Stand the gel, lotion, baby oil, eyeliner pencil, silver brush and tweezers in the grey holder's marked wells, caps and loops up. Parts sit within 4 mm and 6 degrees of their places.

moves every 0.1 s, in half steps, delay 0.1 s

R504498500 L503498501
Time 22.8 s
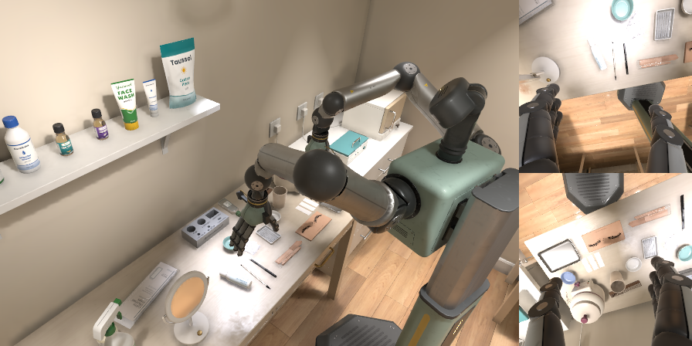C537 R563708535500600500417500444126t500425645i523574647m500574647r477574647e634616552 L507710448501600500583499556126t500576645i523426647m500426647r477426647e535601386

L493498507499492498500t500496500i500504500m500504500r500504500
L476498515495482496500t500493500i500508500m500508500r500508500
L459502524493470493500t500490500i500510500m500510500r500510500
L447506532492462491500t500489500i500510500m500510500r500510500
L442510532492458491500t500490500i500510500m500510500r500510500
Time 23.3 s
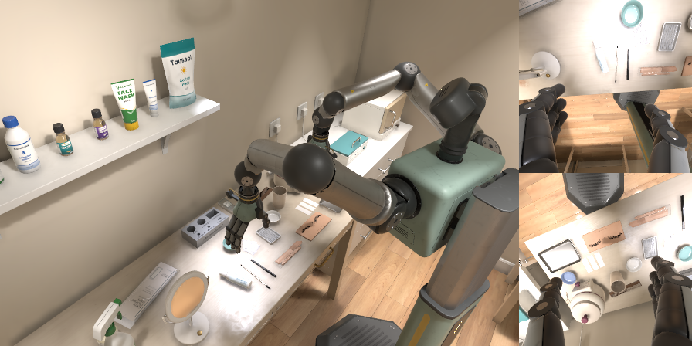C537 R563708535500600500417500444126t500425645i523574647m500574647r477574647e634616552 L500710451505600497572499569115t500568645i523435647m500435647r477435647e530602392

R502498499 L447514529492458491500t500492500i500511500m500511500r500511500
R503498498 L456518524493462493500t500494500i500511500m500511500r500511500
L467522519494470494500t500494500i500511500m500511500r500511500
L480524510498482497500t500494500i500511500m500511500r500511500
L493522504499490498500t500493499i500511500m500511500r500511500
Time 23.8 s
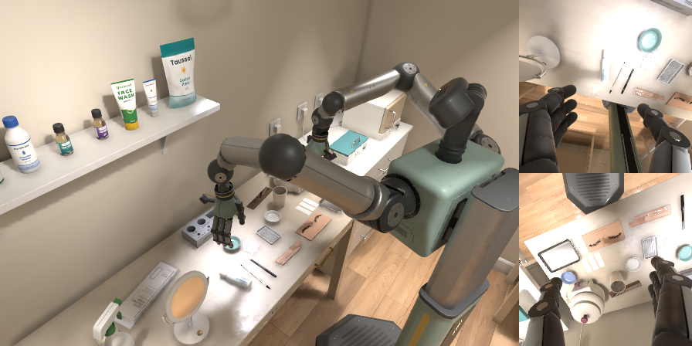C537 R563708535500600500417500444126t500425645i523574647m500574647r477574647e634616552 L487716458515599492545500589088t500557646i523451647m500451647r477451647e519607409

L500514500t500492499i500512500m500512500r500512500
L502504499t500491500i500512500m500512500r500512500
Lt500490500i500505500m500505500r500505500
L503498501t500490500i500505500m500505500r500505500
Lt500490500
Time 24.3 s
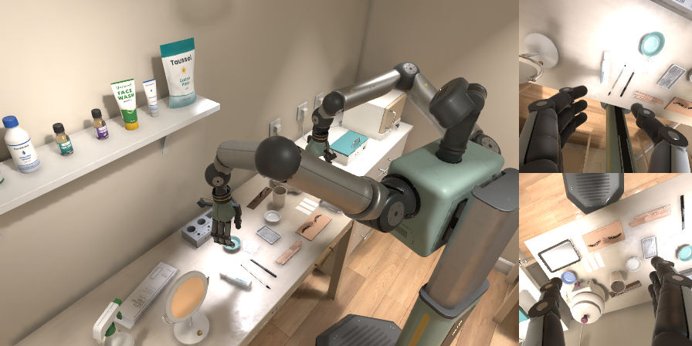C537 R563708535500600500417500444126t500425645i523574647m500574647r477574647e634616552 L486719458516598493543500590063t500546645i523465647m500465647r477465647e517609410

R502502499 L503502498t500490500
R503510498e496514498 L503510498t500497499i500503499m500503499r500503499e499514506
R504524500e497528499 L504522500t500490498i500506499m500506499r500506499e499528506
R504536500e497540499 L504534500t500498500i500500499m500500499r500500499e499538506
R503544501e496544500 L503542501t500497500i500501500m500501500r500501500e497544507
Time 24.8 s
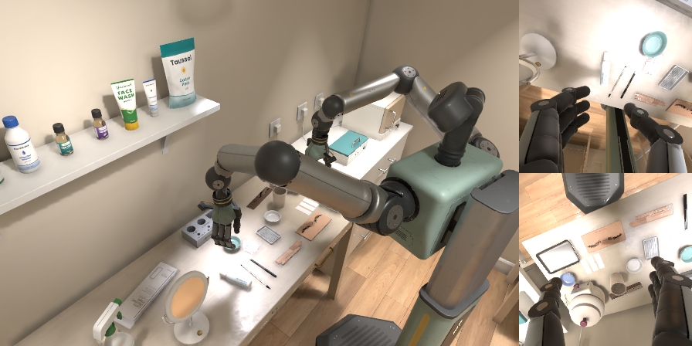C537 R563712535500600500417500444126t500425645i523574647m500574647r477574647e634619552 L486723458516598493543500590047t500535644i523470646m500470646r477470646e516612410

R503548501e496548500 L502548499i500497501m500497501r500497501e494548506
R502548499e496548500 L502548499e494548506
R503542498e496544498 L503542498e496544505
R504540500e496542498 L503538498e499542506
R504538500e497544499 L503538498e499542506
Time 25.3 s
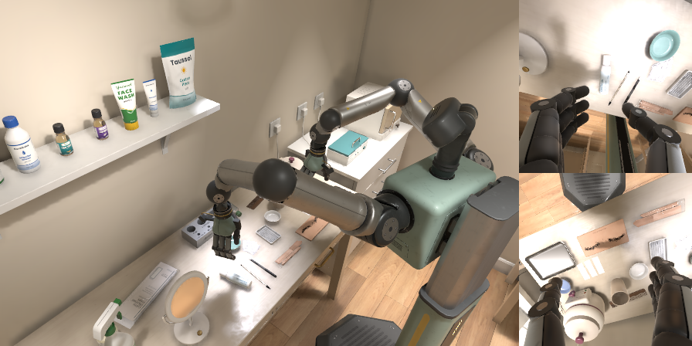C537 R563725535500600500417500444126t500425645i523574647m500574647r477574647e633631552 L486736458516598493543500590048t500534645i523468647m500468647r477468647e516624411

R503536501e496542498 L503534501e499540506
R502538499e496540498 L503536501e499542506
R502538499e496540498 L503536501e498542504
R503536498e497542499 L503536498e498542504
R504538500e497542499 L503538498e499542506
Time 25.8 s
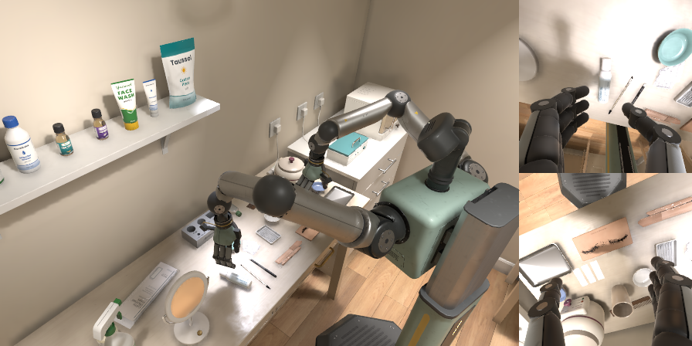C537 R563736535500600500417500444126t500425645i523574647m500574647r477574647e633643552 L486747458516598493543500590049t500534645i523468647m500468647r477468647e516635411

R503538501e497542499 L502538499e499542506
R503540501e496542498 L503538501e499542506
R502538499e496542498 L503536501e499542506
R503534498e498540497 L503532498e500540504
R503522498e500530496 L502522499e502532503
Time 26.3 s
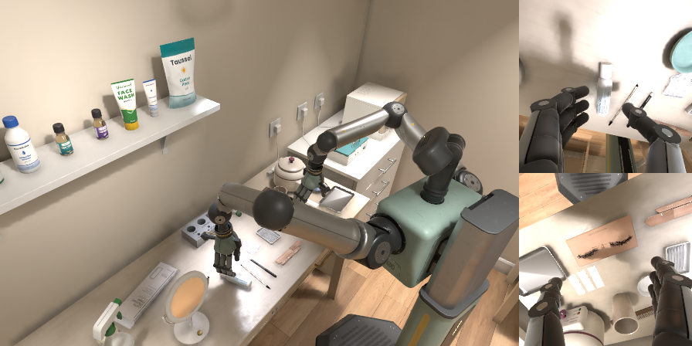C537 R563747535500600500417500444126t500425645i523574647m500574647r477574647e633654552 L486758458516598493543500590049t500534645i523468647m500468647r477468647e516646411

R504510500e498518497 L503510498e500518504
R503500501
hold
L503500501
hold
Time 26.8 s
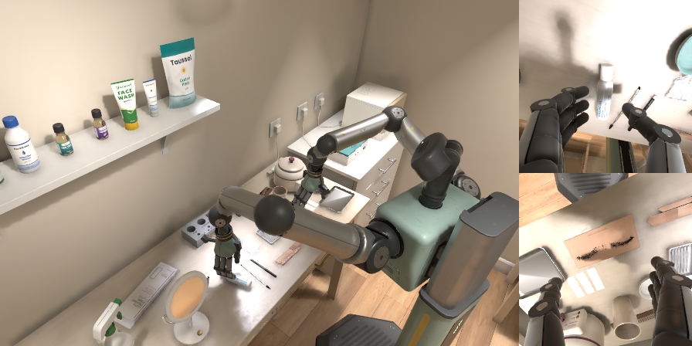C537 R563749535500600500417500444126t500425645i523574647m500574647r477574647e634658552 L486760458516598493543500590049t500534645i523468647m500468647r477468647e517650410

Li500501500m500501500r500501500
L502508499
L501520497t500495499i500503499m500503499r500503499
L501530497500502500500t500498501i500502500m500502500r500502500
L501536497t500497500i500502500m500502500r500502500
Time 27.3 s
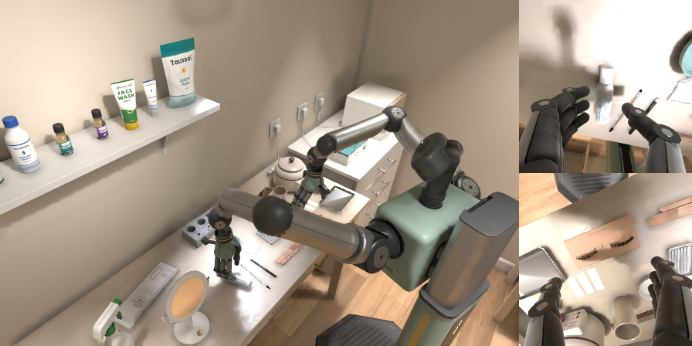C537 R563749535500600500417500444126t500425645i523574647m500574647r477574647e634658552 L486763458516598493543500590045t500532644i523469647m500469647r477469647e516651411

L502534499t500501500i500501500m500501500r500501500
L502528499t500499500
L502522499499502503500
L502516499
L502510499500500500500
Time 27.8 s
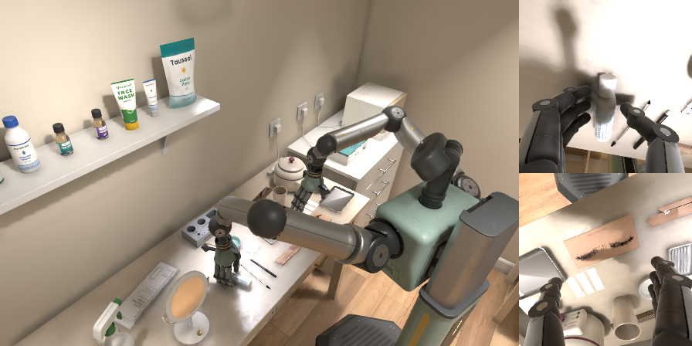C537 R563749535500600500417500444126t500425645i523574647m500574647r477574647e634658552 L486772458515599492544500590043t500531645i523470647m500470647r477470647e513655413

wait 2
Lt500498500i500502500m500502500r500502500
Lt500495500i500504500m500505500r500505500
hold
Lt500495500i500504500m500505500r500505500
Lt500495500i500504500m500505500r500505500
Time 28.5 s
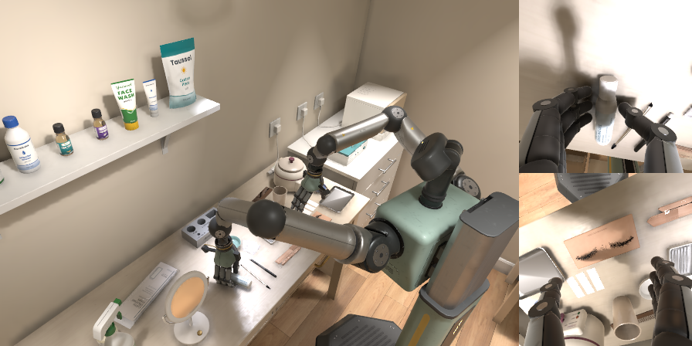C537 R563749535500600500417500444126t500425645i523574647m500574647r477574647e634658552 L486772458515599492544501590036t500528645i523472646m500474647r477474647e512656413

Lt500495500i500504500m500505500r500505500
Lt500495500i500504500m500505500r500505500
Lt500501500i500504500m500501500r500501500
Lt500501500i500504501m500499500
Li500504501r500499500
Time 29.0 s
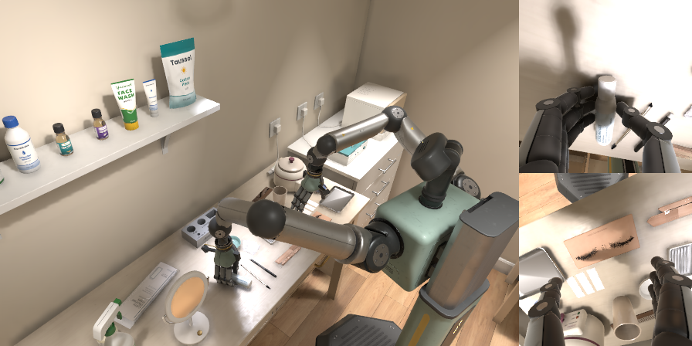C537 R563749535500600500417500444126t500425645i523574647m500574647r477574647e634658552 L486772458515599492544501590028t500524645i523476646m500478647r477478647e512656413

Li500504501
L504500500i500505500
Li500506500m500501500
Li500506500
Li500506500
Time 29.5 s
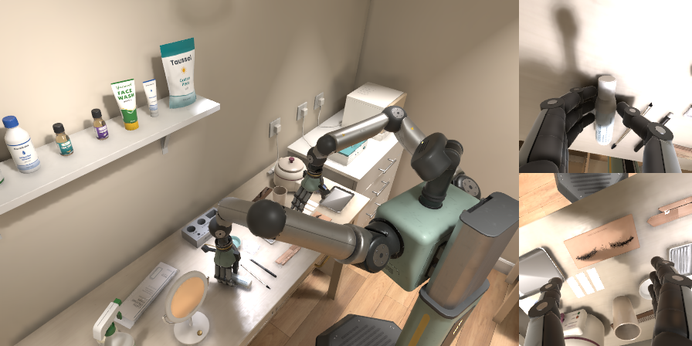C537 R563749535500600500417500444126t500425645i523574647m500574647r477574647e634658552 L486772458515599492544501590030t500525645i523479647m500477647r477478647e512656413

Li500506500
Li500506500
Li500506500
Li500507500
Lt500492498i500505498m500504499r500504499
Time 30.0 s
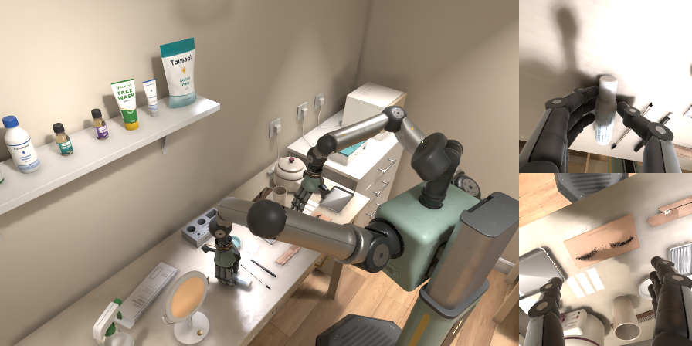C537 R563749535500600500417500444126t500425645i523574647m500574647r477574647e634658552 L486772458515599492544501590030t500525645i523484647m500477647r477478647e512656413

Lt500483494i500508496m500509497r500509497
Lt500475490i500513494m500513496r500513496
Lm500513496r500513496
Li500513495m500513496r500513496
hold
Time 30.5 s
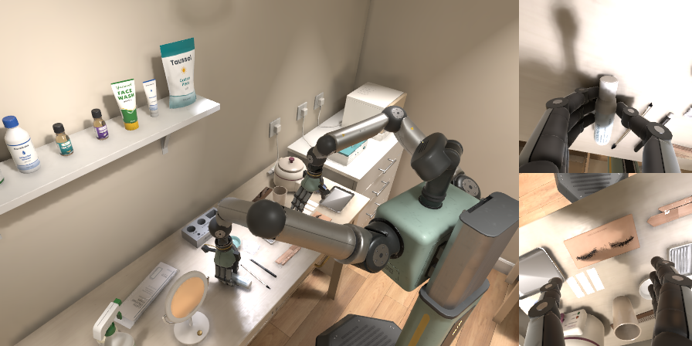C537 R563749535500600500417500444126t500425645i523574647m500574647r477574647e634658552 L486772458515599492544501590025t500522644i523485646m500479646r477479646e512656413

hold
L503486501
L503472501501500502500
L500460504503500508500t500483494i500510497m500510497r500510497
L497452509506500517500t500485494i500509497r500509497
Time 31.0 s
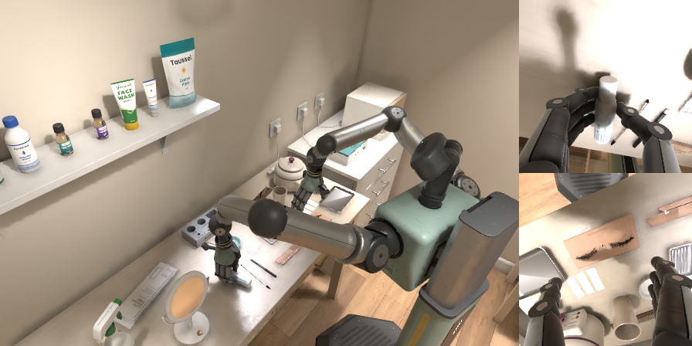C537 R563749535500600500417500444126t500425645i523574647m500574647r477574647e634658552 L486769458514599493544500590025t500522644i523485646m500479646r477479646e513655412

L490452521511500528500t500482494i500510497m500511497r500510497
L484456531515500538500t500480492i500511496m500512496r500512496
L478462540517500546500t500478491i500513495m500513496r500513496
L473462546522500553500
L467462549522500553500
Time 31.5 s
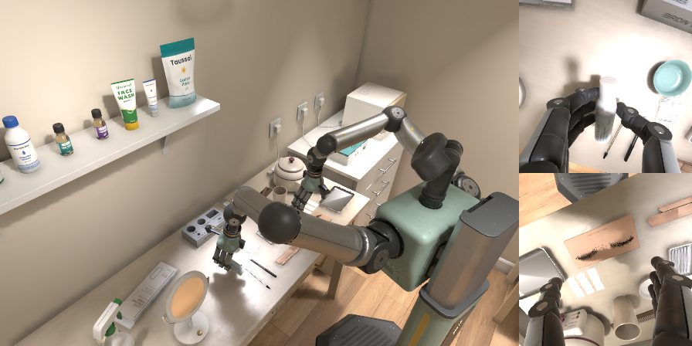C537 R563749535500600500417500444126t500425645i523574647m500574647r477574647e634658552 L480758467481598505543504590025t500522644i523486646m500480646r477480646e519649403

L463458557523500554500i500512496
L459458562523498554500
L455458567525498553500
L449460573525498553500
L441462575523496551500
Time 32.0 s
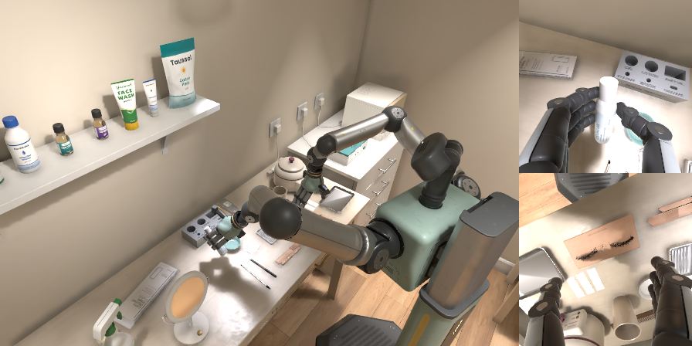C537 R563749535500600500417500444126t500425645i523574647m500574647r477574647e634658552 L467746484436573523540505592025t500522644i523486647m500480646r477480646e520648405

L436468579525496550500
L434476583525498550500e461544584
L439486575523496547500e457562577
L446498563523496543500e460568571
L461510546516498532500e470560553
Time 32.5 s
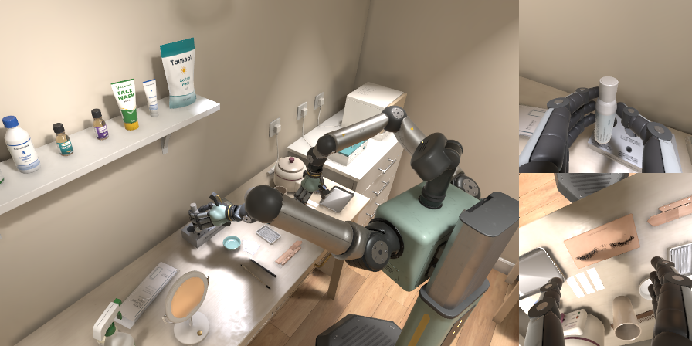C537 R563749535500600500417500444126t500425645i523574647m500574647r477574647e634658552 L448739505411532532534502594025t500522644i523486647m500480646r477480646e511655426

L476518530511498521500e481544545
L490520514505500511500e492524536
L499518506t500480492i500510496m500512496r500511496
L502510499t500484494i500508497m500509497r500509497
hold
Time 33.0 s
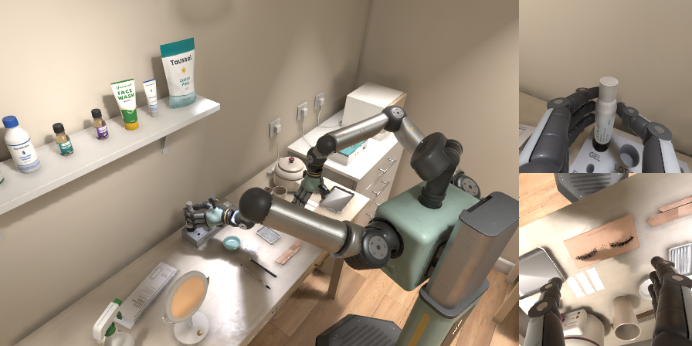C537 R563749535500600500417500444126t500425645i523574647m500574647r477574647e634658552 L443744510407517532533500594025t500522644i523486647m500480646r477480646e507665435

hold
hold
hold
hold
hold
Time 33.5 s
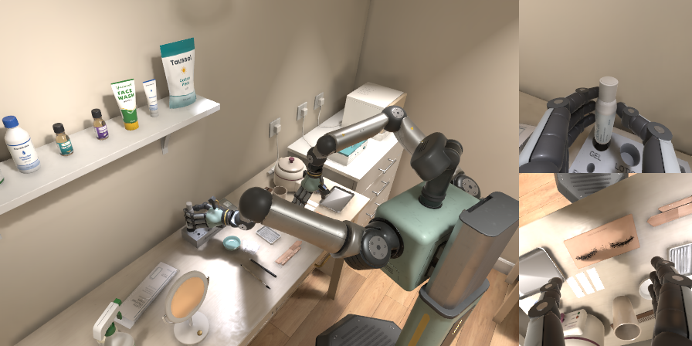C537 R563749535500600500417500444126t500425645i523574647m500574647r477574647e634658552 L443744510407518533533500594025t500522644i523486647m500479646r477480646e507665436

L504494500
hold
hold
hold
L503500498
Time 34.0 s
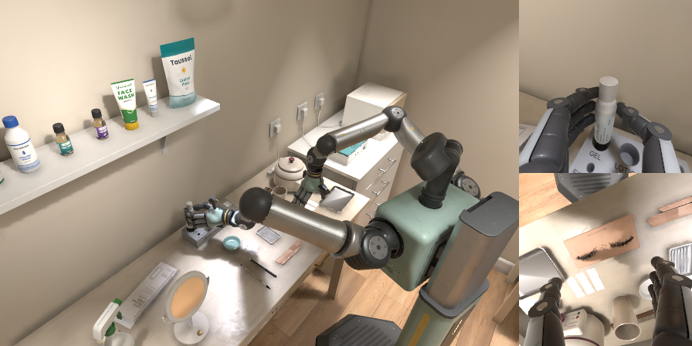C537 R563749535500600500417500444126t500425645i523574647m500574647r477574647e634658552 L443744510407518533533500594025t500522644i523486647m500479646r477480646e507665436

L503504498502500499500
L505508497
L504508495502500499500
L502508496
L502508499
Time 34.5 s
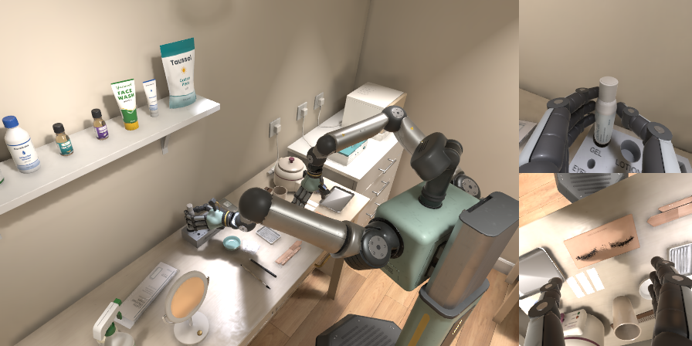C537 R563749535500600500417500444126t500425645i523574647m500574647r477574647e634658552 L443746509407518533533499594025t500522644i523486647m500479646r477480646e507666436

L503508501
L503506501t500483494i500509497m500510497
L504506500t500481493i500510496m500511497r500511497
L504508500t500479491i500512495m500513496r500512496
L503510501t500478491r500513496
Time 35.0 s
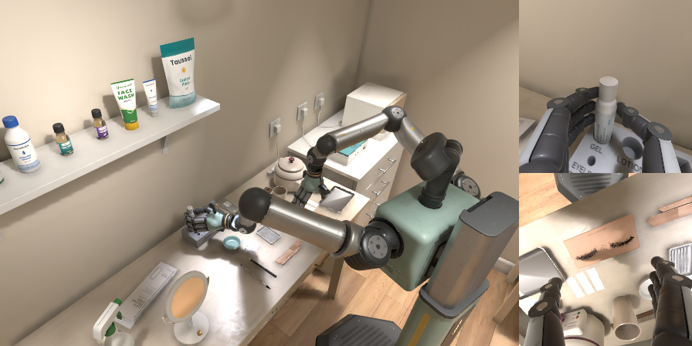C537 R563749535500600500417500444126t500425645i523574647m500574647r477574647e634658552 L444749509407518533533499594025t500522644i523486647m500479646r477480646e506667438

L503508501
L502508499
L502508499
L503508498
L504508500
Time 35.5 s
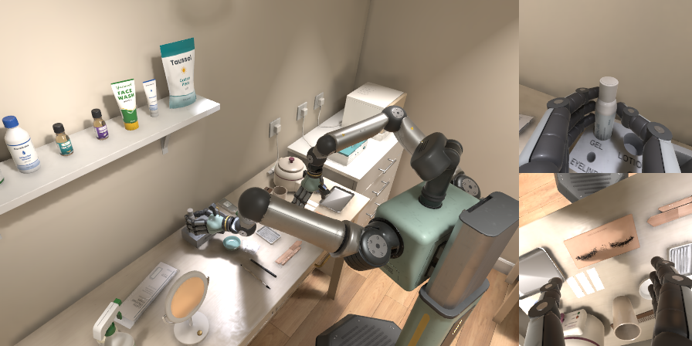C537 R563749535500600500417500444126t500425645i523574647m500574647r477574647e634658552 L443752509407518533533499594025t500522644i523486646m500480646r477480646e506669440

L503508501
L503508501
L502508499
L502508499
L504508500
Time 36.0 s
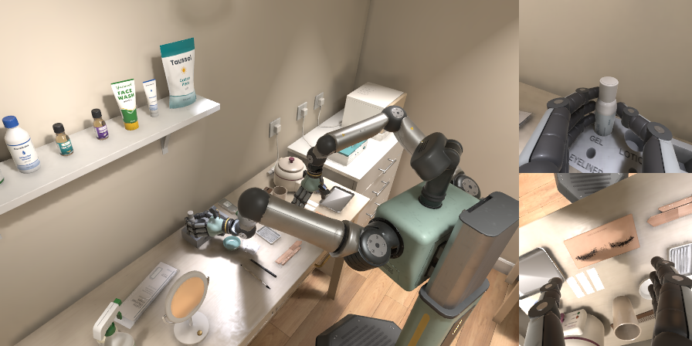C537 R563749535500600500417500444126t500425645i523574647m500574647r477574647e634658552 L443755509407518533533499594025t500522644i523486646m500480646r477480646e506670441

L504506500t500484494i500508497m500510497r500509497
Lm500509497
Lt500485495
hold
Lt500483494m500510497r500510497
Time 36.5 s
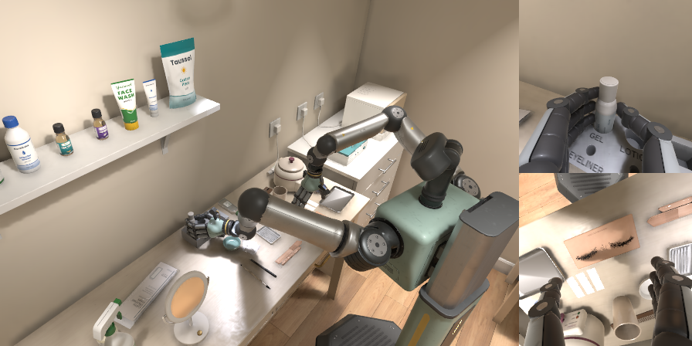C537 R563749535500600500417500444126t500425645i523574647m500574647r477574647e634658552 L444757509407518533533499594025t500522644i523486646m500479646r477479646e505671443

R508496505501502502500t500502500i500498500m500498500r500498500 Lt500490496i500505498m500506498r500506498
R520490520504510502500t500506500i500494500m500494500r500494500e520482501 Lt500498500i500501500m500501500r500501500
R534482535504518502500t500509500i500491500m500491500r500491500e535472506 Lt500501500i500499500m500499500r500499500
R545478547507524503500t500511500i500490500m500490500r500490500e544478517
R550474556507528503500t500510500i500489500m500489500r500489500e550484523 L502496499t500500499i500499500m500499500r500499500
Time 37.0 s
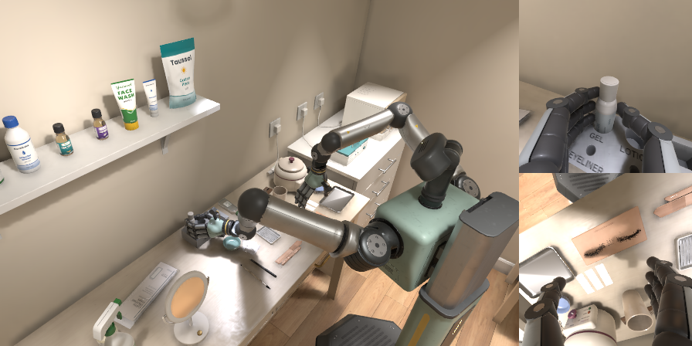C537 R567746541499600502412500452117t500432646i523566647m500566647r477566647e638654553 L444757509407518533533499594028t500524645i523485647m500478647r477478647e505671442

R552474562507528503500t500508500i500489500m500489500r500489500e552476514 Lt500501500i500499500m500499500r500499500
R550474563507528503500t500506499i500489499m500489499r500489499e551470505 L504492500t500504500i500496500m500496500r500496500
R549472561508528502500t500506499i500489499m500489499r500489499e546476506 L511486495t500509500i500489500m500493500r500493500
R548472564508526502500t500506500i500489500m500489500r500489500e545488511 L516478492t500510500i500485500m500492500r500492500
R548474567507524503500t500507499i500489500m500489500r500489500e546492513 L522464490t500506500
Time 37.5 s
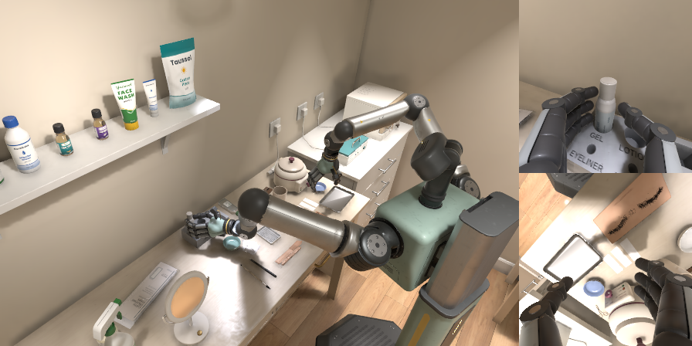C537 R580740558498599510403500477090t500442645i523550646m500550646r477550646e653648557 L445755509407518533533499594038t500529645i523478647m500473647r477473647e505671441

R548474567507524503500t500509499i500489500m500489500r500489500 L523448488
R546474565507524503500t500510500i500488500m500488500r500488500 L518434479
R546474568505522504500t500510500i500488500m500488500r500488500 L508420471
R545478566504522502500t500510500i500495500m500495500r500495500e534496505 L500410462
R545478566504522502500t500510500i500495500m500495500r500495500e526484493 L494406457
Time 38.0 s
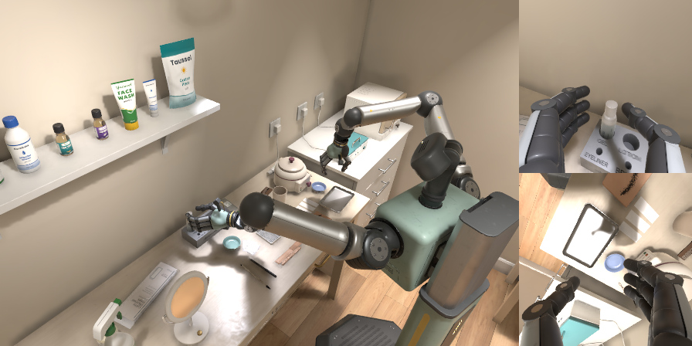C537 R592733577497599515400498499062t500454645i523533647m500533647r477533647e666646561 L448739504407518533533499594046t500533645i523468647m500469647r477469647e507664428

R543478567504520502500t500510500i500497500m500497500r500497500e525482491 L489404450
R543480567504518502500t500511500e523494499 L488404448
R544482569504518502500t500504500i500497500m500497500r500497500e523502507 L487404447
R542484566502518503500t500501500i500499500m500499500r500499500e521506508 L486404445
R533488552502514503500t500502500e516506506 L487406442
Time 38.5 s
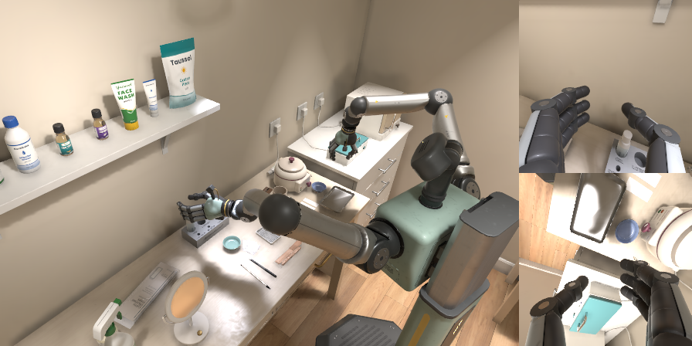C537 R603728596498598518402495517046t500465645i523529647m500529647r477529647e675643560 L445713490408518533534499594046t500533645i523468647m500469647r477469647e519647408

R525492539502510503500t500504500i500499500m500499500r500499500e509506504 L483406437e554482421
R514494517501506502500t500511498i500495499m500495499r500495499 L483408433e545504412
Rt500502500i500501500m500501500r500501500 L482412431e547504422
R502498499i500501500m500501500r500501500 L484418430500498500500e542516428
L486424433e537520436
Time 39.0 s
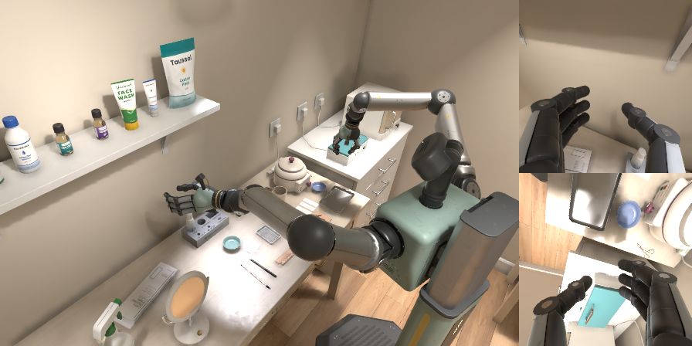C537 R607726603498598519403494524039t500471644i523527646m500527646r477527646e678644561 L440689473407518533533499594046t500533645i523468647m500469647r477469647e535643385

Rt500499500 L488440444
L489454457
L498476478
hold
hold
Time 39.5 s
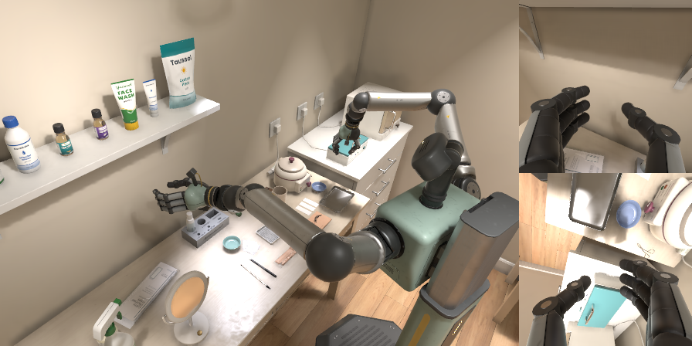C537 R607726603498598519403494524042t500469645i523529646m500529646r477529646e677644561 L437678462407518533533499594046t500533645i523468647m500469647r477469647e544645374

R502500499
hold
hold
R503498498
hold
R504498500
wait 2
B501502502
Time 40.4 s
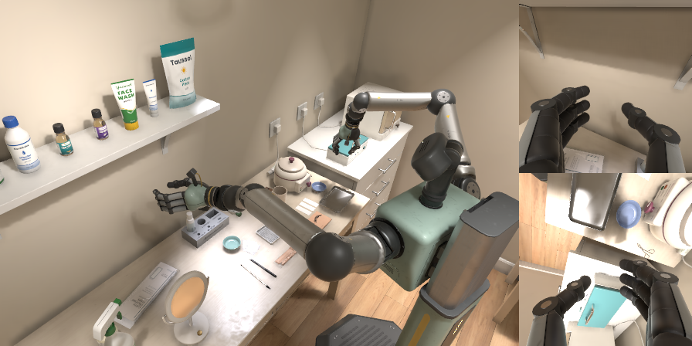C537 R607727603498598519403494524042t500469645i523529646m500529646r477529646e678644561 L437678462407518533533499594046t500533645i523468647m500469647r477469647e544645374

B507509510
B516520523
B524531535
B529539544
B533545551
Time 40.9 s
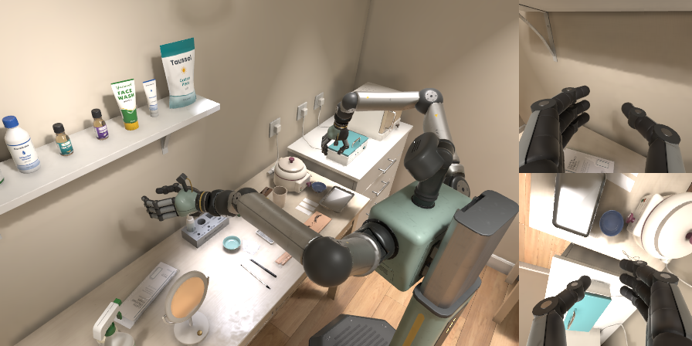C537 R589727601496598518402493517042t500469645i523529646m500529646r477529646e660644564 L428677450405518526527499596046t500533645i523468647m500469647r477469647e538645369

B534547553
B533546551
B529539544
B523531536
B515520524
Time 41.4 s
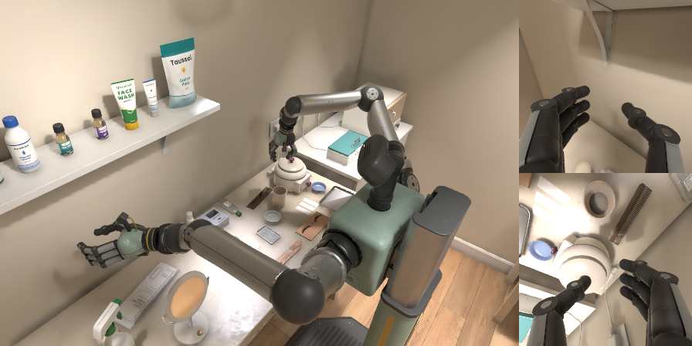C537 R529727586494598518400494499042t500469645i523529646m500529646r477529646e608644564 L399678408402519508508499600046t500533645i523468647m500469647r477469647e525645349

B507509511
hold
hold
hold
hold
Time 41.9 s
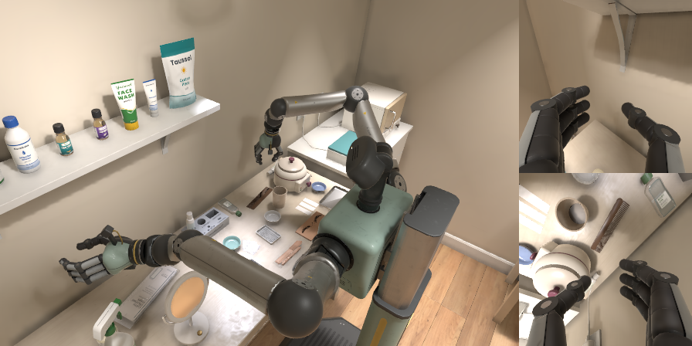C537 R518726582492598517400493494042t500469645i523529646m500529646r477529646e597644563 L397677398402518504504499600046t500533645i523468647m500469647r477469647e524645345

L495504497
hold
hold
hold
hold
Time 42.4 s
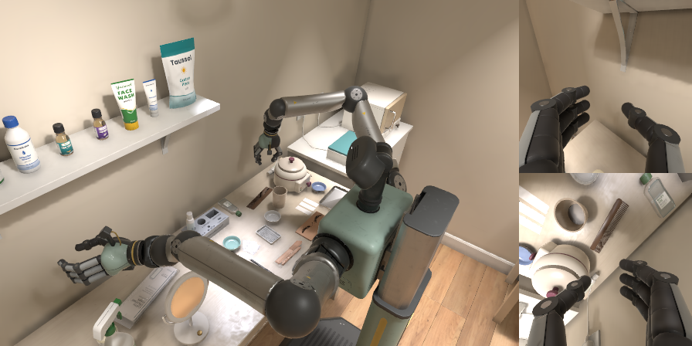C537 R517727582493598517400494494042t500469645i523529646m500529646r477529646e597644563 L395678398402518504504499600046t500533645i523468647m500469647r477469647e523645345

R528488511496506507500
R555476524492512517500
R561470545490520524500
R549472563486528525500
R518486580483532521500
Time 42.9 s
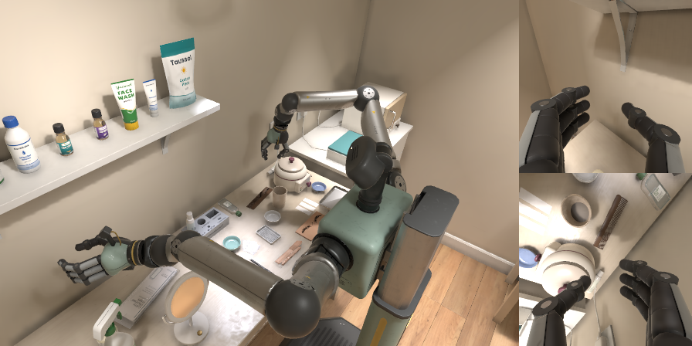C537 R525722587484598514402483504042t500469645i523529646m500529646r477529646e612646569 L396678398402518504504499600046t500533645i523468647m500469647r477469647e523645345

R490506590483534515500e492526517
R479534595485534504500e454526513
R480556593487532497500e431534513
R497572584490526493500e432550517
R514580581491524490500e438560517
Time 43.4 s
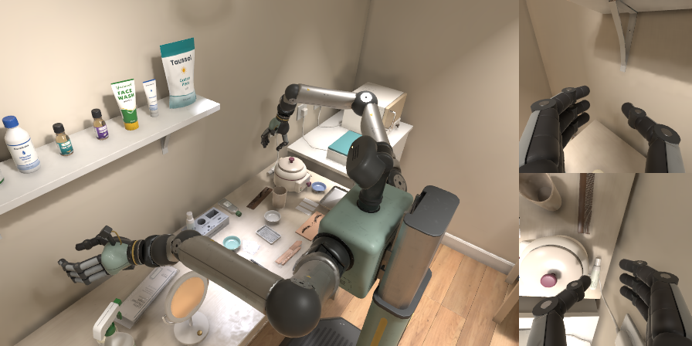C537 R524727611477597506410477536042t500469645i523529646m500529646r477529646e608654574 L395678398402518504504499600046t500533645i523468647m500469647r477469647e523645345

R532586576493522490500
R540586568493518490500
R540582555495514491500
R532568541498510494500
R527556528499508496500
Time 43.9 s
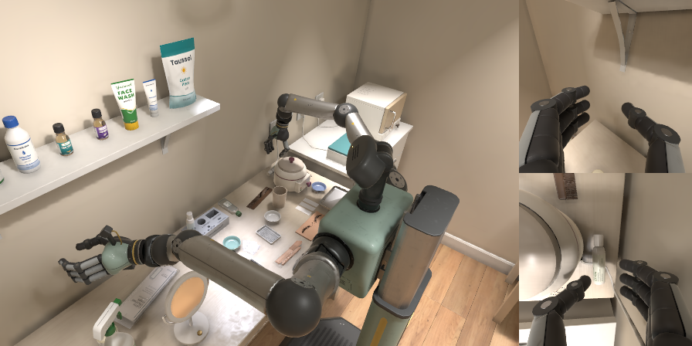C537 R531750630487599501417489554042t500469645i523529646m500529646r477529646e595670578 L396678398402518504504499600046t500533645i523468647m500469647r477469647e523645345

R516538514499504498500
R508520506
hold
R501498498
hold
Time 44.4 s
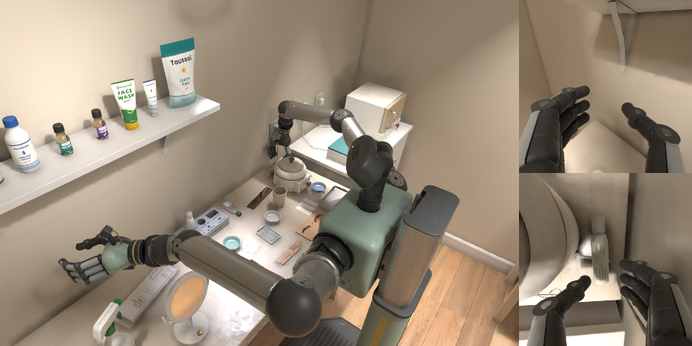C537 R534760635490599501418491557042t500469645i523529646m500529646r477529646e593676579 L396678398402518504504499600046t500533645i523468647m500469647r477469647e523645345

hold
hold
R504508499498504501500
R507518496497506503500
R509530495497504503500
R508536498499502502500
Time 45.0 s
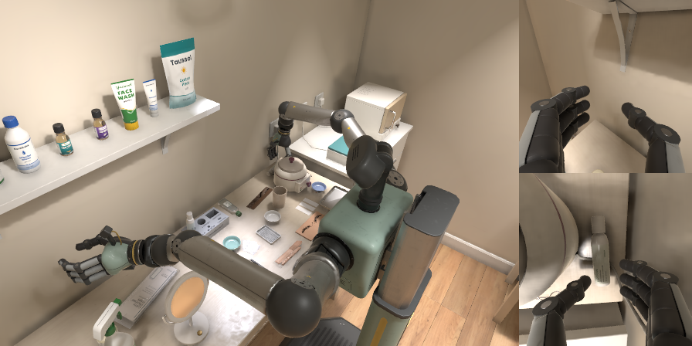C537 R535762634489599500420491559042t500469645i523529646m500529646r477529646e595677580 L395678398402518504504499600046t500533645i523468647m500469647r477469647e523645345

R504534499499502502500e502532508
R502530499e498536507
R502524499
R502514499
R503506497
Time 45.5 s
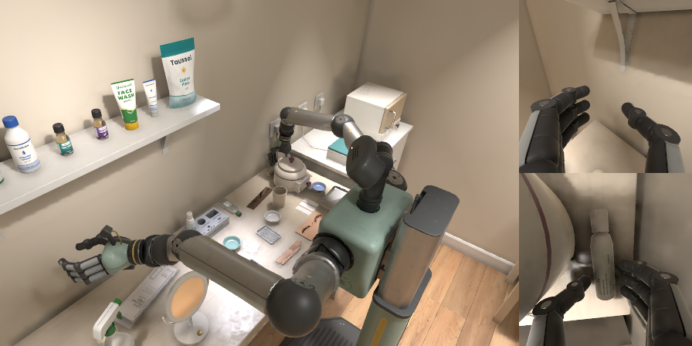C537 R535771634487599499421491560042t500469645i523529646m500529646r477529646e596684582 L396678398402518504504499600046t500533645i523468647m500469647r477469647e523645345

hold
R502498499
hold
Rt500501500i500499500m500499500r500499500
Rt500505500i500496500m500496500r500496500
hold
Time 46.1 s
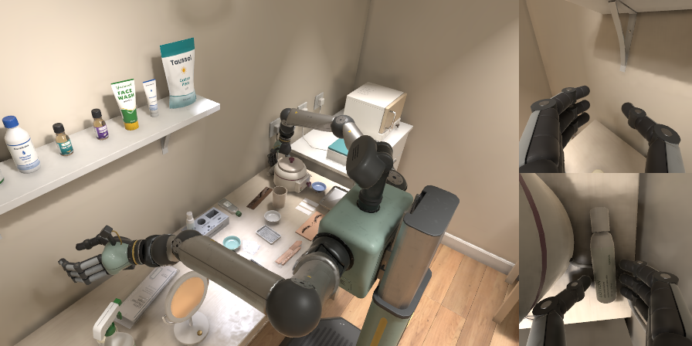C537 R535772634487599499421491560042t500469645i523529646m500529646r477529646e596684582 L396678398402518504504499600046t500533645i523468647m500469647r477469647e523645345

Ri500496500m500496500r500496500
Rt500504500i500496500m500496500r500496500
Rt500504500i500496500m500496500r500496500
Rt500504500i500496500m500496500r500496500
Rt500504500i500496500m500496500r500496500
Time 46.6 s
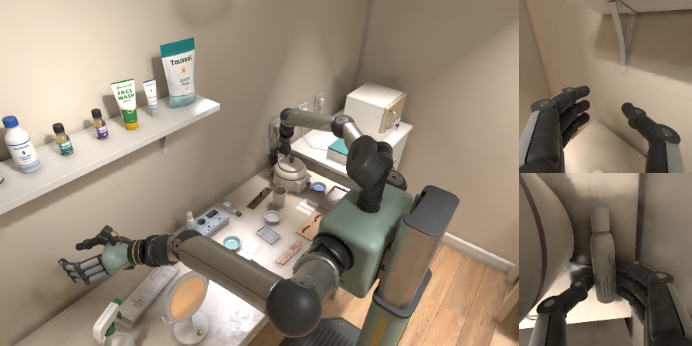C537 R535772634487599499421491560030t500475645i523523646m500523646r477523646e596684582 L396678398402518504504499600046t500533645i523468647m500469647r477469647e523645345

Rt500499500i500501500m500501500r500496500
Rt500508497i500497499m500496499r500497499
Rt500518493i500492497m500492497r500493497
Rt500525489i500487496m500487496r500489496
Rt500523490
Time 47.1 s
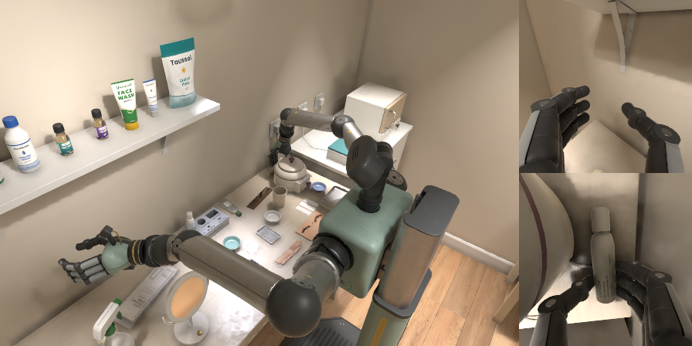C537 R535772634487599499421491560027t500477644i523522646m500522646r477521646e596684582 L396678398402518504504499600046t500533645i523468647m500469647r477469647e523645345

Rt500522491r500488496
Rm500487496
hold
hold
R501486498
R501470498
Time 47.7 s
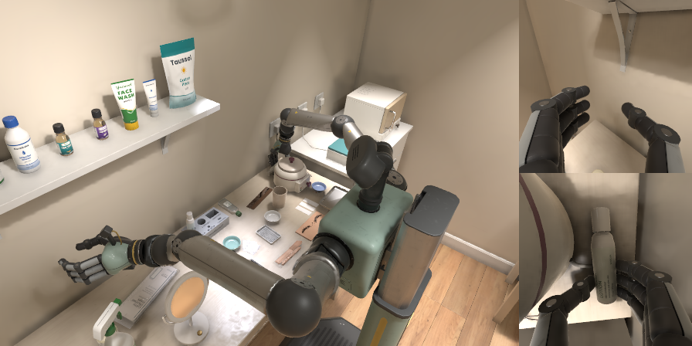C537 R535772634487599499421491560025t500479644i523521646m500521646r477521646e596684582 L396678398402518504504499600046t500533645i523468647m500469647r477469647e523645345

R498450492502500501500
R496434485506498500500
R490416474511496501500
R485410463513494503500
R476408451516492504500e532446489
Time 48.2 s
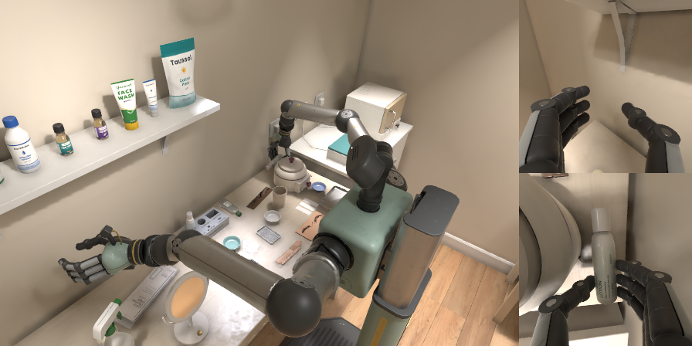C537 R534757631487599503420487558025t500479644i523521646m500521646r477521646e601676582 L396678398402518504504499600046t500533645i523468647m500469647r477469647e523645345

R467414441518492505500e523450487
R455432429518494505500e509462487
R445458424514494504500e490472486
R439492422509496502500
R440522426
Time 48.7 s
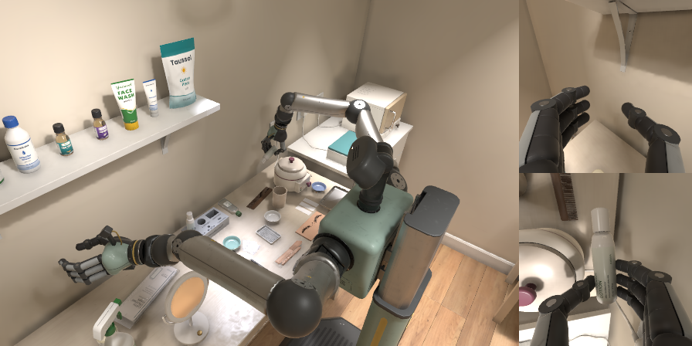C537 R523738615482597518417475550025t500479644i523521646m500521646r477521646e606664578 L396678398402518504504499600046t500533645i523468647m500469647r477469647e523645345

R442552435494504500500
R450570450485508498500
R464574467478510496500
R476572482474512497500
R490560493477512498500
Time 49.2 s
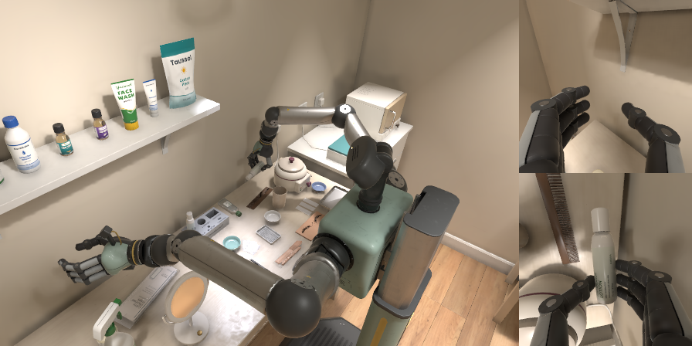C537 R509752599485598511419481555025t500479644i523521646m500521646r477521646e592670577 L395678398402518504504499600046t500533645i523468647m500469647r477469647e523645345

R500546500483510499500e475528499
R502532501491504498500
R502520499
R502510499t500521492i500487496
hold
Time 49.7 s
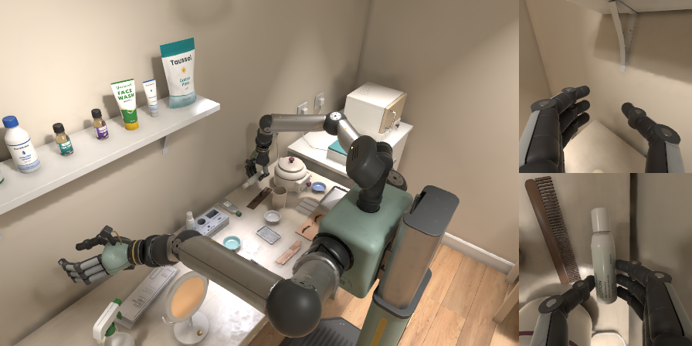C537 R507764598488599499423491563025t500479644i523521646m500521646r477521646e586677577 L396678398402518504504499600046t500533645i523468647m500469647r477469647e523645345

R504498501
hold
hold
hold
R502508499
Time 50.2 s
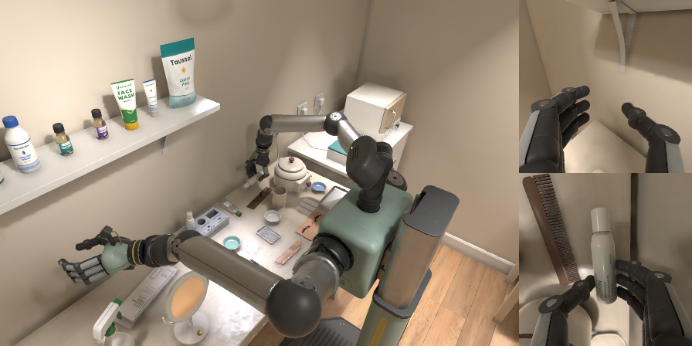C537 R507764598487599499422491562025t500478644i523521646m500521646r477520646e586678577 L396678398402518504504499600046t500533645i523468647m500469647r477469647e523645345

R502516499
R502518501501502502500
R502516501
R502510501
R502502499
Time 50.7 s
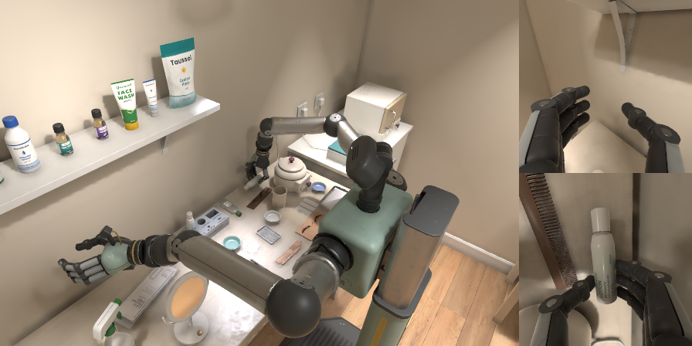C537 R507768598487599500423490563025t500478644i523521646m500521646r477520646e587680578 L395678398402518504504499600046t500533645i523468647m500469647r477469647e523645345

hold
hold
hold
R504504499
R504508499
R502510501498498499500
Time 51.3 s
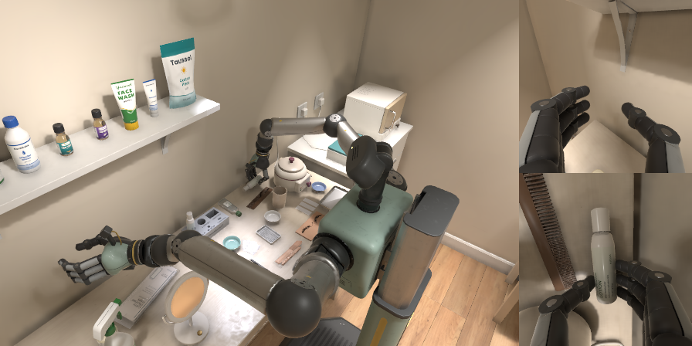C537 R507769598487599500423490563025t500478644i523521646m500521646r477520646e587681578 L396678398402518504504499600046t500533645i523468647m500469647r477469647e523645345

R502510501
hold
R504500499
hold
R502498499
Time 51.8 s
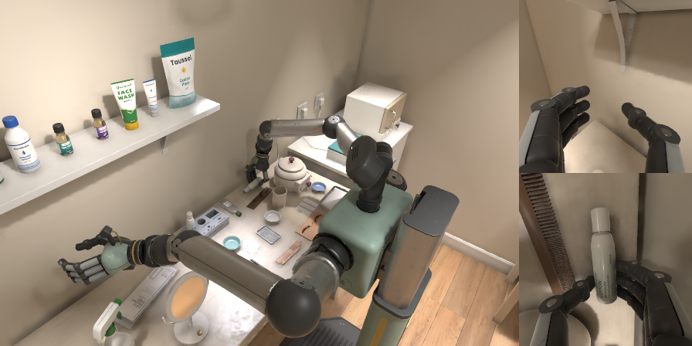C537 R507771598488599499422491563025t500478644i523521646m500521646r477520646e586682578 L395678398402518504504499600046t500533645i523468647m500469647r477469647e523645345

hold
hold
hold
R502502499
R502504499
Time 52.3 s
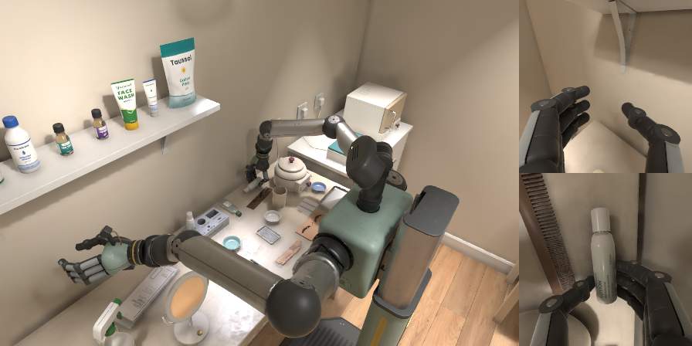C537 R507771598488599499422491563025t500478644i523521646m500521646r477520646e586682578 L396678398402518504504499600046t500533645i523468647m500469647r477469647e523645345

hold
R502498499
hold
hold
hold
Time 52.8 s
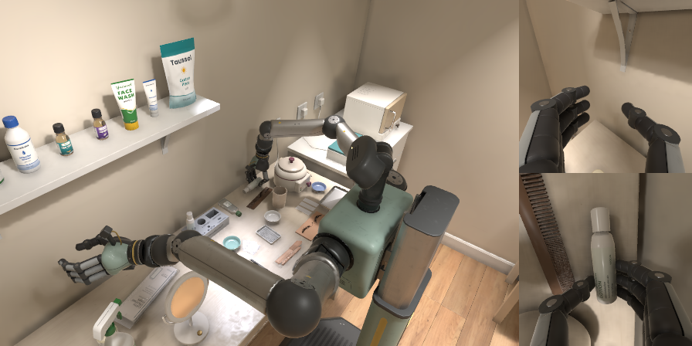C537 R507772598487599499422491563025t500478644i523521646m500521646r477521646e586682578 L396678398402518504504499600046t500533645i523468647m500469647r477469647e523645345

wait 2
Rt500513496i500492498m500492498r500493498
Rt500502500i500499500m500499500r500499500
Rt500499500i500501500m500501500r500501500
hold
Ri500501500m500501500r500501500
Rt500500499i500501500m500501500r500501500
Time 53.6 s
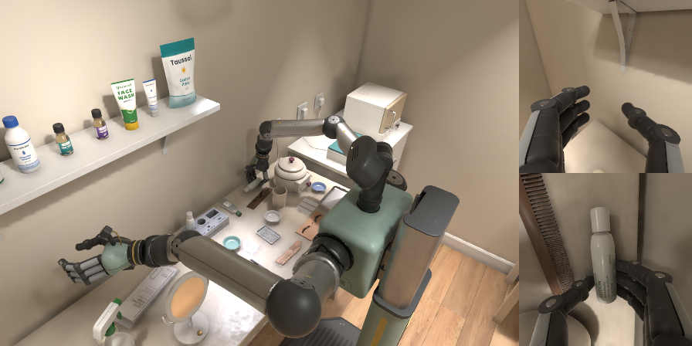C537 R507772598487599499422491563029t500476645i523523646m500523646r477522646e586682578 L396678398402518504504499600046t500533645i523468647m500469647r477469647e523645345

Rt500497500i500504500m500504500r500504500
Rt500493500i500507500m500506500r500507500
Rt500492500i500506500r500506500
Rt500495500
Rt500497501
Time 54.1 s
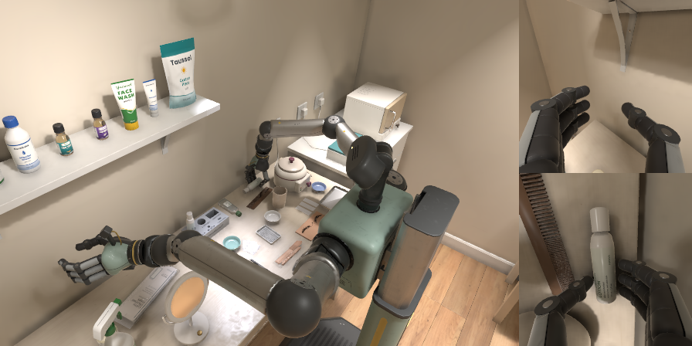C537 R507772598487599499422491563039t500471644i523528646m500528647r477528646e586682578 L396678398402518504504499600046t500533645i523468647m500469647r477469647e523645345

hold
R502496501
hold
hold
R504498499
R501498496501500498500
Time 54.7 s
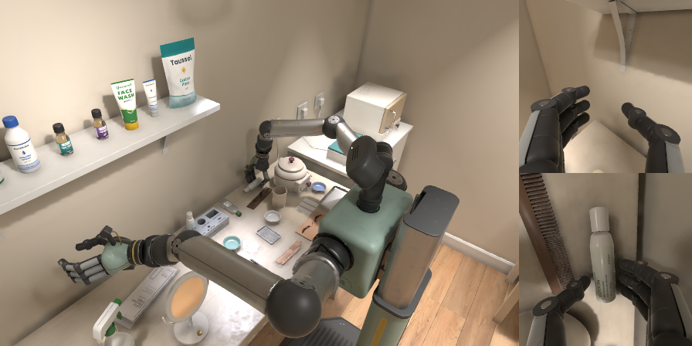C537 R507771598487599499422491562043t500468645i523530646m500529647r477529646e586682577 L396678398402518504504499600046t500533645i523468647m500469647r477469647e523645345

R493498491505500495500
R487498485507502490500
R483496478510502485500
R478498473512502482500
R478500473513502480500
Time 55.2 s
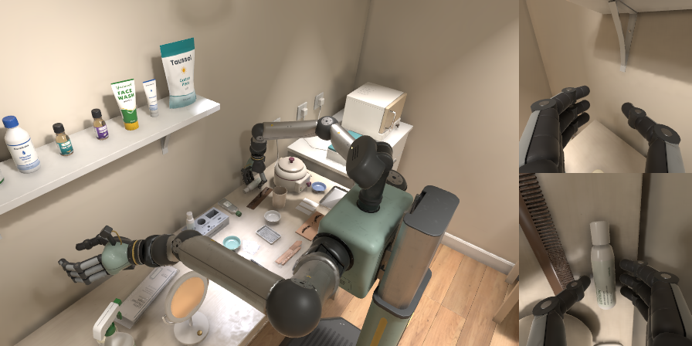C537 R504771594497600505422494563043t500468645i523530646m500529647r477529646e578681573 L396678398402518504504499600046t500533645i523468647m500469647r477469647e523645345

R481502476511500480500e423498439
R484500480510500485500e434500444
R489498484507502490500e450502454
R498500492505502495500
hold
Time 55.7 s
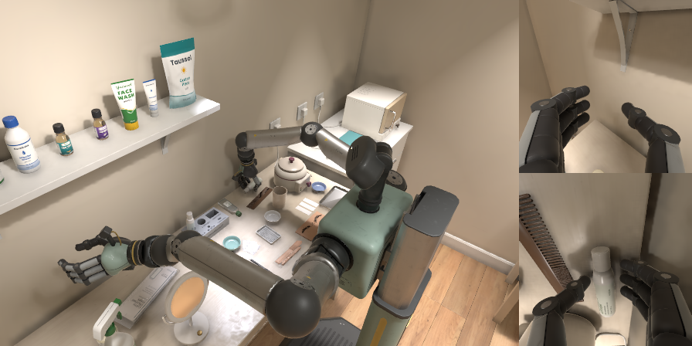C537 R499772589511598514423500564043t500468645i523530646m500529647r477529646e561681560 L395678398402518504504499600046t500533645i523468647m500469647r477469647e523645345

hold
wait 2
Rt500502500i500500501m500499500r500499500
R502498499t500505500i500496500m500496500r500496500
Rt500506500m500495500r500495500
Rt500506500i500495500m500495500r500495500
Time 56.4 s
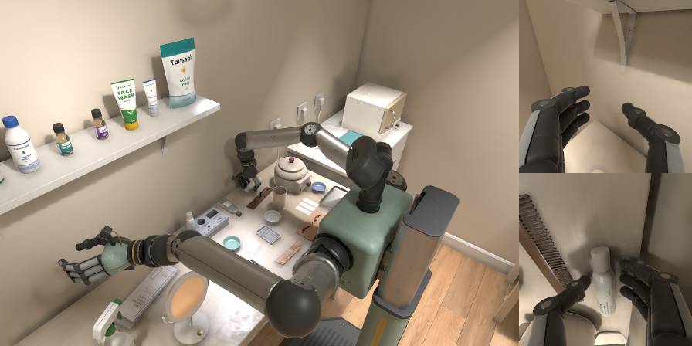C537 R499772589511598514423499564041t500470645i523529647m500528647r477528646e560681559 L396678398402518504504499600046t500533645i523468647m500469647r477469647e523645345

Rt500506500i500495500m500495500r500495500
Rt500506500i500495500m500495500r500495500
Rt500506500i500495500m500495500r500495500
Rt500501500i500495500m500501500r500495500
Ri500495500m500501500r500501500
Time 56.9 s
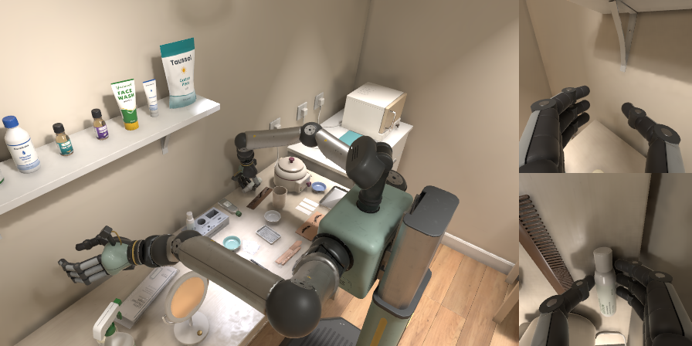C537 R499772589511598514423500564028t500477645i523522646m500522647r477522647e560681559 L395678398402518504504499600046t500533645i523468647m500469647r477469647e523645345

Rt500500499i500495500
Ri500495500
Rt500504499i500499500m500498500r500498500
Rt500514496i500495498m500493498r500492498
Rt500522491i500491496m500489496r500488496
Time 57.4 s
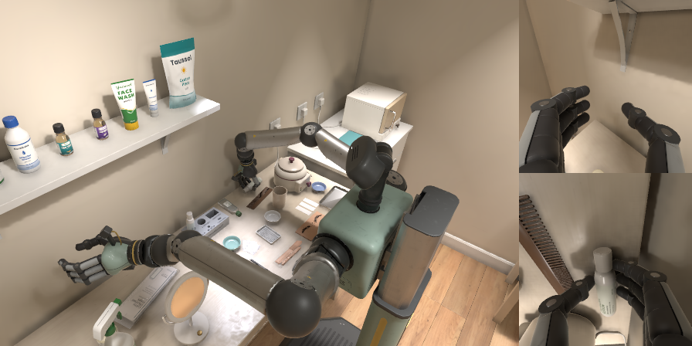C537 R499771589511598514423499564030t500476645i523517647m500523647r477523647e560681559 L395678398402518504504499600046t500533645i523468647m500469647r477469647e523645345

Rt500525489i500488495m500487496r500486496
Ri500488495m500487496
Rt500523490i500487495r500486496
hold
hold
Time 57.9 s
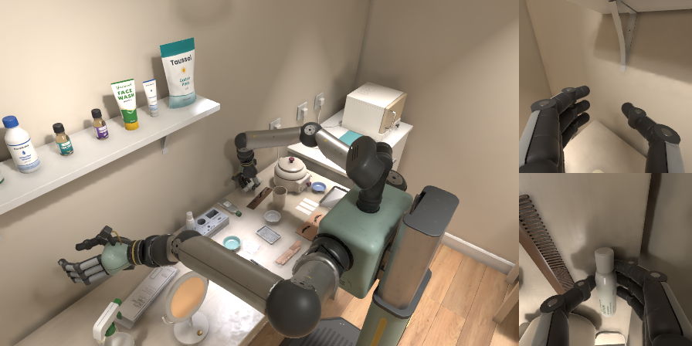C537 R499772589511598514423500564025t500479644i523517646m500522646r477521647e560681559 L395678398402518504504499600046t500533645i523468647m500469647r477469647e523645345

R504486499
R503470497498498501500
R496454487491498507500
R491448469484498511500e520462505
R482446451476496517500e533460514
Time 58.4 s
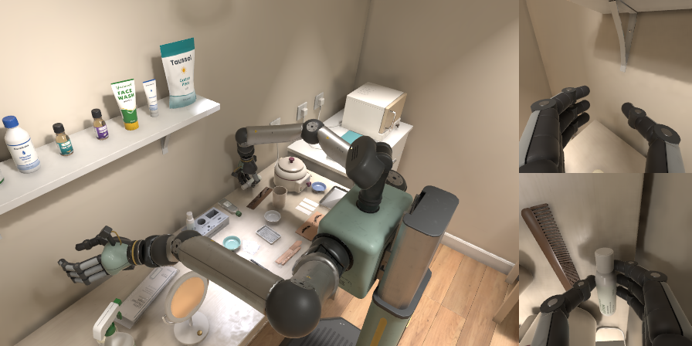C537 R498765587508599510422500563025t500479644i523517646m500522646r477521647e562677559 L395678398402518504504499600046t500533645i523468647m500469647r477469647e523645345

R473444433466496526500
R464446423459496532500
R457452421456496535500
R452456418452498536500
R449456421453498538500
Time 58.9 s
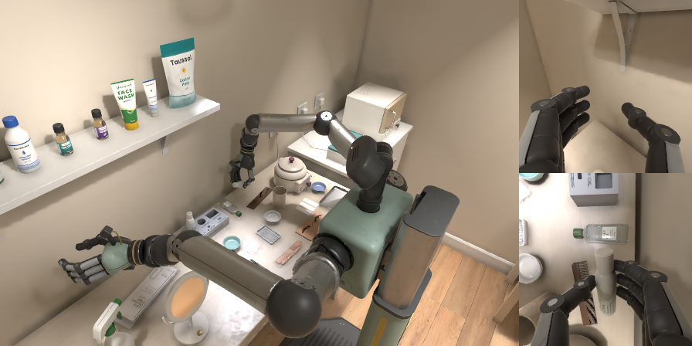C537 R488751567482595476420500560025t500479644i523517646m500522646r477521647e574672568 L396678398402518504504499600046t500533645i523468647m500469647r477469647e523645345

R445458424453500540500
R442462425455504540500
R438468426455508540500
R436472427455510540500
R435480425455512540500e514602513
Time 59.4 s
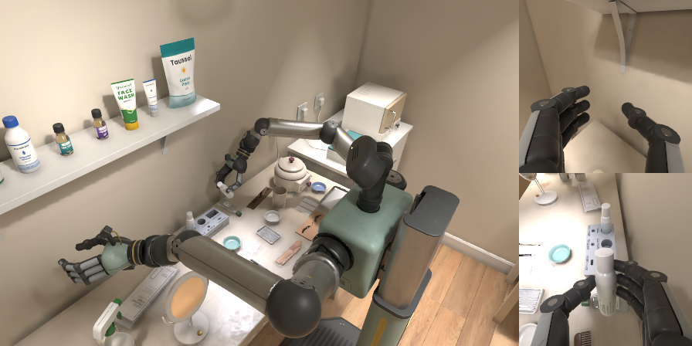C537 R471740545452566443422497563025t500479644i523517646m500522646r477521647e583689577 L396678398402518504504499600046t500533645i523468647m500469647r477469647e523645345

R437488422455514540500
R442498425460516536500
R448510432463518531500
R463516450473516522500
R478526465482512516500
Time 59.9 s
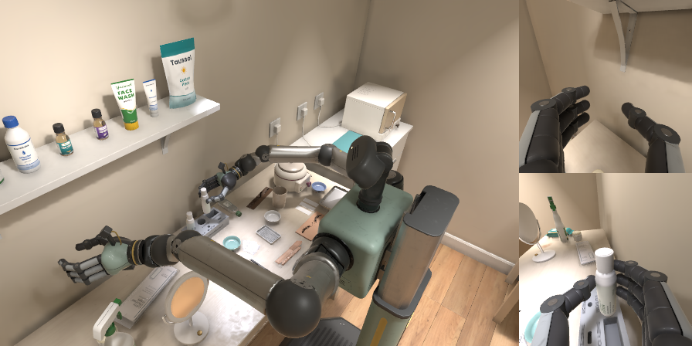C537 R455739525429525434432499573025t500479644i523517646m500522646r477521647e584716577 L395678398402518504504499600046t500533645i523468647m500469647r477469647e523645345

R489524482490506509500
R498522492
R502512499499502502500
hold
Rt500522491r500485495
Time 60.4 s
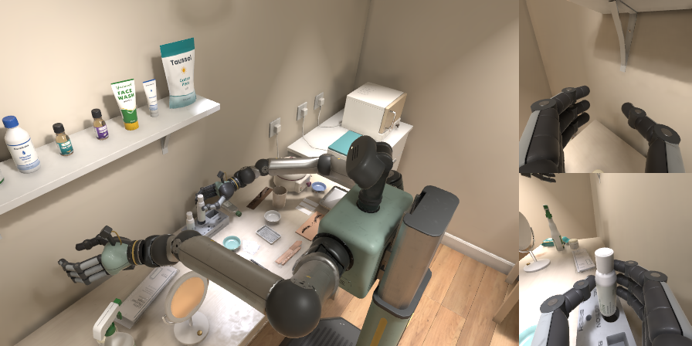C537 R452744522425517436435500576025t500479644i523517646m500522646r477521647e584727574 L395678398402518504504499600046t500533645i523468647m500469647r477469647e523645345

hold
hold
hold
hold
R502496501
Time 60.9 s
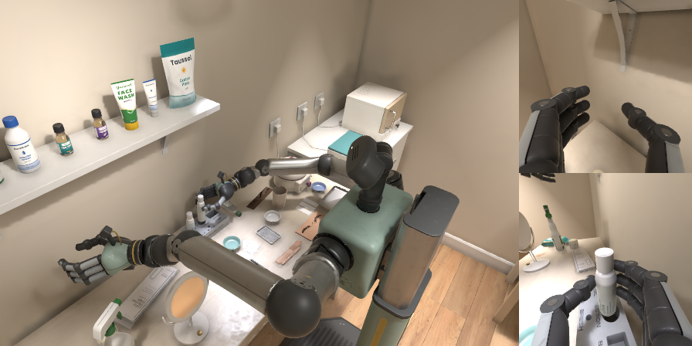C537 R452744522425517436435500576025t500479644i523517646m500522646r477521647e584727574 L395678398402518504504499600046t500533645i523468647m500469647r477469647e523645345

hold
hold
hold
R502500501
R502504501502500499500e496492501
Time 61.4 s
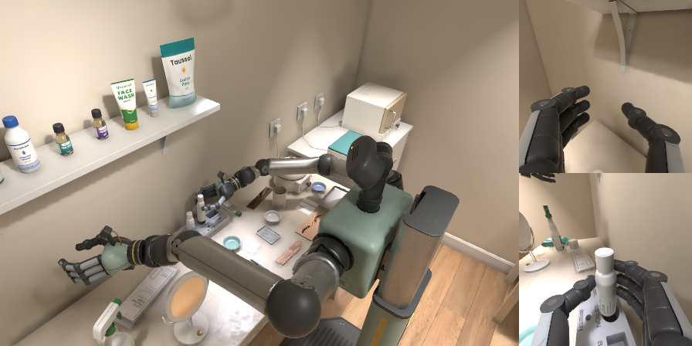C537 R452744522425517436435500576025t500479644i523517646m500522646r477521647e584727574 L395678398402518504504499600046t500533645i523468647m500469647r477469647e523645345

R500508500504500501500
R500508500
R500510500502500501500
R501510502
R502508501502500499500
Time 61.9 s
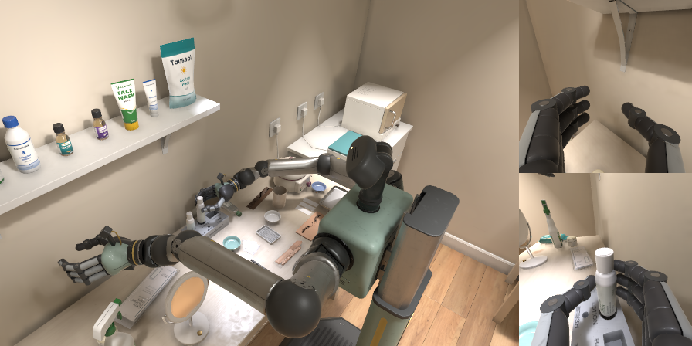C537 R451746522425518436435498576025t500479644i523517646m500522646r477521647e584726573 L395678398402518504504499600046t500533645i523468647m500469647r477469647e523645345

R504510499
R504508499
R502510499
R502508501
R502508501
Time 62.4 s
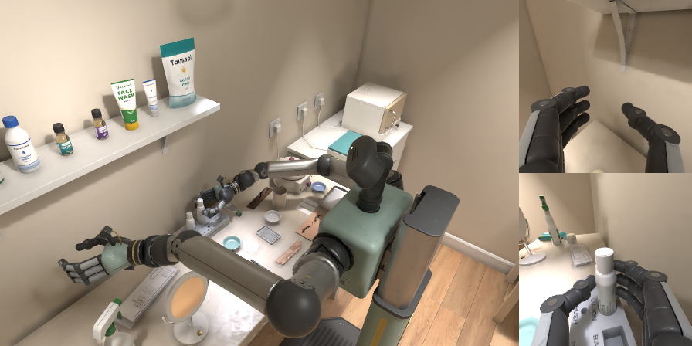C537 R452750522425519437435498576025t500479644i523517646m500522646r477521647e584727573 L396678398402518504504499600046t500533645i523468647m500469647r477469647e523645345

R502508501
R502510499
R502508499
R504508499
R504508499
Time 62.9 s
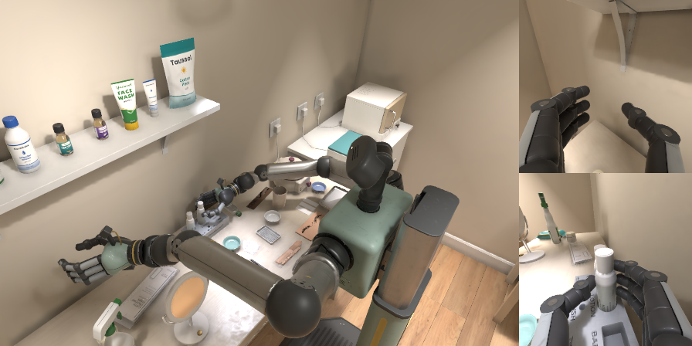C537 R451752522425519437435498576025t500479644i523517646m500522646r477521647e583729572 L395678398402518504504499600046t500533645i523468647m500469647r477469647e523645345

R502510501
R502510501
R502510501
R502510499
R502508499t500521492r500485494
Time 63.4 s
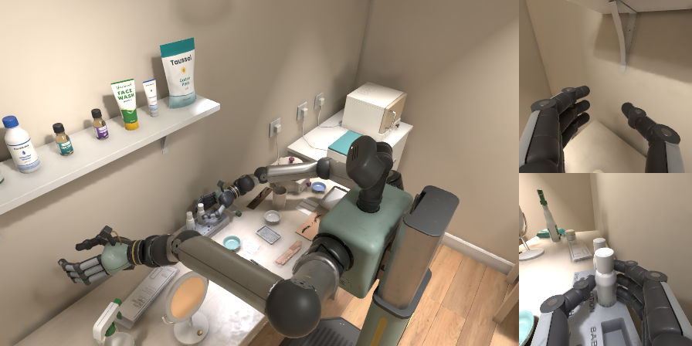C537 R451756522425519437435498576025t500479644i523517646m500522646r477521647e583730572 L395678398402518504504499600046t500533645i523468647m500469647r477469647e523645345

R504504501
hold
hold
Rt500520492i500489496m500488496r500487495
Rt500509497i500495498m500495498r500494498
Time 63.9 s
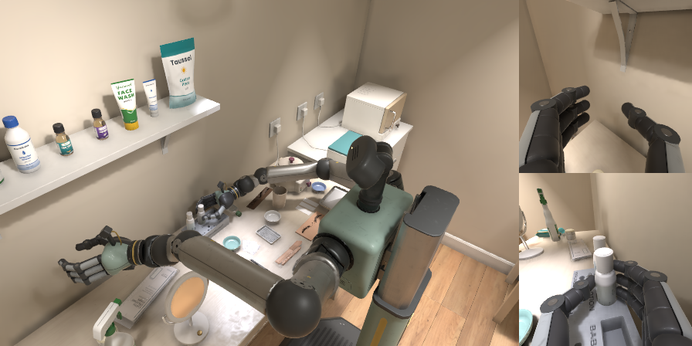C537 R452757522425519437435497576025t500479645i523516646m500521646r477520646e583731571 L396678398402518504504499600046t500533645i523468647m500469647r477469647e523645345

Rt500499500i500501500m500501500r500500501
Rr500501500
Rm500501500
Rt500499500i500501500r500501499
Rt500498500i500502500m500502500r500502500
Rt500494500i500507500m500505500r500506500
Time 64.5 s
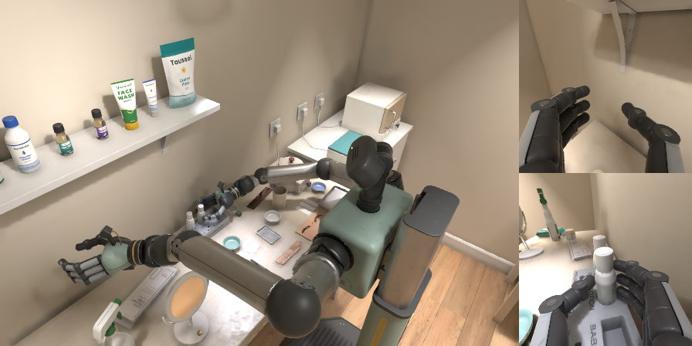C537 R452757522425519437435498576029t500477645i523519646m500523646r477523647e583731571 L396678398402518504504499600046t500533645i523468647m500469647r477469647e523645345

Rt500490500i500513500m500509500r500508500
R502496499t500489500i500514500m500511500r500511500
Rt500490500i500512500m500510500r500509500
Rm500505500
hold
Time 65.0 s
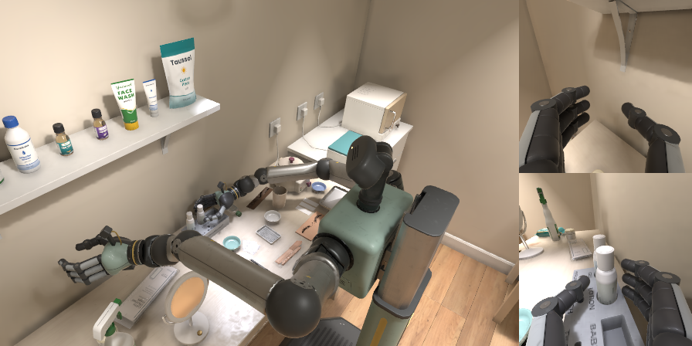C537 R452757522425519437435498576050t500466645i523533646m500534646r477533647e583731571 L395678398402518504504499600046t500533645i523468647m500469647r477469647e523645345

hold
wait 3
R502496499
hold
R507490504
R513484509
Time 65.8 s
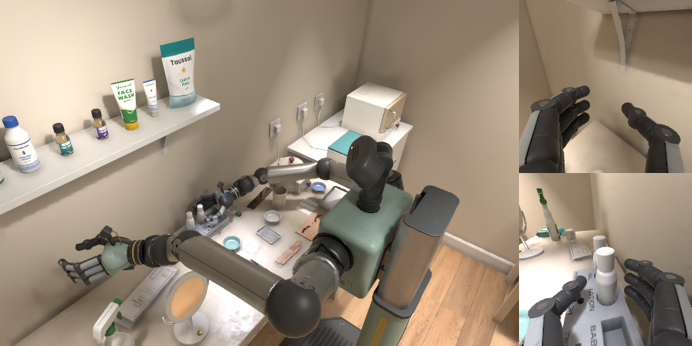C537 R452757522425519437435498576056t500463645i523536646m500536646r477536647e583731571 L395678398402518504504499600046t500533645i523468647m500469647r477469647e523645345

R519472515501498502500
R524460518502498501500e516472520
R527458523513494501500e515454525
R530468527523488500500
R531480531534482501500
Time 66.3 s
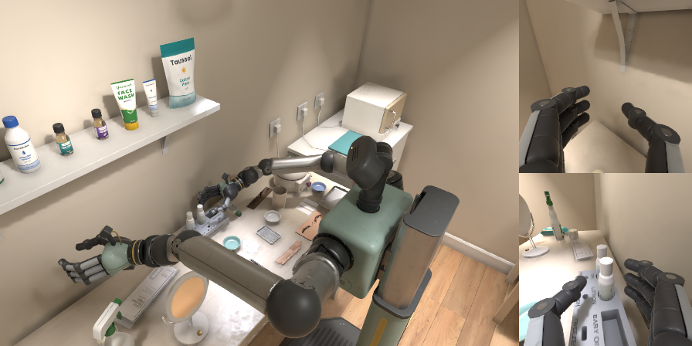C537 R457748527427523435433492573056t500463645i523536646m500536646r477536647e588725576 L396678398402518504504499600046t500533645i523468647m500469647r477469647e523645345

R534492534544476502500
R534500534551474502500
R533504530552472500500
R532504524552470500500
R529504521552470500500
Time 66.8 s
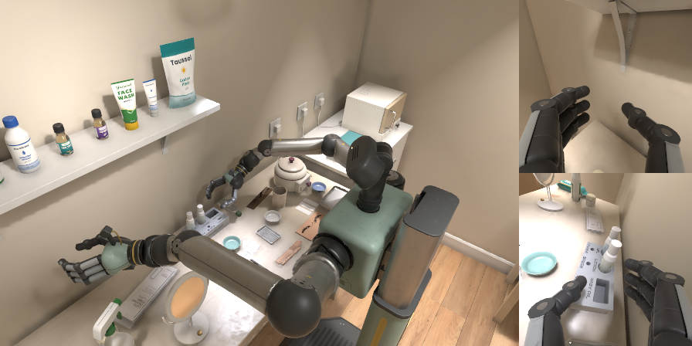C537 R466748536442549436419464546056t500463645i523536646m500536646r477536647e587706580 L396678398402518504504499600046t500533645i523468647m500469647r477469647e523645345

R526504520552470500500
R524504518551470498500
R523506514551470498500e467420472
R523504514551468498500e469424469
R523504514551466496500e467432466
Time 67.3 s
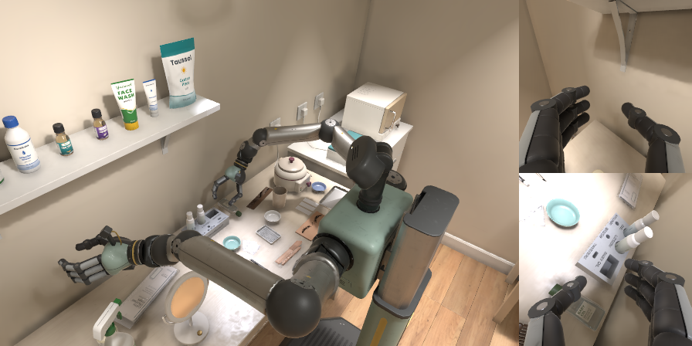C537 R472751541458577452412452501056t500463645i523536646m500536646r477536647e581686576 L395678398402518504504499600046t500533645i523468647m500469647r477469647e523645345

R520506513548466495500e464440460
R518508514548464495500e465442456
R518508514548464495500
R518508514548464493500
R517508516545464491500
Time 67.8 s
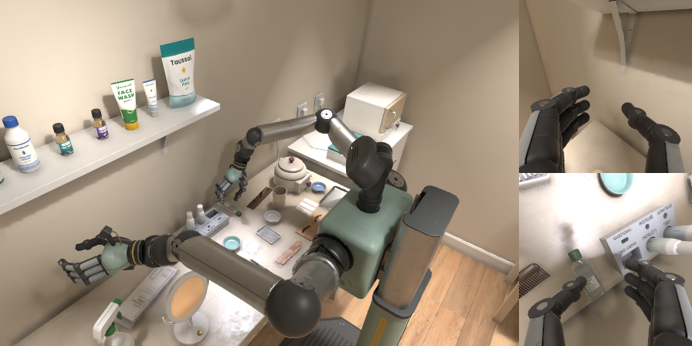C537 R477753546473594480419466452056t500463645i523536646m500536646r477536647e573669566 L395678398402518504504499600046t500533645i523468647m500469647r477469647e523645345

R514514515540468493500
R511520511531474493500
R508524508520482497500
R505524505512490499500
R505518503
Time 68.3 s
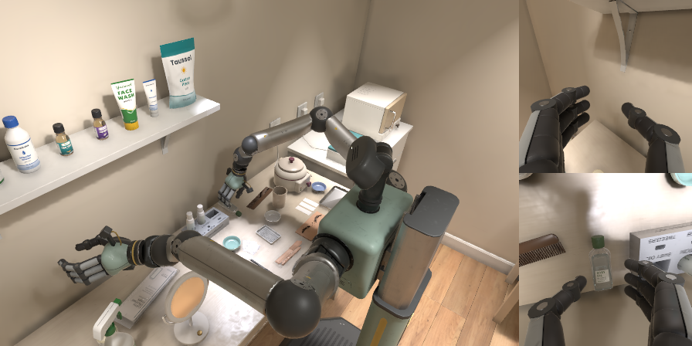C537 R480759549480598503433488427056t500463645i523536646m500536646r477536647e567662557 L395678398402518504504499600046t500533645i523468647m500469647r477469647e523645345

hold
hold
hold
hold
R504510499t500503500i500498500m500498500r500497500
R504522499500502500500i500499500m500499500r500499500
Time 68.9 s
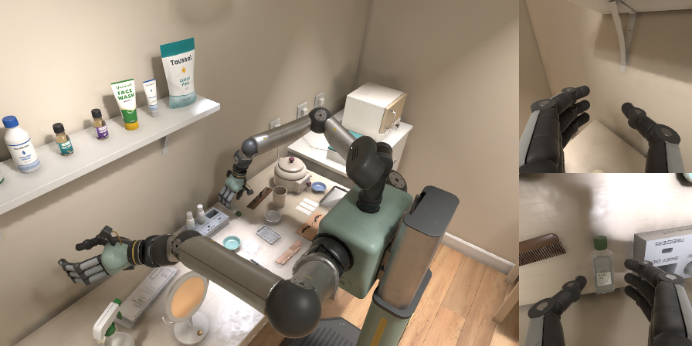C537 R480761549480598504433489426056t500463645i523536646m500536646r477536647e566663556 L396678398402518504504499600046t500533645i523468647m500469647r477469647e523645345

R503530497t500508499i500496500m500496500r500496500
R503532497500502500500t500501500i500498500m500498500r500499500e487516497
R504530499500502500500t500505500i500497500m500497500r500497500e489514497
R504526499500502500500t500498500i500499500m500499500r500499500
R504518499r500500499
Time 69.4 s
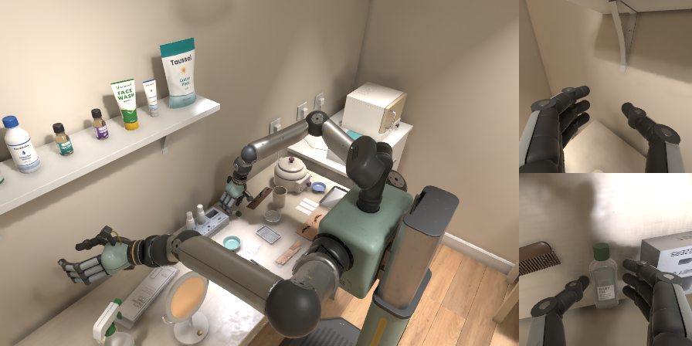C537 R481769549481598504432490427048t500468645i523533646m500533647r477533647e564667557 L395678398402518504504499600046t500533645i523468647m500469647r477469647e523645345

R502512499m500501500r500501500
R502506501
hold
hold
R502500499t500503500i500497500m500496500r500496500
Rt500505500i500495500m500495500r500495500
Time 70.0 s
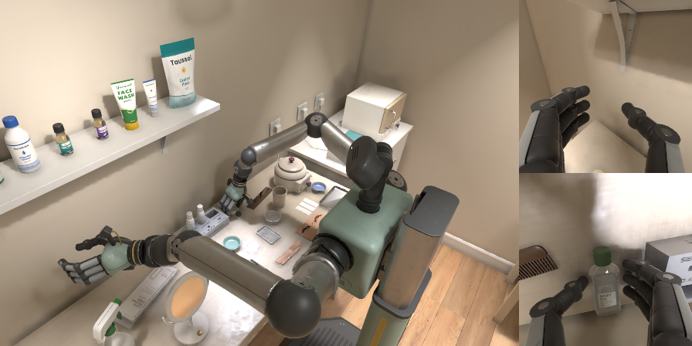C537 R481772549481598504432490428050t500466645i523533646m500533647r477533647e563669557 L396678398402518504504499600046t500533645i523468647m500469647r477469647e523645345

Rm500495500r500495500
Rt500504500i500495500m500495500r500495500
Rt500505500i500495500m500495500r500495500
Rt500499500i500495500m500499500r500499500
Ri500495500
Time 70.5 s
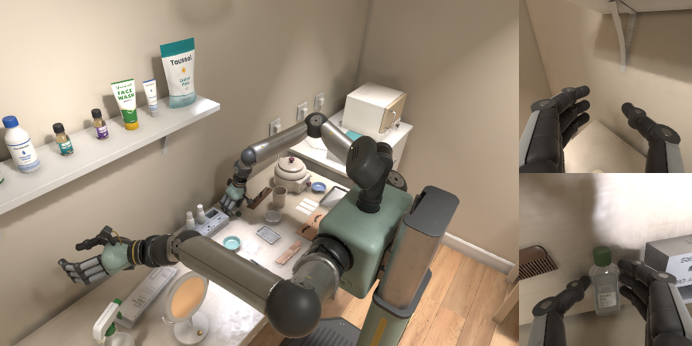C537 R480772549481598505432490428041t500469645i523526646m500527647r477528647e563669557 L396678398402518504504499600046t500533645i523468647m500469647r477469647e523645345

Ri500495500m500501500
Ri500495500
Rt500505499i500498499m500497499r500497499
Rt500515496i500494498m500492498r500492498
Rt500524493i500490497m500487497r500487497
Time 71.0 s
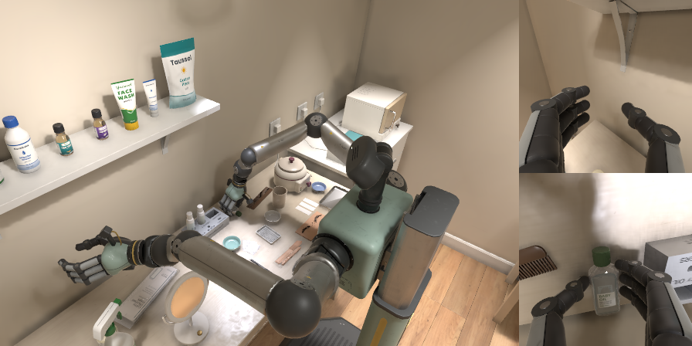C537 R480772549481598504432490428041t500468645i523522647m500527646r477527647e563669557 L395678398402518504504499600046t500533645i523468647m500469647r477469647e523645345

Rt500525492i500488496m500487497r500487497
Rm500487497r500486497
Ri500487496m500486497
hold
hold
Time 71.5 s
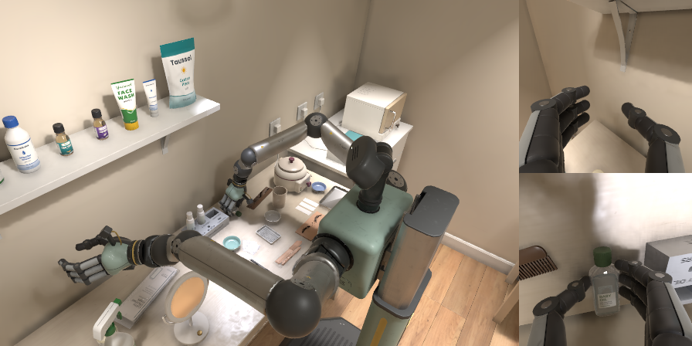C537 R480772549481598504432490428038t500471644i523522646m500526647r477526647e563669557 L395678398402518504504499600046t500533645i523468647m500469647r477469647e523645345

R502486501
R502472501
R504464499497506505500
R506464498493512510500
R508470498488522516500
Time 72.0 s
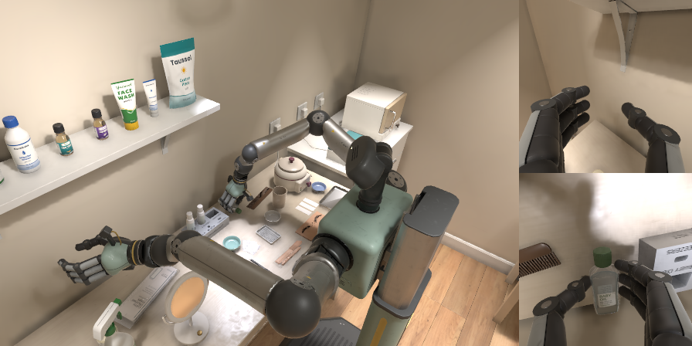C537 R481766549478598503430487430038t500471644i523522646m500526647r477526647e565667558 L395678398402518504504499600046t500533645i523468647m500469647r477469647e523645345

R510480497482530524500
R509488495477536529500e561518555
R509490495476538532500
R507490494474538532500
R503488495472538533500
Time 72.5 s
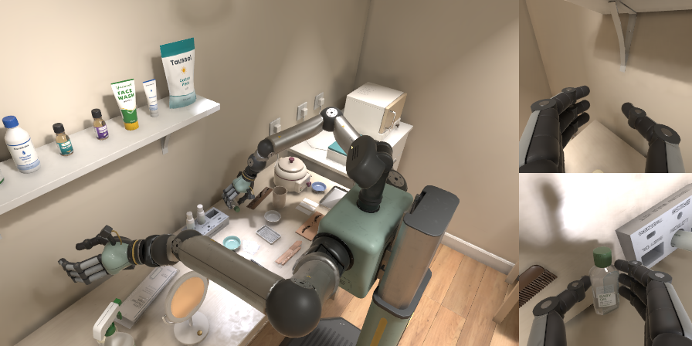C537 R482762548455589496419458459038t500471644i523522646m500526647r477526647e580669570 L396678398402518504504499600046t500533645i523468647m500469647r477469647e523645345

R499484496471536531500
R497482497469536531500
R493478496470534533500e549542528
R490474494469534536500e541542522
R488472493469534536500
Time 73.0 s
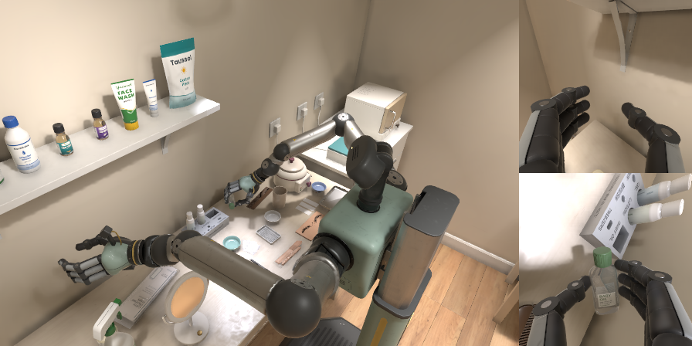C537 R479757546429570493430429502038t500471644i523522646m500526647r477526647e595681581 L396678398402518504504499600046t500533645i523468647m500469647r477469647e523645345

R484470494468534534500
R479468493468532534500
R479468493470532533500e504544505
R479468491468534534500e494542502
R476464490466534534500e483544499
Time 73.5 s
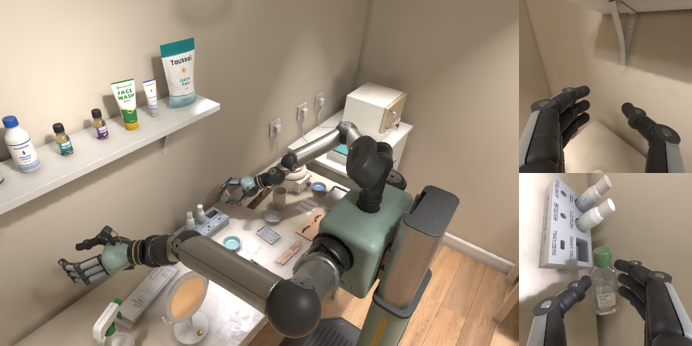C537 R473749545410544502461419544038t500471644i523522646m500526647r477526647e601693585 L395678398402518504504499600046t500533645i523468647m500469647r477469647e523645345

R476466488466534533500
R475470486467534530500
R477470484467534530500
R479476483466534528500e448542477
R481478483464536527500e437534470
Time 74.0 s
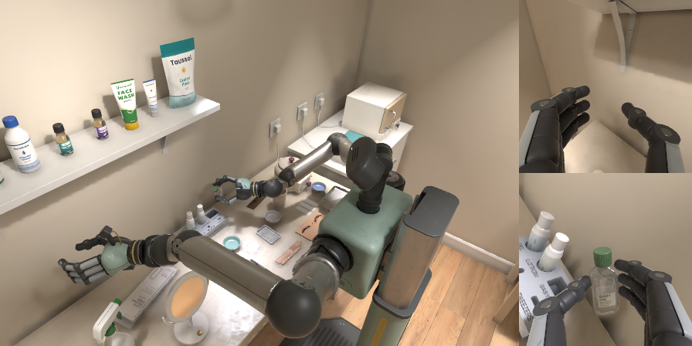C537 R466740542405521522503434575038t500471644i523522646m500526647r477526647e594706582 L395678398402518504504499600046t500533645i523468647m500469647r477469647e523646345

R484482482463536525500e428520464
R488488480463536525500e417506457
R490490478463536523500e413490450
R492494479465536522500e411474442
R494496479465536522500e414472439
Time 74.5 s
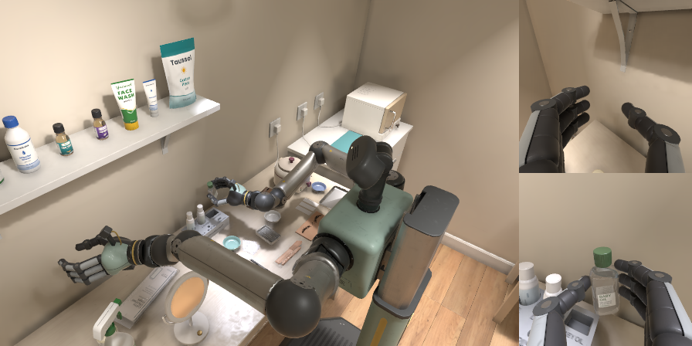C537 R462737537413514547541468585038t500471644i523522646m500526647r477526647e574710572 L395678398402518504504499600046t500533645i523468647m500469647r477469647e523645345

R496502478466534520500e427482440
R499506482469532517500e441492446
R501514487480524512500e460500459
R502520491488516508500
R503518497493508504500
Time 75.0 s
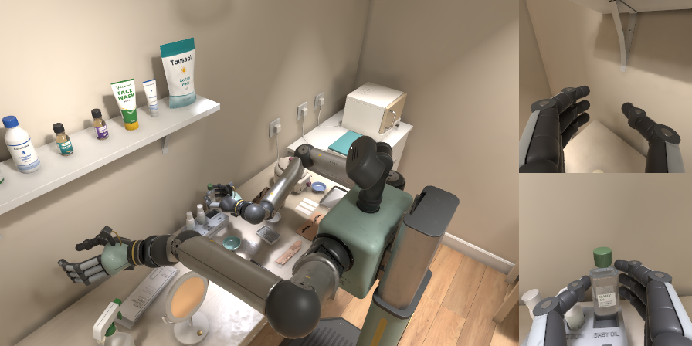C537 R461740532426517566566498575038t500471644i523522646m500526647r477526647e557706558 L395678398402518504504499600046t500533645i523468647m500469647r477469647e523645345

R504518499
hold
hold
hold
R502498499
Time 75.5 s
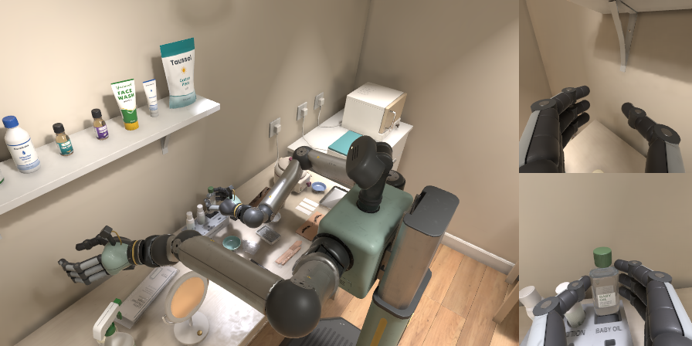C537 R461743532428518567568500573038t500471644i523522646m500526647r477526647e555707556 L396678398402518504504499600046t500533645i523468647m500469647r477469647e523645345

hold
hold
hold
R504500499
R502506499502500499500
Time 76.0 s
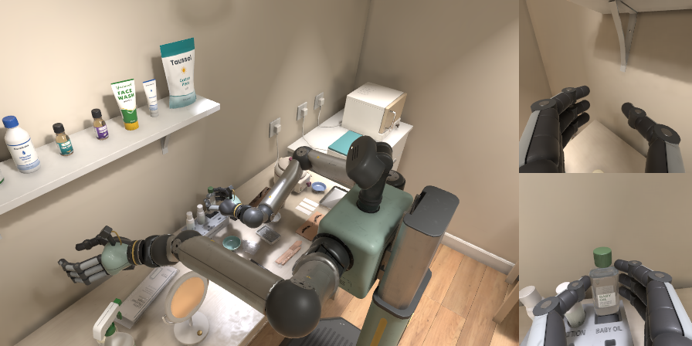C537 R461743532428518567568500574038t500471644i523522646m500526647r477526647e555707556 L395678398402518504504499600046t500533645i523468647m500469647r477469647e523645345

R501508498
R501510498502500499500
R502510499502500499500
R502508499502500499500
R502508499502500499500
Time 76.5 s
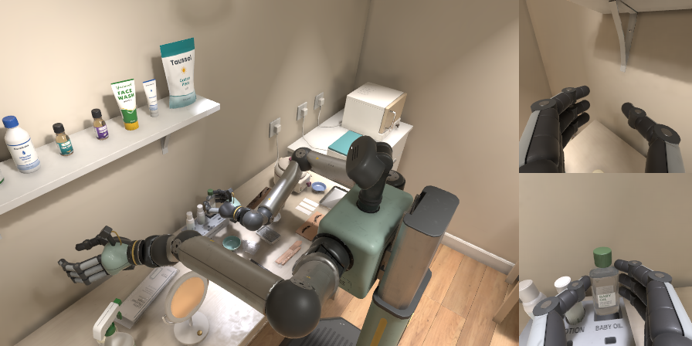C537 R461746532428517567568498574038t500471644i523522646m500526647r477526647e555707555 L395678398402518504504499600046t500533645i523468647m500469647r477469647e523645345

R504510501i500488497m500486496r500486496
R504510501
R504510499
R502510499
R502510499
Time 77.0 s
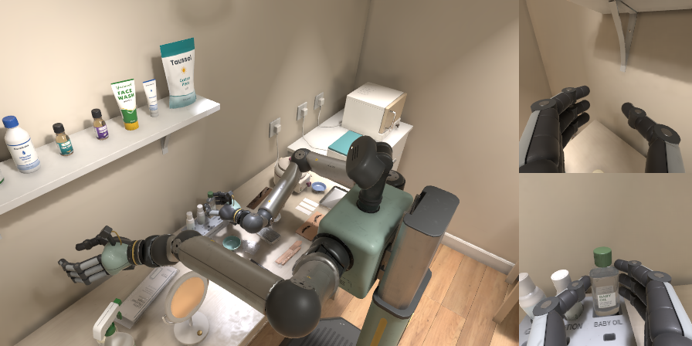C537 R461749532428517567568498574038t500471644i523522647m500526647r477526647e554708554 L396678398402518504504499600046t500533645i523468647m500469647r477469647e523645345

R502508501
R502508501
R504510501
R504510499
R502508499
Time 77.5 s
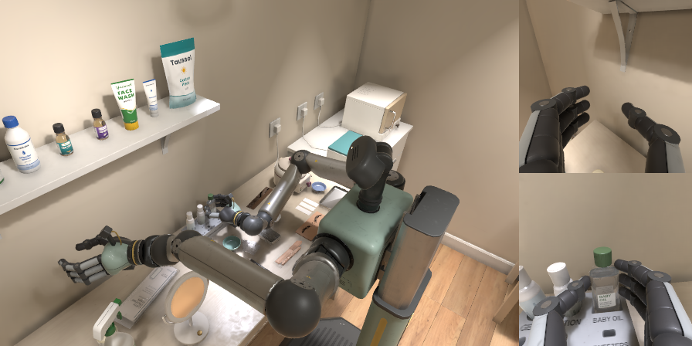C537 R461752532428517567568498574038t500471644i523522647m500526647r477526647e554709553 L395678398402518504504499600046t500533645i523468647m500469647r477469647e523645345

R502508499
R502508501
R502510501
R502510501
R504510499
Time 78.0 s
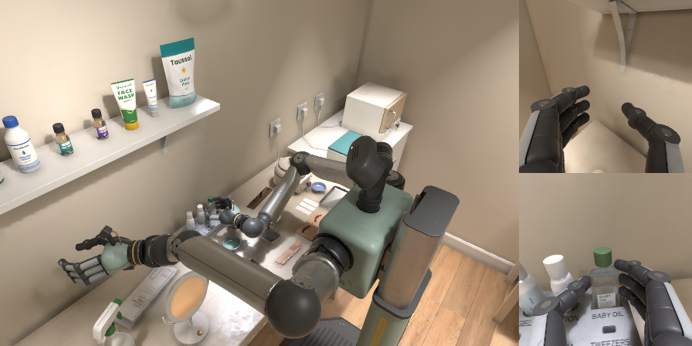C537 R461755532428517567568498574038t500471644i523522647m500526647r477526647e553711552 L396678398402518504504499600046t500533645i523468647m500469647r477469647e523645345

R504508499
R502498499
hold
R502498501
hold
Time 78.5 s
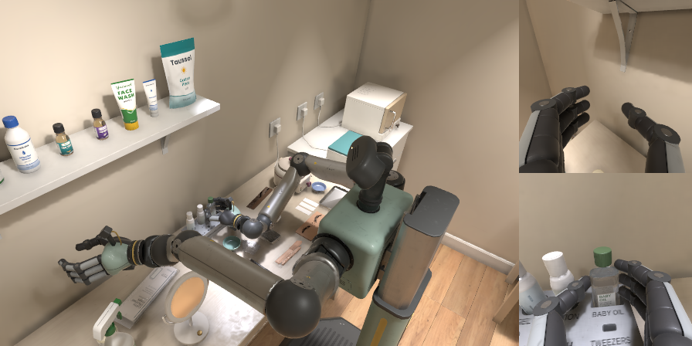C537 R461756532428517567568498574038t500471644i523522647m500526647r477526647e553711552 L395678398402518504504499600046t500533645i523468647m500469647r477469647e523645345

hold
hold
hold
Lt500503502i500494501m500496501r500493501
Lt500515504i500477502m500484503r500476503
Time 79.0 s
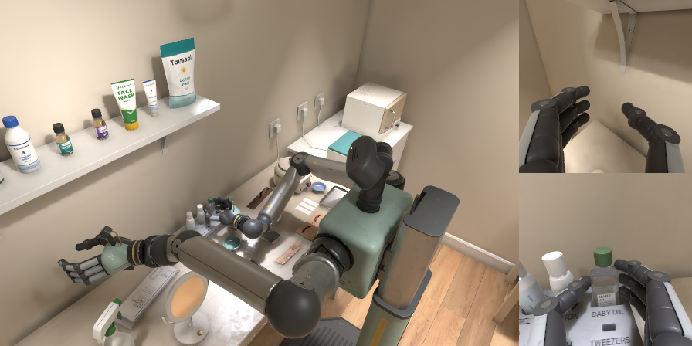C537 R461756532428517567568498574038t500471644i523522647m500526647r477526647e553711552 L395678398402518504504499600047t500533645i523468647m500469647r477469647e523645345

Lt500528503i500455498m500471502r500455497
Lt500537499i500444488m500467500r500444487
Li500456485m500471497r500452481
Lt500518497i500477488r500476488
Lt500510498i500490492r500488491
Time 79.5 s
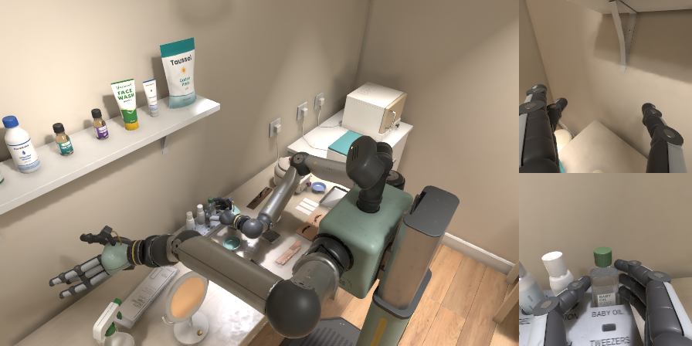C537 R461756532428517567568498574038t500471644i523522647m500526647r477526647e553711552 L395678398402518504504499600120t500569647i523408638m500431648r477407636e523645345

Lt500507498i500494495r500493494
Rt500521494i500489496m500487496r500488496 Lt500502499i500492493
Rt500509498i500495498m500494498r500494498 L518500499504502493500t500497499i500494495m500504500r500496497e507510488
Rt500499500i500501500m500501500r500500501 L540502495512504482500t500493500m500507500e521524471
R504496499r500501500 L560504491517508472500t500490499m500510499e538528466
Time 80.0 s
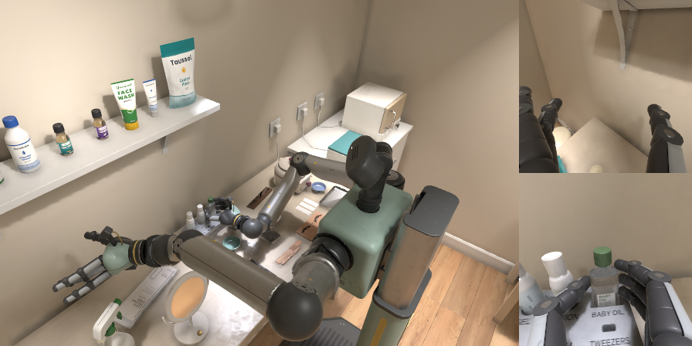C537 R461756532428517567568498574039t500470645i523522647m500526647r477526646e553711552 L398678398403522506505496600126t500573646i523398630m500429647r477397629e524646344

Ri500501500m500501500r500501500 L574510490523510464500t500490499m500510499e543536461
Rt500500499i500501500m500501500r500501500 L581514492525510462500t500491499m500510499e540536466
R502496499t500499500i500502500m500502500r500502500 L579518494526510459500t500492500m500510500
R505492496t500494500i500506500m500507500r500506500 L580524496527508455500t500494500m500511500e529528477
R510486493t500493501i500509500m500506500r500506500 L579530499527508455500t500494500m500512500e512538478
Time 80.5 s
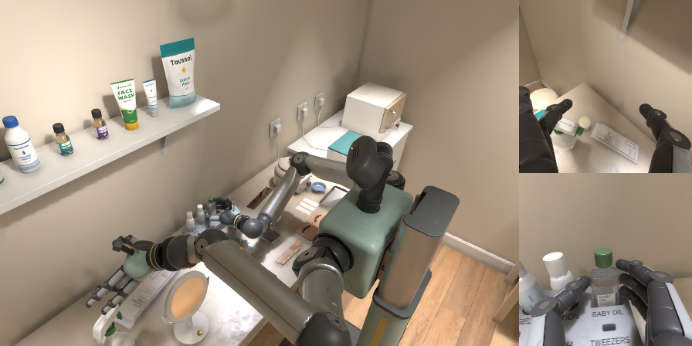C537 R461756532428517567568498574043t500468644i523524647m500529647r477528647e553711552 L418683396416550522508472596097t500560645i523398629m500444646r477397629e536654334

R518474489i500509500 L573538502527508455500t500493500m500512498e509534481
R521458486498500501500t500498501 L569542503525506456500t500492500m500512493e507522490
R526440495495500504500t500501500 L569548508524504454500t500492500m500511489
R530430510489498505500t500502500 L563550511525502456500t500491499m500511486
R535420528484498509500 L555550512522502459500t500491496m500510490
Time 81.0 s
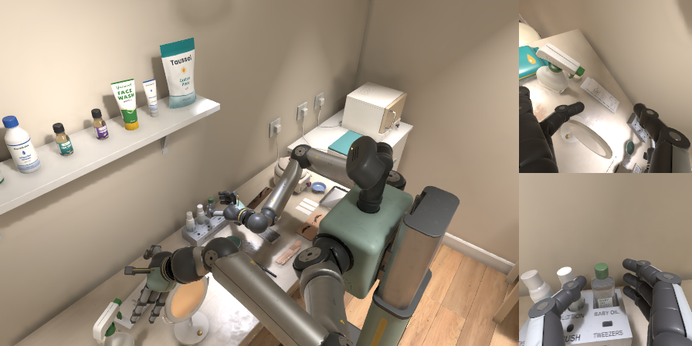C537 R466745530427517566567501574054t500463645i523534647m500534647r477534647e553703554 L437695398443571541495448585069t500551645i523398629m500464638r477397629e540663329

R540414541479498512500 L544546510516500467500t500491493m500510495
R545412550477498513500 L527528509509500479500t500491490m500510499
R551412556477498513500 L514510504t500490487m500505500
R557416557480498510500 L504500501t500490490m500505500
R561420555482498509500 L502498499500500500500t500491493m500505499
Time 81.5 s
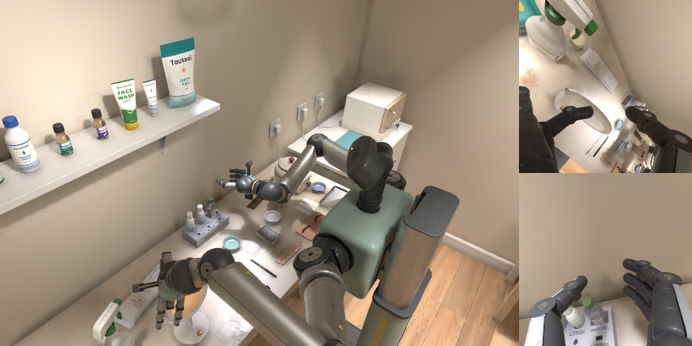C537 R478722542424524560564522573053t500464645i523534647m500534647r477534647e571700571 L445704400459577549484441579041t500535633i523398629m500477631r477397629e540667328

R566422556486498510500e575536537 Lt500493498m500504500
R568428556490498507500e566538527 Lt500494500
R572430557493500504500e564550520 Lt500494501m500501500
R574434558497502503500e560556512 Lt500494500
R579438559e557552509
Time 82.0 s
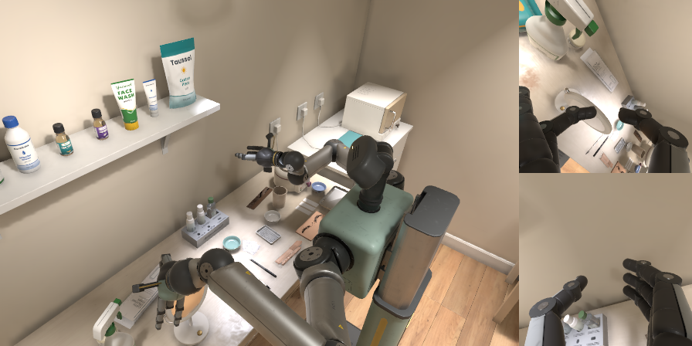C537 R496702557421526556562534571053t500464645i523534647m500534647r477534647e591713580 L445704400459577549484441579027t500526629i523398629m500481631r477397629e540667328

R578442557504500501500e549550503 Lt500500499m500501499
R583446558508502498500e548546499 Lt500499499i500502502m500505498r500502502
R583450558511504495500e543540498 Lt500499500i500499500m500501500r500500501
R585454559517504493500e541532497 Lt500499500m500501500
R588458561522504490500e538530495 Lt500498500m500497501
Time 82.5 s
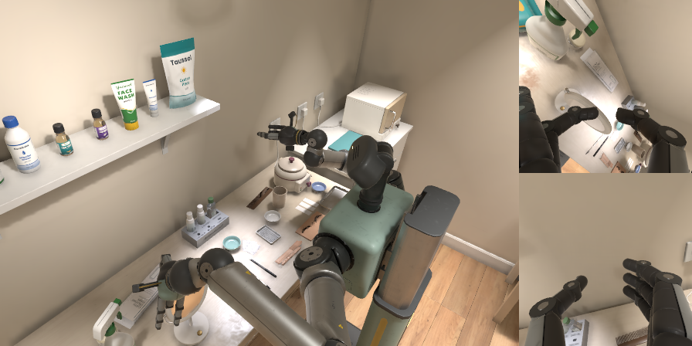C537 R518687574422524558563529572053t500464645i523534647m500534647r477534647e604726581 L445704400459577549484441579022t500523629i523397629m500483630r477397629e540667328

R585462559525504487500e536526496 Lt500498500m500498501
R581466560527504486500e531528493 Lr500499499
R573472554528504488500e521534488
R561480545526506489500e513534486
R537488529516504491500e506520492
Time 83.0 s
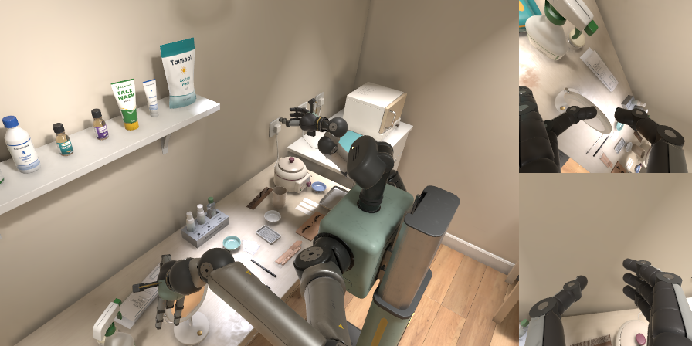C537 R539678589426518565566503575053t500464645i523534647m500534647r477534647e613734579 L445704400459577549484441579022t500521629i523398630m500481631r477399630e540667328

Re501506498
hold
R502500499500502500500
hold
hold
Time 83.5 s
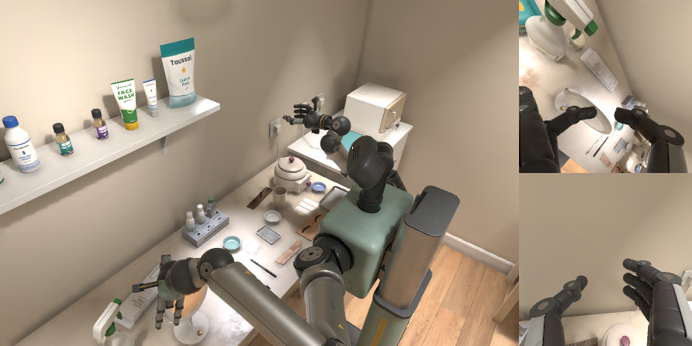C537 R542677592428517567568498574053t500464645i523534647m500534647r477534647e614737578 L445704400459577549484441579022t500521629i523398630m500481631r477399630e540667328

R502496499 L502496499
R502490499e498492499 L502488499e498490501
R502480499e498484499 L502480499e498480501
R502472499e499474498 L504472499e498472501
R502464499e499466498 L504464499e498464501
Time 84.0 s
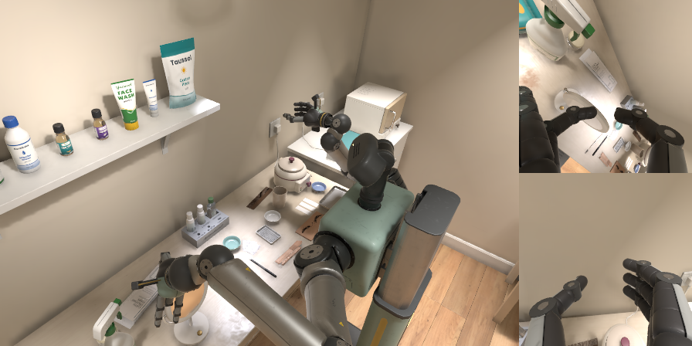C537 R542674592428517567568498574053t500464645i523534647m500534647r477534647e614735578 L445701400459577549484441579022t500521629i523398630m500481631r477399630e540665328

R504456501e500458500 L502454501e498456501
R504450501e496454501 L502450501e499454502
R502446499e492450502 L502444499e499454502
R502450499e496454501 L502450499e498456501
R504456499e498458501 L504456499e498458501
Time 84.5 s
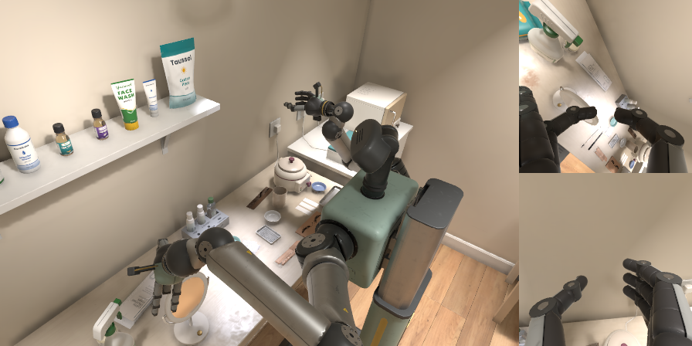C537 R542661592428517567568498574053t500464645i523534647m500534647r477534647e613723579 L445688400459577549484441579022t500521629i523398630m500481631r477399630e540653328

R504460499e499462498 L504460499e500460500
R502460499e499462498 L502458499e498460501
R502458499e500460500 L502456501e498458501
R504460499e500462500 L502460501e498460501
R504460499e499462498 L504460499e500460500
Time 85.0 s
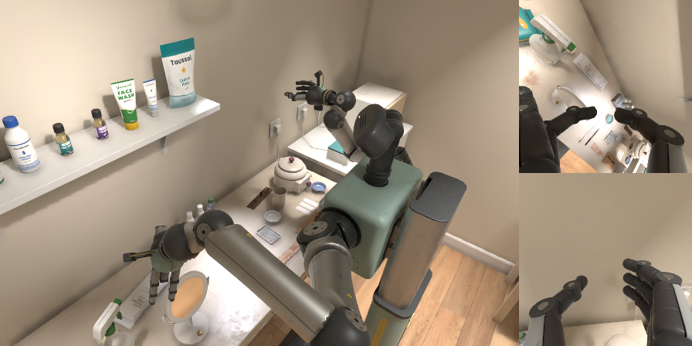C537 R542650592428517567568498574053t500464645i523534647m500534647r477534647e613711579 L445677400459577549484441579022t500521629i523398630m500481631r477399630e540642328

R502458499e499460498 L504458499e500460500
R502454499e498458501 L504454499e498456501
R504458501e500460500 L502458499e498458501
R504460501e500462500 L502458499e498460501
R504464499e499464498 L502462501e498462501
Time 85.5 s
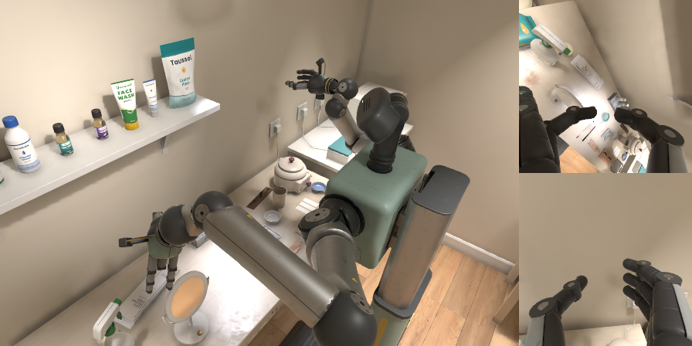C537 R542639592428517567568498574053t500464645i523534647m500534647r477534647e613700579 L445665400459577549484441579022t500521629i523398630m500481631r477399630e540630328

R502458499e498460501 L502458501e498460501
R502460499e500462500 L504460499e498462501
R504458499e500460500 L504456499e500460500
R504458499e499462498 L504458499e498460501
R504454499e498458499 L502454499e498456501
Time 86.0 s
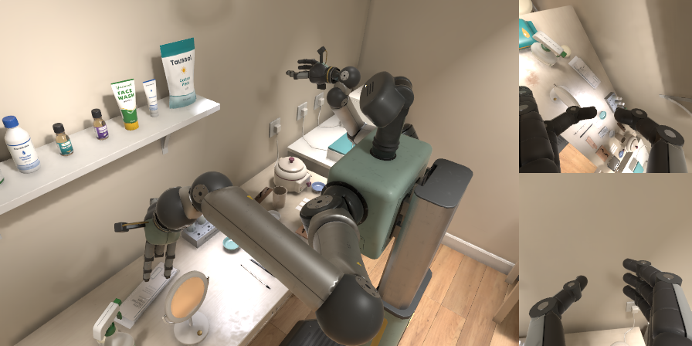C537 R542628592428517567568498574053t500464645i523534647m500534647r477534647e613689579 L445654400459577549484441579022t500521629i523398630m500481631r477399630e540620328

R502460499e499462498 L502458499e498458501
R502460499e500460500 L502458499e498458501
R504458501e500460500 L504458501e498460501
R504458501e500462500 L504460501e500460500
R504458499e499460498 L504458499e498460501
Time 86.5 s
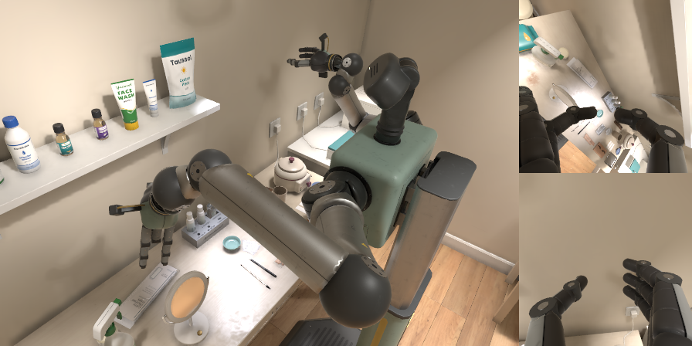C537 R542616592428517567568498574053t500464645i523534647m500534647r477534647e613678579 L445643400459577549484441579022t500521629i523398630m500481631r477399630e540608328

R504462499e501464498 L504460499e498460499
R504470499e505468496 L502468499e499462498
R502478499e503478497 L502478499e499474498
R502486499e499488498 L502486499e498486499
Re498496501
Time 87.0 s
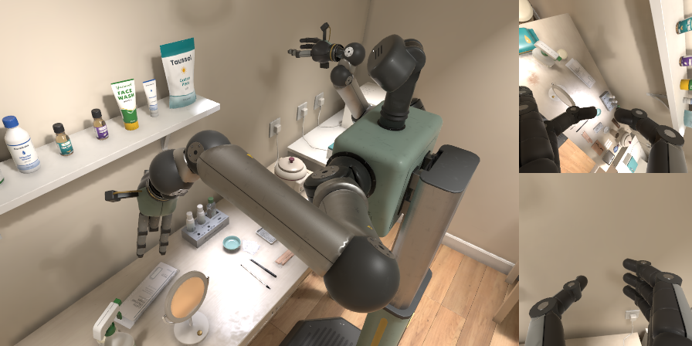C537 R542609592428517567568498574053t500464645i523534647m500534647r477534647e614669578 L445635400459577549484441579022t500521629i523398630m500481631r477399630e540599328

hold
R504498501
hold
hold
L519522507507498488500
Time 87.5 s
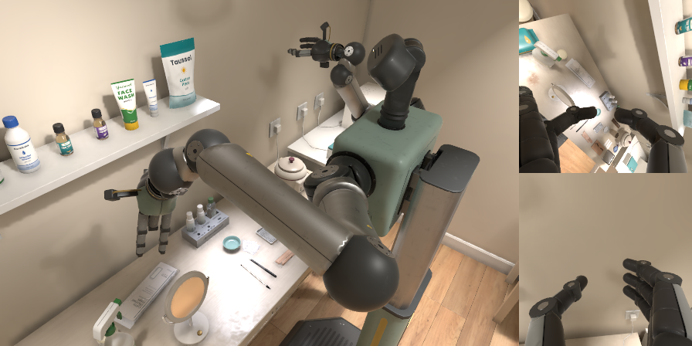C537 R542608592428517567568498574053t500464645i523534647m500534647r477534647e614668578 L445635400459577549484441579022t500521629i523398630m500481631r477399630e540598328

L532552518511494472500
L541576528514490463500
L545590533515488456500
L544598538513486457500
L541604542510482456500
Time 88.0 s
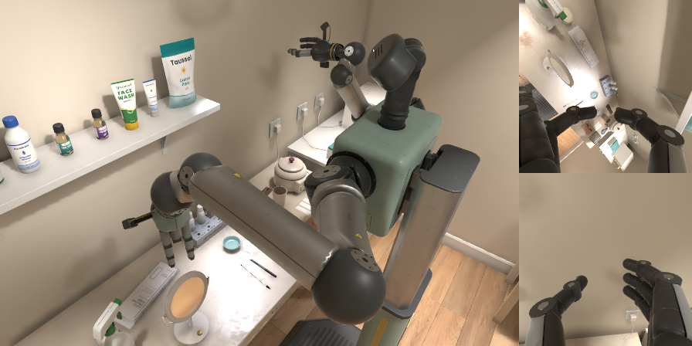C537 R542608592428517567568498574053t500464645i523534647m500534647r477534647e614668578 L454654407479580556459441570022t500521629i523398630m500481631r477399630e536603326

L538602545507478459500
L536606548503476460500
L535606550500472463500
L534604553497470466500
L534602553493468467500
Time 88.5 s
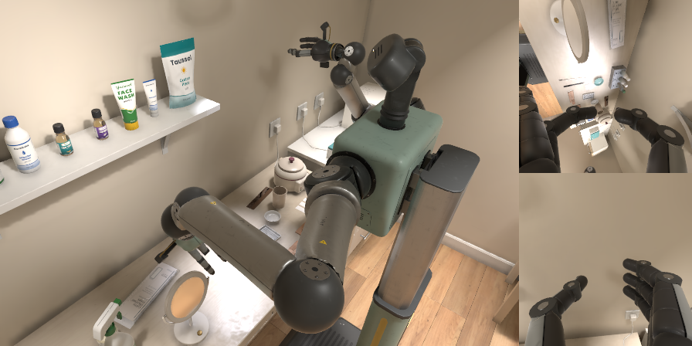C537 R542608592428517567568498574053t500464645i523534647m500534647r477534647e614668578 L464683420497582557425460553022t500521629i523398630m500481631r477399631e524610327

L535600552491466469500
L538600554489462470500
L539598556486458471500
L543598558484456471500
L546596560482452474500
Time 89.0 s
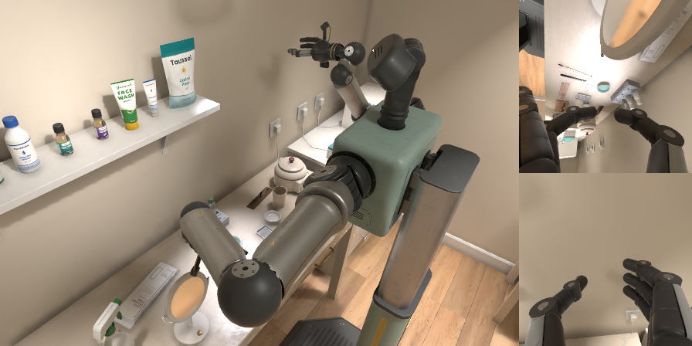C537 R542608592428517567568498574053t500464645i523534647m500534647r477534647e614668578 L474711435504587548404491525022t500521629i523398630m500481631r477399631e503620335

L547592557479450477500
L549586557479450479500
L553582554478448481500
L556578553479446483500e440586598
L558574552478444488500
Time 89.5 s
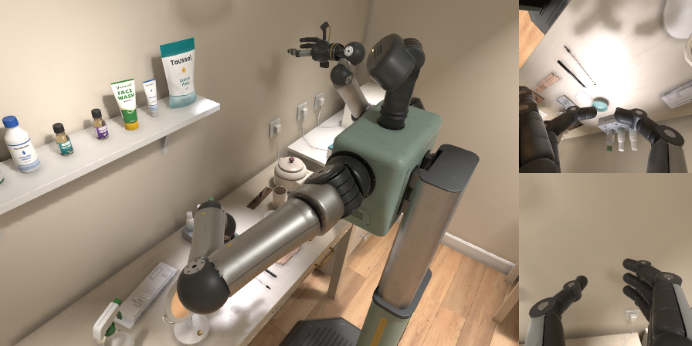C537 R542608592428517567568498574053t500464645i523534647m500534647r477534647e614668578 L487736451504594533404512477022t500521629i523398630m500481631r477399631e482642353

L558568550476446490500
L561564547478446489500
L563560547479444493500
L565556546478442496500e491564640
L564554544479444498500e492538648
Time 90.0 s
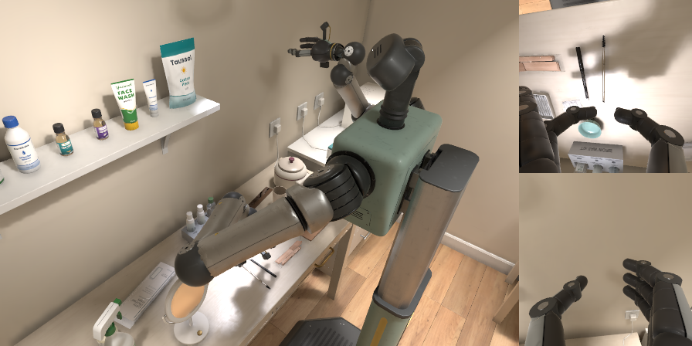C537 R542608592428517567568498574053t500464645i523534647m500534647r477534647e614668578 L503755464501599514430511430022t500521629i523398630m500481631r477399631e472665385

L554550537481452499500e498518634
L545548527485462500500e504510609
L527540515492476500500e504500572
L514532504496488499500e503496541
L506518500e502496520
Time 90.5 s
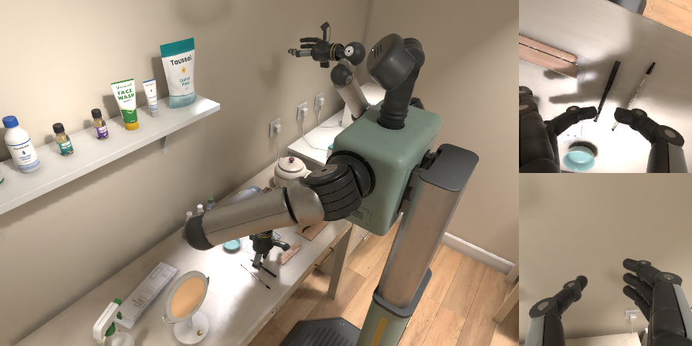C537 R543609593428517567568498574053t500464645i523534647m500534647r477534647e614668578 L514768472499600501458500409022t500521629i523398630m500481631r477399631e472671416

hold
hold
hold
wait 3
L499500496
hold
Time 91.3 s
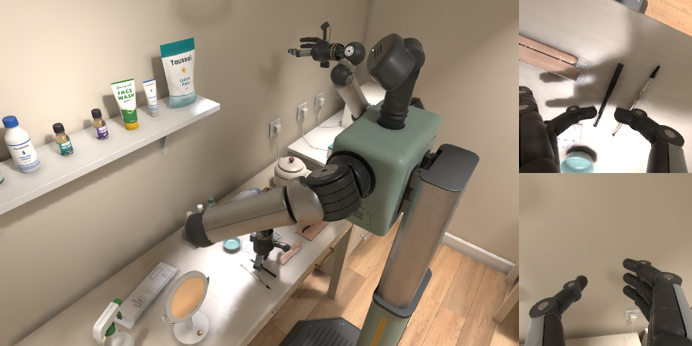C537 R542608592428517567568498574053t500464645i523534647m500534647r477534647e614668578 L515769472500600500459500409022t500521629i523398630m500481631r477399631e472671418

hold
hold
L501508498
L501516498
L503520497
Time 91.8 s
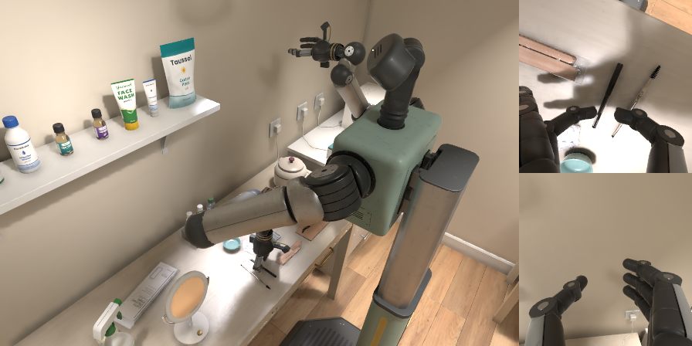C537 R542608592428517567568498574053t500464645i523534647m500534647r477534647e614668578 L514771471500600500459500409022t500521629i523398630m500481631r477399631e472671417

L504522499
L502522499
L501520498
L501514498
L502508499500500500500
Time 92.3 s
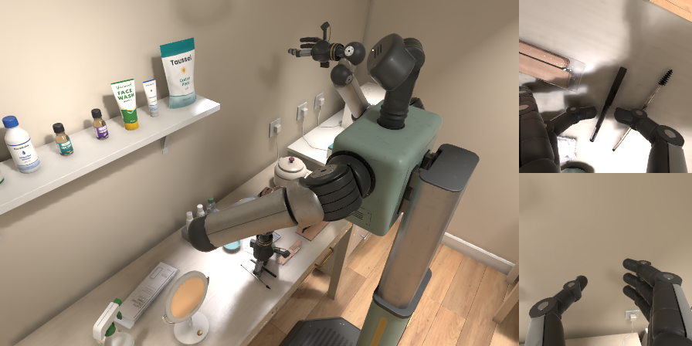C537 R542608593428517567568498574053t500464645i523534647m500534647r477534647e614668578 L515777471500600500459500409022t500521629i523398630m500481631r477399631e474674417

hold
L501504498
Lr500498498
Lt500500501
Li500498498m500498501
L501504498498502501500r500497497
L501502498i500501500
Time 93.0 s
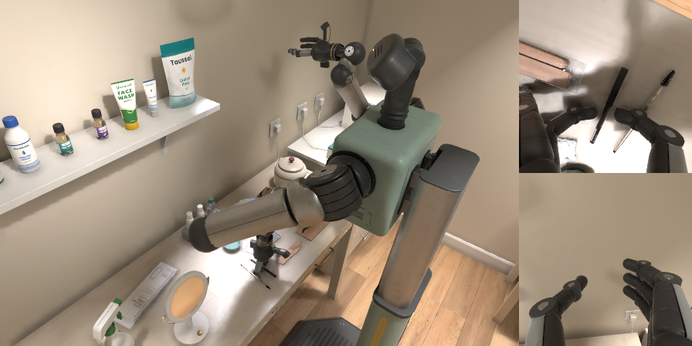C537 R542608592428517567568498574053t500464645i523534647m500534647r477534647e614668578 L515777471500600500458500409021t500521628i523398630m500482630r477399630e474674417

Li500498498m500498502
Li500501500r500497496
Lt500500501i500501500
Li500500499m500498502
Lt500498501i500497497m500500501r500499498
Lt500495500i500497497m500504500
L499502498m500505500
L499500498t500496500i500498498r500498498
Lt500497500m500505500
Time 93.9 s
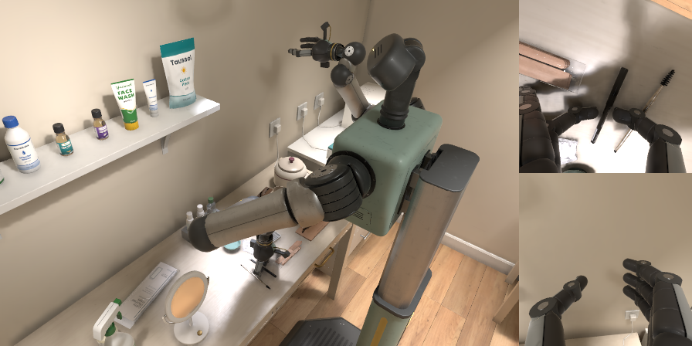C537 R543608592428517567568498574053t500464645i523534647m500534647r477534647e614668578 L515777471500600500458500409016t500518629i523400631m500484630r477400631e474674417

Lt500497500m500505500
Lt500497500m500505500
Lt500496500m500505500
Lt500496500m500505500
Lt500501500m500501500
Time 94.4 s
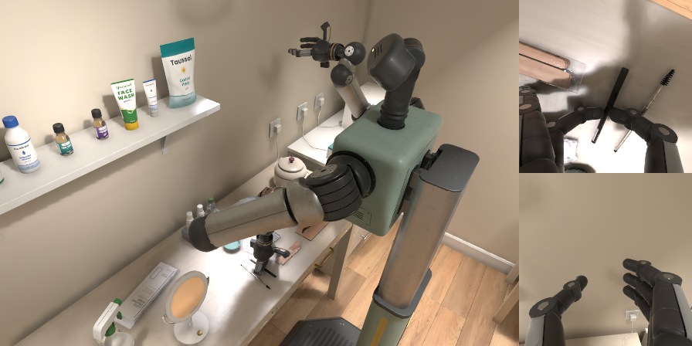C537 R542608592428517567568498574053t500464645i523534647m500534647r477534647e614668578 L515777471500600500458500409005t500514629i523400631m500491631r477400631e474674417

Lt500499499i500498499m500503498r500498499
Lt500498498i500502502m500505497r500502502
Li500505504m500504497r500505504
Lt500497498i500507505m500505498r500506505
Li500507506r500507506
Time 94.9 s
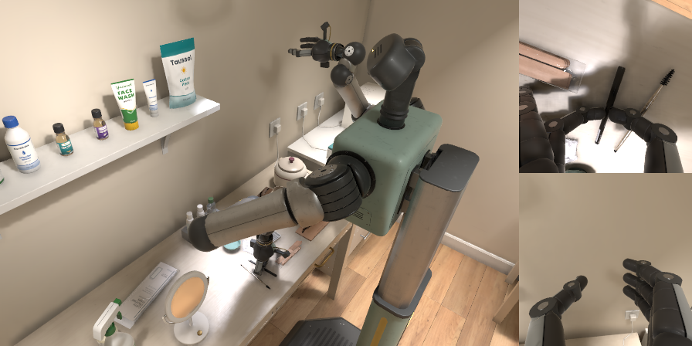C537 R542608593428517567568498574053t500464645i523534647m500534647r477534647e614668578 L515777471500600500458500409003t500513629i523400631m500493630r477400631e474674418

hold
Lt500497499i500506505r500507505
L499498498500500500500
L499494496498500501500i500506505r500506504
L498488494
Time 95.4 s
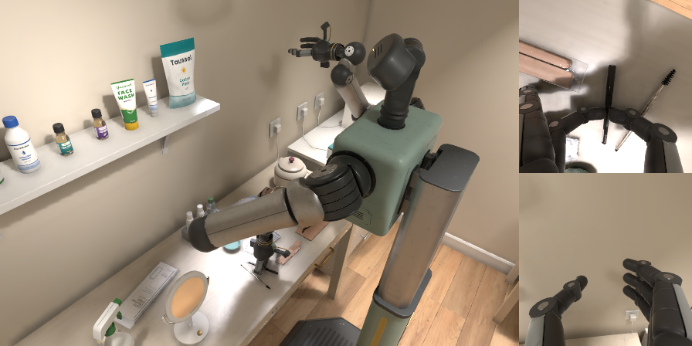C537 R543608593428517567568498574053t500464645i523534647m500534647r477534647e614668578 L515776472501600501458501409001t500512628i523404635m500493630r477405636e473674417

L498476494498498501500
L496466499504492499500
L488462501513484494500
L480464502520476490500
L472472504528468488500
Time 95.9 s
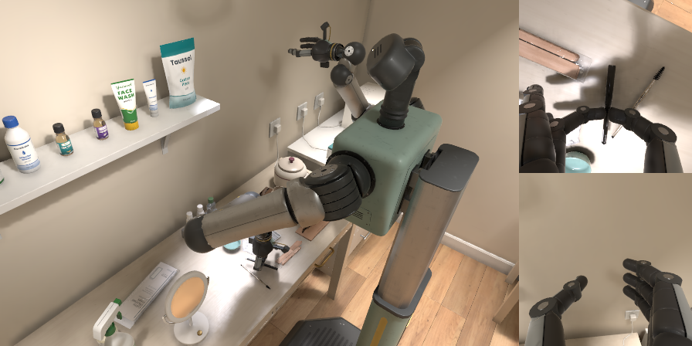C537 R542608593428517567568498574053t500464645i523534647m500534647r477534647e614668578 L514770472502600505464506407001t500512629i523408638m500493630r477413641e471671412

L467476507535460484500
L463478508538458481500
L460480511538456481500
L459478516539456483500
L455478519541456482500e522482423
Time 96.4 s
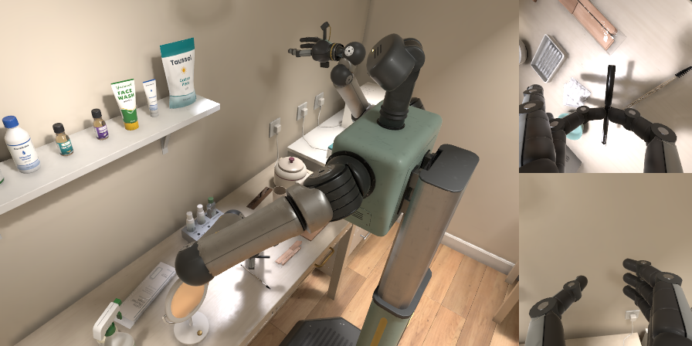C537 R542608592427517567567498574053t500464645i523534647m500534647r477534647e614668578 L504763475509593537502537407001t500512629i523408638m500493630r477414642e473666383

L453478519538456481500
L452478520538456481500
L454478521538456481500
L453476524540454478500
L453476526540456478500
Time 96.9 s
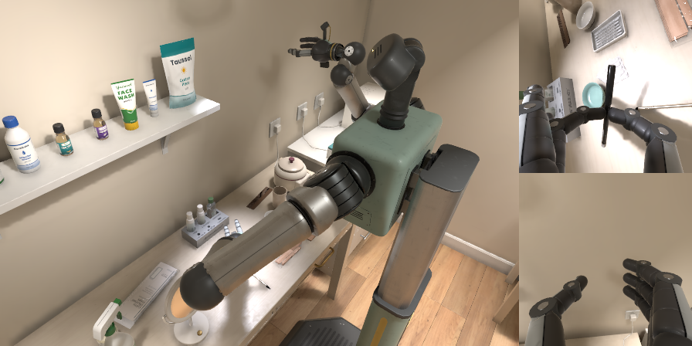C537 R542608592428517567567498574053t500464645i523534647m500534647r477534647e614668578 L491757481501573568545561434001t500512629i523408638m500493630r477414642e479663368

L454478528538456481500
L454478528538456481500
L454478528538456481500
L452480528538456479500
L454480528538458479500e518550526
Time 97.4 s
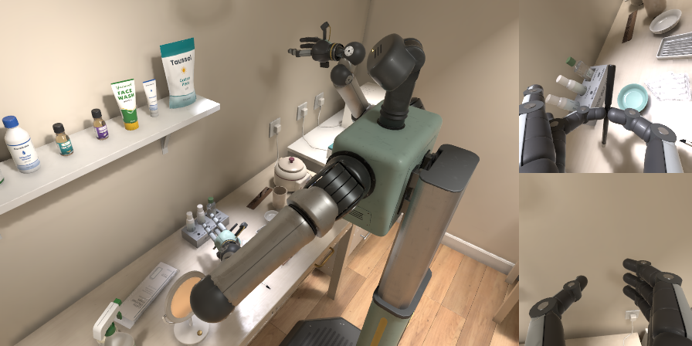C537 R542608592428517567568498574053t500464645i523534647m500534647r477534647e614668578 L477750489480547586575564483001t500512629i523408638m500493630r477414642e484671366

L454480528540458478500
L454482528540458478500
L454482528540458478500t500497499i500501501m500505497
L454482528540458480500
L455484525542458480500
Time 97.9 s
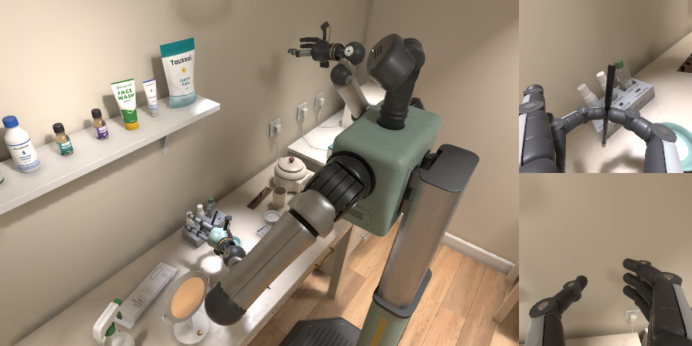C537 R542608592428517567568498574053t500464645i523534647m500534647r477534647e614668578 L463745496453523586583544534001t500512629i523408638m500493630r477414642e490685373

L457486525542460480500
L460490522539464483500e539556564
L466496520535468484500
L473504516528476488500
L484512509519484493500
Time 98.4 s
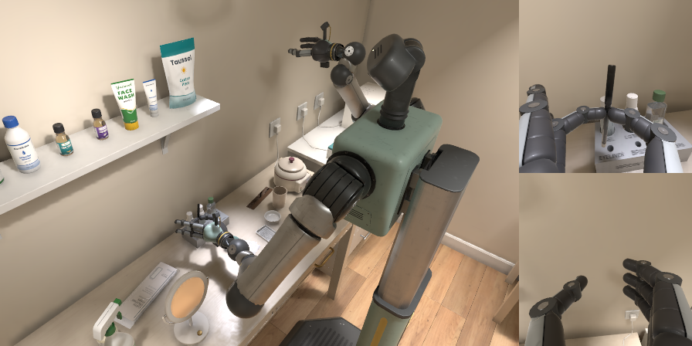C537 R542608592428517567568498574053t500464645i523534647m500534647r477534647e614668578 L450742502428504569569510571001t500512629i523410639m500493630r477414642e501701388

L492518502510490497500
L499518498
L501510498
hold
hold
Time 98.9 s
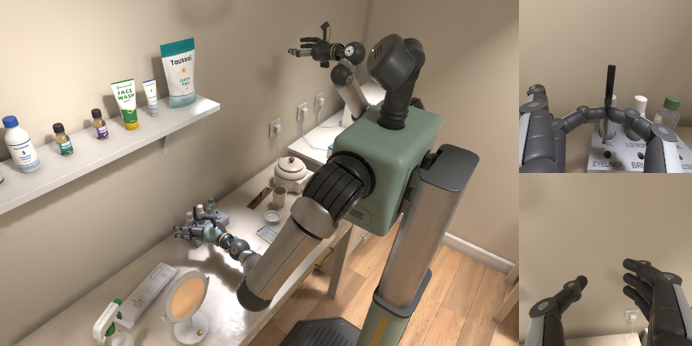C537 R542608592428517567568498574053t500464645i523534647m500534647r477534647e614668578 L448746503423500564564501577001t500512629i523410639m500493630r477414642e506706395

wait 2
L504502501499500496500
L507504502498500494500
L507506502498500492500
L505506503498500494500
L504506501499500496500
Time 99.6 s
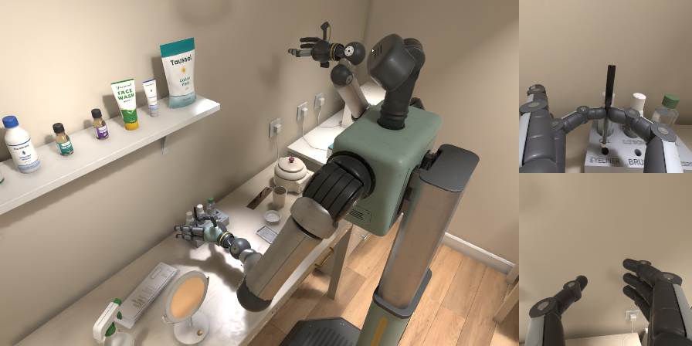C537 R542608592428517567568498574053t500464645i523534647m500534647r477534647e614668578 L449747504423504564564500577001t500512629i523410639m500493630r477414642e506706395

L502506499
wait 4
L501498498
hold
hold
hold
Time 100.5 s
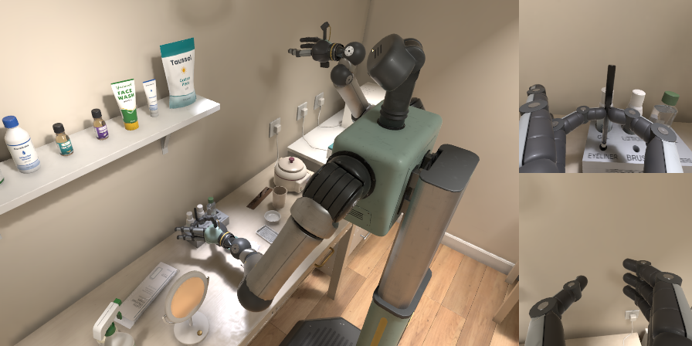C537 R542608592428517567568498574053t500464645i523534647m500534647r477534647e614668578 L449748504423506564564499577001t500512629i523410639m500493630r477414642e507706395

L501500498
L501502498
L501506498
L501508498
L501510498
L501510498
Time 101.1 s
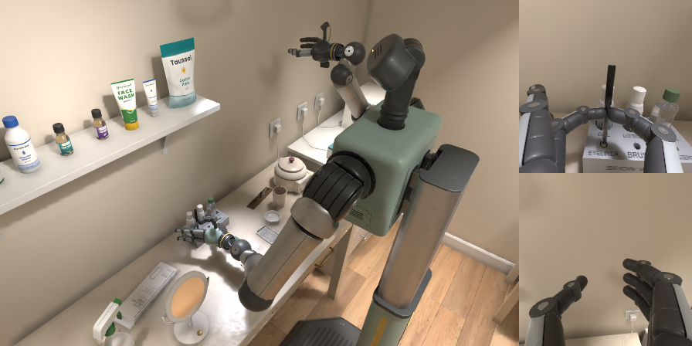C537 R542608592428517567568498574053t500464645i523534647m500534647r477534647e614668578 L449750504423506564564499577001t500512629i523410639m500493630r477414642e507706395

L502510499499500498500
L502510499
L501510498
L501510498
L501510498
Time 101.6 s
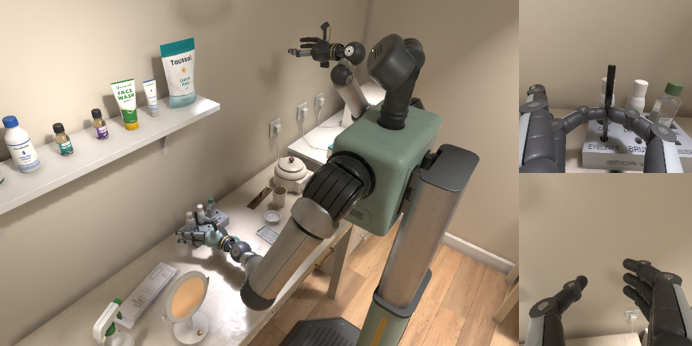C537 R542608592428517567568498574053t500464645i523534647m500534647r477534647e614668578 L449753504423506564564499577001t500512629i523410639m500493630r477414642e508707397

L501510498e499500511
L501510498
L500508500
L502510499
L501510498
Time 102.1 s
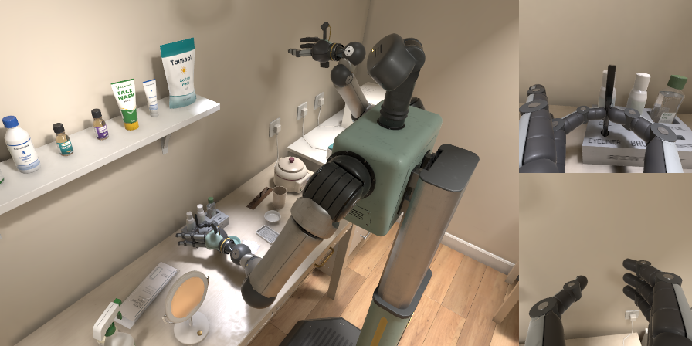C537 R542608592428517567568498574053t500464645i523534647m500534647r477534647e614668578 L449756504423506564564499577001t500512629i523410639m500493630r477414642e509708398

L501510498
L499510498
hold
L502498499
L502496499
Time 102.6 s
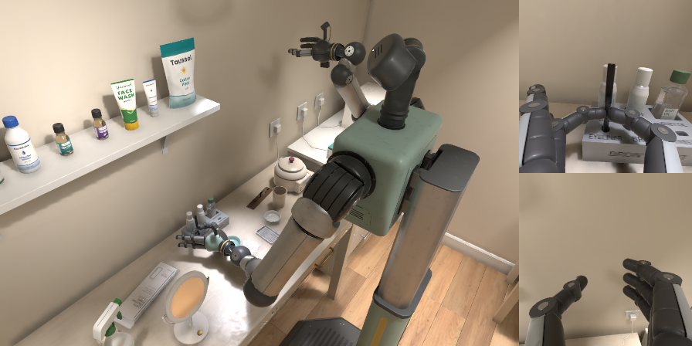C537 R543608592428517567568498574053t500464645i523534647m500534647r477534647e614668578 L449758504423506564564499577001t500512629i523410639m500493630r477414642e510708400

hold
hold
hold
hold
Lt500498499m500504498r500496497
Lt500499499m500501499r500499499
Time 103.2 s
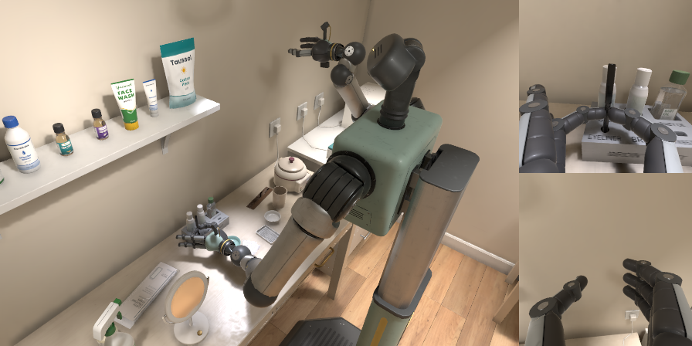C537 R542608592428517567568498574053t500464645i523534647m500534647r477534647e614668578 L449758504423506564564499577001t500512629i523410639m500493630r477414642e510708400

Lt500501500m500499500r500499500
L501496498
Lt500502500m500499500
Lt500503500i500497498m500496500r500495497
Lt500506500i500494495m500492500r500490493
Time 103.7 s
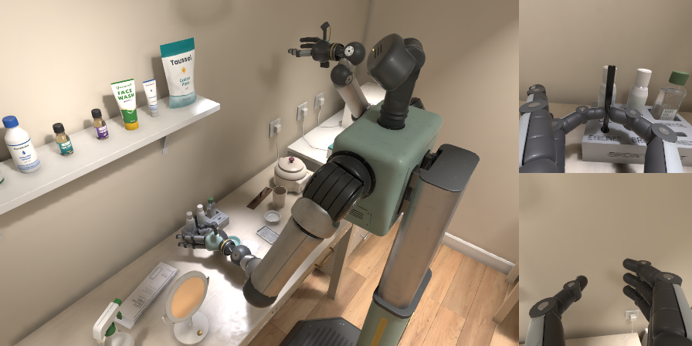C537 R542608592428517567568498574053t500464645i523534647m500534647r477534647e614668578 L449758504423506564564499577003t500513629i523410639m500492630r477413642e510708399

Lt500507500i500495496m500490500r500488491
Lt500505500i500496497r500490492
Li500489491m500496500r500493494
Lr500493494
Li500493494
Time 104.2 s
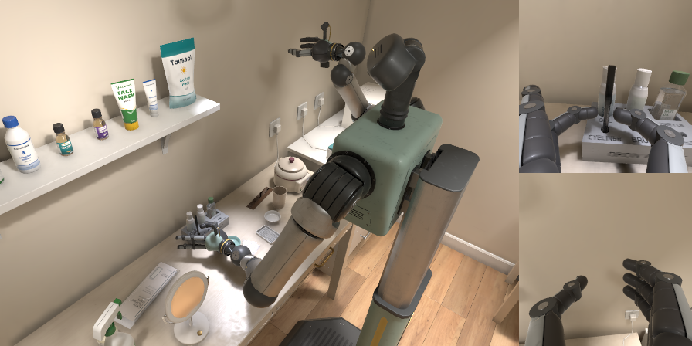C537 R542608592428517567568498574053t500464645i523534647m500534647r477534647e614668578 L449758504423506564564499577019t500520629i523403634m500482630r477403634e510708399

Li500497497r500496496
Lr500498498
Li500497497
hold
L501496498
L505494495
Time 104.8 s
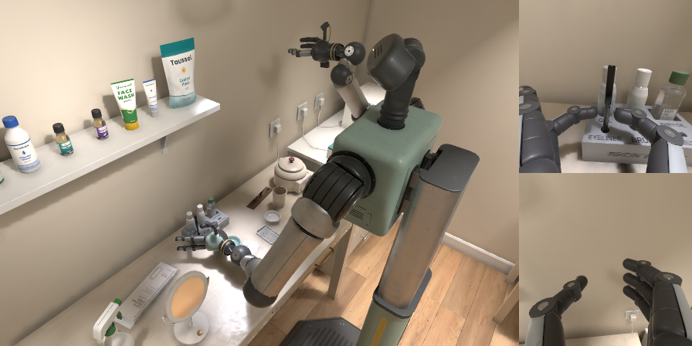C537 R542608592428517567568498574053t500464645i523534647m500534647r477534647e614668578 L450758504423506564564499577020t500520629i523400632m500482630r477398629e510708399

L509492489
L515484487498500499500
L517474485497498497500
L518472484493496490500
L520474482486492481500
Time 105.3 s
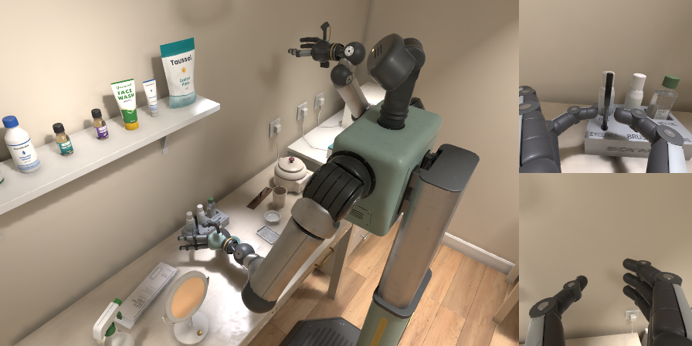C537 R542608592428517567568498574053t500464645i523534647m500534647r477534647e614668578 L453754501423510563563499578020t500520629i523400632m500482630r477398629e509707395

L525482478480490472500
L532490474474488468500e488486472
L536494471474486466500e489490482
L536494473473488464500
L538492473471490464500
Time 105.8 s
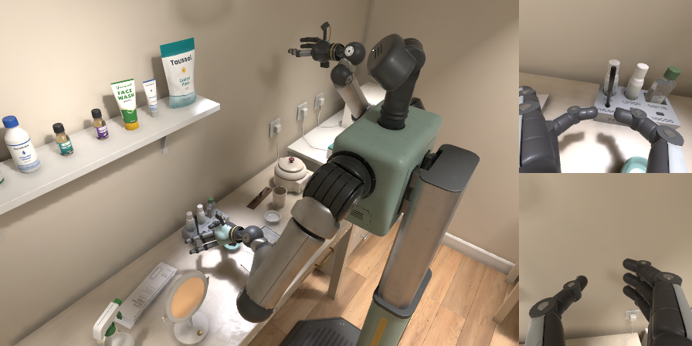C537 R542608592428517567568498574053t500464645i523534647m500534647r477534647e614668578 L461752495425544549554499584020t500520629i523400632m500482630r477398629e507704386

L539492470471490464500
L545492467469492465500
L550494465469496463500
L554498462468500461500
L557506459470506461500
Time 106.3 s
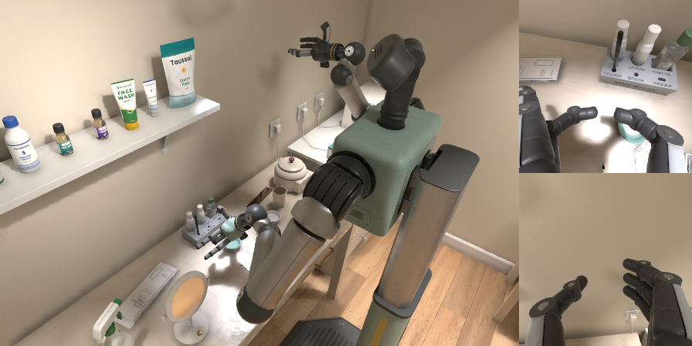C537 R542608592428517567568498574053t500464645i523534647m500534647r477534647e614668578 L473751486444578528550505587020t500520629i523400632m500482630r477398629e507703385

L559514458470510461500
L560528456470514459500
L556538461474518458500
L552548465475518457500
L542552472480516464500
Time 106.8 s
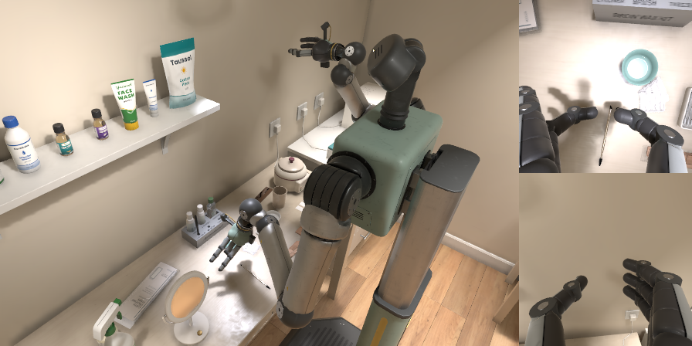C537 R543608592428517567568498574053t500464645i523534647m500534647r477534647e614668578 L490758475481598510563505577020t500520629i523400632m500482630r477398629e533714389

L531552477484512473500
L518544484489508484500
L510534491493504491500
L505516495
hold
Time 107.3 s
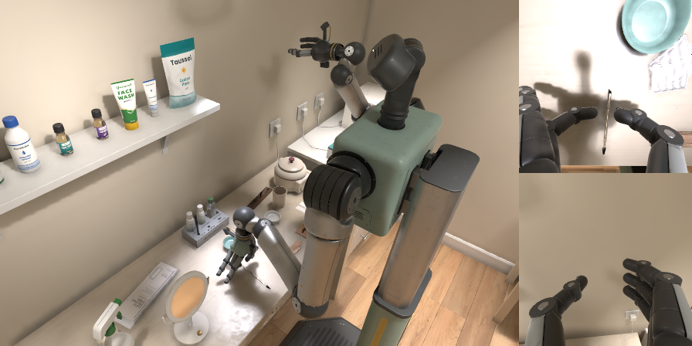C537 R542608593428517567568498574053t500464645i523534647m500534647r477534647e614668578 L496770471500600500570500571020t500520629i523400632m500482630r477398629e544717397

hold
hold
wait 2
L500508500
L502518501
L505524503
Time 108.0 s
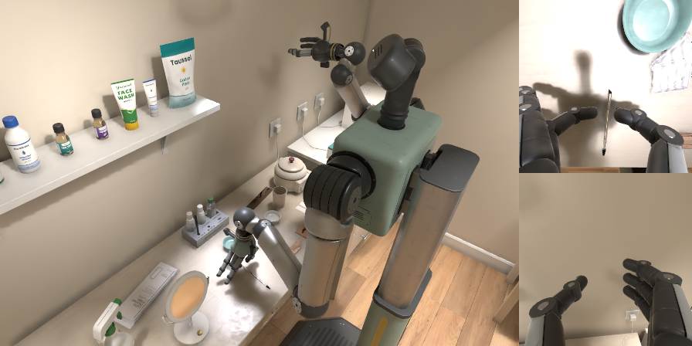C537 R542608593428517567568498574053t500464645i523534647m500534647r477534647e614668578 L496771471499600500570500572020t500520629i523400632m500482630r477398629e545717397

L504526501
L502522499502502499500
L502516499
L502508499500500500500
L501502498i500498498
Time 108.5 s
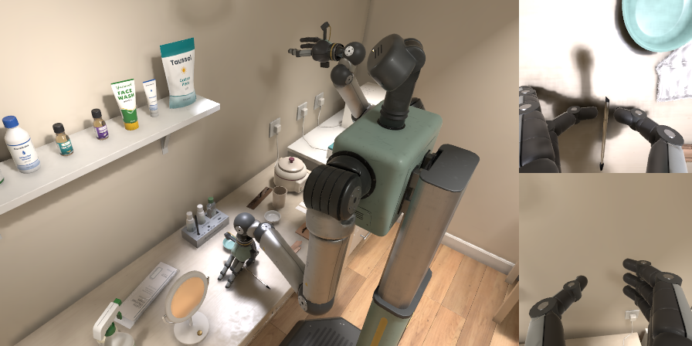C537 R543608593428517567568498574053t500464645i523534647m500534647r477534647e614668578 L497777472500600501570500571020t500520629i523400632m500482630r477398629e549717400

Li500498498
Lt500500501i500497498
Lt500498500m500501500
Lt500495500m500505500
hold
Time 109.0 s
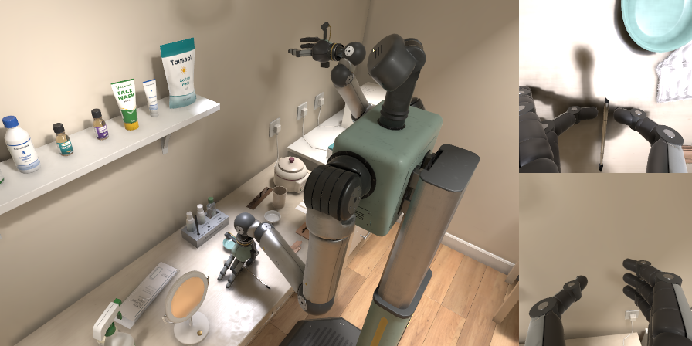C537 R543608593428517567568498574053t500464645i523534647m500534647r477534647e614668578 L497777472500600500570500571019t500519628i523398630m500483630r477398629e548717400

hold
Lt500497501m500504501
Lt500497501m500504501
Lm500504500
Lt500496500m500505500
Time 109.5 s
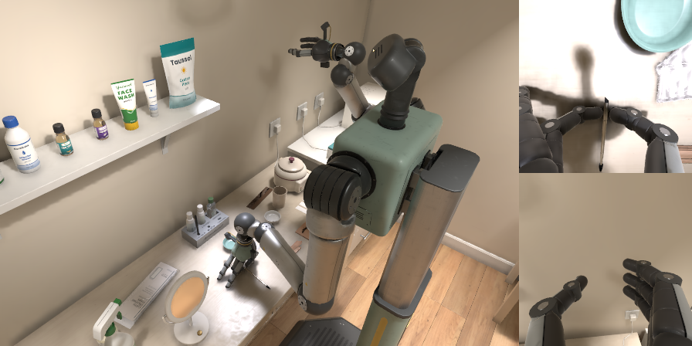C537 R543608593428517567568498574053t500464645i523534647m500534647r477534647e614668578 L497777472500600500570500571007t500514629i523397629m500489631r477398629e548717400

Lt500496500m500505500
Lt500496500m500505500
L501500496t500501500m500501500
Lt500499499i500503502m500503498r500502502
Lt500498498i500506505m500504497r500506505
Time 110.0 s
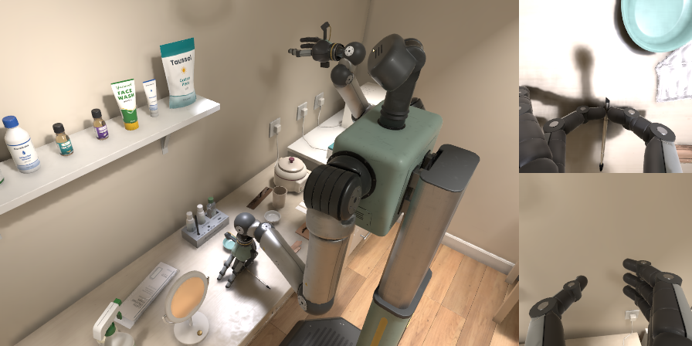C537 R543608593428517567568498574053t500464645i523534647m500534647r477534647e614668578 L497777472500600500570500571001t500512629i523397629m500493631r477398629e548717400

Lt500497498i500506505m500505497
Li500506505r500506505
Li500506505r500506505
Li500506505r500506505
L499498498i500506505r500506505
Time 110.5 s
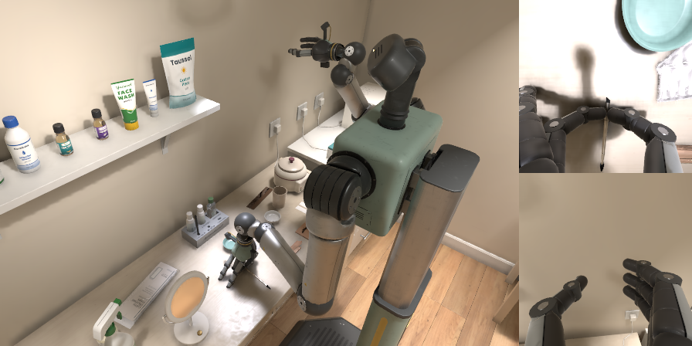C537 R543608592428517567568498574053t500464645i523534647m500534647r477534647e614668578 L497777472499600500570501571000t500512628i523403634m500494630r477402633e548717400

L499494498
L502488499t500497499i500506505r500505504
L501474502504500501500
L495458504507498504500
L488446510511498511500
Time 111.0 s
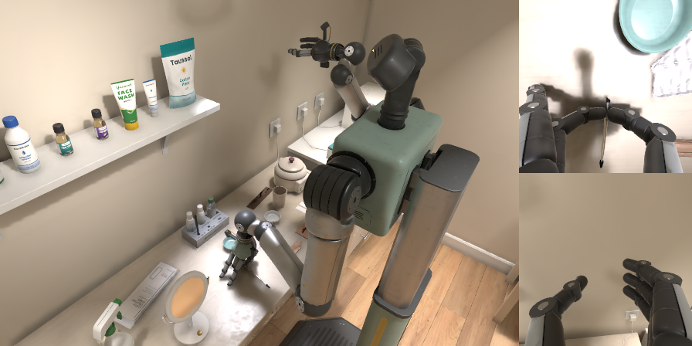C537 R542608593428517567568498574053t500464645i523534647m500534647r477534647e614668578 L497772472499600501570500571000t500512629i523410639m500494630r477408638e547717398

L480438518519498522500
L471432529530498531500
L465430537535496536500
L462430542536494540500
L460430551539494541500
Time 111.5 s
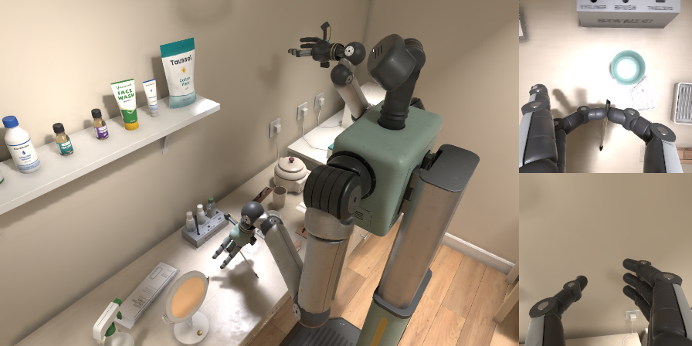C537 R543608592428517567568498574053t500464645i523534647m500534647r477534647e614668578 L489755480473593524568501574000t500512629i523412640m500494630r477408638e544716390

L460432557539494543500
L461434561537492544500
L459436561535490544500
L458438564535486544500
L460444563533484545500
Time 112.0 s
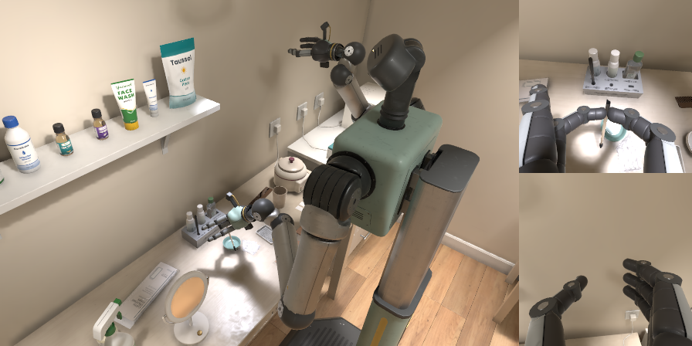C537 R542608592428517567568498574053t500464645i523534647m500534647r477534647e614668578 L476736497437562547561502579000t500512629i523412640m500494630r477408638e534714388

L459452559531482543500
L457462554529478544500
L459472545526476542500e505506576
L462482536522478540500
L467492524517480532500
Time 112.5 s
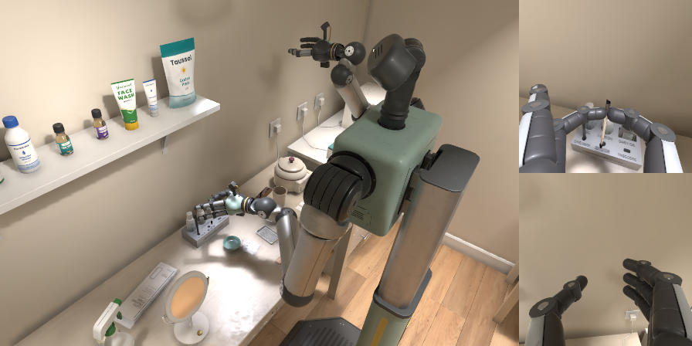C537 R543608593428517567568498574053t500464645i523534647m500534647r477534647e614668578 L464725511412519542543501590000t500512629i523412640m500494630r477408638e536717406

L477504513513484525500
L487514506509490516500
L494518500504496507500
L497518497
L499512498
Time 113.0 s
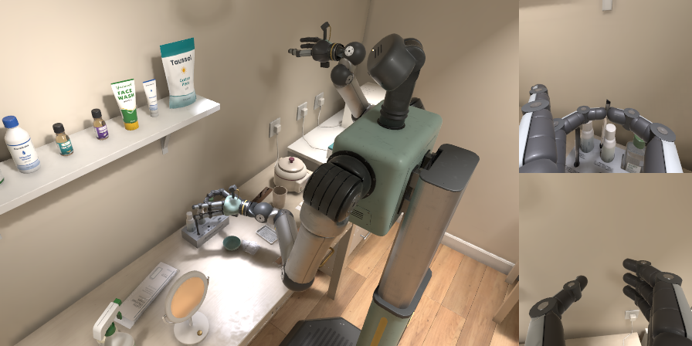C537 R543608593428517567568498574053t500464645i523534647m500534647r477534647e614668578 L459727514406500534534500594000t500512629i523412640m500494630r477408638e537716418

L501504498
hold
hold
hold
L499498496499500496500
L499496496498500492500
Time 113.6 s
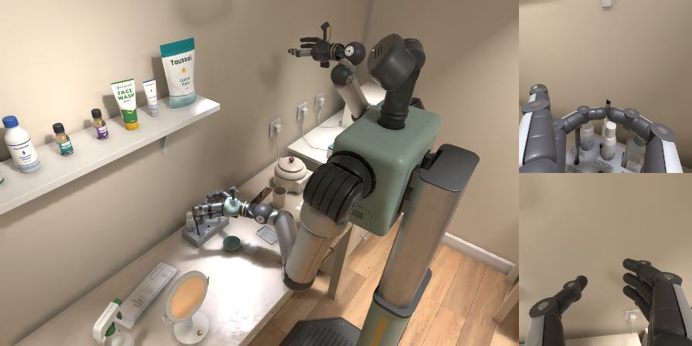C537 R543608593428517567568498574053t500464645i523534647m500534647r477534647e614668578 L459729514406501534534500594000t500512629i523412640m500494630r477408638e538716418

L499494496499500490500
L501492496498498486500
L501492496496498485500
L501492496496500487500
L499494496496500487500
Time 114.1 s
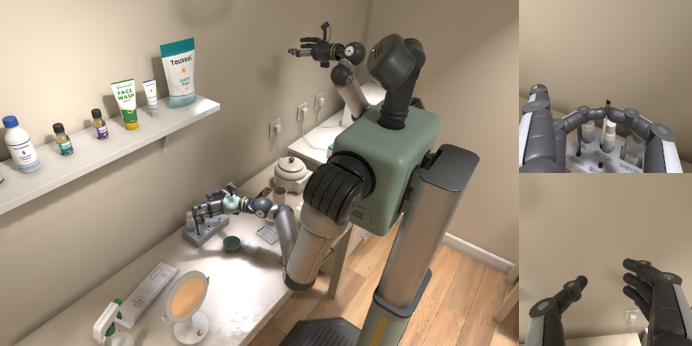C537 R543608593428517567568498574053t500464645i523534647m500534647r477534647e614668578 L459727514407513533533498594000t500512629i523412640m500494630r477408638e538717418

L499492496496500487500
L501492498496500487500e493498506
L504494499497500488500
L502494499497500490500
L499496498498500492500
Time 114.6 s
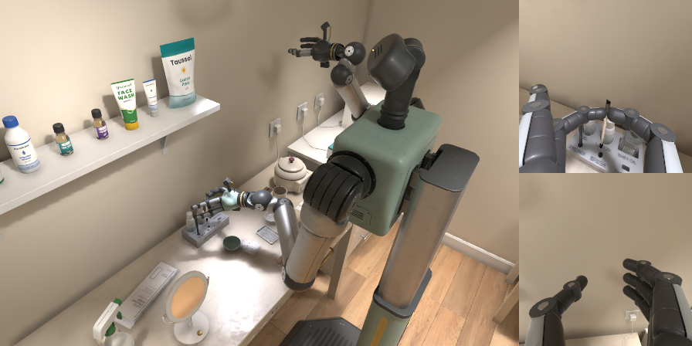C537 R542608593428517567568498574053t500464645i523534647m500534647r477534647e614668578 L459726514409525533533498594000t500512629i523412640m500494630r477408638e538716418

L499496498500500494500
hold
L501498496500500500500
hold
Lt500496498i500497498m500504499
hold
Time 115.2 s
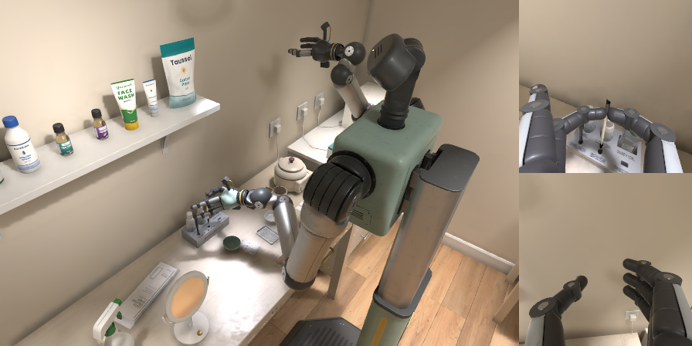C537 R543608593428517567568498574053t500464645i523534647m500534647r477534647e614668578 L459726514410528532533497594000t500512629i523412640m500494630r477408638e538716419

hold
L499504498
L499512498
L499516498498500501500
L501518498m500506497
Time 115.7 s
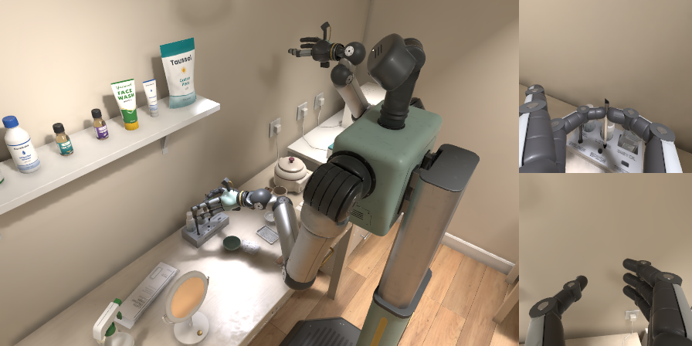C537 R543608593428517567568498574053t500464645i523534647m500534647r477534647e614668578 L459728514410528532533497594000t500511629i523409639m500493631r477408638e538716419

L501514498
L501510498
L499504498
hold
hold
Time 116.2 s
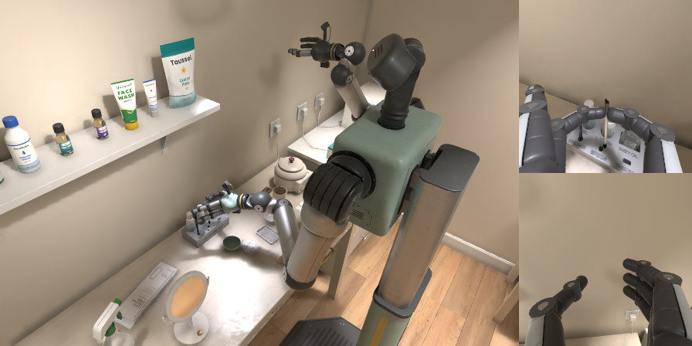C537 R543608593428517567568498574053t500464645i523534647m500534647r477534647e614668578 L459731514410529532533498594000t500511629i523409639m500493631r477408638e539716419

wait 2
L503496497496500501500
L503494497492500502500
L503494497493500504500
L503496497493500504500
hold
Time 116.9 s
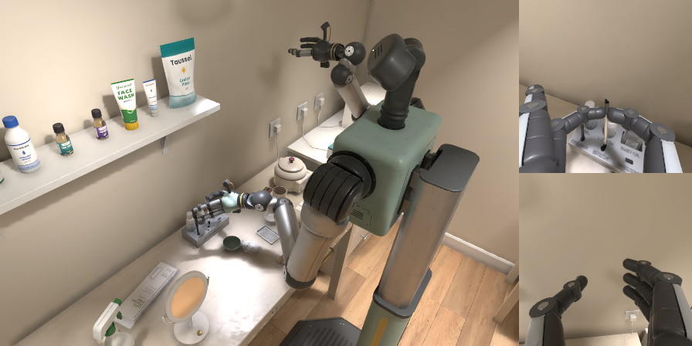C537 R543608593428517567568498574053t500464645i523534647m500534647r477534647e614668578 L459730514409528531533503594000t500511629i523409639m500493631r477408638e539716420

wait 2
L501498496
L500498494498500501500
L498502492
L498508494
L501510496
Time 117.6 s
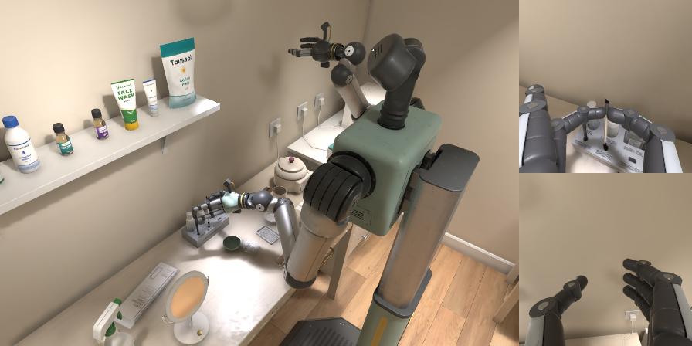C537 R543608593428517567568498574053t500464645i523534647m500534647r477534647e614668578 L459730514409528530533506594000t500511629i523409639m500493631r477408638e539716420

L501510498
L501510498
L501510498m500506496
L499496498
hold
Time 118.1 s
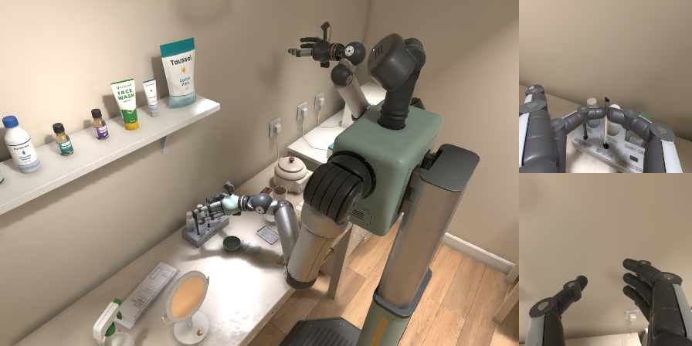C537 R543608593428517567568498574053t500464645i523534647m500534647r477534647e614668578 L459733514409528530533506594000t500511629i523409639m500493632r477408638e539716419

hold
hold
hold
hold
L501494496
L501490496
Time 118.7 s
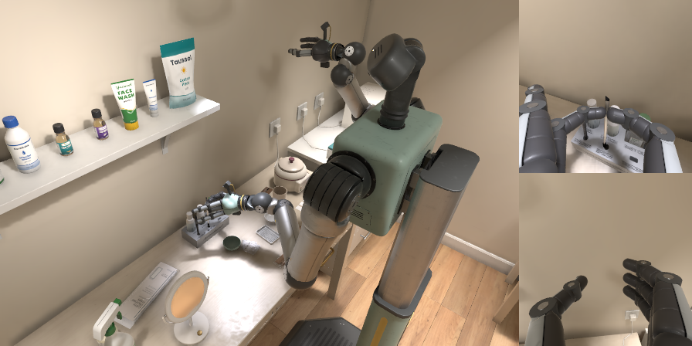C537 R543608593428517567568498574053t500464645i523534647m500534647r477534647e614668578 L459732514409528530533506594000t500511629i523409639m500493631r477408638e539716420

L501490498
L499490498
L499492498
hold
Lt500498499m500507495
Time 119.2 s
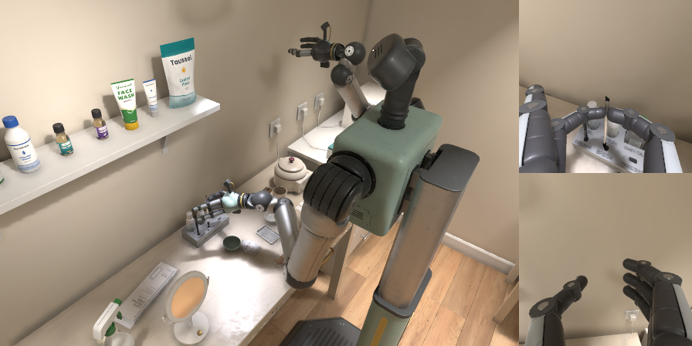C537 R543608593428517567568498574053t500464645i523534647m500534647r477534647e614668578 L459730514409528530533506594000t500511629i523409639m500493631r477408638e539716420

hold
hold
L501500498
L502506499502500501500
L502510499504500501500t500496498m500504498
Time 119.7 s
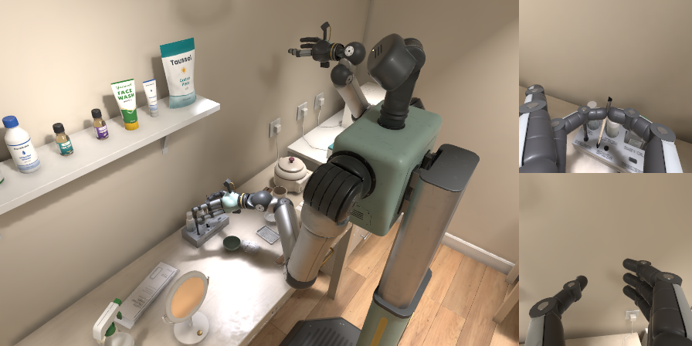C537 R543608593428517567568498574053t500464645i523534647m500534647r477534647e614668578 L459730514409528530533506594000t500512630i523409639m500495630r477408638e539716420

L500510500
L499508498
L499510498
L501512496
L501510496
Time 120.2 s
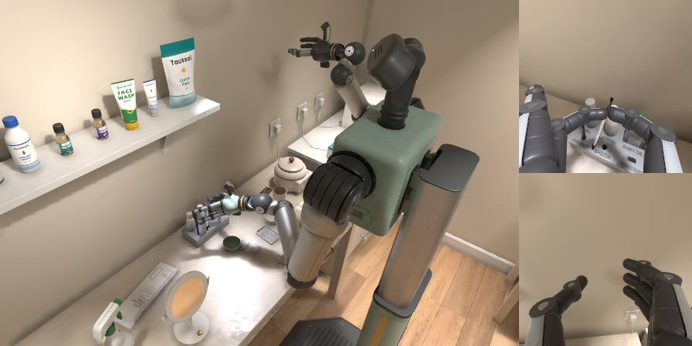C537 R543608593428517567568498574053t500464645i523534647m500534647r477534647e614668578 L459733514409527531533504594000t500512630i523409639m500495629r477408638e540716420

L499498498
Lt500496497m500502500
L499496498
hold
Lt500495496
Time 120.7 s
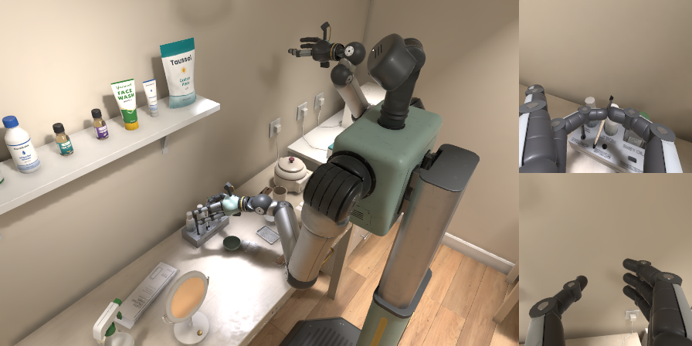C537 R542608593428517567568498574053t500464645i523534647m500534647r477534647e614668578 L459734514409527531533504594000t500512630i523409639m500495629r477408638e540716420

hold
hold
L501494496
L501488496
L499486498
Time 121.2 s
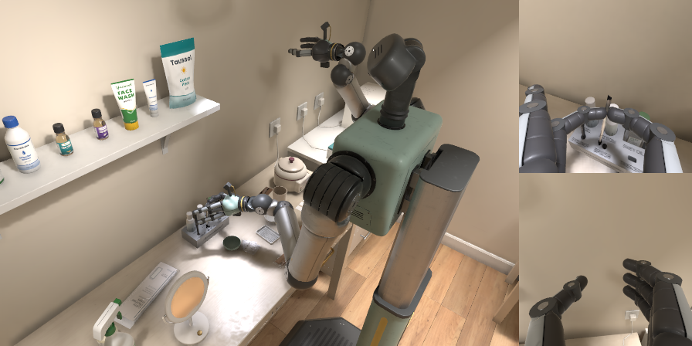C537 R543608593428517567568498574053t500464645i523534647m500534647r477534647e614668578 L460734514409527531533504594000t500511629i523409639m500494631r477408638e540716420

L499486498
hold
hold
Lt500497498m500505497
hold
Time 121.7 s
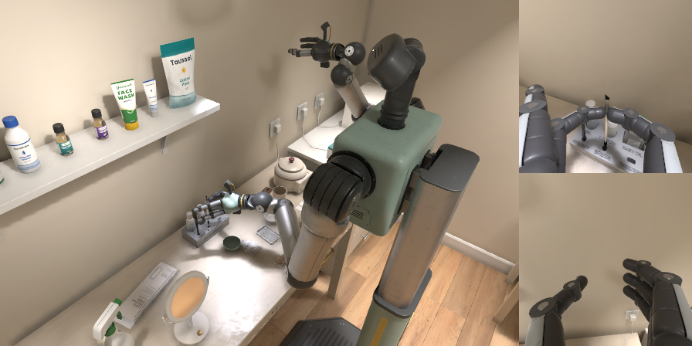C537 R543608593428517567568498574053t500464645i523534647m500534647r477534647e614668578 L459731514409527531533504594000t500511629i523409639m500493631r477408638e540716420

hold
L499498498499500498500
L498502499497500497500
L498506499497500497500
L499510498
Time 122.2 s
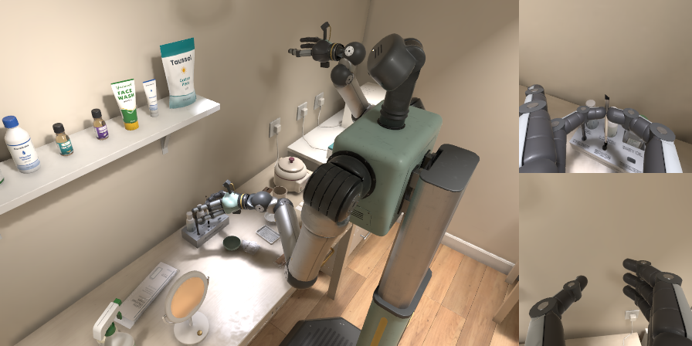C537 R543608593428517567568498574053t500464645i523534647m500534647r477534647e614668578 L459732514409529530533505594000t500511629i523409639m500493631r477408638e540716420

L499510498
L499510496
L501510496
L501510498
L501510498m500506496
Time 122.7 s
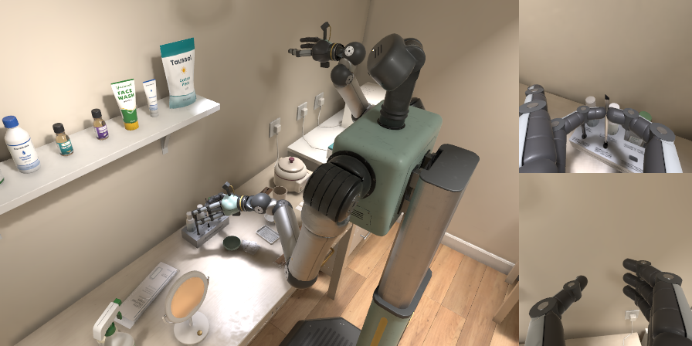C537 R543608593428517567568498574053t500464645i523534647m500534647r477534647e614668578 L459735514409530530533505594000t500511629i523409639m500493631r477408638e540716420

L499510498
L499510498
L501506498
hold
hold
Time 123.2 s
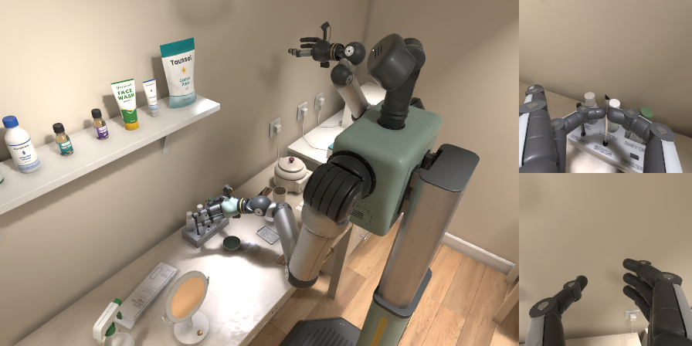C537 R543608593428517567568498574053t500464645i523534647m500534647r477534647e614668578 L459738514409530530533505594000t500511629i523409639m500493631r477408638e540716420

L502506499
L502512501501500498500
L502516501503500497500
L502516501
L502508499502500499500
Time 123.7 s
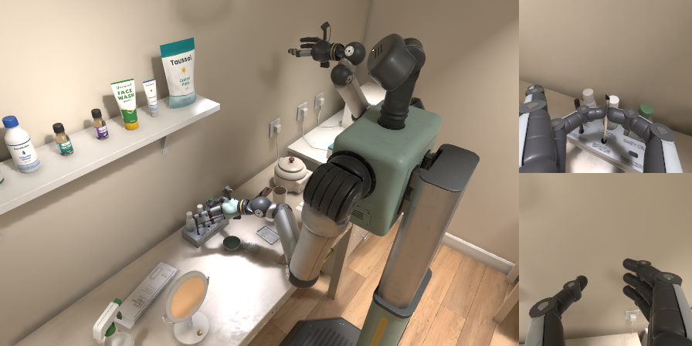C537 R543608593428517567568498574053t500464645i523534647m500534647r477534647e614668578 L459740515410530530533504594000t500511629i523409639m500493631r477408638e541716421

L499502498
L499504498
L501506498
L501504498
hold
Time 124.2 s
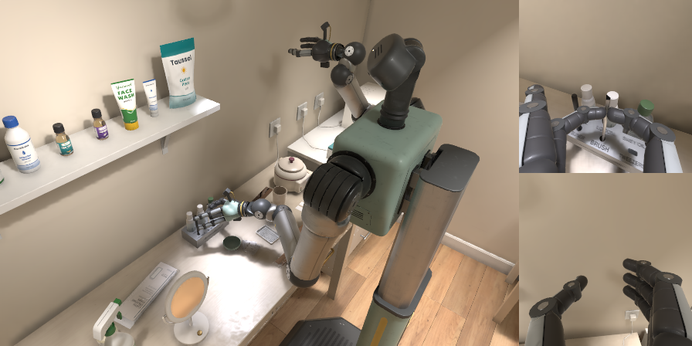C537 R543608593428517567568498574053t500464645i523534647m500534647r477534647e614668578 L460743515410530531533503594000t500511629i523409639m500494631r477408638e541716421

hold
hold
hold
L499498496
hold
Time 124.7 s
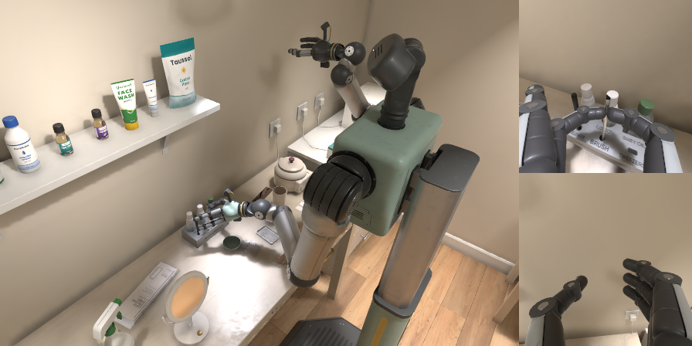C537 R543608593428517567568498574053t500464645i523534647m500534647r477534647e614668578 L460743515410530531533503594000t500511629i523409639m500494631r477408638e542716421

L499500496
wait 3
Lt500499499m500503498
Lt500499500m500501500
L499498498t500501500m500499500
hold
Lt500502500m500498500
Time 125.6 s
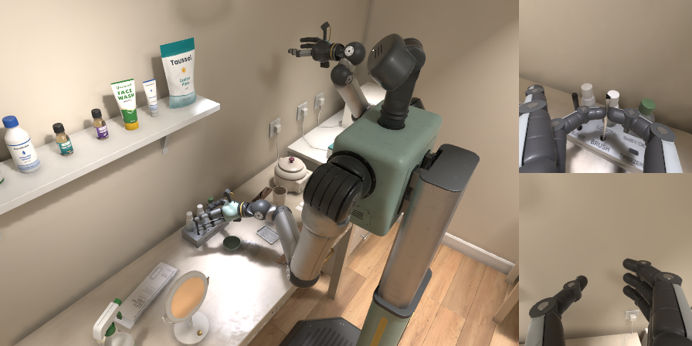C537 R543608593428517567568498574053t500464645i523534647m500534647r477534647e614668578 L459743515410531531533503594000t500511629i523409639m500494631r477408638e541716421

Lt500504500i500495496m500494500r500496497
Lt500507500i500494496m500491500r500494496
Lt500508500i500495496m500490500
Lt500505500i500496497m500493500r500495496
Li500493494r500493494
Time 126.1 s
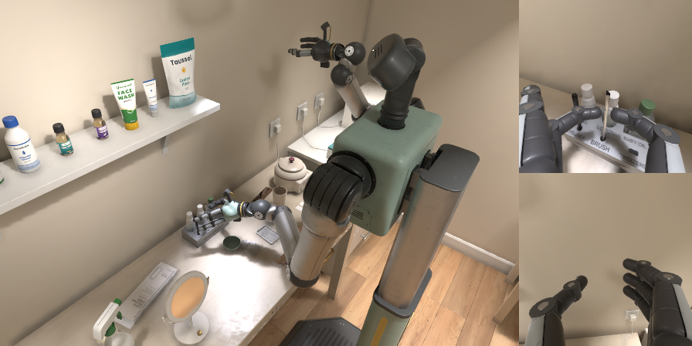C537 R543608593428517567568498574053t500464645i523534647m500534647r477534647e614668578 L459743515410530531533503594014t500517629i523405636m500486631r477404635e541716421

hold
hold
Li500496496
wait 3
L495498497504500505500
L491496498506500513500e486498502
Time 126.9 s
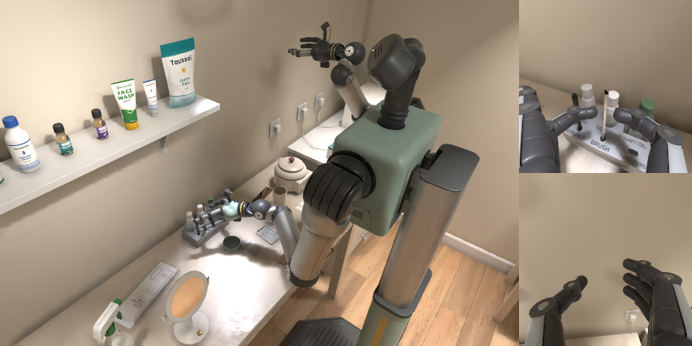C537 R543608593428517567568498574053t500464645i523534647m500534647r477534647e614668578 L459743515410530531533503594020t500520629i523400632m500482631r477399631e541716421

L489496499509500516500
L487494499510500520500
L487496499509500518500
L492496500506500515500
L496496499505500509500
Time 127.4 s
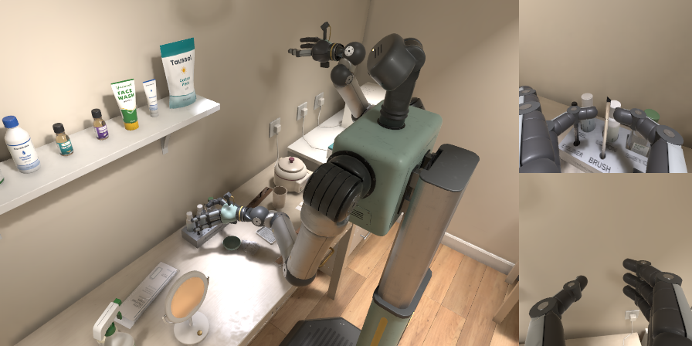C537 R542608593428517567568498574053t500464645i523534647m500534647r477534647e614668578 L456742516406513532532501595020t500520629i523400632m500482631r477399631e539716422

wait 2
Lt500498500i500497497m500502500
Lt500495500m500505500
Lm500505500
Lt500496500m500505500
Lt500497500m500505500
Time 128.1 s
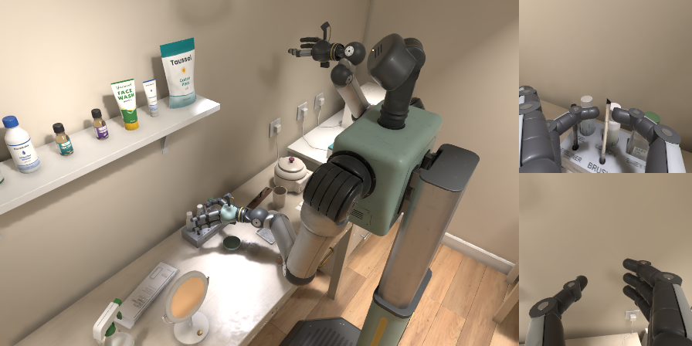C537 R543608593428517567568498574053t500464645i523534647m500534647r477534647e614668578 L456741516406510532532501595013t500517629i523401632m500485631r477399631e539716423

Lt500497500m500505500
Lt500497500m500505500
Lt500496500m500505500
Lt500496500m500505500
Lt500500499m500502499
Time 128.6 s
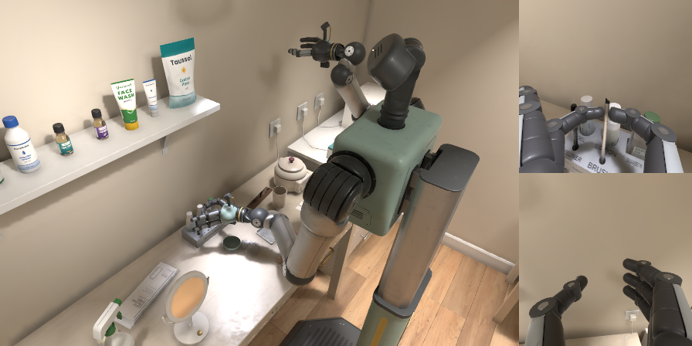C537 R543608593428517567568498574053t500464645i523534647m500534647r477534647e614668578 L456741516406510532532501595003t500513629i523401632m500492631r477399631e539716423

Lt500499498i500498499m500505496r500501500
Lt500498497i500502502r500504503
Lt500496498i500505504m500506497r500506504
Li500506505r500504503
Li500505504m500505498r500502501
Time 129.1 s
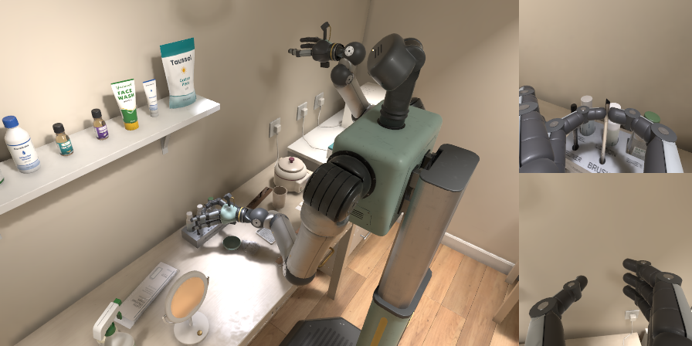C537 R543608593428517567568498574053t500464645i523534647m500534647r477534647e614668578 L456741516406510532532501595001t500512629i523402633m500493630r477406636e539716423

Li500504503
Lr500499499
L501498498
L507494496503500503500
L517492495506500507500
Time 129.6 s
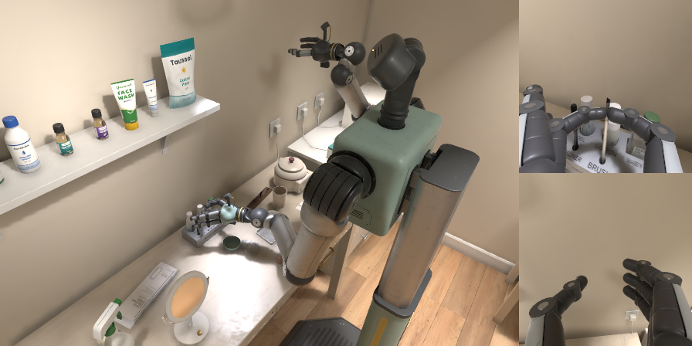C537 R543608593428517567568498574053t500464645i523534647m500534647r477534647e614668578 L456741516406510532532501595000t500512629i523408638m500494630r477413641e539716423

L521496494508500508500
L519498495508500508500
hold
hold
L499504496
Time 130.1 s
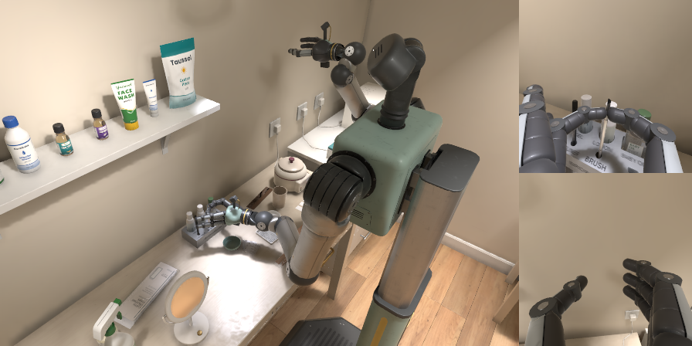C537 R543608593428517567568498574053t500464645i523534647m500534647r477534647e614668578 L460740515405503532532498595000t500512629i523408638m500494630r477413641e541716423

L501508496
hold
L501502498
hold
hold
L499500496504500499500
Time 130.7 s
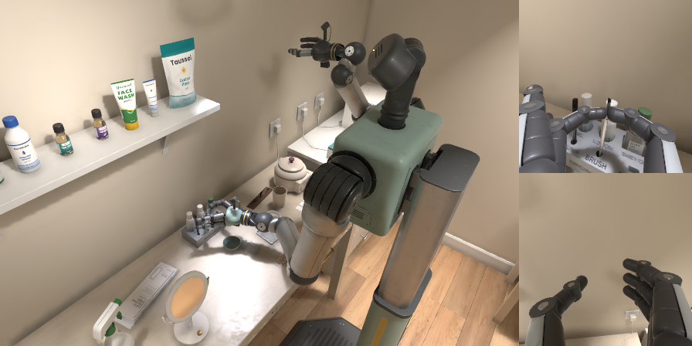C537 R543608593428517567568498574053t500464645i523534647m500534647r477534647e614668578 L460741515405503532532498595000t500512629i523408638m500494630r477413641e542716423

L496500495
hold
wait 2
Lt500498499m500502499r500498499
Lt500499500m500501500r500499500
Lt500501500m500499500
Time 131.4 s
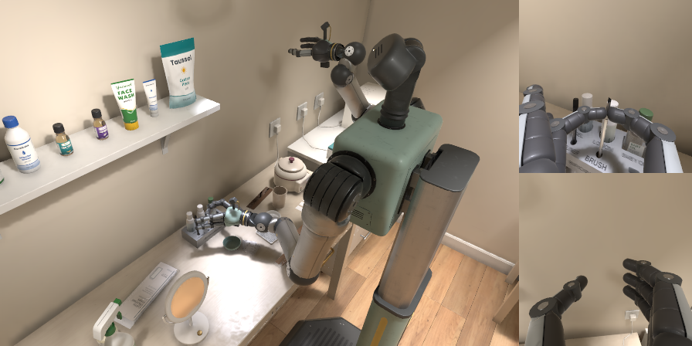C537 R543608593428517567568498574053t500464645i523534647m500534647r477534647e614668578 L459742515405503532532496595000t500512629i523408638m500494630r477413642e542716423

hold
Lt500502500m500498500r500501500
Lt500503500i500498499m500496500r500498499
Lt500506500i500494495m500492500r500491494
Lt500508500m500490500r500488491
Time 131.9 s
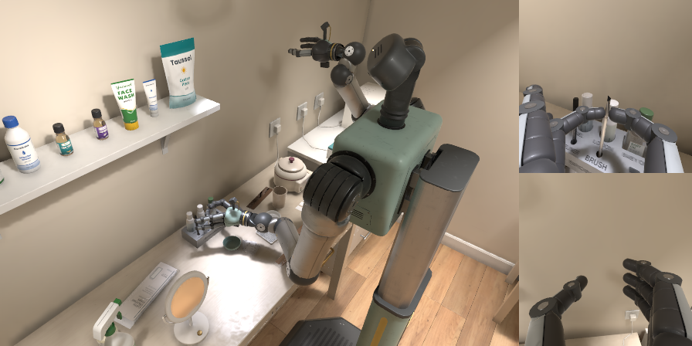C537 R543608593428517567568498574053t500464645i523534647m500534647r477534647e614668578 L459742515405503532532496595004t500514629i523407637m500492630r477412641e542716423

Lt500506499i500492493r500489492
Lt500503499i500492493m500495500r500492494
Lt500501500i500493494r500493494
Li500494495r500496496
Li500494495r500497497
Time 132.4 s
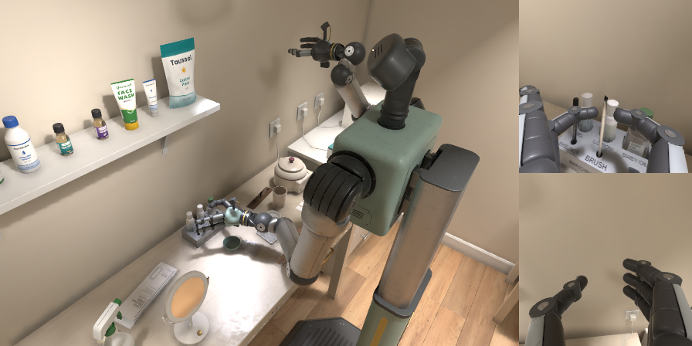C537 R543608593428517567568498574053t500464645i523534647m500534647r477534647e614668578 L459742515405503532532496595020t500520629i523403634m500483630r477400631e542716423

Li500496496
Li500497497
hold
hold
Rt500498501i500504500m500502501r500504501
Rt500489503i500516501m500512502r500516501
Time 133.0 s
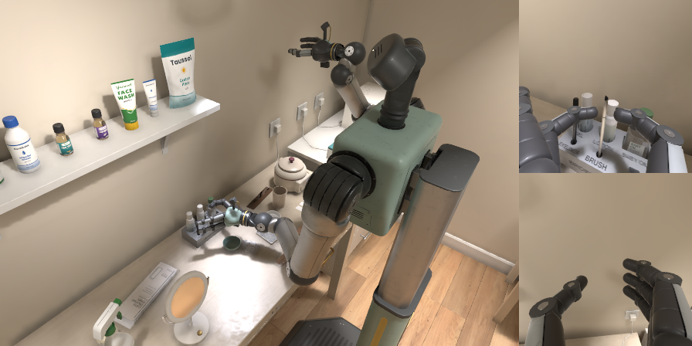C537 R543608593428517567568498574053t500464645i523534647m500534647r477534647e614668578 L459742515405503532532496595020t500520629i523397629m500482630r477398629e542716423

Rt500478503i500542498m500526502r500542497
Rt500467500i500557488m500534500r500557487
Rt500470498m500528498
Ri500526487m500517497r500529486
Rt500489497i500513491r500515489
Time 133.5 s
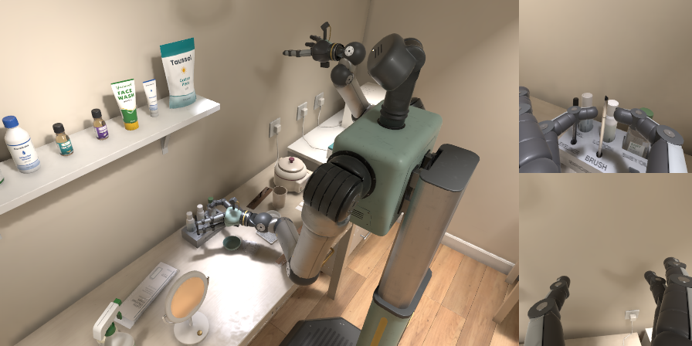C537 R543608593428517567568498574120t500432647i523591638m500569648r477591638e614668578 L459742515405503532532496595020t500520629i523397629m500482630r477398629e542716423

Rt500494498i500509492r500509493
Rt500497499
R500514500494502502500t500501499m500497500 L505496495t500498499i500500501m500502499
R498542507480508503500t500507500m500493500 L510494493t500496498i500505504m500505498r500504503
R496570516468514505500t500510500m500490500 L512484492t500499500i500501501m500501500r500499500
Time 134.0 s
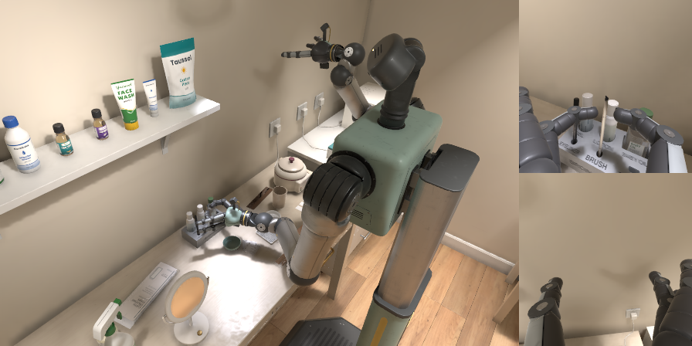C537 R542611593428519567569501573126t500426645i523602629m500572647r477601630e614669578 L460741514405503532532496595019t500520629i523397629m500483630r477398629e542716423

R496592524460516507500t500511499m500490499 L507470490i500499499m500499501
R495606528457518508500t500509499m500490499e519552470 L498454484i500497498e485502475
R498610530456520506500t500508500m500490500e514552467 L481442476i500496496
R498612532455520504500t500506500m500489500e503560460 L461432465i500498498
R503612532457518502500t500506500m500489500e495560454 L448426454
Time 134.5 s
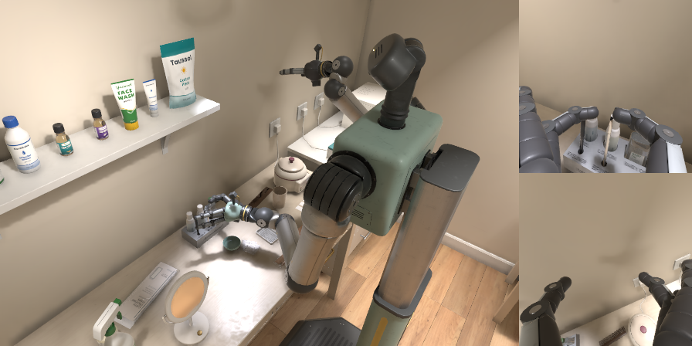C537 R542639601438541567578531554099t500440645i523602629m500556647r477602630e622679572 L458730510405503533532496595018t500519629i523399630m500483630r477397629e540717416

R506610529461518501500t500507500m500488498e487562447 L438428449
R513610530462518498500t500508499m500488493e487558447 L432430444
R514612529463516496500t500508500m500488489e486548450 L430436443
R517612531465516493500t500508499m500489486e481544447 L427440441
R520610528466514491500t500509497m500490490 L424450438
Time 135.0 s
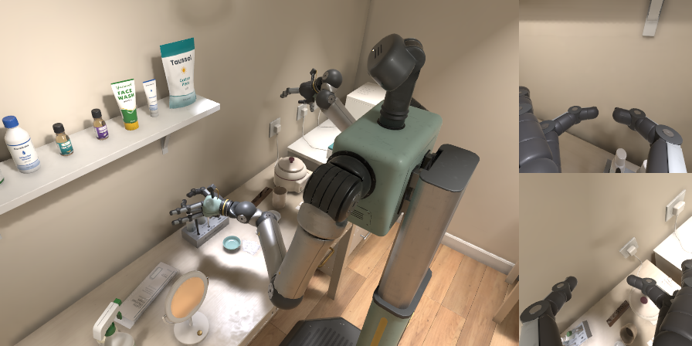C537 R544671610448565555585545527070t500449645i523602629m500536638r477602630e619695558 L441712496406503533533496594018t500519629i523398629m500483631r477397629e527715402

R524614525468514490500t500509493m500490494 L420456435
R527612523470512488500t500509490m500497498 L420464435
R529610521471512485500t500510488m500497500e482522466 L424474436e453468445
R533612520473510485500t500510489m500498500 L429482439e456468448
R532612518475510484500t500510493 L440492448e468472459
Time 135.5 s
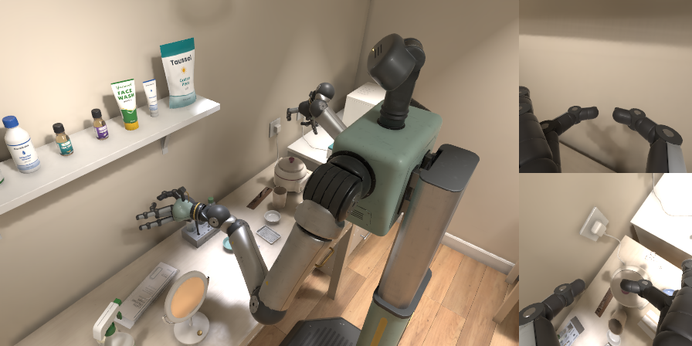C537 R551703617462584538592539503046t500464634i523602629m500527631r477602630e615704547 L419703479406503533533496594018t500519629i523398629m500483631r477397629e515708387

R534612517474510482500t500507498m500499500 L459496464
R538612516474508480500t500499504i500500501m500493498r500500499 L483498484
R539614514476508480500t500494503m500499500r500501499
R539614514478508479500t500498499 L502498499
R541610511478506479500t500501498i500499500m500503501
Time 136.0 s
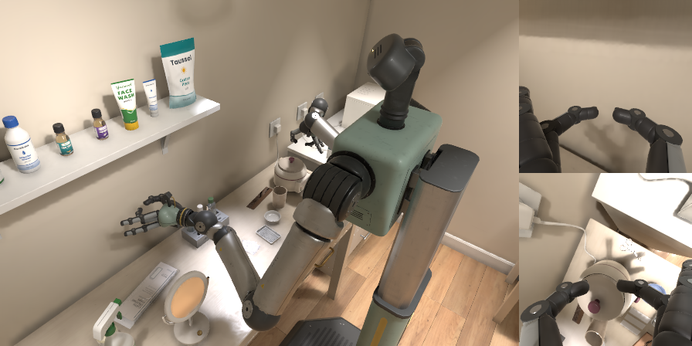C537 R561735621480596518597522489037t500468632i523603629m500523630r477600632e610706542 L412703473406503533533496594018t500519629i523398629m500483631r477397629e510704380

R540610510479506479500t500503498
R535600507482506480500t500502499
R528590505487504483500t500504499
R523570506492502488500i500502498r500503497
R514552504496502493500
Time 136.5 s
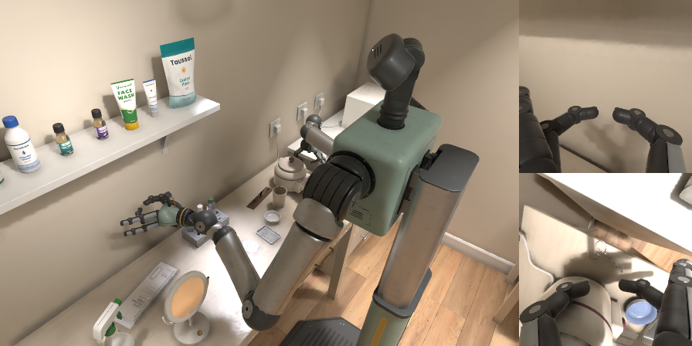C537 R571763623498600501598502482037t500471629i523598633m500525631r477601631e602703544 L412703473406503533533496594018t500519629i523398629m500483631r477397629e510704380

R507528502t500502500i500502498
R504510499i500505496
hold
hold
hold
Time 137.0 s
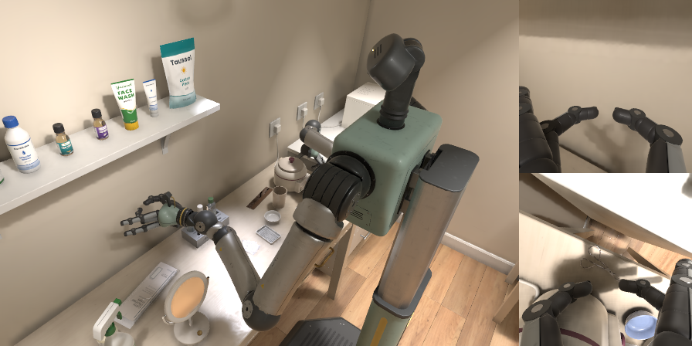C537 R572769623500600500598500482035t500473629i523600631m500525631r477601631e598702544 L412702473406503533533496594018t500519629i523398629m500483631r477397629e510704380

Ri500502498
hold
hold
Ri500502498
Ri500503497
R501498498 L504498499
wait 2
L502498499
hold
L504500501499502498500t500502500m500498500
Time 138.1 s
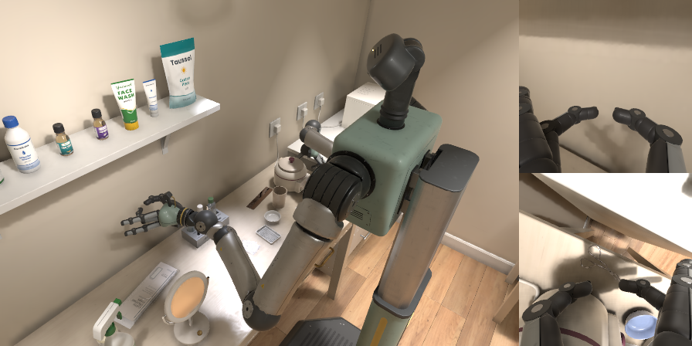C537 R572769623500600500598500482034t500473629i523601631m500525631r477601631e598702544 L412702474406503533533496594018t500519629i523398629m500483631r477397629e511704381

L520512511497512497500t500503500m500497500
L538526525492522494500
L556540536490532493500
L565546540490538494500e489472453
L573554540493542496500
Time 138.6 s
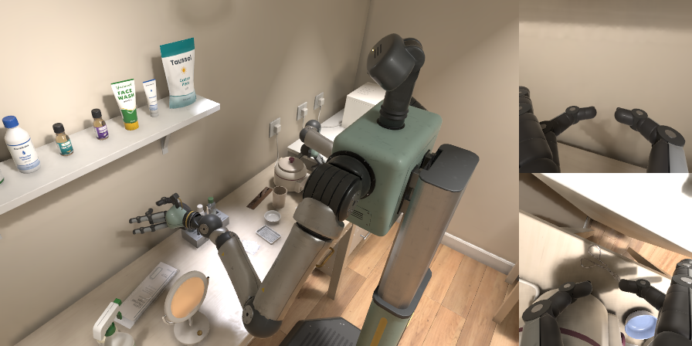C537 R572769623500600500598500482034t500473629i523601631m500525631r477601631e598702544 L421709480413509549549500587023t500521629i523398629m500480631r477397629e511701375

R499498498 L576558541496542499500
L575564539501540502500
L575566537505538503500
L570568534507534504500
L564570534510528506500
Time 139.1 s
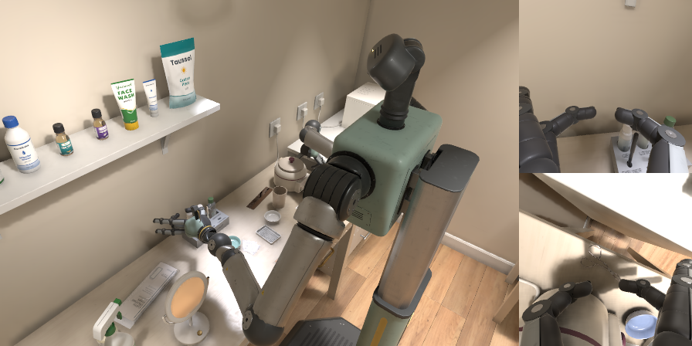C537 R572769623500600500598500482034t500473629i523601631m500525631r477601631e598702544 L441726492436509577577501564024t500522629i523398629m500480631r477397629e511698368

L550566532512522505500e509522533
L537558527509518504500
L519548522505510503500
L505538519502504501500
L498528515
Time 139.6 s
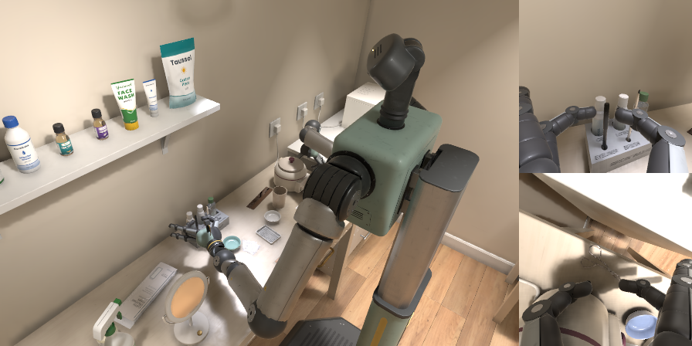C537 R572769623500600500598500482034t500473629i523601631m500525631r477601631e598702544 L451742500449500586586500551024t500522629i523398629m500480631r477397629e514703375

L494520510
L497510505
hold
hold
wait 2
L499500502499500498500
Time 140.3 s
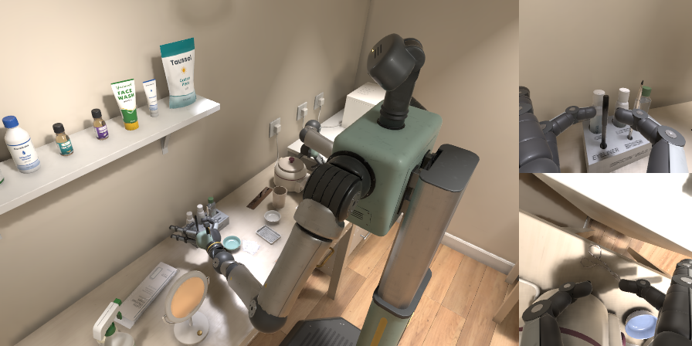C537 R572769623500600500598500482034t500473629i523601631m500525631r477601631e598702544 L451746502449500586586500551024t500522629i523398629m500480631r477397629e515706380

L496500507497500497500
L493500510496500495500
L491500511496500495500
L493500510496500495500
L496500509497500497500
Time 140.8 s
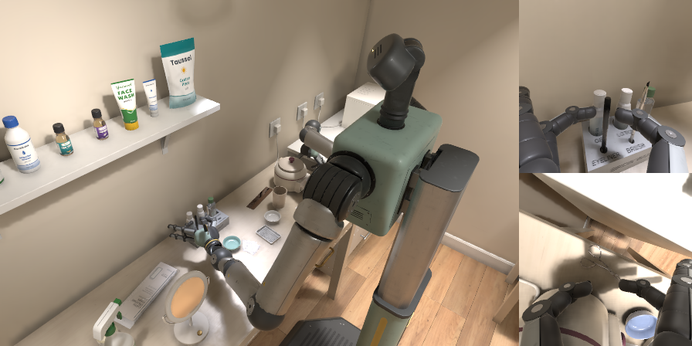C537 R572769623500600500598500482034t500473629i523601631m500525631r477601631e598702544 L449747505449504586586498551024t500522629i523398629m500480631r477397629e513706382

L497498505498500499500
L500498500
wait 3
Lt500495500m500503500
Lt500493500m500505500
Lt500494500m500505500
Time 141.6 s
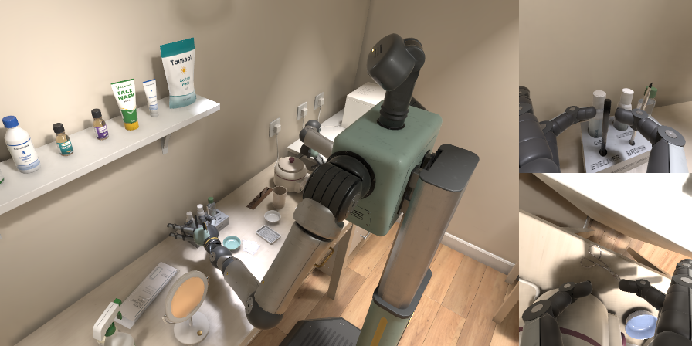C537 R572769623500600500598500482034t500473629i523601631m500525631r477601631e598702544 L448747506450506586586497551023t500521629i523398629m500481631r477397629e512705382

Lt500496500m500505500
Lt500497500m500505500
Lm500505500
Lt500497500m500505500
Lt500496500m500505500
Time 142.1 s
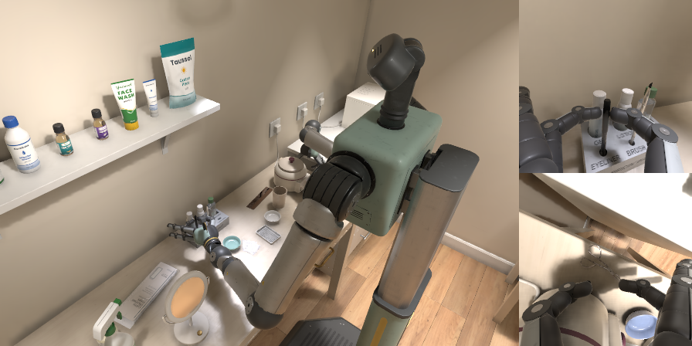C537 R572769623500600500598500482034t500473629i523601631m500525631r477601631e598702544 L448747506450506586586497551009t500515629i523398629m500488631r477397629e512705382

Lt500500499m500501500
Lt500499498i500502501m500503498r500502502
Lt500498497i500506505m500505496r500506505
Li500506505
Lt500497499i500506505m500505498r500506505
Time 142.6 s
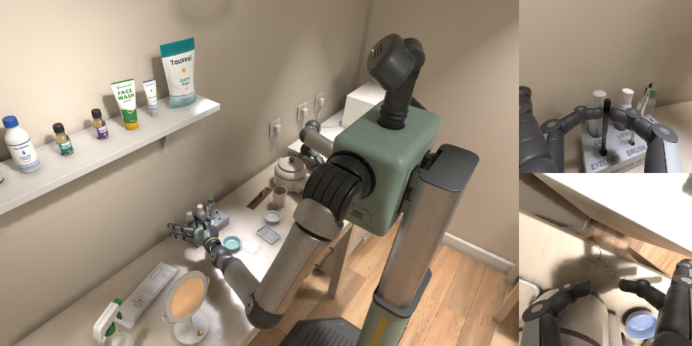C537 R572769623500600500598500482034t500473629i523601631m500525631r477601631e598702544 L448747506450506586586497551005t500514629i523400631m500491630r477399630e512705382

Li500506505r500506505
Li500507505r500506505
Lt500497499i500507504r500506504
Li500506504r500503502
L503498497501500502500i500506504
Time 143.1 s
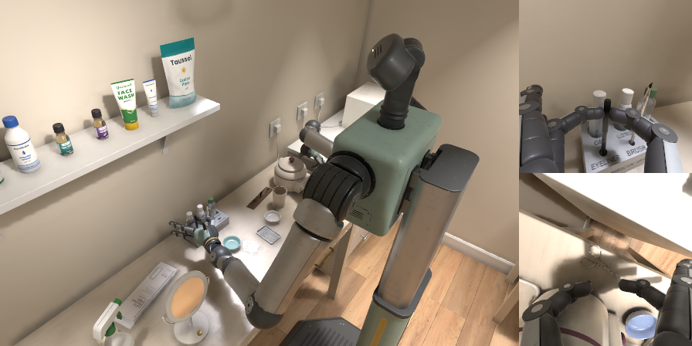C537 R572769623500600500598500482034t500473629i523601631m500525631r477601631e598702544 L448747506450506586586497551004t500513629i523410638m500491630r477408638e512705382

L507498494504500505500i500506504m500505497r500503502
L508500492506500507500i500504502
L510500491506500507500
L509498493506500507500
L503498497503500503500i500501500
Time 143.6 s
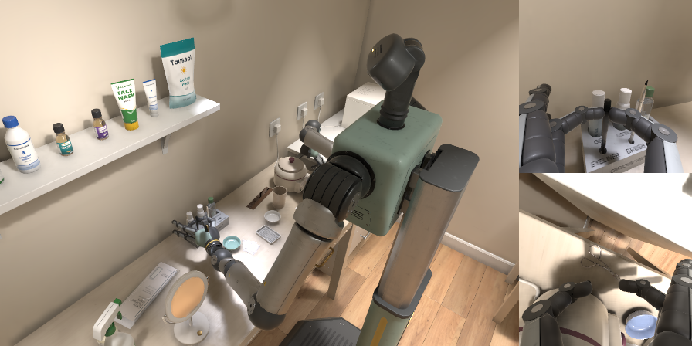C537 R572769623500600500598500482034t500473629i523601631m500525631r477601631e598702544 L449747505449501586586499551004t500513629i523417643m500491630r477412640e514706383

hold
hold
L501498498
hold
hold
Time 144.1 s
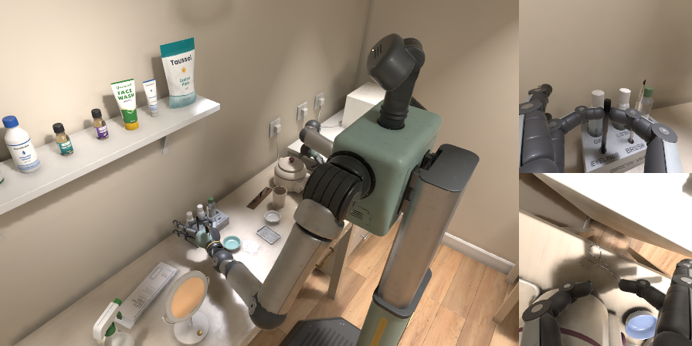C537 R572769623500600500598500482034t500473629i523601631m500525631r477601631e598702544 L450747505449500586586500551004t500513629i523418643m500491630r477412641e515707383

hold
Lt500498499m500503499
Lt500499500m500501500
Lt500501500m500499500
hold
Lt500502499m500499499
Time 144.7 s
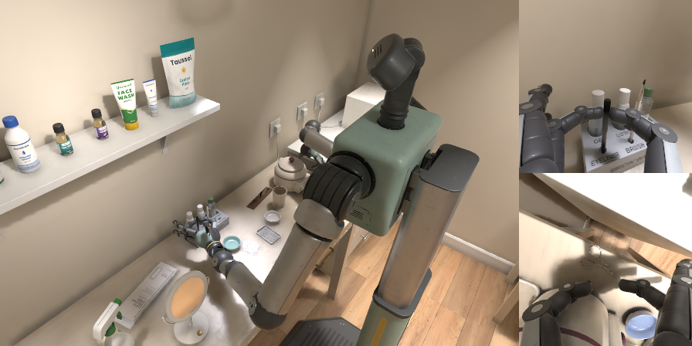C537 R572769623500600500598500482034t500473629i523601631m500525631r477601631e598702544 L450747504449500586586500551006t500514629i523418643m500490631r477412641e515707383

Lt500502500
Lt500506500i500499499m500494499r500499499
Lt500507500i500490494m500492500r500492495
Lt500505500i500488493r500490493
Lt500502500i500488493r500489492
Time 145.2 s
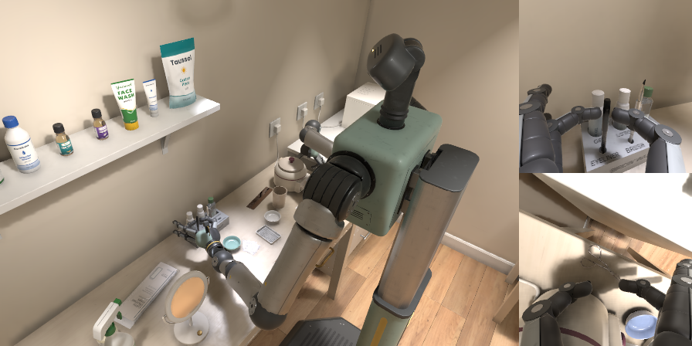C537 R572769623500600500598500482034t500473629i523601631m500525631r477601631e598702544 L450747504449500586586500551015t500518629i523416642m500486630r477411640e515707383

Li500490493r500492493
Li500491493r500495495
Lr500496497
hold
Li500498498
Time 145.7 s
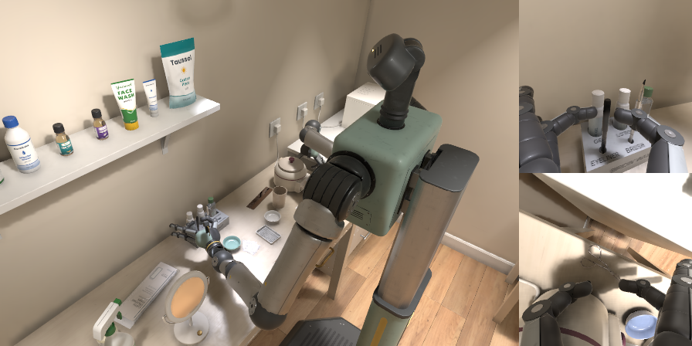C537 R572769623500600500598500482034t500473629i523601631m500525631r477601631e598702544 L450747504449500586586500551021t500521629i523400631m500482630r477402633e515707383

hold
hold
Rt500498500m500502500 L504498493
L509496487
L511490480
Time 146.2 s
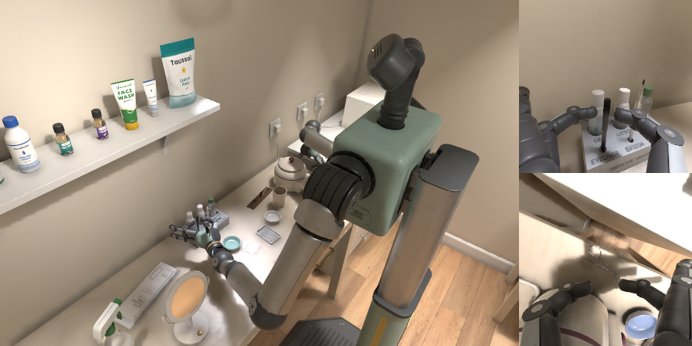C537 R572769623500600500598500482036t500473629i523601631m500526631r477601631e598702544 L450747504449500586586500551021t500521629i523398629m500482630r477398629e515706382

L512484478
L518472474e495484466
L520458469
R502502499 L528446459
R504506499500502500500 L535440449
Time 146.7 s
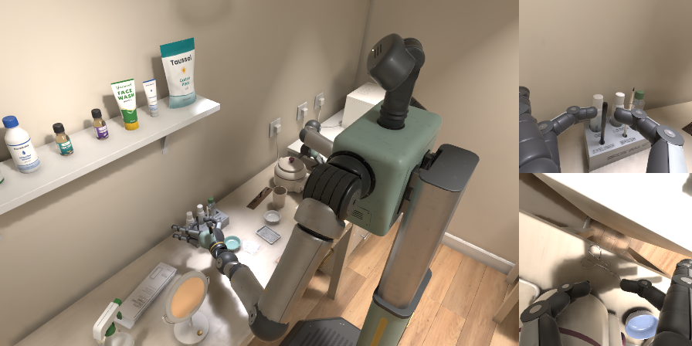C537 R572769623500600500598500482038t500471629i523601631m500527631r477601631e598702544 L455739497449500586586500551021t500521629i523398629m500482630r477398629e515703373

R504508499500504500500 L545440438
R504510499500504500500 L552444427
R504510499500504500500 L557452422
R504508499500504500500 L558458419e503436431
R504504501 L558466419
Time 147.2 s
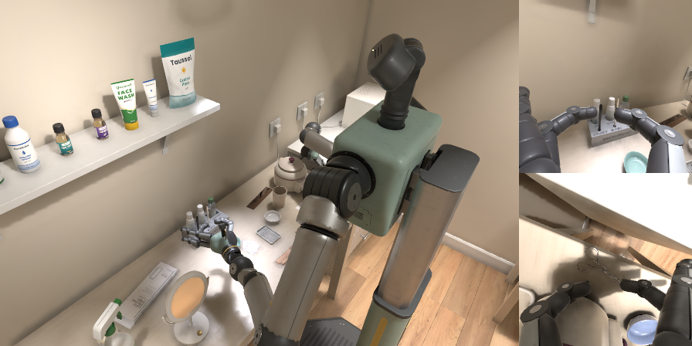C537 R572772623500600500598500478038t500471629i523601631m500527631r477601631e596701544 L468725478449501586586499551021t500521629i523398629m500482630r477398629e518690352

L557474422
L549482432
L541490445
L522494469
L507498490
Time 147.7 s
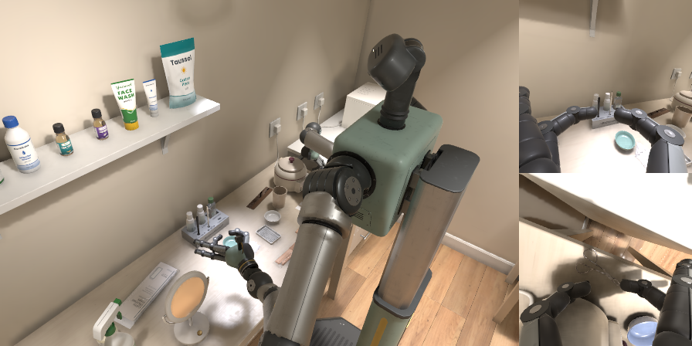C537 R573772623500600500598500478038t500471629i523601631m500527631r477601631e596701544 L481720460449500586586500551021t500521629i523398629m500482630r477398629e519674339

hold
hold
R501506498501500502500 L502500499501502502500
R501514498
R502518499 L502498499500500500500
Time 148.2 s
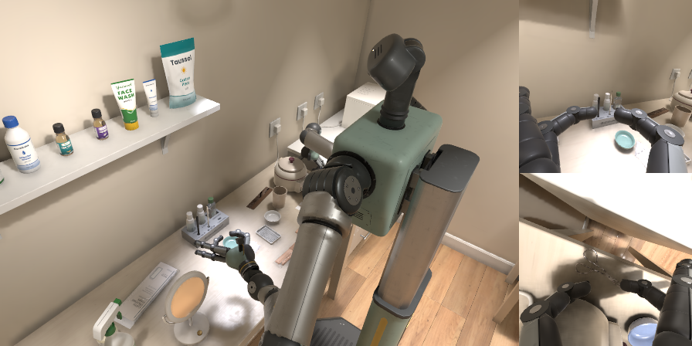C537 R573773623500600500598500478038t500471629i523601631m500527631r477601631e596701544 L481720460450499586586500550021t500521629i523398629m500482630r477398629e519673338

R502518499 L502498499
R500514500
R500508500
R502502499
hold
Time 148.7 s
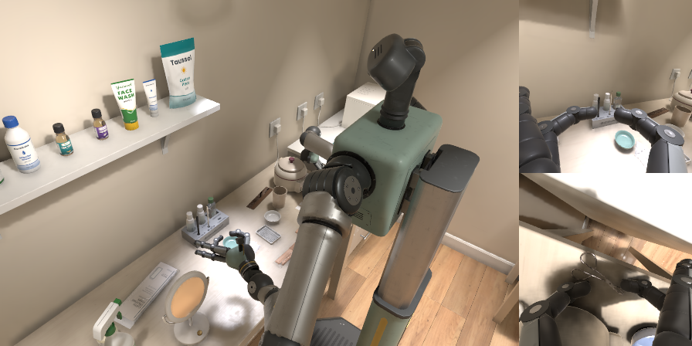C537 R572777623500600500598500478038t500471629i523601631m500527631r477601631e594701543 L481720460450500586586500550021t500521629i523398629m500482630r477398629e519673338

hold
hold
R502500499500502500500
R500502500
hold
R502500499r500502498
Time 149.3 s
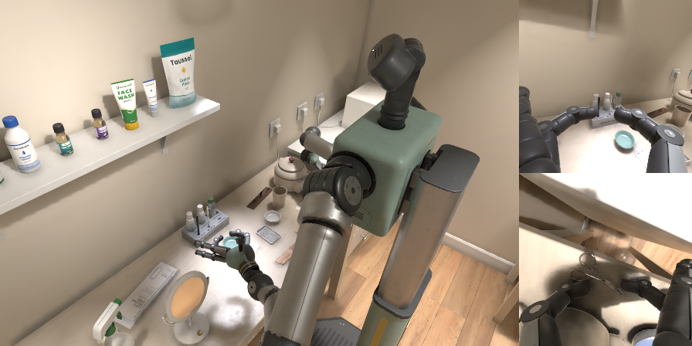C537 R572778623500600500597500477038t500471629i523601631m500527631r477601631e594700543 L481720460450500586586500550021t500521629i523398629m500482630r477398629e519673338

Rr500503497
Rr500502498
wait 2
Rr500503497
R502502499
Rr500503496
Rm500501501
Rr500504496
Rr500504495
Rt500504500i500502498m500497501r500503497
R504500499t500505500m500495500r500502498
hold
Rt500504500m500495500r500502498
Rm500495500
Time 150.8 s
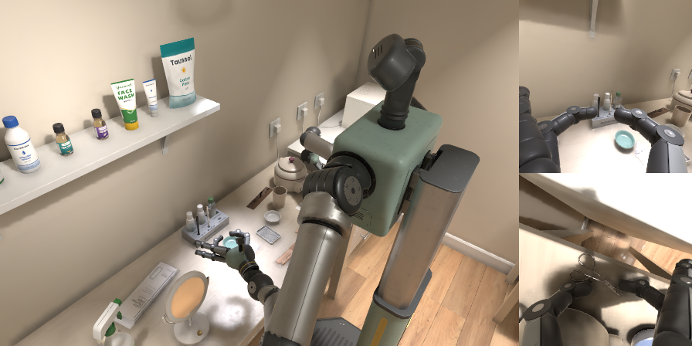C537 R573778623500600500597500477031t500475629i523600632m500523630r477601631e594700544 L481720460450500586586500550021t500521629i523398629m500482630r477398629e519673338

hold
R502502499t500503500m500495500
Rt500503500m500495500
R502500499t500503500
Rt500504500m500495500
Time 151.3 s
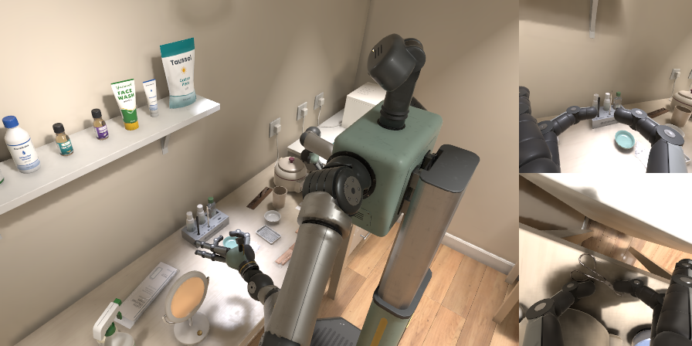C537 R573778623500600500597500477021t500478629i523600632m500517630r477601631e594700544 L481720460450500586586500550021t500521629i523398629m500482630r477398629e519673338

Rt500504500m500495500
R502502499t500504500
Rt500504500m500495500
R502500499t500504500m500495500
Rt500504500
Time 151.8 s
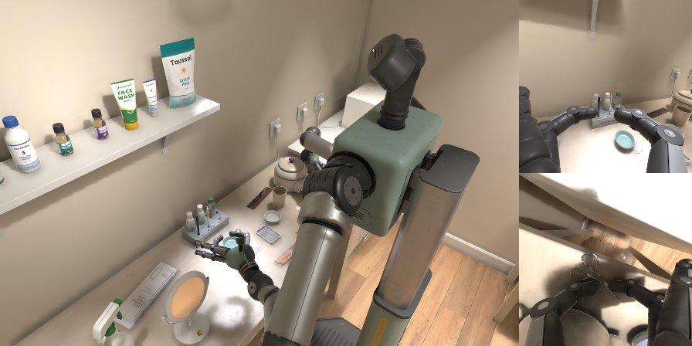C537 R573778623500600500597500477011t500482629i523600632m500511630r477601631e594700544 L481720460450500586586500550021t500521629i523398629m500482630r477398629e519673338

Rt500504500m500495500
Rt500505500m500501500
hold
R501502498t500505500m500502500
Rt500505500
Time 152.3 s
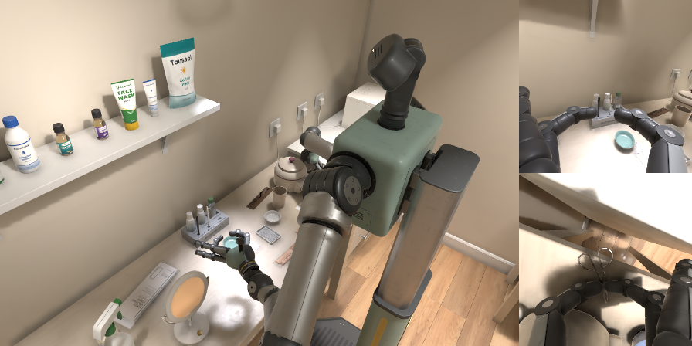C537 R573778623500600500597500477002t500488629i523600632m500507630r477601631e594700544 L481720460450500586586500550021t500521629i523398629m500482630r477398629e519673338

hold
Rt500500499m500498499
R504500499t500501498i500499500m500494497r500499501
Ri500496503r500496504
R502500499i500495504r500494505
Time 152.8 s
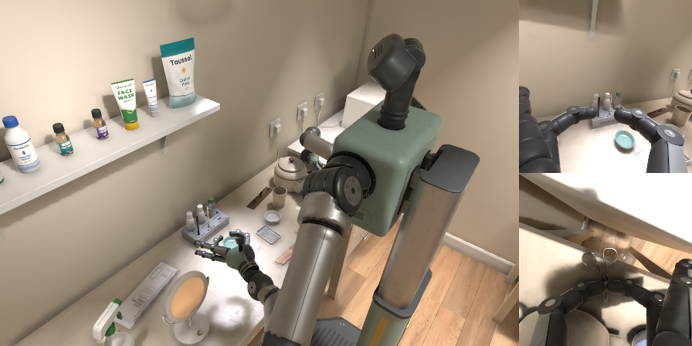C537 R573778623500600500597500477000t500490629i523599632m500508630r477600631e594700544 L481720460450500586586500550021t500521629i523398629m500482630r477398629e519673338

Rt500503498i500497503r500493506
Ri500499501r500493506
Ri500499500m500496498r500492506
hold
R500496500
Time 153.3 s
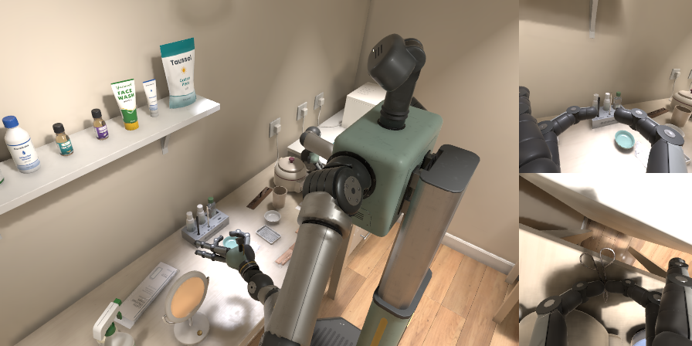C537 R573778623501600500597499477000t500489629i523592638m500507630r477598633e594700544 L481720460450500586586500550021t500521629i523398629m500482630r477398629e519673338

R500490500i500495503
R498480501i500493504r500494505
R499464502502496501500r500493504
R492444508505490503500
R485426514509482502500i500497502r500497502
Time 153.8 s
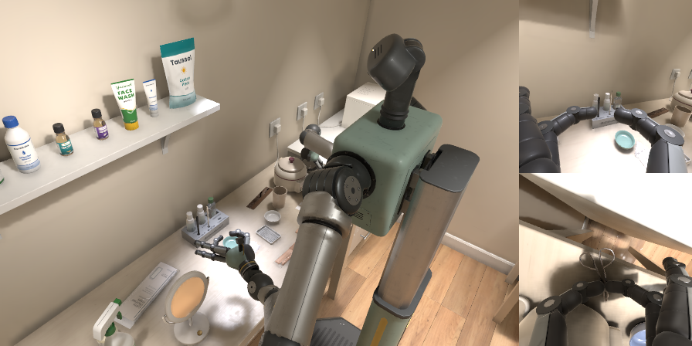C537 R572774624500600500598500478000t500489629i523585641m500507630r477591638e595701544 L481720460450500586586500550021t500521629i523398629m500482630r477398629e519673338

R474412520513472501500r500495503
R460408522517462501500
R445408518519454501500r500497502
R433414504520450498500m500496499r500498501
R424424488519448495500
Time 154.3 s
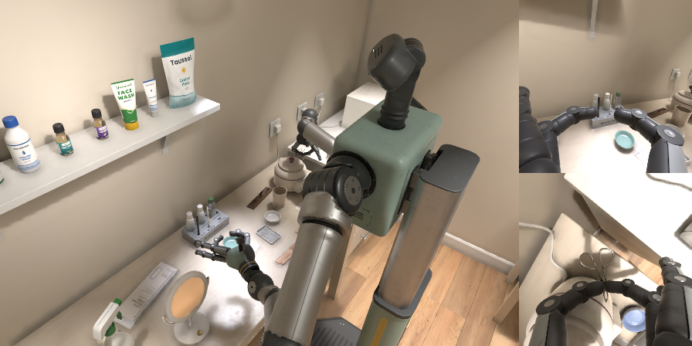C537 R563751629497599513600502508000t500489629i523583643m500507630r477584642e600701546 L481720460450500586586500550021t500521629i523398629m500482630r477398629e519673338

R415440472519450493500
R411458458518452491500
R407472443516454491500
R411486434512456490500r500499500
R413498427509460489500
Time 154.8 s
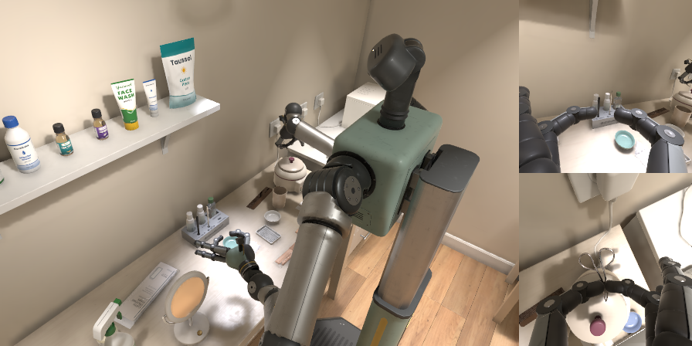C537 R539736621495596529585489551000t500489629i523583643m500507630r477583643e601702546 L481720460450500586586500550021t500521629i523398629m500482630r477398629e519673338

R416506424507464490500
R420514423506466490500
R423520418504466491500
R426526415501468489500
R430532414501468489500
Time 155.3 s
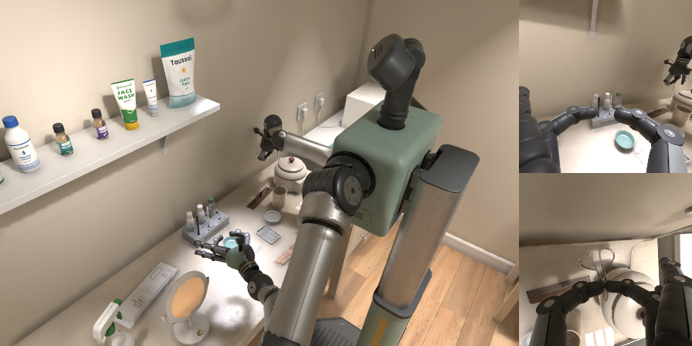C537 R516739600494594533561477576000t500489629i523583643m500507630r477582643e595702542 L481720460449500586586500551021t500521629i523398629m500482630r477398629e519673338

R436534414499470490500
R440538411497468490500
R444542410495468489500
R452546412491468490500
R458550408489466489500
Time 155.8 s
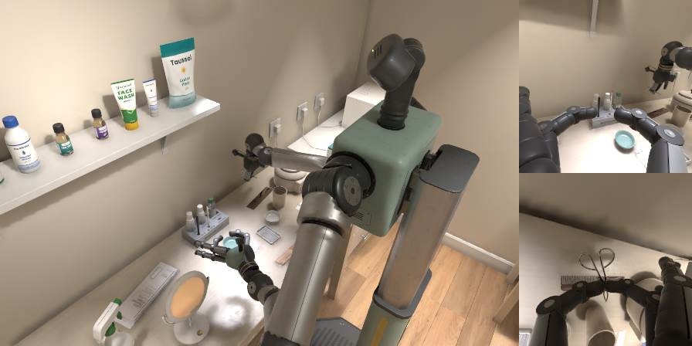C537 R499749575495595530533473590000t500489629i523582643m500507630r477582643e585702533 L481720460449500586586500551021t500521629i523398629m500482630r477398629e519673338

R467552414487466489500
R477554419485466490500
R489550439487472491500
R498544457490478493500
R502534477493488496500
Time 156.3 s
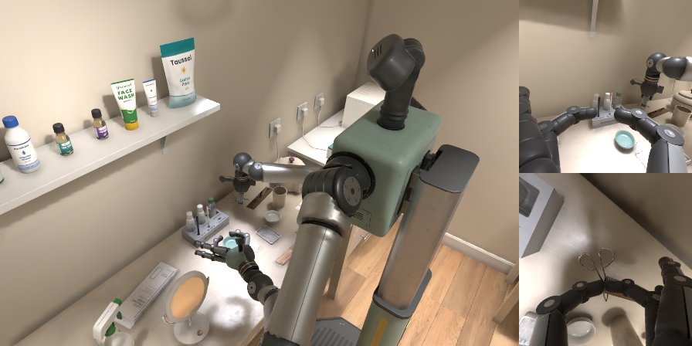C537 R490764553498598518501482598000t500489629i523582643m500507630r477582643e577703519 L481720460449500586586500551021t500521629i523398629m500482630r477398629e519673338

R504526491
R501516498
hold
hold
hold
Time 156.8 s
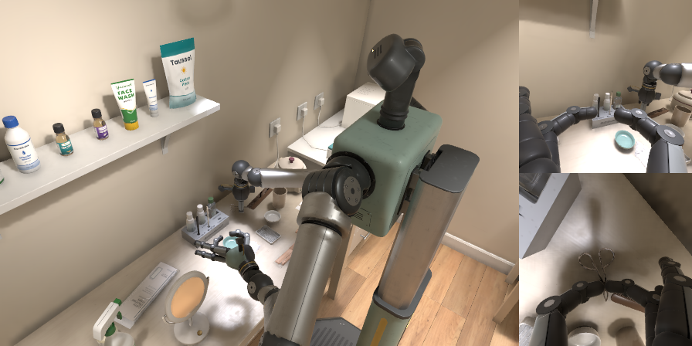C537 R490771549499599514495486599000t500489629i523582643m500507630r477582643e576702516 L481720460450500586586500550021t500521629i523398629m500482630r477398629e519673338

hold
hold
hold
R502498501
R503496503
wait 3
R502508499500498500500
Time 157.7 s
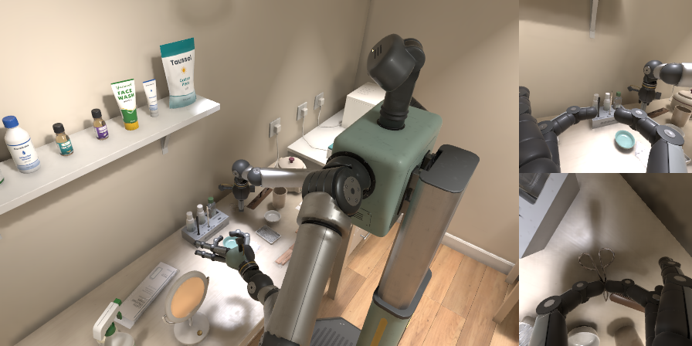C537 R490770550499599514495486599000t500489629i523582643m500507630r477582643e576702517 L481720460450500586586500550021t500521629i523398629m500482630r477398629e519673338

R504516499
R504520499
R504518499
R502510499
hold
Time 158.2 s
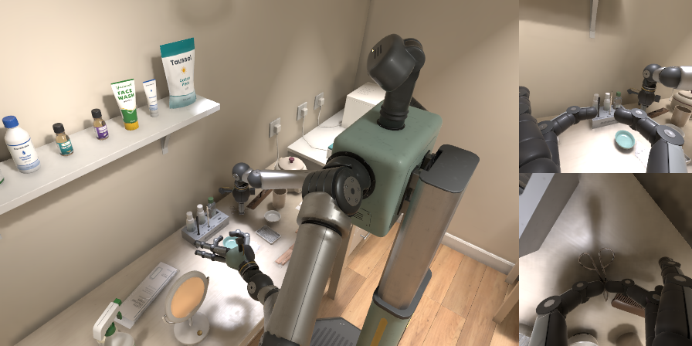C537 R491774549499599514495486599000t500489629i523582643m500507630r477582643e575702516 L481720460450500586586500550021t500521629i523398629m500482630r477398629e519673338

hold
hold
R504502501
R504508501
R502510499498500501500
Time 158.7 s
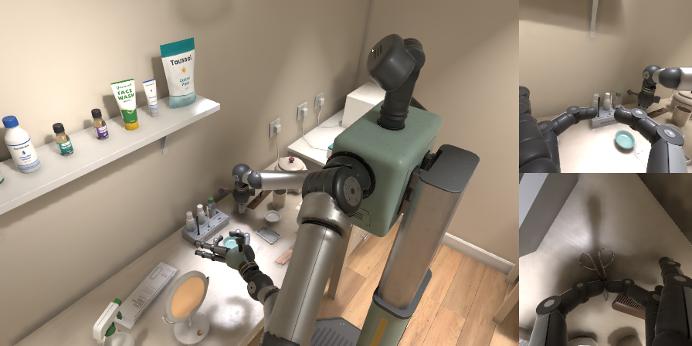C537 R491776550499599514495486599000t500489629i523582643m500507630r477582643e575702516 L481720460450500586586500550021t500521629i523398629m500482630r477398629e519673338

R502508499
R502504501
hold
hold
Rt500502499m500498499
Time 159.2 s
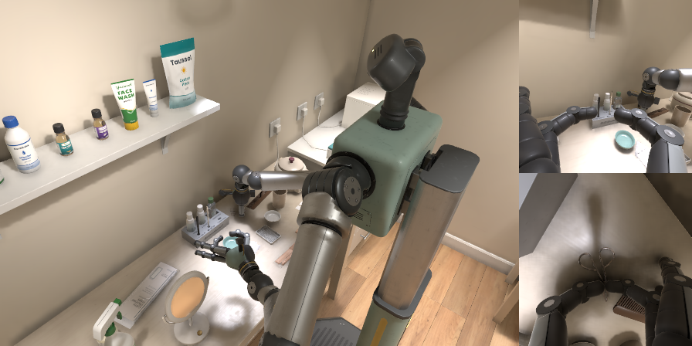C537 R491777549499599513495487599000t500489629i523582643m500507631r477582643e575702515 L481720460450500586586500550021t500521629i523398629m500482630r477398629e519673338

Rt500500499m500499500
Rt500499500m500501500
hold
Rt500498501m500502500
Rm500502500
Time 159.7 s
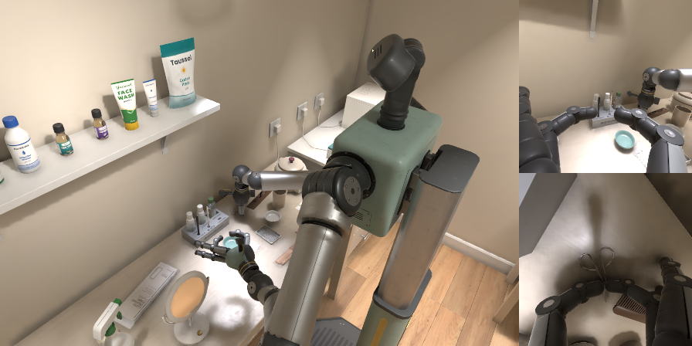C537 R491777549499599513495487599001t500489628i523582643m500507631r477582643e575702515 L481720460450500586586500550021t500521629i523398629m500482630r477398629e519673338

Rt500493501i500501499m500506500r500501499
Rt500488502i500510494m500509500r500511494
Rt500486501i500513491m500509500r500515491
Rt500487501i500513491r500515490
Rt500489501i500512491r500510492
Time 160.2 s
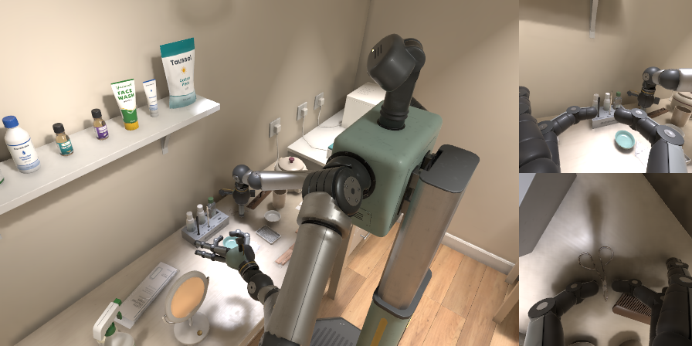C537 R491777550499599513495487599019t500480628i523592638m500516631r477593637e575702515 L481720460450500586586500550021t500521629i523398629m500482630r477398629e519673338

Ri500508494r500507494
Ri500506496
Rt500496502
R502500499t500498503i500501499
R502498499t500499503r500501499
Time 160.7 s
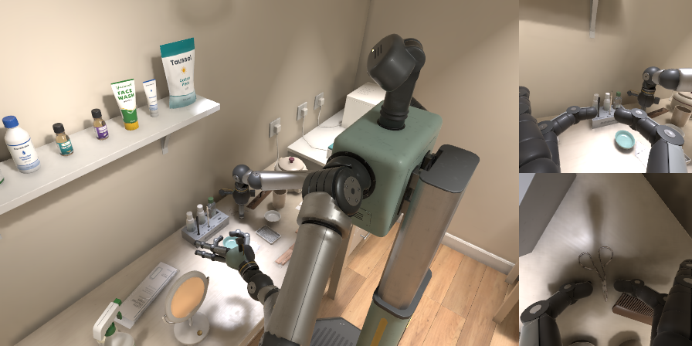C537 R491777550499599513495487599027t500474628i523602630m500518631r477602630e575702515 L481720460450500586586500550021t500521629i523398629m500482630r477398629e519673338

R501496498t500500503i500502498
R501494498t500501502
R499490498498498501500t500502502
R498482499496496499500t500503500
R493478496491494498500t500504499
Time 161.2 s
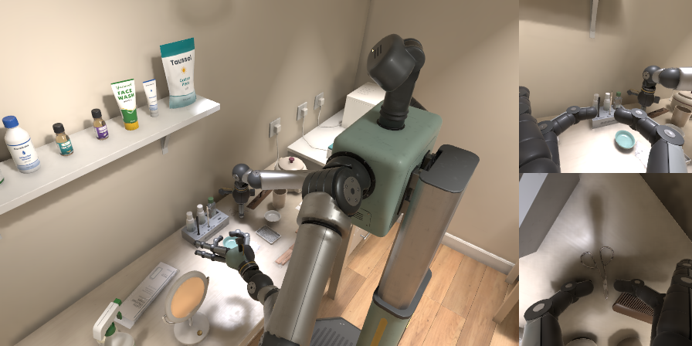C537 R490775549499599512494488599026t500475631i523601631m500518631r477602629e575702515 L481720460450500586586500550021t500521629i523398629m500482630r477398629e519673338

R486476496487490499500t500504498
R486480496487488497500
R488482495487490497500
R491488496490492501500
R498494499
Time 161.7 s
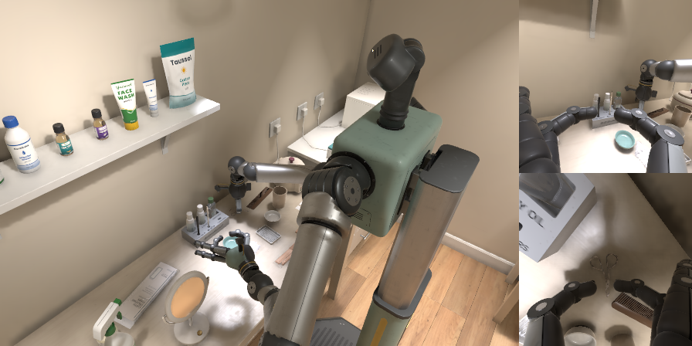C537 R486770548500600501485499599022t500479629i523601631m500518631r477602629e570698516 L481720460450500586586500550021t500521629i523398629m500482630r477398629e519673338

R502496499
hold
hold
hold
R502506501
R503514503
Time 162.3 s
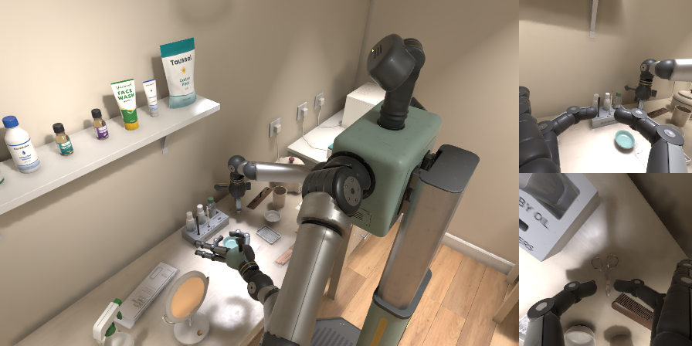C537 R486770547500600500484500599022t500479629i523601631m500518631r477602629e569698516 L481720460450500586586500550021t500521629i523398629m500482630r477398629e519673338

R503520503500502500500
R505524503
R504522501
R502518501500500500500
R502512501
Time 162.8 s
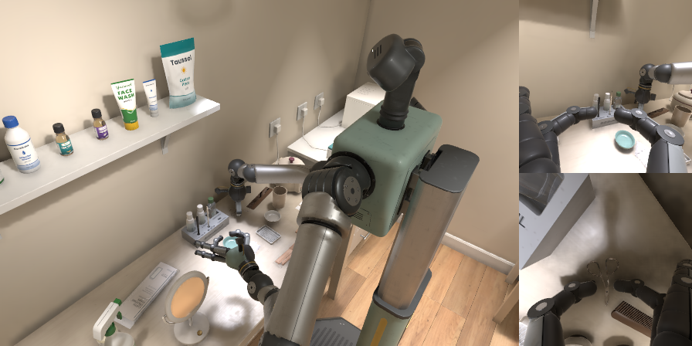C537 R487776548500600500484500599022t500479629i523601631m500518631r477602629e568697516 L481720460450500586586500550021t500521629i523398629m500482630r477398629e519673338

R502508501
hold
hold
R504502501t500500501
hold
Ri500502498m500499501
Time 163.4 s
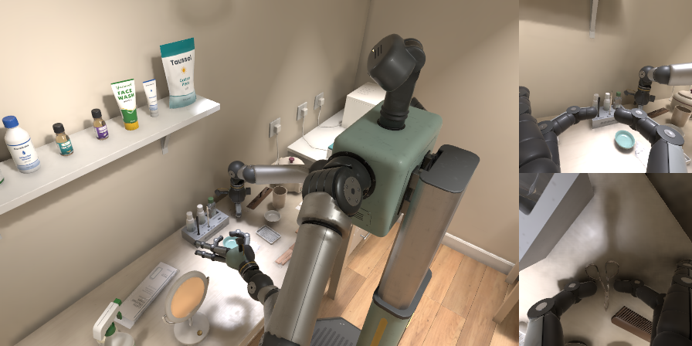C537 R486778548500600500484500599021t500480628i523601631m500518630r477602629e567696516 L481720460450500586586500550021t500521629i523398629m500482630r477398629e519673338

Rt500503500m500495500
Rt500504500
R504500501m500495500
Rt500504500m500495500
Rm500495500
R504502501t500503500m500495500
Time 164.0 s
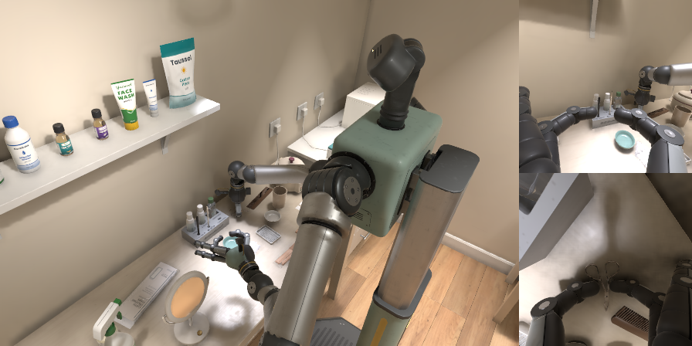C537 R486778548500600500484500599010t500484628i523600631m500512630r477602629e567696516 L481720460450500586586500550021t500521629i523398629m500482630r477398629e519673338

Rt500503500m500495500
R502500501t500504501m500496501
Rt500501501m500498501
Rt500501500i500502498m500498499r500499501
Rt500502498i500498501m500496497r500496504
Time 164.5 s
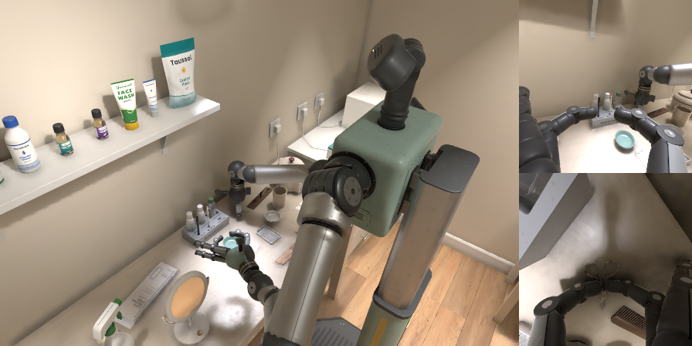C537 R486777548500600500484500599003t500487629i523600631m500507631r477602629e567696516 L481720460450500586586500550021t500521629i523398629m500482630r477398629e519673338

R504500499i500495504r500494505
Rt500503498i500495504m500495497r500494505
Ri500495504r500494505
Ri500495504r500494505
hold
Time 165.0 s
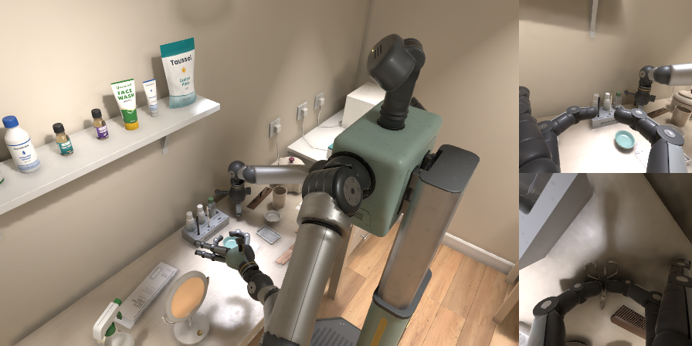C537 R486777549500600501485499599003t500486628i523596635m500507630r477597634e567696516 L481720460450500586586500550021t500521629i523398629m500482630r477398629e519673338

R502498499500500500500r500494505
R504494499
R504488499498500499500
R504476499498502501500
R500462500501504504500
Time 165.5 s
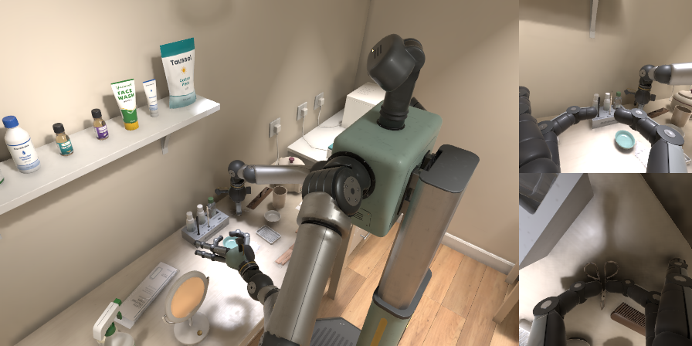C537 R487776548500600501485499599003t500486628i523593638m500507630r477590639e568697516 L481720460450500586586500550021t500521629i523398629m500482630r477398629e519673338

R498456501507508510500
R492452502514512521500
R492452500521518529500
R491452496527522536500
R489450491526522540500
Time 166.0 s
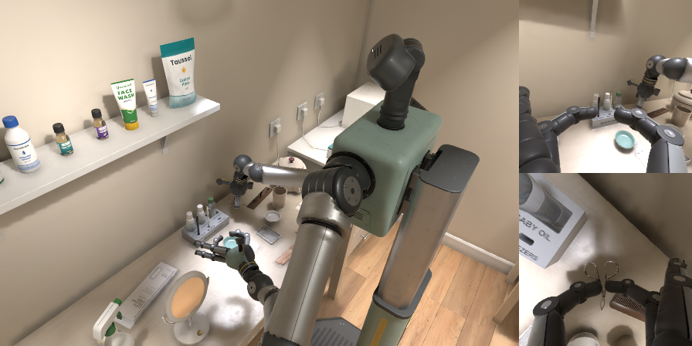C537 R484763549483597515498485599003t500487628i523592638m500507630r477589640e577704514 L481720460450500586586500550021t500521629i523398629m500482630r477398629e519673338

R488446487525522545500
R488440480524522547500
R489438476522520548500
R487434470520518548500
R488430466518516551500e534514486
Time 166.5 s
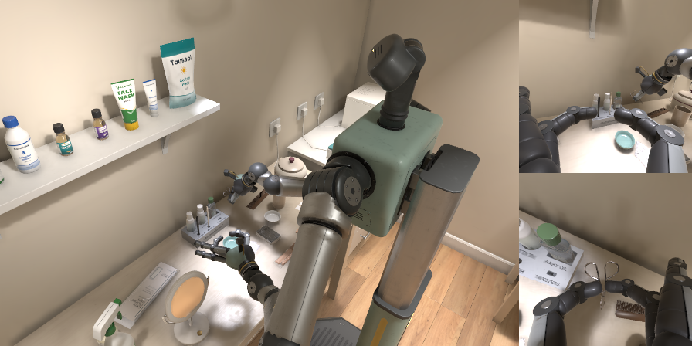C537 R480747545450577541528470591003t500487628i523592638m500507630r477589640e592712511 L481720460450500586586500550021t500521629i523398629m500482630r477398629e519673338

R488428464519514553500e529512484
R485428463517512553500e523508477
R480428460517510553500e514504475
R477430461519508553500
R475442463518504549500
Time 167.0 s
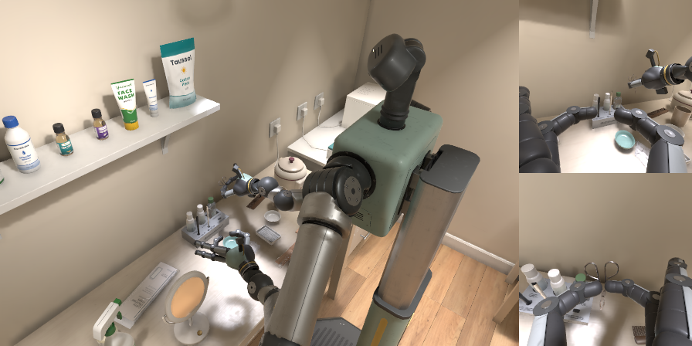C537 R474727535427538557552477582002t500487628i523592638m500506630r477589640e600714506 L481720460450500586586500550021t500521629i523398629m500482630r477398629e519673338

R477456469516502543500
R482478480511502532500
R488496487508502521500
R496510495505500511500
R501516498
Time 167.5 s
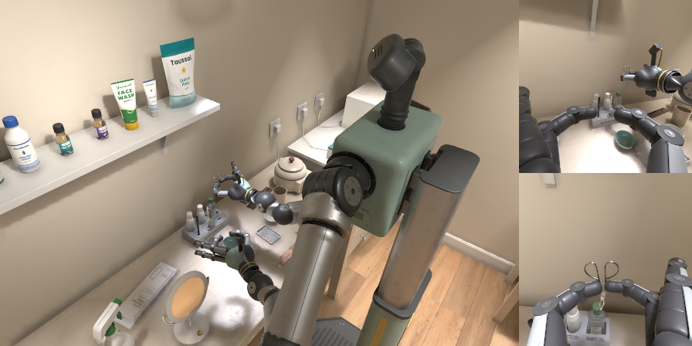C537 R469719529422509562560485578002t500487628i523592638m500506630r477589640e598714501 L481720460450500586586500550021t500521629i523398629m500482630r477398629e519673338

hold
hold
hold
R502502501 L502502499
R502514501e497514505 L502512499e500514500
R502528501e497530503 L504528501e498530501
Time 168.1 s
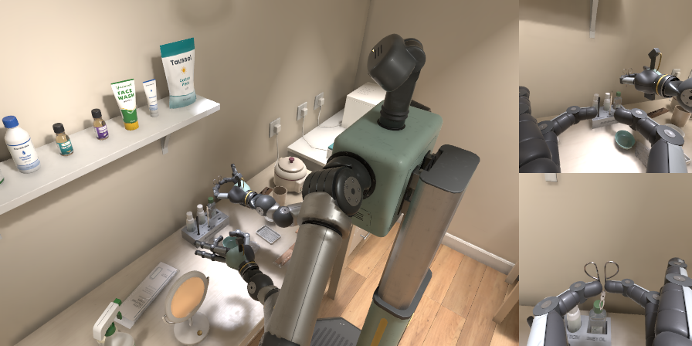C537 R469722529422508561560485579002t500486628i523592638m500506630r477589640e598714501 L481720460450500586586500550021t500521629i523398629m500482630r477398629e519673338

R502540499e498540501 L504540501e500542500
R502548499e498542499 L502548499e505548503
R502548499e499542498 L502548499e502548501
R504546501e499542498 L502544501e501546502
R504540501e499540498 L502538501e500542500
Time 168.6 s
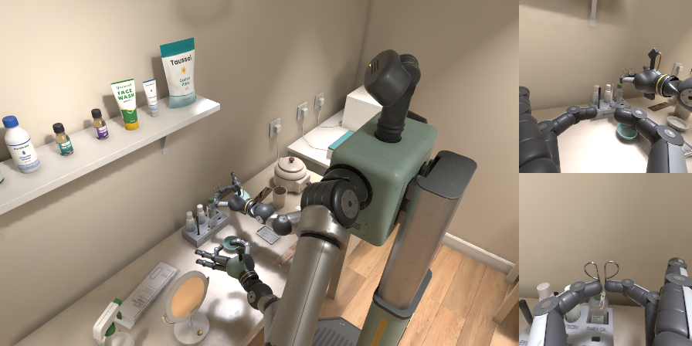C537 R469733529422508561560485579002t500486628i523592638m500506630r477589640e598724501 L481732460450500586586500550021t500521629i523398629m500482630r477398629e520684339

R502536501e498540501 L502536501e498540501
R502536499e498540501 L502538499e498540501
R502538499e498540499 L502538499e500540500
R502538499e498540499 L502538501e500540500
R502530499e498540501 L504530501e496536499
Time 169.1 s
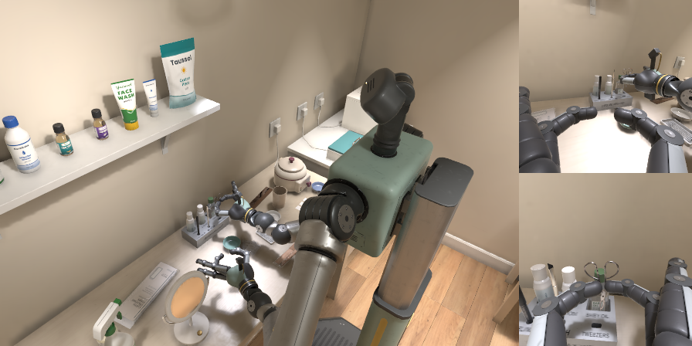C537 R469745529422508561560485579002t500486628i523592638m500506630r477589640e598735501 L481743460450500586586500550021t500521629i523398629m500482630r477398629e520695339

R502516501e499532502 L504518499e493524498
L502504499
hold
hold
R504500499
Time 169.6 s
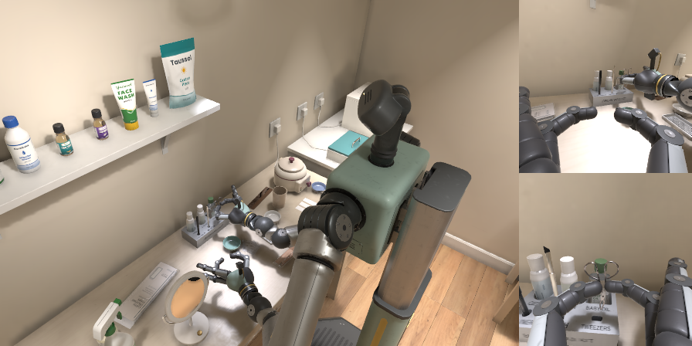C537 R469749529422508561560485579002t500486628i523592638m500506630r477589640e598742502 L481747460450500586586500550021t500521629i523398629m500482630r477398629e519700338

hold
R501502498
R499506496
R498510494
R498512494
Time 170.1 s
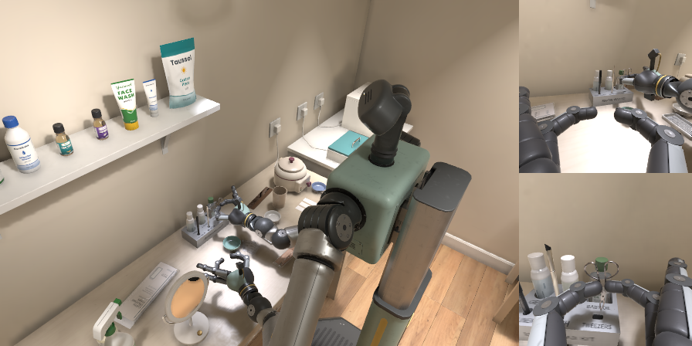C537 R469750528422508561560485579002t500486628i523592638m500506630r477589640e597741501 L481747460450500586586500550021t500521629i523398629m500482630r477398629e519701338

R501510496
R501508498e493498504
R502506499e492498508
R502502501501502502500e493498506
Re496500501
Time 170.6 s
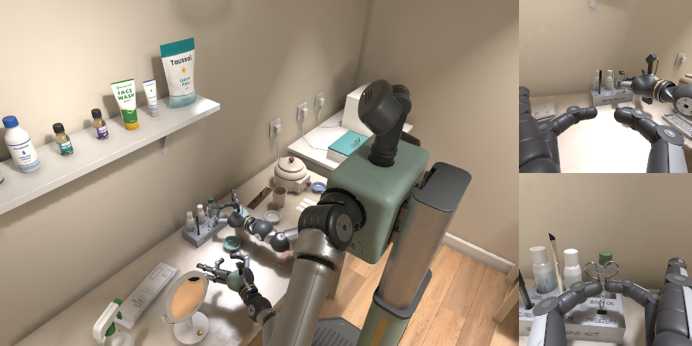C537 R468752527422508562560485579002t500486628i523592638m500506630r477589640e596741501 L481747460450500586586500550021t500521629i523398629m500482630r477398629e519701338

R502498499500500500500
hold
hold
hold
R502500501501498502500
R502500501499496502500
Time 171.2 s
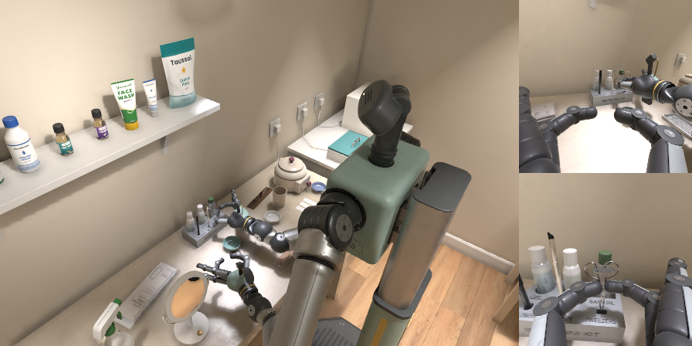C537 R468753527422508562561485578002t500486628i523592638m500506630r477589640e596741502 L481747460450500586586500550021t500521629i523398629m500482630r477398629e519701338

R502504501
R502508501
R504510499
R504510499
R502510499
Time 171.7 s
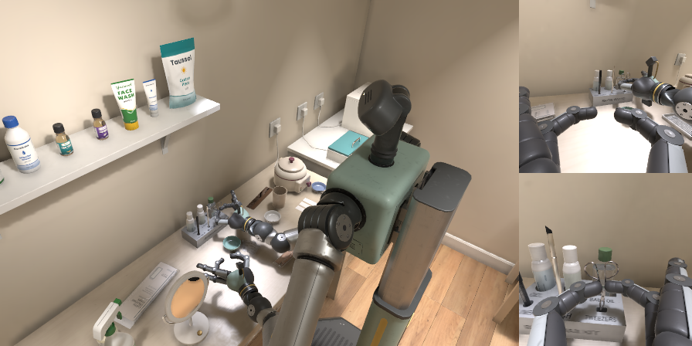C537 R468755527421507561559486579002t500486628i523592638m500506630r477589640e597741502 L481747460450500586586500550021t500521629i523398629m500482630r477398629e519701338

R502510501
R502510501
R502508499
R502508499
R502510499
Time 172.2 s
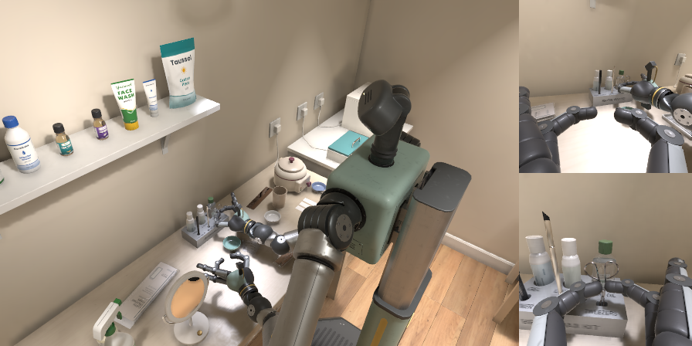C537 R468758527421507561559486579002t500486628i523592638m500506630r477589640e597741502 L481747460450500586586500550021t500521629i523398629m500482630r477398629e519701338

R502512501
R502510501
R502508499t500504498i500499501m500496498
R502510499
R502510501
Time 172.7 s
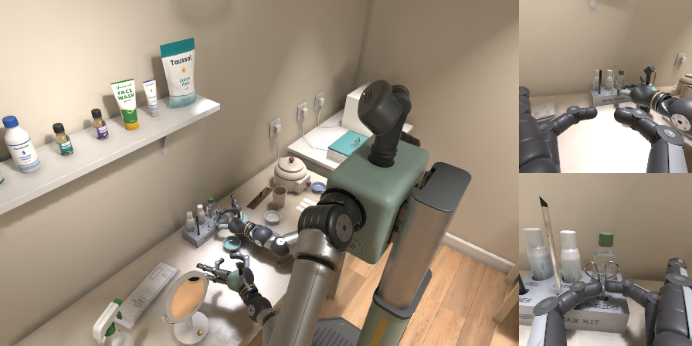C537 R468761527421507561559486579002t500487628i523592638m500506630r477589640e596741501 L481747460450500586586500550021t500521629i523398629m500482630r477398629e519701338

R504506501
hold
hold
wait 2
R501498502
hold
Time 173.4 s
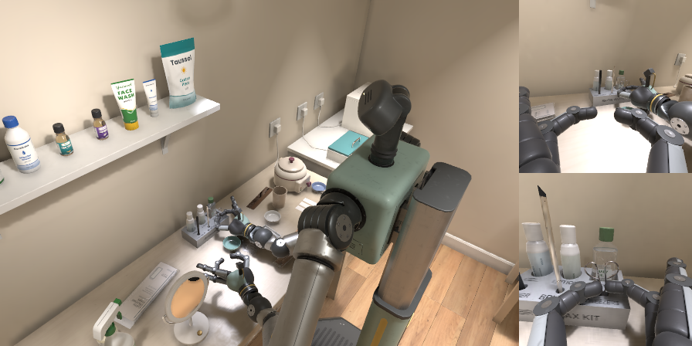C537 R468763527421508561559486579002t500487629i523591639m500506630r477589640e596741500 L481747460450500586586500550021t500521629i523398629m500482630r477398629e519701338

hold
hold
R502500499502500501500e494496508
R502500499503500503500e493496510
hold
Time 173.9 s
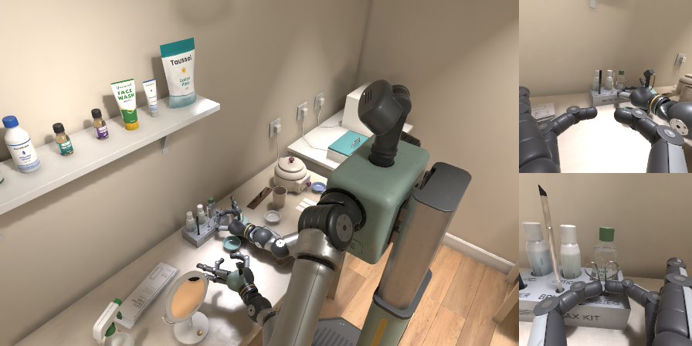C537 R468763527421506561559486579002t500487629i523591639m500506630r477589640e596741501 L481747460450500586586500550021t500521629i523398629m500482630r477398629e519701338

hold
hold
hold
R502500501
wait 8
Rt500502499m500498499r500501499
Rt500501500m500499500r500501500
Rt500499500m500501500
Rr500501499
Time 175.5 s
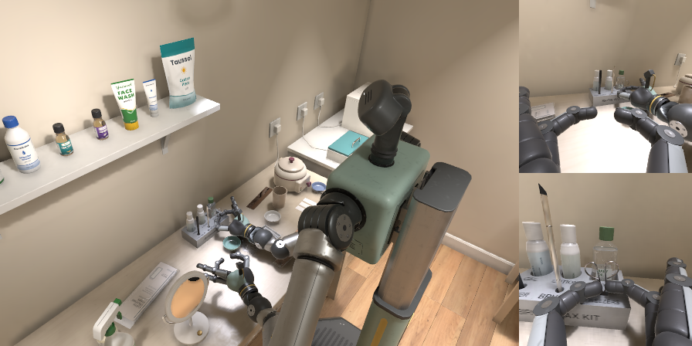C537 R468763527421506561559486579002t500487629i523591639m500507630r477588641e595741502 L481747460450500586586500550021t500521629i523398629m500482630r477398629e519701338

Rt500498500m500502500
Rt500498500m500502500
Rt500494500m500504500
Rt500494500m500504500
Rt500494500
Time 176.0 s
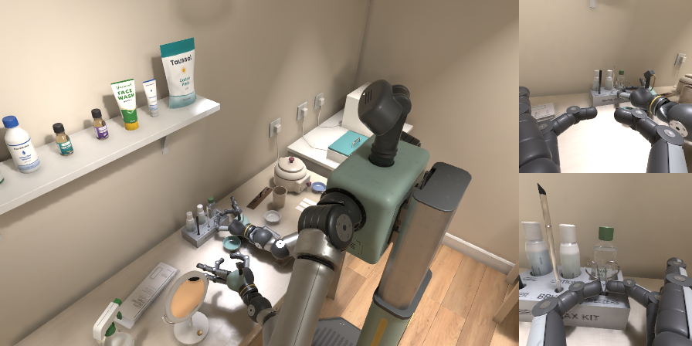C537 R468763527421506561560486579007t500485628i523591639m500509630r477589640e595741502 L481747460450500586586500550021t500521629i523398629m500482630r477398629e519701338

hold
R501500498
Rt500497500
hold
Rt500498501
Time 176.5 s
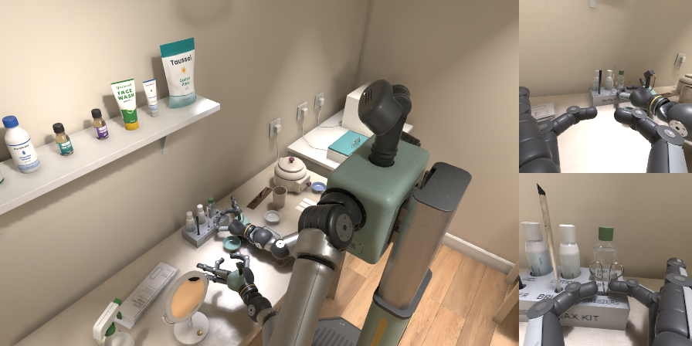C537 R468763528421506561560486579014t500481628i523591639m500512630r477589640e595741502 L481747460450500586586500550021t500521629i523398629m500482630r477398629e519701338

hold
Rt500504501i500512490m500497500r500514489
R499496498t500506501m500495500
R499496498502500499500
Rt500505501m500495500
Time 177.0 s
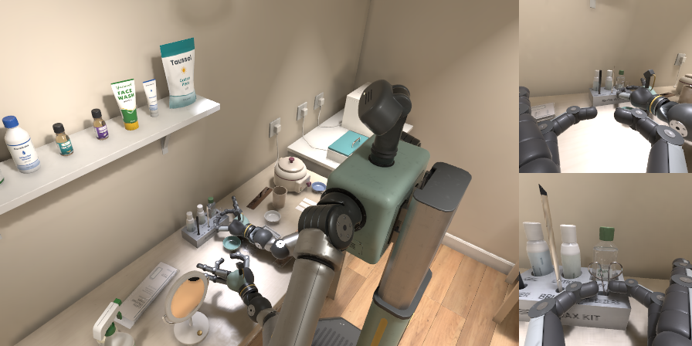C537 R468763527420506560559486579010t500483628i523598633m500510630r477598633e595741502 L481747460450500586586500550021t500521629i523398629m500482630r477398629e519701338

Rt500504500m500496500
Rt500504500
Rt500501498i500499501m500497498r500499501
Rt500502497i500494505m500495496r500494505
hold
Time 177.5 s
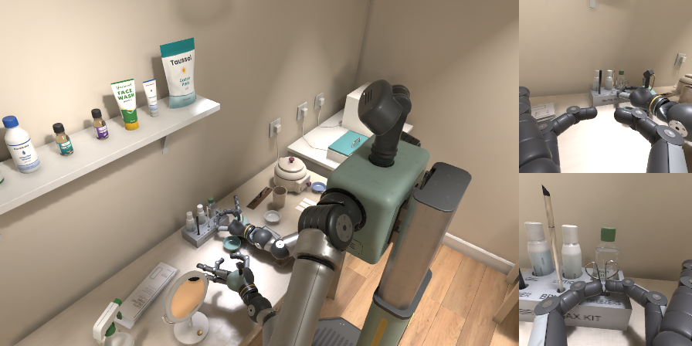C537 R468763527421506560559485579003t500487630i523603629m500507631r477602629e595741502 L481747460450500586586500550021t500521629i523398629m500482630r477398629e519701338

Rt500504498i500494505m500494497r500494505
R502498501i500494505r500494505
Ri500494505r500494505
Ri500493505r500493505
Ri500495503r500497502
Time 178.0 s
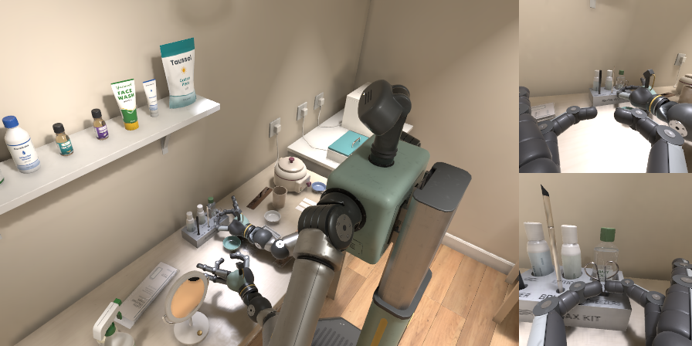C537 R468763527421506560559485579003t500486629i523594636m500506631r477594636e595741502 L481747460450500586586500550021t500521629i523398629m500482630r477398629e519701338

Ri500498501
Ri500497501r500499501
Ri500496502r500497502
Ri500495503r500498501
R502496501i500495503r500501499
R504494499r500500499
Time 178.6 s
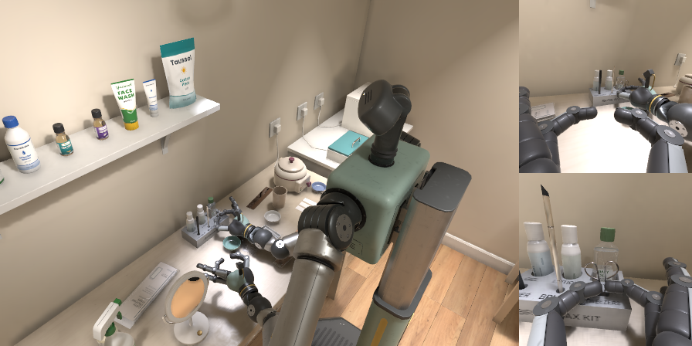C537 R468763527421506560559485579002t500486629i523586641m500506631r477588640e595741502 L481747460450500586586500550021t500521629i523398629m500482630r477398629e519701338

R504494499r500498501
Rr500496502
Rr500495503
hold
hold
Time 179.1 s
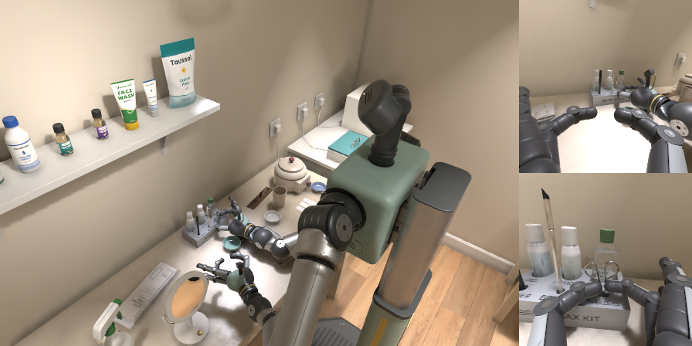C537 R468762527421506561559485579002t500486629i523583643m500506631r477586641e595741502 L481747460450500586586500550021t500521629i523398629m500482630r477398629e519701338

hold
R502498499499498502500
R502498501499496502500
hold
hold
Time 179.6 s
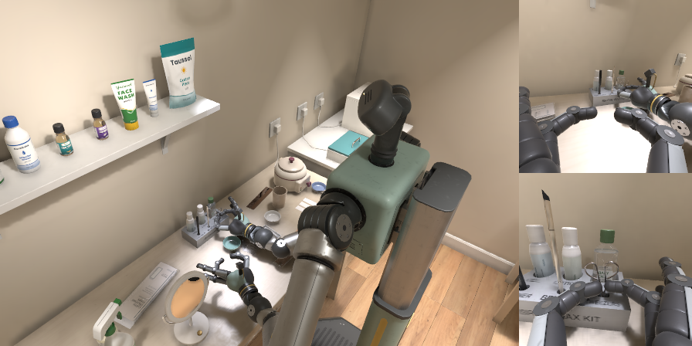C537 R468762527420505559558486580002t500486629i523583643m500506631r477583643e596741503 L481747460450500586586500550021t500521629i523398629m500482630r477398629e519701338

hold
R502498499
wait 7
R501498502
hold
hold
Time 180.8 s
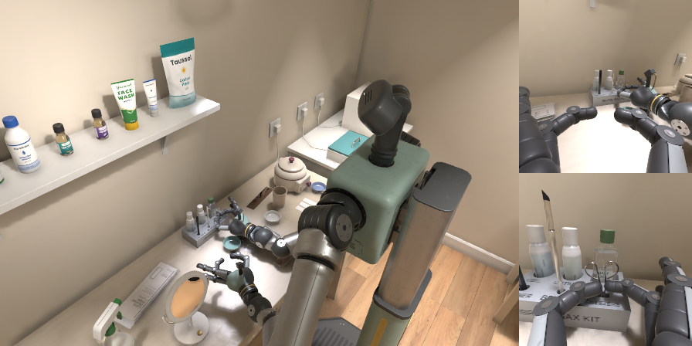C537 R468762527419505559558486580002t500486629i523583643m500506631r477583643e596741503 L481747460450500586586500550021t500521629i523398629m500482630r477398629e519701338

hold
hold
R502500501501500504500
R502502499
R502502499502500501500
hold
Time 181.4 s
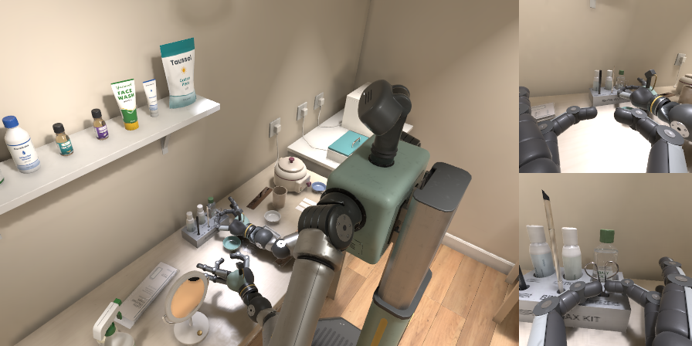C537 R468762527419504559558487580002t500486629i523583643m500506631r477583643e596741502 L481747460450500586586500550021t500521629i523398629m500482630r477398629e519701338

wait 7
R502500501
hold
hold
hold
R502498499
hold
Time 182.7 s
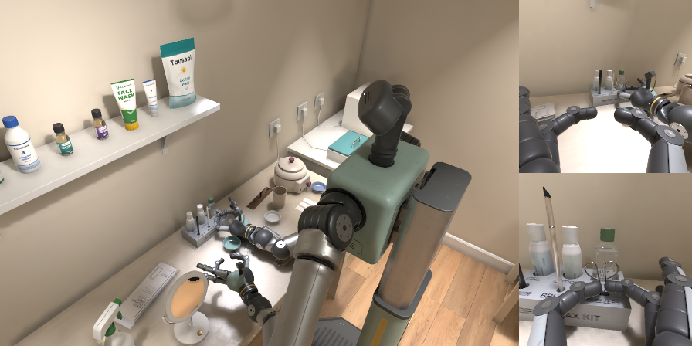C537 R468763527419503559558486580002t500486629i523583643m500506631r477583643e596741502 L481747460450500586586500550021t500521629i523398629m500482630r477398629e519701338

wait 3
R502500501
hold
hold
Rt500502499m500497498
Rt500500499m500499500 L502498501
Rt500499500m500501500
hold
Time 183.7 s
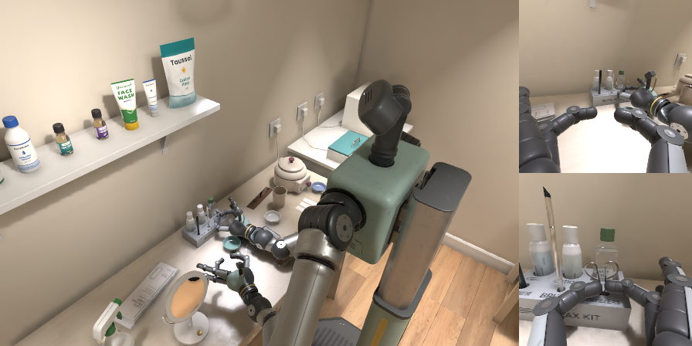C537 R468763527419503559558486580003t500486629i523583643m500506631r477583643e596741502 L481747460450500586586500550021t500521629i523398629m500482630r477398629e519701338

Rt500498500m500502500
R502498499t500498500m500502500
Rt500494500m500505500
Rt500494500
Rt500494500
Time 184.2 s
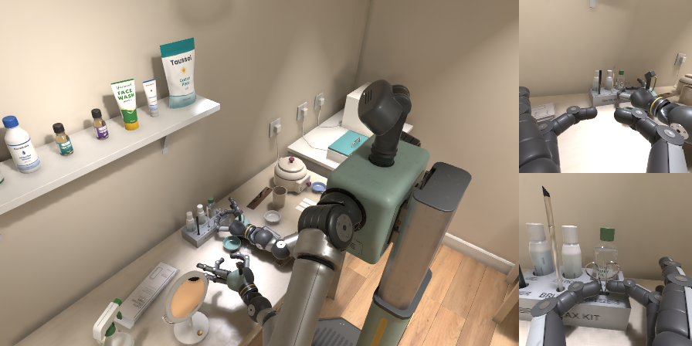C537 R468763527419503559558486580009t500483629i523583643m500510631r477583643e596741502 L481747460450500586586500550021t500521629i523398629m500482630r477398629e519701338

Rt500495500
hold
hold
Rt500497501
hold
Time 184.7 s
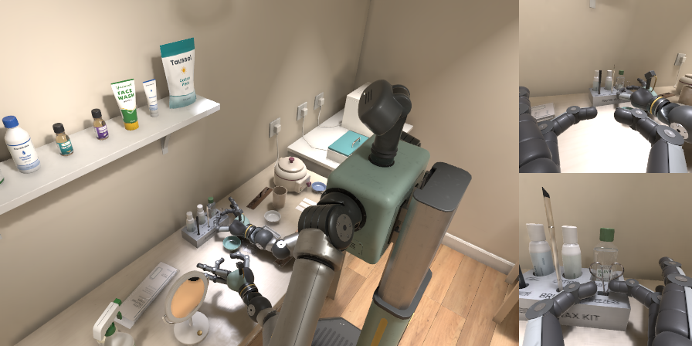C537 R468763527419503559558486580015t500480628i523583643m500512631r477583643e596741502 L481747460450500586586500550021t500521629i523398629m500482630r477398629e519701338

R502498499
Rt500498502
R502498499501500502500t500499501
Rt500500501
hold
Rt500501500
Rt500501500
Rt500502500
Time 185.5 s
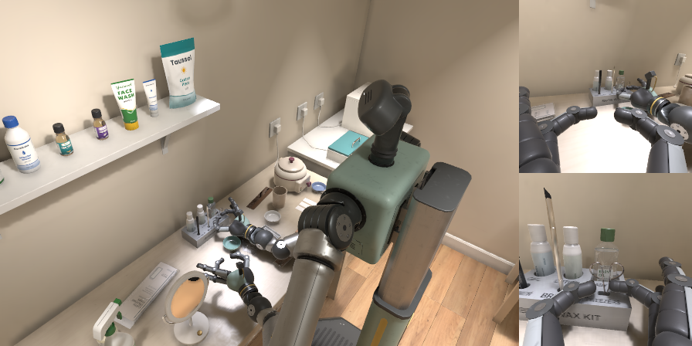C537 R468763527419503559558487580016t500479629i523583643m500512631r477583643e596741502 L481747460450500586586500550021t500521629i523398629m500482630r477398629e519701338

hold
Rt500505500i500520486m500496500r500519486
Rt500507500m500495500
R501498502m500495500
Rt500506500m500495500
R502496501t500505500m500496500r500503498
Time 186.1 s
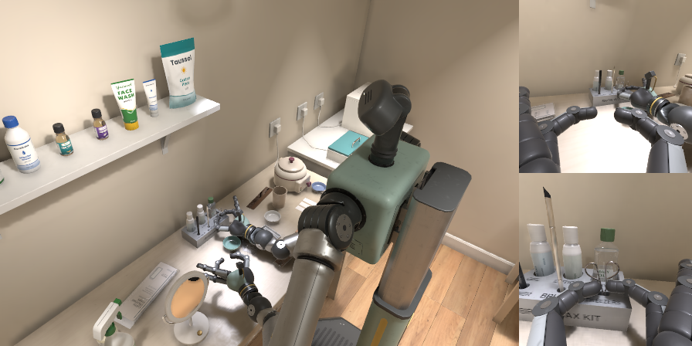C537 R468763527419503559558487580005t500485630i523601630m500507631r477601630e596741502 L481747460450500586586500550021t500521629i523398629m500482630r477398629e519701338

Rt500502500m500499500
Rt500501498i500499501m500496497r500499501
Rt500502497i500494505m500494496r500494505
Rm500494496r500494505
Rt500504498i500494505m500493497r500494505
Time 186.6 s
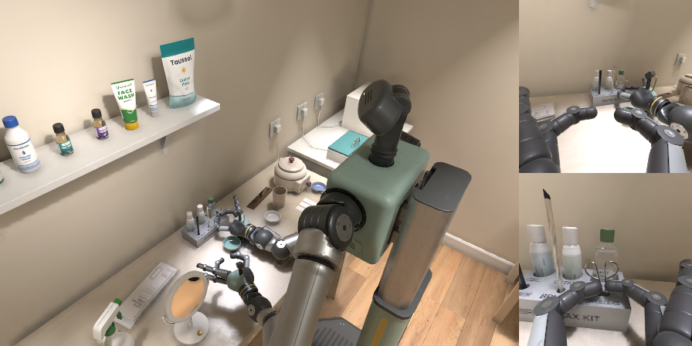C537 R468762527419503559558487580003t500486629i523600632m500506631r477600631e596741502 L481747460450500586586500550021t500521629i523398629m500482630r477398629e519701338

Ri500494505m500494497r500494505
Ri500494505r500494505
Ri500494505r500493505
Ri500497502r500494504
hold
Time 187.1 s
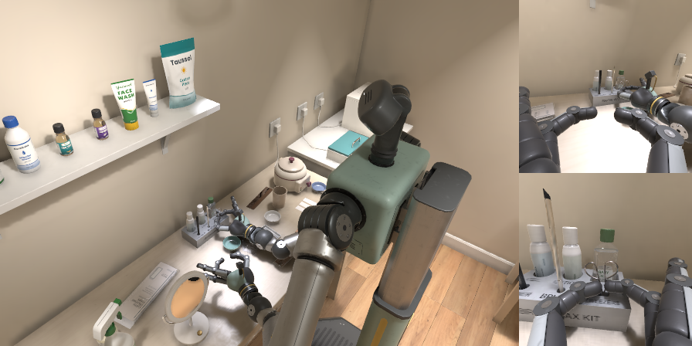C537 R468762527419503559558487580002t500486629i523591639m500506631r477591638e596741502 L481747460450500586586500550021t500521629i523398629m500482630r477398629e519701338

Rr500497502
Ri500498501r500497502
hold
hold
Ri500497502
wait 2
R502496499499500498500
R502494499497500497500
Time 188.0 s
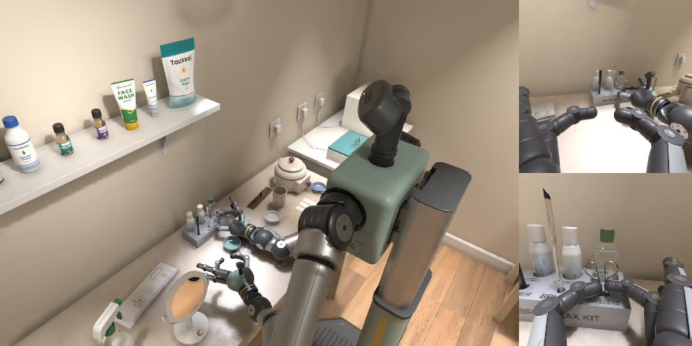C537 R468762527419503559558487580002t500486629i523586641m500506631r477586642e596741502 L481747460450500586586500550021t500521629i523398629m500482630r477398629e519701338

R502496499495500495500
R502498501495500495500
R502498501497500497500
hold
hold
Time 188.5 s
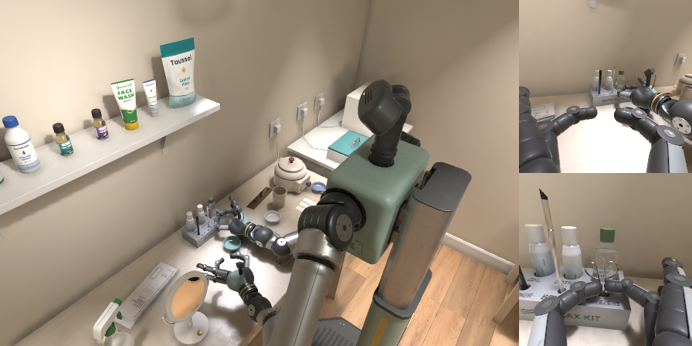C537 R468762527419508559558487581002t500486629i523586642m500506631r477586642e597741503 L481747460450500586586500550021t500521629i523398629m500482630r477398629e519701338

hold
hold
R502498501501500498500
R502500501
hold
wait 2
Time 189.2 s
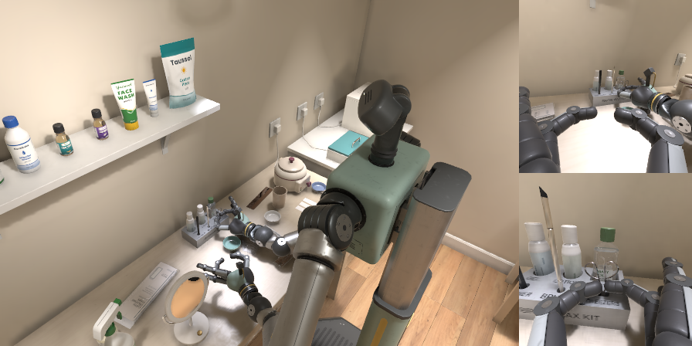C537 R468762527420509559557486581002t500486629i523586642m500506631r477586642e597741503 L481747460450500586586500550021t500521629i523398629m500482630r477398629e519701338

hold
hold
R502498501502500499500
R502500501
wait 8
R502500499
hold
hold
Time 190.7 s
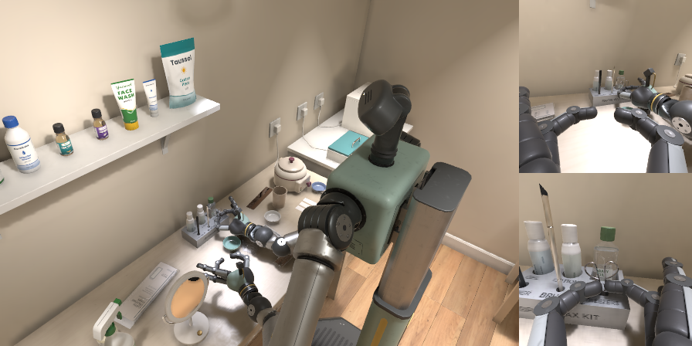C537 R468763527420509559557485581002t500486629i523586642m500506631r477586642e597741503 L481747460450500586586500550021t500521629i523398629m500482630r477398629e519701338

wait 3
R502498501498500501500
hold
hold
R502498501501500502500
hold
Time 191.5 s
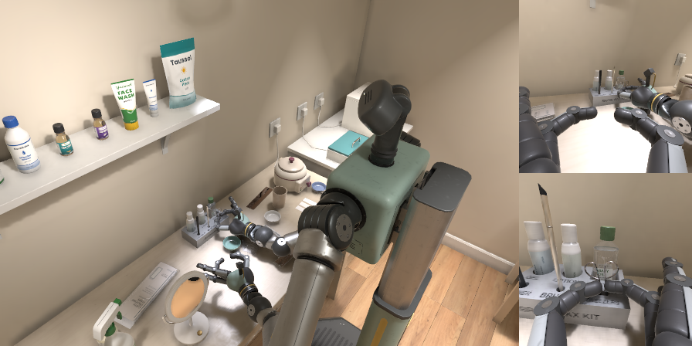C537 R468763527420509559557486581002t500486629i523586642m500506631r477586642e597741503 L481747460450500586586500550021t500521629i523398629m500482630r477398629e519701338

hold
Rt500503498m500495497
Rt500501499m500498499
Rt500499500m500501500
hold
Rt500499500m500502500
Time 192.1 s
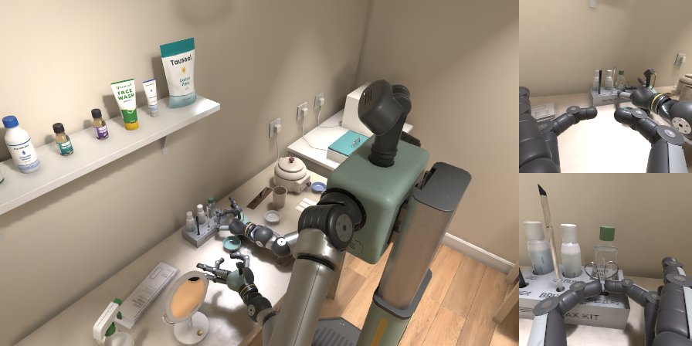C537 R468763527420508559557486581003t500486629i523586642m500506631r477586642e597741503 L481747460450500586586500550021t500521629i523398629m500482630r477398629e519701338

Rt500498500m500502500
Rt500496500m500504500
Rt500496500i500507495m500507500r500507496
Rt500498500i500510493r500510493
Rt500500499i500513490r500510493
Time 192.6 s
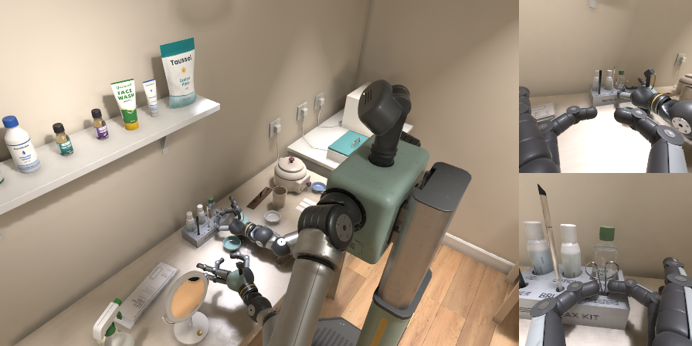C537 R468763527420508559557486581011t500482629i523589640m500511631r477589640e597741503 L481747460450500586586500550021t500521629i523398629m500482630r477398629e519701338

Rt500501500i500510492r500508493
Ri500507494r500508494
Rt500501500i500504496r500506495
Ri500503498
hold
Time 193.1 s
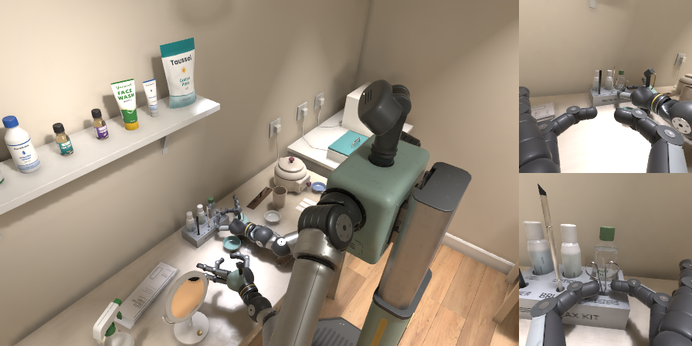C537 R468763527420508559557486581014t500483629i523601630m500514631r477602630e597741503 L481747460450500586586500550021t500521629i523398629m500482630r477398629e519701338

hold
R505498496
R509498493
R512496490
R514492490
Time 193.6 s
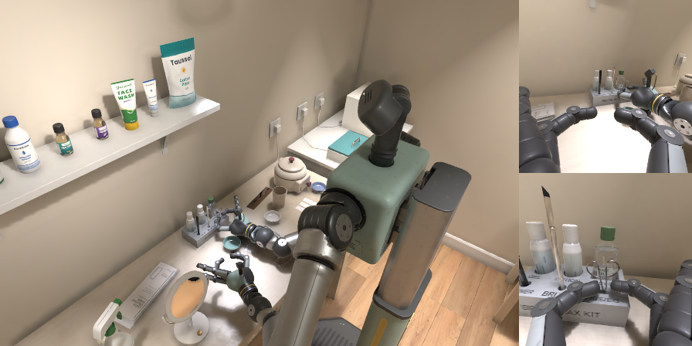C537 R469763526420508559557486581013t500483629i523603629m500514631r477602630e597741503 L481747460450500586586500550021t500521629i523398629m500482630r477398629e519701338

R517482487e510502506
R517470487
R519452486
R524438483
R528430480
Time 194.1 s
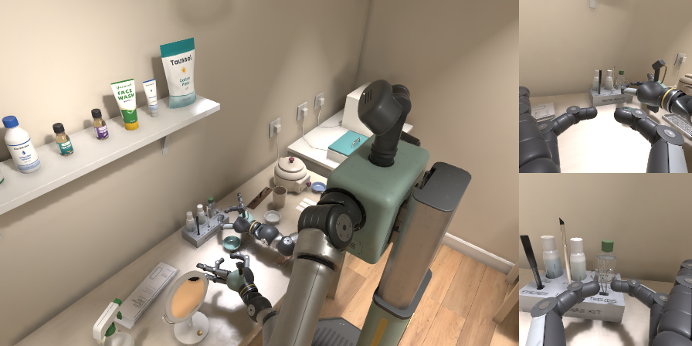C537 R473754523419508559557486581013t500483629i523603629m500514631r477602630e601742503 L481747460450500586586500550021t500521629i523398629m500482630r477398629e519701338

R529430477500500500500
R526436482e508502500
R521448486
R514470492
hold
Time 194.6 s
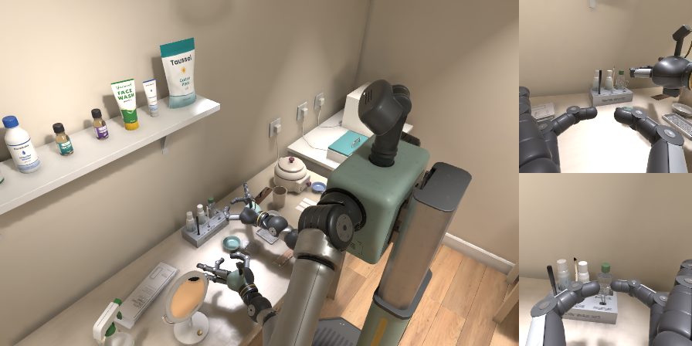C537 R479738518419509558557486581013t500483629i523603629m500514631r477602630e605743503 L481747460450500586586500550021t500521629i523398629m500482630r477398629e519701338

R502498501
hold
hold
hold
hold
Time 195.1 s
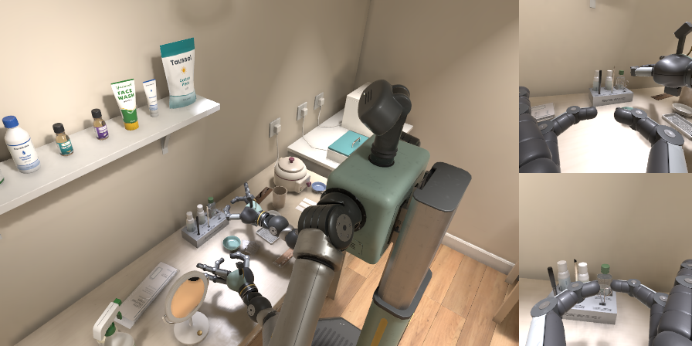C537 R480738518419508559557486581013t500483629i523603629m500514631r477602630e605743503 L481747460450500586586500550021t500521629i523398629m500482630r477398629e519701338

hold
hold
hold
hold
hold
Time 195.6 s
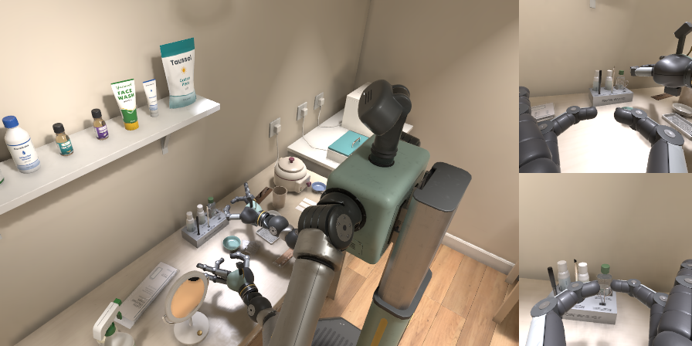C537 R480738518419508559557486581013t500483629i523603629m500514631r477602630e605743503 L481747460450500586586500550021t500521629i523398629m500482630r477398629e519701338

done
